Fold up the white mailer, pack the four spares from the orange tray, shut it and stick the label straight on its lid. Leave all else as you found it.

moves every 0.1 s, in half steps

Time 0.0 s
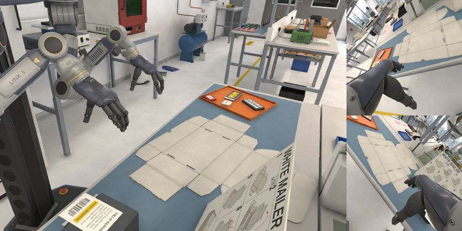C528 R456591404500600500599500486096t515488623i521606624m504606625r487607622l472604602e388581356 L478597481500600500401500514096t515512623i521394624m504394625r487393622l472396602e400600482

R499498502 L499500502
R499502504
R497514509e496516511
R496522516e492528521 L497498503
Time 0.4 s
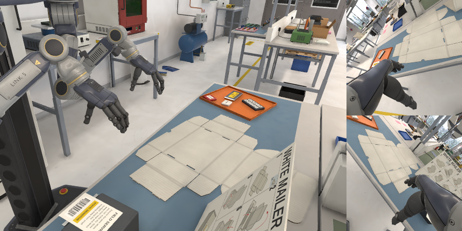C528 R456593405500600500599500486096t515488623i521606624m504606625r487607622l472604602e387583357 L478597481500600500401500514096t515512623i521394624m504394625r487393622l472396602e400600482

R496518516e494524521 L497498503
R498510510e498512512
R499502504
hold
hold
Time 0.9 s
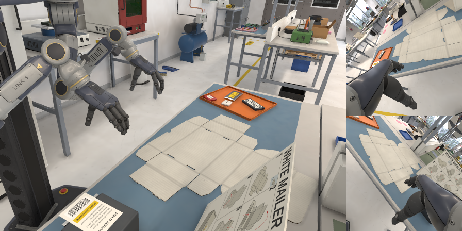C528 R456595406500600500599500486096t515488623i521606624m504606625r487607622l472604602e386586360 L478597481500600500401500514096t515512623i521394624m504394625r487393622l472396602e400600482

hold
hold
R496498505
hold
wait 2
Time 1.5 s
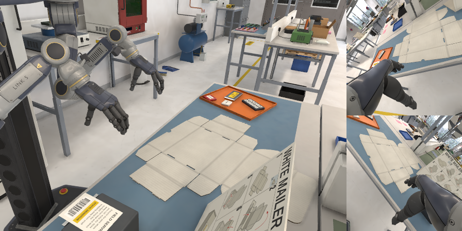C528 R456595407500600500599500486096t515488623i521606624m504606625r487607622l472604602e386586360 L478597481500600500401500514096t515512623i521394624m504394625r487393622l472396602e400600482

R512498473500490496500t500507501i500493501m500492500r500493500l500495503
R527496439500480489500t500512501i500488501m500488500r500488500l500491505
R531496426499476487500t500513501i500487501m500488500r500488500l501491504
R529496432498478489500t500512500i500489500m500488500r500488500l501490504
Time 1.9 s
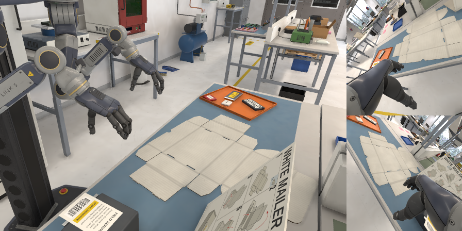C528 R461595396506600500600494499080t515500624i521593626m504595625r488595622l472596607e376586359 L478597481500600500401500514096t515512623i521394624m504394625r487393622l472396602e400600482

R517498459498488493500t500512500i500489500m500488500r500488500l500492503
R504498489t500510500i500490500m500489500r500489500l500490502
Rt500511500i500496500m500498500r500495500l500494500
Rt500501500i500498500m500498500r500498500l500499500
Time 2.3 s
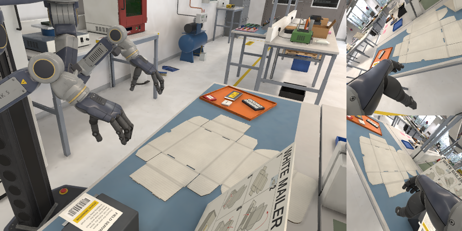C528 R464595391509600500600491504054t515513625i521582626m504583625r488582622l473584610e373585359 L478597481500600500401500514096t515512623i521394624m504394625r487393622l472396602e400600482

Rt500507499i500495499m500496499r500499500l500499500 B501501499
Rt500499500i500499500m500497500 B505506493
B513515481
B522525467
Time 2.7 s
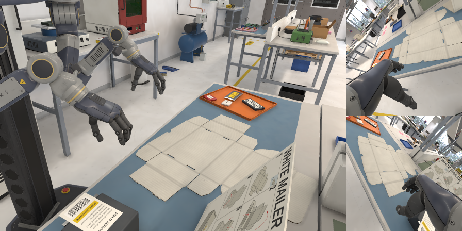C528 R464595390509600500600491501050t515515624i521580626m504580625r488581622l473583610e373585361 L481597480500600501401500517096t515512623i521394624m504394625r487393622l472396602e403600484

B530533457
B536539449
B539543444
B540544442
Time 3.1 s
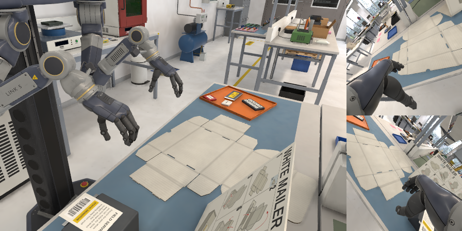C528 R469595391509600498599491486051t515514624i521580626m504580625r488581622l473583610e375585375 L500597477500600500405500531096t515512623i521394624m504394625r487393622l472396602e423600491

B538542444
B534537450
B528530459
B520522471
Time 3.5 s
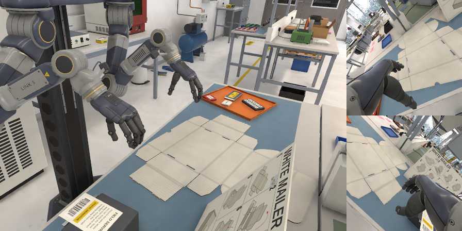C528 R474595389508600497595491471051t515514624i521580626m504580625r488581622l473583610e377585388 L517597469500600500411500546096t515512623i521394624m504394625r487393622l472396602e443600496

B511513484
hold
hold
hold
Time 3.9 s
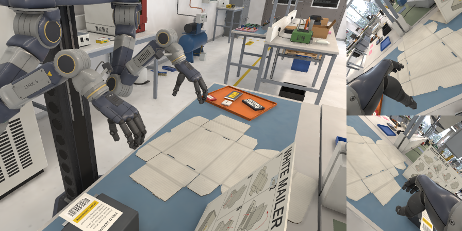C528 R474594389508600497594491468051t515514624i521580626m504580625r488581622l473583610e378585391 L520597468500600500412500548096t515512623i521394624m504394625r487393622l472396602e447600497

hold
hold
hold
hold
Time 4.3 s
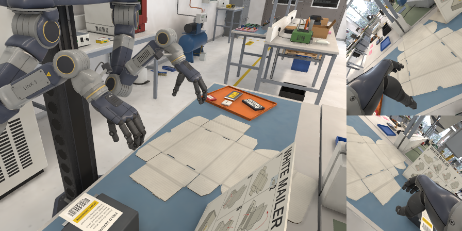C528 R474595388508600497595491468051t515514624i521580626m504580625r488581622l473583610e378585391 L520597467500600500412500548096t515512623i521394624m504394625r487393622l472396602e447600496

hold
hold
hold
R501502503 L501504503
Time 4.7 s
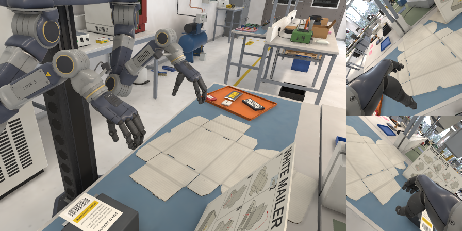C528 R474595388508600497594491468051t515514624i521580626m504580625r488581622l473583610e378585391 L520597467500600500412500548096t515512623i521394624m504394625r487393622l472396602e447600496

R501514503e501516498 L501516503e501516498
R499528504e501530498 L499528504e501530496
R497532503e501536498 L499532504e501536496
R499526502e501528498 L499526502e501528498
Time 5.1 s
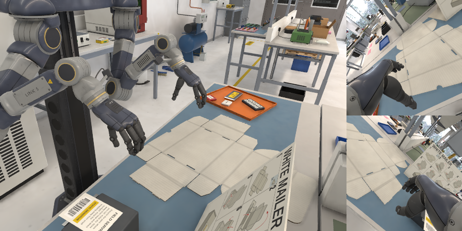C528 R474600388508600497594491468051t515514624i521580626m504580625r488581622l473583610e378591391 L520603467500600500412500548096t515512623i521394624m504394625r487393622l472396602e447606497

R499512502e503514499 Le501514498
L499502502
L499500504
hold
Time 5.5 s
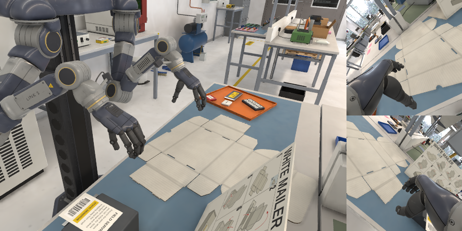C528 R474602388508600497595491468051t515514624i521580626m504580625r488581622l473583610e378593391 L520604467500600500412500548096t515512623i521394624m504394625r487393622l472396602e447608496

hold
hold
L501498498
L503496491498502499500
L509494480496506500500e514496492
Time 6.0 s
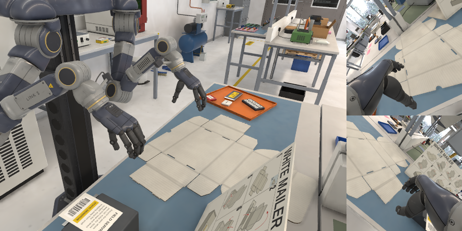C528 R474602388508600497594491468051t515514624i521580626m504580625r488581622l473583610e378593391 L520604466500600500413500549096t515512623i521394624m504394625r487393622l472396602e447607496

L514490469494508500500e525496490
L520488458492510499500e530494488
L525484450492514499500e537490486
L531478443492514499500e548486486
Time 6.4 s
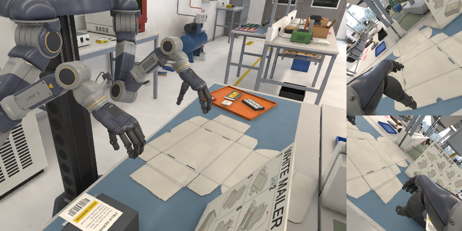C528 R474602388508600497594491468051t515514624i521580626m504580625r488581622l473583610e378593391 L525601456500600495417503556096t515512623i521394624m504394625r487393622l472396602e454606493

L537476441491516497500e555486488
L540474442491516497500e560486492
L545474448492516497500e569482498
L551478455495516496500e575480504
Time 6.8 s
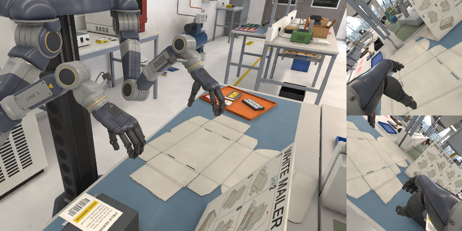C528 R474602388508600497594491468051t515514624i521580626m504580625r488581622l473583610e378593391 L534596443500599490425507566096t515512623i521394624m504394625r487393622l472396602e468602491

L558484464499514497500e579480512
L563490479501510498500e582478520
L569496493503508499500e583476530
L571504509506504502500e580474538
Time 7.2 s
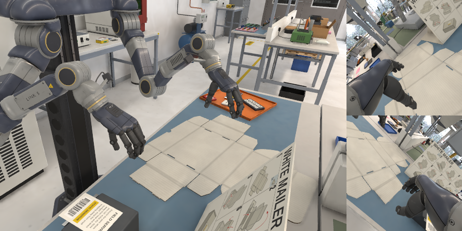C528 R474602388508600497594491468051t515514624i521580626m504580625r488581622l473583610e378593391 L548594437501600492431506572096t515512623i521394624m504394625r487393622l472396602e486597495

L572514524509502503500e575474545
L573522540511498504500e569474551
L571528551511494506500e561476554
L567530561510492508500e552478555
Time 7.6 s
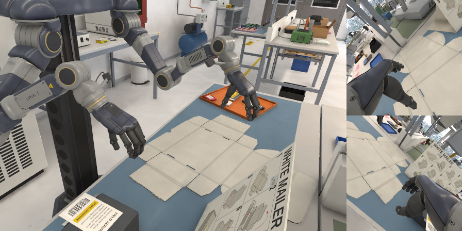C528 R474602388508600497595491468051t515514624i521580626m504580625r488581622l473583610e378593391 L565599445496600501430497571096t515512623i521394624m504394625r487393622l472396602e502591506

L561530567510492508500e545478553
L552528566511492506500e536480547
L542524560509490505500e527482542
L533518550507490505500e522484534
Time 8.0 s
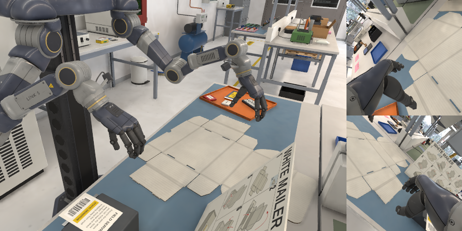C528 R474602388508600497595491468051t515514624i521580626m504580625r488581622l473583610e378593391 L576606459490599508426487566096t515512623i521394624m504394625r487393622l472396602e510586517

L522514540505494504500e514490524
L511508523e508496514
L503502510500498500500
hold
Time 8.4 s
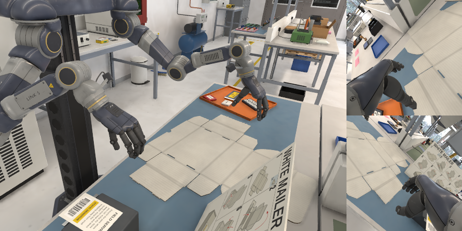C528 R474602388508600497594491468051t515514624i521580626m504580625r488581622l473583610e378593391 L580608465488599510424484563096t515512623i521394624m504394625r487393622l472396602e512585521

hold
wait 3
L497498503
hold
hold
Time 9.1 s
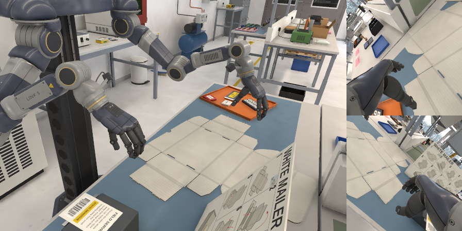C528 R474602388508600497595491468051t515514624i521580626m504580625r488581622l473583610e378593391 L579608465488599510424484563096t515512623i521394624m504394625r487393622l472396602e512585521

hold
Re510510508
Re526536529
Re542552543
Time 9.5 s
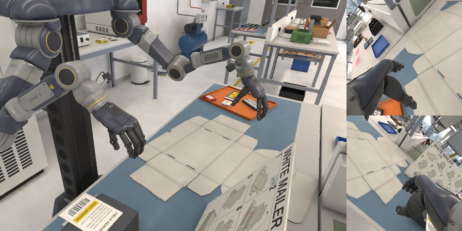C528 R474602388508600497594491468051t515514624i521580626m504580625r488581622l473583610e380597394 L579608465488599510424484563096t515512623i521394624m504394625r487393622l472396602e511585521

Re547552547
Re547544547
Re545538544
Re544532542
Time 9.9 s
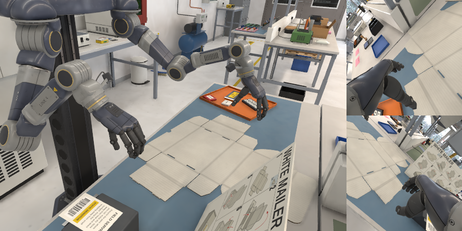C528 R474602388508600497595491469051t515514624i521580626m504580625r488581622l473583610e390607405 L580608465488599510424484563096t515512623i521394624m504394625r487393622l472396602e511585521

Re543526539
Re540520536
Re539516533
Re536514530
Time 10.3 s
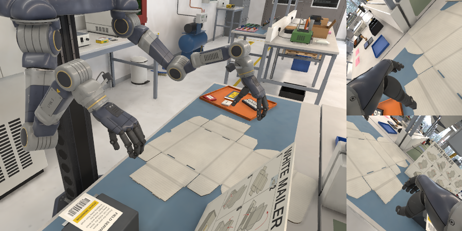C528 R474602388508600497594491468051t515514624i521580626m504580625r488581622l473583610e399612413 L580608465488599510424484563096t515512623i521394624m504394625r487393622l472396602e511585521

Re534512530
Re529508526
hold
hold
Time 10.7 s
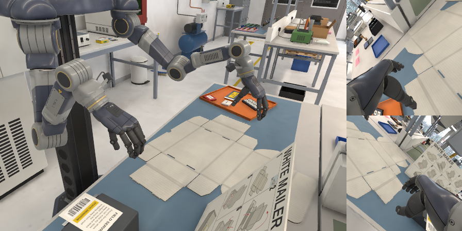C528 R474602388508600497594491468051t515514624i521580626m504580625r488581622l473583610e404614419 L580608465488599510424484563096t515512623i521394624m504394625r487393622l472396602e511585521

hold
R542506490504514508500 L497522501t500494501i500506501m500507500r500507500l500505503
R585514478510526514500 L497546501500502500500t500489501i500512501m500512500r500512500l500509505
R601516473511530517500 L499558502t500488501i500513501m500512500r500512500l501509504
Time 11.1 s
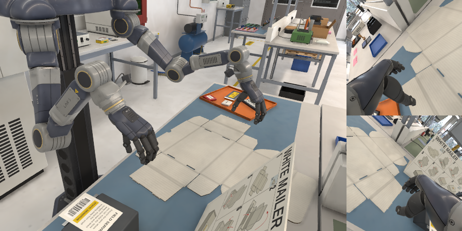C528 R486604385500600501590500457052t515514624i521580626m504580625r488581622l473583610e410611412 L579614465488599510424484564084t515503624i521404626m504403625r488403622l472403606e510587521

R601516473509530516500 L499554502t500488500i500511500m500512500r500512500l501510504
R596520476509530516500 L499530502t500488500i500511500m500512500r500512500l500508503
R587530479508528514500 Lt500489500i500510500m500511500r500511500l500510502
R559558485505520508500 L497498501t500490500i500504500m500502500r500505500l500506500
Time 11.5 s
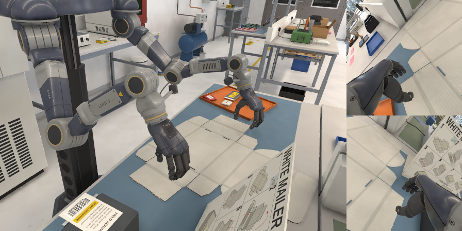C528 R506611380489599509578514439052t515514624i521580626m504580625r488581622l473583610e427601403 L580620465488599510424484564056t515489624i521418626m504417625r488417622l473415610e508590522

R531580492502510505500 Lt500499500i500502500m500502500r500502500l500501500
R510556497 Lt500493500i500505500m500503500r500501500l500501500
R500518500 Lt501481497i500512499m500508499
R497502501499502497500 Lt500497500i500502500m500501500r500501500
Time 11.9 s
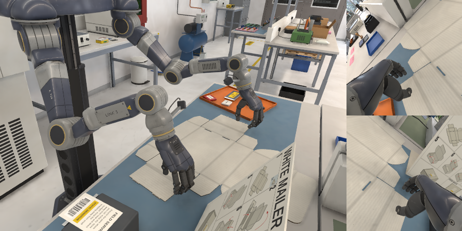C528 R508620380488599510576516437052t515514624i521580626m504580625r488581622l473583610e427602405 L580620465488599510424484564036t516475623i521426625m504422625r488418622l473417610e508590522

Lt500507500i500496500m500499500
L497498501
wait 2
R498498499
hold
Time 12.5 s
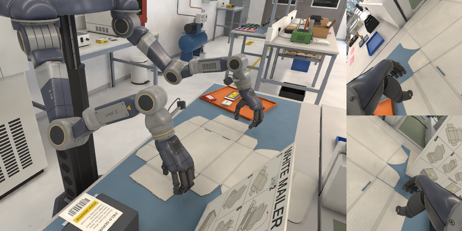C528 R508620380488599510576516437052t515514624i521580626m504580625r488581622l473583610e427603405 L580620465488599510424484564051t515486624i521420625m504420625r488419622l473417610e508590522

R498498499
hold
hold
R497506501 L497506503
R494516504 L496516505
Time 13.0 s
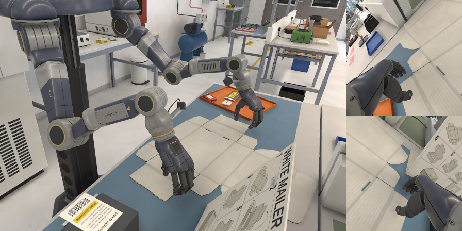C528 R508622380488599510576516437052t515514624i521580626m504580625r488581622l473583610e427603405 L579621466488599510424484564051t515486624i521420625m504420625r488419622l473417610e508590522

R494514504 L496514505
R497502503 L497504503
hold
R497500501 L497500501
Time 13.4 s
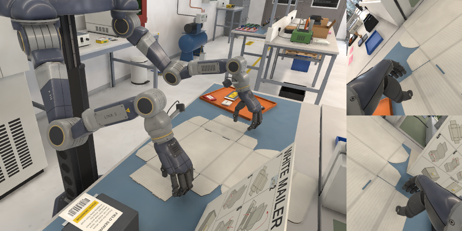C528 R508623380488599510576516437052t515514624i521580626m504580625r488581622l473583610e426604406 L579623466488599510424484564051t515486624i521420625m504420625r488419622l473417610e507591522

R497502501 L497502501
R499502502 L497502501
R499502502 L497502501
L497504501
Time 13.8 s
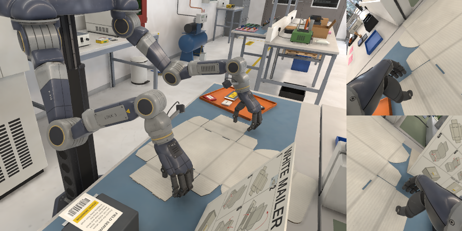C528 R508624380488599510576516437052t515514624i521580626m504580625r488581622l473583610e426604407 L579624466488599510424484564051t515486624i521420625m504420625r488419622l473417610e507592523

R498502499
L497502501
R497500501
hold
hold
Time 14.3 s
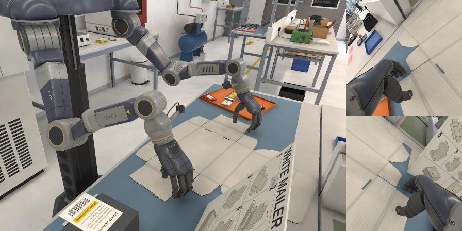C528 R508624380488599510576516437052t515514624i521580626m504580625r488581622l473583610e425604407 L579624466488599510424484564051t515486624i521420625m504420625r488419622l473417610e506592523

hold
R497500501 L500502500
R497502501
L497502501
R500502500 L497502501
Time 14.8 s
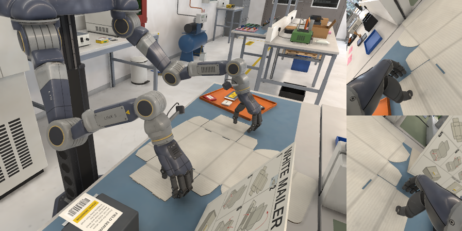C528 R508624380488599510576516437052t515514624i521580626m504580625r488581622l473583610e425604407 L579625466488599510424484564051t515486624i521420625m504420625r488419622l473417610e506592522

L497502501
R497500501 L497502501
R497500501
hold
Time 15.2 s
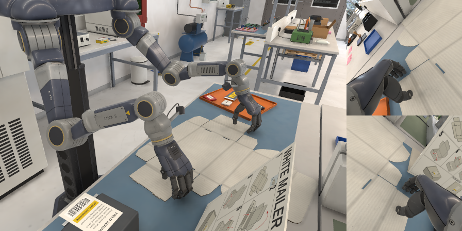C528 R508625380488599510576516437052t515514624i521580626m504580625r488581622l473583610e425604407 L579626466488599510424484564051t515486624i521420625m504420625r488419622l473417610e506592523

hold
L497500501
R497502501 L497502501
R497504501 L499502502
L499502502
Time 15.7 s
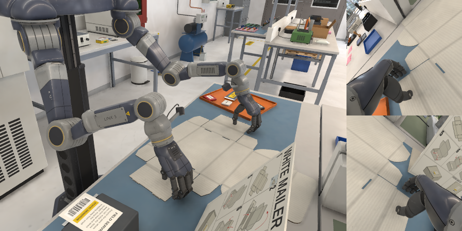C528 R508625380488599510576516437052t515514624i521580626m504580625r488581622l473583610e425605407 L579626466488599510424484564051t515486624i521420625m504420625r488419622l473417610e506592523

R497502501 L497502501
R499504502 L497504501i500499500
hold
R500502500 L497506501
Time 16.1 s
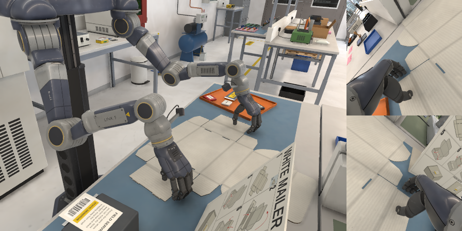C528 R508626380488599510576515437051t515514624i521580626m504580625r488581622l473583610e425605407 L579627466489599510424485564051t515486624i521421625m504420625r488419622l473417610e506593523

R498502499 Li500498500
R497504501
hold
Li500497500
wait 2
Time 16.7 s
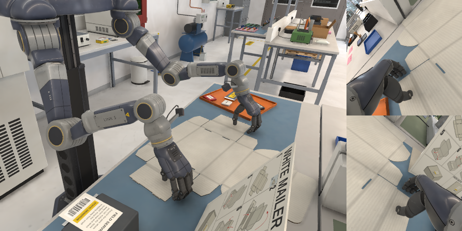C528 R508626380489599510576515437051t515514624i521580626m504580625r488581622l473583610e425605408 L579627466489599509424485564051t515486624i521421625m504420625r488419622l473417610e506593523

R493506508 L493502506i500497501
R486508514501498503500 L487500512502498501500i500496501
R483508517500496504500 L479500518502496501500
R481510517502494505500i500496500 L470502525501494503500i500501500
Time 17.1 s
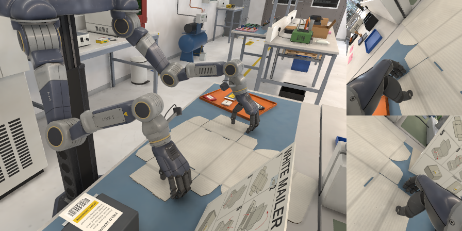C528 R506626381489599509577514437055t515514624i521586625m504580625r488581622l473583610e423606409 L577626468489599509423485563054t515486624i521415626m504420625r488419622l473417610e504595524

R474510518503492503500i500493499 L459502532501492503500i500503500
R468510522503488503500i500490499 L452502533502492501500i500503499
R466508524502488505500i500491500 L449502535502492501500
R466508522503490503500i500494500 L447502534501492503500i500502500
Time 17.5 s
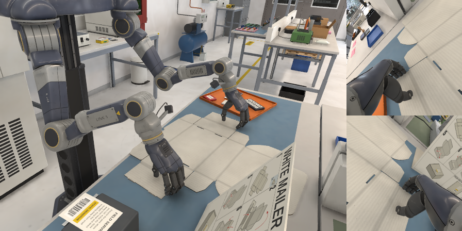C528 R501626385488599508581515443051t515514624i521580625m504580625r488581622l473583610e419609411 L568626474488599509420486558052t515486624i521419625m504419625r488419622l473417610e496602529

R467508520503490503500 L447502534501492503500
R466508522503492503500 L447502534501492503500
R466506524503492503500 L448502532501492503500i500501500
R464506523502492505500i501499501 L448502532501494503500m500502501
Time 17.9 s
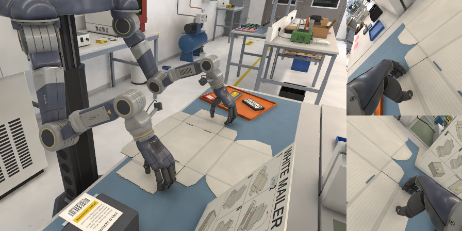C528 R495626388488599508584515448051t515514625i521577625m504582625r488581622l473583610e414612415 L557626481488599508416485553052t515486624i521419625m504419625r488419622l473417610e487609532

R466508522501494503500 L448502532501494503500
R466508522501496503500i501499501 L446502531501494503500
R464510523502496505500 L446504531501496503500
R465510521502496505500m500498500 L446504531501496503500m500502500
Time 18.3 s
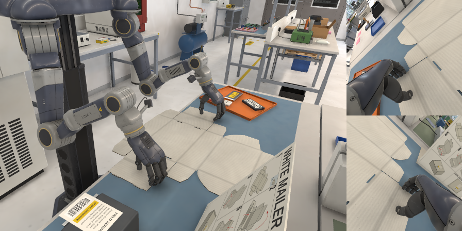C528 R488626392488599506586514451052t515514625i521580626m504582625r488581622l473583610e410614420 L545626488487599507414485549052t515486624i521420625m504419626r488419622l473417610e477613535

R465510521 L446504531501496503500
R465510521504498506500m500497500 L447504529501496503500
R469510521 L458504523
R475510516503498503500m500497500 L471504515
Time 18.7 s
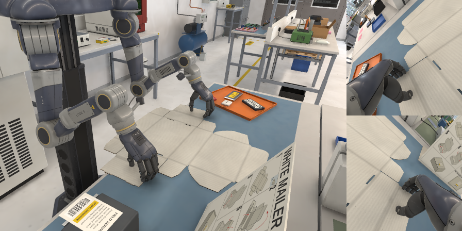C528 R482626396487599507587514452052t515514625i522580626m504582626r488581622l473583610e406616425 L535626494487599507413486547052t515486624i521420625m504419626r488419622l473417610e466616536

R483510511i499498499m500496500 L485502507m500503499
L492502504i500499500
Rm500497500
hold
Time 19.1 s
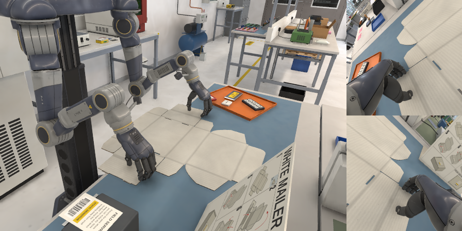C528 R481626396488599507587514453051t515514625i521579625m504580625r488581622l473583610e405616427 L534626495487599507413485547051t515486624i521420625m504420625r488419622l473417610e465617536

R494504504501498503500t500496500i500504500m501501500r500503500l500504500 L499498502500502500500
R498480512501486498500t500487500i500515501m501512501r500512500l500509499 L509480505496512492500
R501454522499476491500t500480500i500525500m501522500r500519500l500514496 L519460507490520486500
R500452530499470487500t500481499i500518500m500521500l500513495 L518460504485524484500m500499500
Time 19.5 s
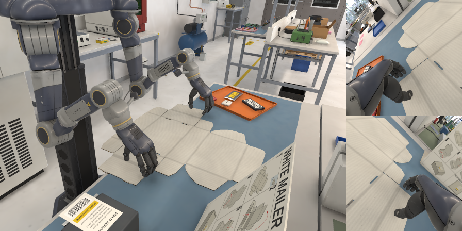C528 R481621399490599505592511461078t515501625i521595626m504593626r488594622l472593608e406616426 L536622495493600504417491555051t515486624i521420625m504422625r488419622l473417610e466617536

R498472540500468489500i500508499m500511499r500510499l500509496 L513472499482528485500m500498500
R496486545502468490500r500505500l500505497 L508482496483528487500
R494490547504468489500r500503500 L507488494483528489500
R491494548503470491500 L505490493482528491500
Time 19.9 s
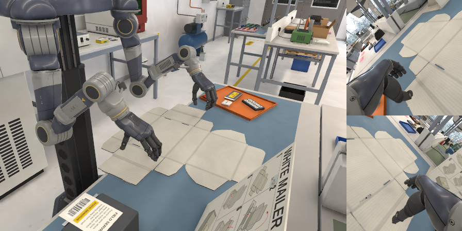C528 R480617408498600504599503486096t515490624i521603625m504604625r487604622l473600605e403617429 L539617494502600492431508572052t515486624i521419625m504420625r488419622l473417610e465617537

R493496549503470491500 L505490493483526489500
R494496551503468491500 L505492493481526489500
R493496549503468491500 L505496493480528491500
R493496549503468491500 L503496491482528491500
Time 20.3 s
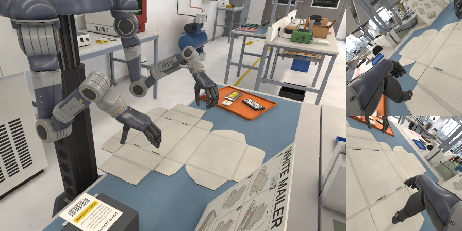C528 R479616419504600506599496510096t515490624i521603625m504604625r487604622l473599605e401618435 L540616491507597476448524582052t515486624i521419625m504420625r488419622l473417610e465617538

R493496549506468489500 L503494491483526489500
R493496549505468491500 L503494491481528489500
R491496548503470491500 L503494491480528491500
R492496550503470491500 L503496491482528491500
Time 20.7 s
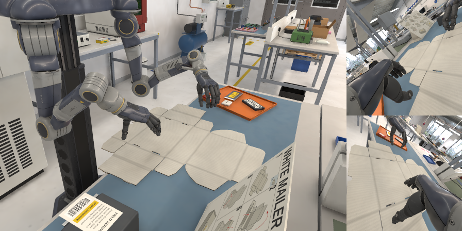C528 R478615430509599511593488533096t515490624i521603625m504604625r487604622l473599605e399618439 L542614488508592461469539587052t515486624i521419625m504420625r488419622l473417610e467616539

R492496550503468491500 L503496491483528489500
R493496549503468491500 L505496491483526489500
R494496547504468489500 L505496491482526491500e527492512
R493496549504468489500 L503498491482528491500
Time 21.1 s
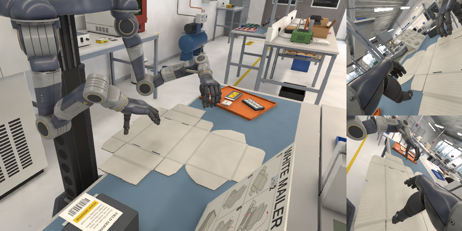C528 R477614441513598516581480555096t515490624i521603625m504604625r487604622l473599605e398618441 L543613486505585448491553585052t515486624i521419625m504420625r488419622l473417610e473615540

R493496549503468491500 L503498491483528489500
R493498549503470491500 L504498489481528489500
R494504547503470491500 L504506489482528491500
R494526547503468491500 L503526486482528491500
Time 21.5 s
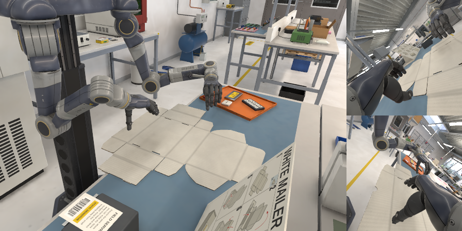C528 R476614452516596522564473572096t515490624i521603625m504604625r487604622l473599605e397618442 L544614483498576436514564576052t515486624i521419625m504420625r488419622l473417610e480612541

R493544542503472492500 L501542485483524489500
R495532526504484495500 L501532492489514494500
L499510497
R496500499500500500500
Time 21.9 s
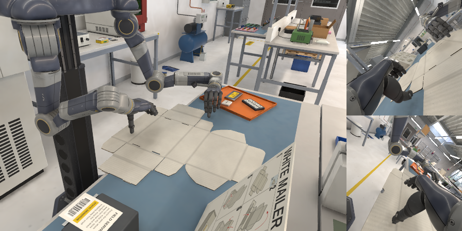C528 R475621459516595526552469580096t515490624i521603625m504604625r487604622l473599605e395618446 L545620481494571430525569567052t515486624i521419625m504420625r488419622l473417610e484610541

hold
R498500499 L498500499
R499510502 L496504499
R499518502 L496508499
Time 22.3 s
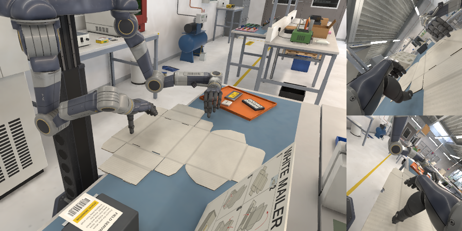C528 R475622459516595526552469580096t515490624i521603625m504604625r487604622l473599605e394618446 L545620481494571430525569568052t515486624i521419625m504420625r488419622l473417610e483610541

R497520501 L496508499
R496518499 L495506496
R498516499 L495504496
R498514499t501500500 L494500493
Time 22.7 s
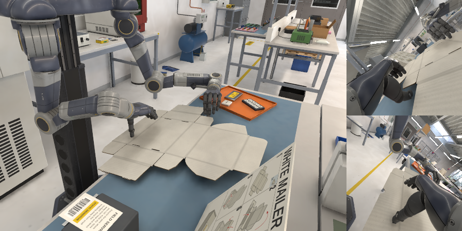C528 R475626459516595526552470580096t514490624i521603625m504604625r487604622l473599605e393617449 L544622480494571430525569568052t515486624i521419625m504420625r488419622l473417610e483611540

L490498486
L487498478
L484500475
R498496499 L485500477
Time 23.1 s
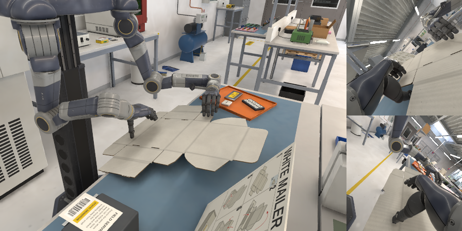C528 R475627459516595526552470580096t515490624i521603625m504604625r487604622l473599605e393617449 L542622476494571430525569568052t515486624i521419625m504420625r488419622l473417610e481612539

R501474496498500499500 L491498488
R507452492496500500500 L495498496
R523462477491498501500
R537484463484496503500e546496408
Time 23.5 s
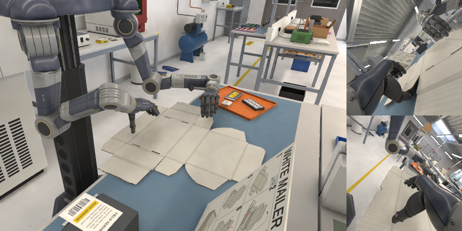C528 R478620456515596522552473581096t515490624i521603625m504604625r487604622l473599605e398618440 L541622474494571430525569568052t515487624i521419625m504420625r488419622l473417610e480612539

R544496456482498504500
R544500455482498504500
R544502456480496503500 Lt499500501
R544504456480498503500
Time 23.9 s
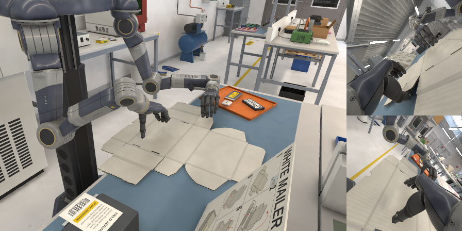C528 R488620445511599507551488585096t515490624i521603625m504604625r487604622l473599605e409615422 L541622474494571430525569568053t515487624i521419625m504420625r488419622l473417610e480612539

R537518464485498501500
R524532475489498500500 Lt500499500
R511530487
R501522496498500499500
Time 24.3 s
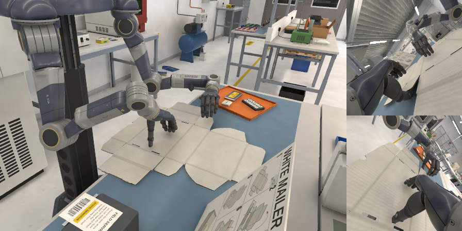C528 R495625439510599499550496587096t515490624i521603625m504604625r487604622l473599605e413612417 L541622474494571430525569568053t515487625i521419625m504420625r488419622l473417610e480612539

R496518499
R498516499
R497512501 Lt501499499
hold
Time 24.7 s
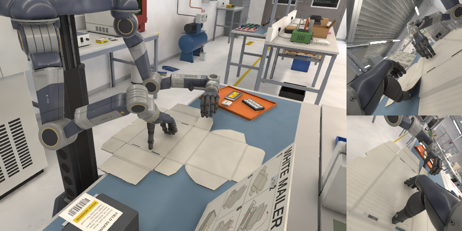C528 R495627439510599497550497587096t515489623i521603625m504604625r487604622l473599605e413613418 L541622474494571430525569568053t515487625i521419625m504420625r488419622l473417610e480612539

Lt501498499
R497508497
Rm499499501
Rt501502501
hold
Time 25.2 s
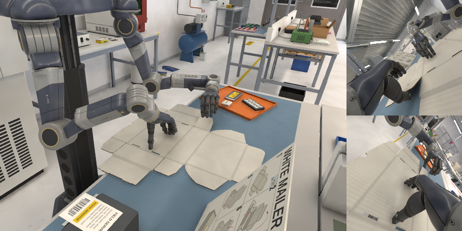C528 R495628439510599497550497587096t515490624i521603625m504604625r487604622l473599605e413613418 L541622474494571430525569568052t516486624i521419625m504420625r488419622l473417610e480612539

L499498497t499499501
hold
L499498497
hold
hold
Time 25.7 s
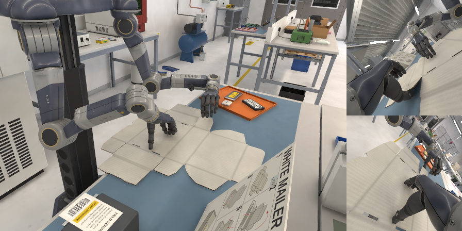C528 R495628439510599498550497587096t515490624i521603625m504604625r487604622l473599605e412613418 L541622474494571430525569568052t515487625i521419625m504420625r488419622l473417610e480612539

Rm499498500
R499512497
R499516497t502502501
R497518497
R497520497
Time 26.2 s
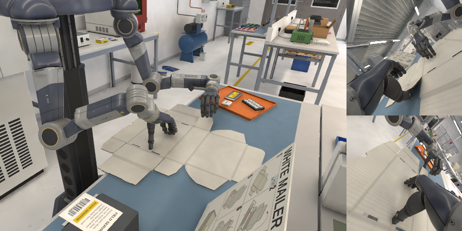C528 R495628439511599497550497587096t514489623i521603625m504604625r487604622l473599605e412613418 L541622474494571430525569568052t515487625i521419625m504420625r488419622l473417610e480612539

R497522497 Lt500499499
hold
Rm500499501
hold
Rt503504501
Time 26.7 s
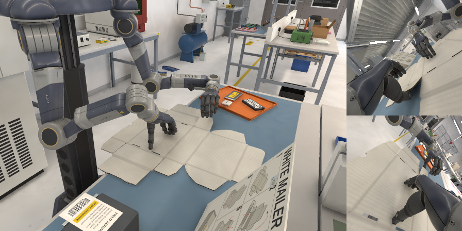C528 R495628439511599497550497587096t514489623i521603625m504603625r487604622l473599605e412613418 L541622474494571430525569568052t515486624i521419625m504420625r488419622l473417610e481612539

hold
Rm501499501
Rt503505502 L499496497507502498500t500500501i500505500m500504501r500505500l500503500
L495490496516504497500
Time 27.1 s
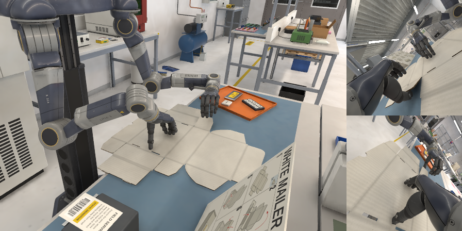C528 R495628439511599497550497587096t515489623i521603625m504604625r487604622l473599605e413613418 L541621474494574433526566570050t515487624i521422625m504422625r488422622l473419610e481612539

Rt503506502m500499501 L494486493522506498500i500505500m500505500r500505500l500503500
L495486492524506498500i500505500m500506500r500505500l500503500
L493486489524506498500t501500500i500505500m500505500r500505500l500503500
Rt503506502 L494488487525506496500i500505500m500505500r500505500l500503500
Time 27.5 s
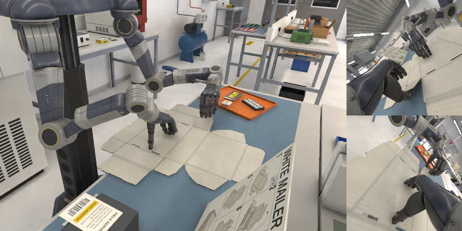C528 R495628439511599497550497587096t515489623i521603625m504604625r487604622l473599605e412613418 L540619473492585447531552580044t515488625i521429625m504429625r488428622l473423610e485610539

L494490487525506496500i500505500m500505500r500505500l500503500
L492490486523506496500i500505500m500505500r500505500l500504500
Rt503506502 L492490486523506496500i500505500m500505500r500505500
L492492486523506496500i500505500m500505500r500505500l500504500
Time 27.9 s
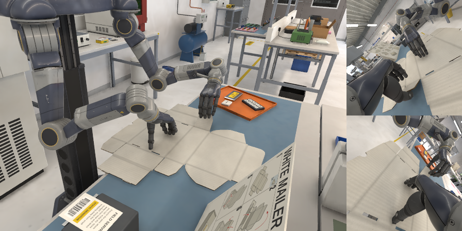C528 R495628439511599497550497587096t515489624i521604625m504604625r487604622l473599605e412613418 L538617471493593464536536586039t515489625i521435625m504435625r488434622l472427610e490607538

Rm500499502 L491494484523508496500i500505500m500505500r500505500l500504500
Rt503507502 L491494484523508496500i500505500m500506500r500505500l500505500
L492494486523506496500i500505500m500506500r500505500l500505500
Rm500499501 L492496486521508495500i500505500m500506500r500505500l500506500
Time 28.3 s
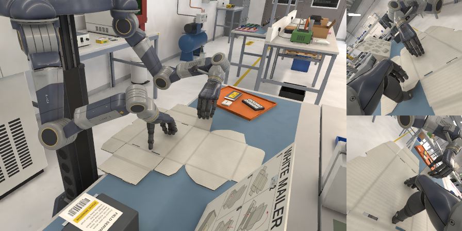C528 R495627439511599497550497587096t515490624i521604625m504604626r487604622l473600605e412613418 L537616469494598482542519589032t515489625i521441626m504442626r488441622l472433610e495603536

L493498485522508493500i500506500m500506500r500505500l500506500
Rt501505501i500499500m500501500 L491498484522508493500i500506500m500506500r500505500l500506500
Rt500508502i500496501m500499500 L490500486519506494500i500506500r500505500l500506500
Rt500513503i500494502m500496500 L493504485515502493500t500487499i500503499m500501499r500507500l500511500
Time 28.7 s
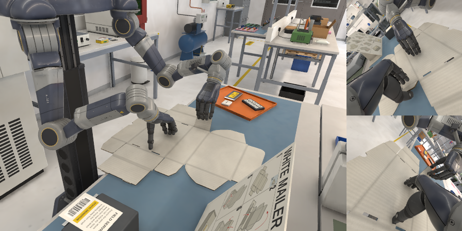C528 R495628439511599497550497587096t514489623i521602625m504604625r487604622l473600605e412613418 L535617466498600497547503588025t516488625i521448626m504449626r488447622l472442610e500600533

Rt501510503i500497501m500497500 L494504487508500495500t501476496i499507496m501503497
Rt501507502i500499500 Lt502467492i499512493m501505496
Rt501506502m500498501 Lt502473492i499510493m500505497
Rt501504501i500501500 Lt502479493i499510495m500508498r500502500l501502499
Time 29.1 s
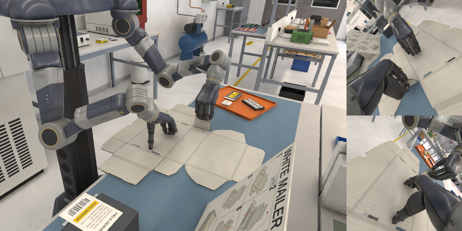C528 R495628439511599497550497587096t514490623i521601625m504604625r487604622l473600605e412613418 L535617465500600499547500588000t516466622i520453623m504452623r488451622l472449610e500599532

Rm500499501 L491498501501500496500i499516494m500509498e499500508
Rt501503501 L478494507503500492500t502480492i498517493m501510497r500502499
Rt501502501 L467494514502500488500t503476491m502508497
Ri500501500 L464498517502500488500t503474490
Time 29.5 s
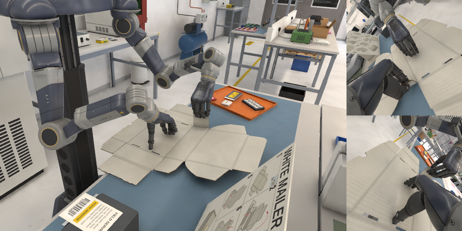C528 R495628439511599497550497587096t514489623i521602626m504604625r487604622l473600605e412613419 L531616467508600500547496588000t515468623i521456623m505455624r487454621l473451609e498601534

L462502516502500488500
L460506515502500488500
L460512515504500489500
Rt501504502 L461520513504500489500t507474490m500507496
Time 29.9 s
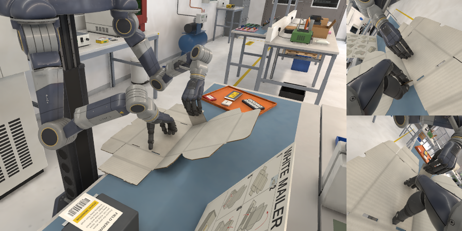C528 R494628439511599497549497587096t514489623i521602626m505604625r487604622l473600604e412613419 L524616470518598501546491588000t513468623i521456623m505455624r487453621l473451609e491606537

L465526513504498489500
L468532512504498489500
L473536509503498491500
L478540507502498490500
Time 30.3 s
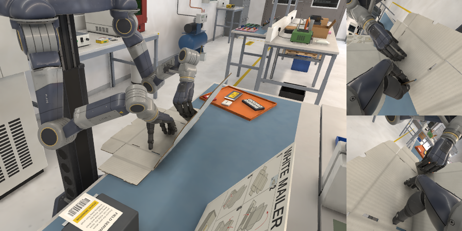C528 R494628439511599497550497587096t513489623i521602626m504604625r487604622l473600604e412613419 L518621472528596502543485589000t515469623i521457623m505456623r487453621l473451609e482611539

Rt502507502i500499500m500498500 L485534505501498492500
Rt502510503i500497501m500497501 L495522502503500497500
Rt502511503
Lt506472489
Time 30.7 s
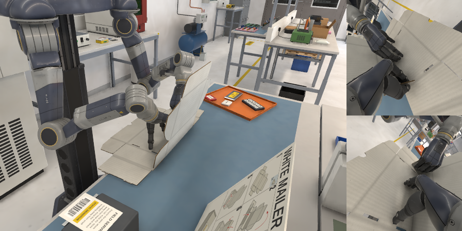C528 R494628439511599497550497587096t513490623i521601626m504605625r487604622l473600604e412613419 L516623473531595503543483589000t516469623i521457623m505456623r487453621l473451609e476613540

Rt502509503i500498501
Rt502506502i501500500m500498501 Lm500492502r501494500l499495500
Rt502504502 Lm500493501l496489503
Rt502503501i500501499 Lt505473489m501489504r501491502l497489503
Rt502503501l499502499 Lt504475490i498516492m501487506r501487504l498489502
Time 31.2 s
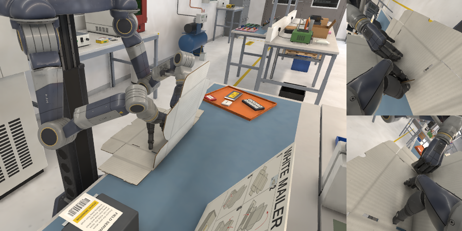C528 R494628439511599497550497587096t513489623i521601626m505604625r487604622l473601604e412613419 L517623473531595503543483589001t516467623i521455624m505448625r488447622l469441611e476613540

R500524496m499499500 Lm501487505r501487504l498488501
Rt502508502i500501500m499498500 Lm500487504r501487503l499488500
R500524496t502509502i501500500 Lm500487503r500487502l500488500
Rt502507502 Lm500488502r499487502l501488499
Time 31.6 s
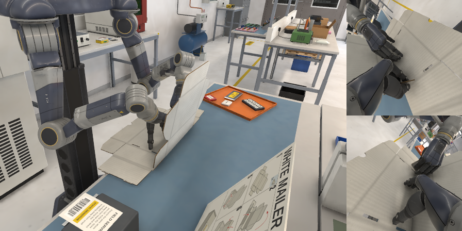C528 R494628439511599497550497587096t513489623i521601626m504604625r487604622l472602604e412613418 L517623473531595503543483589010t516467623i520455624m506430632r489429626l468426612e476613540

Rt502506502i501500500 Lm501489501r499487501l501488498
Rt502505502i500501500m500499501
Rt502504502
Rt502505502m500498501 L503508497500500500500
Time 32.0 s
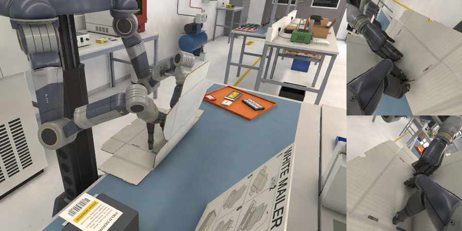C528 R494628439511599497550497587096t513489623i521602626m505604625r487604622l472602604e412613418 L517623473531595503543483589015t516467623i520455624m507419633r488417627l469414610e476613540

hold
Rt502509503i500498501
L503510497
Rt502506502i500499500 L503516497
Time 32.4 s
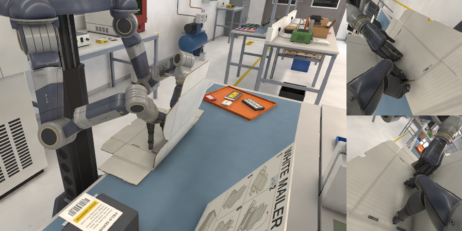C528 R494628439511599497550497587096t513489623i521601626m505604625r487604622l472602604e412613419 L517624473531595503542483589015t516468623i520456624m507419633r488416627l469414610e475614540

Rt502505502i501500500 L503520497
Rt502504502 L504522495
Rt502503501m500499501 L506524496i499515493m500490500r500491498l503488496
R501526496i500501500 L507526498
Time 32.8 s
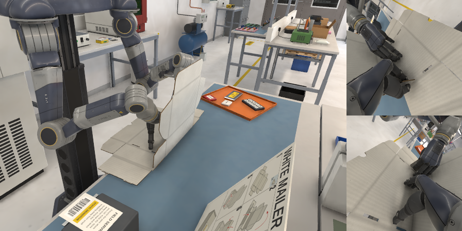C528 R494628439511599497550497587096t513490623i521602625m504605625r487604622l472602604e412613419 L516625473532595502543484589014t517468623i520456624m506422632r488414627l470410609e474614540

L507528498m501486501r500491498l502490496
R501526496 L508530496m502486501r499490498
Rt503502501 Lr499490497
Rt503503501 L510532497m504486500r499490497
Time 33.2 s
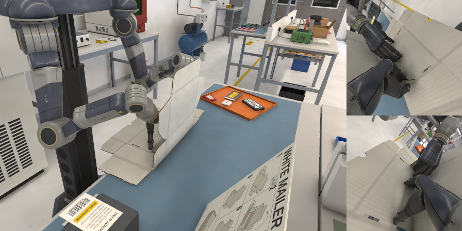C528 R494628440512599497550497587096t512489623i521602625m504604625r487604622l472602604e412613419 L516625473532595501542485589014t517467623i520455624m506421631r488400624l472401605e473614540

Rt503507502i500498500m500498500
Rt503509503i500497501m500497501
Rt503510503 L508530496
Rt503508503i501499500
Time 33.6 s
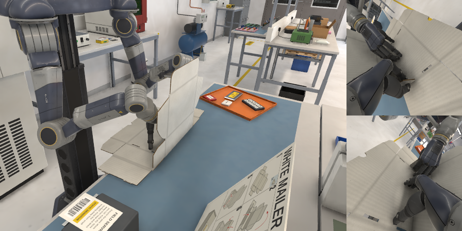C528 R494628440511599497550497587096t512489623i520601626m504604625r487604622l472602604e412613419 L516625473532595500542486590014t518467623i520455624m506420630r487394622l472400605e472615540

Rt503510503i501498501
Rt503508503
R500502496504502506500t503519504i500492502m500493501r500492500l500495502 L508532496
R494458493511504510500t504534504i500483503m501489501
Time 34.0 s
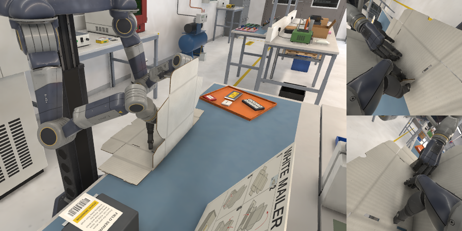C528 R494627439510599497551498586091t512494625i521599626m504602626r488602622l472600605e413613418 L516625473532595500542486590014t518467623i520454624m506421629r487394622l472400605e472615540

R484428479514512507500t504545499i500477502m501487500 L507532498
R469430450513522505500t503534496i500483500m500491500r500498500l500501500
R459454432510528502500t500482498i500502497m500493500r500491500l500498501
R473482452506520500500t499479499i500502497m500490499r500485500l500489502
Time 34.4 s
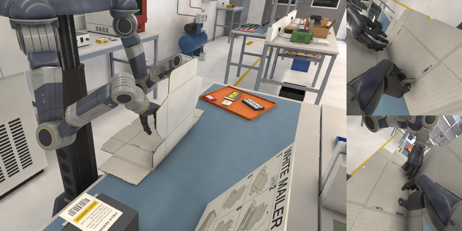C528 R487613430507600505563492577037t516531625i521578627m504588626r488594622l473595607e412612415 L516626472532595500542486590013t519466623i520454624m506422629r487394622l472400605e472615540

hold
Rm500495500
R504502500500500500500t500499500r500498500
R495496479500508500500
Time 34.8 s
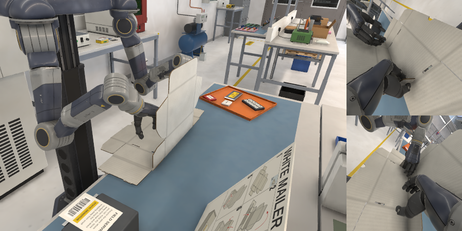C528 R486613428507600506565491575051t515514624i521580625m504580625r488581622l473583609e411612416 L516626472532595500542486590013t519466623i520454624m506422629r487394622l472400605e472615540

R481490453499518502500
R466488430501526503500
R454490415504532500500
R450490409506534496500
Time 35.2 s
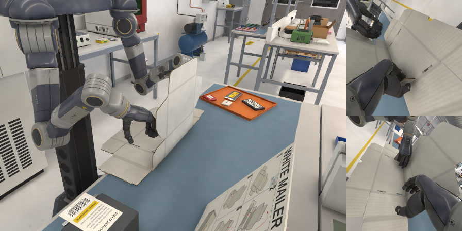C528 R478610414509599506578489561052t515513624i521580625m504580625r488581622l473583609e407613417 L516626472532595500542486590013t519466623i520454624m506422629r487394622l472400605e472615540

R450490409504534495500
R468496437503524499500
R490500475500510500500 L508532501
hold
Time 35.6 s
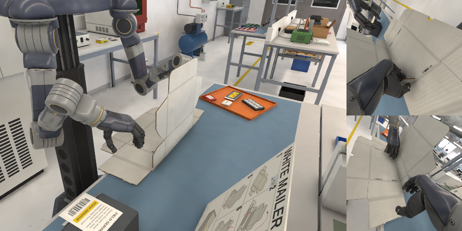C528 R470608400513599507588486546052t515513624i521580625m504580625r488581622l473583609e403614419 L516626472532595500542486590013t519466623i520454624m506422629r487394622l472400605e472615540

hold
hold
hold
hold
R509504499
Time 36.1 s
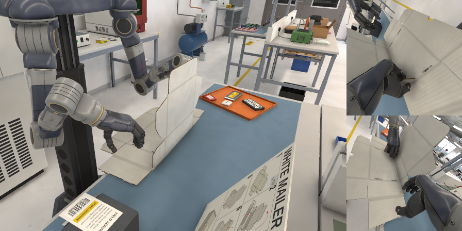C528 R470608400513599506588486546052t515513624i521580625m504580625r488581622l473583609e403614419 L516626472532595500542486590013t519466623i520454624m506422629r487394622l472400605e472615540

R511506498
hold
hold
hold
R505502498
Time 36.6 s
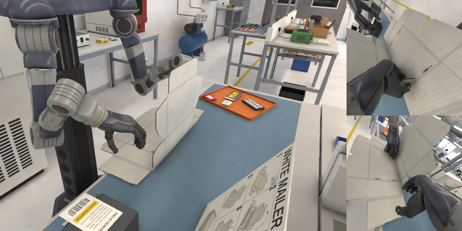C528 R471609400513599506588486546052t515513624i521580625m504580625r488581622l473583609e403614419 L516626472532595500542486590013t519466623i520454624m506422629r487394622l472400605e472615540

R508502496 L511532500 B498500500
R510502497 L514532497 B497500500
R510500495 L517532495 B496500500
R514502492 L519532494 B494500500
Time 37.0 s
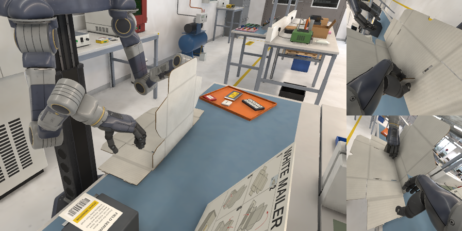C528 R471609400513599506588486546052t515513624i521580625m504580625r488581622l473583609e403614418 L516626472532595500542486589013t519466623i520454624m507423629r487394622l472400605e472614540

R518502492 L522532493 B493500500
R518502492 L522532493 B492500500
R521502490 L525532490 B491500500
R521502489 L528532489 B490501501
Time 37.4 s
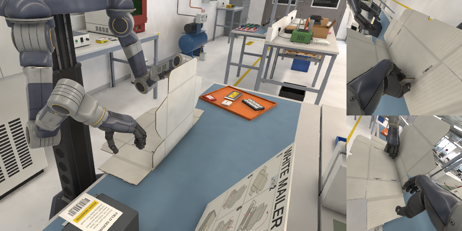C528 R471609400512599506588486546052t515513624i521580625m504580625r488581622l473583609e401613417 L516626472532595500542486589012t519466623i520454624m507423628r487394622l472400605e473613542

R522502487 L528532489 B489501501
R526502486 L532532488 B488500500
R527502484 L532532488 B487500500
R527502484 L533532486 B486501500
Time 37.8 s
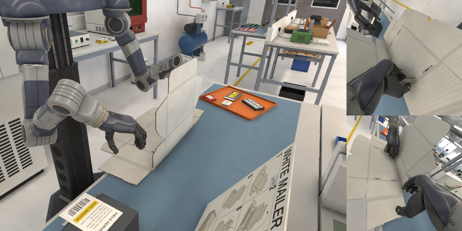C528 R471609400512599506588486546052t515513624i521580625m504580625r488581622l473583609e399611417 L516626472532595500542486589013t519466623i520453624m507423628r487394622l472400605e473611543

R530500483 L535532485 B485501500
R531502484 L537532486 B485500501
R531502484 L538532484 B485500501
R530502481 L538532484 B484500500
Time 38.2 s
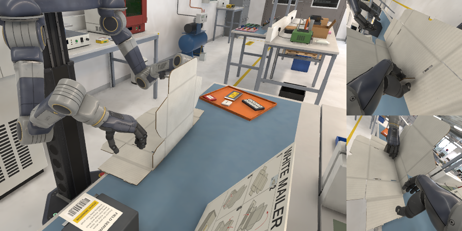C528 R472609400512599506588486546052t515513624i521580625m504580625r488581622l473583609e396609416 L516626472531595500542486589013t519466623i520453624m507423629r487394622l472400605e473608545

R532502482 L538532484 B484500500
R532502482 L538532484 B484501500
R532504482 L539532482 B483501501
R534502483 L539532482 B483500501
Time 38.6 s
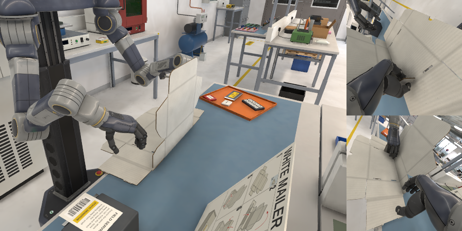C528 R472609400512599506587486547052t515513624i521580625m504580625r488581622l473583609e393606416 L516626472531595500542486589013t520466623i520453624m507422629r487394622l472400605e472605547

R532502482e509484480 L538532484 B484500500
R530502481 L537534486 B485501500
R530502481 L536534483 B485501500
R531504484 L535534485 B485500500
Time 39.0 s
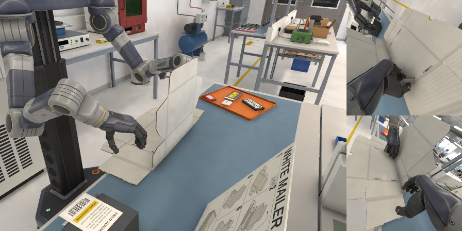C528 R472609400512599506587486547052t515513624i521580625m504580625r488581622l473583609e390602415 L516626472531595501542486589012t520466623i520453624m507423629r487394622l472400605e470601547

R530504483500502500500 L535532487 B485500501
R527502484 L533532486 B486500501
R526502486 L532534488 B487501500
R524502487 L529534490 B488501500
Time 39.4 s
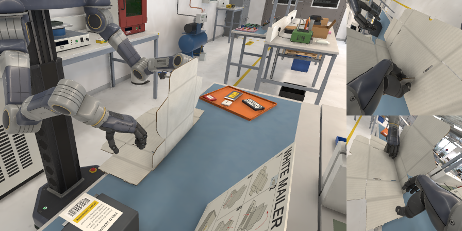C528 R472609400512599507588486546052t515513624i521580625m504580625r488581622l473583609e388599416 L516626472531595501542485590013t520465623i520453624m507422629r487394622l472400605e469598548

R524502487 L529534490 B489500500
R523504489 L527534491 B490500500
R519504488 L524534492 B491500500
R517502489 L524534494 B493500500
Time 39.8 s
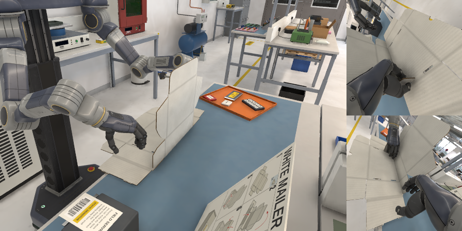C528 R472609400512599506588486546052t515513624i521580625m504580625r488581622l473583609e387597417 L516626472531595501542486590012t520465623i520453624m508423629r487394622l472400605e467595547

R515502493 L521534495 B494500500
R515504495 L518534496 B495500500
R513504494 L516534497m498486501r500499500 B496500500
L513534499i500512494m497486501l500499499 B497500500
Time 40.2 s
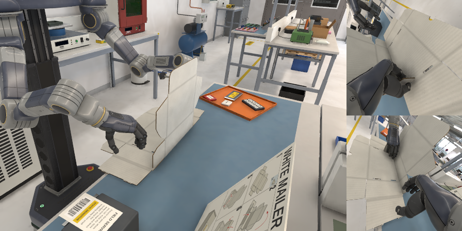C528 R472609400513599506588486546052t515513624i521580625m504580625r488581622l473583609e387595417 L516626472531595501542485589012t520465623i520453624m507423628r487394622l472400605e466594547

R507504498 L513532499m495486501
L511532500506500500500m496487501l500501500
R505504498 L511534500m497487501l500503502
L511534500m500487502
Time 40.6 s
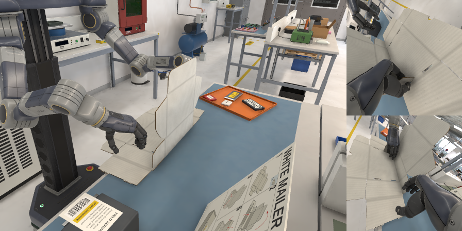C528 R472609400513599506588486546052t515513624i521580625m504580625r488581622l473583609e386595417 L516626472531595501543485589012t519464622i517452625m504421626r487393622l473401605e466593547

L509536499
L508536501
L508538501
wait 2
L508540501
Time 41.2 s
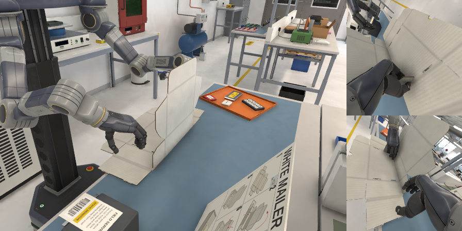C528 R472609400513599506588486546052t515513624i521580625m504580625r488581622l473583609e386595417 L516626472531595501543485589012t520464622i517452625m504422626r487393622l473403606e466593547

R508504490506506502500
R513508477514516503500
R519512466520522503500
R525516462522522504500
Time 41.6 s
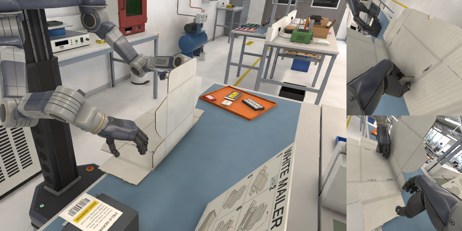C528 R474610395512598516593483533052t515513624i521580625m504580625r488581622l473583609e388594416 L516626472532595501543485589012t520464622i517452625m505422626r487393622l473403606e466593547

R541524464519518505500
R562534465519514505500
R572538488516508504500
R572536524508504503500
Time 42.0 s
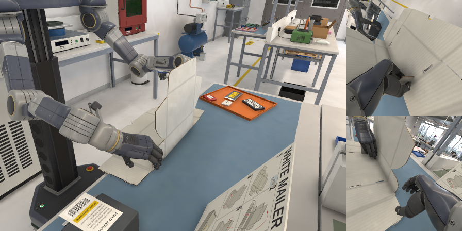C528 R486616392511595529596483522052t515513624i521580625m504580625r488581622l473583609e397586414 L516627472532595501543485589012t520464622i517452625m505422625r487393622l473403606e466593547

R541526540502504501500
R488512538499508497500 L509540503
R455506537497514497500
R455504547495518496500
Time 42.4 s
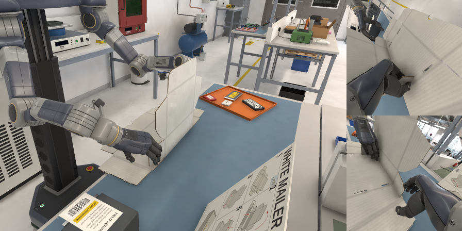C528 R482618401515595526597481514052t515513624i520581625m504580625r488581622l473583609e392595420 L517627472532595500543485589012t520464622i517452625m505422625r487393622l473403606e466593547

R468504559495520496500
R482504566494520493500i501500500
R496504569494522493500
R506504566493524495500
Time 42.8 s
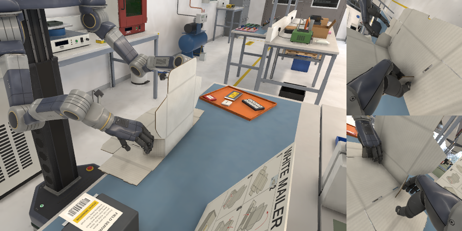C528 R478619415524596518597476498052t515513624i521580625m504580625r488581622l473583609e381608434 L517627472532595500543485589012t520464622i517451625m505422625r487393622l473403606e466593547

R514504561492524493500
R519506552491528490500
R524508545489530490500
R529510538489530490500 L508542503
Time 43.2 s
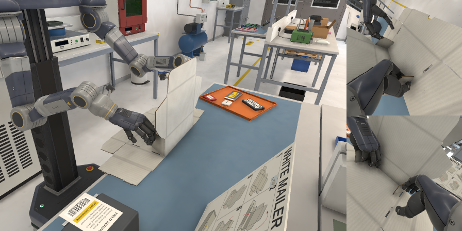C528 R482619426534594504592468478052t515513624i521580625m504580625r488581622l473583609e375614446 L516627472532595500543485589011t520463622i517451625m505422625r487393622l473403606e466593547

R533510533489530490500
R536510530487530489500
R540510525486532491500
R544510520488532493500
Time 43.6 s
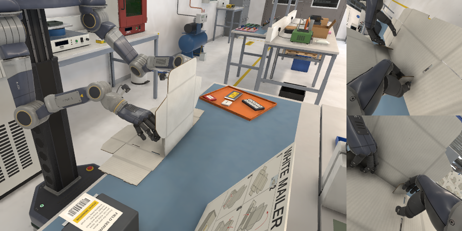C528 R489620432540591487582458461052t515513624i521580625m504580625r488581622l473583609e374616452 L516627472532595500543485589011t520463622i517451625m505422625r487393622l473403606e466593547

R536506513489524494500
R519504505
R506486500499500504500
R500450504500492511500
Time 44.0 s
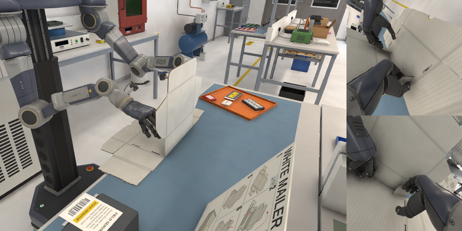C528 R491617434539590481579456457052t515513624i521580625m504580625r488581622l473583609e378615452 L516627472532595500543485589011t520463622i517451625m505422625r487393622l473403606e466593547

R493430506503484516500
R485434501506476517500e534480459
R486454497506478513500
R495482496
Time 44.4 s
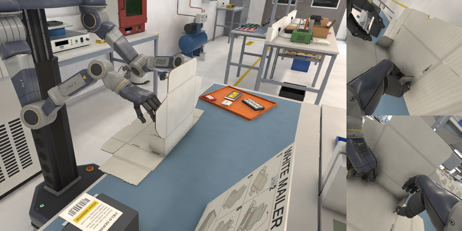C528 R487604435533594488588465468052t515513624i521580625m504580625r488581622l473583609e385611446 L516627472532595500543485589011t520463622i517451625m505422625r487393622l473403606e466593547

hold
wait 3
R506506496
R507506494
R506506496
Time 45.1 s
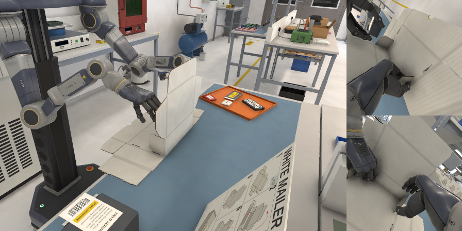C528 R487604435533594489588466468052t515513624i521580625m504580625r488581622l473583609e385611445 L516627472532595500543486589011t520463622i517451625m505422625r487393622l473403606e466593547

hold
R505504498499498502500
hold
R505516510504500508500
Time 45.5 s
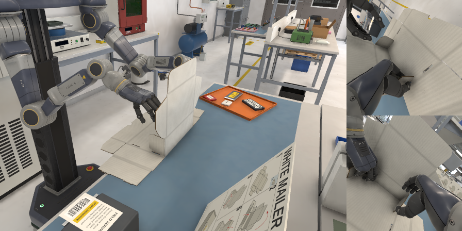C528 R487604435532594489589466469052t515513624i521580625m504580625r488581622l473583609e385611445 L516627472532595500543486589011t520463622i517451625m505422625r487393622l473403606e466593547

R503534537508500520500
R504554542508500524500
R504570525507500522500
R497570497507500515500
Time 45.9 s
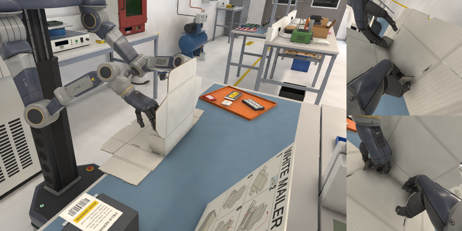C528 R486617443516599494593483468052t515513624i521580625m504580625r488581622l473583609e387611446 L517627472532595500543486589011t520463622i517451625m505422625r487393622l473403606e466593547

R486552467505500510500
R485530460
R493514478
R494492500499494497500l498499500
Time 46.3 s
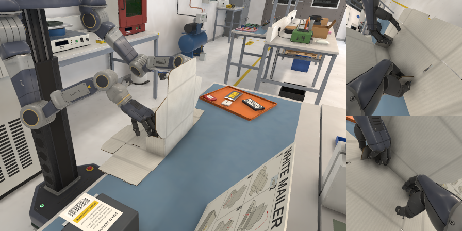C528 R483621438514599495594485468052t515513624i521580625m504580625r488581622l474584609e384612447 L516627472532595500543486589011t520463622i517451625m505422625r487393622l473403606e466593547

R481466517497482490500
R468452529497472484500
R459460530498468482500
R466476522499476487500
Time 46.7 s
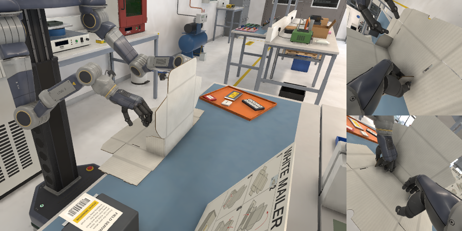C528 R474612443527596497596473488052t515513624i521580625m504580625r488581622l472582609e376615450 L516627472532595500543486589011t520463622i517451625m505422625r487393622l473403606e466593547

R488492509500490496500
hold
R508504496
hold
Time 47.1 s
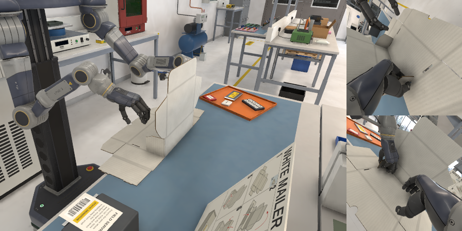C528 R473611444528596497596472491052t515513624i521580625m504580625r488581622l472582609e373616451 L516627472532595500543486589011t520463622i517451625m505422625r487393622l473403606e466593547

R490512511501492496500t500492500i500508500m500509500r500508500l501506500
R459528536502482490500t500490500i500510500m500511500r500510500l501507500
R438536552501476485500
R434538557502472484500l500504499
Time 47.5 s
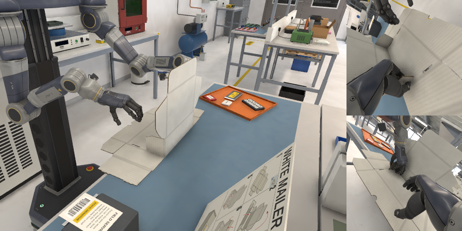C528 R463616453536593503593464504071t515504625i521590625m504591625r488591622l473590609e360618463 L516627472532595500543486589011t520463622i517451625m505422625r487393622l473403606e466593547

R437538556502472484500
R437538556501474485500t500499500
R441544555504474484500
R449556552505474481500
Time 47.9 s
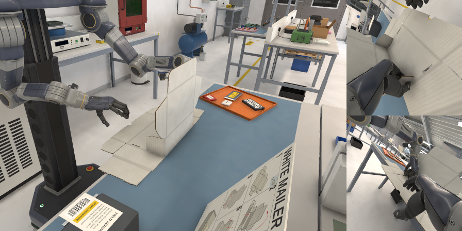C528 R448625467547587513585451521073t515503624i521590625m504591625r488591622l473592608e340612485 L516627472532595500543486589011t520463622i517451625m504422625r487393622l473403606e466593547

R468572541505480476500
R493586530507486475500e478482524
R519590518509492476500
R543582505508496477500 L509544503
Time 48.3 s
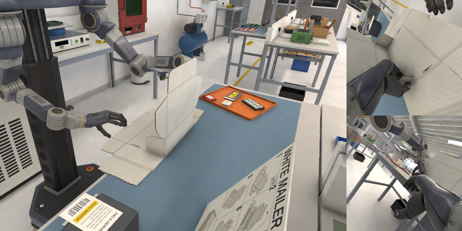C528 R448642473561576522572435525073t515503624i521590625m504591625r488591622l473592608e335607491 L516627472532595500543485589011t520463622i517451625m504422625r487393622l473403606e466593547

R567562497506496483500
R586538487
R570506489
R527468497 L508544503
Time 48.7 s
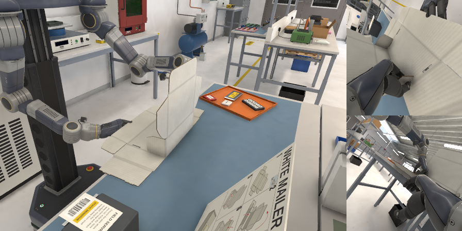C528 R462647472565572525567430525073t515503624i521590625m504591625r488590622l473592608e345614480 L517627472532595500543486589011t520463622i517451625m504422625r487393622l473403606e466593547

R500444506499502504500 Lm503487501l499496498
R498436506497504509500r500502500 Lm505487501l498493497
R504434500494508517500
R512436496492512523500r499505499 L507542505508500503500i502509496m506487501l497494497
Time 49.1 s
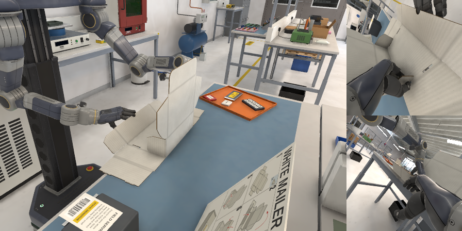C528 R460634473559578520575438524073t515503624i521590625m504591625r488588622l473592608e341613482 L517627472532595501542485589012t520463622i517451625m506421624r487393622l473398603e466593547

R522438493491514524500 Ll497498499
R531440490492516527500r499506498 L505544504l498503502
R540446483493516530500
R548454475494516528500r500504499l499503499
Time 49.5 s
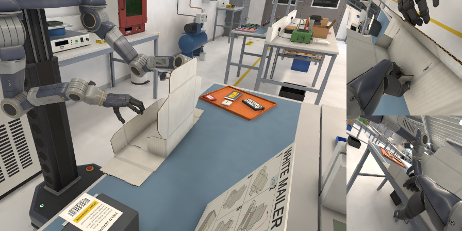C528 R466621471543590509588456517073t515503624i521590625m504591625r487592621l474590609e350616473 L517627472532595500543485589012t521462621i518450625m508419623r487393622l473398604e466593547

R553468466494514528500
R556486459494506528500
R556502452494502528500
R552516451496502528500r498504500e586476423
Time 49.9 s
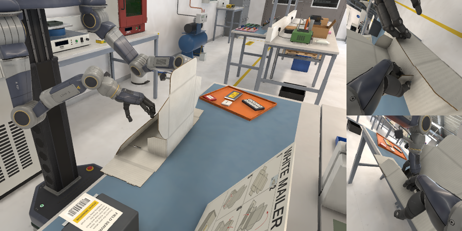C528 R476619463525597504596475515073t515503624i521590625m504591625r489590621l472593608e371616453 L517627471532595500543485589012t521462621i518450625m508419623r487393622l473399604e466593547

R530508458496504522500 Lm496490502l500502501
R491482471498506512500r497505501 Li501506498m495488502l500503501
R461468484501506503500r498503501 Lm495487501l500503502
R448472485501508498500r500499501 Lm496487501
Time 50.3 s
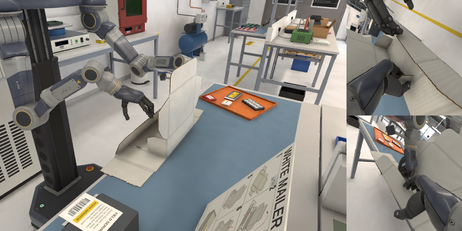C528 R471614458519598502597481511073t515503624i521590625m504590625r487596622l472593608e376614447 L517627471532595500543485589015t521461621i517449625m504414624r487393622l473402605e466593547

R443482481499510497500m499501500r500495500 Lm499488501l500504502
R439490480500510496500r501496500 Lm504491501
R437496481502510494500
R439498482500510494500
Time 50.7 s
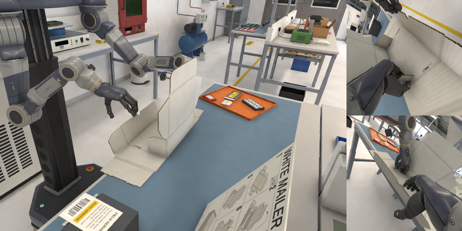C528 R457611455524597501597476504073t515503624i521590625m504591625r487591622l472593608e364617458 L517627471532595500543485589016t521461621i518449625m504412623r487393622l474405607e466593547

R454500485500508496500 Lm505503503l497491496
R482502491 Lm505506503l496491495
Ll496490495
Li500504499m505506503l497498499
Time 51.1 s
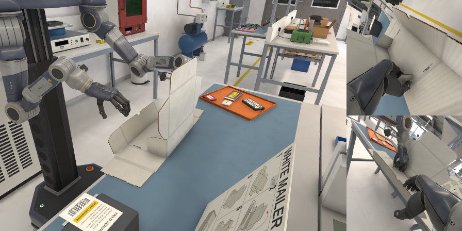C528 R452610453526597500597474501073t515503624i521590625m504591625r487591622l472593608e358618465 L517627471532595499543486589014t521461621i518449625m505414624r487393622l473396602e466593547

Lm505506503l498505503
Ll497505503
hold
R505502504
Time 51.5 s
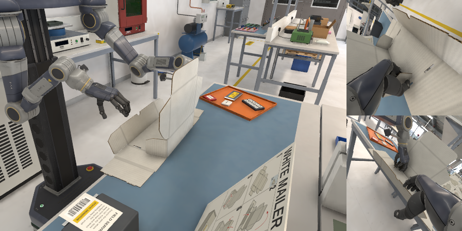C528 R452610453526597500597474501073t515503624i521590625m504591625r487591622l472593608e358618465 L517626470532595498543487589012t521458621i517447626m506417625r487393622l473399604e466593547

R505500504
hold
hold
hold
R489502466500506496500
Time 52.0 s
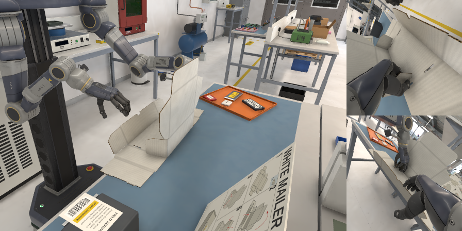C528 R452610453526597500597474501073t515503624i521590625m504591625r487591622l472593608e358618465 L517626470532595498543487589012t521458621i517447626m506417625r487393622l473399604e466593547

R474502433500510494500
R469502422501512492500
R473508424499512491500
R479530437498512493500
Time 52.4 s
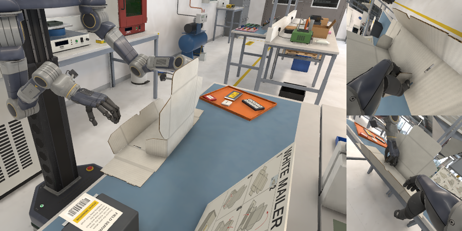C528 R446611437532595498594468493073t515503624i521590625m504591625r488591622l472593608e355617472 L517626470532595498543487589012t521458620i517447626m506417625r487393622l473399604e466593547

R489556455499514497500
R500576477500514500500
R509578488500512500500
R520542480499504502500
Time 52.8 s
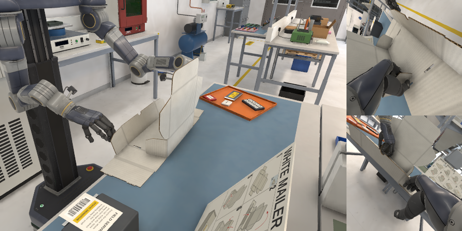C528 R444625430534594495593466484073t515503624i521590625m504591625r488591622l472593608e351615483 L517626470532595498543487589012t521458620i517447626m506417625r487393622l473399604e466593547

R530498464500492506500
R536482460500480511500
R536482466501472513500m501500500
R539482476501468513500
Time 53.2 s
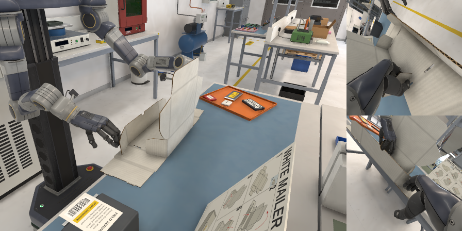C528 R450623423528596499596472496072t515503624i521590625m504590625r488591622l472593608e360618465 L517626470532595498543487589011t521458620i517446626m506417625r487393622l473399604e466593547

R542480484499468515500m500501500
R550478497498474516500m500502500
R555480512498482518500e550476416
R554484533496488522500m500502500
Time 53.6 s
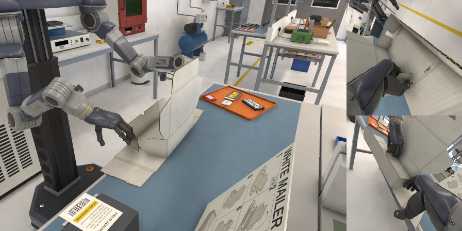C528 R459618422515599503597484516072t515503624i521589625m504591625r488591622l472593608e372614444 L517626470532595498543487589011t521458620i517446626m507417625r487393622l473399604e466593547

R549488548495492524500i500502500
R536496560495492524500i500503500m499500500
R516506566497494520500
R496516563498494510500i500502500m500499500
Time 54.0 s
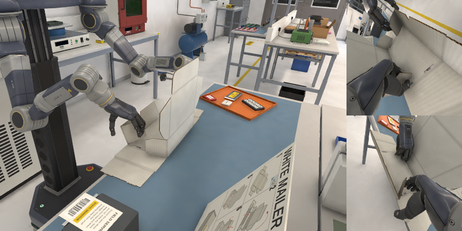C528 R465617434498600500597502522073t515503624i521591626m504591625r488591622l472593608e381610438 L517626470532595498543487589011t521458620i517446626m507417625r487393622l473399604e466593547

R483520553499494504500
R486516531
R502502507501500498500
R525472484502500494500
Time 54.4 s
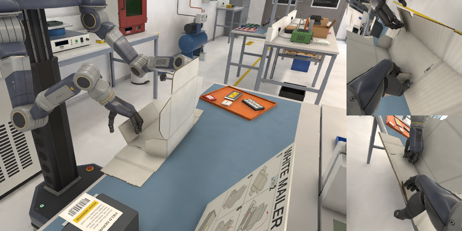C528 R462620441497600499597503524074t515503624i521592625m504591625r488591622l472593608e378612441 L517626470532595498543487589011t521458620i517446626m507417625r487393622l473399604e466593547

R539442470504498489500
R525426467505496481500i501499500
R502428471506494477500
R496456482504496482500i500499500
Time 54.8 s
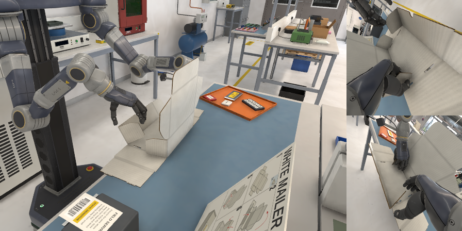C528 R467605435511599503596489527073t515503624i521591625m504591625r488591622l472593608e383608435 L517626470532595498543487589011t521458620i517446626m507417625r487393622l473399604e466593547

R500488494
hold
hold
hold
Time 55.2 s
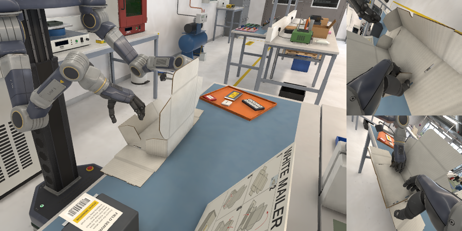C528 R466603434514599504595486527073t515503624i521591625m504591625r488591622l472593608e383608435 L517626470532595498543487589011t521458620i517446626m507417625r487393622l473399604e466593547

hold
hold
hold
Re506502507
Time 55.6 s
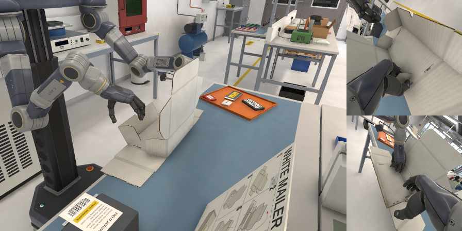C528 R466603434514599504595486527073t515503624i521591625m504591625r488591622l472593608e383609435 L517626470532595498543487589011t521458620i517446626m507417625r487393622l473399604e466593547

hold
hold
hold
R467502473503506491500t500494500i500506500m500507500r500507500l500505498
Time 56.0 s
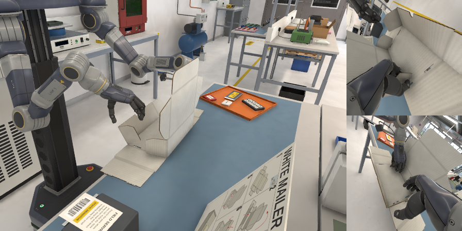C528 R466603433515599504595485527074t515502625i521591626m504591625r488591622l472594608e383609436 L517626470532595498543487589011t521458620i517446626m507417625r487393622l473399604e466594547

R430506447505512481500t500486499i500514499m500515500r500513500l500508496
R418510438505514476500t500487499i500513499m500514500l500508496
R421516437504512478500r500508500l499507496
R429532438506508479500
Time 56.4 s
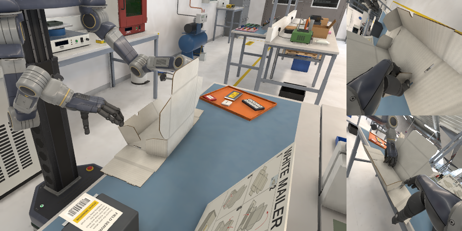C528 R448605419533594506593467517096t515489623i521604625m504606626r487606622l473601604e369615447 L517626470532595498543487589011t521458620i517446626m507417625r487393622l473399604e466594547

R437550439506506479500t500499500
R446564440503504480500
R453572442503500480500
R456576446503500480500
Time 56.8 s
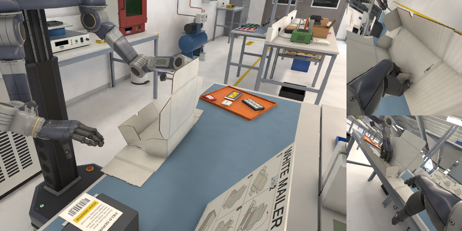C528 R436619405549587508586450514096t515488623i521604625m504606626r487607622l473601604e363618458 L517626470532595498543487589011t521458620i517446626m507417625r487393622l473399604e466594547

R460580451503500480500
R473590464502500477500
R487598478502500477500
R507602494502500477500
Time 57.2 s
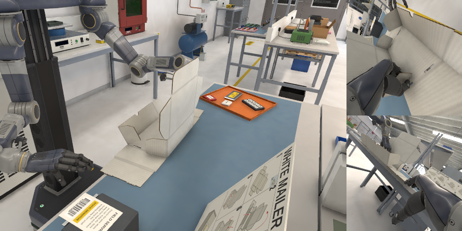C528 R430639398564576511575435512096t515488623i521604625m504606626r487607622l473601604e363618460 L517626470532595498543487589011t521458620i517446626m507417625r487393622l473399604e466594547

R526596505503500480500
R557572512502500488500
R578538514500500494500
R553490507
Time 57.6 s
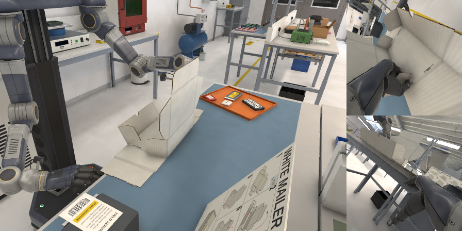C528 R442651401571569512568428511096t515488623i521604625m504606626r487607622l473601604e364617457 L517626470532595498543487589011t521458620i517446626m507417625r487393622l473399604e466594547

R518450498499502502500
R503434503504508501500
R503426510511514500500r500508498l499502499
R510434519515520506500r498510497l499504498
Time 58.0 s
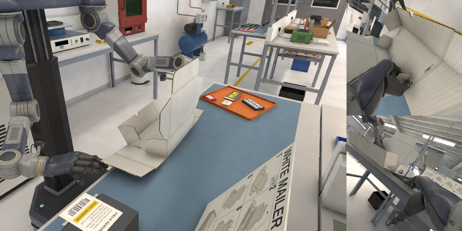C528 R443637402571570510570429502096t515488623i521604625m504605626r488605622l472601604e363618462 L517626470532595498543487589011t521458620i517446626m507417625r487393622l473399604e466594547

R517438523517522506500
R523442530518522504500r500501500
R528446534518522504500m499502499r500498501
R533450538519524505500
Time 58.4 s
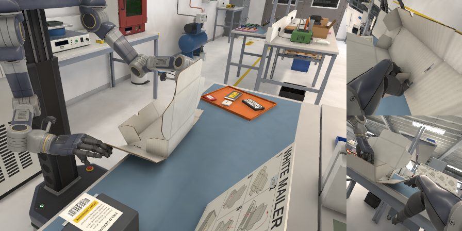C528 R447624408569572508571433479096t515488623i520602625m504606625r487608622l472605602e359617472 L517626470532595498543487589011t520457620i516445626m507417625r487393622l472399604e466593547

R535454543518522502500i501504499m500501499r500499500
R538460546517522500500
R540466549520522499500i501504499
R539472551518522498500i501503499m500500501
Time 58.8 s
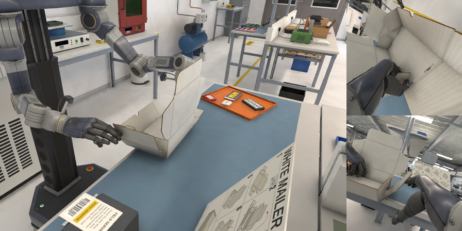C528 R454615418571571506566438458096t515488623i521606624m504607625r487607622l472605602e353616480 L517626470532595498543487589011t520457620i516445626m507417625r487393622l472399604e466593547

R538476552516524497500e480488531
R535482549511524500500e488488534
R531486543506524502500e496488535
R535488538504522501500i501500500
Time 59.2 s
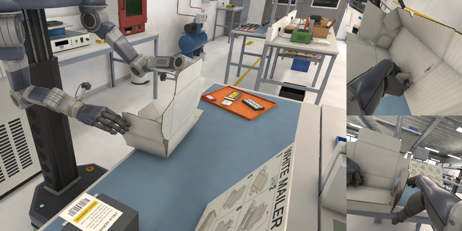C528 R461611428571570498556441442096t515488623i521607624m504607626r487607622l472605602e350613487 L517626470532595498543487589011t520457620i516445627m507417625r487393622l472399604e466593547

R548488532503518503500
R560490518503510503500
R561494490501494503500
R556498476500480504500i501499501
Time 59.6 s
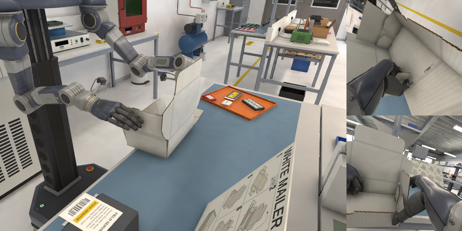C528 R472609430570572498556443440096t515486623i521608623m504607626r487607622l472605602e357615482 L517626470532595498543487589011t520456620i516445627m507416626r487393622l472399604e466593547

R540498485500476513500
R527498501495476519500i500498501
R523500513492476521500
R522502515490478522500t500504501e515480388
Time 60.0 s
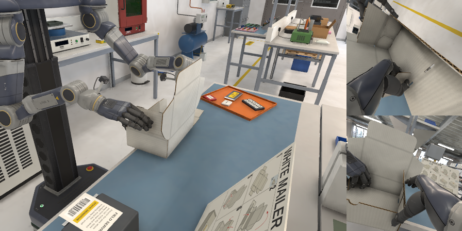C528 R477608430559581506573450453096t515485622i520606624m504607626r487607622l472605602e358616452 L517626470532595498543487589011t520456620i516445627m507416626r487393622l472400604e466593547

R520506516487480525500e522474399
R518508515486484527500t500505502
R517510517483490528500i503499501
R515514516480496527500
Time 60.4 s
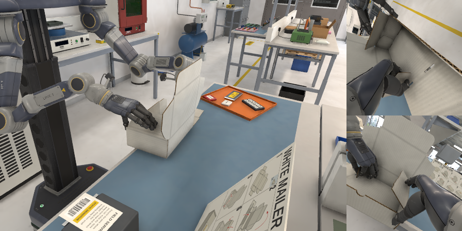C528 R478610432542591500585461466096t514487623i520606624m504607626r487607622l472605602e365611433 L517626470532595498543487589011t520456620i516445627m507417626r487393622l472400604e466593547

R516516514478498526500t501504501
R515518512478500526500
R512520509476498525500
R511520506478498524500
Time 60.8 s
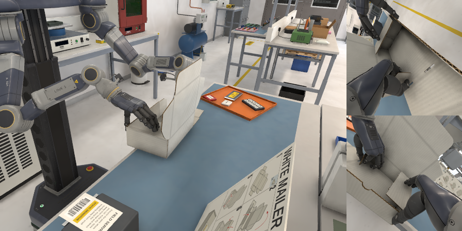C528 R479613433525595483592471472096t515488623i521604625m504607626r487607622l472605602e375606426 L517626470532595498543487589011t520456620i516445627m507416626r487393622l472400604e466593547

R509516503486498514500i502502499
R508510503495498507500
Ri501503499m501499500
hold
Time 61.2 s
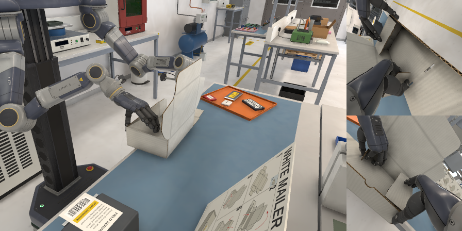C528 R479613433521596479593474474096t515489623i522604625m504607625r487607622l472605602e378604425 L517626470532595498543487589011t520456620i516445627m507416626r487393622l472400604e466593547

Rt500503501i500504499
hold
Rt500504501i499501500m501498500
Ri499499500
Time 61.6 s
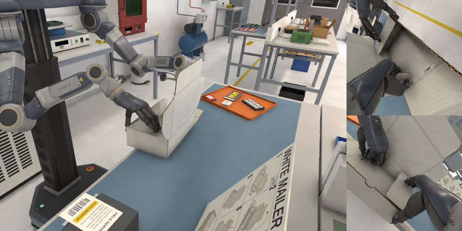C528 R479613433521596479593474474096t515489623i522607624m504608625r487607622l472605602e378604425 L517626470532595498543487589011t520456620i516445627m507416626r487393622l472400604e466593547

R498508499501492503500t500505502i499487502m501490500r500491500l501494503
R485506499501480503500i499487501m500487500r500488500l501491505e467504492
R477506498501470503500t499503501i500487501m500487501r500488500e455502488
R477506498503468503500t499501500i500488500m500487501r500488500l500494503
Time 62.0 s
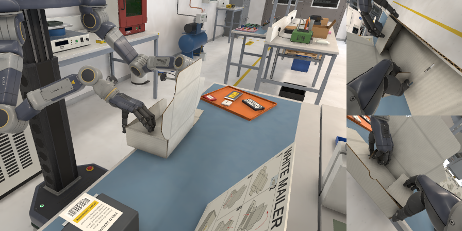C528 R476613433524596483596474489087t515493625i521593626m504598625r487594622l473596606e372604423 L517626470532595498543487589011t520456620i516445627m507416626r487393622l472400604e466593547

R479504499503468503500t499499500i500488500m500487501r500488500l500492503
R482504498503466503500i500489500m500488500r500488500l500490502
R484504498503466503500i500495500m500488500r500495500l500492501
R486506497502468505500i500495500m500488500r500495500l500495500
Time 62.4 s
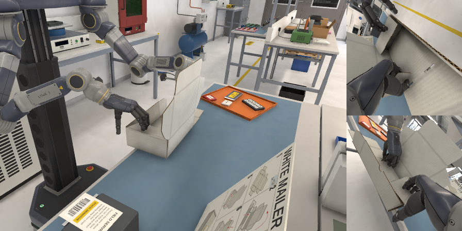C528 R471613433527596490596475513078t515492624i521582626m504589626r487582622l473585609e365602419 L517626470532595498543487589011t520456620i516445627m507416626r487393622l472400604e466593547

R496506494502468505500t500501500i500499500m500499500r500498500l500497500
R510506491502468505500t500518503i500492499m501496499
R517506487503466503500t501535502i499484498m501492499r500499500l500498500e509466463
R522506487504466501500t502544497i499478496m501489499l500498500e514468467
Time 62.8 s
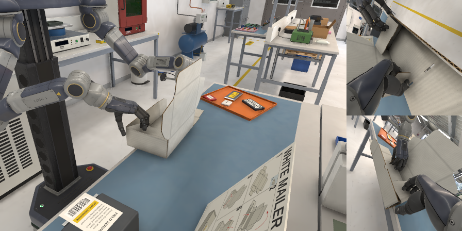C528 R473613431526596498590476537045t515518627i521574625m504582625r487580622l473582609e365596412 L517626470532595498543487589011t520456620i516445627m507416626r487393622l472400604e466593547

R523506485501468498500t502533494i499480496m500490499r500498500e517474476
R524506487500468496500t504531487i499476494m500483498r500493500l499493500
R528504489498468495500t504524488i499474494m500480497r500485500l499485500
R532504488496468494500t503513494i500481497m500486499r500479500l500479500
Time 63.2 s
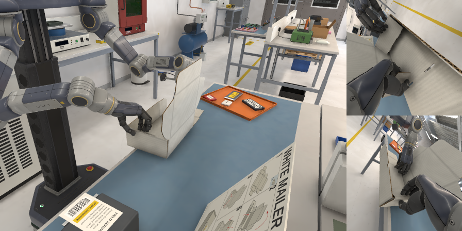C528 R476612428528596504577475559015t515530623i520556624m504564624r487568622l472570609e369591407 L517626470532595498543487589011t520456620i516445627m507417626r487393622l472400605e466593547

R536504490496468494500t502503499i500492500m500495501
R538504489493468495500t501500500i500499500m500501501r500497499
R536506488493468495500t500498500i500501500m500502501r500497499
R535506492493468495500t499496500i500501500m500501500
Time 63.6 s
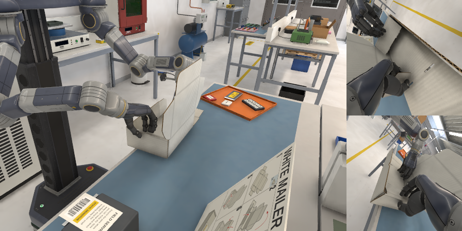C528 R482612426530595508559475577019t515525623i521555624m504562624r487559622l473558609e379585405 L517626470532595498543487589011t520456620i516445627m507417626r487393622l472400605e466593547

R532504495491468497500t499496500m500501500r500499500
R530504494491468497500t500496501i500500501r500499500
R525506501489476494500
R519510511486490491500i499500500m500501501e506494500
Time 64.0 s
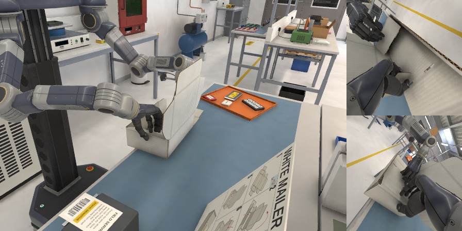C528 R488612426533594507541480589026t515519624i521557626m504563625r487558622l473558609e389580406 L517626470532595498543487589011t521456620i516445627m507417626r487393622l472400605e466593547

R517520513483500489500t500499500
R518528502481504489500i500501500
R520536499482506491500
R520538497483506494500
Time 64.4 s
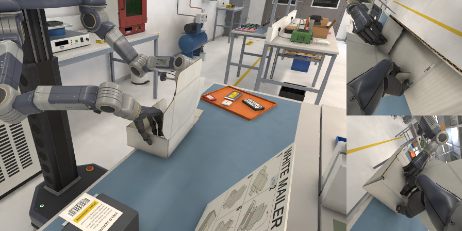C528 R491617426540592493542489590030t515516624i521559626m504564625r487558622l473558609e388582406 L517626470532595498543487589011t520456620i516445627m507417626r487393622l472400605e466593547

R520538499484506496500
R515536499487506501500t500502500
R511530500490506505500
R508522501492504504500t500502500
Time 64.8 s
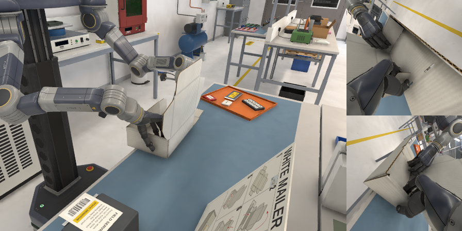C528 R493622425538591483546497589031t515516624i521559626m504564625r487558622l473558609e389582407 L517626470532595498543487589011t521456620i516445627m507417626r487393622l472400605e466593547

R506516502
hold
hold
hold
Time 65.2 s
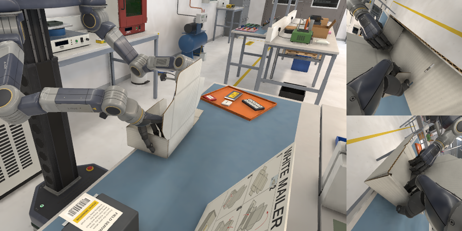C528 R493624425538591482546498589031t514516624i521559626m504564625r487558622l473558609e389583407 L517626470532595498543487589011t521456620i516445627m507417626r487393622l472400605e466593547

R502506501t501512498i500494498m500498499r500499500
R503508499t502520496i500490496m500496498r500498499
R501508498t502520496
R501508498t502521496i499488496m500495499r500498499l500497500
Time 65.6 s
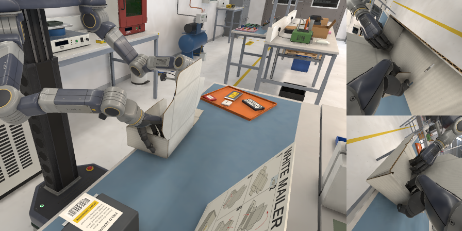C528 R493624424538591482546498589024t514521624i521559625m504560624r487556621l473558609e389583407 L517626470532595498543487589011t521456620i516445627m507417626r487393622l472400605e466593547

R501510498i499485496
R501510498t503521496i499483495m500496500l500497500
R500510496t503521495i499483494m500497499
Rt503522494i498482493m500497499r501498500
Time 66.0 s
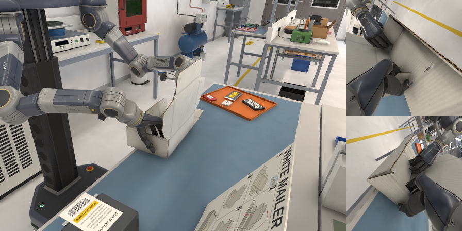C528 R493624424539590482546498589021t514522624i522559626m504558624r487556621l473555609e388583407 L517626470532595498543487589011t520456620i516445627m507417626r487393622l472400605e466593547

R498512493t503523493i498481492
R497512490
R498512489t504524493i499479492m500496498r500496499
R496512488
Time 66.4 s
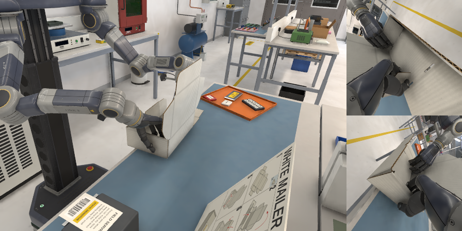C528 R492624423539590483546497589020t514524624i522560627m504559624r487556622l473555609e388583407 L517626470532595498543488589011t521456620i516445627m507416626r487393622l472400605e466593547

R495512485t504525492i498477490m500494497r500495498
R495512485
R494512483t504526492i498475489r501494498
R494512481t505527491m501493497
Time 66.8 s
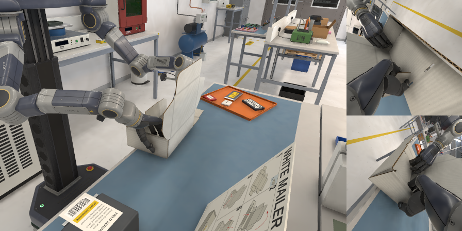C528 R492624422539590483545497589016t514527623i521558626m504558624r487556622l473555609e387584407 L517626470532595498543488589011t521456620i516445627m507416626r487393622l472400605e466593547

hold
Rt504525491i498476489m501493497r501493497
Rt505528489i498476489m500492497r501493497l500499500
R498506495498502499500t505526490i497476490m500493499r501496498l500495499
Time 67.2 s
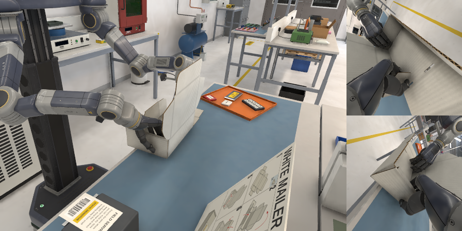C528 R491625421539590482546498589004t514533622i521551625m504553622r488554621l472555609e387584407 L517626470532595498543488589011t521456620i516445627m507416626r487393622l472400605e466593547

R496504494495500490500t506527489i498475489m500492498l501497499e478510496
R496504494494498481500t506530487i497473486m500491497l501497499
R494504493492498476500t506531486
R494502493493498474500 L503546514
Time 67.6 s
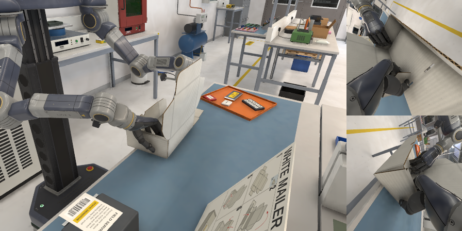C528 R491624421552583479543495590003t514533623i522550626m503552624r488553621l472553609e381588408 L517626470532595498543488589011t521456620i516445627m507416626r487393622l472400605e466593547

R494500493493498472500t507532485i496473485m501491495
R494498493493500474500
R496498494494500483500
R498498493
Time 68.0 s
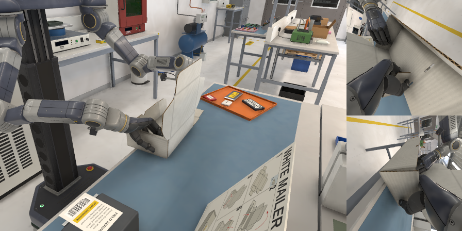C528 R491624422564574478541493591003t515533623i522550626m503552624r488553620l472554609e375594412 L517626470532595498543488589011t521456620i516445627m507416626r487393622l472400605e466593547

hold
Rm502490494r500497499l502497499
R498500493t505529487i497477488m502491494
R498510493t504523492i497480491m501493496r500498499
R498520493t504519494i498482492m500494497r500498500l502498499
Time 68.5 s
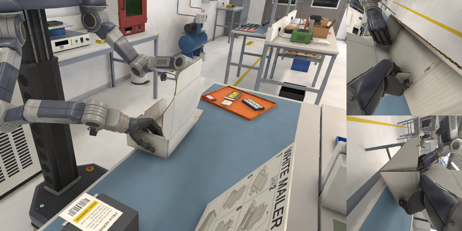C528 R491624422564573477541492591004t514532623i521550626m504552624r488553621l472554609e375595412 L517626470532595498543488589011t521456620i516445627m507416626r487393622l472400605e466593547

R498524493t504516495i498484493m500495497r500499500
R499528491t503516495i499487495m500497499l500499500
R499530491t503515495
R499532491t503513496i498488495m500498499
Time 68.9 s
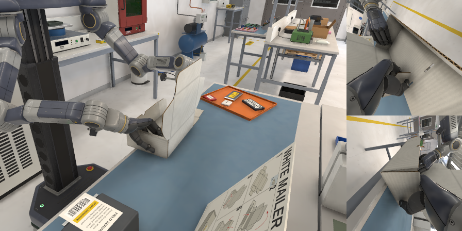C528 R491625422564573477541492591004t513532623i521550626m504552624r488554621l472554610e374595412 L517626470532595498543488589011t521456619i516444627m507416626r487393622l472400605e466593547

hold
R501532492t504512497i499489496l501498499
Rt504511497
R500532489
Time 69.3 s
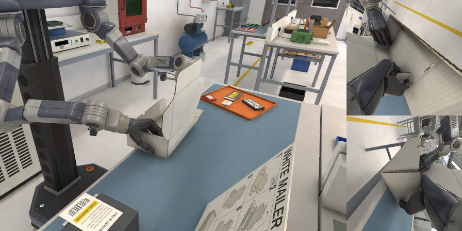C528 R491625422564574477541492591005t512532623i520550626m504552624r488553621l472554609e375595412 L517626470532595498543488589011t521456620i516444627m507416626r487393622l472400605e466593547

hold
Rl501499500
hold
Rt504510497
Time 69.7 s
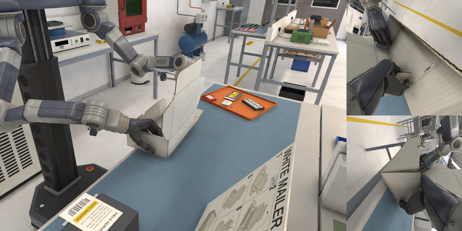C528 R491625422563574477542492591005t512532623i520550626m504552624r488553621l472554610e375595412 L517626470532595498543488589011t521456619i516444627m507416626r487393622l472400605e466593547

R501528492t503508498i500492497m500499499r500499500
R504514500498498493500t501503500i500497499m500499500r500499500l500499500
R506492507499496491500t500499500i500501500m500501500r500501500l500501500
R502454511502496501500t500499500i499503501m500502500r500503500l500502500
R497418514508498514500t500498499i500508502m500504500r500504500l500504500
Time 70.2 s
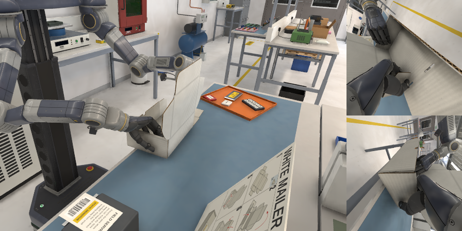C528 R491621423563574479540492591009t512528624i520550625m504553624r488554621l472555610e375594411 L517626470532595498543487589010t521456620i516445627m507417626r487393622l473400605e466594547

R491410512513502524500t500498499i500509502m500505500r500505500l500505500e525436456
R490420503516506527500t501491500i500517500m500514501r500512500l500515500
R488444481520512520500t502485501i500521500m500514501r500517500l500520500
R485468460523518513500t502491501i501517499m500514501
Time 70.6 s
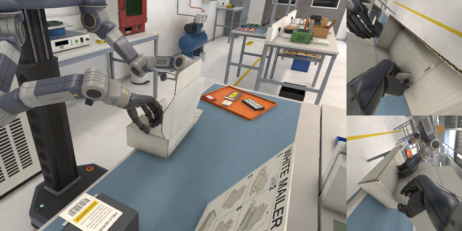C528 R487604422549586486546488588034t513518624i520567627m504567625r488568621l472570610e380582403 L517626470532595498543487589010t521456620i516445627m507416626r487393622l472400605e466593547

R483480449524522509500t501499500i501509498m500508500r500508500
R482486444525524507500t501504500i501502499m500505500
R482488444526524505500
R483488447526524505500e479496492
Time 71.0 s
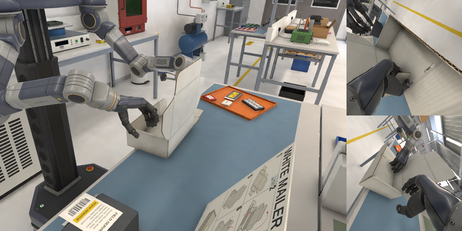C528 R482600411542591496562475575043t515517624i521575626m504575625r488575621l472578610e375582403 L517626470532595498543487589010t521456620i516445627m507416626r487393622l472400605e466593547

R485488448525524507500t500501500
R488488446525522507500
R505490446525520507500
R528492446527518508500
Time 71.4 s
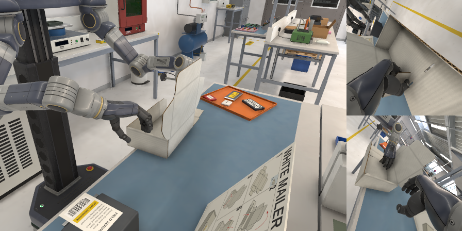C528 R479597399538592508575465557042t515518624i521575626m504575625r488575621l472578610e374580401 L517626470532595498543487589011t521456620i516445627m507416626r487393622l472400605e466593547

R561498456528514506500
R584502469526510503500
R577504516520510499500e555486512
R551506564512512496500e505522515
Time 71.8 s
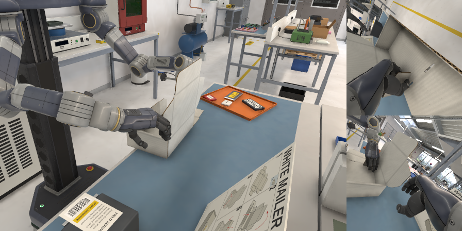C528 R493596394537590523580457542042t515518624i521575626m504575625r488575621l472578610e388575402 L517626470532595498543487589010t521456620i516445627m507417626r487393622l473400605e466593547

R499506568505516498500e454546509
R450504554499518502500e418550504
R443504558498524506500e416542503
R458502574499528508500
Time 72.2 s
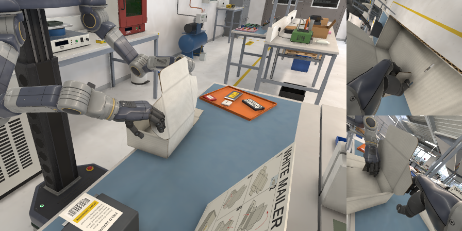C528 R487597407539590519586457528042t515518624i520575626m504575625r488575621l472578610e374584403 L517626470532595498543487589010t521456620i516445626m507418626r487393622l473400605e466593547

R483500581499528508500i501500499
R501500577499530504500
R511502564498532499500
R518502549499534497500i502501500
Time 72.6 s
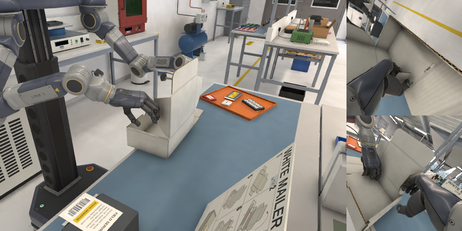C528 R484597422540591509591460506041t515518624i521574625m504575625r488575621l472578610e369589406 L517626470532595498543487589010t521456620i516445627m507418626r487393622l473400605e466593547

R523502541497536497500
R527504538497536497500i501501501
R531504533497536497500
R535504528495536496500
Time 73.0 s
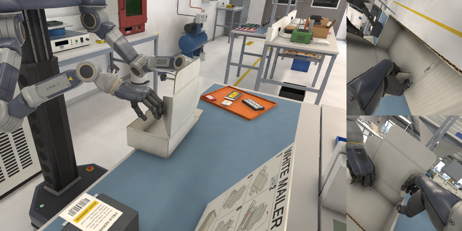C528 R489597429543590496588457481042t515518624i522575625m504575625r488575621l472578610e377596414 L517626470532595498543487589010t521456620i516445627m507418626r487393622l473400605e466593547

R536504524495536496500i500501500
R537504520494536498500i500502500
R541504515494538498500
R541504509494536498500
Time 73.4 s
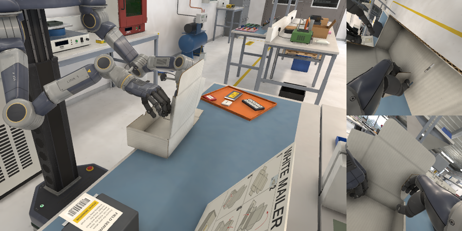C528 R496597433543588481578453459041t515518624i521574625m504575625r488575621l472578610e389598422 L517626470532595498543487589010t521456620i516445627m507418626r487393622l472400605e466593547

R530504505496522499500
R512502502
R486502508500492504500i500503500e489500490
R468502518501478509500e468506484
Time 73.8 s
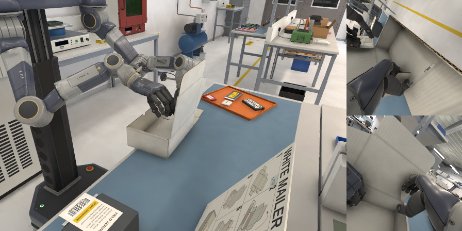C528 R497597434542588477575453454042t515518624i521575625m504575625r488575621l472578610e393597424 L517626470532595498543487589010t521456620i516445627m507417626r487393622l472400605e466593547

R459502523501472509500e458510487
R458502523503472510500
R459502523503474510500i500499500
R462502522503474510500i500498500m501500500
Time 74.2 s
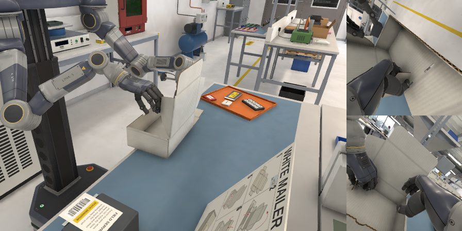C528 R487597439540591487586458470043t515518624i521577625m504575625r488575621l472578610e384600421 L517626470532595498543487589010t521456620i516445627m507417626r487393622l472400605e466593547

R477502515502482507500
hold
R504502501
hold
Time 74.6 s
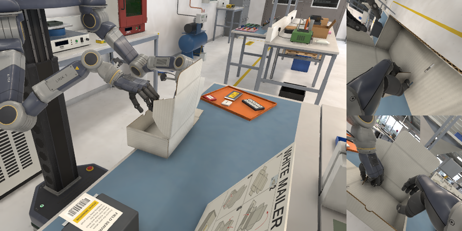C528 R484597441538592491589461477042t515518624i521575625m504575625r488575621l472578610e381600420 L517626470532595498543487589010t521456620i516445627m507417626r487393622l472400605e466593547

hold
hold
hold
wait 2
R508510501495486502500t500505500i500495500m499495500r500495500l501494500
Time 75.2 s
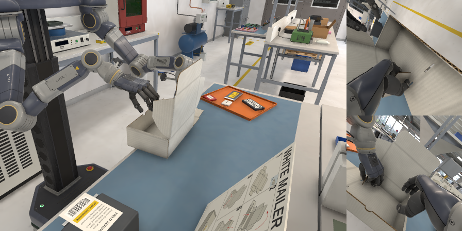C528 R484597441538592491589461477042t515518624i521575625m505575625r488575621l472578610e381600420 L517626470532595498543487589010t521456620i516445627m507417626r487393622l472400605e466593547

R512516502487472506500l501491500
R515520501485468505500i500495500m500495500r500495500l500497499e491478471
R516520504487466506500t500504500i500495500m500495500r500495500l500496499
R516520502487466506500i500496500m500496500
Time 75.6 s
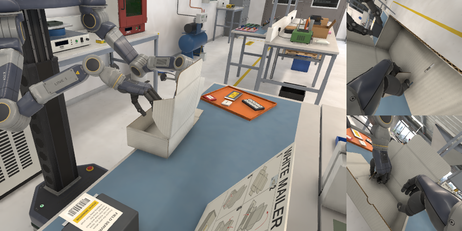C528 R486600441536593490593464502030t515524624i521569625m504569625r488569621l473571609e380596414 L517626470532595498543487589010t521456620i516445627m507417626r487393622l472400605e466593547

R516520502485466505500t500504500m500497500
R515520501485466505500t500501500m500499500
R514520503487468506500t500506499i500496500m500498500
R515522501488468504500t500501500i500499500m500499500
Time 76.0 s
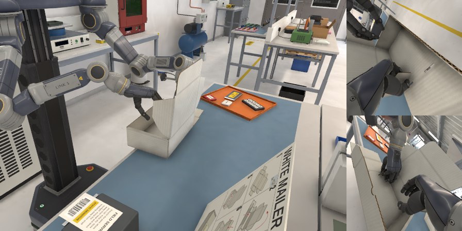C528 R488604442535593489590469530023t515527624i521565625m504566625r488567621l473568609e380589409 L517626470532595498543487589010t521456620i516445627m507417626r487393622l472400605e466593547

R516524502487466506500t500506499i500497499m500498499
R518526498485466505500t500499501i500502500m500501500
R518530498485468505500
R518538496485468505500
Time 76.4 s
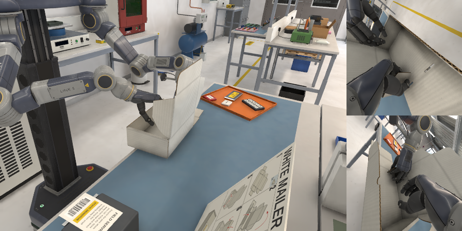C528 R491610441535593488580477555021t515529624i521565625m504565625r488567621l473568609e383583405 L517626470532595498543487589010t521456620i516445627m507417626r487393622l472400605e466593547

R520546492485468507500t500499500
R521562482483468506500
R523570479483470506500e527494508
R516556487490482505500e518500509
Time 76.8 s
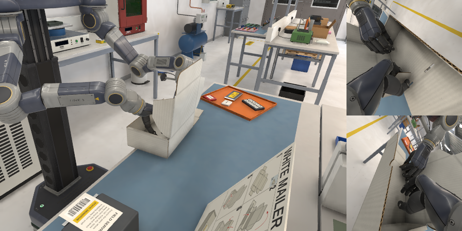C528 R495623438533593484565489575023t515528624i521566625m504566625r488567621l473568609e389580406 L517626470532595498543487589010t521456620i516445627m507417626r487393622l472400605e466593547

R508534496e504508508
R502524501e498510506
R502522501
R504522500
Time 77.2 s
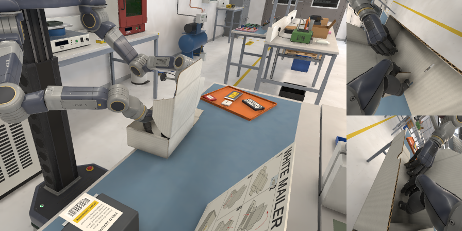C528 R496627437534593484564490577022t513529624i521566625m504566625r488567621l473568609e390581407 L517626470532595498543487589010t521456620i516445627m507417626r487393622l472400605e466593547

Rt503499501
hold
Rt504498501
R504522500
R504526500
R504528500t505498501
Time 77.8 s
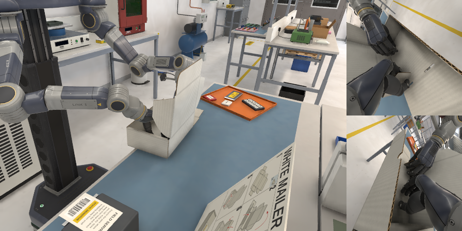C528 R496627437534593483564491576022t513529624i521566625m504566625r488567621l473568609e390581407 L517626470532595498543487589010t521456620i516445627m507417626r487393622l472400605e466593547

R504530500
Rt506497501
R504532500 L503548514
Rt507497501
R505532498t507497502
Rt504500501i500499500m500499500
Rt503505499i500497499
Rt503508498i500495499m500497499
Rt503506499m500498499 Lt500489495i501506498m500493501l500501500
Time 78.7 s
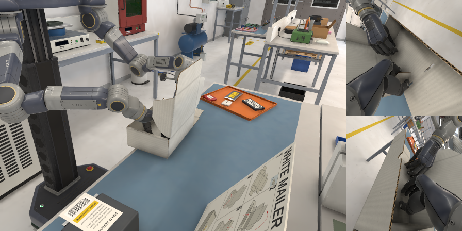C528 R496627437534592483564490576020t512530623i521566625m504564625r488567621l473568609e390581407 L517626470532595498543487589010t521456620i516445627m507417626r487393622l472400605e466593547

R505532498t503506499 Lt500496499i500502500m500498501l500499500
R503534497t503502500 Lt500501500i500499500m501500500
Rt503501500i500499500m500501500 Lt500503500i500499500m501499500l500498499
R501536496t503500501 Lt500503500i499497500m501497500l500498499
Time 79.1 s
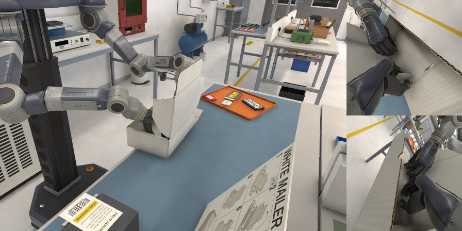C528 R496627438535592485563489577015t513534622i521563624m504563624r488567621l473568609e390582407 L517626471532595499543487589014t521458620i516443627m507416625r487393622l473399604e466593547

Rt503499501m500501501 Lt500503501i499495500m501495501
R504536495i500499501 Lt497520503i500482499m499485500l499498499
Rt503498501 Lt495528504i502471498m498483500
Rt503498501i501500501 Lt494529502i504471497m497482500
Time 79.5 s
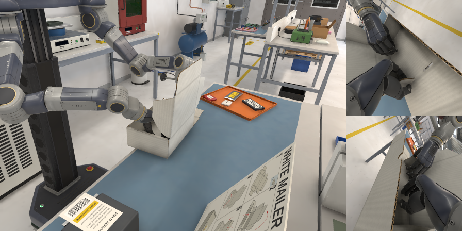C528 R496627438535592484563489577015t512533623i520563624m504565625r488567621l473568609e390582407 L518627472532595499542486590038t518477624i516435624m506411623r487393622l472397603e466593547

Rt503498501 Lt497512501i506471498m497483501l500499499
Rt503498501i501502501m500501500 L498538499t499501500i506475499m497484501
Rt503497501i501503501 L496502494508500501500i505490503m499506503r500507500l500505503
R502538494 L491462488504500500500t500495500i503500504m500503502r500516500l500512506
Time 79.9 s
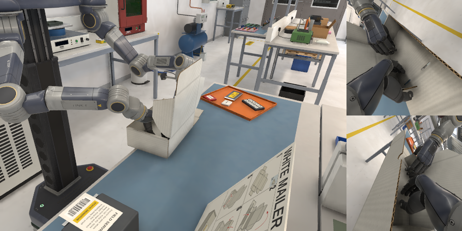C528 R496627438535592484563489576016t512532623i521562624m504565625r488567621l473568609e390582407 L517626473531595500543486589064t515488624i521415622m503403625r487395622l472397603e466593547

L495428496498494499500t501485498i500513502m501510500r500522499l500519506
Rt503499501i500502501 L498418510492488504500t502474495i499519499m501508499r500517499l501515504
R500536494t503501501i500500501m500499500 L502440524490480509500t502473494i499517498m501509499r500511500l500510501
Rt503502501 L505466532488474515500t499514502i500492501m500506500r500503500l500502500
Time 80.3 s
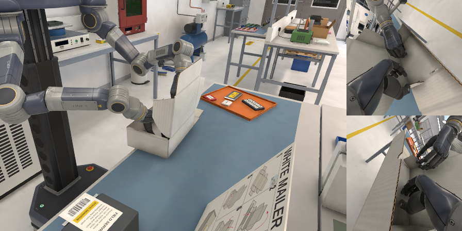C528 R496627438535592485563489577016t512533622i521562624m504565625r488567621l473568609e389582407 L516610474529596497534492594024t517464620i521433623m504417625r487419621l473417609e468592549

L507484534489472517500t498523504
R500536494t503500501 L508490535490474516500l500499500
Rt503499501i500502500 L508494537490474516500
Rt503498501 L508496537489472517500
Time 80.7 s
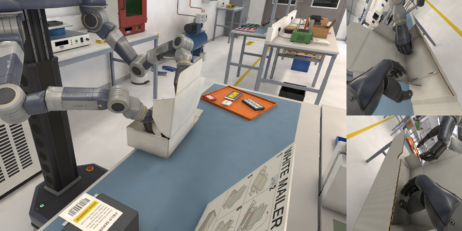C528 R496627438535592484563489576015t512533623i521562625m504565625r488567621l473568609e389582407 L516607483518598494514504599051t515486624i521420625m504419625r487419621l473417609e465596553

Rt503497501m500501500 L508498537489472517500
L508498535491472518500
Rt503496502i500502501 L508498535491474518500
Rt503498501i500501501 L507498534490476516500
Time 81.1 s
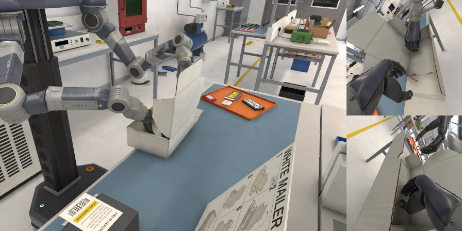C528 R496627438534593484564489576016t512533622i521563624m504565625r488567621l473568609e390582407 L517605491507599488492513599052t515487624i521420625m504419625r487419621l473417609e461599557

Rt503500501i500500501m500499500 L505500521495484509500
hold
hold
Rt503499501
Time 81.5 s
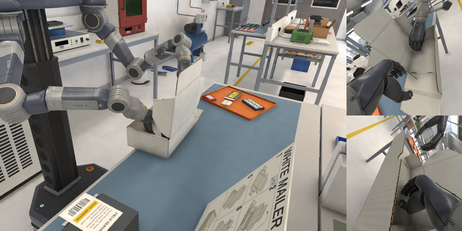C528 R496627438535592484563489577015t512533623i520562624m504565625r488567621l473568609e390582407 L517605494504599486484515598052t515487624i521420625m504419625r487419621l473417609e459601558

Rt503498501i500502501
Rm500501500
Rt503497501 L505504498
L508508496
hold
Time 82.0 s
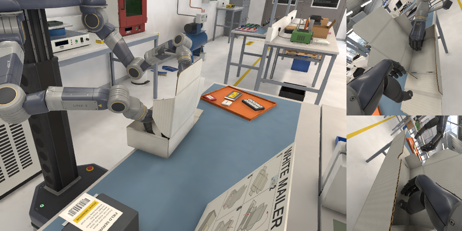C528 R496627438535592484563489577016t512532622i520562624m504565625r488567621l473568609e390582407 L517606494504599486484515598052t515487624i521420625m504419625r487419621l473417609e460600558

hold
Rt503499501i501502501
Rm500499500
hold
L503504497496490505500
L506506496491478512500
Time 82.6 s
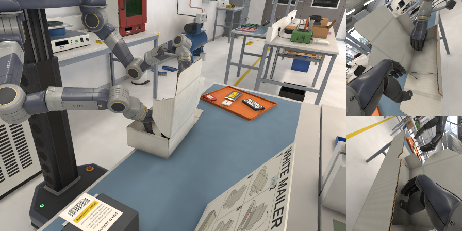C528 R496627438535592484563489576016t513533622i521562624m504565625r488567621l473568609e390582407 L517606493502599484479516596052t515487624i521420625m504419625r487419621l473417609e459601558

L506506496491472514500
Rt503498501m500501500 L506506496490472516500
L508512495488472515500
Ri500502501 L509520493489470513500
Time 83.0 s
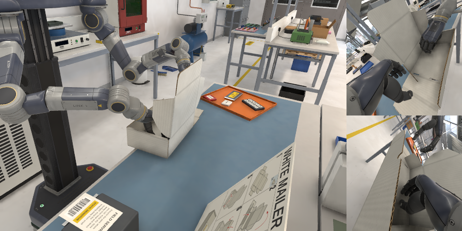C528 R496627438535592484563489576016t513532622i521562624m504565625r488567621l473568609e390582407 L518607492496597475456521587052t515487624i521420625m504419625r487419621l473417609e455604557

L514542492491476512500
Rt503500501i500501501m500499500 L519568490495486509500
L499560480497486501500
L469528469500482494500
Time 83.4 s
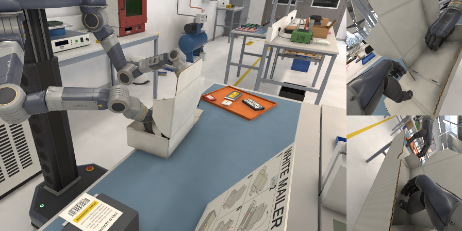C528 R496627438535593484563489577016t512532623i521562624m504565625r488567621l473568609e389582407 L518618489496596471443522580052t515487624i521420625m504419625r487419621l473417609e448608556

L454506462499478491500
R500534494t503499501i500502501 L458502459498476489500
Rt503498501m500501500 L468504460499474487500
Rt503497501i500503501 L478506462497472486500
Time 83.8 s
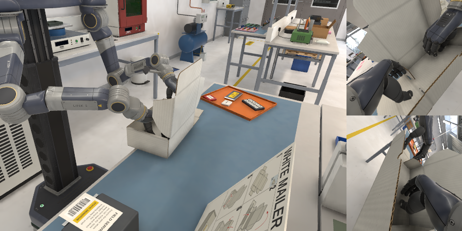C528 R496627438535592484563489577016t512533623i520562624m504565625r488567621l473568609e390582407 L510619481511595470431529567052t515487624i521420625m504419625r487419621l473417609e435614555

L485506460497470486500
L489508460499470487500
Rt503498501i501502501 L492508459499472485500
Rt503500501i501501501m500499500 L497508456499472485500
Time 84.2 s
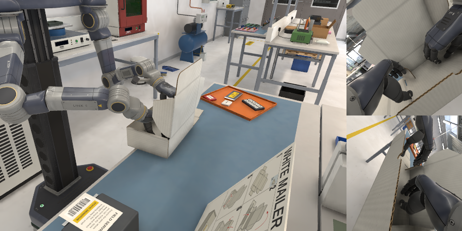C528 R496627438535592484563489577016t512532622i521562624m504565625r488567621l473568609e390582407 L508619472528592473422538549052t515487624i521420625m504419625r487419621l473417609e428616553

Rt503501501 L503508458501470485500
L508508460501470485500
Rt503500501 L515508459501470485500i501499500
Rt503498501i500502501 L519508460501470485500
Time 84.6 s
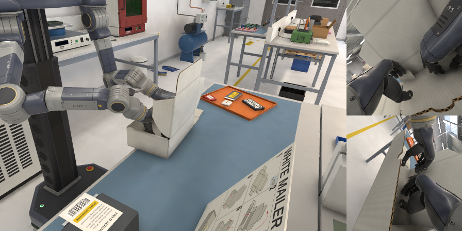C528 R496627438535592484564489576015t513533623i521562624m504564625r488567621l473568609e390582407 L510621464543588482417547531052t515487624i521420625m504419625r487419621l473417609e430615547

Rm500501500 L517504472502478490500
Rt502497501 Li500499501
L498490506503506503500i499500500
L487472517505516510500e505502515
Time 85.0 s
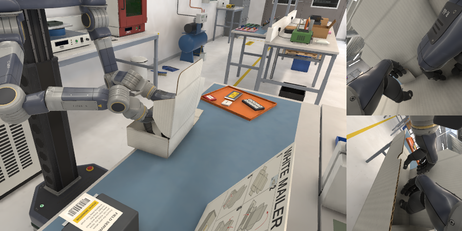C528 R496627438535592485563489577016t512533623i521562624m504565625r488567621l473568609e390582407 L510619462545588485417547529052t515487624i521420625m504420625r487419621l473417609e433613544

Rt503496502i500503501 L484458520505522515500
L487450519505526515500i500499500
L489448517506526513500
L489450517508524514500
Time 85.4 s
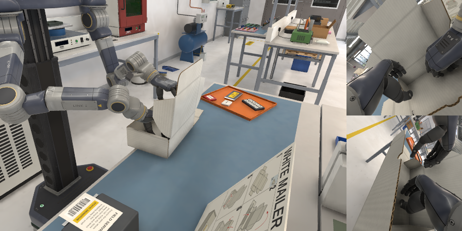C528 R496627438535592484563489577016t512533623i520563624m504565625r488567621l473568609e390582407 L506607467532593481420537547052t515487624i521420625m504420625r487419621l473417609e436613546

L494466511505516510500
L500488504502508505500
hold
hold
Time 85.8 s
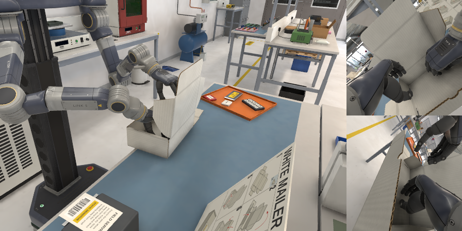C528 R496627438535592484563489577016t512533623i520563624m504565625r488567621l473568609e390582407 L505604468528594481422534552052t515487624i521420625m504420625r487419621l473417609e439612545

hold
hold
hold
L507504498500498500500
hold
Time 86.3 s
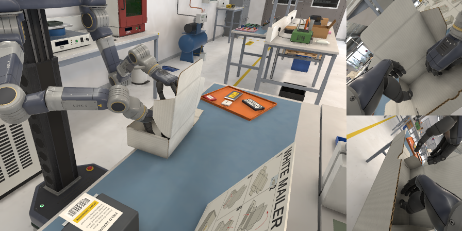C528 R496627438535592484563489577016t512533623i520563624m504565625r488567621l473568609e390582407 L505604468528594481421534551052t515487624i521420625m504420625r487419621l473417609e439612545

L504502500
hold
hold
L479508535500506500500t500506500i500494500m500494500r500494500l500494500
L452514572500512500500t500510500i500490500m500490500r500490500l500491499
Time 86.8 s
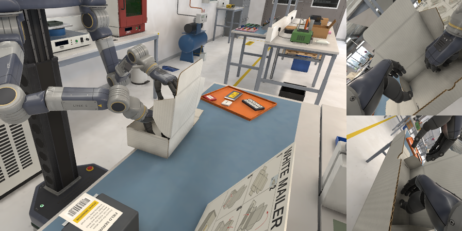C528 R496627438535593484563489577016t512533623i521563624m504565625r488567621l473568609e390582407 L501605473528594480423534554059t515490624i521416625m504416625r487415621l472412609e436613547

L446516584500514500500t500509500
L446516583500514500500l500497499
L444518582501514503500t500505500
L446516583501512503500t500501500
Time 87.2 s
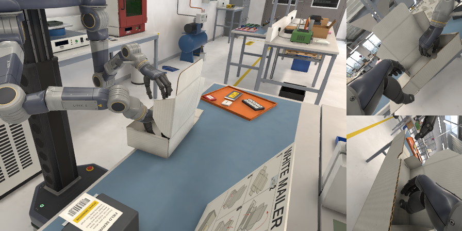C528 R496627438535592484563489577016t512533623i520563624m504565625r488567621l473568609e390582407 L488608492526594477429534561072t515497624i521410625m504410625r487409621l472407608e415618558

L450526579502512501500
L457540570502508501500
L486566538499498502500
L518584504501490503500
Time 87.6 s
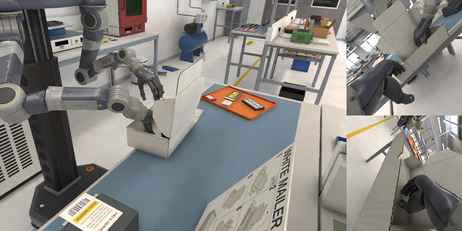C528 R496627438535592484563489577016t512533623i520563624m504565625r488567621l473568609e390582407 L481619504525594477430534563072t515497624i521410625m504410625r487409621l472407608e391615562

L542556496503496503500
L555518497503508503500
L556502497506518507500
L551498493509528510500m500499500
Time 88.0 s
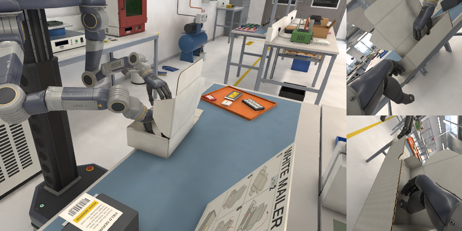C528 R496627438535592484563489577016t512533623i520563624m504565625r488567621l473568609e390582407 L491623504520596478435529570072t515497624i521410625m504411625r487409621l472407608e401617560

L548496486512532509500
L544496478512530509500m500498500
L537494464514526509500
L527494450517520511500
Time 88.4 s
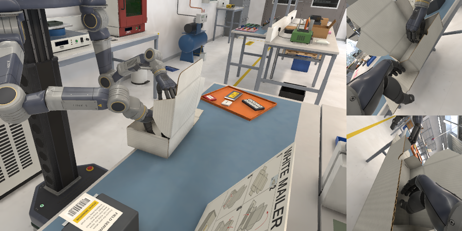C528 R496627438535592484564489577016t512533623i520563624m504565625r488567621l473568609e390582407 L499622498509598485450517585072t515497624i521411625m504409625r487409621l472407608e423617556

L512494438521512512500
L494496434521508512500i500498500
L473496439520506509500i501498500
L458496451518506509500i501498500
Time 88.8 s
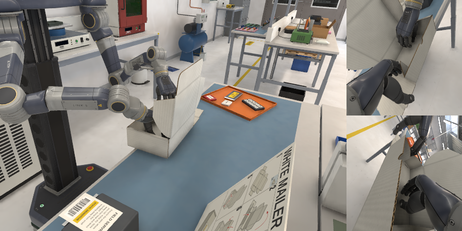C528 R496627438535592484564489577016t512533623i520562624m504565625r488567621l473568609e390582407 L495620485500600501455499589073t515497624i521410625m504409625r487409621l472407608e438613550

L447500470511506506500
L443504486504506501500
L465504496
L492496497497502501500
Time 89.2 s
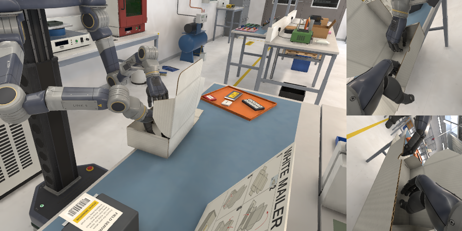C528 R496627438535592484563489577016t512533623i520563624m504565625r488567621l473568609e390582407 L486620483499600504458496591074t515497624i520407625m504409625r487409621l472407608e436613549

L514468497494502500500
L530436500487502495500i501502500
L529424513480504491500i501502500
L520430522478506490500i501502500
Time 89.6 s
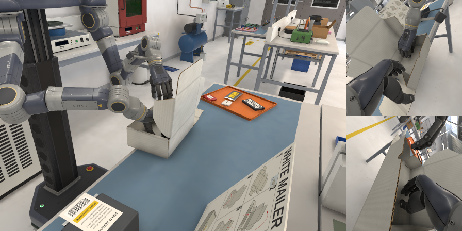C528 R496627438535592484563489577016t512533623i520563624m504565625r488567621l473568609e390582407 L490606484504600492460509591073t515497624i522409625m504409625r487409621l472407608e440612548

L511460517485504494500i500501500
L505490504
Li499500500
hold
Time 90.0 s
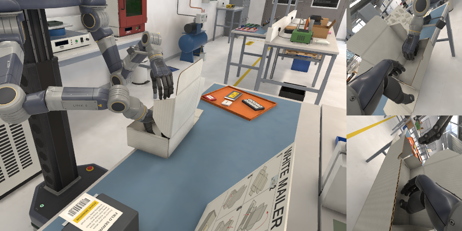C528 R496627438535592484563489577016t512533623i520563624m504565625r488567621l473568609e390582407 L491603485505599487462514591073t515497624i521409625m504409625r487409621l472407608e441611549

hold
L504502500
hold
L504502506498500499500t500496500i500505500m500504500r500505500l500504501
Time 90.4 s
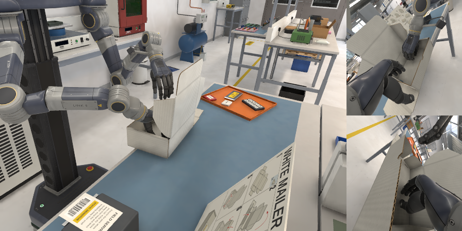C528 R496627438535592484563489577016t512533623i520563624m504565625r488567621l473568609e390582407 L491603486505599487462514591073t515497624i521410625m504409625r487409621l472408608e441611549

L511504538489502496500t500488500i500513500m500512500r500512500l500512501
L521508576479504492500m500512500r500511500l500506501
L523516594476504491500t500497500i500502500m500501500r500505500l500504500
L523524594476504491500t501487499i500506500m500502500r500502500l500503500
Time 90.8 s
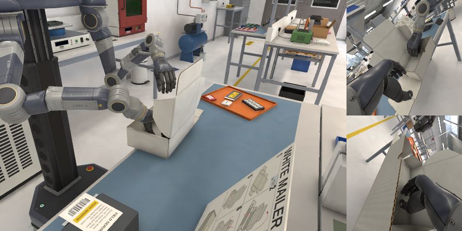C528 R496627438535592484563489577016t512533623i520563624m504565625r488567621l473568609e390582407 L494604502511595471465531589053t515487625i521420625m504418625r487420621l473417609e431615555

L523536587479504492500t500501500i500501500m500501500
L523548581481502495500t501490498i500507499m500506499
L521556576481502495500t500503500i500499500m500503500
L522562574481502493500
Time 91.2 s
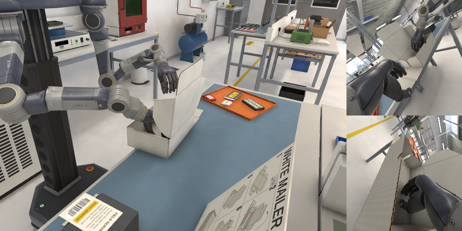C528 R496627438535592484563489577016t512533623i520563624m504565625r488567621l473568609e390582407 L499615520516588456469547583043t516481624i521424625m504423625r487421621l473420609e421617557

L521566570481502493500
L519570564481502493500
L514580548479500492500
L510590525476500491500
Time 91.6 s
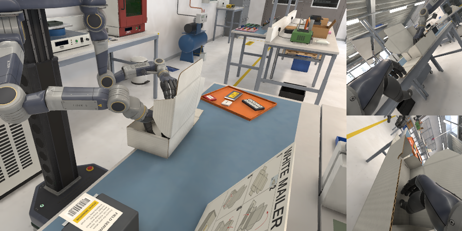C528 R496627438535592484564489577016t512533623i520563624m504565625r488567621l473568609e390582407 L502631532521578441473562574046t515484624i521423625m504423625r487421621l473420609e418617557

L508596501474500490500
L511590476477500492500
L519564447485500494500
L526532431494500498500
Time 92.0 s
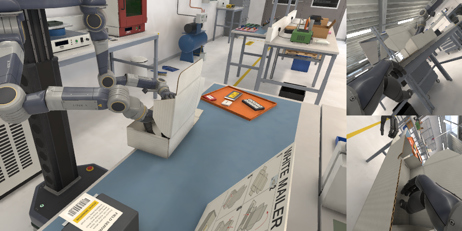C528 R496627438535592484564489577016t512533623i520562624m504565625r488567621l473568609e390582407 L505646525525567430477574563046t515484624i521423625m504423625r487421621l473420609e419617557

L519490454
L511452487500502500500
L507436498500510500500m500499500
L510434497502518501500
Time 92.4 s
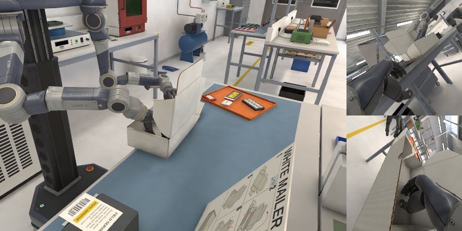C528 R496627438535592484564489576016t512533623i520563624m504565625r488567621l473568609e390582407 L507636521521567429481574564046t515484624i521423625m504423625r487421621l473420609e421617557

L512436490508526503500
L515440482514530503500
L519444473516530502500e569482515
L521446465517530500500
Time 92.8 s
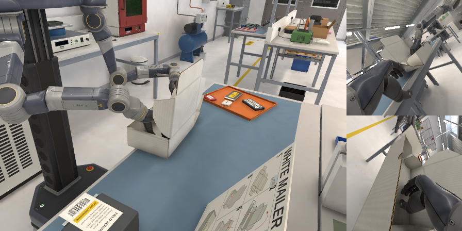C528 R496627438535592484564489576016t512533623i520563624m504565625r488567621l473568609e390582407 L509622517505574433496567574046t515484624i521423625m504423625r487421621l473420609e434614560

L521450461516530497500m500499500
L518452456515530495500
L516456451516530491500m500498500
L513460447515530488500
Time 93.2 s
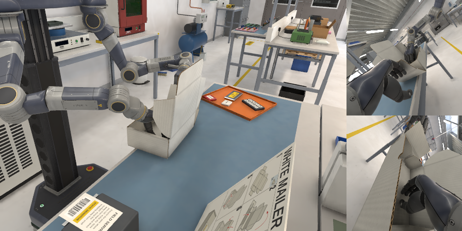C528 R496627438535592484564490576016t512533623i520563624m504565625r488567621l473568609e390582407 L512613509495581441514559580047t515484624i521423625m504422625r487421621l473420609e450607560

L512464443515528488500
L511468440515526488500
L504472437516516487500
L496476435516506487500m499500501
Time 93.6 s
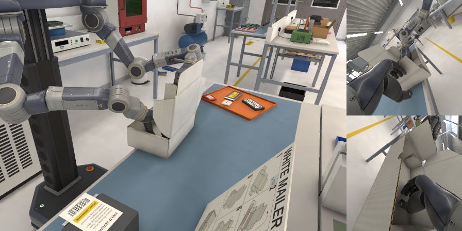C528 R496627438535592484564490576016t512533623i520563624m504565625r488567621l473568609e390582407 L513605495494589454535545582047t515484624i521423625m504422625r487421621l473420609e461599555

L491480437516506487500
L489486438516508487500
L489502436514504486500
L491520437513498483500m500499500
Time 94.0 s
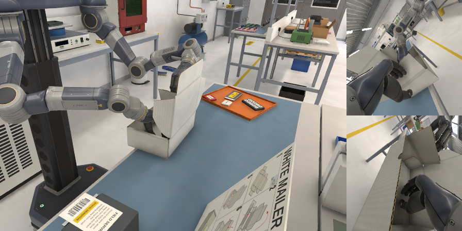C528 R496627438535592484564490576016t512533623i520563624m504565625r488567621l473568609e390582407 L511603482503594465542531585045t515484624i521425625m503422626r487421621l473420609e464597550

L497538445511496483500
L502552454511496483500
L500546466507496481500i500495501m501500499
L498534476503496480500i500495500
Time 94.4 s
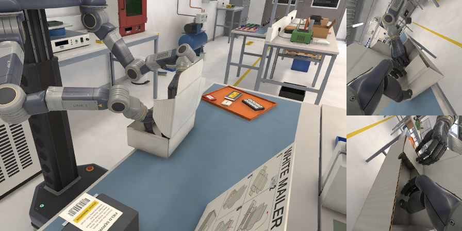C528 R496627438535592484564489576016t512533623i520563624m504565625r488567621l473568609e390582407 L511612474517594471544519588047t515484624i521422625m504422625r487421621l473420609e460599547

L504530482501496479500i500497500
L514532486503496480500
L517534489505496481500
L516534491506494483500t500499500i500500501r500503500l500502500
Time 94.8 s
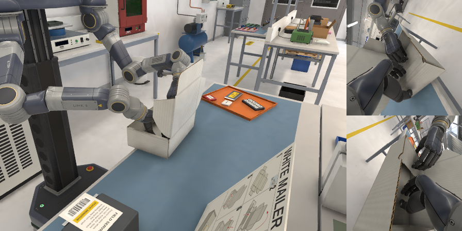C528 R496627438535592484564489576016t512534623i520563624m504565625r488567621l473568609e390582407 L513618471532591474543510590049t515484624i521419625m504422625r487421621l473420609e456602547

L514534492509494488500t500494500i500503500m500501500r500504500l500504500
L511530493511494493500t500492499i500505500r500504500
L506524496508496495500
L503518497505498498500t501493499i500505500m500502500r500502500l500502500
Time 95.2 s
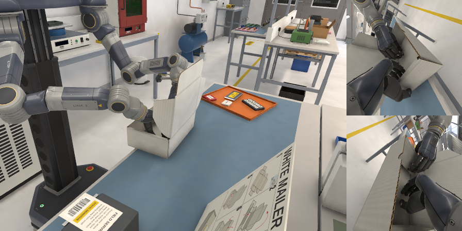C528 R496627438535592484564489576016t512533623i520563624m504565625r488567621l473568609e390582407 L515623471538590481540502592043t515480624i521421625m504423625r487426621l473424609e455603547

L501512496
L501508496t501496500i500502500
Lt501498500r500501500
Li500499500
Lt501495500i500501500
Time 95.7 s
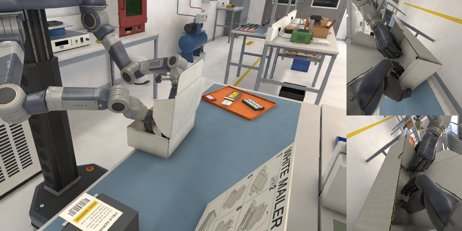C528 R496627438535592484564489576016t512533623i520563624m504565625r488567621l473568609e390582407 L515623471538591482540502592042t515481624i521422625m504424625r487427621l473425609e455603547

L503508499t502485497i500506499m500503499
L503510499t502484497i500508499
L504510501t502483497i500509499m500504500r500502500l500502500
L502508501t503483497i500509499m500504500l500503500
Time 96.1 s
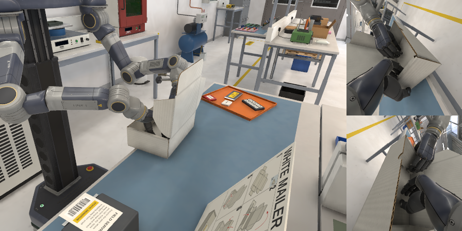C528 R496627438535592484564490576016t512533623i520563624m504565625r488567621l473568609e390582407 L516624471538591482539501592034t514476623i521426625m504427624r487428621l473425609e455604547

L502508501t503483496i500509498m500504499r500503500l500503500
L503508499t503482495i500509498m500504499r500503500l500503500
L503506499t504482495i500509498m500504499r500503500l500503500
L500506500t504483495i500508499m500504500
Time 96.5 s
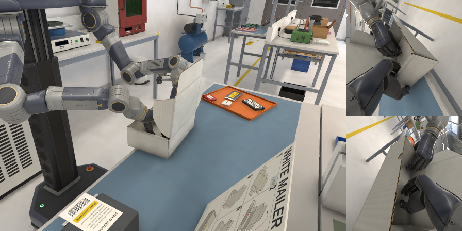C528 R496627438535592484564490576016t512533623i520563624m504565625r488567621l473568609e390582407 L516625473538591482540501592024t514470623i521431624m504432624r487432621l473429609e455604548

L502506501t504482495i500509499r500502500l500502500
L502506501t504481494i500511497m500505499l500502500
L503506503t504480494i499513497m500507499r500502500l500502500
L505506504t504479493i499514497m500507498r500502500l500502500
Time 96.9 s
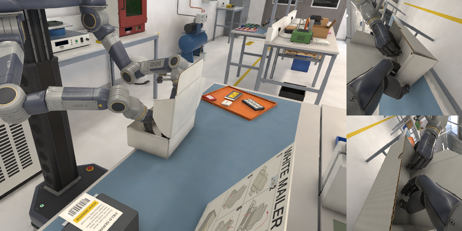C528 R496627438535592484564489576016t512533623i520563624m504565625r488567621l473568609e390582407 L516624473538591482540502592021t514468623i521431625m504432624r487434621l473432609e454604548

L505506504t505478493i500514497m500508498r500502500
L504506506t505477492i500516496m500509497r500504499l500502500
L505508508
L505508508t505476490i499518494m500511496r501505498
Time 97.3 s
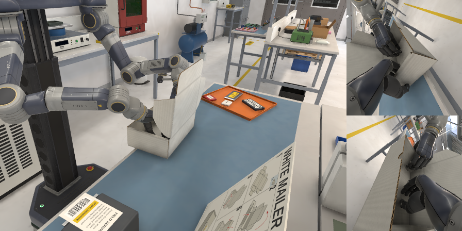C528 R496627438535592484564489576015t512534623i520563624m504565625r488567621l473568609e390582407 L516624474538590481540502591020t514466623i521431625m504432625r487434622l473434609e454604548

hold
Lt506475489i500519494m501512496
L504506506t506475489i500518495m501511496l500501500
L503504503500500500500
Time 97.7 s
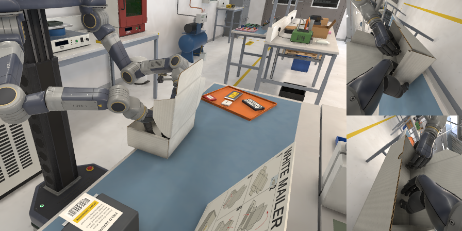C528 R496627438535592484564489576016t512534623i520563624m504565625r488567621l473568609e390582407 L517625475538590482540502592010t515462621i521437624m504436623r488436620l473435609e454604549

L499502502495500492500t505476489i499515495m500510496r500503499l500502500
L496500500487502483500t505477489i500513495m500509497r500502500l499503500
L495498502484504479500t506476489i500514495m500510497
L495496502482504479500t506475488i500515495m500511496l500502500
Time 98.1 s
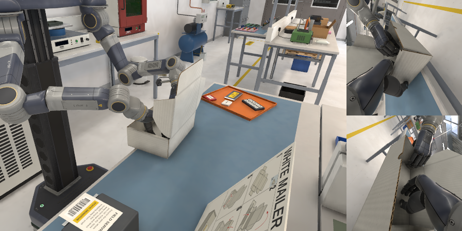C528 R496627438534592484564490576016t512533623i520563624m504565625r488567621l473568609e390582407 L517625475548584475542504591004t515459621i521440623m504439624r488438621l472437609e449608551

L496496500482504479500t506474487i499516494m501512495r500503499l501503499
L496494500484504479500t506472486i499517494m501513495r500504499
L496494500488502487500m501513494
L497496501494500493500t505470484l500501500
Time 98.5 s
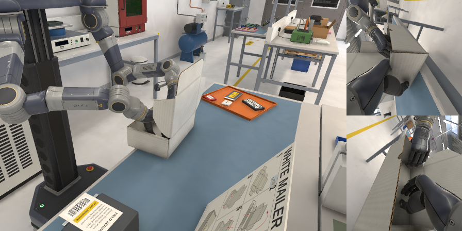C528 R496627438534593484564490577016t512533623i520563624m504565625r488567621l473568609e390582407 L517624475557574466544507590004t517460623i522442624m505441624r488439620l473439609e442611553

hold
hold
L497502501t503476489i498512495m500511495
L497514501t502480492i498509497m500509496r500502500
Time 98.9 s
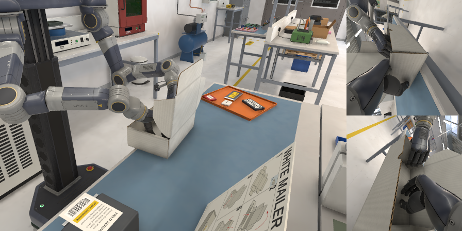C528 R496627438534593484564489577016t512533623i520563624m504565625r488567621l473568609e390582407 L517624475558574466544507590004t516460623i522442624m505441624r488439620l473438609e442611553

L499522502t502484494i499507498r500501500
L499526502t502486495i499506498m500508496
L499530502t501486494m500504498
L499534502t501487495m500503499
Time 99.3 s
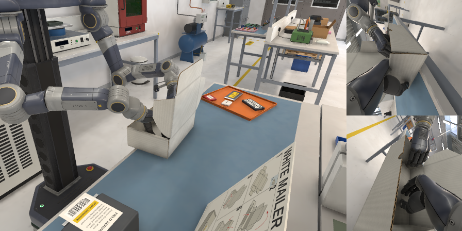C528 R496627438535592484563489577015t512534623i520563624m504565625r488567621l473568609e390582407 L517625475558574466543507590005t515461623i520442625m504441625r488439621l472438609e442611553

L499534502t502488495i500505498
L499534502t502489496r500501500
L500534500i500504498
L499536502
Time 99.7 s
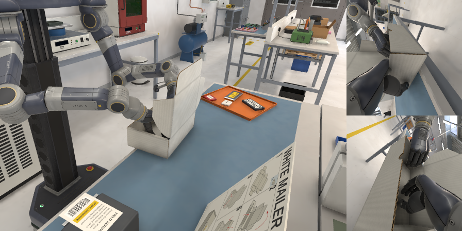C528 R496627438535592484563489577015t512534623i520563624m504565625r488567621l473568609e390582407 L517625475558575467542507590005t514461623i521441624m504440625r488439621l472438609e442611553

Lt503490497i500504499
Lm500503499
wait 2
L504512500493504491500t501495498i500502499m500502499
L505488498491504488500t500500499i500500499m501500500r500501500l500501500
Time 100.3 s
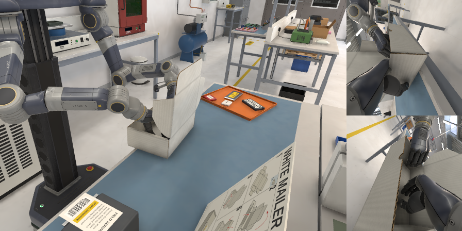C528 R496627438535592484563489576015t512534623i520563624m504565625r488567621l473568609e390582407 L517625475558574466543508590006t515462623i521441624m504440625r488439621l472438609e442611553

L499450497497504497500t500501500i500498500m500498500r500498500l500498500
L489414500502504511500t499502500i500497500m500497500r500496500l500496500
L484408503509500522500t499503500i500496501m500496500r500495500l500495500
L488420509510498529500t500509500i500492501m500492500r500492500l500491500
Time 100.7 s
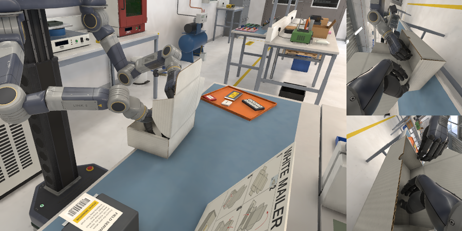C528 R496627438535592484564489576016t512533623i520563624m504565625r488567621l473568609e390582407 L514608476549581469543509590014t514466623i521437625m505436625r488435621l472434609e449607552

L506444524503492531500t500516501i500487501m500488501r500489500l500488500
L523468541498484529500t501513501m500490500l500490500
L533482548494480528500
L535486549492480529500t501503500
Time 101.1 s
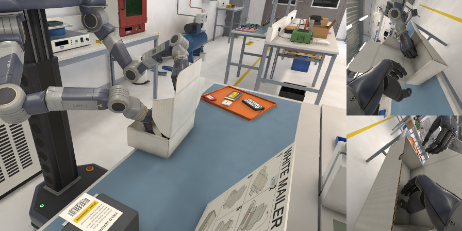C528 R496627438535592484564489576016t512533623i520563624m504565625r488567621l473568609e390582407 L518600485533590471529520594040t515480624i521425625m505425625r488425621l473422609e457602552

L535486551492480527500
L535488549492480527500
L537488550492478527500
L538488546492480527500
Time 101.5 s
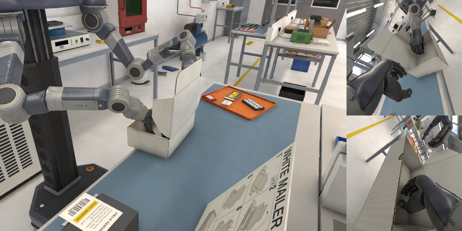C528 R496627438535592484564489576016t512533623i520563624m504565625r488567621l473568609e390582407 L524597497518593469508530595041t515481624i521425625m505425625r488425621l473422609e461600554

L552490526492482527500
L568494501490484528500
L580496474488488526500
L577498452489490524500
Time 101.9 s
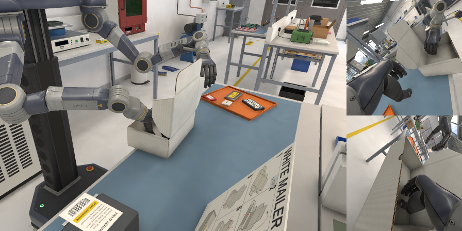C528 R496627438535592484564489576016t512533623i520563624m504565625r488567621l473568609e390582407 L539595495502592462491538592041t515481624i521425625m505425625r488425621l473422609e470590553

L533504429491490514500
L481508423490488503500
L449508464494484500500
L435504510498478499500
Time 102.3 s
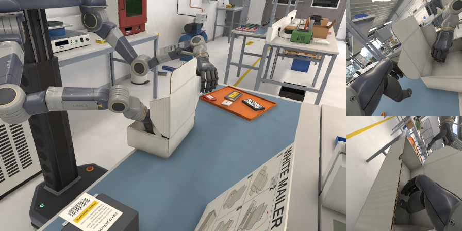C528 R496627438535592484563489577016t512533623i520563624m504565625r488567621l473568609e390582407 L534596485503590457479543588041t515481624i521425625m505425625r488425621l473422609e467593548

L427504514503472499500
L423502495504470500500
L429500472504470500500
L439502458503470499500i501500500
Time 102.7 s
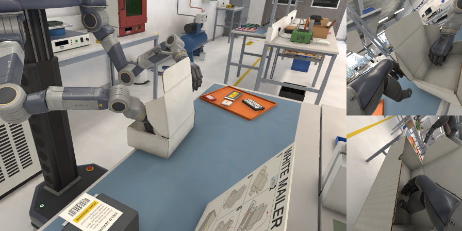C528 R496627438534592484564490576016t512533623i520562624m504565625r488567621l473568609e390582407 L519596484514591461458541581041t515481624i520426625m505425625r488425621l473422609e450607549

L455502456501470498500
L470502461499470497500i502498500
L480502463497470497500
L484504462498470495500
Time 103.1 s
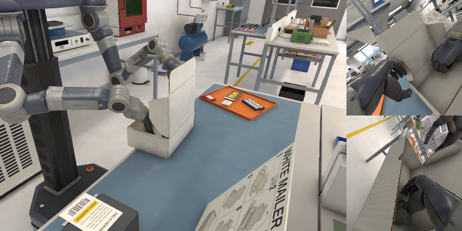C528 R496627438535592484564490576016t512533623i520563624m504565625r488567621l473568609e390582407 L512596477525590464441543568041t515481624i521426625m505425625r488425621l473422609e440612547

L489504460498468495500i501498500
L494504459498468495500
L498504459500468496500
L502504460500468496500
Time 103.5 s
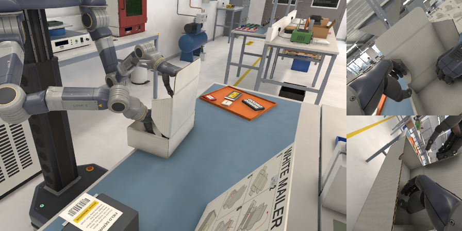C528 R496627438535592484564489576016t512533623i520563624m504565625r488567621l473568609e390582407 L511596469536588470427547550041t515481624i521425625m505425625r488425621l473422609e435613544

L506504460500470496500
L510504461501468496500i500498501
L516504463501468496500
L519504465501470496500
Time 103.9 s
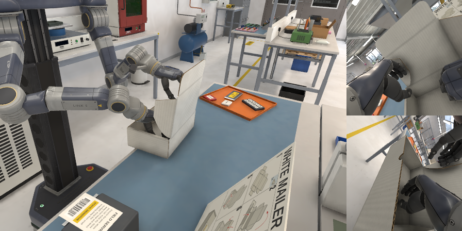C528 R496627438535592484564489576016t512534623i520563624m504565625r488567621l473568609e390582407 L513596463545587480418549531042t515481624i521425626m505425625r488425621l473422609e436611537

L515502478501482496500
L503502492501496498500
L482502508503510503500
L461504518506522507500
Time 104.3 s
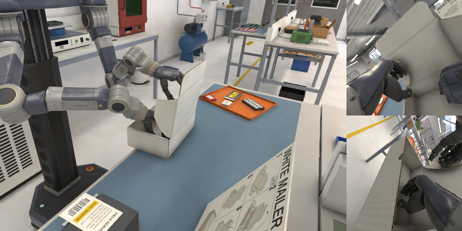C528 R496627438535592484564489576016t512534623i520563624m504565625r488567621l473568609e390582407 L511596462544587481418548532042t515481624i521424626m505425625r488425621l473422609e437610535

L453504523506528507500
L453504523505528508500
L456504522505528508500i500500499
L458502521506526507500i500501499m499500500
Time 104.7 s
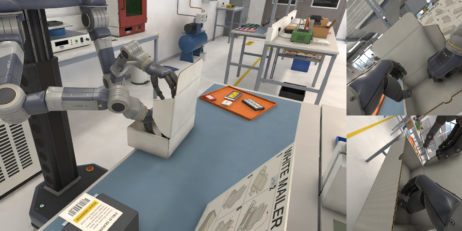C528 R496627438535592484564489576016t512534623i520563624m504565625r488567621l473568609e390582407 L499596467535590476425543550042t515481624i521424625m505425625r488425621l473422609e432613541

L476502513505516504500
L495502502
L503504499
hold
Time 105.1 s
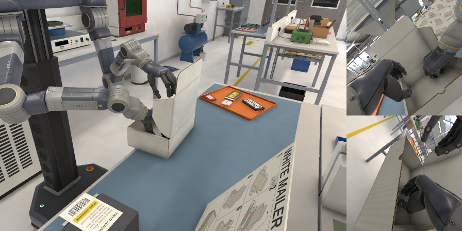C528 R496627438535592484564489576015t512534623i520563624m504565625r488567621l473568609e390582407 L497596468533591476427541554042t515481624i521424625m504425625r488425621l473422609e431614543

hold
hold
R506518502500498500500 L494506521504512506500
R512504507503498497500t503494502i501504501m500502500r500501500l500501501 L487508546507524511500
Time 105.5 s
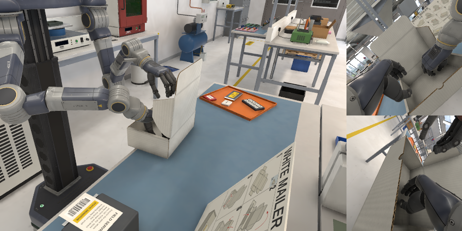C528 R497627438536592485563489577018t513532623i521564625m504565625r488567621l473568609e390582407 L496597472529593476429538560042t515481624i521424625m504425625r488425621l473422609e431614544

R516500510511510493500t502492501i501506500m500504500r500503500l500504501 L495504566507530509500
R513500511518522492500t501493500i500505500m500505500r500505500l500505500 L508498576506532507500
R508498514522528493500t501494500i500504500 L518496583503530503500
R506498513522530493500t502497500 L530494588501530503500
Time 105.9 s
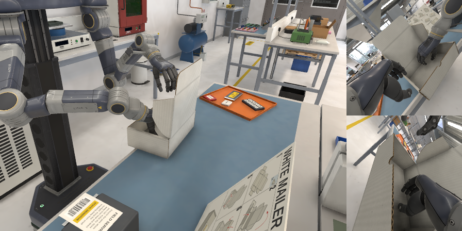C528 R500625440538592491574476563033t512522624i521570625m504571625r488571621l473573609e388586409 L498597488519594473444533576042t515481624i521424625m504425625r488425621l473422609e431615549

R505498515522530493500t504499500 L533494589503532503500
R507498515522530493500t505500501e487526517 L536494588504532501500
R507500515520530492500 L536494588502530501500
R508502514518530492500t505500501 L532494582501528503500
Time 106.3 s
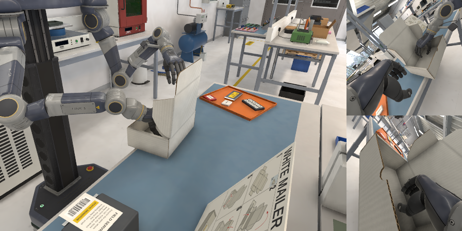C528 R502625442541591495584464541033t513523624i521571625m504571625r488572621l473574609e385591412 L505596508512595471463531588042t515481624i521424625m504425625r488425621l473422609e441612552

R509506516518532492500 L518496549501518503500
R510508519517534494500 L507500515
R510510519515534495500
R511514517513534494500t505497501 L498500499
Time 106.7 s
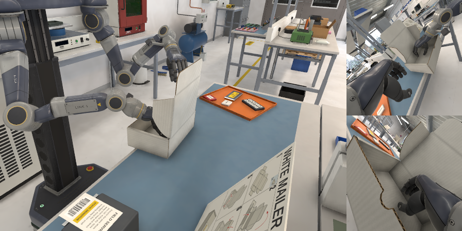C528 R505624445544590495589457514031t514525624i521571625m504571625r488572621l473574609e384602424 L507595512509595471468531590042t515481624i521424625m504425625r488425621l473422609e445610554

R511516517513534494500
R511520517513536494500t506495501
R513524516514536497500
R516526514512532496500t507492501
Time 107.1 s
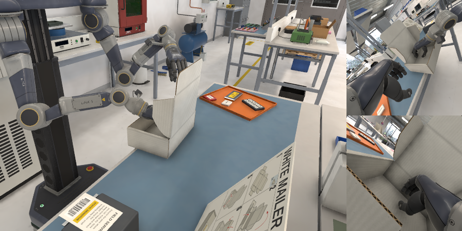C528 R507625448546588492588453487027t514529623i521571625m504571625r488570621l473574609e386609438 L507595512509595471468531590042t515481624i521424625m504425625r488425621l473422609e445610554

R526522503507522498500t507489502
R538522489t507487502r499502501
R546520481502502501500t505485503m500503501
R542516479t502482503r499503501
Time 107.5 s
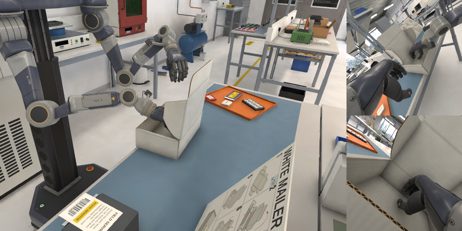C528 R516626446546588491586453481024t521531622i521571625m504569625r487570622l473574609e392607439 L507595512509595471468531590042t515481624i521424625m504425625r488425621l473422609e445610554

R539516476t500480504m500503501
R538516478t498478504
R536516477t497477503m500504501
R539520474t495477502m500506501r500503500
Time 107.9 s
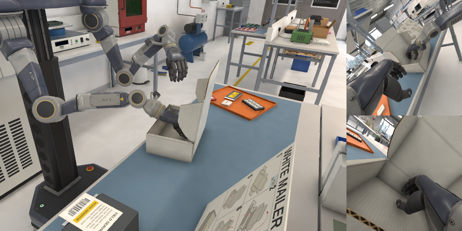C528 R524625442547588492586452481026t521528624i521571625m504567625r487571622l473574609e400601438 L506595512510595471468531589042t515481624i521424625m504425625r488425621l473422609e445610554

R530522477t494476502
R511516487t492476501m499507501
R475492504t492474501m499506501r500499500e484506492
R445462516t492474501m499507501
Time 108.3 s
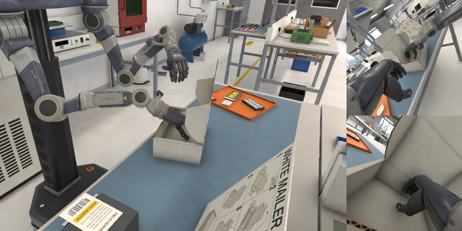C528 R524623442546589491586454481043t515515625i521571625m504574626r487573622l473574609e402599436 L507596512509595471468531590042t515481624i521424625m504425625r488425621l473422609e445610554

R439436522t494480500m500501500
R444416520t499503500m500497500
R443416509500498500500t503516500
R441424493499494502500t504518499
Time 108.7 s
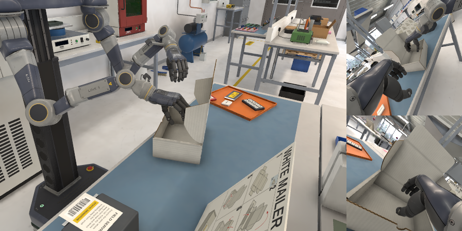C528 R512606445546589492587453482042t513515625i521571625m504572626r487572622l473574609e395603435 L507595512509595471468531589042t515481624i521424625m504425625r488425621l473422609e445610554

R432448471500486504500
R424472451500480506500e444504460
R420484441500476506500t500502500e436504459
R418488438500476506500e436502466
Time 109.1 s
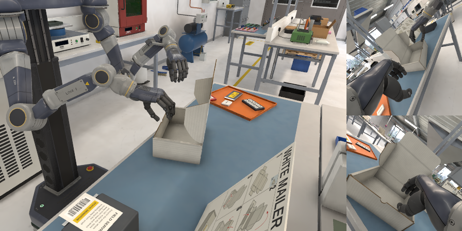C528 R496601434543590498590457496034t515522624i521571625m504572626r487572622l473574609e384604427 L507595512509595471468531590042t515481624i521424625m504425625r488425621l473422609e445610554

R418488438500476506500
R418490438500476506500
R420490439500476506500
R420488439500476506500
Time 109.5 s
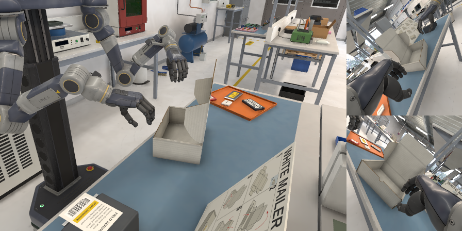C528 R478599421538592505591461513034t515523624i521571625m504572626r487572622l473574609e372604422 L507595512509595471468531590042t515481624i521424625m504425625r488425621l473422609e445610554

R420488439499476508500
R419490436499476508500
R418490438500476506500
R425490443500478506500e471476470
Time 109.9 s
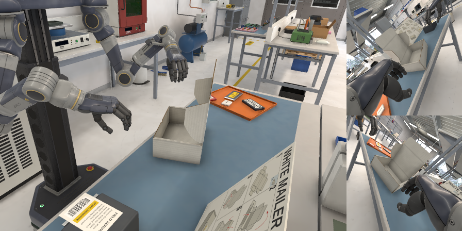C528 R461598408533594511589466530034t515523624i521571625m504572626r487572622l473574609e364601417 L507595512509595471468531590042t515481624i521424625m504425625r488425621l473422609e445610554

R453492466
R483496489499496502500
hold
hold
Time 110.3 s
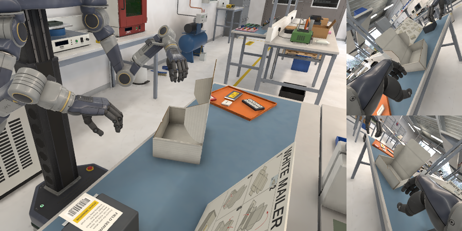C528 R457597405531594512588467533034t515523624i521571625m504572626r487572622l473574609e361599415 L507595512509595471468531590042t515481624i521424625m504425625r488425621l473422609e445610554

hold
hold
R496498500 L497498503
R494496500 L494496504
R493496502
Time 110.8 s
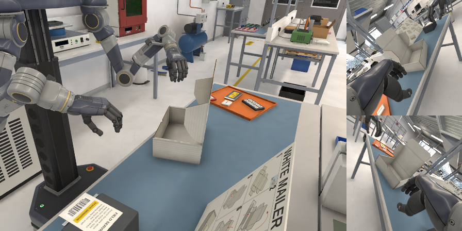C528 R457597404531594512588467533034t515523624i521571625m504572626r487572622l473574609e361599415 L507595512509595471468531590042t515481624i521424625m504425625r488425621l473422609e445610554

L495498502
R497500501
hold
hold
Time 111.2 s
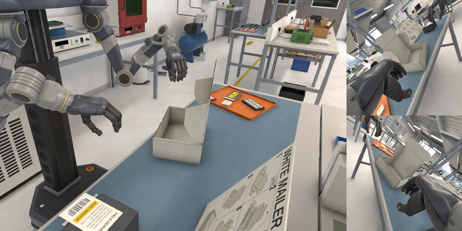C528 R457597404531594512588467533034t515523624i521571625m504572626r487572622l473574609e361599415 L506595512509595471468531590042t515481624i521424625m504425625r488425621l473422609e445610554

R462490499500508500500 L510494538502486501500
R425482496500514500500 L517488575504472501500
R412478495500516500500 L516482589504468501500
R412478495500514500500 L517484587503468503500
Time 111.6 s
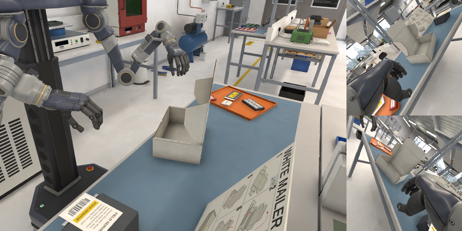C528 R441593403532594508591467524034t515523624i521571625m504572626r487572622l473574609e354602420 L510592528514596475450528582042t515481624i521424625m504425625r488425621l473422609e445610556

R415480494500514500500 L520486584503470503500
R417480493500516500500e462512529 L520488584505470504500
R415480492502516501500e462508527 L520486586505468504500
R419482496502514501500e471508526 L518484585504468501500
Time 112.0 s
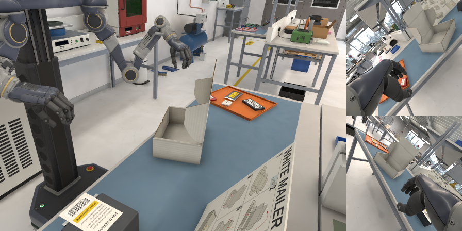C528 R423589401533594504593466513034t515523624i521571625m504572626r487572622l473574609e346606427 L514589547516597481431524568042t515481624i521424625m504425625r488425621l473422609e449608560

R449488498 L520484586504468501500
R483496500500502500500 L520486586505468504500
L520488584505468504500
L519488577504472501500
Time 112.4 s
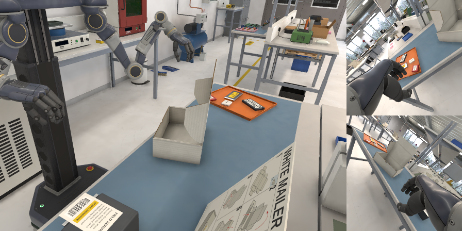C528 R419588401534594504593466511034t515523624i521571625m504572626r487572622l473574609e344606430 L519587566517598488416521550042t515481624i521424625m504425625r488425621l473422609e453605565

L510490548502484501500
L501496515502494501500
hold
hold
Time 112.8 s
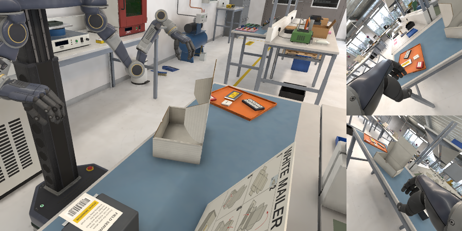C528 R419588401534594504593466511034t515523624i521571625m504572626r487572622l473574609e344606429 L520586570517598490413520545042t515481624i521424625m504425625r488425621l473422609e454604567

hold
hold
B503502500
B510509499
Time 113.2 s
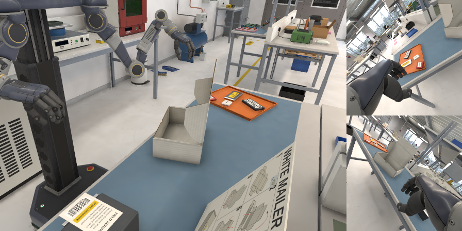C528 R419588401534594504593466511034t515523624i521571625m504572626r487572622l473574609e344606429 L520585570518598490413520546042t515481624i521424625m504425625r488425621l473422609e455604567

B521518499
B531527499
B539533498
B543536498
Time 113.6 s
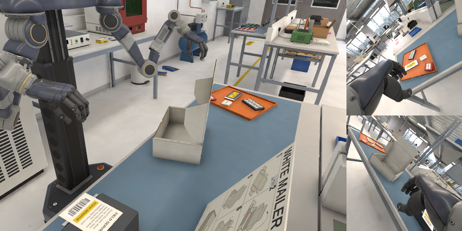C528 R438588405534594503594466510034t515523624i521571625m504572626r487572622l473574609e360606433 L540586573517598490414520546042t515481624i521424625m504425625r488425621l473422609e471604570

B543537498
B541536498
B536531498
B529524498
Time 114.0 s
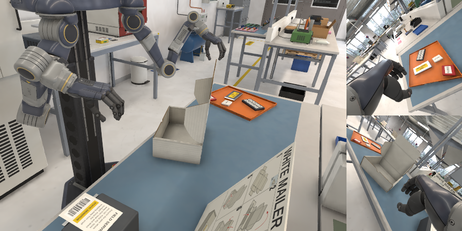C528 R461588409533594503594467510034t515523624i521571625m504572626r487572622l473574609e383606438 L564586577517598490414520547042t515481624i521424625m504425625r488425621l473422609e495604575

B519516499
hold
L490494498
hold
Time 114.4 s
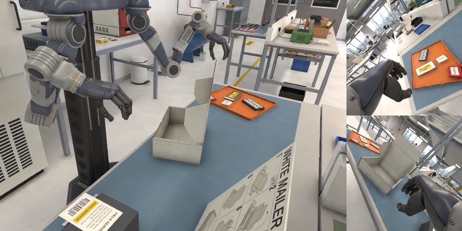C528 R464588410534594503594466510034t515523624i521571625m504572626r487572622l473574609e389606440 L567586578517598490414520547042t515481624i521424625m504425625r488425621l473422609e502604576

hold
hold
hold
hold
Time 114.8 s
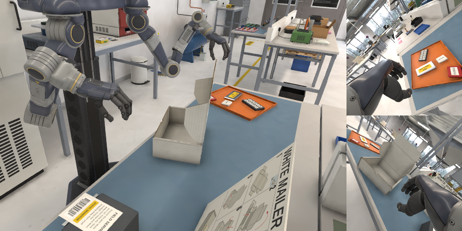C528 R464588410533594503594466510034t515523624i521571625m504572626r487572622l473574609e389606439 L568586578517598490414520547042t515481624i521424625m504425625r488425621l473422609e501604576

hold
hold
hold
L522514470501486503500t500504500i500496500m500496500r500496500l500496500
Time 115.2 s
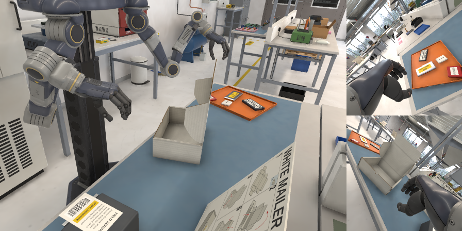C528 R464588410534594503594466510034t515523624i521571625m504572626r487572622l473574609e389606440 L568586577517598491413520545042t515482624i521424625m504425625r488424621l473422609e502604576

L546528438500472506500t500512500i500488500m500487500r500487500l500488500
L552532428499468508500t500515500i500486500m501485500r500485500l500488499
L552532428502466507500
L551532429502466507500m500496500r500496500l500497499
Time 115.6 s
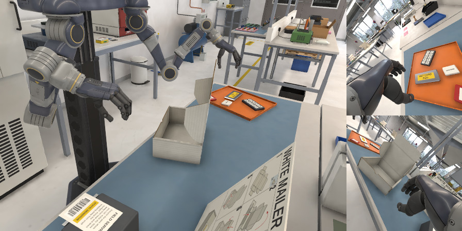C528 R464588410534594503594466510034t515523624i521571625m504572626r487572622l473574609e389606440 L580594561512599495403513523071t515496624i521410625m504410625r487409621l473412609e500605568

L551532429500468506500
L554532428500468504500
L554532428502466505500
L553530430502466507500
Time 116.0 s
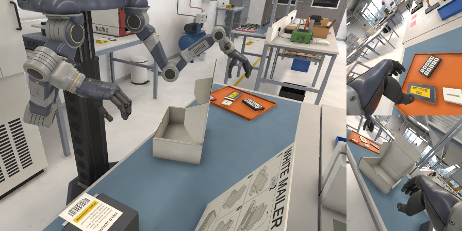C528 R464588410534594503594466510034t515523624i521571625m504572626r487572622l473574609e389606440 L592601546507600498400507498073t515497624i521410625m504409625r487409621l472407608e503603560

L552532428500468506500
L551532429500468504500
L551532429500466504500
L553530430500466506500
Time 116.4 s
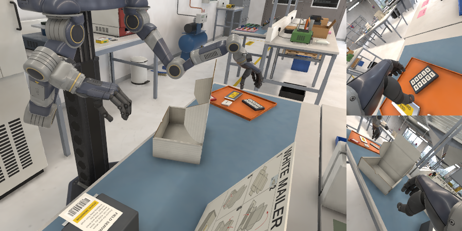C528 R464588410534594503594466510034t515523624i521571625m504572626r487572622l473574609e389606440 L604609530502600500404502473073t515497624i521410625m504409625r487409621l472407608e510595550

L550528433500470506500
L530518460501482503500
hold
hold
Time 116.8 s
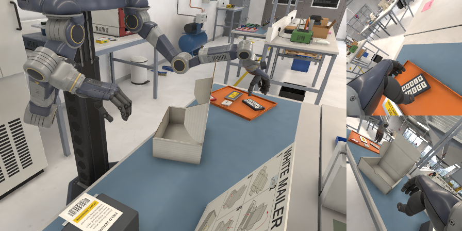C528 R464588410534594503594466510034t515523624i521571625m504572626r487572622l473574609e389606440 L609612523500600500407500462073t515497624i521410625m504409625r487409621l472407608e516586544

hold
L496522499498498499500
L492546497500496500500
L492554497500496500500
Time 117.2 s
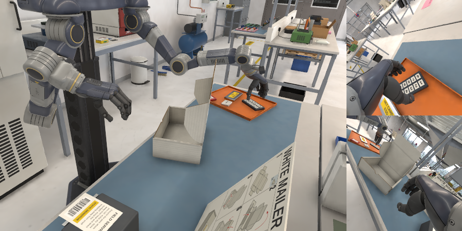C528 R464588410534594503594466510034t515523624i521571625m504572626r487572622l473574609e389606440 L608619523500600500408500460073t515497624i521410625m504409625r487409621l472407608e515588544

L496550500
L497538503
L499524504
L499512502
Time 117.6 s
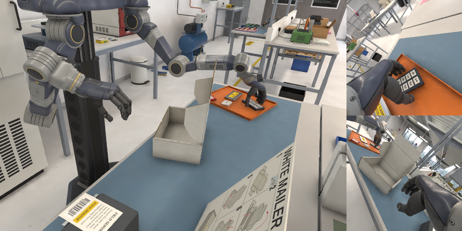C528 R464588410534594503594466510034t515523624i521571625m504572626r487572622l473574609e389606440 L608626523500600500408500460073t515497624i521410625m504409625r487409621l472407608e513590545

L499506502
L499502502
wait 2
Lt500490500i500510500m500508500r500509500l500508501
Lt500486500i500514500m500512500r500512500l500512501
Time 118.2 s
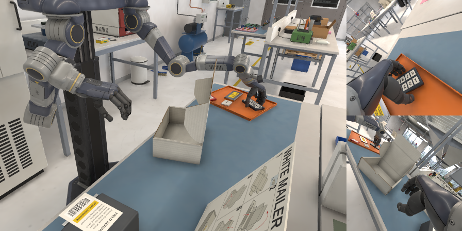C528 R464588410534594503594466510034t515523624i521571625m504572626r487572622l473574609e389606440 L608627523500600500408500460068t515495624i521412625m504411625r487411621l472410609e513590545

Lt500487500i500513500m500512500r500512500l500513500
Lt500499500i499500500m500507500l500505500
L497500501t500493500i499503500m500498500r500501500
Lt501483499i500506500m500499500r500501500
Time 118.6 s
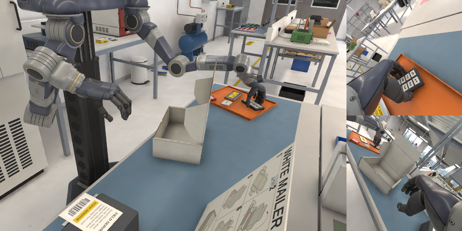C528 R464588410534594503594466510034t515523624i521571625m504572626r487572622l473574609e389606440 L608627523500600500408500460055t515489625i521420625m504419625r487420622l472421609e513590545

Lt501477497i500510499m500500499
Lt500479497m500503499
L497478501t500479496i500513498m500506499l500502500
L494436500500502500500
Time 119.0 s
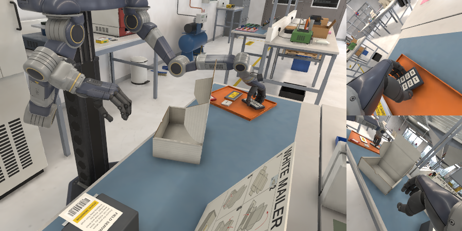C528 R464588410534594503594466510034t515523624i521571625m504572626r487572622l473574609e389606440 L608623523500600500408500460053t515487624i521419625m504419625r487418622l473422609e513590545

L475418493500506496500t500480497
L440434482500514494500
L416458473502520494500
L407472468501522492500
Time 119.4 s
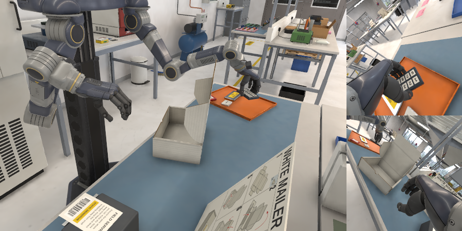C528 R464588410534594503594466510034t515523624i521571625m504572626r487572622l473574609e389606440 L594610518505600500404505471053t515487624i521420625m504419625r487419622l473423609e507596545

L405480469501524492500
L405482469501524492500
L405482469501524492500
L403482469501524492500
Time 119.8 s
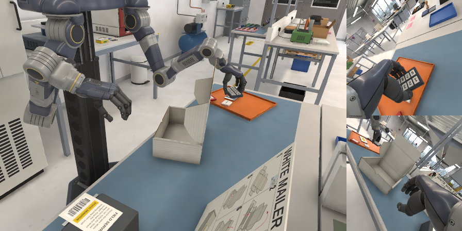C528 R464588410534594503594466510034t515523624i521571625m504572626r487572622l473574609e389606440 L574606510513599499401513489053t515487624i521420625m504419625r487419622l473423609e495606547

L403482469501522492500
L405482469503522492500
L405482469502524494500
L405482469500524494500
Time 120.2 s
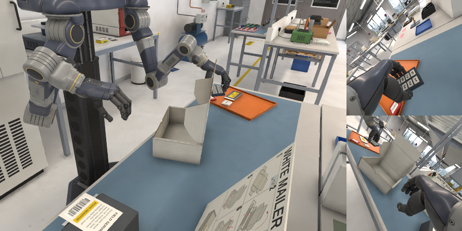C528 R464588410534594503594466510034t515523624i521571625m504572626r487572622l473574609e389606440 L553602503519598498402519506053t515487624i521420625m504419625r487419622l473423609e485611550

L405482469501524492500
L405482469501524492500
L425486477500518494500
L467494490
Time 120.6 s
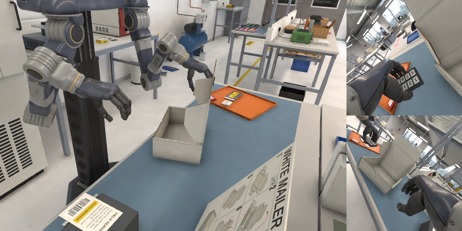C528 R464588410534594503594466510034t515523624i521571625m504572626r487572622l473574609e389606440 L536599497524597495405525520053t515487624i521420625m504419625r487419622l473423609e477614552

L494498500
L501500503
hold
hold
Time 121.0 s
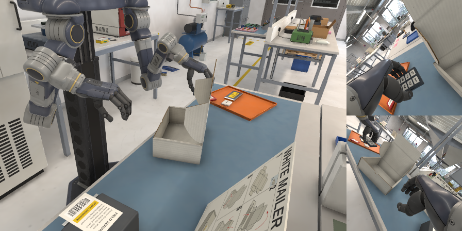C528 R464588410534594503594466510034t515523624i521571625m504572626r487572622l473574609e389606440 L536599497524597495405524520053t515487624i521420625m504419625r487419622l473423609e477614552

B499500500
B492495501
Lt499479497m501505500r501503499 B479487502
B467480503
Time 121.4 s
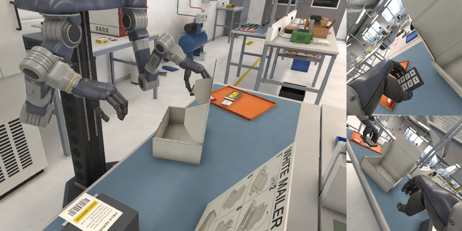C528 R459588410533594503594467510034t515523624i521571625m504572626r487572622l473574609e385606439 L531600497523597495405523520053t515487624i521420625m504419625r488418622l473423609e472614552

B459476504
B458476504
B464479503
B475485502
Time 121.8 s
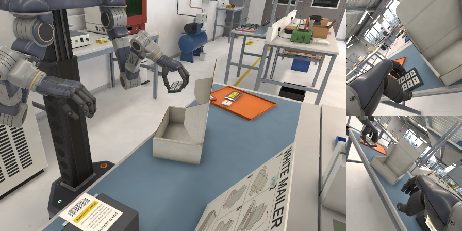C528 R437588410534594504593465511034t515523624i521571625m504572626r487572622l473574609e365606439 L508598498524597495405525519053t514487624i521420625m504419625r488418621l473423609e452614552

B489493502
hold
Lt501479497r500503500
hold
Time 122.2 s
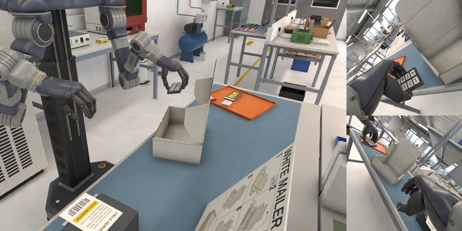C528 R439588410533594504594467512034t515523624i521571625m504572626r487572622l473574609e363606438 L509599498523597495405524519053t514487624i521420625m504419625r488418621l473423609e448614552

hold
hold
hold
hold
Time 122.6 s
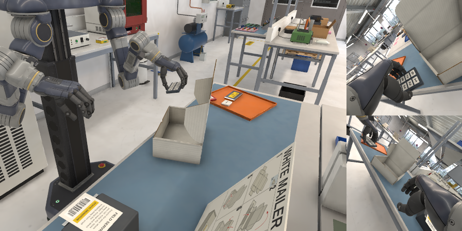C528 R437588409534594504593466511034t515523624i521571625m504572626r487572622l473574609e362606438 L508599498524597495405524519053t514487624i521420625m504419625r488418622l473423609e449614552

L501500503t502479497
hold
L496498499
L492498465
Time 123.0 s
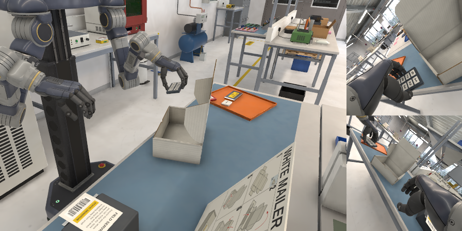C528 R437588410534594504593466511034t515523624i521571625m504572626r487572622l473574609e362606438 L508599497524597495405524519053t515487624i521420625m504419625r488418622l472423609e449614552

L485498426
L483498408
L481498406
L481498408
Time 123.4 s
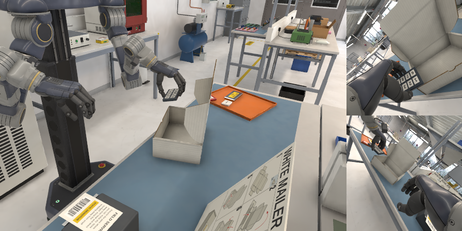C528 R438588409534594504593466511034t515523624i521571625m504572626r487572622l473574609e362606438 L504599476524597496405524519053t515487624i521420625m504419625r488418622l472423609e454609541

L480498410
L480498410
L481496408498502499500
L481498408
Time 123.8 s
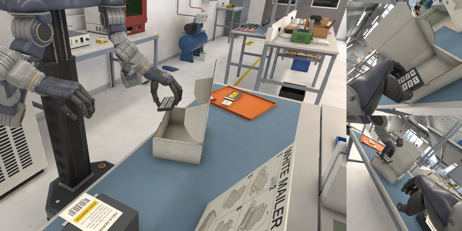C528 R437588409534594504593466511034t515523624i521571625m504572626r487572622l473574609e362606438 L500599454524597496405524519053t515487624i521420625m504419625r488418622l472423609e456601528

L483498408
L496500411499500504500
L516504416499500508500
L547512441501502513500
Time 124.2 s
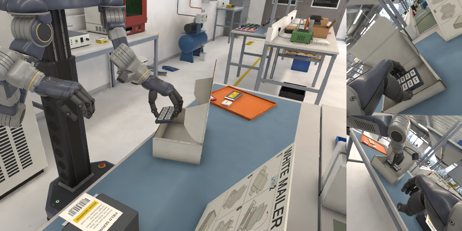C528 R437588409534594504593466511034t515523624i521571625m504572626r487572622l473574609e362606438 L501600435520598497404520519053t515487624i521420625m504419625r488419622l473423609e456590514

L576524468503502520500
L571548488502500522500
L546574496502500518500
L523590500501500513500
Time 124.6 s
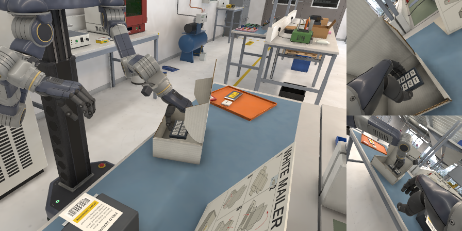C528 R438588410534594504593466511034t515523624i521571625m504572626r487572622l473574609e362606438 L513613431504600500402504520053t515487624i521420625m504419625r488419622l472423609e461582510

L508590503500500511500
L500566504500500506500
L500536504
L500518504
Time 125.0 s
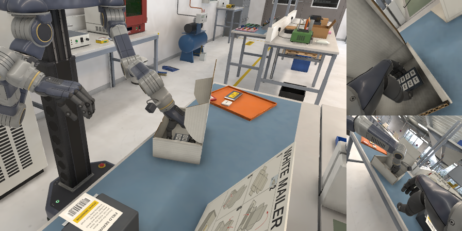C528 R437588409534594504593466511034t515523624i521571625m504572626r487572622l473574609e362606438 L514626431500600500402500520053t515487624i521420625m504419625r488419622l472423609e460583511

L500510504
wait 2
L499498504
hold
Lt501488499i500507500m499503500r500502500
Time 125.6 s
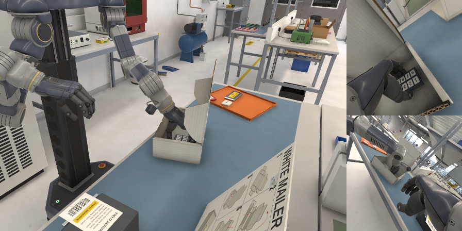C528 R437588409534594504593466511034t515523624i521571625m504572626r487572622l473574609e362606438 L514627431500600500402500520053t515487624i522420625m504419625r488419622l472423609e460583511

Lt500499500i500501500m500501500r500501500
Lt500501500i500499500m500499500r500499500l500498500
Lt500502500i500497500m500497500r500497500l500497500
Lt500503500i500496500m500496500r500495500l500496500
Lt500507500i500494500m500493500r500493500l500491500
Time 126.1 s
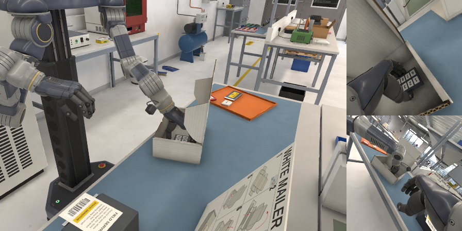C528 R437588409534594504593466511034t515523624i521571625m504572626r487572622l473574609e362606438 L514627431500600500402500520059t515491625i522416625m504416626r488416622l473420609e460583511

Li500494500m500493500l500491500
hold
Lt500501500m500498500l500497499
Ll500498499
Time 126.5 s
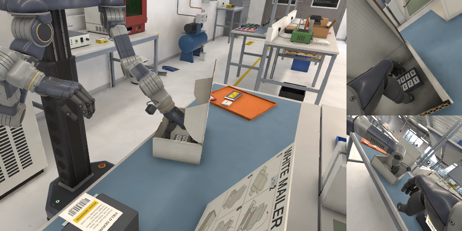C528 R437588409534594504593466511034t515523624i521571625m504572626r487572622l473574609e362606438 L514627431500600500402500520071t515497625i522411626m504410626r488411622l472411609e460583511

L499480504i499500500
L499438504500500496500
L492406504497500490500m500501500
L481400506496500488500
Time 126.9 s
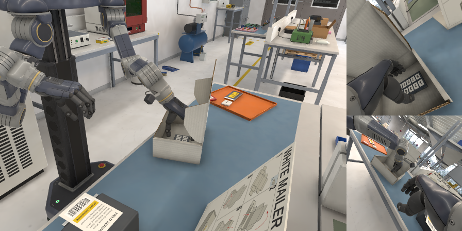C528 R438588409534594504593466511034t515523624i521571625m504572626r487572622l473574609e362606438 L513615431504600499402504520071t515496625i521411625m504410626r488410622l473412610e461583511

L462414511497500484500
L433436520498500478500
L426460539496500477500
L447476568495500483500
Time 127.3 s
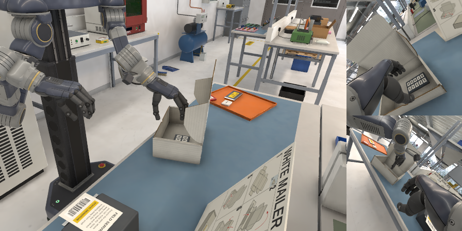C528 R437588409534594504593466511034t515523624i521571625m504572626r487572622l473574609e362606438 L502600435519598496404520519071t515496625i521411625m504410626r488410622l473412610e456589514

L478488590499500491500
L504496599501500496500
L520500603
L522502602e506540564
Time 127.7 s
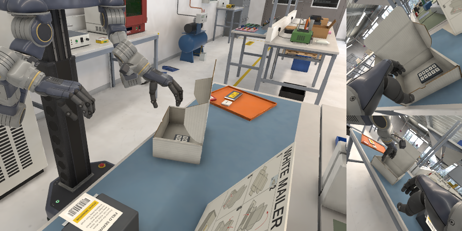C528 R438588410534594504593466511034t515523624i521571625m504572626r487572622l473574609e362606438 L501598456524597494405525520071t515496625i521411625m504410626r488410622l473412610e456601527

L522502602
L520502601
L522500602
L522500602
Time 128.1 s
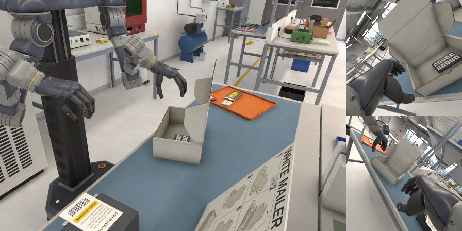C528 R437588409534594504593466511034t515523624i521571625m504572626r487572622l473574609e362606438 L505599478524597495405524520071t515496625i521411625m504410626r488410622l473412610e454609542

L528502598
L541504592501504503500
L558506581502508505500
L573510569502510505500
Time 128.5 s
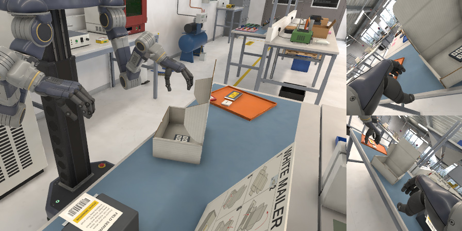C528 R437588410534594504593466511034t515523624i521571625m504572626r487572622l473574609e362606438 L514600498522597495405522523071t515496625i521411625m504410626r488410622l473412610e451613552

L582512560502510505500
L584514556504510506500
L584512556504512506500
L584512556502512505500
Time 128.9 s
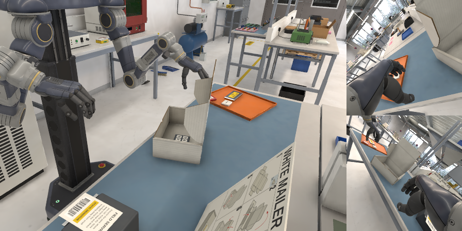C528 R438588409534594504593466511034t515523624i521571625m504572626r487572622l473574609e362606438 L533603511516599496407517532071t515496625i521411625m504410626r488410622l473412610e457612554

L584512556502512505500
L583512558502512505500
L566508546500510504500
L532504524
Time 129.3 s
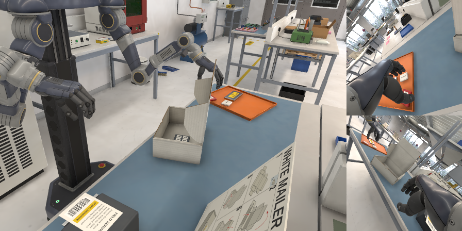C528 R438588410534594504593466511034t515523624i521571625m504572626r487572622l473574609e362606438 L550606523511599496409512541071t515496625i521411625m504410626r488410622l473412610e466607556

hold
hold
hold
hold
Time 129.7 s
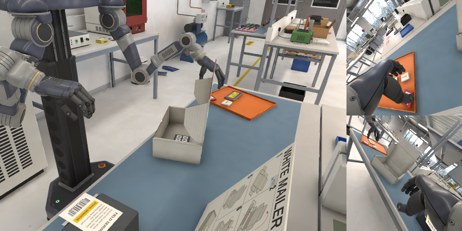C528 R437588410534594504593466511034t515523624i521571625m504572626r487572622l473574609e362606438 L551606523511599496409512541071t515496625i521411625m504410626r488410622l473412610e467607557

L536506524503506503500
L574512548504512506500
L587512558502512507500l499496499
L586512557502512507500
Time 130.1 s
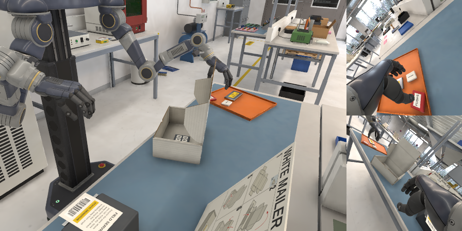C528 R438588410534594504593466511034t515523624i521571625m504572626r487572622l473574609e362606438 L564608531507600497412507547071t515496625i521411625m504410626r488410622l473411609e476601559

L585510559502512505500
L583510558502512505500
L580510555502512505500
L577510552503510503500
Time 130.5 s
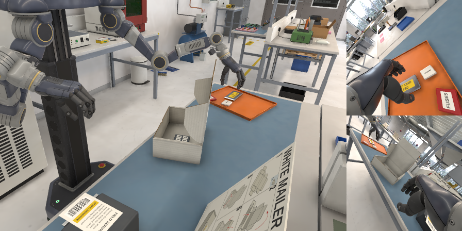C528 R438588410534594504593466511034t515523624i521571625m504572626r487572622l473574609e362606438 L582611544501600499417501555071t515496625i521411625m504410626r488410622l472408608e490587564

L549506535502506501500
L516500514
hold
hold
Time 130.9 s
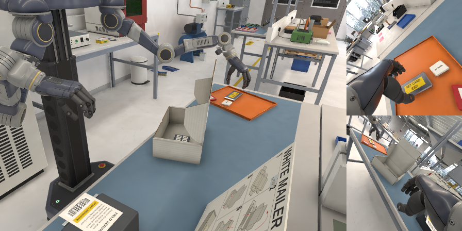C528 R438588410534594504593466511034t515523624i521571625m504572626r487572622l473574609e362606438 L589612548500600500418500558071t515496625i521411625m504410626r488410622l472408608e495580566

L498498499500500500500
hold
L499506502
L494528504500502500500
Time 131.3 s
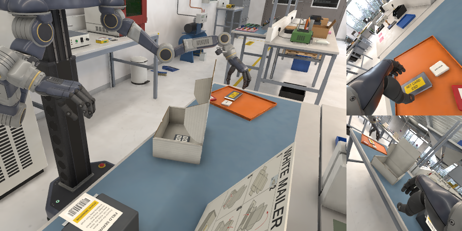C528 R438588410534594504593466511034t515523624i521571625m504572626r487572622l473574609e362606438 L589613548500600500418500558071t515496625i521411625m504410626r488410622l472408608e495580566

L492546504
L495552502
L497548501
L497534501
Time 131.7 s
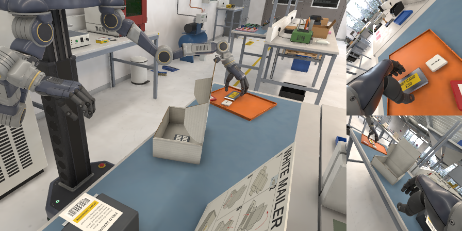C528 R438588410534594504593466511034t515523624i521571625m504572626r487572622l473574609e362606438 L588624549500600500419500559071t515496625i521411625m504410626r488410622l472408608e493583566

L497520501
L497510501
L499504502
hold
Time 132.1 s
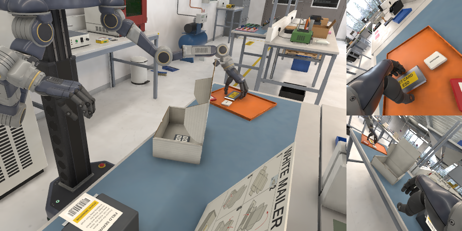C528 R438588410534594504593466511034t515523624i521571625m504572626r487572622l473574609e362606438 L588627549500600500419500559071t515496625i521411625m504411625r488410622l472408608e492584566

hold
L497500501t500498500i500502500m500502500r500502500l500502501
Lt500490500i500510500m500511500r500511500l500511501
Lt500489500i500511500m500512500r500512500l500512501
Lt500489500i500511500m500512500r500512500l500510500
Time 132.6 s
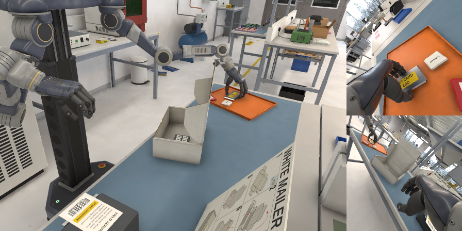C528 R438588410534594504593466511034t515523624i521571625m504572626r487572622l473574609e362606438 L588627549500600500419500559056t516489625i521419626m504419625r488419622l473419610e492584566

Lt499500500i500501500m500500499r500500499l500503499
Lt500491499i500502499m500500499r500501500
Lt500481498i500506499m500501499
Lt501479497i500509499m500504500r500502500
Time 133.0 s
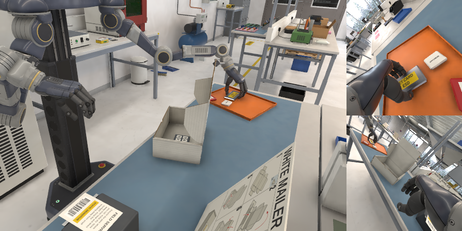C528 R438588410534594504593466511034t515523624i521571625m504572626r487572622l473574609e362606438 L588627549500600500419500559054t516488624i521420625m504419625r488420622l473422609e492584566

L498496499
L496464499t500479497i500513499m500508499r500503499l500503500
L489422496501498498500
L465420481500494496500
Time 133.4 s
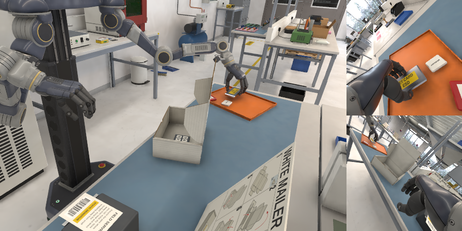C528 R438588410533594504593466511034t515523624i521571625m504572626r487572622l473574609e362606438 L587619548500600500419500558053t516488624i521420625m504420625r487420621l473424609e492584566

L435446463498492495500
L417468453496488494500
L410478448496486494500
L407484447496486494500
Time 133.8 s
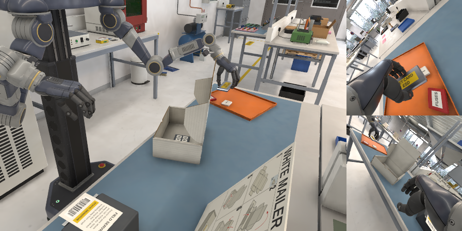C528 R438588410534594504593466511034t515523624i521571625m504572626r487572622l473574609e362606438 L571610538506600498414506551053t516488624i521420626m504420625r487420621l473425609e480598561

L407484447496488494500
L407484447498488495500
L409484445498486495500
L409484445496486494500
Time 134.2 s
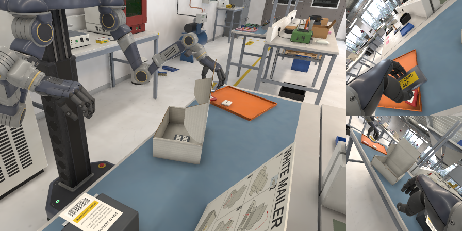C528 R438588410534594504593466511034t515523624i521571625m504572626r487572622l473574609e362606438 L551606526512599497410512541053t516488624i521420626m504420625r487420621l473425609e466608557

L407486447496486494500
L409486447496486494500
L409484447496486494500
L409484447498488495500
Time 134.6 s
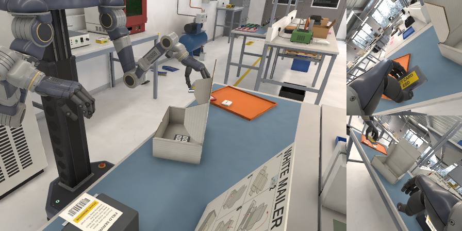C528 R437588410534594504593466511034t515523624i521571625m504572626r487572622l473574609e362606438 L532603514518598495407519530053t516488624i521420626m504420625r487420621l473425609e454613556

L409484447498488495500
L413484442496488494500t499479497
L419486436498488495500
L437492423499492497500
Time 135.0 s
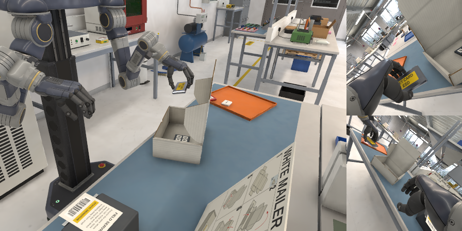C528 R437588410534594504593466511034t515523624i521571625m504572626r487572622l473574609e362606438 L513599500523597495405524521053t515488624i521420626m504420625r487420621l473425609e449614553

L458496412
L477496434500498500500
L492498476
L498498499
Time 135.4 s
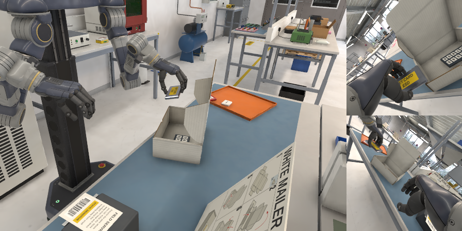C528 R438588409534594504593466511034t515523624i521571625m504572626r487572622l473574609e362606438 L507599486524597496405524519053t515488624i521420626m504420625r487420621l473425609e452611546

hold
hold
L499500502
hold
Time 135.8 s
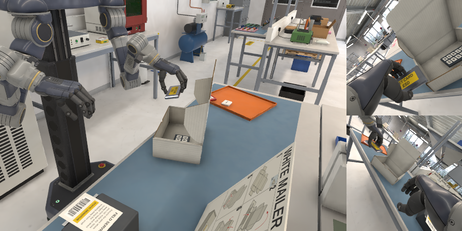C528 R437588410534594504593466511034t515523624i521571625m504572626r487572622l473574609e362606438 L507599487524597495405524519053t515488624i521420626m504420625r487420621l473425609e452611546

L501500503
hold
hold
hold
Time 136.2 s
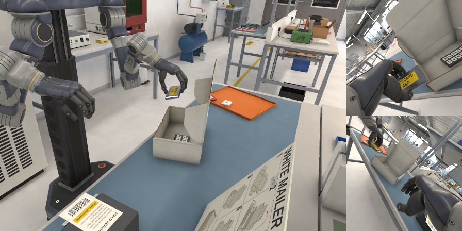C528 R437588410534594504593466511034t515523624i521571625m504572626r487572622l473574609e362606438 L507599487524597496405524519053t515488624i521420626m504420625r487420621l473425609e452611546

L490500458e516488480
L479500413
L476498397
L478498398
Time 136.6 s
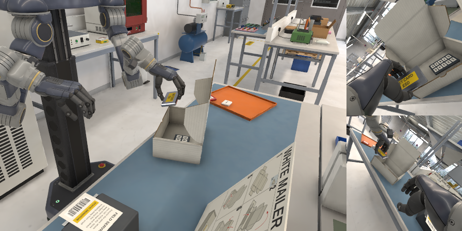C528 R438588409534594504593466511034t515523624i521571625m504572626r487572622l473574609e362606438 L503599468524597496405524519053t515488624i521420626m504420625r487420621l473425609e455607537

L477496400
L476496402
L478498403
L484500405497502501500
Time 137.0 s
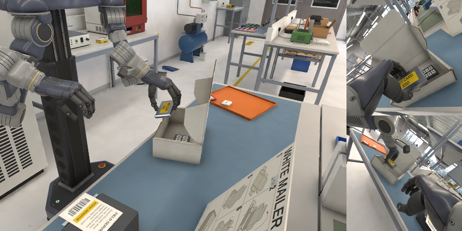C528 R437588409534594504593466511034t515523624i521571625m504572626r487572622l473574609e362606438 L499599445524597496405524519053t515488624i521420626m504420625r487420621l473425609e456597522

L516504416499502508500
L550514433503500516500
L572532456502500522500
L574552478502502524500
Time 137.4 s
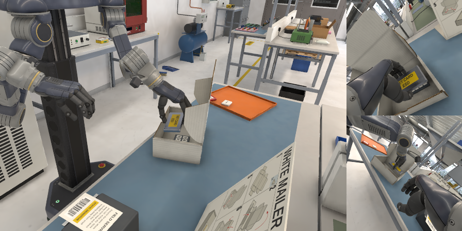C528 R438588409534594504593466511034t515523624i521571625m504572626r487572622l473574609e362606438 L510605431510599499403510520053t515488624i521420626m504420625r487420621l473425609e459584511

L549576495502502522500
L520590503502500518500
L505568504
L500536504
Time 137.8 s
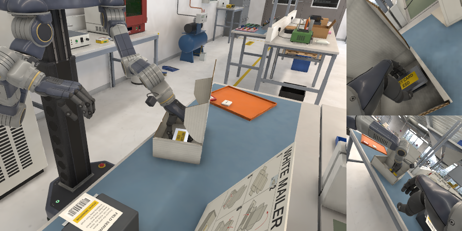C528 R437588409534594504593466511034t515523624i521571625m504572626r487572622l473574609e362606438 L514621431500600500402500520053t515488624i521420626m504420625r487420621l473425609e461581510

L499516504
L500508504
L500504504
hold
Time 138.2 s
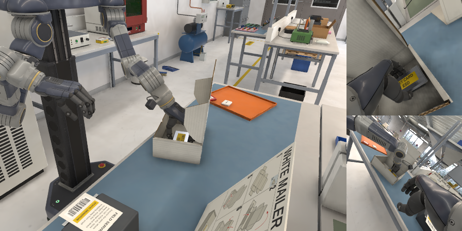C528 R437588409534594504593466511034t515523624i521571625m504572626r487572622l473574609e362606438 L514623431500600500402500520053t515488624i521420626m504420625r487420621l473425609e461583511

hold
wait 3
L499496504
hold
L499496504
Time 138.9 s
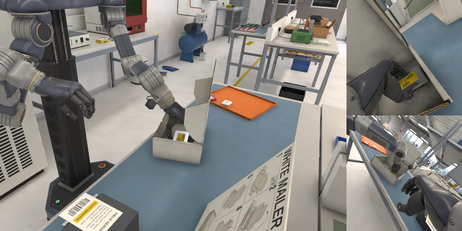C528 R437588409534594504593466511034t515523624i521571625m504572626r487572622l473574609e362606438 L514622431500600500402500520053t515488624i521420626m504420625r487420621l473425609e461583511

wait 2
Lt499484498i500509499m501505499r501502500
Lt500495500i500503500m500502500r500501500
Lt500501500i500499500m500499500r500499500l500499500
Lt500502500i500498500m500498500r500498500l500497500
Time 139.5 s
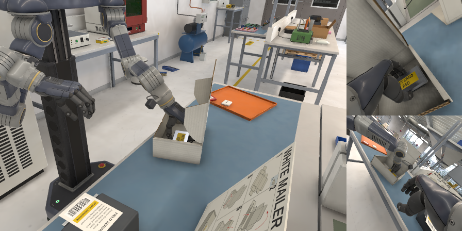C528 R437588409534594504593466511034t515523624i521571625m504572626r487572622l473574609e362606438 L514622431500600500402500520055t515490625i521420626m504420625r488420621l473425609e461583511

Lt500502500i500496500m500496500r500496500l500496500
Lt500503500i500496500m500496500r500495500l500495500
Lt500504500i500495500m500495500r500495500l500490501
Lt500503500
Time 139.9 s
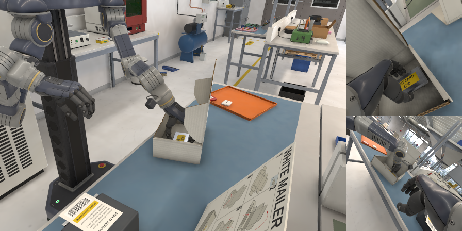C528 R437588409534594504593466511034t515523624i521571625m504572626r487572622l473574609e362606438 L514622431500600500402500520063t515493625i521415626m504415625r488414621l472416610e461583511

L499492504t500501500r500498500l501497500
L499454504500500496500l500498499
L492416505497500490500
L469406510495500483500
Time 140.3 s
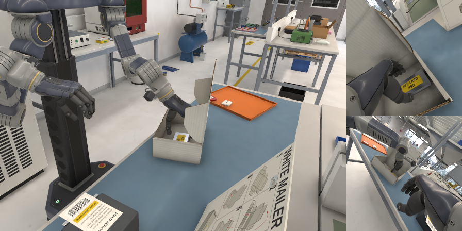C528 R438588409534594504593466511034t515523624i521571625m504572626r487572622l473574609e362606438 L513613431504600499402504520066t515494625i521413626m504413625r488412621l473411609e461582511

L445420516495500479500
L429444531496500477500
L428464552496500477500
L459482577499500485500
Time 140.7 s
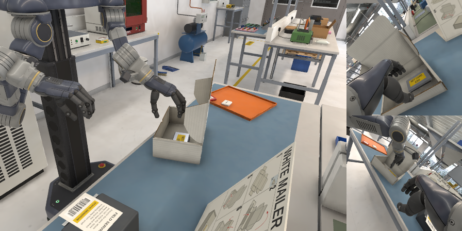C528 R437588409534594504593466511034t515523624i521571625m504572626r487572622l473574609e362606438 L500599438521598495404522520066t515494625i521413626m504413625r488412621l472410609e456591516

L495494596
L515500605500500500500
L523502606
L523502606e504538565
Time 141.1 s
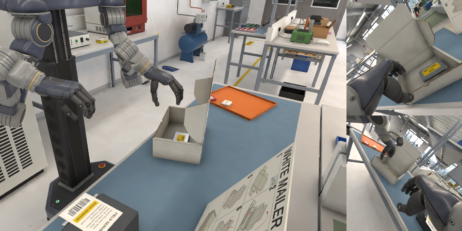C528 R438588410534594504593466511034t515523624i521571625m504572626r487572622l473574609e362606438 L501598459524597494405525520066t515494625i521413626m504413625r488412621l472410609e456603530

L521502606
L520500603
L522500602
L527502601502496501500
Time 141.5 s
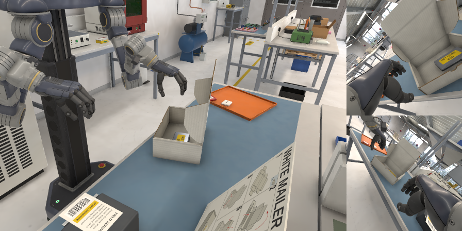C528 R437588409534594504593466511034t515523624i521571625m504572626r487572622l473574609e362606438 L506598482524597494405524520066t515494625i521413626m504413625r488412621l472410609e453610544

L534504600501492503500
L548508590500486504500
L562514580499478508500
L571518573498474510500
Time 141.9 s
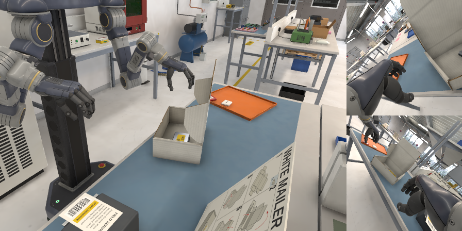C528 R437588410534594504593466511034t515523624i521571625m504572626r487572622l473574609e362606438 L516601502520598497403521509066t515494625i521413626m504413625r488412621l472410609e451613552

L574518570498472510500
L576516571499472508500
L574518570499472508500
L574518570498472510500
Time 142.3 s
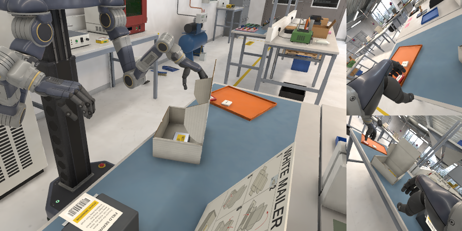C528 R438588409534594504593466511034t515523624i521571625m504572626r487572622l473574609e362606438 L533605518513599499402513488066t515494625i521413626m504413625r488412621l472410609e457611552

L570516564498474510500
L542510541500484504500
hold
L497498501501498498500
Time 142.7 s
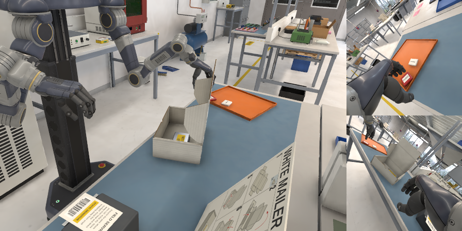C528 R438588410534594504593466511034t515523624i521571625m504572626r487572622l473574609e362606438 L543608527508600500403508476066t515494625i521413626m504413625r488412621l472410609e462609551

hold
hold
hold
hold
hold
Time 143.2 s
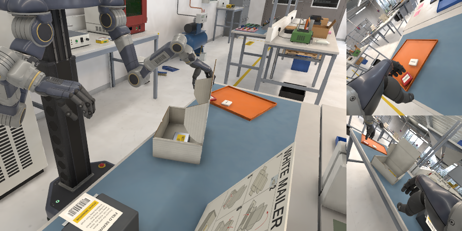C528 R438588410534594504593466511034t515523624i521571625m504572626r487572622l473574609e362606438 L543608527509600500404508475066t515494625i521413626m504413625r488412621l472410609e462609551

L498500499
hold
hold
hold
L533508533498488506500
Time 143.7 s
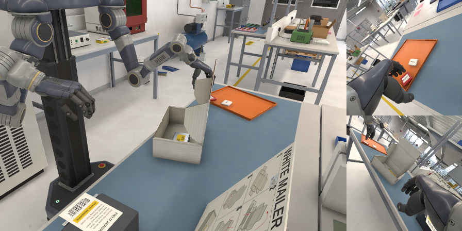C528 R438588410534594504593466511034t515523624i521571625m504572626r487572622l473574609e362606438 L543608526509600500404508475066t515494625i521413626m504413625r488412621l472410609e461609551

L566516563498476510500
L578518571498472510500
L571516567499474508500
L542510543499484504500
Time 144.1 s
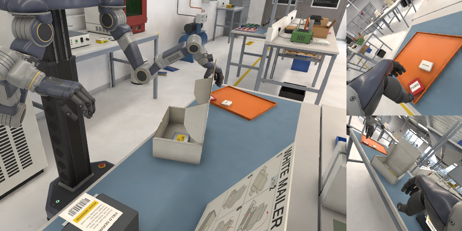C528 R438588410534594504593466511034t515523624i521571625m504572626r487572622l473574609e362606438 L558612540500600500410500457066t515494625i521413626m504413625r488412621l472410609e471603551

L512502515500494500500
hold
hold
hold
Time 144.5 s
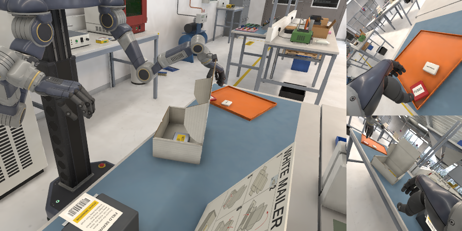C528 R437588410534594504593466511034t515523624i521571625m504572626r487572622l473574609e362606438 L559612542500600500411500455066t515494625i521413626m504413625r488412621l472410609e472602551

hold
L501516498505500491500
L502532494509502482500
L500542494507502481500
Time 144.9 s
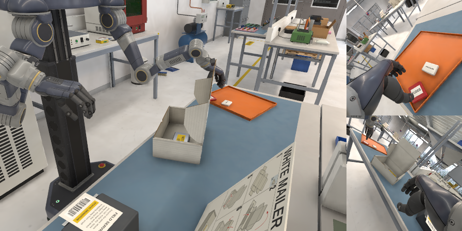C528 R438588410534594504593466511034t515523624i521571625m504572626r487572622l473574609e362606438 L560616541507600504411508455066t515494625i521413626m504413625r488412621l472410609e469605552

L500542496505502487500
L498528499
hold
L499500502
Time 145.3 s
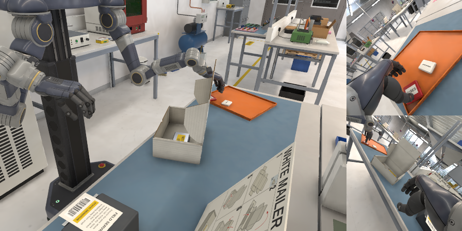C528 R438588410534594504593466511034t515523624i521571625m504572626r487572622l473574609e362606438 L560622541513599506411514456066t515494625i521413626m504413625r488412621l472410609e464608554

hold
hold
L499502502
L499506502
hold
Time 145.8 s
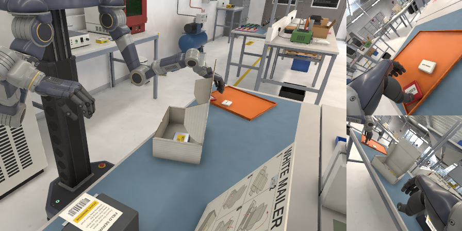C528 R437588410534594504593466511034t515523624i521571625m504572626r487572622l473574609e362606438 L561622541513599506411514456066t515494625i521413626m504413625r488412621l472410609e464608554

hold
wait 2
L504504506
L512504509t500499500
L516504510
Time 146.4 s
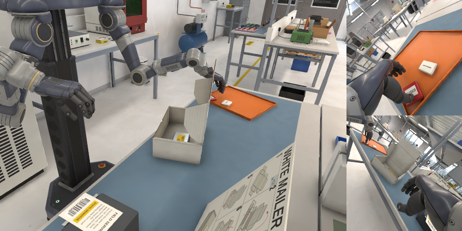C528 R437588410534594504593466511034t515523624i521571625m504572626r487572622l473574609e362606438 L562622541512599506411514456067t515495624i521413626m504413625r488412621l472410609e465608554

L517504513
L517504513
L513504511t500497500
L506504507
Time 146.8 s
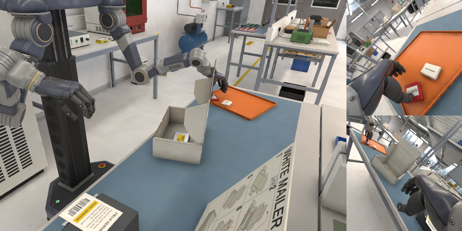C528 R438588410534594504593466511034t515523624i521571625m504572626r487572622l473574609e362606438 L565623543512599506411513456065t515493624i521413626m504413625r488412621l472410609e467606554

hold
hold
L499492502
L496482500499500502500
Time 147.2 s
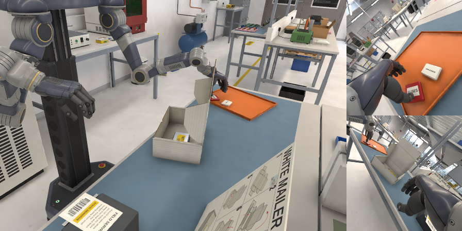C528 R438588410534594504593466511034t515523624i521571625m504572626r487572622l473574609e362606438 L565621543512599506411513456065t515492624i521413626m504413625r488412621l472410609e467606554

L476478495495500513500t499500500
L460482492490500522500t500501500
L470480493492500516500
L488480498
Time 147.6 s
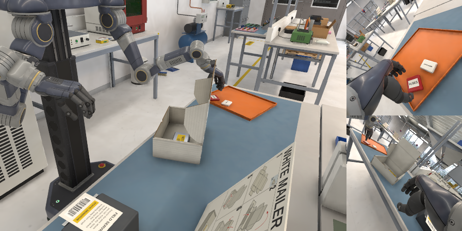C528 R437588410534594504593466511034t515523624i521571625m504572626r487572622l473574609e362606438 L559617541501600500410501456065t515493624i521413626m504413625r488412621l472410609e470605552

L497488501
hold
hold
L499498502
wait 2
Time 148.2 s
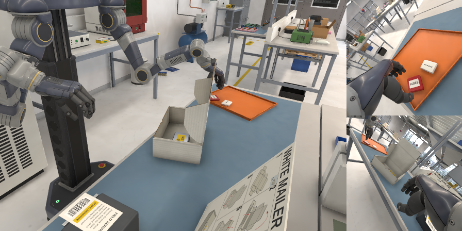C528 R438588410534594504593466511034t515523624i521571625m504572626r487572622l473574609e362606438 L559616541501600501410501456065t515493624i521413626m504413625r488412621l472410609e470604552

L501500498500510500500t500498500m500501500r500502500l500502501
L501502496500520500500t500491500i500503500m500502500
L500510494500524500500t500497500i500501500m500501500
L500520494500522500500t500491500i500505500m500504500l500501500
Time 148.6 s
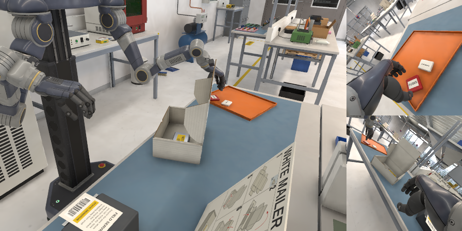C528 R438588410534594504593466511034t515523624i521571625m504572626r487572622l473574609e362606438 L560617540500600501405501467058t515488625i521414626m504414625r488414621l472412610e470605553

L501534498500514500500t500504500i500501500m500501500l500499500
L499542502l500500499
L499534502i500498500
L499524502
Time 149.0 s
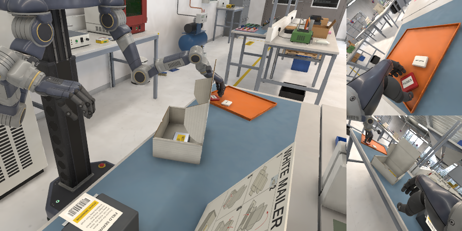C528 R438588410534594504593466511034t515523624i521571625m504572626r487572622l473574609e362606438 L560625540500600501404500473060t515491625i521415626m504415625r488414621l473413609e467607554

L497514501l500499500
L497508501
hold
hold
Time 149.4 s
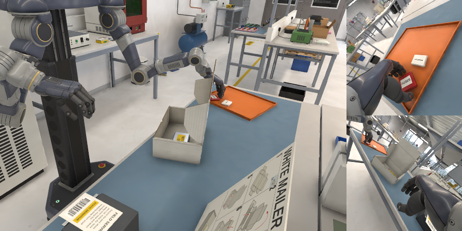C528 R437588410534594504593466511034t515523624i521571625m504572626r487572622l473574609e362606438 L560627540500600501404501473061t515491624i521415626m504415625r488414621l473412609e466607555

Lt500501500m500499500
hold
Lt500496500i500503500m500504500r500504500l500505500
Lt500488500i500511500m500512500r500512500l500513500
Li500511500m500512500r500512500l500512500
Lt500489500i500512500m500512500r500512500l500510500
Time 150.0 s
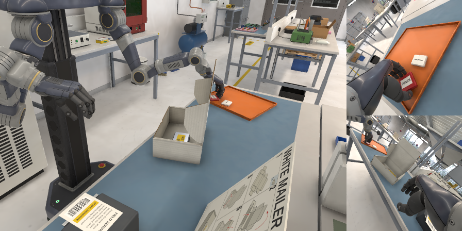C528 R437588410534594504593466511034t515523624i521571625m504572626r487572622l473574609e362606438 L560627540500600501404500473048t515486625i521423626m504424626r488424622l473423609e466607554

Lt501497500i500501500m500500499r500501500l500503500
Lt501489499i500502499m500501499r500501500
Lt501480496i500505498m500502498r500502499
Lt501478496i500508498m500505499
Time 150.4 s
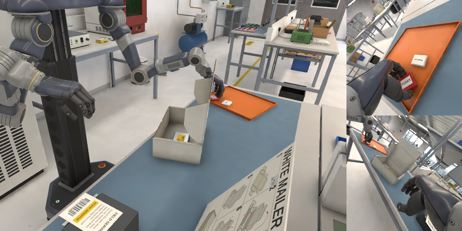C528 R437588410534594504593466511034t515523624i521571625m504572626r487572622l473574609e362606438 L560627540500600501404500473046t515485625i521425625m504424625r487425622l473427609e466607554

L499498502t501478496i500511499m500508499l500502500
L496460500i500511498l500503500
L488420493499502497500
L461420473500510494500t500479496
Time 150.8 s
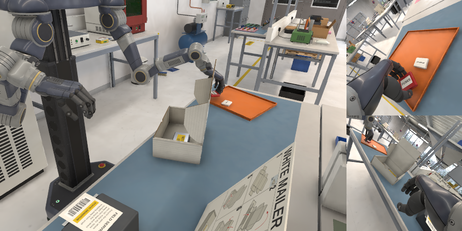C528 R438588410534594504593466511034t515523624i521571625m504572626r487572622l473574609e362606438 L559618539501600500404501474045t515485624i521425625m504425626r487425622l473429609e468606553

L432446452501518492500
L420464441500520489500
L418474438500522489500
L418478440502522490500
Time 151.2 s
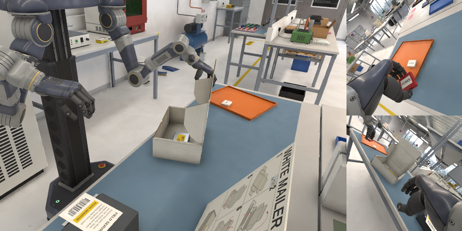C528 R437588410534594504593466511034t515523624i521571625m504572626r487572622l473574609e362606438 L543609526509600500401509488045t515485624i521425625m504425626r487425622l473429609e460610553

L416478439502522490500
L416478439500522489500
L416478439499522491500
L416478439499520491500
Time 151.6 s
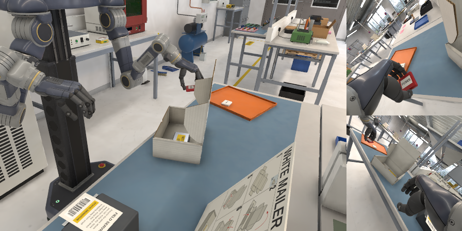C528 R437588410534594504593466511034t515523624i521571625m504572626r487572622l473574609e362606438 L525604512518598499402518505045t515485624i521425625m504425626r487425622l473429609e451613553

L419480436500520489500
L430482430501518492500t499479496r501503499
L442486421500514496500
L458492410499508497500
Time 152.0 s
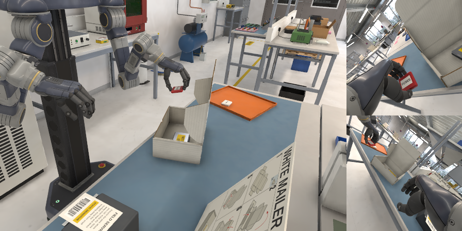C528 R437588410534594504593466511034t515523624i521571625m504572626r487572622l473574609e362606438 L510600495524597496405524518045t515485624i521425625m504425626r488425621l473429609e449613551

L471498404
L477500400
L479500401
L485500401499500502500
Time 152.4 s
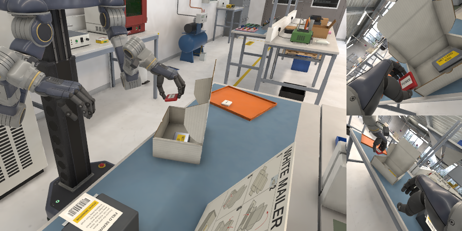C528 R438588409534594504593466511034t515523624i521571625m504572626r487572622l473574609e362606438 L504600473524597496405524519045t515485624i521425625m504425626r488425621l473429609e454608538

L498502406500500504500
L539510429501502513500
L575524457502502522500
L575550481502500522500
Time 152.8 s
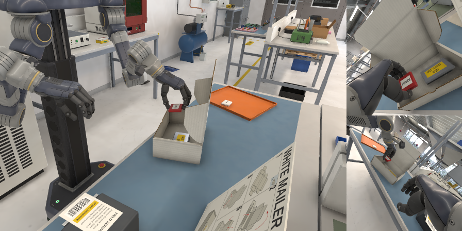C528 R437588409534594504593466511034t515523624i521571625m504572626r487572622l473574609e362606438 L512603456514599498403514520045t515485624i521425625m504425626r488425621l473429609e460599526

L555576495503500520500
L530594500503500516500
L509596503500500513500
L500570506
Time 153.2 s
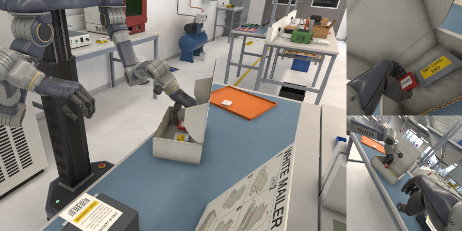C528 R438588410534594504593466511034t515523624i521571625m504572626r487572622l473574609e362606438 L519622455501600501402501520045t515485624i521425625m504425626r488425621l473429609e461599527

L500536506
L500518504500500500500
L501510503
hold
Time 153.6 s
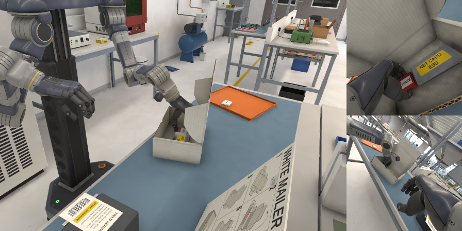C528 R437588410534594504593466511034t515523624i521571625m504572626r487572622l473574609e362606438 L519627455500600500402500520045t515485624i521425625m504425625r488425621l473429609e460600528

L500508504
hold
hold
L499500502
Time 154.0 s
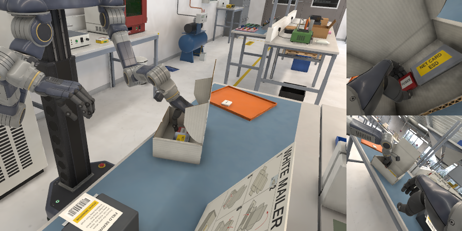C528 R437588410534594504593466511034t515523624i521571625m504572626r487572622l473574609e362606438 L519627455500600500402500520045t515485624i521425625m504425625r488425621l473429609e460600528

Lt498478496i499509499m501507498r500502500
hold
hold
hold
L499498502
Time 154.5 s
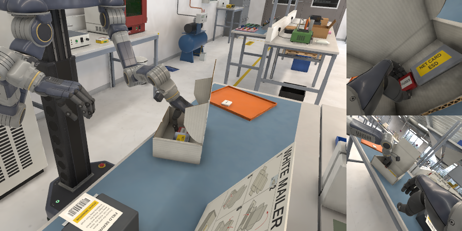C528 R437588409534594504593466511034t515523624i521571625m504572626r487572622l473574609e362606438 L519627454500600501402500520045t513485624i521425625m504425625r487424622l473429609e460600528

Lt501479496
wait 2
Lt501484498i500507499m500506499
Lt500494500i500503500m500502500r500501500
Lt500501500i500499500m500499500r500499500l500499500
Lt500502500i500498500m500498500r500497500l500497500
Lt500503500i500496500m500496500r500496500l500496500
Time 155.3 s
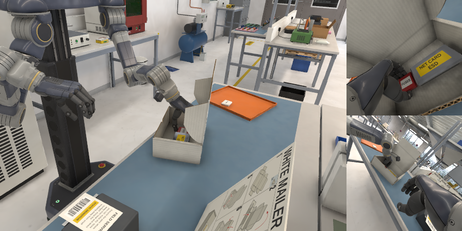C528 R437588409534594504593466511034t515523624i521571625m504572626r487572622l473574609e362606438 L519627454500600501402500520049t513487624i521424626m504423626r487423622l473428609e460599528

Lt500503500i500496500m500496500r500495500l500495500
Li500494500m500495500r500495500l500489500
Lt501501500
Lt501500500l500493500
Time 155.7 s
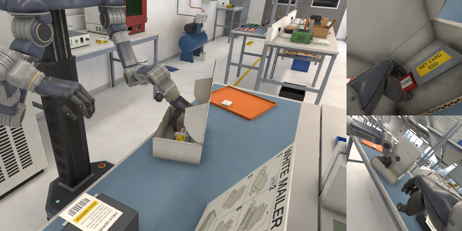C528 R437588409534594504593466511034t515523624i521571625m504572626r487572622l473574609e362606438 L519627454500600501402500520057t514490624i521418626m504418626r487417622l473417609e460599528

hold
L499492504
L498460506498500495500t501499500
L497426508496500492500
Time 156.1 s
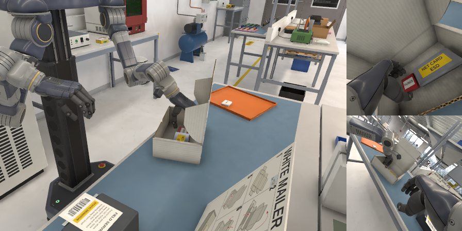C528 R438588409534594504593466511034t515523624i521571625m504572626r487572622l473574609e362606438 L519621455503600500402503520057t515489624i521417626m504418626r487417622l473414609e460599528

L491408507495500490500
L479406510496500488500
L450422514495500483500
L428444522496500477500
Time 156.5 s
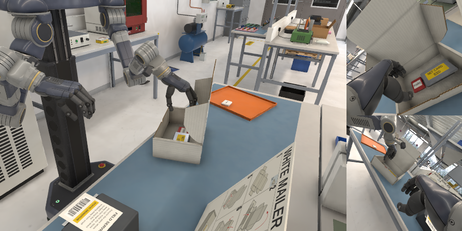C528 R438588409534594504593466511034t515523624i521571625m504572626r487572622l473574609e362606438 L511602457515599496403515519057t515489624i521417626m504418626r487417622l473414609e460599526

L433464550495500479500
L453480575497500484500
L486492591
L510500600501498498500
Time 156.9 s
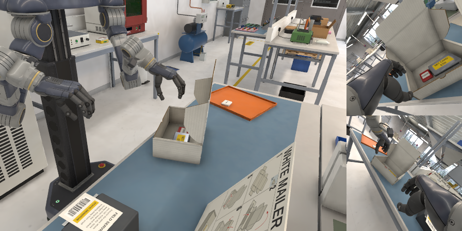C528 R437588410534594504593466511034t515523624i521571625m504572626r487572622l473574609e362606438 L504598473525597494405525519057t515489624i521417626m504418626r487417622l473414609e454607536

L520504601
L524504598
L536504592501504503500
L553508581502508505500
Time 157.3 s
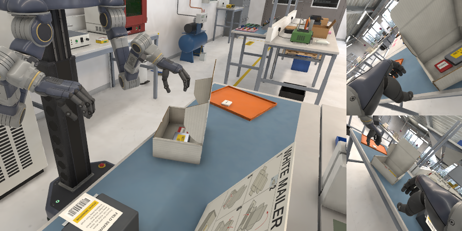C528 R437588410534594504593466511034t515523624i521571625m504572626r487572622l473574609e362606438 L511599494523597494405524521057t515489624i521417626m504418626r487417622l473414609e450613549

L574514566504512506500
L586516549504514508500
L591516542504514508500
L591516542504514508500
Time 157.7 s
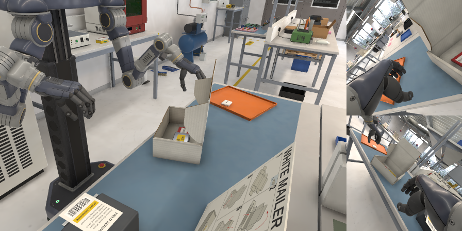C528 R438588409534594504593466511034t515523624i521571625m504572626r487572622l473574609e362606438 L530603505516599495407517532057t515489624i521417626m504418626r487417622l473414609e454612552

L591516542504514508500
L589516541504514508500
L589516541504516508500
L591516542504516508500
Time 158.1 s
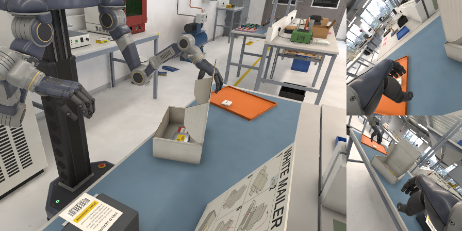C528 R438588410534594504593466511034t515523624i521571625m504572626r487572622l473574609e362606438 L550607514509600496410510543057t515489624i521417626m504418626r487417622l473414609e466607552

L591518542504514508500
L590516539504514508500
L590516539504514508500
L584514539502514505500
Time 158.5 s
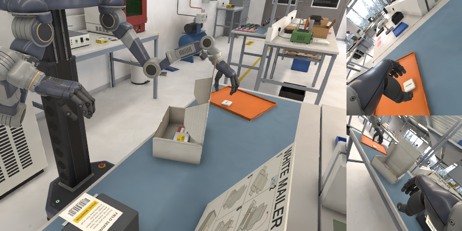C528 R438588410534594504593466511034t515523624i521571625m504572626r487572622l473574609e362606438 L571611523502600498415502553057t515489624i521417626m504418626r487417622l473414609e480597554

L549508524501508503500
L514502507
hold
hold
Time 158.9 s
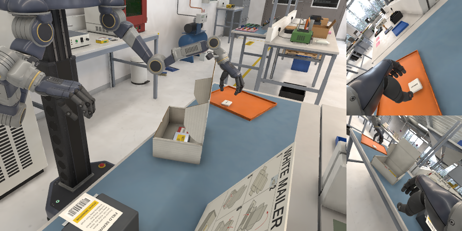C528 R437588410534594504593466511034t515523624i521571625m504572626r487572622l473574609e362606438 L575612525501600498417502555057t515489624i521417626m504418626r487417622l473414609e485592555

hold
hold
L497524501t500498500i500501500m500501500r500503500l500503500
L496546500t500491500i500504500m500503500
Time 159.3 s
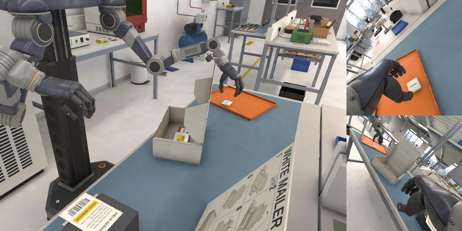C528 R438588410534594504593466511034t515523624i521571625m504572626r487572622l473574609e362606438 L575616525501600499416501555055t515488624i521418626m504418626r487418622l473416609e484593555

L496552500t500497500i500501500m500501500r500502500
L497548501t500490499i500505499m500504499
L497538501t500503500i501500500m500501500
L497524501
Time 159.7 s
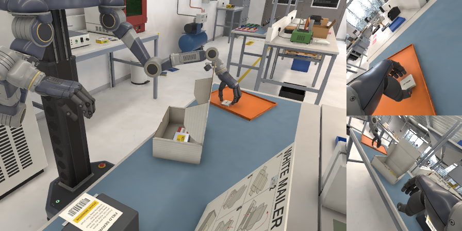C528 R438588410534594504593466511034t515523624i521571625m504572626r487572622l473574609e362606438 L574625525501600499416501555047t515483624i521421625m504421625r487419622l473417609e481596556

L500512500i500498500m500499500
L500506500m500499500
L497502501
hold
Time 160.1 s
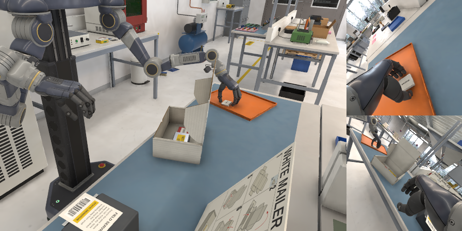C528 R438588410534594504593466511034t515523624i521571625m504572626r487572622l473574609e362606438 L574627525501600499416502555051t515486624i521419625m504420625r487419622l473417609e481597556

hold
hold
Lt500492500i500508500m500509500r500508500l500507500
Lt500488500i500512500m500512500r500512500l500511500
Lt500488500i500512500m500512500r500512500l500511500
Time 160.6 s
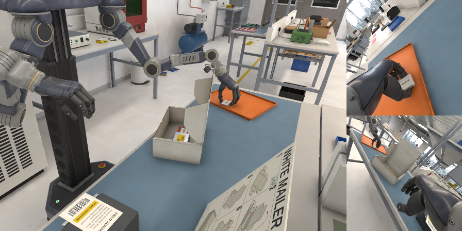C528 R437588410534594504593466511034t515523624i521571625m504572626r487572622l473574609e362606438 L574627525501600499416501555037t515480625i521428625m504428626r487428622l473426609e481597556

Li500511500m500507500r500511500l500511500
Lt500493498i500501499m500501498r500501500l500503500
L499502502t501484496i500503498m500501498r500502499
Lt501477494i500506498m500503498r500501499
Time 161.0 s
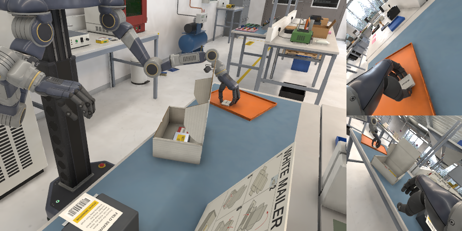C528 R438588410534594504593466511034t515523624i521571625m504572626r487572622l473574609e362606438 L574627525501600499416501555036t516479624i521428625m504429625r487430622l473431609e481597556

Lt501480495i500508498r501503499
L496476500t500480495i500511498m500507498l500501500
L492434499500498500500
L471416492499494497500r500503499
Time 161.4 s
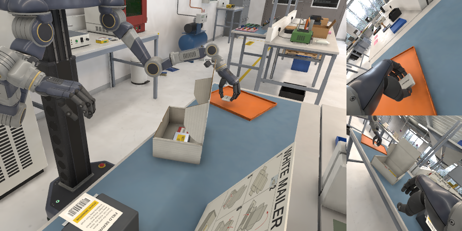C528 R438588410534594504593466511034t515523624i521571625m504572626r487572622l473574609e362606438 L573617524502600499416502554035t516478624i521428625m504429625r488430622l473432609e482596556

L435434478498490493500
L409458469496486492500
L400470465495484492500
L400476465495484492500
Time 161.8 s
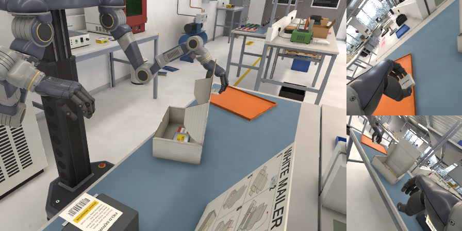C528 R437588410534594504593466511034t515523624i521571625m504572626r487572622l473574609e362606438 L554608517509600496411510544035t516478624i521428625m504429625r487430622l473432609e471604554

L400480465496484492500
L398480465496484492500t498481496
L398480465495484492500
L398480465496484492500
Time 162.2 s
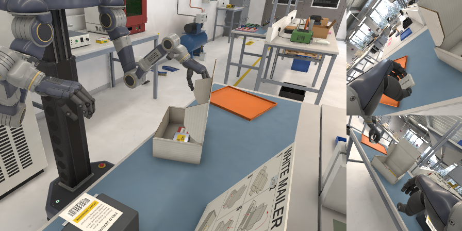C528 R438588410534594504593466511034t515523624i521571625m504572626r487572622l473574609e362606438 L532604509517598494407518532035t515479624i521429625m504429625r487430622l473432609e456612553

L400478465496484492500
L404480460496484492500
L407482451496484492500
L423486436498488495500
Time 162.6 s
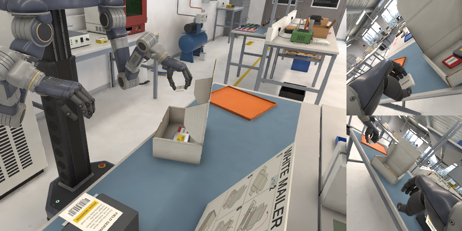C528 R437588410534594504593466511034t515523624i521571625m504572626r487572622l473574609e362606438 L512599498524597494405525520035t515479624i521429625m504429625r487430622l473432609e448614552

L447492417499494497500t500479495m501506499
L468496403
L476498397
L478498398
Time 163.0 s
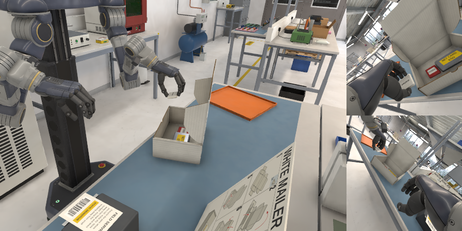C528 R438588409534594504593466511034t515523624i521571625m504572626r487572622l473574609e362606438 L505599476525597495405525518035t515479624i521429625m504429626r487430622l473432609e452610541

L477498400
L500500408500502506500
L538508425501502513500
L568526448501500520500
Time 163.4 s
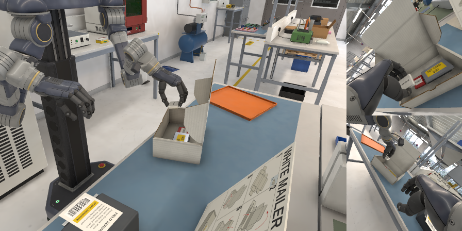C528 R437588409534594504593466511034t515523624i521571625m504572626r487572622l473574609e362606438 L509600457518598496404518519035t515479624i521429625m504429626r487430622l473432609e457601528

L576548473502500524500
L561570490502502522500
L532590499502502518500
L508582503502500511500
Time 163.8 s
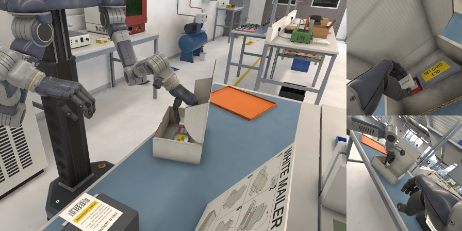C528 R438588410534594504593466511034t515523624i521571625m504572626r487572622l473574609e362606438 L519617454502600499402502520035t515479624i521429625m504429626r487430622l473432609e461597525

L500552504500500504500
L500526504
L500512504
L500506504
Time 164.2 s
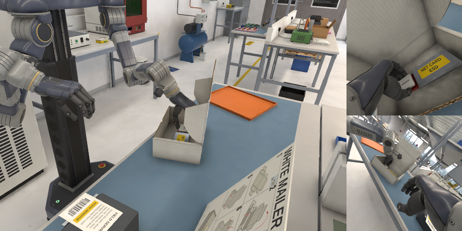C528 R437588409534594504593466511034t515523624i521571625m504572626r487572622l473574609e362606438 L519623454501600499402501520035t515479624i521429625m504429626r487430622l473432609e460599527

hold
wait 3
Lt501480495i499510498
L499498504
hold
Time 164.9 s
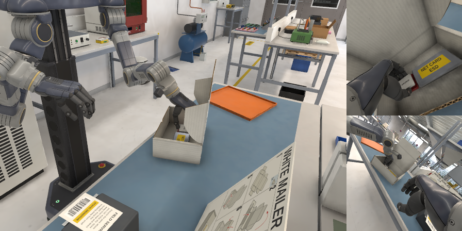C528 R437588409534594504593466511034t515523624i521571625m504572626r487572622l473574609e362606438 L519623454501600499402501520035t515479624i521429625m504429626r487430622l473432609e460599527

hold
Rt500496500i500504500m500503499r500504500l500504500 Lt500485497i500508499m500505499r500502499
Lt500495499i500503499m500502499r500501500
Rm500503500 L499496502t500501500i500499500m500499500r500499500l500499500
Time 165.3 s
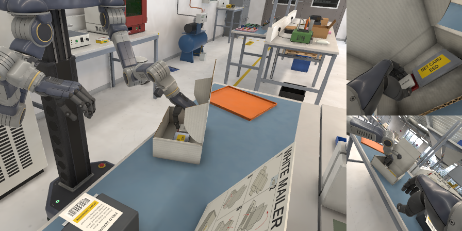C528 R437588409534594504593466511039t515520624i521574625m504574625r487575622l473577609e362606438 L519623454501600499402501520036t515479624i521429626m504429626r487430621l473432609e460599527

Lt500502500i500498500m500498500r500498500l500497500
Lt500503500i500497500m500496500r500496500l500496500
Lt500504500i500496500m500496500r500495500l500495500
Lt500510500i500489500m500488500r500487500l500484500
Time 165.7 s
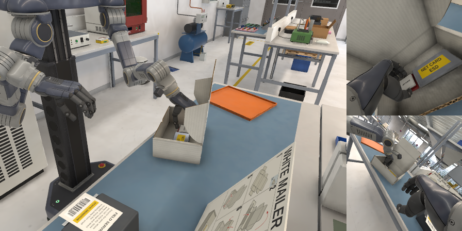C528 R437588409534594504593466511041t515519624i521575625m504575625r487576622l473577609e362606438 L519623454501600499402501520043t515483624i521425625m504425626r487426622l473428609e460599527

Lt500517500i500482500m500482500r500481500l500479498
Lt500519500i500480500m500480500r500481500l500480496
Lr500486500l500488496
Lm500494499
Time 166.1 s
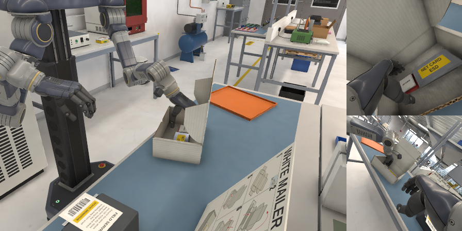C528 R437588409534594504593466511041t515519624i521575625m504575625r487576622l473577609e362606438 L519623454501600499402501520085t515503625i521403626m504403626r487403622l473403606e460599527

hold
hold
hold
L499490504
L499454504498500495500
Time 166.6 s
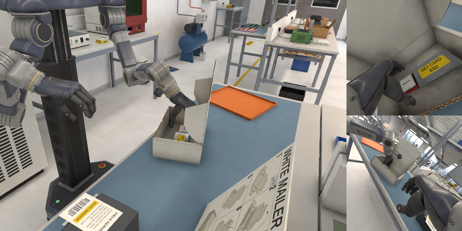C528 R437588409534594504593466511041t515519624i521575625m504575625r487576622l473577609e362606438 L519622454501600499402501520088t515505624i521402626m504402625r487401622l473402605e460599527

L493416506497500490500e514486490
L473408509497500486500
L450418514496500482500
L426442522495502479500
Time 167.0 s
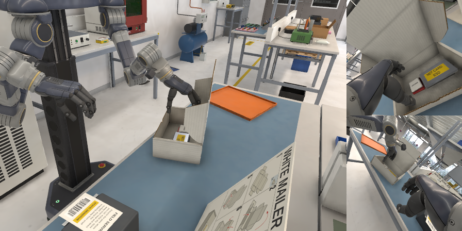C528 R438588409534594504593466511041t515519624i521575625m504575625r487576622l473577609e362606438 L513604455512599496403512520088t515505624i521402626m504402625r487401622l473401605e460598526

R505496504 L417464529495508479500
R537480516500502496500 L433480537496518482500
R571464526501504492500 L459488542495528485500
R587458530499504491500 L482492544496532488500
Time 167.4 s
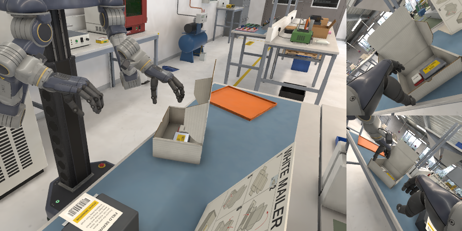C528 R446584412536593504592463510041t515519624i521575625m504575625r487576622l473577609e365605435 L500598462525596489409528531088t515505624i521402626m504402625r487401622l473401605e453607535

R590456529499504491500 L493494542497532490500
R588456528500504489500 L496496539496534494500
R585456529500504489500 L499496538496534494500
R585456529500504489500 L501496537496534494500
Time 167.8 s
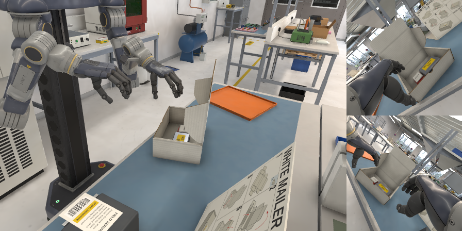C528 R466575418542590503590457508041t515519624i521575625m504575625r487576622l473577609e375600425 L499597470527594479422534553088t515505624i521402626m504402625r487401622l473401605e449613548

R587458530500504489500e552468464 L505498534496534494500
R587458530500504489500 L510500529496534494500
R588458528500504489500 L511500528497534497500
R588456528500504489500 L512500526497534497500
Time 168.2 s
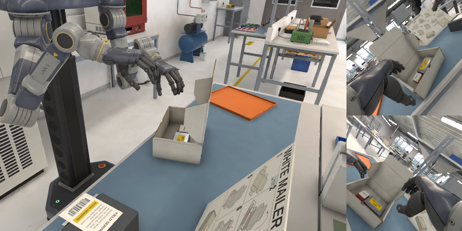C528 R486565424549587502587451505041t515519624i521575625m504575625r487576622l473577609e388592418 L501596476524592470440539570088t515505624i521402626m504402625r487401622l473401605e445615556

R586456527502506490500 L513502522497536497500
R586456527502506490500 L516502521496536499500
R586456527500504489500 L517504519496534499500
R586458527500504489500 L517504517494534498500
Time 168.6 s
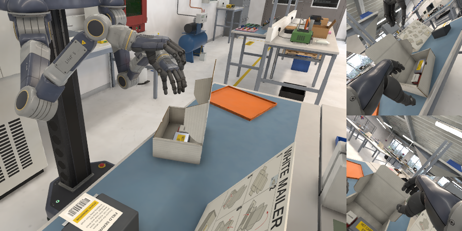C528 R506556430555584501584445502041t515519624i521575625m504575625r487576622l473577609e404584415 L504597480517591462462541583088t515505624i521402626m504402625r487401622l473401605e447615559

R580460527500504489500e563462504 L518504515496532499500
R549474518 L509502510498520499500
L500498504
hold
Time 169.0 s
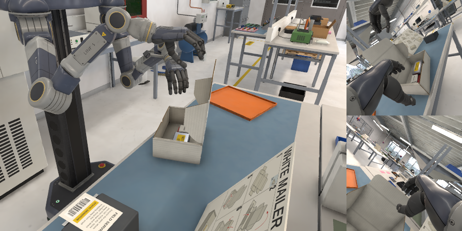C528 R518550435558581500581442501041t515519624i521575625m504575625r487576622l473578609e413578416 L507598482511590458475543587088t515505624i521402626m504402625r487401622l473401605e450615559

hold
hold
hold
R502500501 L500500500
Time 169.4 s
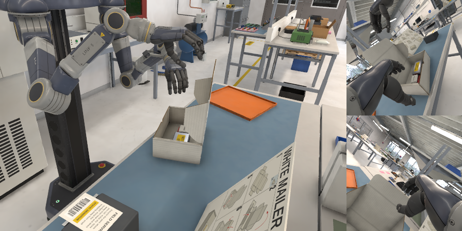C528 R517550434559581500581441501041t515519624i521575625m504575625r487576622l473578609e413578416 L506598482511590458475543587088t515505624i521402626m504402625r487401622l473401605e450615559

hold
L498500499
hold
hold
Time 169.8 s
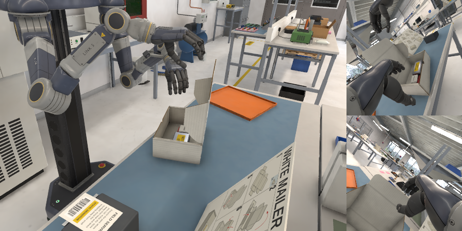C528 R517550434559581500581441501041t515519624i521575625m504575625r487576622l473578609e413578416 L506598482511590458475543587088t515505624i521402626m504402625r487401622l473401605e450615559

hold
R538482514500502496500 L508502507498516499500
R576462526499504491500 L519506513496530499500
R589458531499504491500 L526508516496534499500
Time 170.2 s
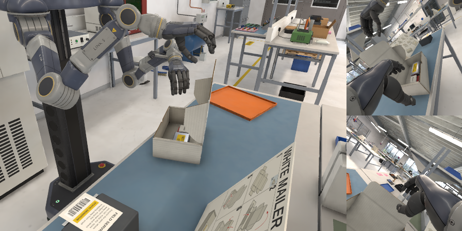C528 R528545437562579499579438499041t515519624i521575625m504575625r487576622l473578609e419574418 L509599483506589456488545589088t515505624i521402626m504402625r487401622l473401605e453614559

R583460528501504492500 L526508516496536499500
R548474520 L525510513496536499500
R510488508500502496500 L526514510496534499500
R496496499 L539528504498526499500
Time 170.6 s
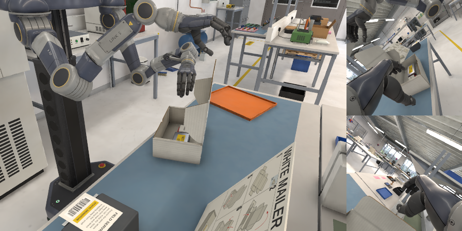C528 R537541440564577498577436498041t515519624i521575625m504575625r487576622l473578609e428569422 L515602486494588453513547587088t515505624i521402626m504402625r487401622l473401605e464609558

L550542497498518499500
L535530498
L510510502
hold
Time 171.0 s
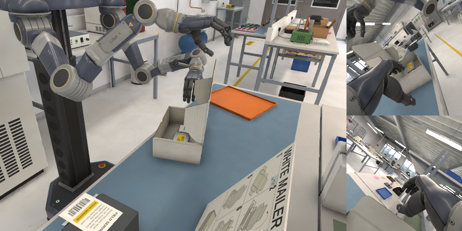C528 R538541440564577498576436498041t515519624i521575625m504575625r487576622l473578609e428569422 L522608485491588453518548586088t515505624i521402626m504402625r487401622l473401605e469606557

hold
hold
hold
hold
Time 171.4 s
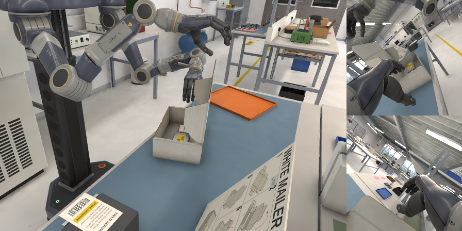C528 R537541440564576498576436498041t515519624i521575625m504575625r487576622l473578609e428569422 L521608485492588453517548586088t515505624i521402626m504402625r487401622l473401605e469606557

L498498499
hold
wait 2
R514508497 L498506499
R532516493499500497500 L498514499
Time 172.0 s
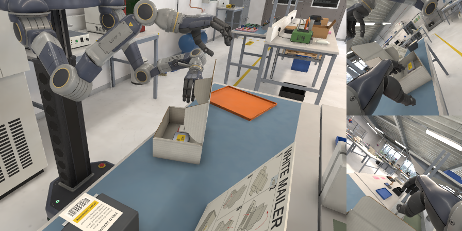C528 R539542440564576498576436498041t515519624i521575625m504575625r487576622l473578609e428569422 L521608485492588453517548586088t515505624i521402626m504402625r487401622l473401605e469606557

R539522493500498496500 L498518499
R537524492500500496500 L499518502
R523532496500500496500e502510507 L497518501
R509538499 L497516501
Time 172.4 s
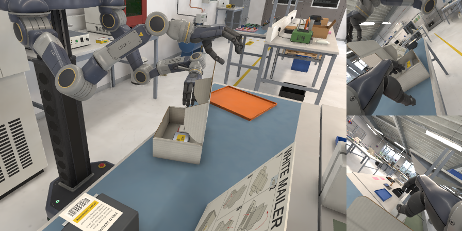C528 R547548438566575498575434499041t515519624i521575625m504575625r487576622l473578609e430571425 L521612485492588453517548586088t515505624i521402626m504402625r487401622l473401605e467607557

R498524499 L497516501
L498516499
R497500501 L498510499
Rt500499500 L497504501
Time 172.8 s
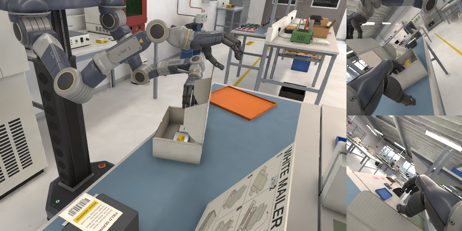C528 R547551438567574498574433498041t515519624i521575625m504575625r487576622l473578609e429573425 L521615485492588452517548586089t515505624i521401625m504401625r487401622l473401605e467607558

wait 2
Lm500501501
hold
R496496499
Li500502500m500502500
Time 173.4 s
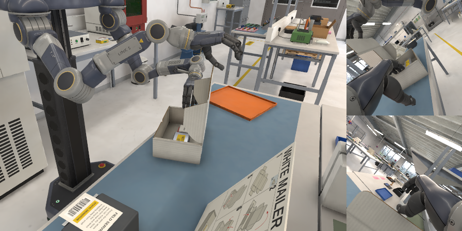C528 R547551438567574498574433498042t515518624i521575625m504575625r487576622l473578609e429573425 L521615485492587452517549586090t515505624i521401625m504400625r487401622l473401605e467608558

hold
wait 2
L498506499m499502501
L498508499
L497510501i500502501m499503501
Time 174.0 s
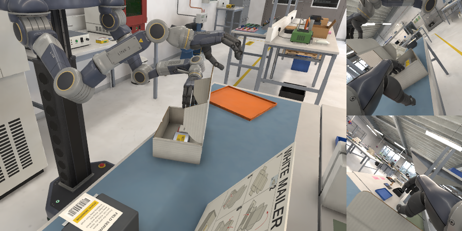C528 R547551438567574498574433499042t515518624i521575625m504575625r487576622l473578609e429573425 L521616485492587452517549585090t515505624i521401625m504400625r487401622l473401605e466608558

L498512499i500503501
L498512499
L498512499m500505500
Li500505501
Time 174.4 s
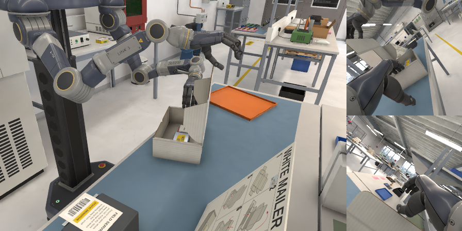C528 R547551438567574498574433499042t515518624i521575625m504575625r487576622l473578609e429573425 L521616485492587451517550585091t515505624i521399625m504399625r487401622l473401605e466608558

L498512499
Li500506502m500506501
hold
Li500507501m500507501
R491500501
R479500505501500498500 L498514499i500508501m500507501
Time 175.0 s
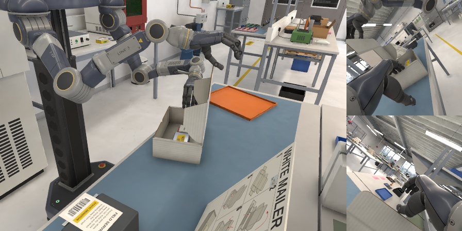C528 R546551438567574498574433499042t515518624i521575625m504575625r487576622l473578609e429573425 L522616485492587451517550585090t515505624i521400625m504400625r487401622l473401605e466608558

R472500507 Lm500507501
R470502506501500498500
R470502506500500496500 Li499508502
R470504506500500494500 Lm500507501
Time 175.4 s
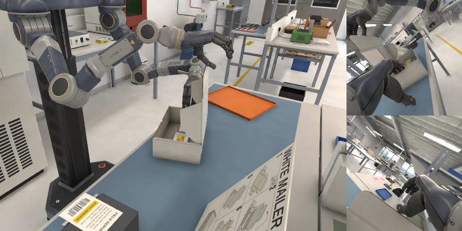C528 R540551439569572498572431498041t515519624i521575625m504575625r487576622l473578609e424578424 L522616485492586450517550585090t515505624i521400625m504400625r487401622l473401605e466608558

R470506506500500489500
R470508506499500485500 Lm499508501
R471510504499500478500
R471514504498500476500 L497516501i499509502
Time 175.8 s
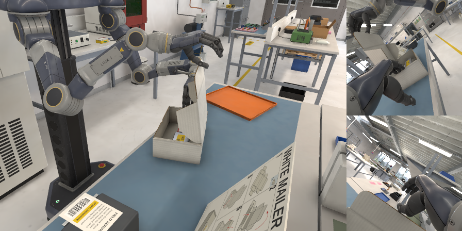C528 R533551441577564498563423498038t515522624i521575625m504575625r487576622l473578609e418587426 L521616485492586450517550585089t515505624i521401625m504401625r487401622l473401605e466608558

R473520505498500476500t501495501 Lm500508501
R477526504500500477500
R480532503501500481500t500491501 Li500509501
R486538503499500485500t500488501
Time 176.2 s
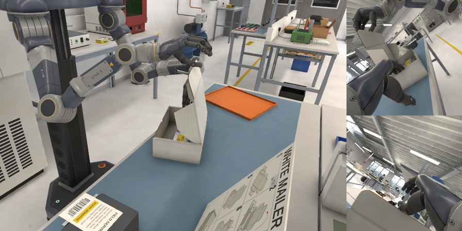C528 R526552442587549498549413499032t515528624i521575625m504575625r487576622l473578609e409598431 L521616485492586450517550585089t515505624i520401625m503401625r487401622l473401605e466608558

R492546504499500491500t500484501 Li501509501
R497552501t500481501
R502552501t500479501 Lm501508501
R497540501502500501500t500484500
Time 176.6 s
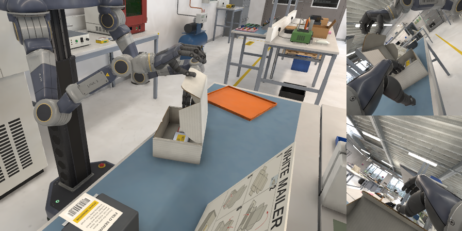C528 R524560442589546497546411499045t515515625i521575625m504575625r487576622l473578609e403603435 L521616485492586450517550585089t515505624i521401625m504401625r487401622l473401605e466608558

R493530502502500507500 L497516501
R493528502501502515500t500495500 Lm500509500
R498528499500506523500t500498500 L497514501
R504524500500508528500t500500499
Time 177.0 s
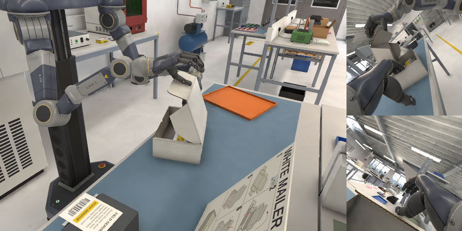C528 R522565442583555496555417497046t516514625i521575625m504575625r487576622l473578609e402604436 L521616484492586450517550585089t515505624i521401625m504401625r487401622l473401605e466608558

R511522498503508531500t499498499e532476482 L497516501
R516518497504508536500t499496500
R518516496502508535500t499494501 Li499509502
R518516496502508535500
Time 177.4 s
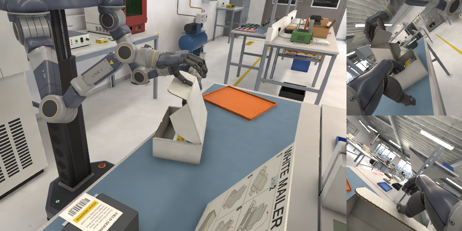C528 R524568441567574493573433492039t516521624i521575625m504575625r487576622l473578609e411597431 L521616484492586450517550585089t515505624i521401625m504402625r487401622l473401605e466608558

R518518496504510536500t498491501
R520516497507510534500 Lm500508501
R520516497507508534500t498489501
R518516496507506534500
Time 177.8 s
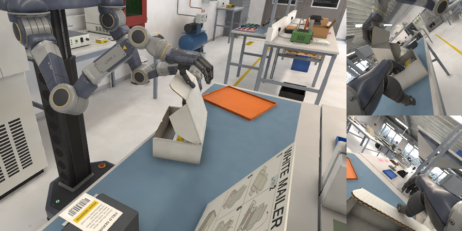C528 R527571441545589493588455484040t514520624i521575625m504575625r487576622l473578609e423585429 L521616484492586450517550585089t515505624i521401625m504401625r487401622l473401605e466608558

R514516497506504536500t500490501
R511520498506502536500 Li500510502
R497520501504502525500
R472526507501500509500
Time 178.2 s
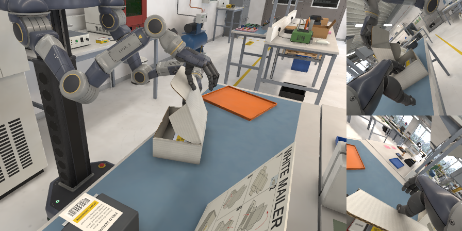C528 R529574440522597495595477481040t514520624i521575625m504575625r487576622l473578609e431576429 L522616484492586450517551584089t515505624i521401625m504401625r487401622l473401605e466608558

R453534511500500496500
R445544512497500486500t501483501
R445556512496500482500t501472503
R445566512498500482500t501461505e419584513
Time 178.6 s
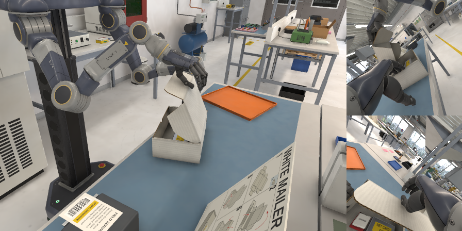C528 R520575442535594493592465481011t515549616i521575625m504575625r487576622l473578609e422587429 L521615485492586450518551584089t515505624i522401625m505401625r487401622l473401605e466608558

R448578513497498486500t501448507
R453590512498498489500t500435509 Lm499510501
R457598514499498491500t501428512 Li498511501
R464600510498500493500t502438506 L503516499i499508501m499510500
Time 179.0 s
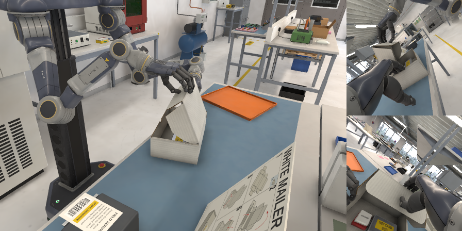C528 R511582443551585489584448483032t517538619i521586626m503585627r487585622l473578609e406601434 L521616485492586450518551584088t515505624i521403626m505401625r487401622l473401605e466608558

R468600512502500501500t499472506i500496500m501495499r501500499l500501500 Li499507501
R474596512506500507500t498521499i500485500m501485498r501500500 L501516498m498510500
R500502496500500500500t498535498i500476501m501479498r502496501l500491502 L500500496500500500500i499506501
Rt500524497i500471503r502494502l501488503 Li499505501m498512501
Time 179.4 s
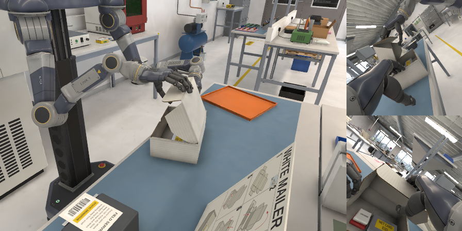C528 R509584443559579484578439487060t516522624i521597623m503596626r487599621l472588607e398608440 L521615485491585448518552583086t515505624i521406626m504402625r487401622l473401605e466608558

Rr501497501l500493502
R493512506m501490499r500498500l500496501 Li499501500m500505500
Rt500504500i500490500m500493500r500499500 Li499501500m501494500
Rt500502500m500495500r500499500 Li500496499m501491500
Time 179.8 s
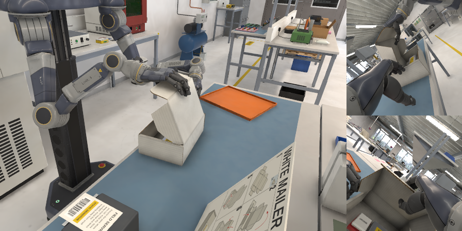C528 R509585442558580485579441486030t516533622i521580625m504578625r488595622l473581609e398607440 L521616484491586449518551584082t515505624i520407626m503409626r487401622l473401605e466608558

Rt500499501i500494500 Li501495499
Rt499495501i500496500m500498500 Li501496499m500496499
Rt499494501i500498500m500499500 L499500502t500499500i501499500m500500499l499501500
R501500503t500499500i500499500 L499480521503502499500t500491500i500509500m500509500r500508500l500507503
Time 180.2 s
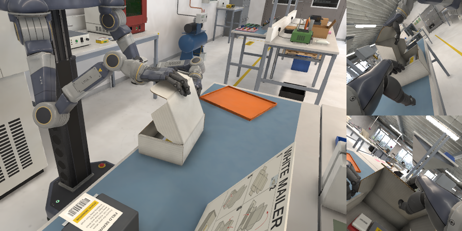C528 R509585442558580486579441485033t516530623i520579625m504577625r488595622l473581609e398607440 L521616484491586450518551584088t515505624i521402625m504402625r487401622l473402606e466608558

R504496501t501504499i500499500m500500499 L500446547506508500500t500488500i500512500m500512500r500511500l500508503
R506492500t501503499i500501500m500502500r500502500l500502500 L498428551506500500500t500489500i500510500m500512500r500511500l500510503
R507490498t500499500i500503500m500503500r500504500l500504500 L496428533500480500500t500490500i500511500m500512500r500511500l500515501
R515466495t500496500i500504500m500504500r500505500 L494434515494468498500t500490500i500511500m500511500r500511500
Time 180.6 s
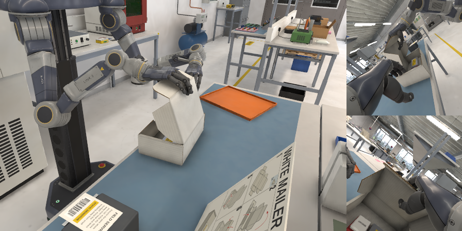C528 R511584442557581486580441486033t516532622i520581625m504579625r488597622l473583609e400606438 L521602493494587452514549586059t515491625i521417626m504417625r487414622l473416609e468607560

R523430489t500484502i500509500m500508500r500508500l500508499 L495438507492466497500t500491500i500504500m500505500r500510500l500504500
R519408490t499474502i501518499m500516500r500507500l500513497 L495444502492466497500t500498500i500504500m500504500r500505500l500501500
R503400497t499470502i501519499m500519501r500506500l499516494e554436456 L496446500492466497500t500498500m500502500r500503500
R482410498500494500500t499479500i500508500m500511500l500509496e531442456 L495444502490466498500m500501500
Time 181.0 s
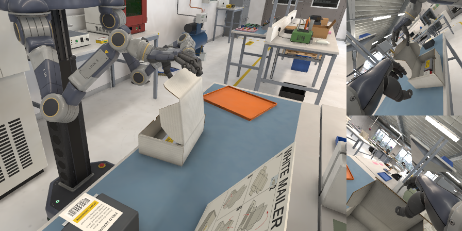C528 R515565440557581486580441486076t515507625i521600625m504595625r488606622l472598606e413594429 L522589494509585448492553584045t515484625i521424626m504425625r487424622l473422609e463610560

R460430492500482504500l500502499 L495444502490466498500t500490498i500506499m500503499
R451458482502474507500t500496500i500496501 L494444500492466497500t500498500i500500499m500501500
R454484475500468506500t500498500l499500500 L494444500492466497500i500499500m500499500
R460500470499466508500 L494446500492466497500
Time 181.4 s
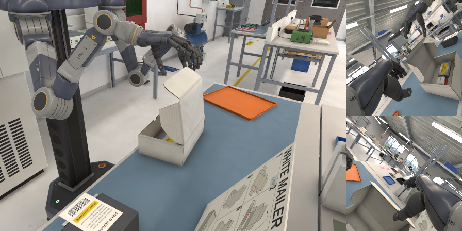C528 R506555437555583496583445501089t515495625i521599626m504599625r488607622l472598605e410587421 L521576494525581447472559576039t515480624i521426625m504426625r487424622l473422609e460611559

R462502469501466509500 L496446500492466497500m500499500
R462504471501464509500r500498500 L497444501492466497500
R462506471502464507500r500496500l500502499 L497444503492466497500
R462504471502466507500r500495500 L495444502492466497500
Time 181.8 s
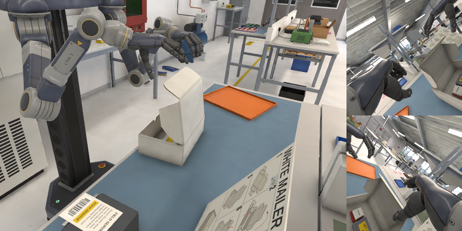C528 R497556431549587510583450524089t515495625i521599626m504599625r488605622l472597606e403585416 L522564494540577451454563562041t515481625i521425625m504425625r487424622l473422609e462610555

R461504473501466509500r500495500 L496446500492466497500
R463506474501464509500 L497460501494474498500
R464506472501466509500 L497482501
R473502481500476506500
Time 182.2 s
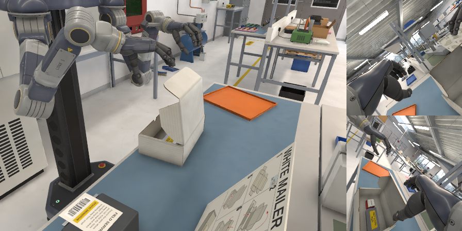C528 R489558424539589523577455545088t515495625i521599626m504599625r488600622l473598606e402581413 L521555494549575456445566550041t515481625i521425625m504425625r487424622l473422609e465607550

hold
R497500503499498502500
hold
hold
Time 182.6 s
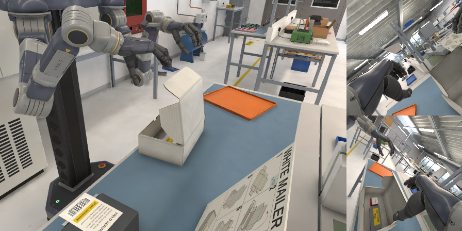C528 R487558423536590524576456549088t515495625i521599626m504599625r488600622l473598606e402580412 L521555494549575456445566551041t515481625i521425625m504425625r487424622l473422609e465607550

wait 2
R500500504 L500500506
hold
R500498504 L499498504
hold
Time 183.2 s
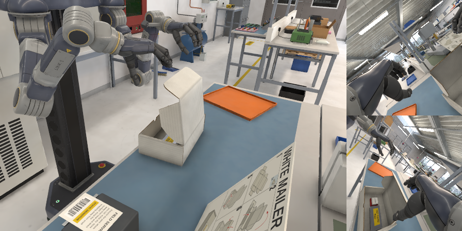C528 R487558424536590524576456549088t515495625i521599626m504599625r488600622l473598606e402580412 L522555495549575456445566551041t515481625i521425625m504425625r487424622l473422609e465607550

hold
B500499500
B500491500
B500477500
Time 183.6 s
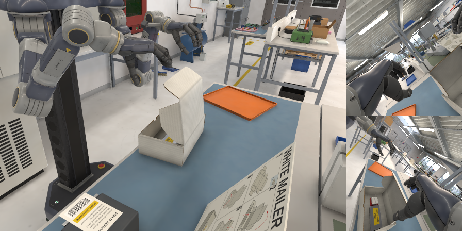C528 R487558423536590524576457549088t515495625i521599626m504599625r488600622l473598606e402580411 L521556494549575456445566550041t515481625i521425625m504425625r487424622l473422609e465607549

L495498496501500498500 B500464499
R490502486503500499500 B500454498
B500449498
R496500499 B501450499
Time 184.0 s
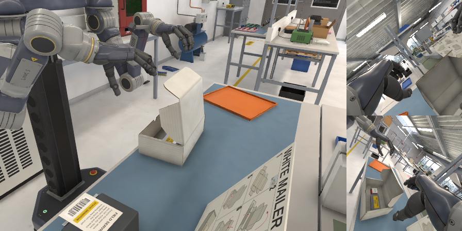C528 R475558401537590525576456548088t515495625i521599626m504599625r488600622l473598606e392580394 L510555473550575456446566551041t515481625i521425625m504425625r487424622l473422609e455607532

B501457499
B500467499
L504500512 B499481500
hold
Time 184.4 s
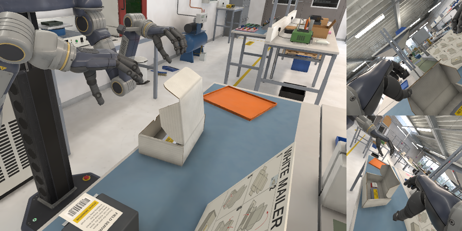C528 R469558390537590525576456548088t515495625i521599626m504599625r488600622l473598606e385580381 L504555461550575456446566551041t515481625i521425625m504425625r487424622l473422609e448607518

hold
hold
hold
hold
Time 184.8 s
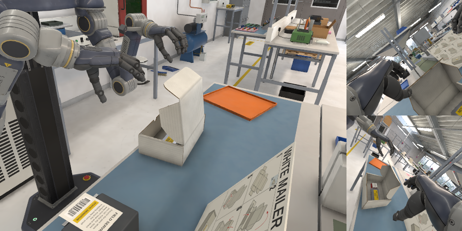C528 R470558392536590524576456548088t515495625i521599626m504599625r488600622l473598606e385580381 L505555463550575456445566551041t515481625i521425625m504425625r487424622l473422609e448607519

hold
hold
hold
hold
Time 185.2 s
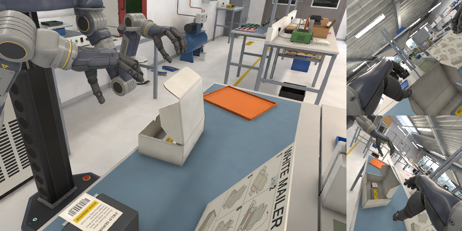C528 R470558392536590524576456548088t515495625i521599626m504599625r488600622l473598606e385580381 L505555463550575456445566551041t515481625i521425625m504425625r487424622l473422609e448607518

hold
R510508502511508504500t500506499i500495499m500493500r500495500l500494503 L514510514493500512500t500503500i500497500m500498500r500497500l500498500
R521516501521518506500t500511500i500490500m500488500r500489500l500489503 L531520526487500525500
R526518503525520507500t500511500i500490500m500488500r500489500l500488502 L538526531483502528500l500498500
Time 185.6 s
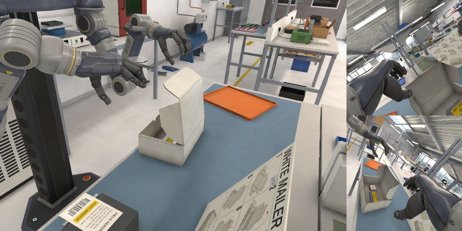C528 R473560392536588531581454536072t515504624i521591626m504590625r488592622l473587610e385582382 L509558466540577451438563547046t515483625i521423625m504423625r487422622l473420609e449607520

R526518505525520507500t500512500i500489500m500488500r500490499l499490500 L537526533483502530500
R524518505525522507500t500511500i500490500m500494500r500489500l499497499 L537524533483500530500
R524518505525522507500t500503500i500496500m500495500r500495500l499498500 L536524530483500528500
R524518505526520505500t500503500i500495500m500496500r500495500l500499500 L536524530483502528500
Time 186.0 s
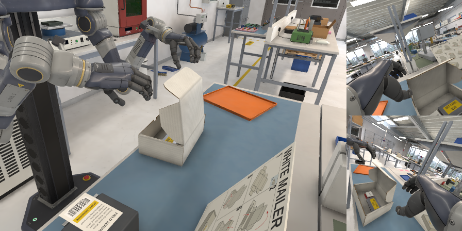C528 R479565393537583542588454513053t515513625i521581626m504580625r488581622l472581609e386587386 L517564472522577440425553540046t515484625i521422625m504423625r487422622l473420609e450607522

R523520502526520505500t500501500i500499500m500499500 L536524530483502528500
R523518502523520506500t500506499i500496499m500499499 L535526532485500529500
R525518503523520506500t500501500i500499500m500499500 L535526532483500528500
R524520505525520507500t500505500i500496500m500497500 L536526530483500528500
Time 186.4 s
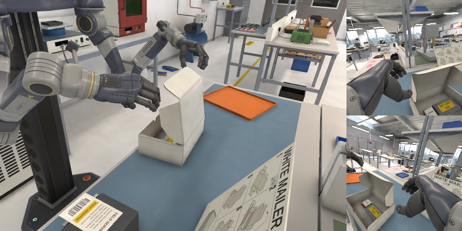C528 R485569394540576552591459491046t515517624i521578625m504578625r488579622l472580609e386591390 L524570478505571430415540534046t515484625i521422625m504423625r487422622l473420609e452606524

R522520504525520507500t500499500i501500500m500499500 L536528528483502528500
R524520505525520507500i500501500 L534532523483502528500
R525522503525520507500m500501500 L532538518484504526500
R526528503528518506500 L530548505483508524500
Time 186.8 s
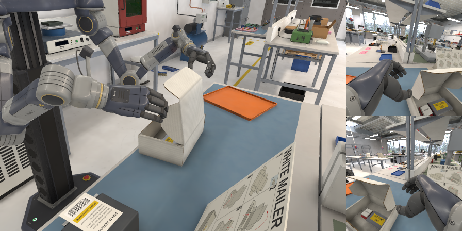C528 R491574394544567560590468470047t515516624i521578625m504578625r488579622l472580609e387595394 L532578482488561421409526533046t515484625i521422625m504423625r487422622l473420609e455604525

R528534504528514506500 L526556488481512523500
R533546504528508504500 L513552460483512517500
R538554507529500502500 L500540442488508510500
R542552526525494501500e518502515 L494522459
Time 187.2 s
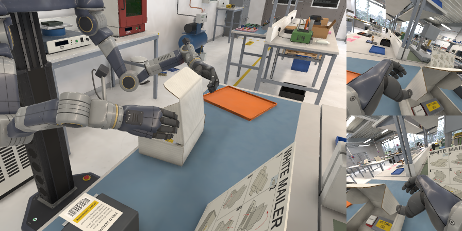C528 R500584397544553572590479461047t515516624i521578625m504578625r488579622l472580609e389598398 L534588473475549416409519538046t515484625i521422625m504423625r487422622l473420609e455604523

R540540542517492500500 L496506488499500502500
R524520534 L497498501500500500500
R506504513
hold
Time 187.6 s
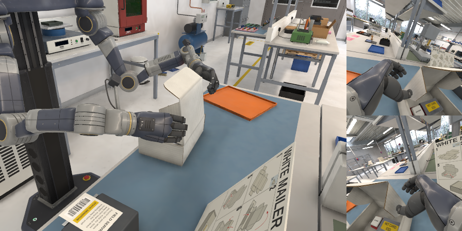C528 R504588402542550576591481463047t515516624i521578625m504578625r488579622l472580609e392598400 L534588473475549416409519538046t515484625i521422625m504423625r487422622l473420609e454604523

hold
hold
hold
R497498501
R496496500501500498500 L496498499
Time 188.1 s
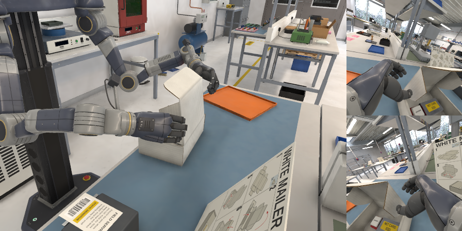C528 R504588402542550576591481462047t515516624i521578625m504578625r488579622l472580609e392598400 L534588473475549416409519538046t515484625i521422625m504423625r487422622l473420609e454604523

L496498499
R496498499
hold
hold
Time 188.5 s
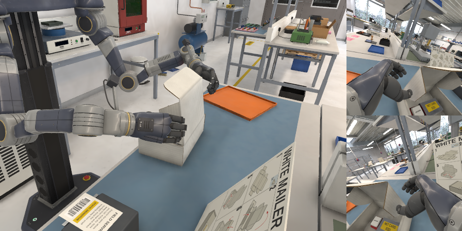C528 R504588402542549576591481462047t515516624i521578625m504578625r488579622l472580609e392598401 L533588472475549416409519538046t515484625i521422625m504423625r487422622l473420609e454604523

R508498520t500505500i500495500m500496500r500495500l500495500 L492498482t500494500i500505500m500505500r500506500l500505500
R516498538501500503500 L484498462
R519498541i500495500m500496500r500495500l500495500 L484498458t500494500i500505500m500505500r500506500l500505500
R519496535500500500500t500504500i500495500m500496500r500495500l500495500 L488496464t500495500i500505500m500505500r500506500l500505500
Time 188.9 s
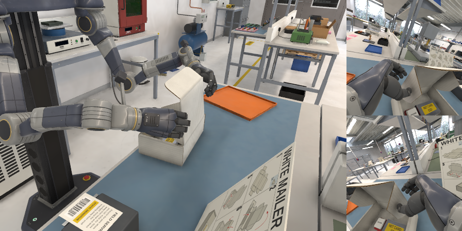C528 R508588409542549577591482462037t515520624i521572626m504574625r488573622l473574609e393598402 L531588465475549417409519538035t515478625i521428625m504428625r487428622l473426609e452605521

R518498532i500495500m500496500r500495500l500495500 L487496465t500495500i500505500m500505500r500506500l500505500
R514500531t500504500i500494500m500496500r500495500l500495500 L488498468t500495500i500505500m500505500r500506500l500505500
R511500528t500504500i500494500m500496500r500495500l500495500 L490498471t501494500i500499500m500499500r500506500l500505500
R510498525t501499500i500494500m500496500r500495500l500495500 L490498475t501499500i500501500m499500500l500506500
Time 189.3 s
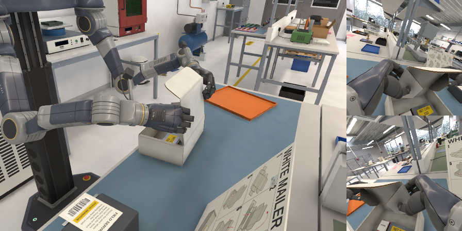C528 R511588414542549576591482462028t514524624i521566626m504568625r488566622l473568609e396598404 L529588458475549417409519538026t514473625i521431626m504431625r487436622l473432609e451605519

R509498522i500500499m500496500r500495500l500495500 L490498479t502493498i500504499m500502500r500503499
R508498518m500496500r500495500l500495500 L494498483
R507498511i500502500m500496500r500498500l500495500 L496498488t502492498i500505499m501503499r501503499l500501500
R504498506m500496500r500500499l500495500 L498498493t501493498i500504499m500502499r501502500l500501500
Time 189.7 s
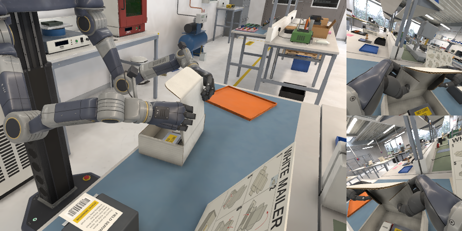C528 R513588417541549577591482462029t514521624i521567625m504563625r488563622l472561609e397598405 L529588455475549417409519538017t515468623i521436625m504435625r488438621l473436609e450606518

R504498501i500501500m500496500r500501500l500495500 L501498496t501493498
R503496499t501502500i500499500m500501500r499500500l500501500 L503498497t501493499i500503500m500502500l500501500
R502496501t501510499i500496499m500500499 Lt502493499i500504500r500502499
Rt501518496i500492498m501498498r500498499 L500496500t501495499l500501500
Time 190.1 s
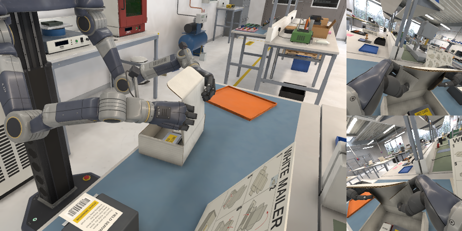C528 R514587417541549577591482463023t515525624i521564625m504563625r487563622l472561609e398597404 L530588454475549416409519538012t515464623i521438625m504437624r488439621l473437609e451605518

Rt502521494i500490497m501495498r501497499 Lt501497499i500505499m500501500l500502500
R498498499t502515496m500495499l500499500 L498498499t500495499m500502500
Ri499491498m500493498r500499500 Lt500497499i500503499m500501500
Rt500505499i499492498m500493498 Lt500496499i500503499m500501500r500499500l500502500
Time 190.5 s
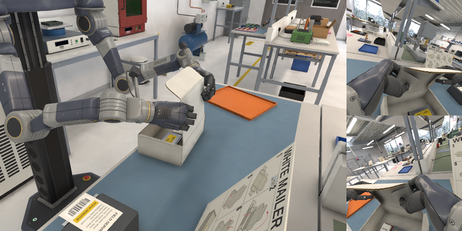C528 R514587417542549576591482462005t516538621i520558623m504557623r488560621l472561609e398597404 L530588454475549417409519538010t515464623i521439625m504438624r488440621l473439609e451605517

Rt500505499i500492498m500493499l500499500 Lm500501500
Rt500504499i500494498m500495499
Rt500503500i500496499m500496499l500499500
Rt500504499
R497500503t500505499i500496499l500499500 Lt500495499
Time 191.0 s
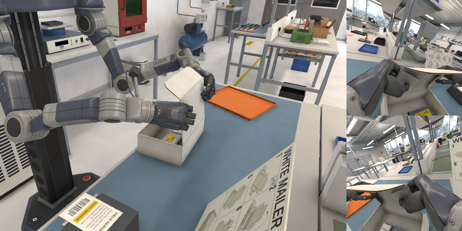C528 R514587417542549576591482462005t515536622i521556624m504556624r488560621l472560609e398597404 L530588454475549417409519538010t515464623i521440625m504439624r488439621l473440609e451605517

Ri500495499m501496499
Rl500499500 Lm500501500
Rt500506499m500495499 Li500503499l500501500
Rt500507498i500494498m500495498l500499500
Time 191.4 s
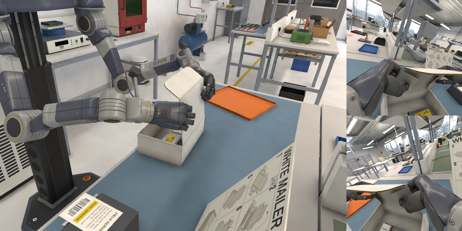C528 R514587417542549576591482462004t515536623i521556624m504555625r488560621l472559609e398597404 L530588454475549417409519538008t515463623i521440624m504440624r488439621l473441609e451605517

Rt500509497m500494497 Lm500501500
Rt501519493i499489496m501492496r500498500l500498500 Lt501491497i499505499m500502499
Rt502525488i499485493m501490495r500497499 Lt501489496i499506498
Rt502526488l500498499 Lt501489496i500507498m500503499l500501500
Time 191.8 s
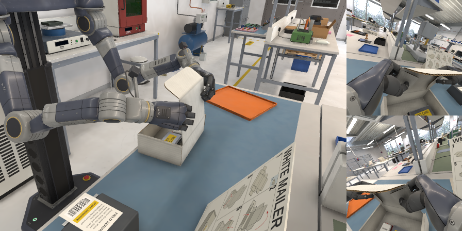C528 R514587417542549576591482462002t516538622i522555624m505555624r488558620l473556609e398597404 L530588454475549416409519538004t515460622i521442624m504441624r488439621l473441609e451605517

Rt502523490i499485494m500489495r500498500l500498499 Lt501488495i500508497m500503499r500501500
Rt500516494i498489496m499491496r500500501l500499500 Lt502485494i500510497m500504499
Lt502483493i499511496
Rt501520492i498487494m500490495r500498500 Lm500504498r500501500l500501500
Rt502523490i499485494m501489495l500499500 Li499511496m500505498
Rt503526488i499484492m502488494r500497499 Lt502483493r500501500l500502500
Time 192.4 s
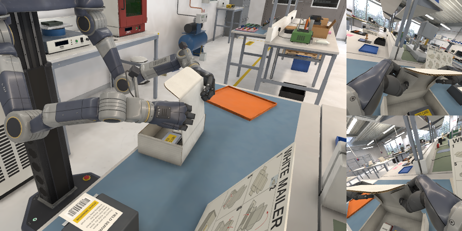C528 R514587417542549576591482462002t515537623i522555625m503554625r487556621l473555609e398597404 L530587454475549416409519538003t515460622i520442624m504442624r488440621l473442609e451605517

Rr500497499l500499500 Li500512496r500501500
Rt502528487i498483492m501487493l500499500
R493502506498500495500 L494500504498500495500t502480492i499513495m501505498r500502500l501502499
R484504509493500485500 L485502507494500487500t502482492i499512495
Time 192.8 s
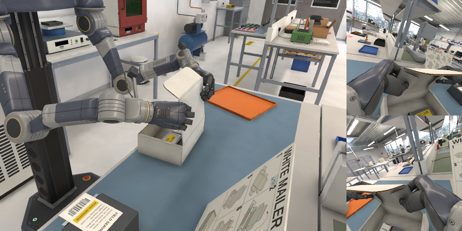C528 R514587417543549576590480462002t515537623i518555624m505554625r487555620l472554609e397598405 L529588454476549416410520538003t515460623i521443625m504442624r488441621l473443609e450605518

R476508513489500477500 L477506511491500478500t502480492i499513495m500506498
R472510513487500472500 L472508513487500472500t502477489i500515494m500507497r500503499
R471514515486500469500i502482492m500486493l500499500 L469512514484500469500t503474487i499516493m500508497
R471516515485500467500 L469516514485500467500t503473486i499517492r500503499
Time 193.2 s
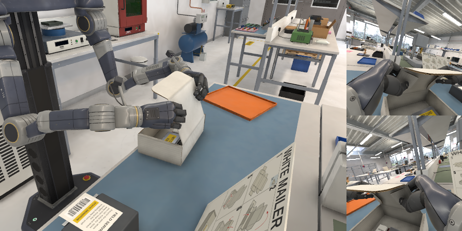C528 R508589420554545571583455466002t516537623i523554625m505554625r487555620l472554609e390605411 L524590457487544411418545534002t515460623i521443625m504443624r488442621l473443609e441611521

R471518515485500467500 L472518513485500467500t503472486i499518492m500508496
R471520515485500467500t501528487i494484493l501498500 L472520511484500469500
R473522516485500467500 L474522512484500469500
R476524514485500467500 L475524510486500467500
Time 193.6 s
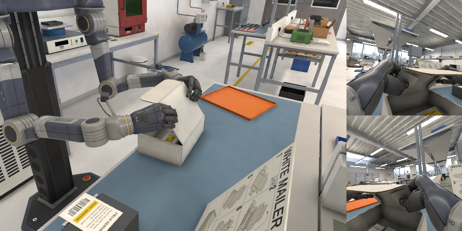C528 R502593422565538566568432473002t515537623i517554624m504554625r487554620l472553610e383611420 L518594459498535406432568527002t515460623i523443625m504443624r488443621l473443609e431615524

R479526511486500469500i501482492r501498499l501498499 L478522509488500470500
R484524509489500472500 L483520506488500474500
R489518507492500480500 L488516504490500479500
R491512507494500487500i494485492r500499500 L492510504494500487500
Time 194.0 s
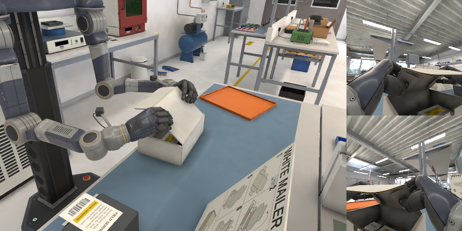C528 R500597423571530563554419478002t517536623i528553625m504553625r488554620l473552609e381614426 L515598461504528404446581521002t515460623i523443625m504443624r488443621l473443609e426616525

L496504500
R498504506
R499502504 L498500499500500500500
R499502504i493484492r500498500
hold
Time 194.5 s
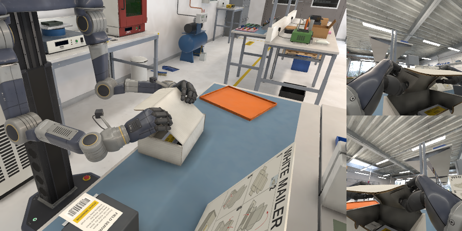C528 R499597424572530563553418479002t516537623i522554624m504553625r488554621l473552609e381614426 L515598461504527404447582521002t515460623i523443625m504443624r488442621l473443609e426616525

R502498501504500506500t500515495i499491497m500493497r500499500l501499500 L503494497504502506500t501485494i498509496m501504498r500502499l500501500
R508492496511502517500t501500500i508499500m500499500r500500499l501500500 L510484495511504517500t500501500i500501500m500501500r500501500l501500500
R510486495514504524500t501498500i508501500m500501500r500502499l501501500 L515478493514504524500t500501500i500499500m500498500r500498500l500498500
R511484493513502528500t501497500i504502500m501502500r500503500l501501499e501494473 L517478495513502528500t500502500i501497500m499497500r500496500l500497500
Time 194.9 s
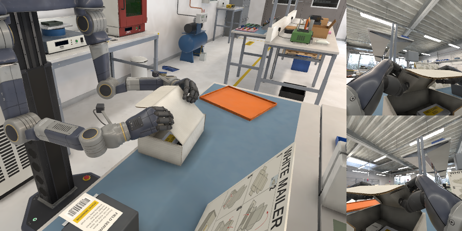C528 R500595423569533564561425473006t516535624i524555625m504555626r488555621l473554610e381613425 L517596460499534406439574527006t515463623i523443625m504442624r487442621l474442609e429615524

R510484489512500530500t500497500i502503500m501503499r500504500l501501499 L517480500513500528500t500502499i501495500m500496500r500495500l499495500
R508484484514500531500t500493500i501508500m500510500r500505500l499508500 L518480502513498528500t500508500i500492500m500492500r500492500l500492500
R504484478512502526500t499484500i499517500m500519499r500517500l498521500 L517484511511498523500t500518500i499484501m500485501r500486501l499486501
R498488476508502518500t499474499i496526499m499523498r499523501l499528499 L515490518508498518500t500522500i498485501m500484501r500485501l500487501
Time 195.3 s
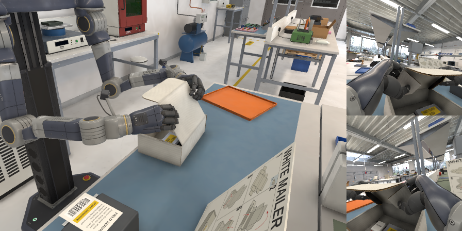C528 R502593420561541568575443467027t516525624i526566625m505567626r487565621l473565610e383611418 L521593461491541409425557533026t515473624i524432625m504432625r487432621l473432610e435614523

R491492473507502511500t499466498i497530499m500520500r500527500l499529498 L513494524506500513500t500517500l499488500
R486496469504502508500t500474500i496522500m500522501r500523500l500521497 L514496531504500508500t500504501m500496500
R481498463502500507500t500490501m500516501r501515500l501510497 L514498537502500505500t500497501i499499500
R477498459i498504501r500508500l501505498 L514500543
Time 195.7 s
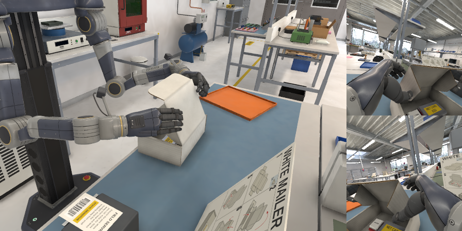C528 R500592413558543569579450465090t515492624i522597625m504595626r487596622l472595607e383610415 L524592467488543410421550535049t515486624i522423626m503422625r487422622l472420610e439612524

R466498453494502498500 L510494555502496494500
R453494453486506493500t500502500 L502482565505486487500
R455494460477500492500 L492472557509484480500
R468500476473488492500 L481466534514492473500
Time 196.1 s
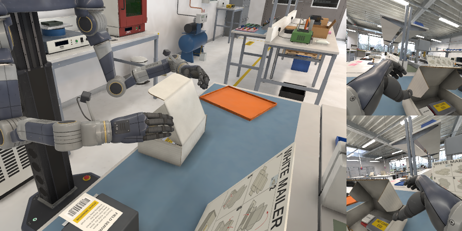C528 R492592403561548564577444469088t515495625i521598626m504598626r487599622l473599605e379610414 L526589480499547412423556531047t515484625i521423626m503422625r487422622l472420610e438613526

R481508487475478493500 L476464513517500472500
R488510491477474494500 L475466504519504473500
R489510494476472495500 L474464501519504473500
R489510496476472495500 L472462500519506473500
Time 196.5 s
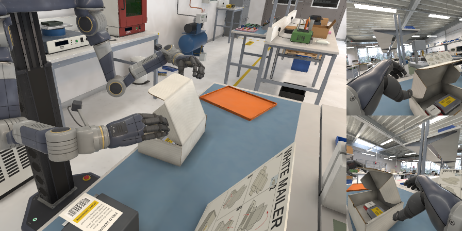C528 R488594400551557564577436495088t515496625i521598626m504598626r487599622l473599605e382606407 L521582482510558419436566540047t515484625i521423626m503422625r487422622l472420610e438613527

R488510498476472495500 L471462502519506473500
R490510498477474494500 L473462503519504473500
R490510498477474494500 L473464503518504475500
R490510498476472495500e519466465 L473464503518506475500
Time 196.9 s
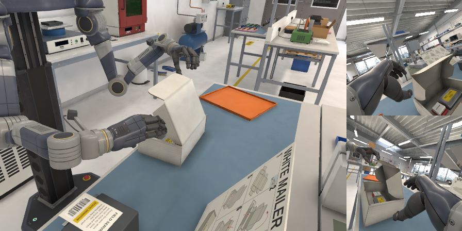C528 R486597399541567562572434523088t515496625i521598626m504598626r487599622l473599605e387601401 L515574482520567428452571552047t515484625i521423626m503422625r487422622l472420610e441612527

R490510498476472495500 L471464502519506473500
R490510498476474495500 L472464500517506472500
R490510498476474495500 L478472501512504479500
R490510498476472495500
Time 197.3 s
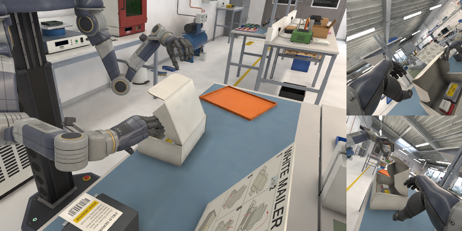C528 R484600398531576557562438549088t515496625i521598626m504598626r487599622l473599605e391594395 L511567483531570436468571563047t515484625i521423626m503422625r487422622l472420610e444611527

R489510500476472495500 L497498503503500499500
R489510500476474495500
R489510500476474495500 L497498501
R487510500476474495500
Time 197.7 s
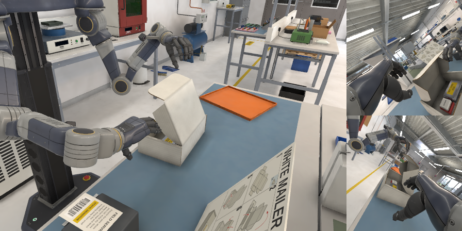C528 R481603398523585547546447571088t515496625i521598626m504598626r487599622l473599605e396587391 L510567483531571437469570564047t515484625i521423626m503422625r487422622l472420610e445610527

R490508498482480496500
R496502500492490499500
hold
hold
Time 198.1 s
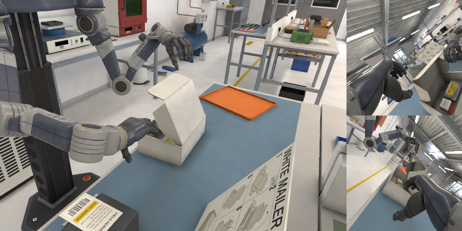C528 R480605397520588542538453580088t515496625i521598626m504598626r487599622l473599605e398584390 L510566483531571437469570564047t515484625i521423626m503422625r487422622l472420610e445610527

hold
R507510526 L491494473497488497500t500497500i500502500r500502500l500502500
R517524547 L481486446493474495500t500490499i500505500m501502500
R514538543 L476484438494468493500t500497500i500502500m501501500
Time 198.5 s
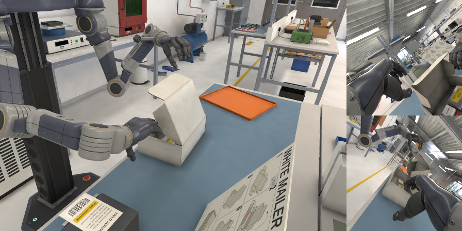C528 R483608403520588542539453579088t515495625i521598626m504598626r487599622l473599605e399586392 L509565475541569440462573557039t515478624i521426626m504423625r487424622l472422610e440612526

R509544529501498498500 L478484439494468493500t500501500m500502500
R503538514 L478484439494468493500
R500524504 L480484437494468493500
R499510502 L480484439495468492500m500501500
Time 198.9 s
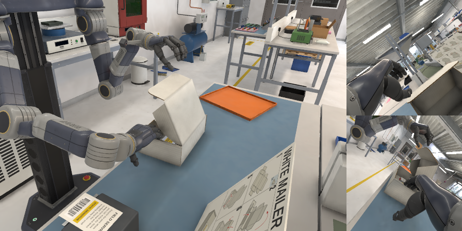C528 R484615406520588543537452579089t515495625i521599626m504599625r487599622l473599605e399589395 L505561461557564449453577544041t515481624i521425626m504424625r487424622l472422610e432615522

L480484439495468492500
Ri500499500 L482484438494468493500
L483488441494470493500
Ri500498500 L489514453494474493500
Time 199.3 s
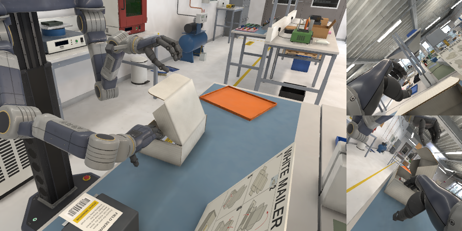C528 R484615406521588544537452579089t515496625i521600625m504600625r487599622l473599605e399589395 L502559448571559461449581529041t515481624i521425626m504425625r487424622l472422610e429614515

L495536466496482494500
Rm499498500 L499528485499490497500
Ri500497500 L501510498
hold
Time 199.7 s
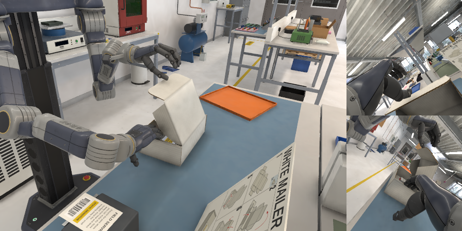C528 R484615406521588543537452579089t515496625i521599625m504599625r487599622l473599605e399589395 L502564444574557465448582525041t515481624i521425626m504425625r487424622l472422610e425614515

Ri500497501
Rm500498501
hold
L500498504
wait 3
R497506501i500497501
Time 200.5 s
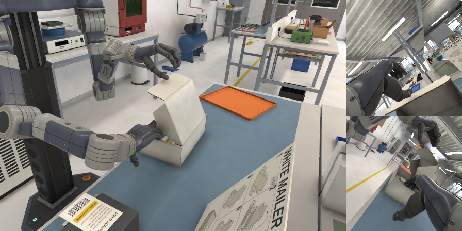C528 R484615406521588544537452579088t515496625i521599625m504599625r487599622l473599605e399589395 L502564444574557465448582525041t515481624i521425626m504425625r487424622l472422610e425614516

R497510501m500497500
R499514504
R499514504
R499514504i500495501
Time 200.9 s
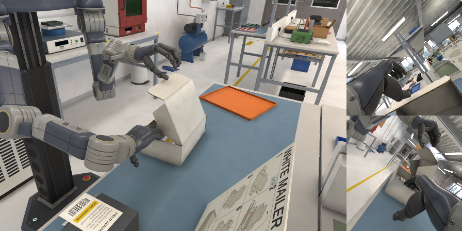C528 R484616406522587544537451579090t515496625i521600625m504600625r487599622l473599605e399589395 L502564445574557465448582525041t515481624i521425626m504425625r487424622l472422610e425614516

R499516504i500494501
Rm500495501
Ri500493501
hold
Ri500492502m499494502
hold
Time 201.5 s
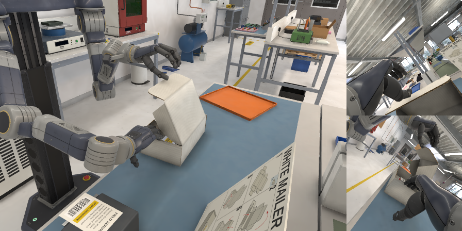C528 R484616406522587545537450579090t515496625i521601625m504600625r487599622l473599605e399589396 L502564445574557465448582525041t515481624i521425626m504425625r487424622l472422610e425614516

R499516502i500491502m500493502 L496506505
Rm500493501 L491516507499500497500
R499518504m500492501 L486524508
Ri499491502 L486528510
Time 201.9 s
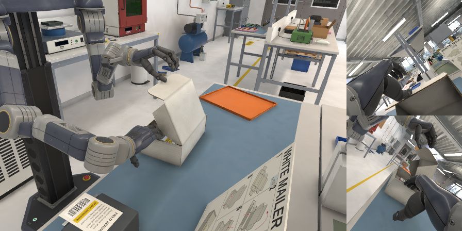C528 R484616406522586545536450578089t515496625i521600625m504600625r487599622l473599605e400589396 L500567446575556465449583524041t515481624i521425626m504425625r487424622l472422610e423616519

Ri499490502 L486528508499500497500
Rm500492501 L485526507
L489528507
L497530503498500499500t500501500
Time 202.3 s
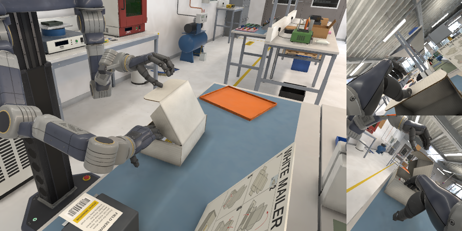C528 R484616406522586545536450578089t515496625i521600625m504599625r487599622l473599605e400589396 L497573447576555464450584524040t515481624i521425626m504425625r487424622l472422610e418617526

Ri500490501 L502532501499500497500
Ri500489501m500492501 L504532500t500502500
Rm500492501 L512526496501500503500
Ri500490502 L522516491505500510500t500503500
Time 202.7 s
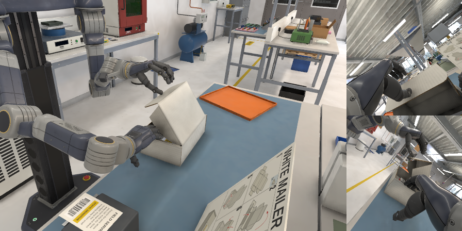C528 R484616406522586545536450578088t515496625i521599625m504599625r487599622l473599605e400589396 L497579447576555464451584523040t515481624i521425626m504425625r487424622l472422610e416618529

L530506488510500519500
L533498486512498526500
L533496486514500531500
Ri500489502 L531496486516500531500
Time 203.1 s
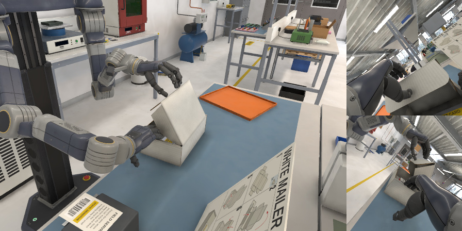C528 R484616406522586545536450578088t515496625i521599625m504599625r487599622l473599605e400589396 L504580444564571470436570530042t516483624i521425626m504425625r487424622l472422610e424615517

L526498488516500531500t499500501
L521506490516500531500
Rm500492502 L509516499511500523500
L492528505
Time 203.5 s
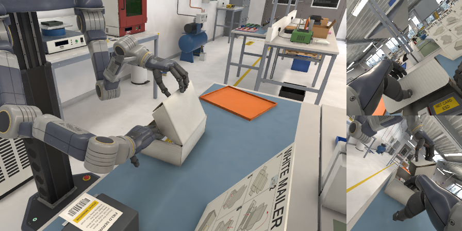C528 R484616406522586545536450578088t515496625i521599625m504599625r487599622l473599605e400589396 L507582442546586478422551537043t515483625i521425626m504425625r487424622l472422610e433609506

L481536510t499498500
L481540512499500497500
Ri500489502 L481540512
Rm500492501 L483540511499500497500t500498499
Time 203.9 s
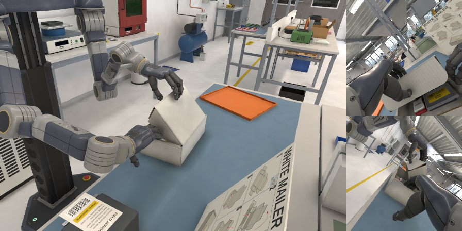C528 R484616406522586545536450578088t515496625i521599625m504599626r487599622l473599605e400589396 L502589445546586478422550537042t514482625i521425626m504425625r487424622l472422610e428613512

L489532507
L495518502
Lt500497500
hold
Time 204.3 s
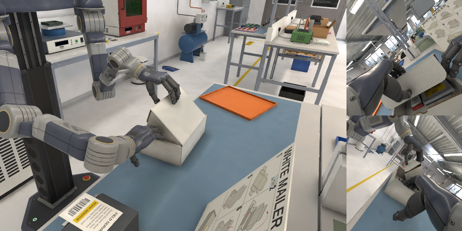C528 R484616406522586545536449578088t515496625i521598625m504598626r487599622l473599605e400589396 L500593445546586478422551537043t514483624i521425626m504425625r487424622l472422610e425615516

Rm500492500
L499508502497500497500t501497500
L494520504496500494500t501496500
L490530505496500492500
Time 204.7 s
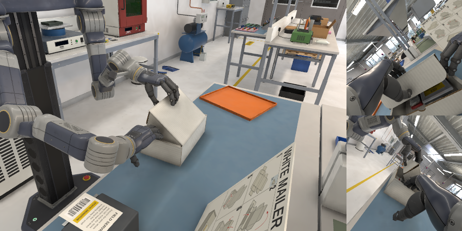C528 R484616406522586545536450578088t515496625i521598625m504598625r487599622l473599605e400589396 L499596446548585477424553536043t515482624i521424626m504424625r487424622l472422610e423615519

Rm500493501 L490532505
L490530505
L490530505501500503500i499502499
L492524504t501494499
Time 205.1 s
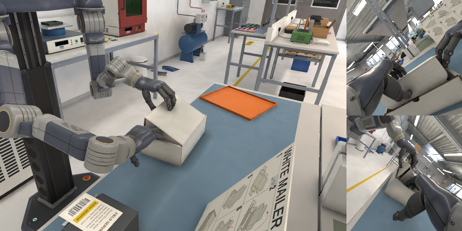C528 R484616406522586545536450578088t515496625i521599625m504598625r487599622l473599605e400589396 L497602447548585477424553536044t515484625i521424625m504424625r487424622l472422610e420617524

Rm500493501 L497512503
L499506502i500502500m501502500
Lm500501500r500505500l500505500
L500502500t500491499i500503500m500502500
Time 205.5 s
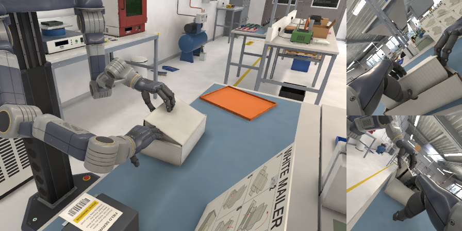C528 R484616406522586545536450578088t515496625i521599625m504598625r487599622l473599605e400589396 L497603447548585477424553536044t515483624i521424625m504424625r487426622l472425610e419617525

L497502501504500508500t500496500i500502500m500501500r500501500l500501500
L490504505508500520500t500501500i500499500m500499500r500497500l500496500
L485506507512500526500t500502500i500498500m500498500r500496500l500494500
L484510509513500528500t500504500i500497500m500498500r500495500l500494500
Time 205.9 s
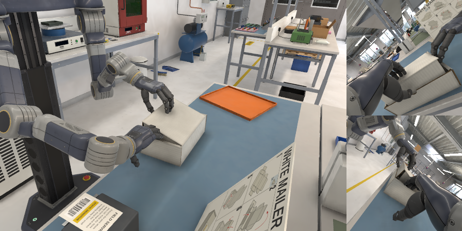C528 R484616406522586545536450578088t515496625i521599625m504598625r487599622l473599605e400589396 L494604448535592483417539540048t515484624i521422625m504420626r487423622l472421610e422616521

L484512509513500528500t500505500i500497500m500498500r500495500l500495500
Rm500494501 L484514509515500529500t500505500i500496500m500498500r500494500l500496500
L486520508514500526500i500496500m500499499l500497500
L489532507512500526500i500498500m500503499l500498500
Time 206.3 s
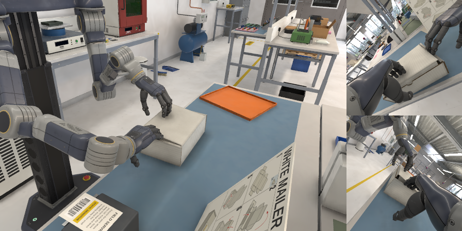C528 R484616406522586545536449578088t515496625i521599625m504599625r487599622l473599605e400589396 L490608450515599493411517542059t515489624i521417625m504413625r487417622l472416610e426614514

L494526504508500518500i500499500m500504499
L497518503i500501500m500506500
L497518503m500508500
Li500503500m501509500
L497518503504500506500m501511500
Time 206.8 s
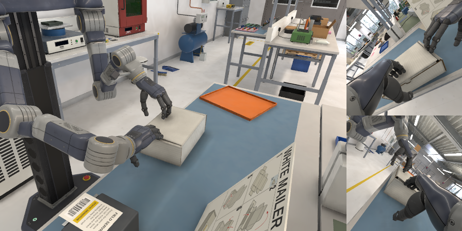C528 R484616406522586545536450578088t515496625i521599625m504599625r487599622l473599605e400589396 L489608451512599494411514543061t515489624i521415625m504411625r487417622l472415610e427613513

Li501504501m501512500
Rm499493501 Lm500513500
Lm500514500
Ri500488501 L497522501i500504500
Rm500493501 L497526501i500505500m500514500
Lm500514499
hold
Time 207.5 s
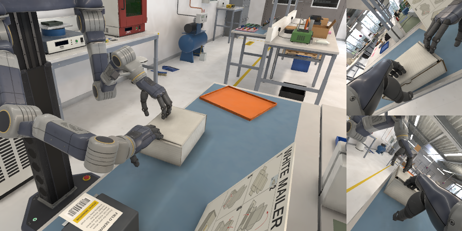C528 R484616406522586545536450578088t515496625i521598625m504598625r487599622l473599605e400589396 L490608450513599494411515543059t515489624i521417626m504415625r487417622l472415610e427613513

L494528504
Ri500489502 L494528504m501514499
hold
Li500504499m500515499
hold
Lm500516499
L494528504
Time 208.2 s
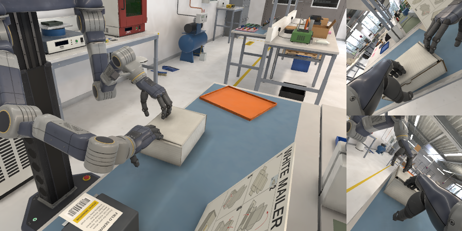C528 R484616406522586545536450578088t515496625i521599625m504599625r487599622l473599605e400589396 L490608450514599493411515543058t515489624i521418625m504415625r487417622l472415610e427613513

hold
R494498498493504506500t500508500i500496501m500498500r500492500l500495502 Li501502500m501516499
R488458493493508506500t500511500i500498500m500499500r500488500l500492504 Li501502501
R478438485494516504500t500510500m501500500r500488500 Li500501501m501517500
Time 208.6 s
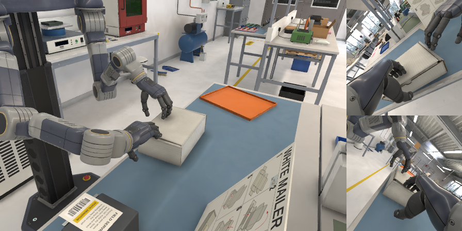C528 R482610405522588542541452578077t515505625i521596626m504597625r487589622l473593608e398590395 L490608450514599493411515543056t515489624i521420625m504417625r487417622l472415610e427613513

R463450474497528501500t500510500i500502500m500501500r500488500l500491502 Li500500501
R453474466500536500500t500510500m500501500r500488500l500488501
R452484461498536499500t500510500r500488500 Li500499500
R456486463498536499500t500509500i500501500r500495500l499495498 Li500499500
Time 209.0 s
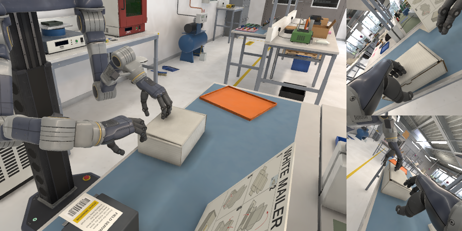C528 R473604396533588533560453565067t515516625i521598626m504598625r487574622l473579610e385598396 L490608450514599494411515542057t515489624i521419626m504416626r487417622l472415610e427613513

R456488464500536500500t500509500r500495500l499493499e444530518 Li500498500m500517498
R456488464500536500500t500504499i500495500m500497500r500518500l500514498
R456488464500536500500t500499500i500497500r500502500l500508501
R456488464500536500500t500502500i500491500m500489500r500494499l500496500
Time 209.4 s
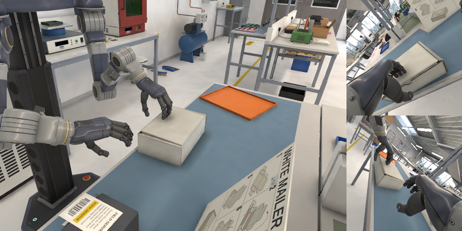C528 R463601387541588523576453545059t515521624i521594626m504595625r487580622l472586609e373605402 L490608450514599494411515543057t515489624i521417626m503417625r487417622l472415610e427613513

R456488464500536500500t500502500i500490500m500488500l500488500
R456488464498536499500i500490500m500488500l500491499
R456488464498536499500i500490500m500488500r500498500
R455488466500536500500i500489500m500488500l500497500 Lm501516499
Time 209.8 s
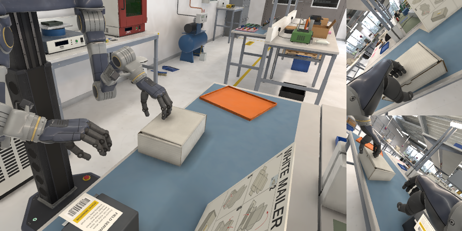C528 R453599378547588510585452522041t515524624i521580626m504579625r487571621l472574609e367610409 L490608450514599494411515543057t515489624i521417626m503417625r487417622l472415610e427613513

R456488464500536500500i500489500m500489500
R457488465500536500500t500510498i500496499m500498499r500502500l500501500
R457488465500536500500t502523493i500490497m500496498r501500500l500501500 Lm501517498
R457488465498536499500t500502500i500496500m500498500r500499500l500499500
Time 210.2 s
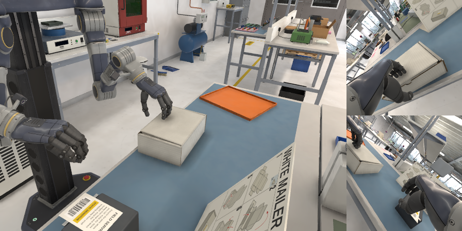C528 R443596369548588496588452497016t516538621i521568624m504571624r488571621l473574609e363613416 L490608450514599494411515543057t515489624i521417626m504417625r487417622l472415610e427613513

R457488465497536501500t500503499i500492499m500495500l500499500
R457488465499536502500t499486503i500502501m500500501
R457486465500538500500 Lm501517498
R457486465498538499500t499491502
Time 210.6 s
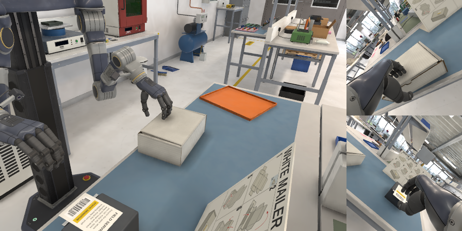C528 R434593360545588482583452472028t515526624i521569625m504570625r487570621l473573609e362615421 L490608450514599494411515543057t515489624i521417626m504417625r487417622l472415610e427613513

R459488466498536499500 Li499500499
R467490473500528500500
hold
hold
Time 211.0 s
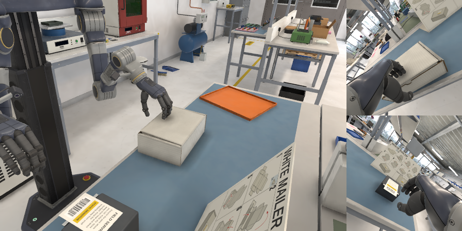C528 R428592355542588475577452459031t515524624i521569625m504570625r487570621l473573609e362615423 L490608450514599494411515543057t515489624i520417625m504417625r487417622l472415610e427613513

R501500503 Li501500501
Lm501516499
hold
hold
R501500503
hold
Li500500499
R501498503
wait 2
L492528504i500500501
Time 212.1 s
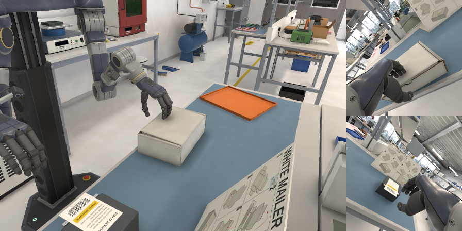C528 R429592355541588475578452459031t515524624i521569625m504570625r487570621l473573609e362615423 L490608450514599494411515542057t515489624i521417625m504417625r487417622l472415610e427613513

L495530502
L497530503m500516499
L497528503
L497530501
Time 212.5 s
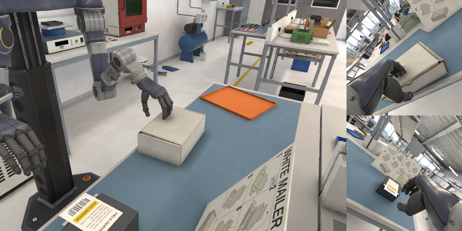C528 R428592355542588475578452459031t515524624i521569625m504570625r487570621l473573609e362615423 L491609450514599494411515543056t515489624i521418626m504419625r487417622l472415610e427613513

L497530501m500514500
L497530503i500499500m501512501
L497530503i500498500m501511501
Lm501509501
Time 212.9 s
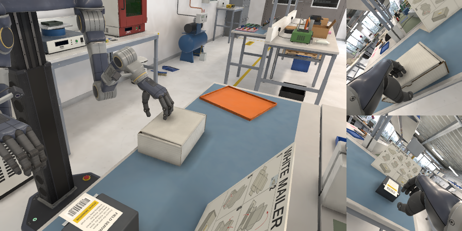C528 R429592355542588475578452459031t515524624i521569625m504570625r487570621l473573609e362615423 L491608450514599494411515542055t515489624i521417626m504422624r487417622l472415610e427613512

L494528504
Lm500507502
Lm500506502
Lm500504502
Lm500504502
L496522505t500496500i500504500m500508501r500504499l500503500
L499486504500500506500t500490500i500511500m500506501r500510499l500510500
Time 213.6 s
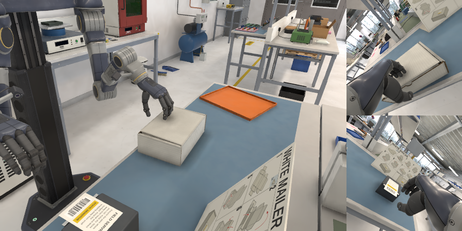C528 R428592355542588475578452459031t515524624i521569625m504570625r487570621l473573609e362615423 L491608450513599494411514543054t515489624i521418626m504421625r487418622l473416610e428613512

L505450504497502503500t500495500m500505501r500505500
L519440507496514499500t500496500m500503500r500505500l500502499
L524460509500528500500t500500499r500503500l500501499
L528482510502532501500t500493499i500503499m500503499l500501500
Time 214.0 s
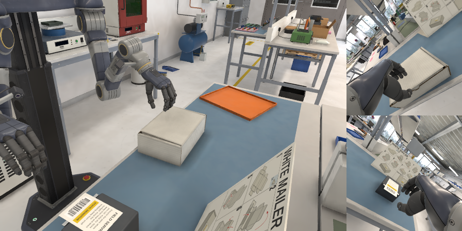C528 R429592355541588475578452459031t515524624i521569625m504570625r487570621l473573609e362615423 L494599450511599492416514552040t515482624i521428626m504427626r487426621l473423609e433610507

L530494511504534501500t500498500i500500499m500500499
L529500508504534501500t500497500i500502500m500501500
L529500508502534501500t500500501i500498500m500499500
L528500510502534501500
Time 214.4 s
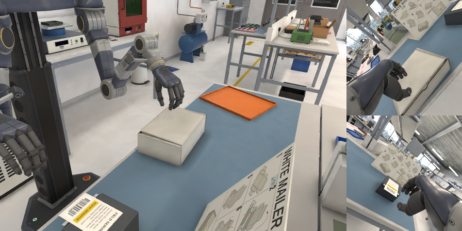C528 R429592355541588475578452459031t515524624i521569625m504570625r487570621l473573609e362615423 L501598452508599492433511573035t515478624i521429625m504428625r487427621l473425609e440607507

L528502510502534501500m500499500
L529500508502534501500
L529500508502534501500
L528500510502534501500
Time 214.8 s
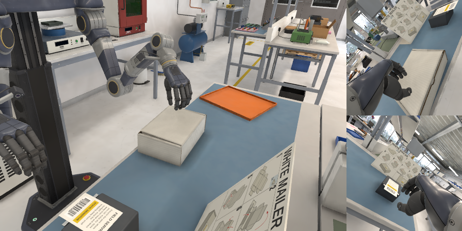C528 R429592355541588475578452459031t515524624i521569625m504570625r487570621l473573609e362615423 L508599454505600493454509589036t515479625i521427625m504427625r487427621l473425609e447603507

L526500510502534501500
L527500508502534501500
L529500508504534501500
L529502508504534501500
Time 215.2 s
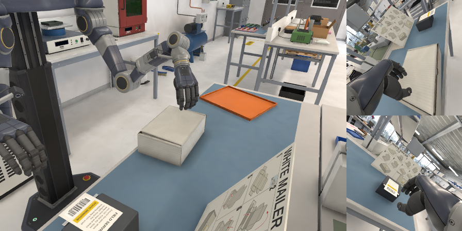C528 R429592355541588475578452459031t515524624i521569625m504570625r487570621l473573609e362615423 L514599455502600494480506598036t515479625i521427625m504427625r487427621l473425609e456597507

L529502508502534501500
L527500508502534501500
L527500508503534499500
L526500510504532500500
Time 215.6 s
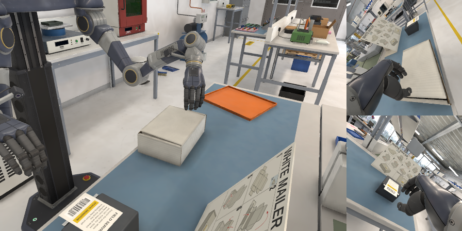C528 R429592355541588475578452459031t515524624i521569625m504570625r487570621l473573609e362615423 L521600457500600496507504600036t515479625i521427625m504427625r487427621l473425609e465589507

L527500508504532501500
L529500508502534501500
L527500508502532501500
L515498506500518500500
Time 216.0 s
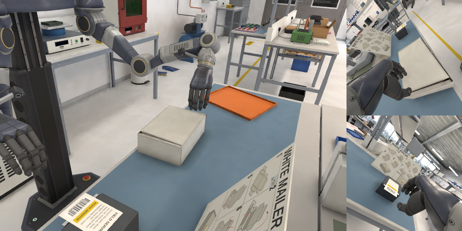C528 R429592355541588475578452459031t515524624i521569625m504570625r487570621l473573609e362615423 L527600458498600498532502595036t515479625i521427625m504427625r487427621l473425609e474577508

L503498503500506500500
L497500503
hold
R502500507t500496500i500505500m500504500r500504500l500504500 L497500503t500504499i500496500m500496500r500496500l500496500
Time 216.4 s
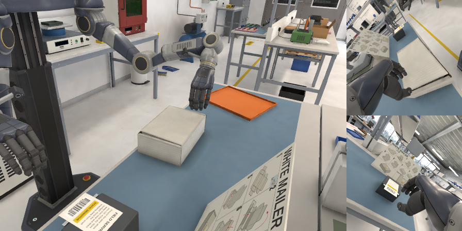C528 R429592355541588475578452459031t515524624i521569625m504570625r487570621l473573609e362615423 L527600459498600499534502594036t515479625i521427625m504427625r487427621l473425609e475576508

R520502539t500495500i500506500m500505500r500505500l500505500 L497502514496500500500t500513499i500488500m500488500r500488500l500488500
R539504574 L498504529490500503500t500520500i500481501m500481500r500480500l500482498
R548504590 L497506537487502506500t500522500i500482500m500479500r500482500l500482496
R550504591501498498500 L497506537487502506500t500514500i500487500r500487500
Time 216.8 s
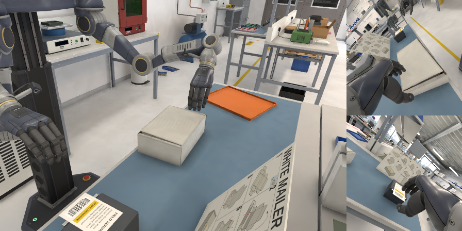C528 R436593368541588475578452459041t515519624i521575625m504575625r487575621l473577609e362617432 L527601463496600492535509593075t515498625i521408626m504408625r487407622l472406607e474579511

R549504588 L496508535488502504500
R547504587 L496506533488502504500
R547504587 L496506533490502505500
R547506587500498500500 L496506533490502505500
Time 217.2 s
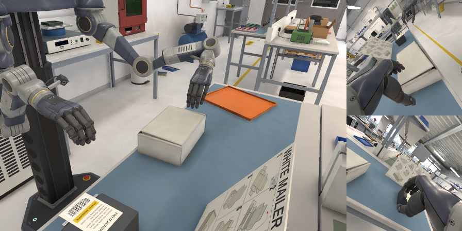C528 R447594388542587476578452460041t515519624i521575625m504575625r487575621l473577609e361618441 L527602470493598483536518592088t515505624i521402626m504401625r487402622l473403606e474582515

R547506587 L496506533488502504500
R547506587501498498500 L496506533487502506500
R547504586 L495508532489502507500
R547506586 L495508530490502505500
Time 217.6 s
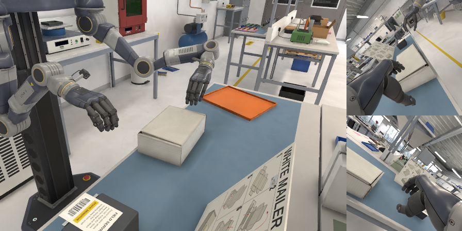C528 R458595408543587477578451460041t515519624i521575625m504575625r487575621l473577609e360618441 L526604477488596474536528589088t515505624i521402626m504401625r487401622l473403606e473585519

R546506585e527498457 L494508528488502504500
R546506585501498498500e540496449 L495508526488502504500
R546504585e555492448 L493508525490502505500
R543504580e564486453 L494508523490502505500
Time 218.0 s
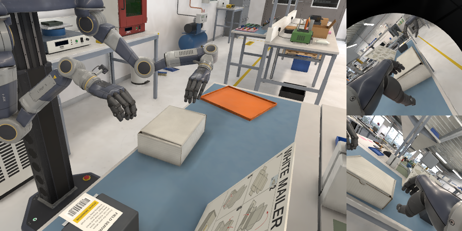C528 R469597427544587477578451461041t515519624i521575625m504575625r487575621l473577609e369617430 L525606483485593466536537585088t515505624i521402626m504401625r487401622l473403606e473586522

R526502550 L494506515e502502518
L496502505
L496498500500500500500
hold
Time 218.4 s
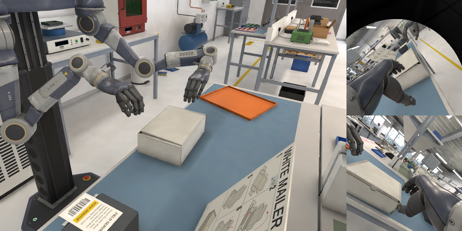C528 R472597434544587477578451461041t515519624i521575625m504575625r487575621l473577609e375615427 L525607485484592463536540584088t515505624i521402626m504401625r487401622l473403606e473587524

hold
hold
L499498497
R497500497 L497498497
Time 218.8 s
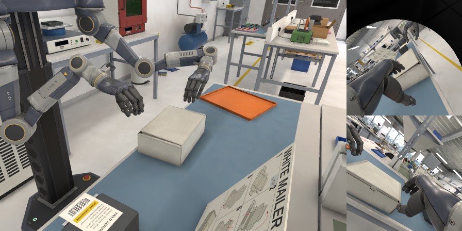C528 R472597434544587477578451461041t515519624i521575625m504575625r487575621l473577609e375615427 L525607485483591463536540584088t515505624i521402626m504401625r487401622l473403606e473587524

hold
R496498499
hold
hold
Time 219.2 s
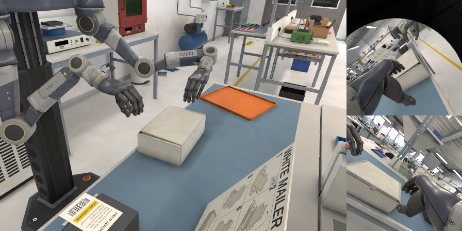C528 R472597433544587477578451461041t515519624i521575625m504575625r487575621l473577609e374615427 L524607484483592463536540584088t515505624i521402626m504401625r487401622l473403606e473587524

R518502539498498499500 L492514499495502502500
R541506575 L484528496490504505500
R552508585 L484534496490504505500
R553514575501500498500 L485532499490504505500
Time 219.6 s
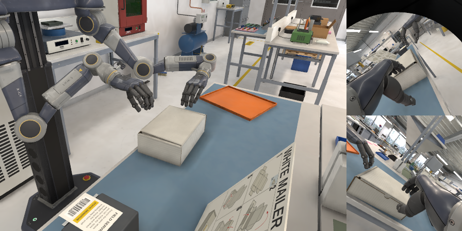C528 R481599448544587477578450462041t515519624i521575625m504575625r487575621l473577609e387612425 L522613483480588458537547580088t515505624i521402626m504401625r487401622l473403606e471589525

R557532536 L489526500
R558548498 L492518499
R535534487 L494510498
R510512491
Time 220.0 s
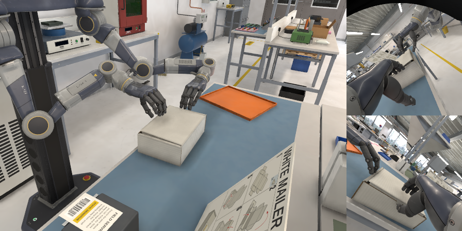C528 R491606450545586477578450462041t515519624i521575625m504575625r487575621l473577609e393609426 L521616484479587455537550579090t515505624i521402626m503399624r487401622l473403606e471590525

L495506496m501503501
Lm501504501
hold
Lm501505502
R496498499
Lm501506502
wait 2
L493510495m501506501
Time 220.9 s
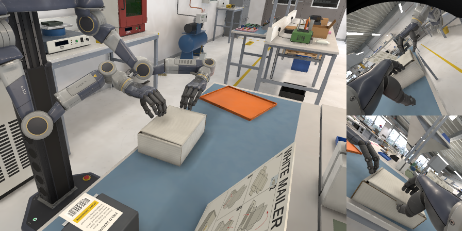C528 R491606450545586477578450462041t515519624i521575625m504575625r487575621l473577609e393610425 L521616484479586454537550578089t515505624i521402626m504400625r487401622l473403606e471590525

L493516495m501507501
L493520495
L493522495
L493522495m500509502
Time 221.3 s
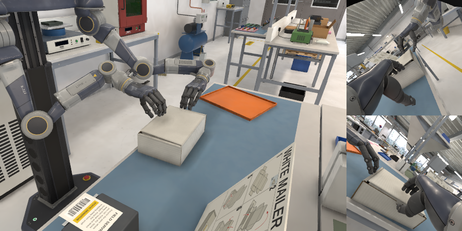C528 R491606450545586477578450462041t515519624i521575625m504575625r487575621l473577609e393610425 L522616484479586453537551578090t515505624i521402626m504398624r487401622l473403606e471590526

L493522495m500510502
L492522493m501512503
Lm501513503
R499498497 Lm501514503
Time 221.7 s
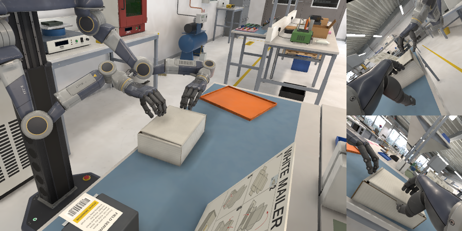C528 R491606450545586477578450462041t515519624i521575625m504575625r487575621l473577609e393610425 L522617484479585452536553577091t515505624i521401626m504397624r487401622l473403606e471590526

Lm501515503
Lm501516503
R502502494502498501500 L492522493m500517503
R509504488502496501500 L492526493m500518503
R509506486500496500500
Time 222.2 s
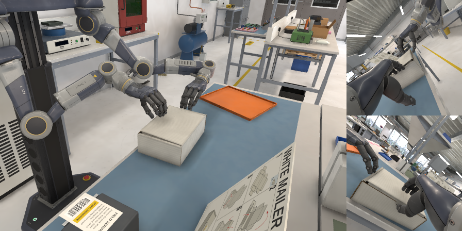C528 R492607449545587478578450463041t515519624i521575625m504575625r487575621l473577609e392610425 L522617484479585451537553577090t515505624i521401626m504397624r487401622l473403606e471589526

R510502489 L492526493m501519502
R509502493 Lm501520502
R506500496 L492528493m501521502
R503498497 Lm500522502
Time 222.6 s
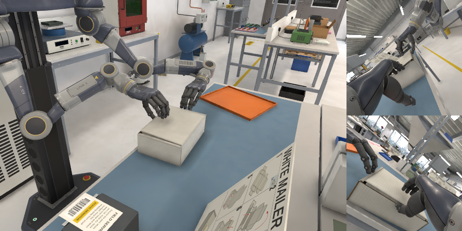C528 R494607448545587479579450464042t515518624i521575625m504575625r487575621l473577609e393609424 L522617484479584451537553576090t515505624i521401626m504397624r487401622l473403606e471589526

Lm500523502
hold
Lm501524502
Rt501501500 Lm501525502
Lm501526502
Rt501502500
R501502496 Lm501527502
Lm501527501
Lm501528501
Rt501503500
Lm501529500
hold
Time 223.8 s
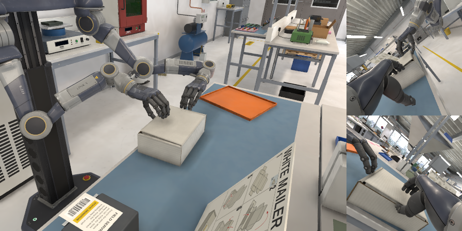C528 R494607448545587479579450464043t515517625i521575625m504575625r487575621l473577609e393609424 L522617484479584451537554576090t515505624i521401626m504398625r487401622l473403606e471589526

R503496497t500503500e507496494 Lm501530500
R505492498499500497500e507496492
R503488497498500495500t500504499
R501486498498500495500t500505499
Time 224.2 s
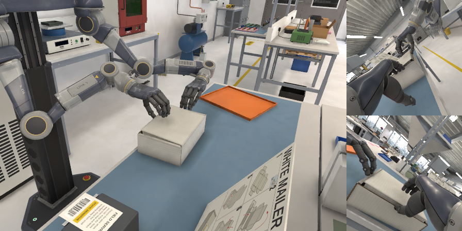C528 R495605447547586478578448464044t515517625i521575625m504575625r487575621l473577609e394609423 L522616484479584451537554576090t515505624i521401626m504399625r487401622l473403606e471589526

R501482498498500495500
R503476497498500495500t500505499
R503472497496500492500t500504500 Lm501530499
R505472498496500492500
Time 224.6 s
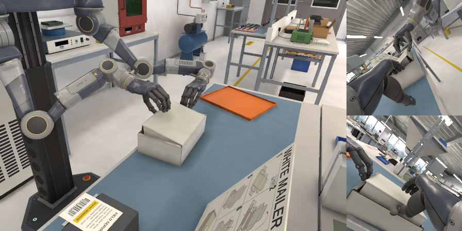C528 R495600447550583476576444465041t515519624i521575625m504575625r487575621l473577609e395608423 L521616484479584451537554576089t515505624i521401625m504399625r487401622l473403606e471589526

R506472496496500492500
R506470496495500490500
R508470495495500490500
R510472495496500492500
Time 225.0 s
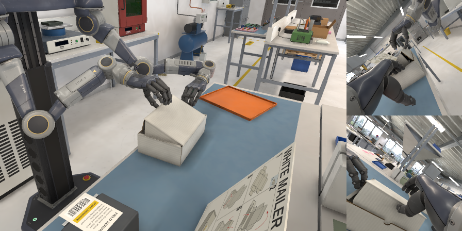C528 R496593446556579474572438467041t515519624i521575625m504575625r487575621l473577609e397607423 L521616483479584451537554576089t515505624i521402626m504400625r487401622l473403606e471589526

R510476495496500492500
R508478495496500492500
R496478499t501503500
R483478506
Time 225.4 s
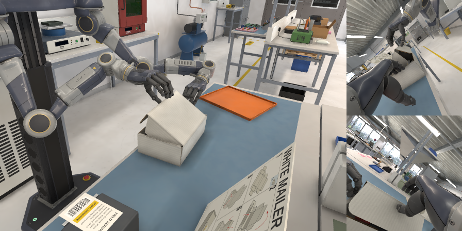C528 R497587446559576473569435468040t515520624i521575625m504575625r487575621l473577609e398606422 L521616483479584451537554576089t515505624i521402626m504400625r487401622l473403606e471589526

R464480517t500501500e499500502
R453482523t500498500
R467490514 L492530497
R490498505t500498500 L492528497
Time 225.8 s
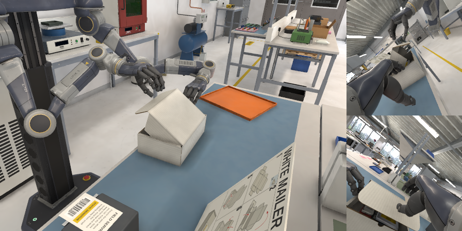C528 R489584450559576472569434468040t515520624i521575625m504575625r487575621l473577609e397607423 L521616483479584451537554576089t515505624i521402626m504400625r487401622l473403606e471589526

hold
Rt500499500
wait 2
R500500500
R499500502
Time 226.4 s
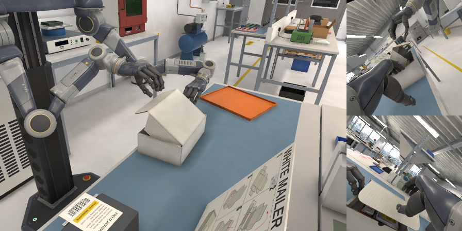C528 R489584450559576472569435468041t515519624i521575625m504575625r487575621l473577609e398607423 L521616483479585451537553576089t515505624i521402626m504400625r487401622l473403606e471589526

hold
hold
hold
R485516507496490492500t500491500i500508500m500509500r500509500l500509500
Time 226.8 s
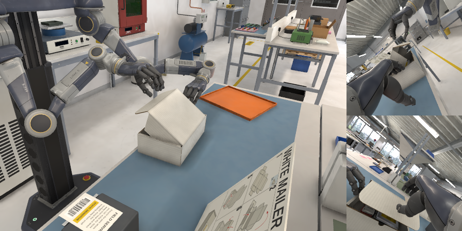C528 R489584450560575473568434470042t515518624i521576625m504576625r487576621l473578609e398607423 L521616483479584451537553576089t515505624i521402626m504400625r487401622l473403606e471589526

R469530516494478483500t500489500i500510500m500511500r500511500l500510500
R466536517493474478500m500508500 Lm500529500
R476538513494478476500
R502544501494486476500t500499500l500501500
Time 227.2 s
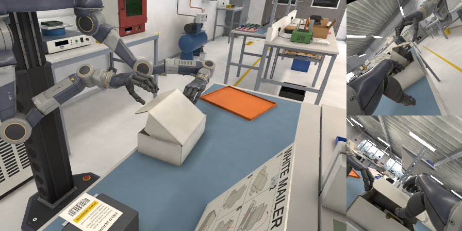C528 R483591454576562480560422484062t515508624i521585625m504585625r487586621l473588609e372616428 L521616483479585451537553576089t515505624i521402626m503401625r487401622l473403606e471589526

R528544489494494476500
R543520482494498481500
R547490477495498485500
R535458481497500490500e551488453
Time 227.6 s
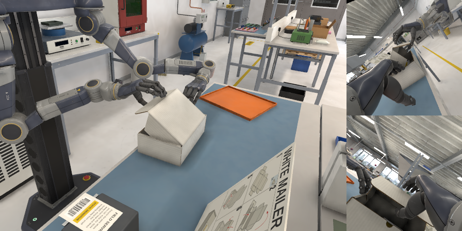C528 R493593450584551479549414489062t515508624i521585625m504585625r487586621l473588609e370616429 L521616483479584451537553576089t515505624i521402626m503400625r487401622l473403606e471589526

R519440490e553484455
R518434492502500501500e558480459 Lm501529500
R524436487e563474461
R531440484501500503500
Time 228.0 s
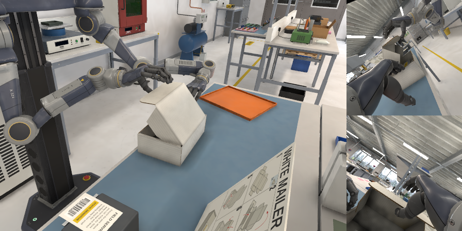C528 R497578448584551480549414488062t515508624i521585625m504585625r487586621l473588609e383612420 L521616483479584451537553576089t515505624i521402626m504400625r487401622l473403606e471589526

R537444481500500504500
R542448479502500507500
R546452479502500507500 Lm501529500
R551456476502500507500
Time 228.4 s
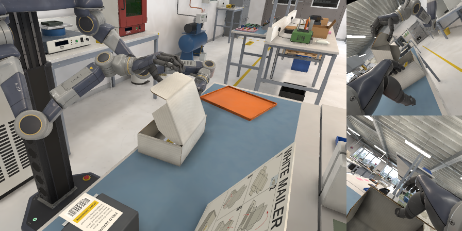C528 R507567443581555480554417487062t515508624i521585625m504585625r487586621l473588609e398603413 L521616483479584451537553576089t515505624i521402626m504400625r487401622l473403606e471589526

R555462473502500507500
R555466471502500507500e551448478
R555470471502500507500
R558478470502500507500t500501500 Lm501529499
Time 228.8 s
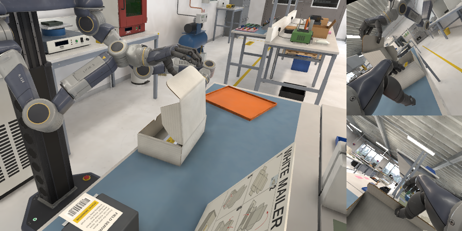C528 R520560437578560481559420486063t515507624i521585625m504585625r487586621l473588609e409592409 L521616483479584451537553576089t515505624i521402626m504400625r487401622l473403606e471589526

R562486470502500505500
R563490468500500504500
R562494470500500504500t500502500
R562500470501500503500e529462498
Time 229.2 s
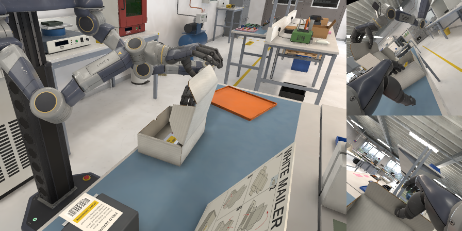C528 R534559431575564482562423485063t515507624i521585625m504585625r487586621l473588609e417583409 L521616483479585451537553576089t515505624i521402626m504400625r487401622l473403606e471589526

R560506469501500503500
R561512467t499503500
R556514469
R534510483 L494530498
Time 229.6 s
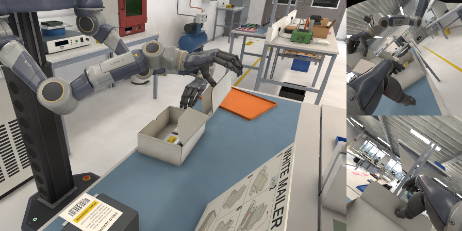C528 R547561424574565482563424485063t515507624i521585625m504585625r487586621l473588609e423576410 L521616483479584451537553576089t515505624i521402626m504400625r487401622l473403606e471590526

Rt500504500
Rt500504500 Lm501529499
hold
R501502498
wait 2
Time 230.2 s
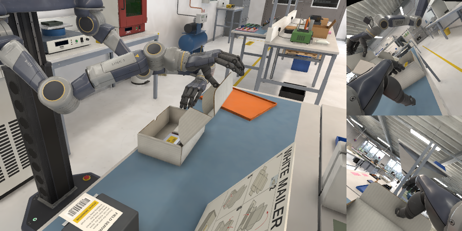C528 R547561424574564482563423485061t515509624i521585625m504585625r487586621l473588609e423575411 L521616483479584451537554576089t515505624i521402626m504400625r487401622l473403606e471590526

hold
R501502498t500502500
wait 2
R467496515
R430488534t500501500
R415488539e468534484
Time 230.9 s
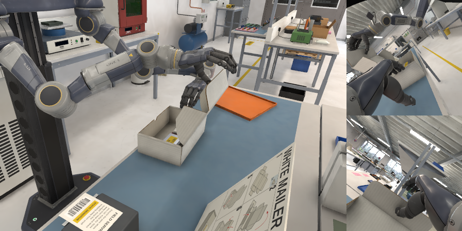C528 R539560428574564482562423485060t515510624i521585625m504585625r487586621l473588609e420580410 L522616483479584451537554576089t515505624i521402626m504400625r487401622l473403606e471590526

R415490539501500503500t500499500e469528485
R416494537500502504500t500498500e475528493
R416498537502502507500e477526498
R415504535503502510500e480524501
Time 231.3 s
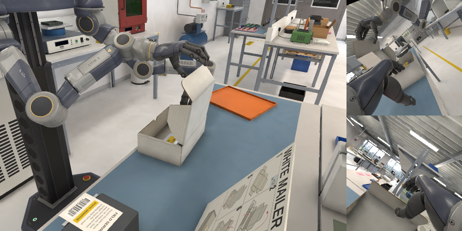C528 R520558436573566482564425484062t515508624i521585625m504585625r487586621l473588609e414586407 L521616483479584451537554576089t515505624i521402626m504400625r487401622l473403606e471590526

R414510532502504511500e483522505
R415520528503506516500e486520508
R418530525506506519500e490518511
R424544521508508524500
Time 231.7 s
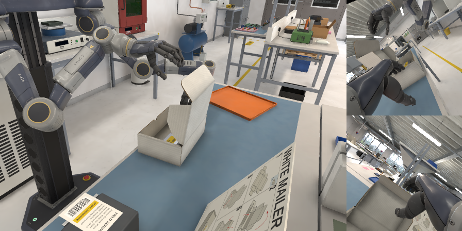C528 R501562442565573481570432479062t515508624i521585625m504585625r487586621l473588609e410591409 L521616483479584451537554576089t515505624i521402626m504400625r487401622l473403606e471590526

R430552517507508526500
R431556515507508526500
R435554514508508524500
R460534509505506517500
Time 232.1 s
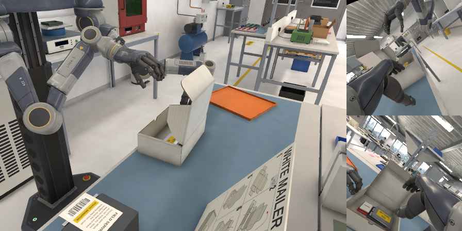C528 R485574445550585483580447471062t515508624i521585625m504585625r487586621l473588609e406597413 L521616483479584451537554576089t515505624i521402626m504400625r487401622l473403606e471590526

hold
R500502500
hold
R500504494499498502500t500496500i500504500m500504500r500504500l500501500 Lm500529500
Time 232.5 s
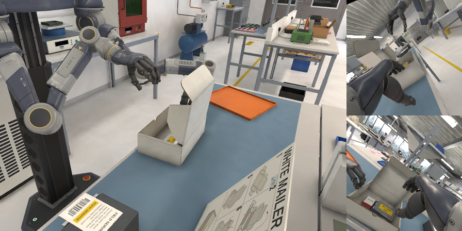C528 R483576446547587482581450470062t515508624i521585625m504585625r487586621l473588609e406597413 L521616483479584451537554576089t515505624i521402626m504400625r487401622l473403606e471590526

R496516464500486504500
R493528433501472509500l500501500e424526457
R490532417500466511500l500503499e412524455
R489532415503466510500i500501500m500501500e417518465
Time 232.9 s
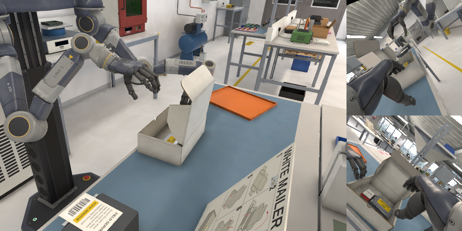C528 R482581434544589490588455485070t515504624i521589625m504589625r487590621l473590609e393601406 L521616483479584451537554576089t515505624i521402626m504400625r487401622l473403606e471589526

R490534417503468510500e427512471
R489534419501468509500 Lm501529499
R491532420500466511500
R495530420502468511500
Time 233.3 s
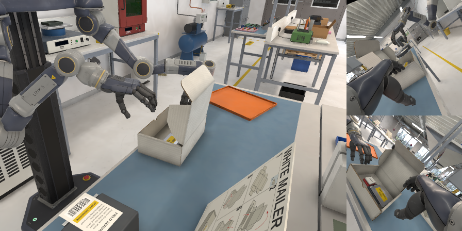C528 R479588416538592501592462508070t515504624i521590625m504590625r487590621l473592608e380602399 L521616483479584451537554576089t515505624i521402626m504400625r487401622l473403606e471589526

R518526428505470510500
R544518437507472509500 Lm501529499
R571508452509478510500
R583498466510484508500
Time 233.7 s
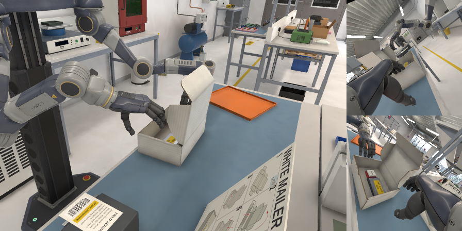C528 R488592402529595513592468525070t515504624i521590625m504590625r487590621l473592608e385593391 L521616483479585451537553576088t515505624i521402626m504401625r487401622l473403606e471589526

R555496495507492505500
R520498522502498501500
R503500531
R503500527 L494528500
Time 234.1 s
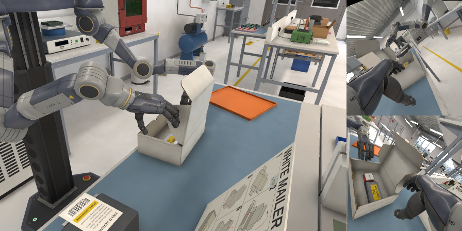C528 R495591404527595517591469528070t515504624i521590625m504590625r487590621l473592608e392589390 L521616483479584451537554576089t515505624i521402626m504401625r487401622l473403606e471589526

R505502517 L494528498
R498502510e494500498
R469502521500506500500e472516500
R443504534497512501500
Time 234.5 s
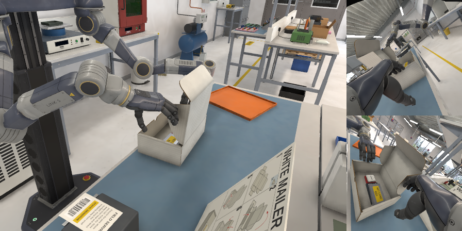C528 R493592408527595516592469526071t515504624i521590625m504590625r487590621l473592608e389591391 L521616483479585451537553576088t515505624i521402626m504401625r487401622l473403606e471589526

R454508545497522503500
R482510549496530505500
R499510549496532505500
R506510547496532505500 Lm501527500
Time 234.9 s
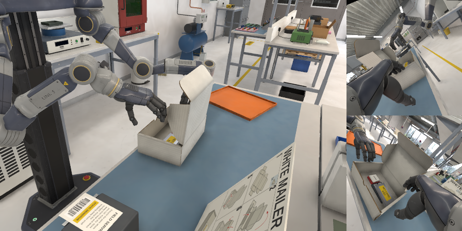C528 R486594417528596508596472507071t515504624i521590625m504590625r487590621l473592608e386597395 L521616483479585451537553576088t515505624i521402626m504401625r487401622l473403606e471590526

R504510546496532505500
R504510546496532505500
R505510544496534505500
R508512543496532505500
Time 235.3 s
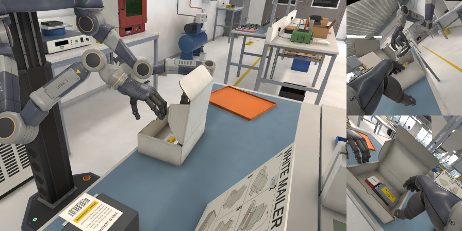C528 R487596427525597499595475483071t515504624i521590625m504590625r487590621l473592608e393598401 L521616483479585451537553576088t515505624i521402626m504401625r487401622l473403606e471590526

R517516540497532508500
R531520533498530510500
R552528515504524518500
R569540498508518524500
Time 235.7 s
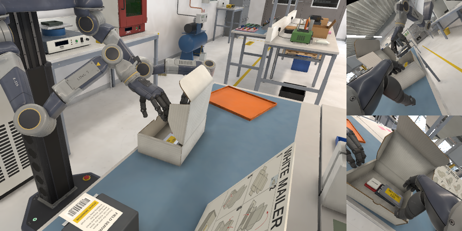C528 R494600434515599494591484463071t515504624i521590625m504590625r487590621l473592608e406593407 L521616483479585451537553576089t515505624i521402626m504401625r487401622l473403606e471590526

R569558487511510523500e549464516
R556566482510504521500
R531542486 Lm501528500
R509514493
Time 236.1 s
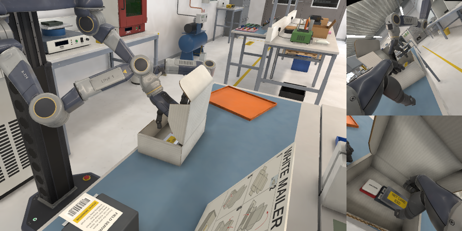C528 R505612431500600499590500457071t515504624i521590625m504590625r487590621l473592608e414588411 L521616483479585451537553576089t515505624i521402626m504400625r487401622l473403606e471589526

hold
R499502497502500501500
R500502500
hold
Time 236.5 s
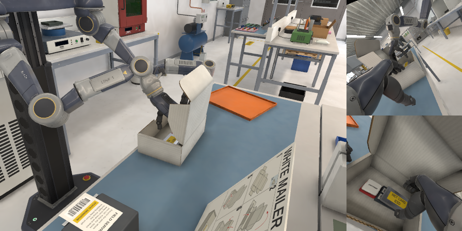C528 R505612431500600500590500457071t515504624i521590625m504590625r487590621l473592608e414588411 L521616483479585451537553576089t515505624i521402626m504400625r487401622l473403606e471589526

R500504500
R501524498
R501546496
R501548498
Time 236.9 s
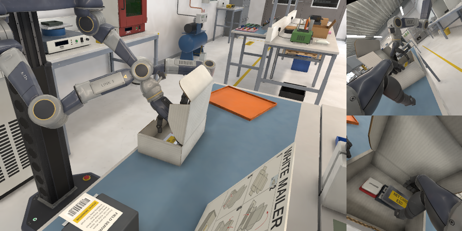C528 R505617431500600500590500457071t515504624i521590625m504590625r487590621l473592608e413590411 L521616483479585451537553576089t515505624i521402626m504400625r487401622l473403606e471589526

R500538500
R500526500
R500516500
R500508500
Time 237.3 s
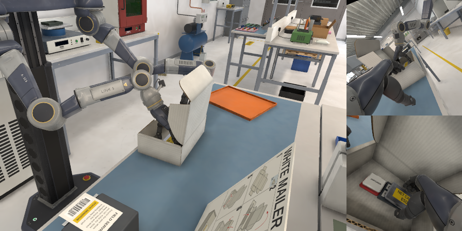C528 R505624431500600500590500457071t515504624i521590625m504590625r487590621l473592608e411592412 L521616483479585451537553576089t515505624i521402626m504400625r487401622l473403606e471589526

Lm500529499
hold
hold
Rt500509500i500491500m500492500r500491500l500489501
Rt500512500i500487500m500488500r500488500l500485501
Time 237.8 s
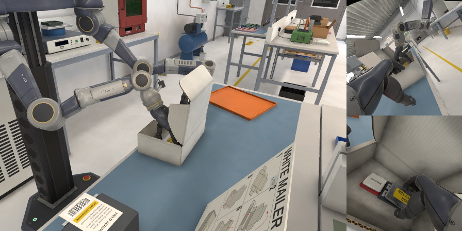C528 R505624431500600500590500457066t515506624i521587625m504588625r487587621l473589609e411592412 L521616483479585451537553576089t515505624i521402626m504401625r487401622l473403606e471589526

Rt500512500i500488500m500488500r500488500l500487500
Rt500499500i500497500m500496500r500495500l500498500
Rt500507500m500502500r501500500
Rt501516498i500496499m500501499r501500500
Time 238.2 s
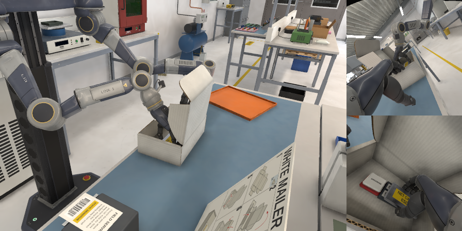C528 R505624431500600500590500457056t515510625i521580625m504580626r487579622l473579609e411592412 L521616483479585451537553576089t515505624i521402626m504401625r487401622l473403606e471589526

Rt501520497i500494499m500499499r500499500
Rt500517498i500492499m500496499
R501498498t500517498i500488499m500492499l500497500
R501496498 Lm501529499
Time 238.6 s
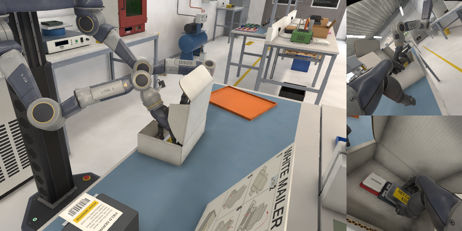C528 R505624431500600500590500457053t516513624i521582625m504581625r487581622l473579609e411592412 L521616483479585451537553576089t515505624i521402626m504401625r487401622l473403606e471589526

R503496503m500493499
R507496511m500495499
R507498515
R508500518
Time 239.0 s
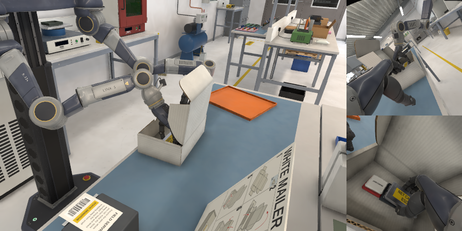C528 R506623433500600500590500457053t516513624i521581625m504580625r487580622l473576609e412591413 L521616483479585451537553576089t515505624i521402626m504401625r487401622l473403606e471589526

R506504513
R502506505
hold
Rt499518497
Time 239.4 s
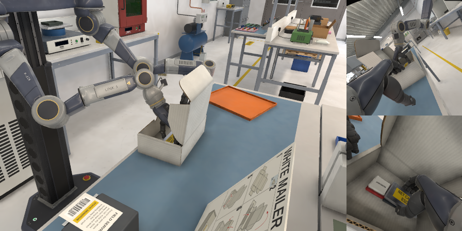C528 R507624435500600500590500457053t516513624i521581625m504580625r487580622l473576609e413591414 L521616483479585451537553576089t515505624i521402626m504401625r487401622l473403606e471589526

hold
hold
Rt500509500i500495500m500497500r500499500
Rt501500500i500501500m500499500r500499500
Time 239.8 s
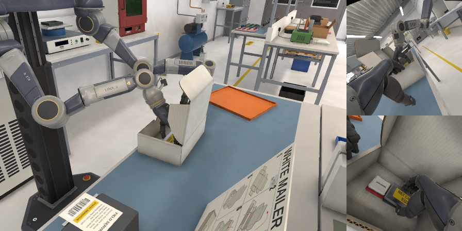C528 R507624435500600500590500457054t515512624i521581625m504581625r487580622l473576609e413591414 L521616483479585451537553576089t515505624i521402626m504401625r487401622l473403606e471589526

Rt501499500i500502500m500502500r500502500l500502500 Lm501528499
Rt500498500i500503500m500503500r500503500l500503500
Rt500497500i500504500m500504500r500505500l500505500
Rt500496500i500504500m500504500r500505500l500509500
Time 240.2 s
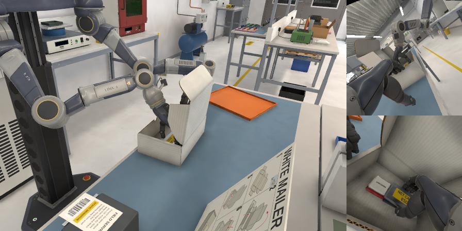C528 R507624435500600500590500457061t516509624i521585625m504584625r487584622l473581609e413591414 L521616483479585451537553576089t515505624i521402626m504401625r487401622l473403606e471589526

Rl500509500
Rt499499500i500501500
R500480500499500497500
R495442502496500494500e507486486
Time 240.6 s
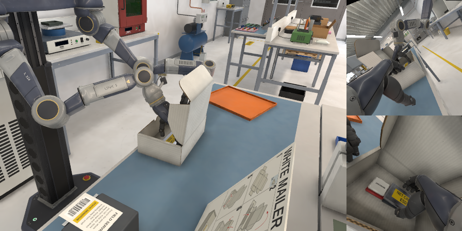C528 R507620435501600499590498457065t515507624i521587625m504586625r487587622l473589609e413591414 L521616483479585451537553576089t515505624i521402626m504401625r487401622l473403606e471589526

R485418507495500490500e506484483
R471416515494500487500e499492487
R454430526493500485500
R438448535490500481500
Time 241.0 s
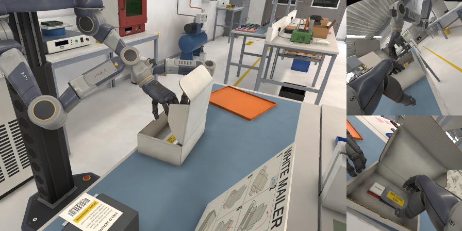C528 R499603439513599494589485458065t515507624i521587625m504586625r487587622l473589609e412590411 L521616483479585451537553576089t515505624i521402626m504401625r487401622l473403606e471590526

R437450539489500479500
R451438535489500479500
R471426528490500479500
R493418519490498481500e530470498
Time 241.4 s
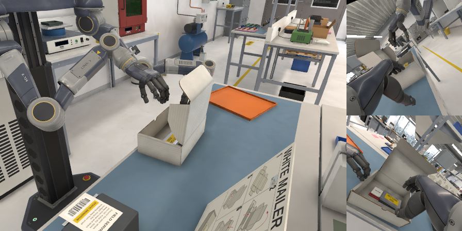C528 R490588446530594486585467460065t515507624i521587625m504586625r487587622l473589609e411592411 L521616483479585451537553576089t515505624i521402626m504401625r487401622l473403606e471590526

R505434510492500486500e529466496
R505470504e515482499
R502494501
hold
hold
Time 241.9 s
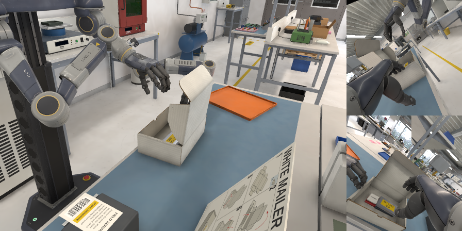C528 R491581447534593484584462461065t515507624i521587625m504586625r487587622l473589609e415587411 L521616483479585451537553576089t515505624i521402626m504401625r487401622l473403606e471589526

R515470495495498492500t500508500i500491500m500492500r500492500l500494500
R529442490492498482500t500502500i500498500m500499500r500494500 Lm501528500
R536432490491500478500t501508500i500496500m500498500r500494500l499495499
R536434490490500479500t500504500i500495500m500495500r500495500l499498500
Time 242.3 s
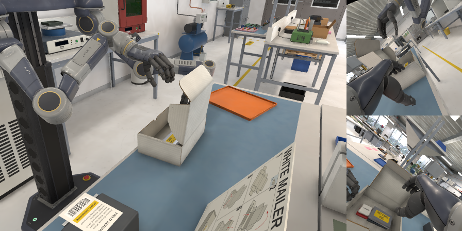C528 R497570445544587479579451463056t515512625i521582625m504583625r487580622l473582609e418583411 L521616483479585451537553576089t515505624i521402626m504401625r487401622l473403606e471589526

R534434489490500479500i500495500m500495500l500496500
R535434487489500477500t500504500i500495500m500495500l500496500e516468491
R535434485489500477500i500498500m500499500e514466490 Lm501529499
R537438486490500479500t501511498i500495499m500497499e513470494
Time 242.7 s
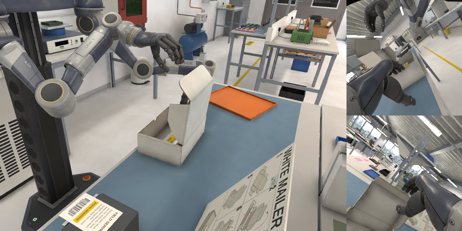C528 R505555442557577473570436468044t515517625i521576625m504577625r487576622l472578609e422576409 L521616483479585451537553576089t515505624i521402626m504400625r487401622l473403606e471590526

R547450481493500485500t500502500i500498500m500499500e512474496
R560468475495500490500t500506499i500496500m500496500e511476498
R567486469498500493500t499496500i500502500m500499500 Lm500529499
R567504467t500496500i500502500
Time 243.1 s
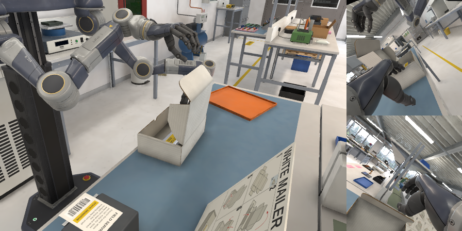C528 R518547437564571470564430470036t515523624i521573625m504574625r487576622l472578609e424570409 L521616483479585451537553576089t515505624i521402626m504400625r487401622l473403606e471590526

R555532473
R537552481
R506546496
R480526508
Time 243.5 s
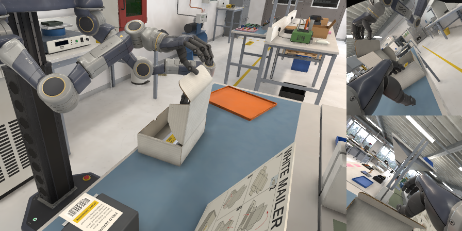C528 R526555433564571470564429470041t515519624i521575625m504575625r487576622l472578609e423574409 L521616483479585451537553576089t515505624i521402626m504400625r487401622l473403606e471590526

R472518513e488514493
R472518513
R472518511
R477520511499500502500t499500501 Lm501529499
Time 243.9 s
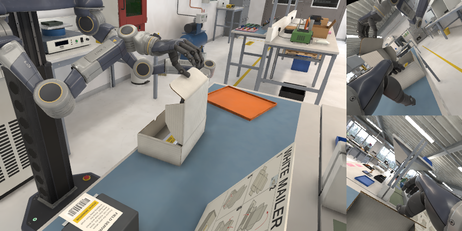C528 R519558436564570470564429470041t516519624i521575625m504575625r487576622l472578609e420577408 L521616483479585451537553576089t515505624i521402626m504401625r487401622l473403606e471589526

R482526508500500504500
R487530506502500505500
R490532503502500505500
R496532500504500508500
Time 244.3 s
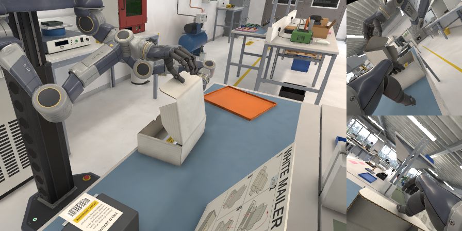C528 R516565438562573471566431470040t515520625i521575625m504575625r487576622l472578609e418581409 L521616483479585451537553576089t515505624i521402626m504401625r487401622l473403606e471589526

R508528495508500514500t500498500
R523524489510500521500
R530518488511500528500t500496500
R531514486514500531500t500495500
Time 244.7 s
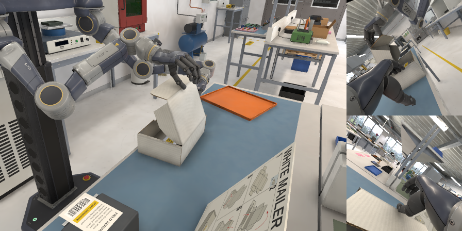C528 R519570436550583476576445465040t515520624i521575625m504575625r487576622l472578609e421578411 L521616483479585451537553576089t515505624i521402626m504401625r487401622l473403606e471589526

R526508486516500531500e533454510
R524506487515500533500
R518508492515500533500
R508514496515500529500t500501500
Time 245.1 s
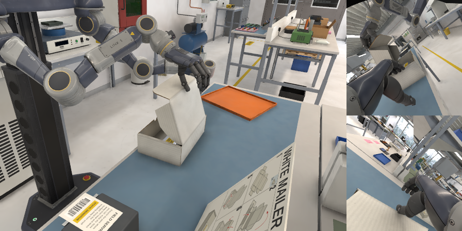C528 R523573434527596487587470460043t515517624i521575625m504575625r487576622l472578609e428568414 L521616483479585451537553576089t515505624i521402626m504401625r487401622l473403606e471590526

R487518506509500516500
R467520514501500503500t500501500
R460524517496500492500t500501500
R460524517494500487500
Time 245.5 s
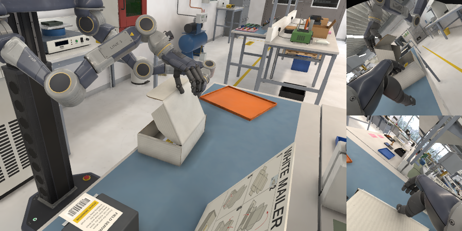C528 R518577437522597489588475459041t515519624i521575625m504575625r487576622l472578609e426572414 L521616483479585451537553576089t515505624i521402626m504401625r487401622l473403606e471590526

R460526517494500487500
R461528518492500486500
R463532519493500485500e468540488
R464534517493500485500t500498500
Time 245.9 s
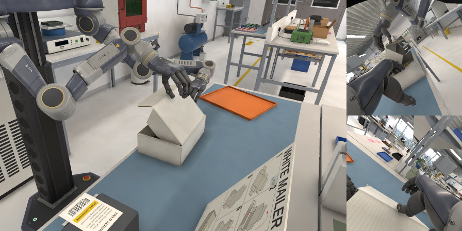C528 R509583441533593484584463461040t515520624i521575625m504575625r487576622l472578609e419582411 L521616483479585451537553576089t515505624i521402626m504401625r487401622l473403606e471590526

R467536515493500485500t501497500
R469540514493500485500
R472542513492500486500
R477540511493500489500t500496501
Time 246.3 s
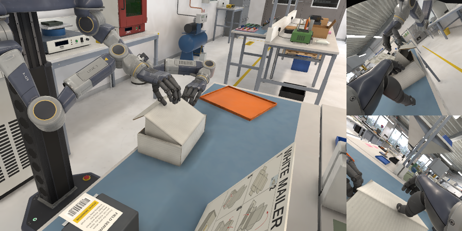C528 R502591444544587479579451463040t516520624i521575625m504575625r487576622l472578609e410592411 L521616483479585451537553576089t515505624i521402626m504401625r487401622l473403606e471590526

R486524508
Rt499496501
R500504500500500500500
Rt499496500
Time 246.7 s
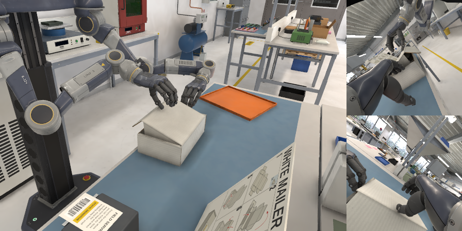C528 R501594445547586478578448464041t515519625i521575625m504575625r487576622l472578609e408595411 L521616483479585451537553576089t515505624i521402626m504401625r487401622l473403606e471590526

hold
R500494500
R497462501
R492430504498500495500t500498500e525472494
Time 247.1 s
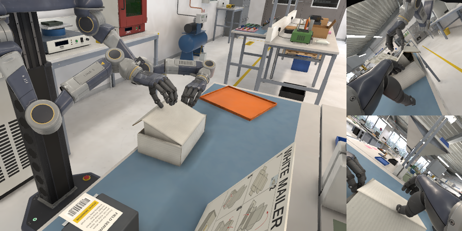C528 R500590445547586478578448464043t515517625i521575625m504575625r487576622l472578609e409593411 L521616483479585451537553576089t515505624i521402626m504401625r487401622l473403606e471590526

R485422507493500485500e520474492
R479428511487500476500t500499500e508486495
R477436511485502471500t500501500e501496496
R478444509484502469500e496500494
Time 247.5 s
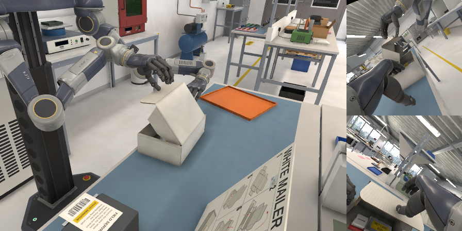C528 R496574447560575471568433469044t515516625i521575625m504575625r487576622l472578609e412590410 L521616483479585451537553576089t515505624i521402626m504401625r487401622l473403606e471589526

R479450510485500467500t500502500e495502492
R482456508486500469500e495500492
R490474505492500482500
hold
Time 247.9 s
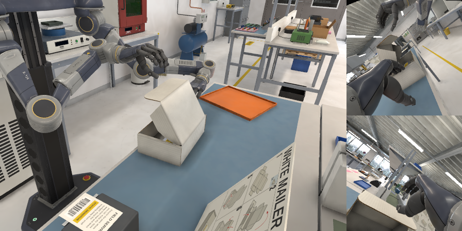C528 R493564448574557465552418476042t515518625i521575625m504575625r487576622l472578609e411590408 L521616483479585451537553576089t515505624i521402626m504401625r487401622l473403606e471589526

hold
hold
R508512495499500497500
R514522492496500492500
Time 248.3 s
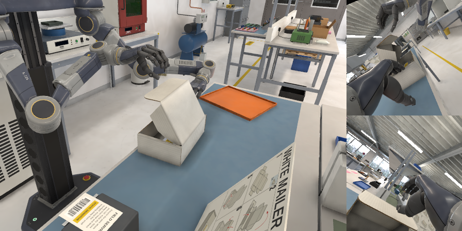C528 R494565448575556464550417476042t515518625i521575625m504575625r487576622l472578609e410590408 L521616483479585451537553576089t515505624i521402626m504401625r487401622l473403606e471589526

R511526493496500492500
R503526497498498495500
R497530501498498495500
R493530502
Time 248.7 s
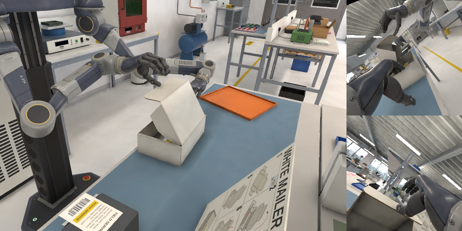C528 R495571448578551464547414479042t515518625i521575625m504575625r487576622l472578609e406593407 L521616483479585451537553576089t515505624i521402626m504401625r487401622l473403606e471589526

R492530504499500497500 Lm501529499
R495530502e488508498
R500532500
R503532497
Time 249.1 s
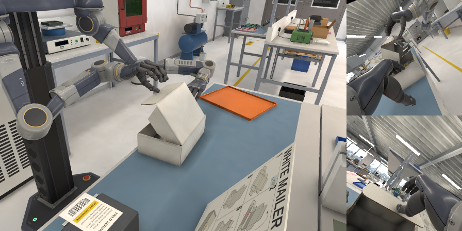C528 R494578448578550464546414479041t515519624i521575625m504575625r487576622l472578609e402596407 L521616483479585451537553576089t515505624i521402626m504401625r487401622l473403606e471589526

R506532496500500500500
R508528496t500499500
R508518496
hold
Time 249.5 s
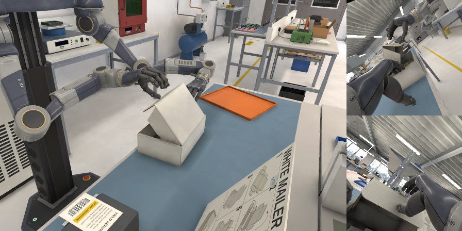C528 R495582447578550464546413479041t515519624i521575625m504575625r487576622l472578609e400598407 L521616483479585451537553576089t515505624i521402626m504401625r487401622l473403606e471589526

hold
hold
Rt500498500
R508504496501500503500
R516510491502500507500
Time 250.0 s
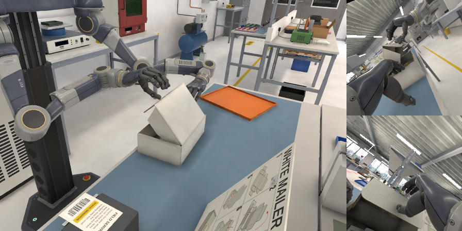C528 R496583447578552464547414478042t515518624i521575625m504575625r487576622l472578609e401597407 L521616483479585451537553576089t515505624i521402626m504401625r487401622l473403606e471589526

R526510488506500513500
R531500486511502521500
R529494485512500526500e532474499
R529492485513500528500
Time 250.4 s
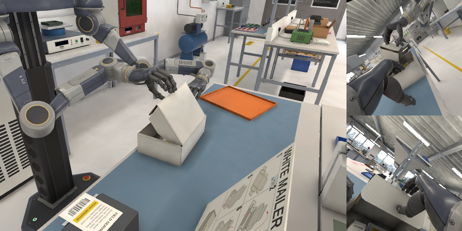C528 R501583444567567468561426472043t515517624i521575625m504575625r487576622l472578609e405594407 L521616483479585451537553576089t515505624i521402626m504401625r487401622l473403606e471589526

R529494485514500531500
R526500488514500531500t500501500
R512512496513500524500
R493532502506500513500t500502500
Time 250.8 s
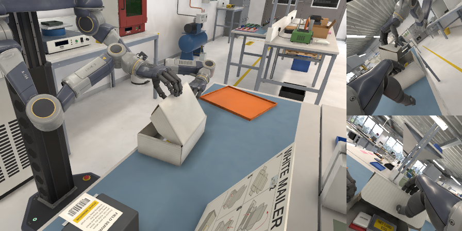C528 R504585443552582476574443465043t514517624i521575625m504575625r487576622l472578609e412589408 L521616483479585451537553576089t515505624i521402626m504401625r487401622l473403606e471589526

R485548507502500507500
R483552506505500508500t500503500e482518502
R488542504505500508500
Rt501503500
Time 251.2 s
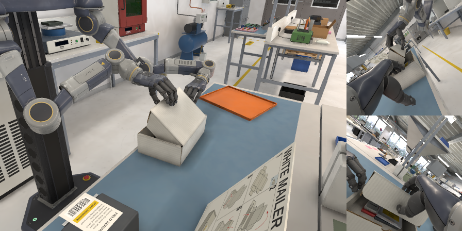C528 R500594445546586478578449464043t514517624i521575625m504575625r487576622l472578609e409592409 L521616483479585451537553576089t515505624i521402626m504401625r487401622l473403606e471589526

R501508498t501503500
hold
Rt501504500
R501510498499500497500
R496522500498500495500
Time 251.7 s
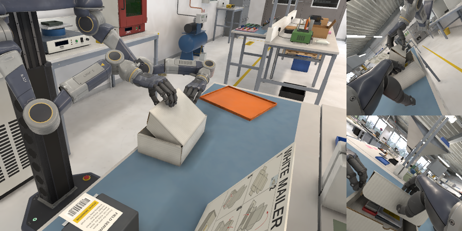C528 R500595445547586478578448464043t515517624i521575625m504575625r487576622l472578609e408593409 L521616483479585451537553576089t515505624i521402626m504401625r487401622l473403606e471589526

R490530503496500492500
R490532503t501504500
R490532503t501504500
R490530503500502500500
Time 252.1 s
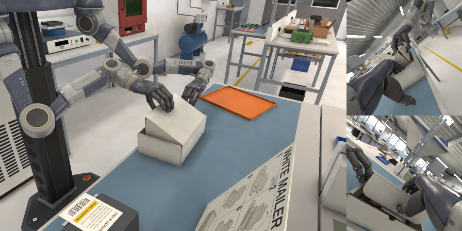C528 R498601446549584477576446465043t515518625i521576625m504575625r487576622l472578609e404597410 L521616483479585451537553576089t515505624i521402626m504401625r487401622l473403606e471589526

R492524504501502503500
Rt500505500
hold
Rt500506499i499499500
Rt500507499
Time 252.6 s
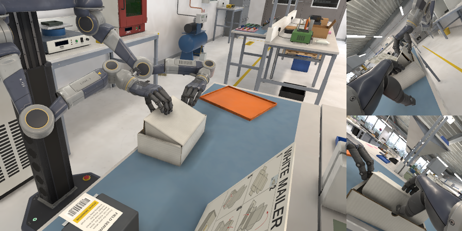C528 R497603447548585477577447464045t515517625i521576625m504576625r487576622l472578609e403598410 L521616483479585451537553576089t515505624i521402626m504401625r487401622l473403606e471589526

R497506501504500506500t500498499i499507500m501507500r500507500l500508500
R490508503508500518500t500497500i500508501m501508501e511490498
R485508505512500526500t500497500i500508500m501508501l500505500
R485508507513500528500t500497500m500504500l500501500
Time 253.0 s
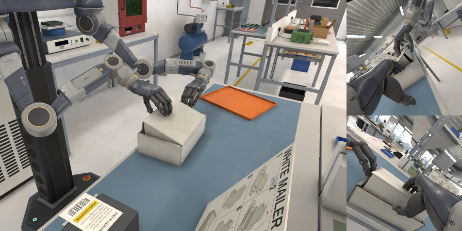C528 R494604448535592483583461461057t515514625i521586626m505586626r487583622l472585609e405596411 L521616483479585451537553576089t515505624i521402626m504401625r487401622l473403606e471589526

R484512509515500529500t500497500
R485516507513500528500m500498500
R487522506512500526500i501498500m500496500
R490528505513500524500i500497500m500495500
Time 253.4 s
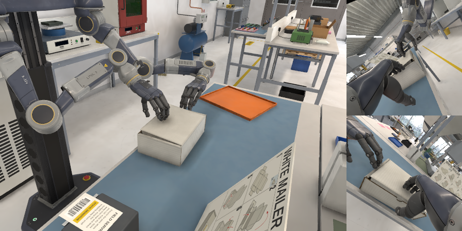C528 R490609450515599493589483458060t515511625i521585625m505587626r487583622l472585609e408595412 L521616483479585451537553576089t515505624i521402626m504401625r487401622l473403606e471589526

R492524504508500518500i500497500m499495500
R497512501504500508500m499496500
Rm500496500
Rm500495500
Rm500494500
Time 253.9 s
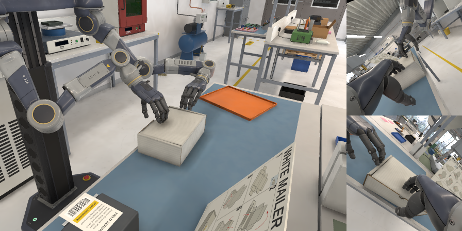C528 R489610450511599495590488458058t515511625i521583625m504586625r487583622l472585609e409595413 L521616483479585451537553576089t515505624i521402626m504401625r487401622l473403606e471589526

R497486497t500508500i500492500m500491500r500492500l500492500 L495508496t500492500i500508500m500517500r500508500l500508503
R491448488t500511500i500488500m500488500r500488500l500489500e519476488 L496468488518500498500t500488500i500512500m500515500r500511500l500511503
R479432469499500497500t500511500i500489500m500489500l500490500e507478475 L498442471522498491500t500489500i500512500m500507500r500511500l500512502
R456454439496502492500t500504500i500498500m500498500e469502463 L502444454526496486500t500489500i500511500m500509500r500511500l499509500
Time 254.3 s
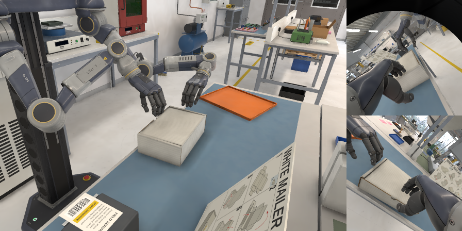C528 R487601445511599494590487458035t515522625i521571625m504572625r487572622l472574609e410592410 L522609479482590461537543582062t515493625i521414626m504418625r487413622l473417610e471590523

R442478421496502492500i500498500m500498500 L502462443531494486500t500489500i500512500m500511500r500512500l499506499
R439490416496502492500t500502499i500498500m500498500r500499500 L505474440531494486500t500490500i500512500m500505500r500512500l499502499
R443494417495502492500t500509498i500493499m500496499 L509480440531496486500t500492500i500505500m500503500r500505500l500503500
R445496418495502492500t500503500i500499500m500499500e413528476 L511482442531494486500t500497500i500503500r500503500l500504500
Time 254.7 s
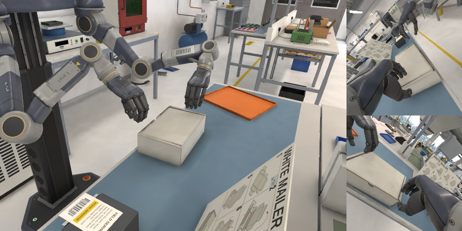C528 R474598426518598491588480457027t515527623i521567625m504570625r487571622l472573610e394598402 L525604467493598484537517591040t515481625i521426626m504427625r487425622l473423609e472585515

R445496418495502492500t500507499i500497499m500498499e411526482 L510482444529494485500t500501500m500501500l500503500
R442494419495502492500t500496501i500503501m500500501e410528495 L510482444529494485500t500495499i500505499m500502499
R440494418496502492500e412528508 L508484456522496487500t500498500i500501500m499500500
R442496419496502492500e412526519 L501492479509498493500t500495499i500502500m500501500
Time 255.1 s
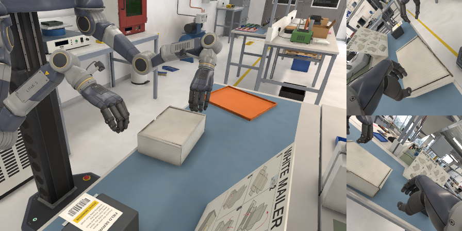C528 R462597407524596488586473457030t515525624i521570626m504570626r487571622l472573610e374604401 L527600457503600503535496594035t515478624i521429625m504428625r487426622l473425609e475577508

R444496420495502492500e418524527 Lt500501500i500499500m500499500
R444494420495502492500 Lt500501500i500499500
R442494419495502492500
R443494417495502492500
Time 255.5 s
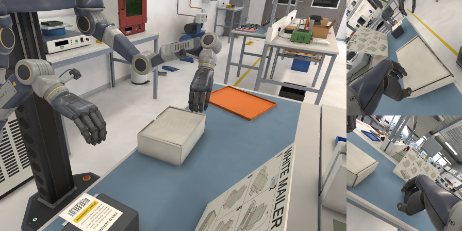C528 R450596389531594484583465457032t515524624i521570626m504570626r487571622l472573610e357610409 L527601457503600503534496594036t515479624i521428625m504427625r487426622l473425609e475576508

R443494417496502492500
R443496417496502492500e460502522
R455496437496502494500e470498512
R478496473e488498504
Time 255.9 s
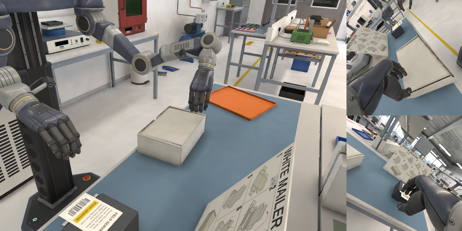C528 R440594373535592481581460457032t515524624i521570626m504570626r487571622l472573610e348611415 L527601457503600503534496594036t515479624i521428625m504427625r487426622l473425609e475576508

Re498500499
hold
R499500502
hold
hold
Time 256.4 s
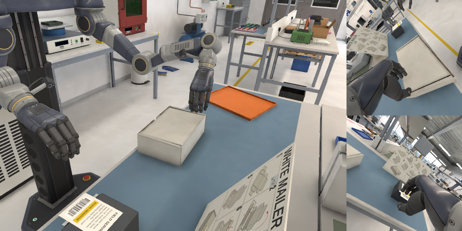C528 R440595373535592481581460457032t515524624i521570626m504570626r487571622l472573610e348611415 L527601457503600503534496594036t515479624i521428625m504427625r487426622l473425609e474576508

L497498503
hold
L499500504
hold
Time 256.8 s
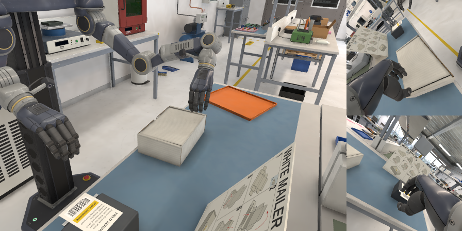C528 R440595373535592481581460457032t515524624i521570626m504570626r487571622l472573610e348611415 L527601457503600503534496594036t515479624i521428625m504427625r487426622l473425609e474577508

hold
R476498468498500495500 L497494508497500503500
R451494431496500492500 L496490511495500507500
R441492417496502492500
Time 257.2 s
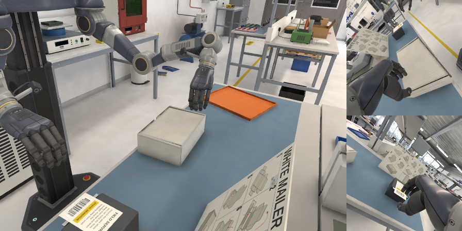C528 R434594363538590479579456458032t515524624i521570626m504570626r487571622l472573610e345611416 L527600458500600501534499594036t515479624i521428625m504427625r487426622l473425609e475576509

R445494422495502492500e473490492 L497496501
R466496453
R488498487
L499498504498500499500
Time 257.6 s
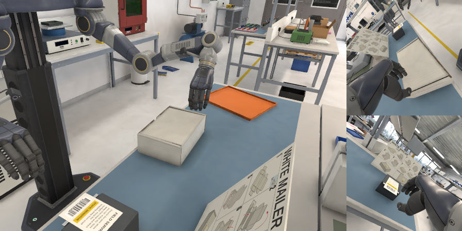C528 R428593354541588477578453458032t515524625i521570626m504570626r487571622l472573610e341609415 L527599458500600501534499594036t515479624i521428625m504427625r487426622l473425609e475576508

hold
hold
hold
L497500501
R499498504
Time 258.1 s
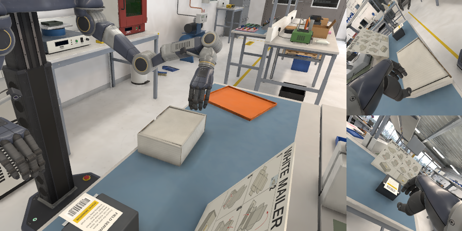C528 R428593354541588477578453458032t515524625i521570626m504570626r487571622l472573610e341609415 L527599458500600500534500594036t515479624i521428625m504427625r487426622l473425609e475577509

R498498506
L499500502
hold
hold
hold
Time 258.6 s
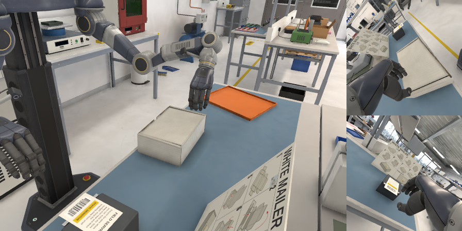C528 R428593354541588477578453458032t515524625i521570626m504570626r487571622l472573610e342609415 L527600458500600500534500594036t515479624i521428625m504427625r487426622l473425609e475577509

Re519508507
Re536516513
Re539516514
Re536512513
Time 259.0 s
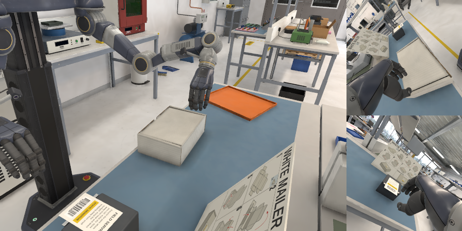C528 R428593354541588477578453458032t515524625i521570626m504570626r487571622l472573610e348612418 L527600458500600500534500594036t515479624i521428625m504427625r487426622l473425609e475576509

Re534510511
R497498501e533510510
Re521506506
hold
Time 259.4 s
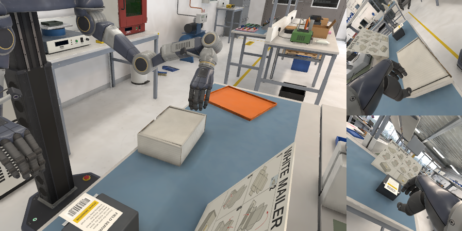C528 R428593354541588477578453458032t515524625i521570626m504570626r487571622l472573610e354614420 L527600458500600500534500594036t515479624i521428625m504427625r487426622l473425609e475576509

hold
R508518503492500486500
R518538504486500474500
R521546506484500469500
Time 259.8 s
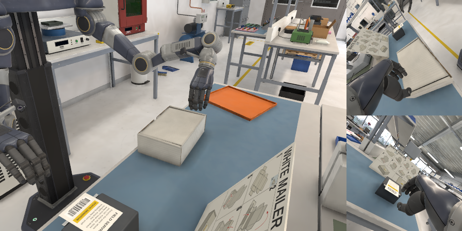C528 R431598354552581472571441462032t515524625i521570626m504570626r487571622l472573610e357616430 L527600458500600500534500594036t515479624i521428625m504427625r487426622l473425609e475576509

R524544505482500468500
R523546502481500470500
R523546500483500470500
R536544490487502476500
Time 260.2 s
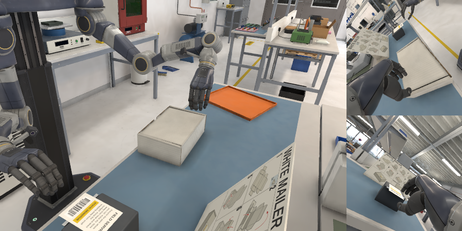C528 R438608354569563463555422470032t515524625i521570626m504570626r487571622l472573610e362618447 L527600458500600500534500594036t515479624i521428625m504427625r487426622l473425609e475576509

R548538479489502483500
R547524477
R540508478
R531498484
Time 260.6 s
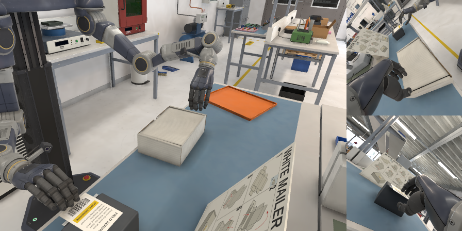C528 R448612349571558460551418473032t515524625i521570626m504570626r487571622l472573610e360618440 L527600458500600500534500594036t515479624i521428625m504427625r487426622l473425609e475576509

R523496489
R513498494
R507498498
R503498499
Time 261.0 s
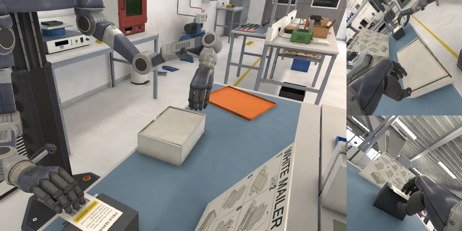C528 R451612347571558460551418473032t515524625i521570626m504570626r487571622l472573610e359617436 L527600458500600500534500594036t515479624i521428625m504427625r487426622l473425609e475577509

hold
R499498502
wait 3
Rt500506500i500493500m500494500r500494500l500496500
hold
Rt500505500i500492499m500494499r500494500l500495500
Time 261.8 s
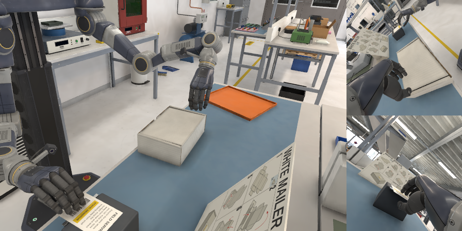C528 R451612347571558460551418473025t515527625i521566626m504567626r487567622l472571610e359617436 L527600458500600500534500594036t515479624i521428625m504427625r487426622l473425609e475576509

Rt500505500i500493499m500494499r500494500l500495500
Ri500494500m500494500r500494500l500494500
Rt500505500i500495500m500495500r500494499l500494500
Rt500505500i500501500m500495500r500494499l500494500
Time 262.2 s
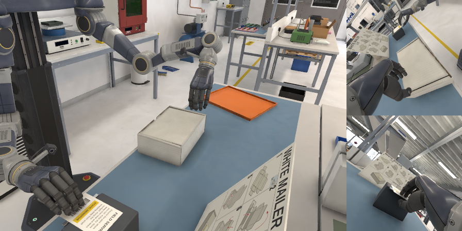C528 R451612347572558460551418473011t515533625i521558626m504559626r487559622l472563610e359617436 L527600458500600500534500594036t515479624i521428625m504427625r487426622l473425609e475576509

Rt500505500m500499500r500494500l500494500
Rt500505500i500501500r500495500l500494500 L497500501
Rt500505500m500500499r500496500l500494500
Rt500506500r501500499
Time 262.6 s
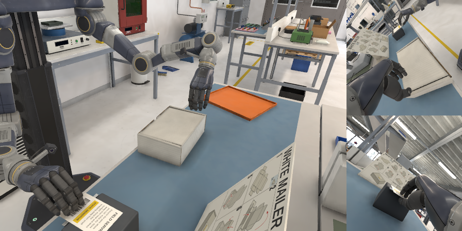C528 R451612347571557460551418473006t515538625i521560626m504558626r487554622l472555610e359617436 L527600458500600500534500594036t515479624i521428625m504427625r487426622l473425609e475577509

Rt500504498i500497499m500498499r501498499l500499499
Rt501509496i500494498m500496499r501497499
Rt500509496r500498499l500501500
R502494501t500510496i500495498m500495498r500497499
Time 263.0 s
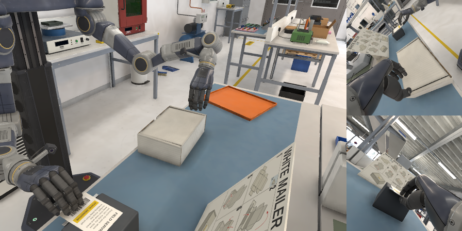C528 R451612347572557460551418473001t516541624i521557625m504558625r487555622l472554609e359617436 L527600458500600500534500594036t515479624i521428625m504427625r487426622l473425609e475577509

R503482499i500495498m501494498
R502472501t501509497i500494498l500499500
R494468504t501510497r501496498
R486466508r501498499
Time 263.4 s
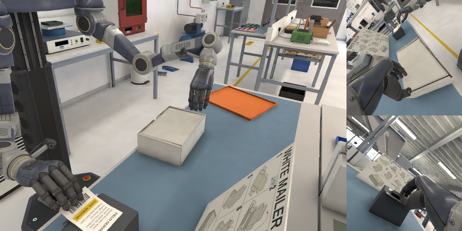C528 R452607347571558460551418473000t515544623i521556624m505555625r487552621l472554609e359617434 L527600458500600500534500594036t515479624i521428625m504427625r487426622l473425609e475577509

R481466510t501508497m500496498
R478452513i499494498
R470428517
R478418532
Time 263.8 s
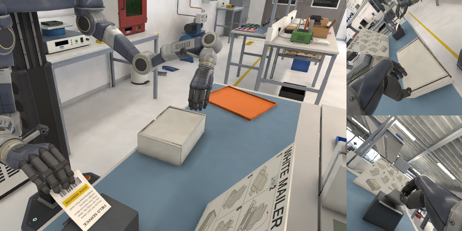C528 R447596350571558460551418473000t515544623i521556625m504555625r488552621l472554609e359617436 L527600458500600500534500594036t515479624i521428625m504427625r487426622l473425609e475577509

R497426554
R522448574501498498500
R544476582
R556494585500498500500
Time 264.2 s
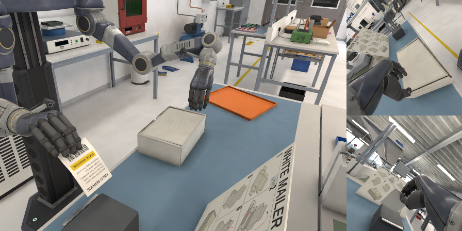C528 R451584364572557461550418473000t515544623i521556625m504555625r488552621l472554609e360618441 L527600458500600500534500594036t515479624i521428625m504427625r487426622l473425609e475577509

R558498585
R558498585498498499500 L497498501
R557498587
R556500585500498500500
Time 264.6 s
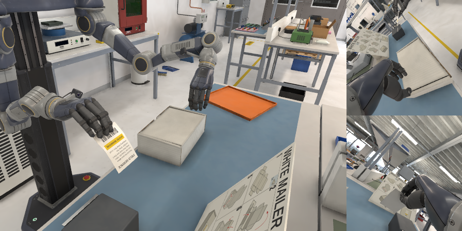C528 R464584384572557462551418474000t515544623i521556625m504555625r488552621l472554609e359618446 L527600458500600500534500594036t515479624i521428625m504427625r487426622l473425609e475577509

R555500582500496500500
R555500582
R557500583500498500500e513500435
R557496583
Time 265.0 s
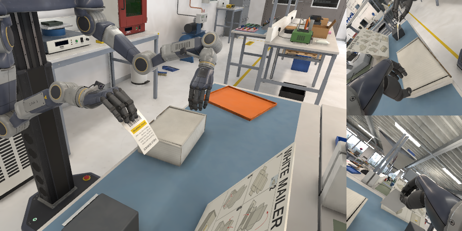C528 R477584403573558464552418475000t515544623i521556625m504555625r488552621l472554609e360618438 L527600458500600500534500594036t515479624i521428625m504427625r487426622l473425609e475577509

R556498580
R556496585501498498500t502507498m500495498
R556496585
R545496568
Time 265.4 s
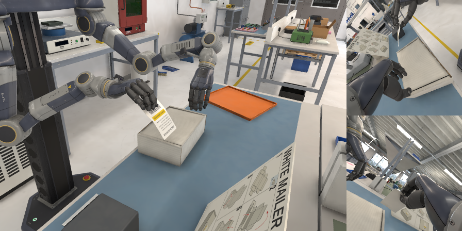C528 R490584421574557464552418475000t516544623i521556625m504555625r488552621l472554609e373615424 L527600458500600500534500594036t515479624i521428625m504427625r487426622l473425609e475577509

R521496535
hold
hold
hold
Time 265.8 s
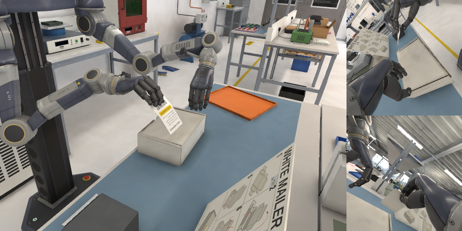C528 R493584426574557464552418475000t516544623i521556625m504554625r488552621l472554609e378613422 L527600458500600500534500594036t515479624i521428625m504427625r487426622l473425609e475577509

hold
R498500499
R497500497
hold
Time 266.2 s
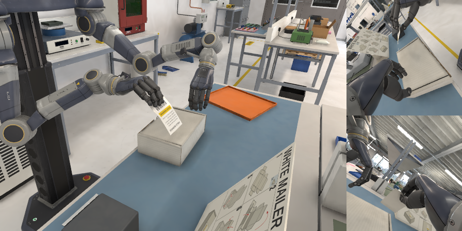C528 R493584425574557464552418475000t516544623i521556625m504554625r488552621l472554609e378614422 L527600458500600500534500594036t515479624i521428625m504427625r487426622l473425609e475577509

hold
R497498501
hold
R510500519
R534502553500498500500e557480483
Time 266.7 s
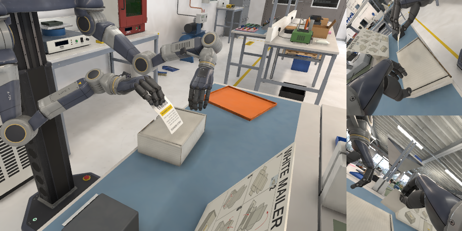C528 R495584429574557464552418475000t516544623i521556625m504554625r488552621l472554609e379613422 L527600458500600500534500594036t515479624i521428625m504427625r487426622l473425609e475577509

R543516569i500493498m500495497l500499500e564478489
R532548557499500497500e530492507
R512562536498500495500e495506513
R492550521496498492500
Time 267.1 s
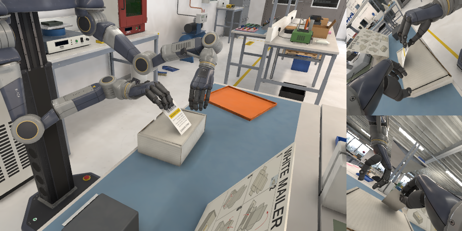C528 R501594440575555464550416477000t516544624i521555625m504554624r488552621l472553609e386611422 L527600458500600500534500594036t515479624i521428625m504427625r487426622l473425609e475577509

R484534509496498492500
R483526505496500492500
R488518504496500492500
R492508504
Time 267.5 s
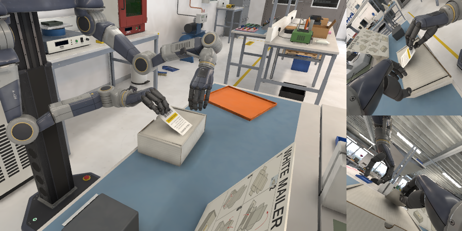C528 R499599441578550463545413479000t516544624i521555625m504554624r488552621l472553609e380614424 L527600458500600500534500594036t515479624i521428625m504427625r487426622l473425609e475577509

R497502501500500500500
hold
Rt500509497
L491500488
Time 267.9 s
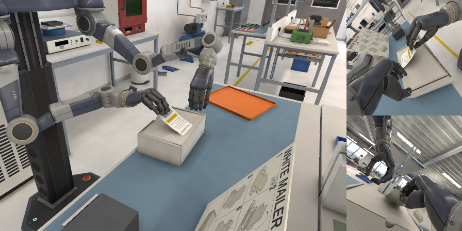C528 R499599441578550463545413479000t516544624i521555625m504554624r488552621l472553609e380614424 L527600458500600500534500594036t515479624i521428625m504427625r487426622l473425609e475577509

R499498497500496500500 L479502465500502500500
R501498496500494500500 L469502446502504501500
R501498496500494500500 L464502440503506499500
R500502500501496498500 L464504440
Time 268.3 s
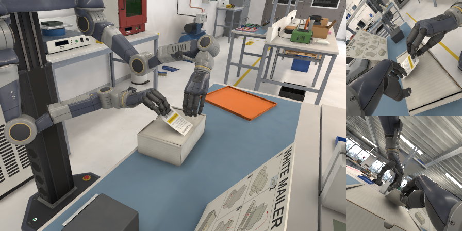C528 R499599440580550466546413481000t516544624i521555625m504554624r488552621l472553609e379614424 L521601446500600501537499593036t515479624i521428625m504427625r487426622l473425609e473576504

R492512504499498497500 L466506443500504500500
R490520505497500497500 L469514446500504500500
R490520503500500496500i499492497 L474528454
R493516502500500496500 L482536468
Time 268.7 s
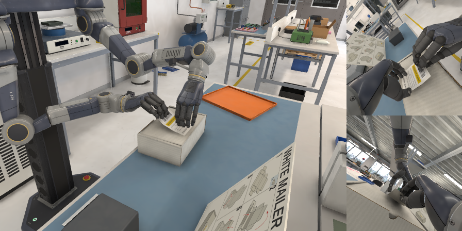C528 R498603441581547466544412482000t516544624i521555625m504554624r488552621l472553609e376615425 L515606435500600502539498592036t515479624i521428625m504427625r487426622l473425609e469576498

R495512502 L490530486
R495508502 L494520498
L497512503
L499512504m500500501
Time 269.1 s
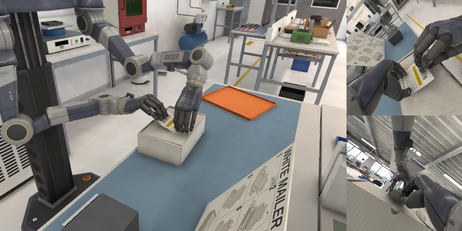C528 R497605441581547466543412482000t516543624i521555625m504554624r488552621l472553609e375615426 L514608433501600501539499592036t515479624i521428625m504427625r487426622l473425609e468578498

hold
hold
Rt500505498i500496498m500497499
Rt500501500i500499500m500499500 Li500498500
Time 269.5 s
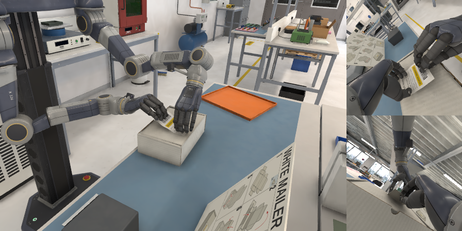C528 R497605441581547466543412482000t516543624i521555625m504554624r488552621l472553609e375615426 L514608433501600500539499592036t515479624i521428625m504428625r487426622l473425609e468578498

Rt500499500i500501500m500501500r500502500l500502500
Rt500497500i500503500m500503500r500503500l500503500 Lm500499501
Rt500496500i500504500m500504500r500504500l500504500 Lt500500501i500498501
Rt499491500i500507500m500507500r500508500l500506500
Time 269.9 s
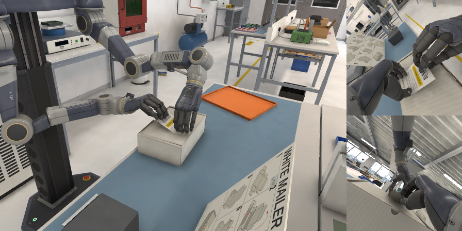C528 R497605441581547466543412482004t516539624i521559625m504557624r488555621l473556609e375615426 L514608433501600500539499592036t515479625i521428625m504428625r487426622l473425609e468578498

Rt499490500i500504501m500504501r500507501l500509500
Rt499491500m500503501r500505501 Lm500499501
Rt498494500
Rr499501500
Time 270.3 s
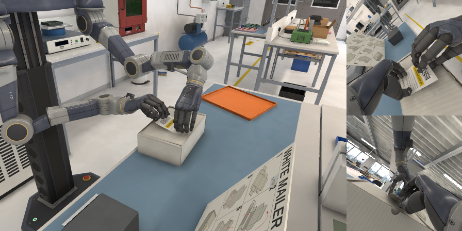C528 R498605441581547466543412482018t516529624i521562626m504561625r488562621l473564609e375615426 L514608433501600501539499592036t515478625i521427626m504428625r487426622l473425609e468578498

R495498502
R488500504t498500499r500501500
R480500508 Lt499501499m499499501
R474498514t498501499 Li499499500
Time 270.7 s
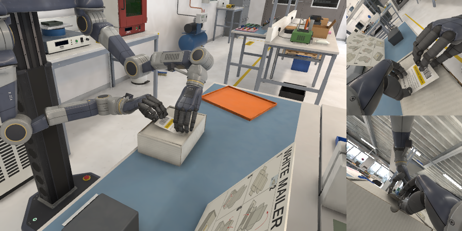C528 R495605441581547465543412482018t514528624i521562626m504562625r488563621l473564609e374615427 L514608433500600500539499592036t516479624i521427626m504428625r487426622l473425609e468578498

R468498518t499502499 Lt497501499
R463498520t500502500 Lt499500500
R461490518502498507500t501503500 Lm500497501
R465472513510498521500 Lt501500500
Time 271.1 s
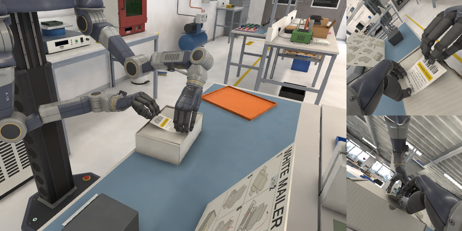C528 R488604444579551467547414481016t513531624i521562626m504562625r488563621l473564609e366617433 L514608433500600500539500592036t515479624i521428625m504429625r487426622l473425609e468578498

R470460500514498531500t502502500 Lm500497501
R474462488513492535500
R470468476509488533500 Li500499500
R466472460508482531500e495498490
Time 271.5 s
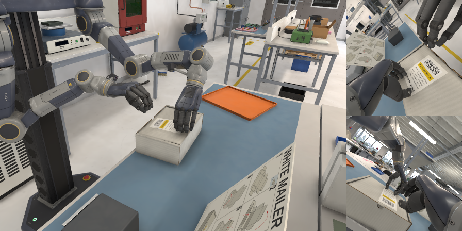C528 R481597441566572477568430478015t515532624i521562626m504562625r488563621l473564609e366617433 L514608433500600500539500592037t515479624i521427625m504428625r487426622l473425609e468578498

R460478447507476528500e488498491 Lm500497501
R456484439504472525500e487500489
R456486439504470523500e494496470 Lt500498500i501500500m500499500
R457486437504470523500e502488441 Lt500494500i500503500m500501500
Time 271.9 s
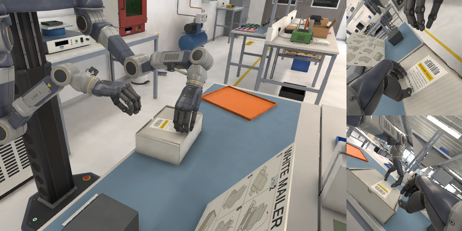C528 R471593427555583492583445491015t515532624i521562626m504562625r488563621l473564609e364617429 L514608433500600500539500592037t515479624i521427625m504428625r487426622l473425609e468578498

R455486437502470522500e504480419 Lt500490499i500505500m500502500
R455488437504470523500e503472405
R465490449504476518500e500470419 Lt500494499
R483494477 Lt500507501i500498500m500498500
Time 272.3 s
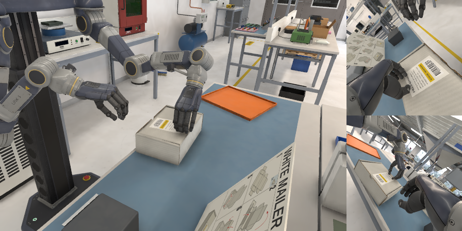C528 R463591415543590502590457507015t515532624i521562626m504562625r488563621l473564609e364611412 L514609433500600500539500592025t515471623i521430625m504430625r487426622l473425609e468578498

R496498499501498503500
Lt500508501i500496501m500497501
Lt499507501m500497501
Lt499507501i500497501
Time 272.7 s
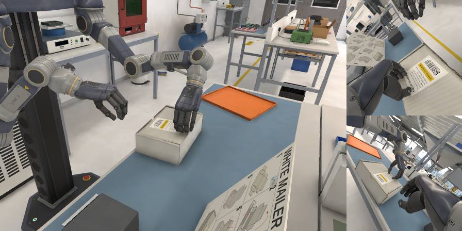C528 R463591415542591503590458507015t515532624i521562626m504562625r488563621l473564609e364611411 L514608433500600500539500592035t515478624i521428625m504428625r487426622l473425609e468578498

hold
R503500503 Lt499505501
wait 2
Li500497501
hold
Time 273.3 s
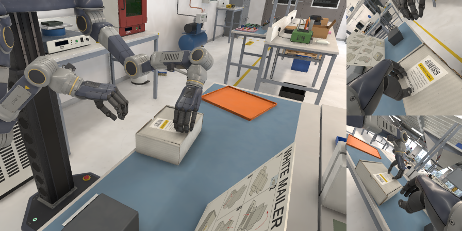C528 R463591416542591503590458507015t515532624i521562626m504562625r488563621l473564609e364611411 L514608433500600501539499592036t515479625i521428625m504427625r487426622l473425609e468578498

Rt500496500i500503499m500504500r500503500l500503500 L498512506t499507500i500494501m501495501r500498500l500497500
Rt500488500i500512499m500512500r500511500l500511500 L485512512t500507500i500493501
Rt500480500i500520500m500515500r500514500l499517501 L472514518t500506500l500498500
Rt500481500i500519500m500519500r500518500l500518500 L461514520t501500500i500494500m500497500
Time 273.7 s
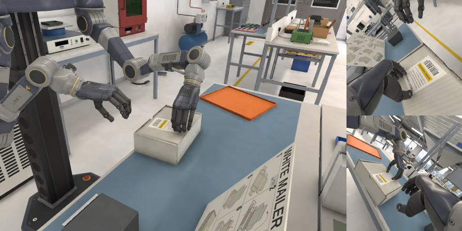C528 R463591416542591503590458507045t515517624i521578626m504575625r488575622l472579610e364611411 L512608435501600499538500592047t515486625i521424626m504423626r487425622l473422609e466581499

Rr500513500 L456514522504502501500t500497500m501499500
Rl501505499 L456512522t500496500
Rl500502500 L458512523t501495499i501502500m501502500
Rr500501500 L458512523t501489498i501507499m501505499
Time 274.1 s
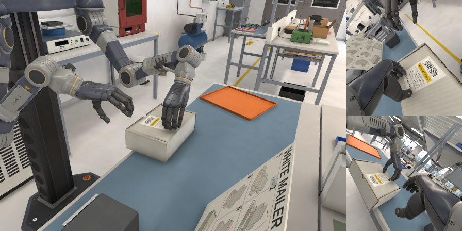C528 R463591415542591503590458507062t515508624i521585625m504585625r488585622l472588609e364611411 L504608438501600499538500592044t515481624i520423625m503421625r487425622l473422609e462589501

L458512523t502483497i500511499m501507499
L459512523m501506499
L461506524t500509502i500498501m501500501
L473472520i501495501
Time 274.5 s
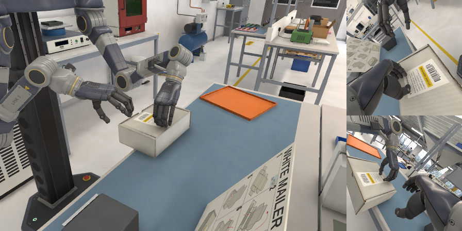C528 R463591415542591503590458507062t515508624i521585625m504585625r488586622l472588610e364611411 L496608442500600500539499592033t516474624i521428625m503425625r487425622l473422609e457595503

L489434519502498501500i501494501
L502438548496486500500i500498500
L505472585489476500500
L506490605487470501500i500501500
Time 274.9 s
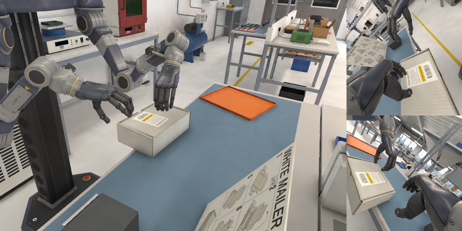C528 R463591415542591503590458507062t515508624i521585625m504585625r488586622l472588610e364611411 L496598455501600495527505596042t515482625i521424626m504425626r487425622l473422609e457597506

L507492609487468501500e480540561
L506494606487468501500e487536576
L504496604487470501500e484534584
L504496604487470501500e480528582
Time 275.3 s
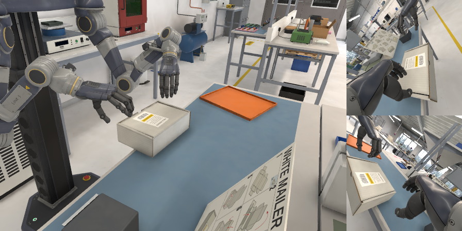C528 R463591416542591503590458507062t515508624i521585625m504585625r488586622l472588610e364611411 L498597478503599484502516599042t515482625i521425626m504425626r487425622l473422609e452606522

L504494604487470501500e476524576
L505494602487470501500e472520571
L505496602487468501500e469516550
L505496602487468501500e469514531
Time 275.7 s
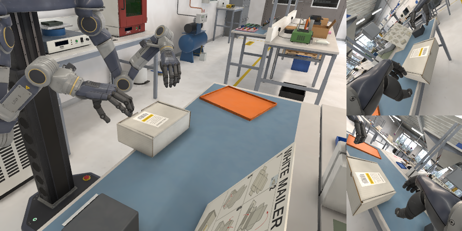C528 R463591416542591503590458507062t515508624i521585625m504585625r488586622l472588610e364611411 L499595501508596475478527594042t515482625i521425626m504425626r487425622l473422609e445610537

L503494597487472501500e473510533
L501496562494482500500e484504526
hold
hold
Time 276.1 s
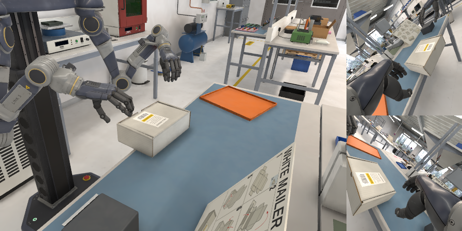C528 R463591416542591503590458507062t515508624i521585625m504585625r488586622l472588610e364611411 L500595511511595471468531590042t515482625i521425626m504425626r487425622l473422609e441612542

L499500497500500500500
hold
hold
hold
R496498500 L499498502
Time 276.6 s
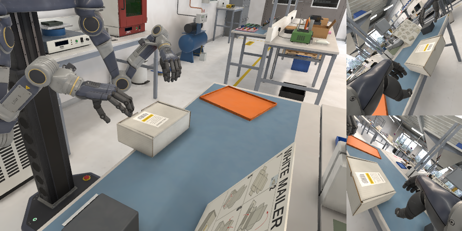C528 R463591416542591503590458507062t515508624i521585625m504585625r488586622l472588610e364611411 L500595511511595471468531589042t515482625i521425626m504425626r487425622l473422609e441612542

L499496502
R496498500
hold
hold
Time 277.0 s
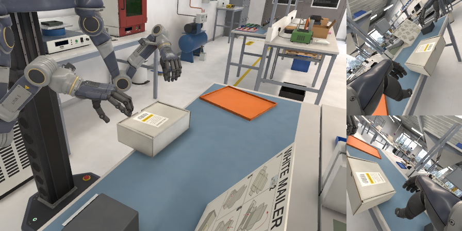C528 R463591416542591503590458507062t515508624i521585625m504585625r488586622l472588610e364611411 L500595511511595471468531589042t515482625i521425626m504425626r487425622l473422609e442612542

hold
Re505502504 L498500499
Re514508520
Re522512532
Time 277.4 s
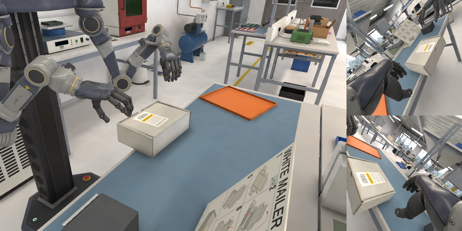C528 R463591416542591503590458507062t515508624i521585625m504585625r488586622l472588610e365612413 L500595511511595471468531589042t515482625i521425626m504425626r487425622l473422609e441612542

Re522512534
Re521508531
Re519506530
Re519506528
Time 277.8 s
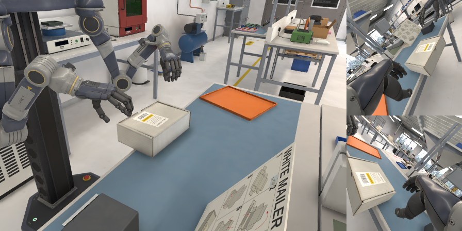C528 R463591416542591503590458507062t515508624i521585625m504585625r488586622l472588610e369614420 L500595511511595471468531589042t515482625i521425626m504425626r487425622l473422609e441612542

Re518506526
R486504514500498496500t500509500i500491500m500492500r500492500l500494500 L489506496496502499500t500490500i500509500m500509500r500509500l500508500
R465514536500498487500t500513500i500487500m500488500r500488500l500490500 L472520490486502497500t500495499i500504499m500502499r500507500l500507500
R447520551502500482500t500512500i500488500m500488500r500488500l500491499 L459530485481502495500t501484496i500508498m500505498r500507500l500507500
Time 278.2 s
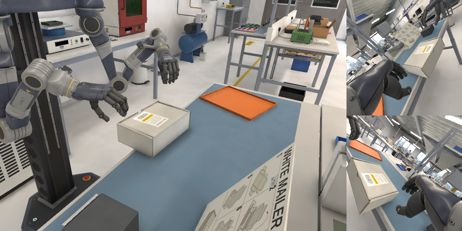C528 R458593421548588504587452508043t515518624i521575625m504576625r488576622l473579610e366617432 L496598509511593465469537588030t515475624i521431625m504429625r487431622l473429609e437614541

R443518558501498479500t500510500i500488500m500488500r500488500l500491499 L454532485479502492500t500495500i500505500m500506500r500506500l500504500
R445518557501498479500t500509500i500489500m500488500r500488500l500490500 L457532484479502492500t499499501i500502501m500504501l500505500
R448522553503498480500t500509500i500495500m500495500r500495500l500489500e415452650 L459534483479504492500t499501502i500502501m500504501l500504500
R450522554503498480500t500503500i500496500m500495500r500496500l500495500e407432632 L461534484479504494500t500495499i500503499m500502499l500503500
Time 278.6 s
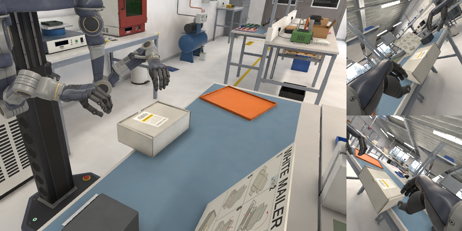C528 R447597433561579506578438508021t515529624i521564625m504565625r488565622l473567609e348612465 L487605505516585450474553581020t515470625i521435626m504435626r487437622l473434609e418618536

R450522556501498479500t500503500l500496500e394418602 L459534483479502494500t502481494i499511497m500506498
R459530553500498483500m500499500e392422556 L458534482479502492500t500495498i500503499m500502499
R481542551500500489500t500507498i500496499m500498499e415438522 L458534480479504492500t501491497i500505499m500503499
R504552548500500494500t500501500i500499500m500499500e450464507 L460534475482504496500t499506502i500496501m500499501
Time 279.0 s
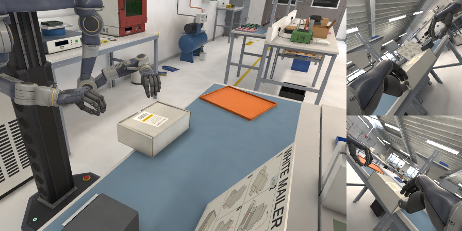C528 R441604445570571507571430507013t515533623i521560625m504562625r488563622l473564609e326596480 L478613500519575437478566572003t516458621i521442624m504439624r487437622l473435609e401617531

R520556544i500501500m501500500e482488498 L462536469486502497500t500498500i500501500m500501500
R530558539t500498501m500501500 L468534460491502497500t499510503i500496502m500499501
R532558540 L472530454
R537554537 L481528448
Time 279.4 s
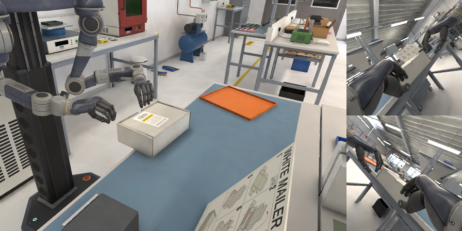C528 R448617454570571507570429508016t515531624i521562625m504562625r488563622l473564609e324596478 L472620491519571432480570568014t515467624i521438626m504438625r487437622l473435609e388613528

R545546527 L490524445
R544532514 L499516455
R530514498 L510506472
R519502490 L516500485
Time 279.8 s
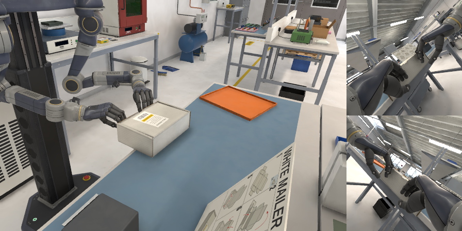C528 R456623456570571507570429508016t515531624i521562625m504562625r488563622l473564609e329602474 L473623482519571433480570568016t515468624i521438626m504438625r487437622l473435609e386613530

R515498488 L517498489
R517498487 L517498487498498499500
R524498481500498500500l500501500 L521500484498496499500
R528500476500496500500 L524500481500496500500
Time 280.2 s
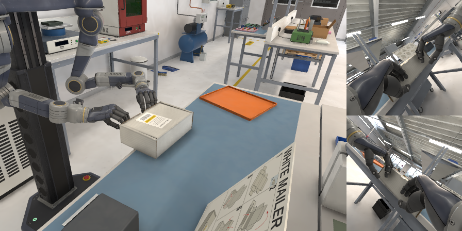C528 R461623453570571508570429509016t515531624i521562625m504562625r488563622l473564609e334606471 L478623479520571432479571568016t515468624i521438626m504438625r487437622l473436609e389614531

R530500475500496500500l499501500e537524480 L527498480
R530498477500496500500l499501500 L527500480500496500500
R530498477500496500500 L527500480l499499500
R527498478500496500500l499501500 L525498479501496498500
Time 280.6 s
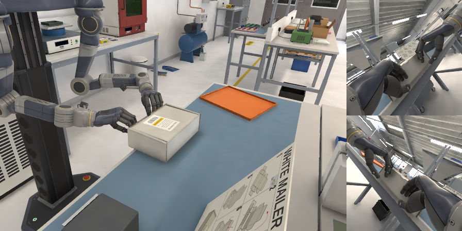C528 R468623448570571510570430511016t515531624i521562625m504562625r488563622l473565609e342611466 L484623474522571433478570567016t515469624i521438626m504438625r487437622l473436609e395616533

R528498476500496500500 L525498479500494500500
R530500477500496500500 L524498481
R530500477 L524498481500496500500
R527498478501496498500 L525498479501496498500
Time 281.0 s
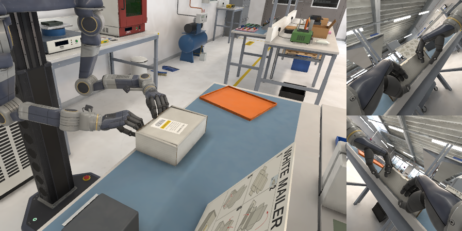C528 R475623443569571512570430513016t515531624i521562625m504562625r488563622l472565609e349615457 L490623470524571434475570567016t515469624i521438626m504438625r487437622l472435609e400617534

R527498478 L525500479501496498500
R524498481500498500500 L521500484500496500500
R516498487500498500500 L514498490
R509498493 L507498494
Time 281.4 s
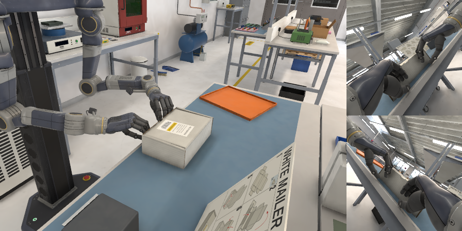C528 R480623439569571514569429514016t515531624i521562625m504562625r488563622l472565609e354617450 L495623466525571435474570566016t515469624i521438626m504438625r487437622l472435609e404617535

hold
L498498499
hold
hold
L481462517t500508500i500492500m500491500r500492500l500493500
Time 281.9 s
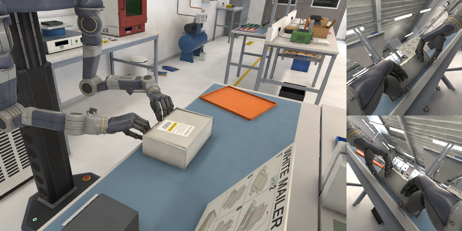C528 R480623439569571513569429514016t515531624i521562625m504562625r488563622l472565609e355617449 L494622467525571435474570566017t515469624i521437626m504437625r487437622l472435609e405617535

L468424529t500510500i500490500m500490500r500490500l500490500
L481410517504502500500m500492500l500491500
L503412497511508500500l500496500
R499500508500498500500 L519438477517518500500
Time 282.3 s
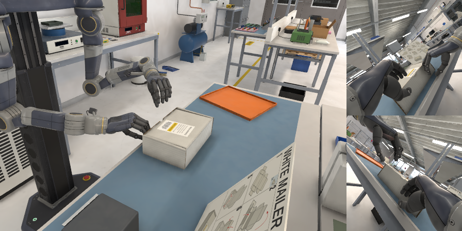C528 R480623439569571514569429514016t515531624i521562625m504562625r488563622l472565609e355617449 L492603468523575438477567571035t515478624i521428626m504428625r487427622l472425609e409618536

R499500519 L526468465523524500500
R502500524 L528486459526526499500
R506498525 L526490458527526497500e616474504
R507498522 L526492458527526497500
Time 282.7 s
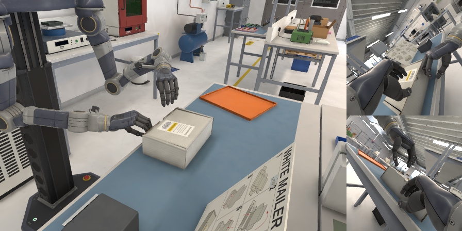C528 R481623444569571514569429514016t515531624i521562625m504562625r488563622l472565609e354617449 L498601460512586451494550586036t515478624i521428626m504428625r487427622l472425609e435614537

R508498520 L526494458526524499500
R510500521 L525494454524524498500
R510498521 L527494455524526498500
R510498521 L527494457526526499500
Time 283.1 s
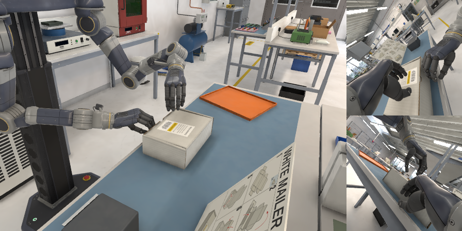C528 R484623448569571514569429514016t515531624i521562625m504562625r488563622l472565609e355617447 L505600450504594467512532594036t515478624i521428626m504428625r487427622l472425609e457603533

R510498519 L525492456527526497500
R513500516 L525492456525524496500
R515500512 L525494456524524498500
R508498507 L527498457526524499500
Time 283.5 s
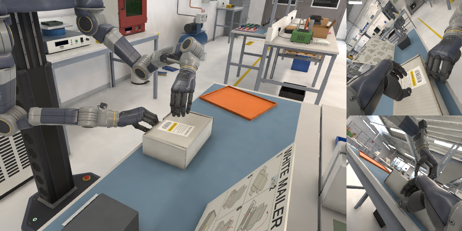C528 R487623452569571514569429514016t515531624i521562625m504562625r488563622l472565609e358618443 L511599441500599487531513594036t515478624i521428626m504428625r487427622l472425609e473587523

L525502454526524499500
L522524453520520499500
Rl501500500 L520546452514514497500
L514544469
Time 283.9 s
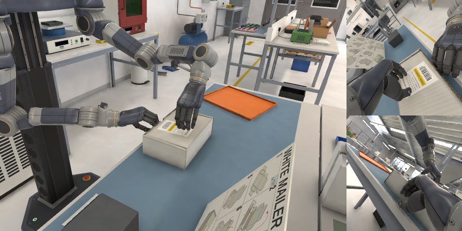C528 R487623452569571514569429514016t515531624i521562625m504562625r488563622l473565609e358618443 L516606431500600501544499590036t515478624i521428626m504428625r487427622l472425609e478569507

L503528491503502499500
Rl499500500 L499518502
Rl499500500 L497510503
L488510509
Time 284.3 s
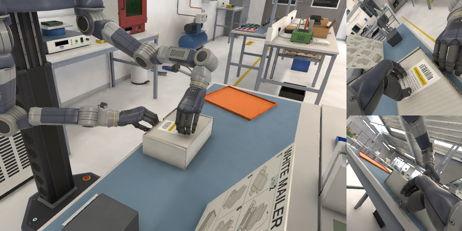C528 R487623452569571514569429514016t515531624i521562625m504562625r488563622l472565609e358618443 L516608431500600501544499590035t515478624i521428626m504428625r487427622l472425609e477568504

L475510516
L469508521i501499500
L466508522i501498500m500499501
L467508520
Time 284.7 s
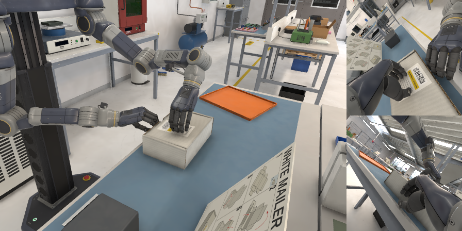C528 R487623452569571514569429514016t515531624i521562625m504562625r488563622l472565609e358618443 L510609434501600501544499590036t515479624i521428625m504428625r487427622l472425609e476576510

L467508520
L467506520m500498501
L465506519e493526525
L467506520
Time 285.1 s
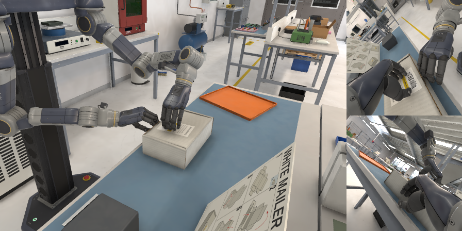C528 R487623452569571514569429514016t515531624i521562625m504562625r488563622l472565609e358618443 L504609437501600501544499590036t515479624i521427625m504428625r487427622l472425609e474582515

L467504520
L478492513
L489478507m500498501
L495476502i500501500m500499500
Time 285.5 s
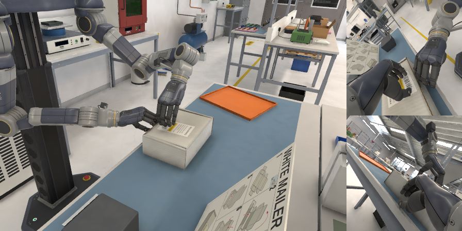C528 R487623452569571514569429514016t515531624i521562625m504562625r488563622l473564609e358618443 L500606440500600501544498590037t515479624i521427625m504426626r487427622l472425609e473585517

Lm500501499
hold
hold
R463484491499500502500t500493500i500507500m500507500r500507500l500506500 L508468524498496499500t500507500i500493500m500493500r500493500l500493500
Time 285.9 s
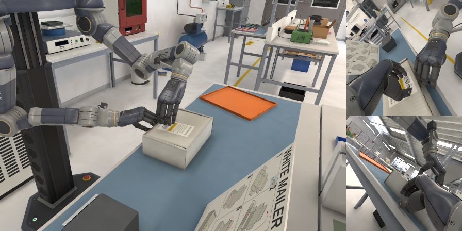C528 R486623451569571514569430515017t515531624i521562625m504563625r488563622l472565609e358618443 L500605440500600502544498590037t515479624i521428625m504427625r487427622l472424609e473584517

R431468479t500485500i500515500m500515500r500510500l500518500 L516442550496492500500t500513500i500487500m500487500r500487500l501490500
R430462459499500504500t500484500i500516500m500516500r500515500 L512454577491484501500
R444462439499500508500r500512500 L509480593489478502500
R452464427498500510500l500503500 L509494597489474502500l500497500
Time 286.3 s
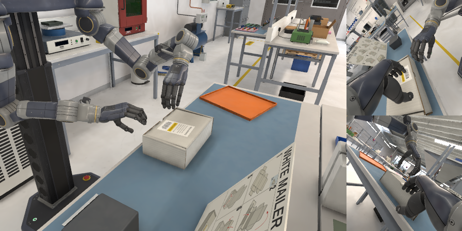C528 R472615441566574513572433515050t515515625i521579625m504580625r488580622l473582609e351616454 L503596458500600494531506595061t515491624i521415625m504415625r487414622l473415609e472588528

R454466423499500508500t500498500 L508498595489474502500l499497500
R452464423499498508500 L505498596486474503500
R451462424498498510500 L505496598487472501500e458538557
R451462424498500510500 L505494598489472502500
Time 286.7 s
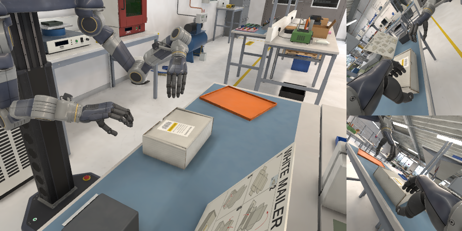C528 R462607424561578513577438516052t515513625i521580625m504580625r488581622l472583609e355617452 L505596479501599483510516598062t515492624i521415625m504414625r487414622l472412609e463599541

R453464425499500508500 L505494596489474502500
R453464425499500508500 L506496594487474501500
R455466430497500508500 L506498594487474501500
R473480458498500506500 L503496595488474504500
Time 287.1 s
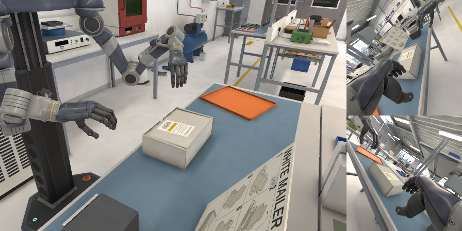C528 R452600408557582511580442517052t515513625i521580625m504580625r488581622l472583609e362618442 L507595500505596473489527596062t515492624i521415625m504414625r487414622l472412609e453605548

R490494486 L504496589489476502500
L503498556493486502500
hold
hold
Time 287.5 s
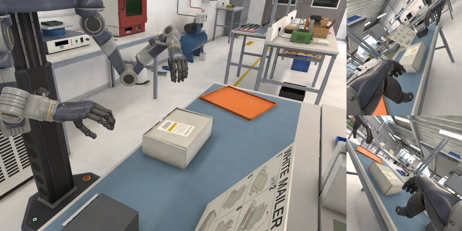C528 R452600408556582511580443517052t515513625i521580625m504580625r488581622l472583609e363618440 L507595510506595469481531593062t515492624i521415625m504414625r487414622l472412609e448607551

hold
hold
hold
hold
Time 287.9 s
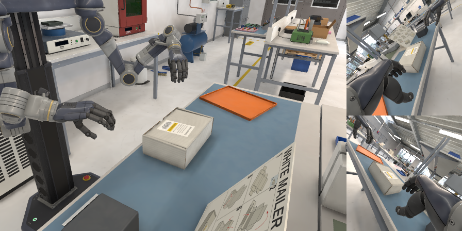C528 R452600408556582511580443517052t515513625i521580625m504580625r488581622l472583609e363618440 L507595510506595470481531593062t515492624i521415625m504414625r487414622l472412609e449607551

hold
hold
hold
hold
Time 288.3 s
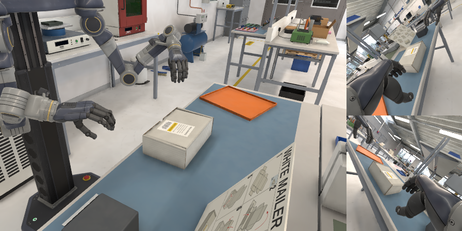C528 R452600408556582511580443517052t515513625i521580625m504580625r488581622l472583609e363618440 L507595510506595470481531593062t515492624i521415625m504414625r487414622l472412609e449607551

done
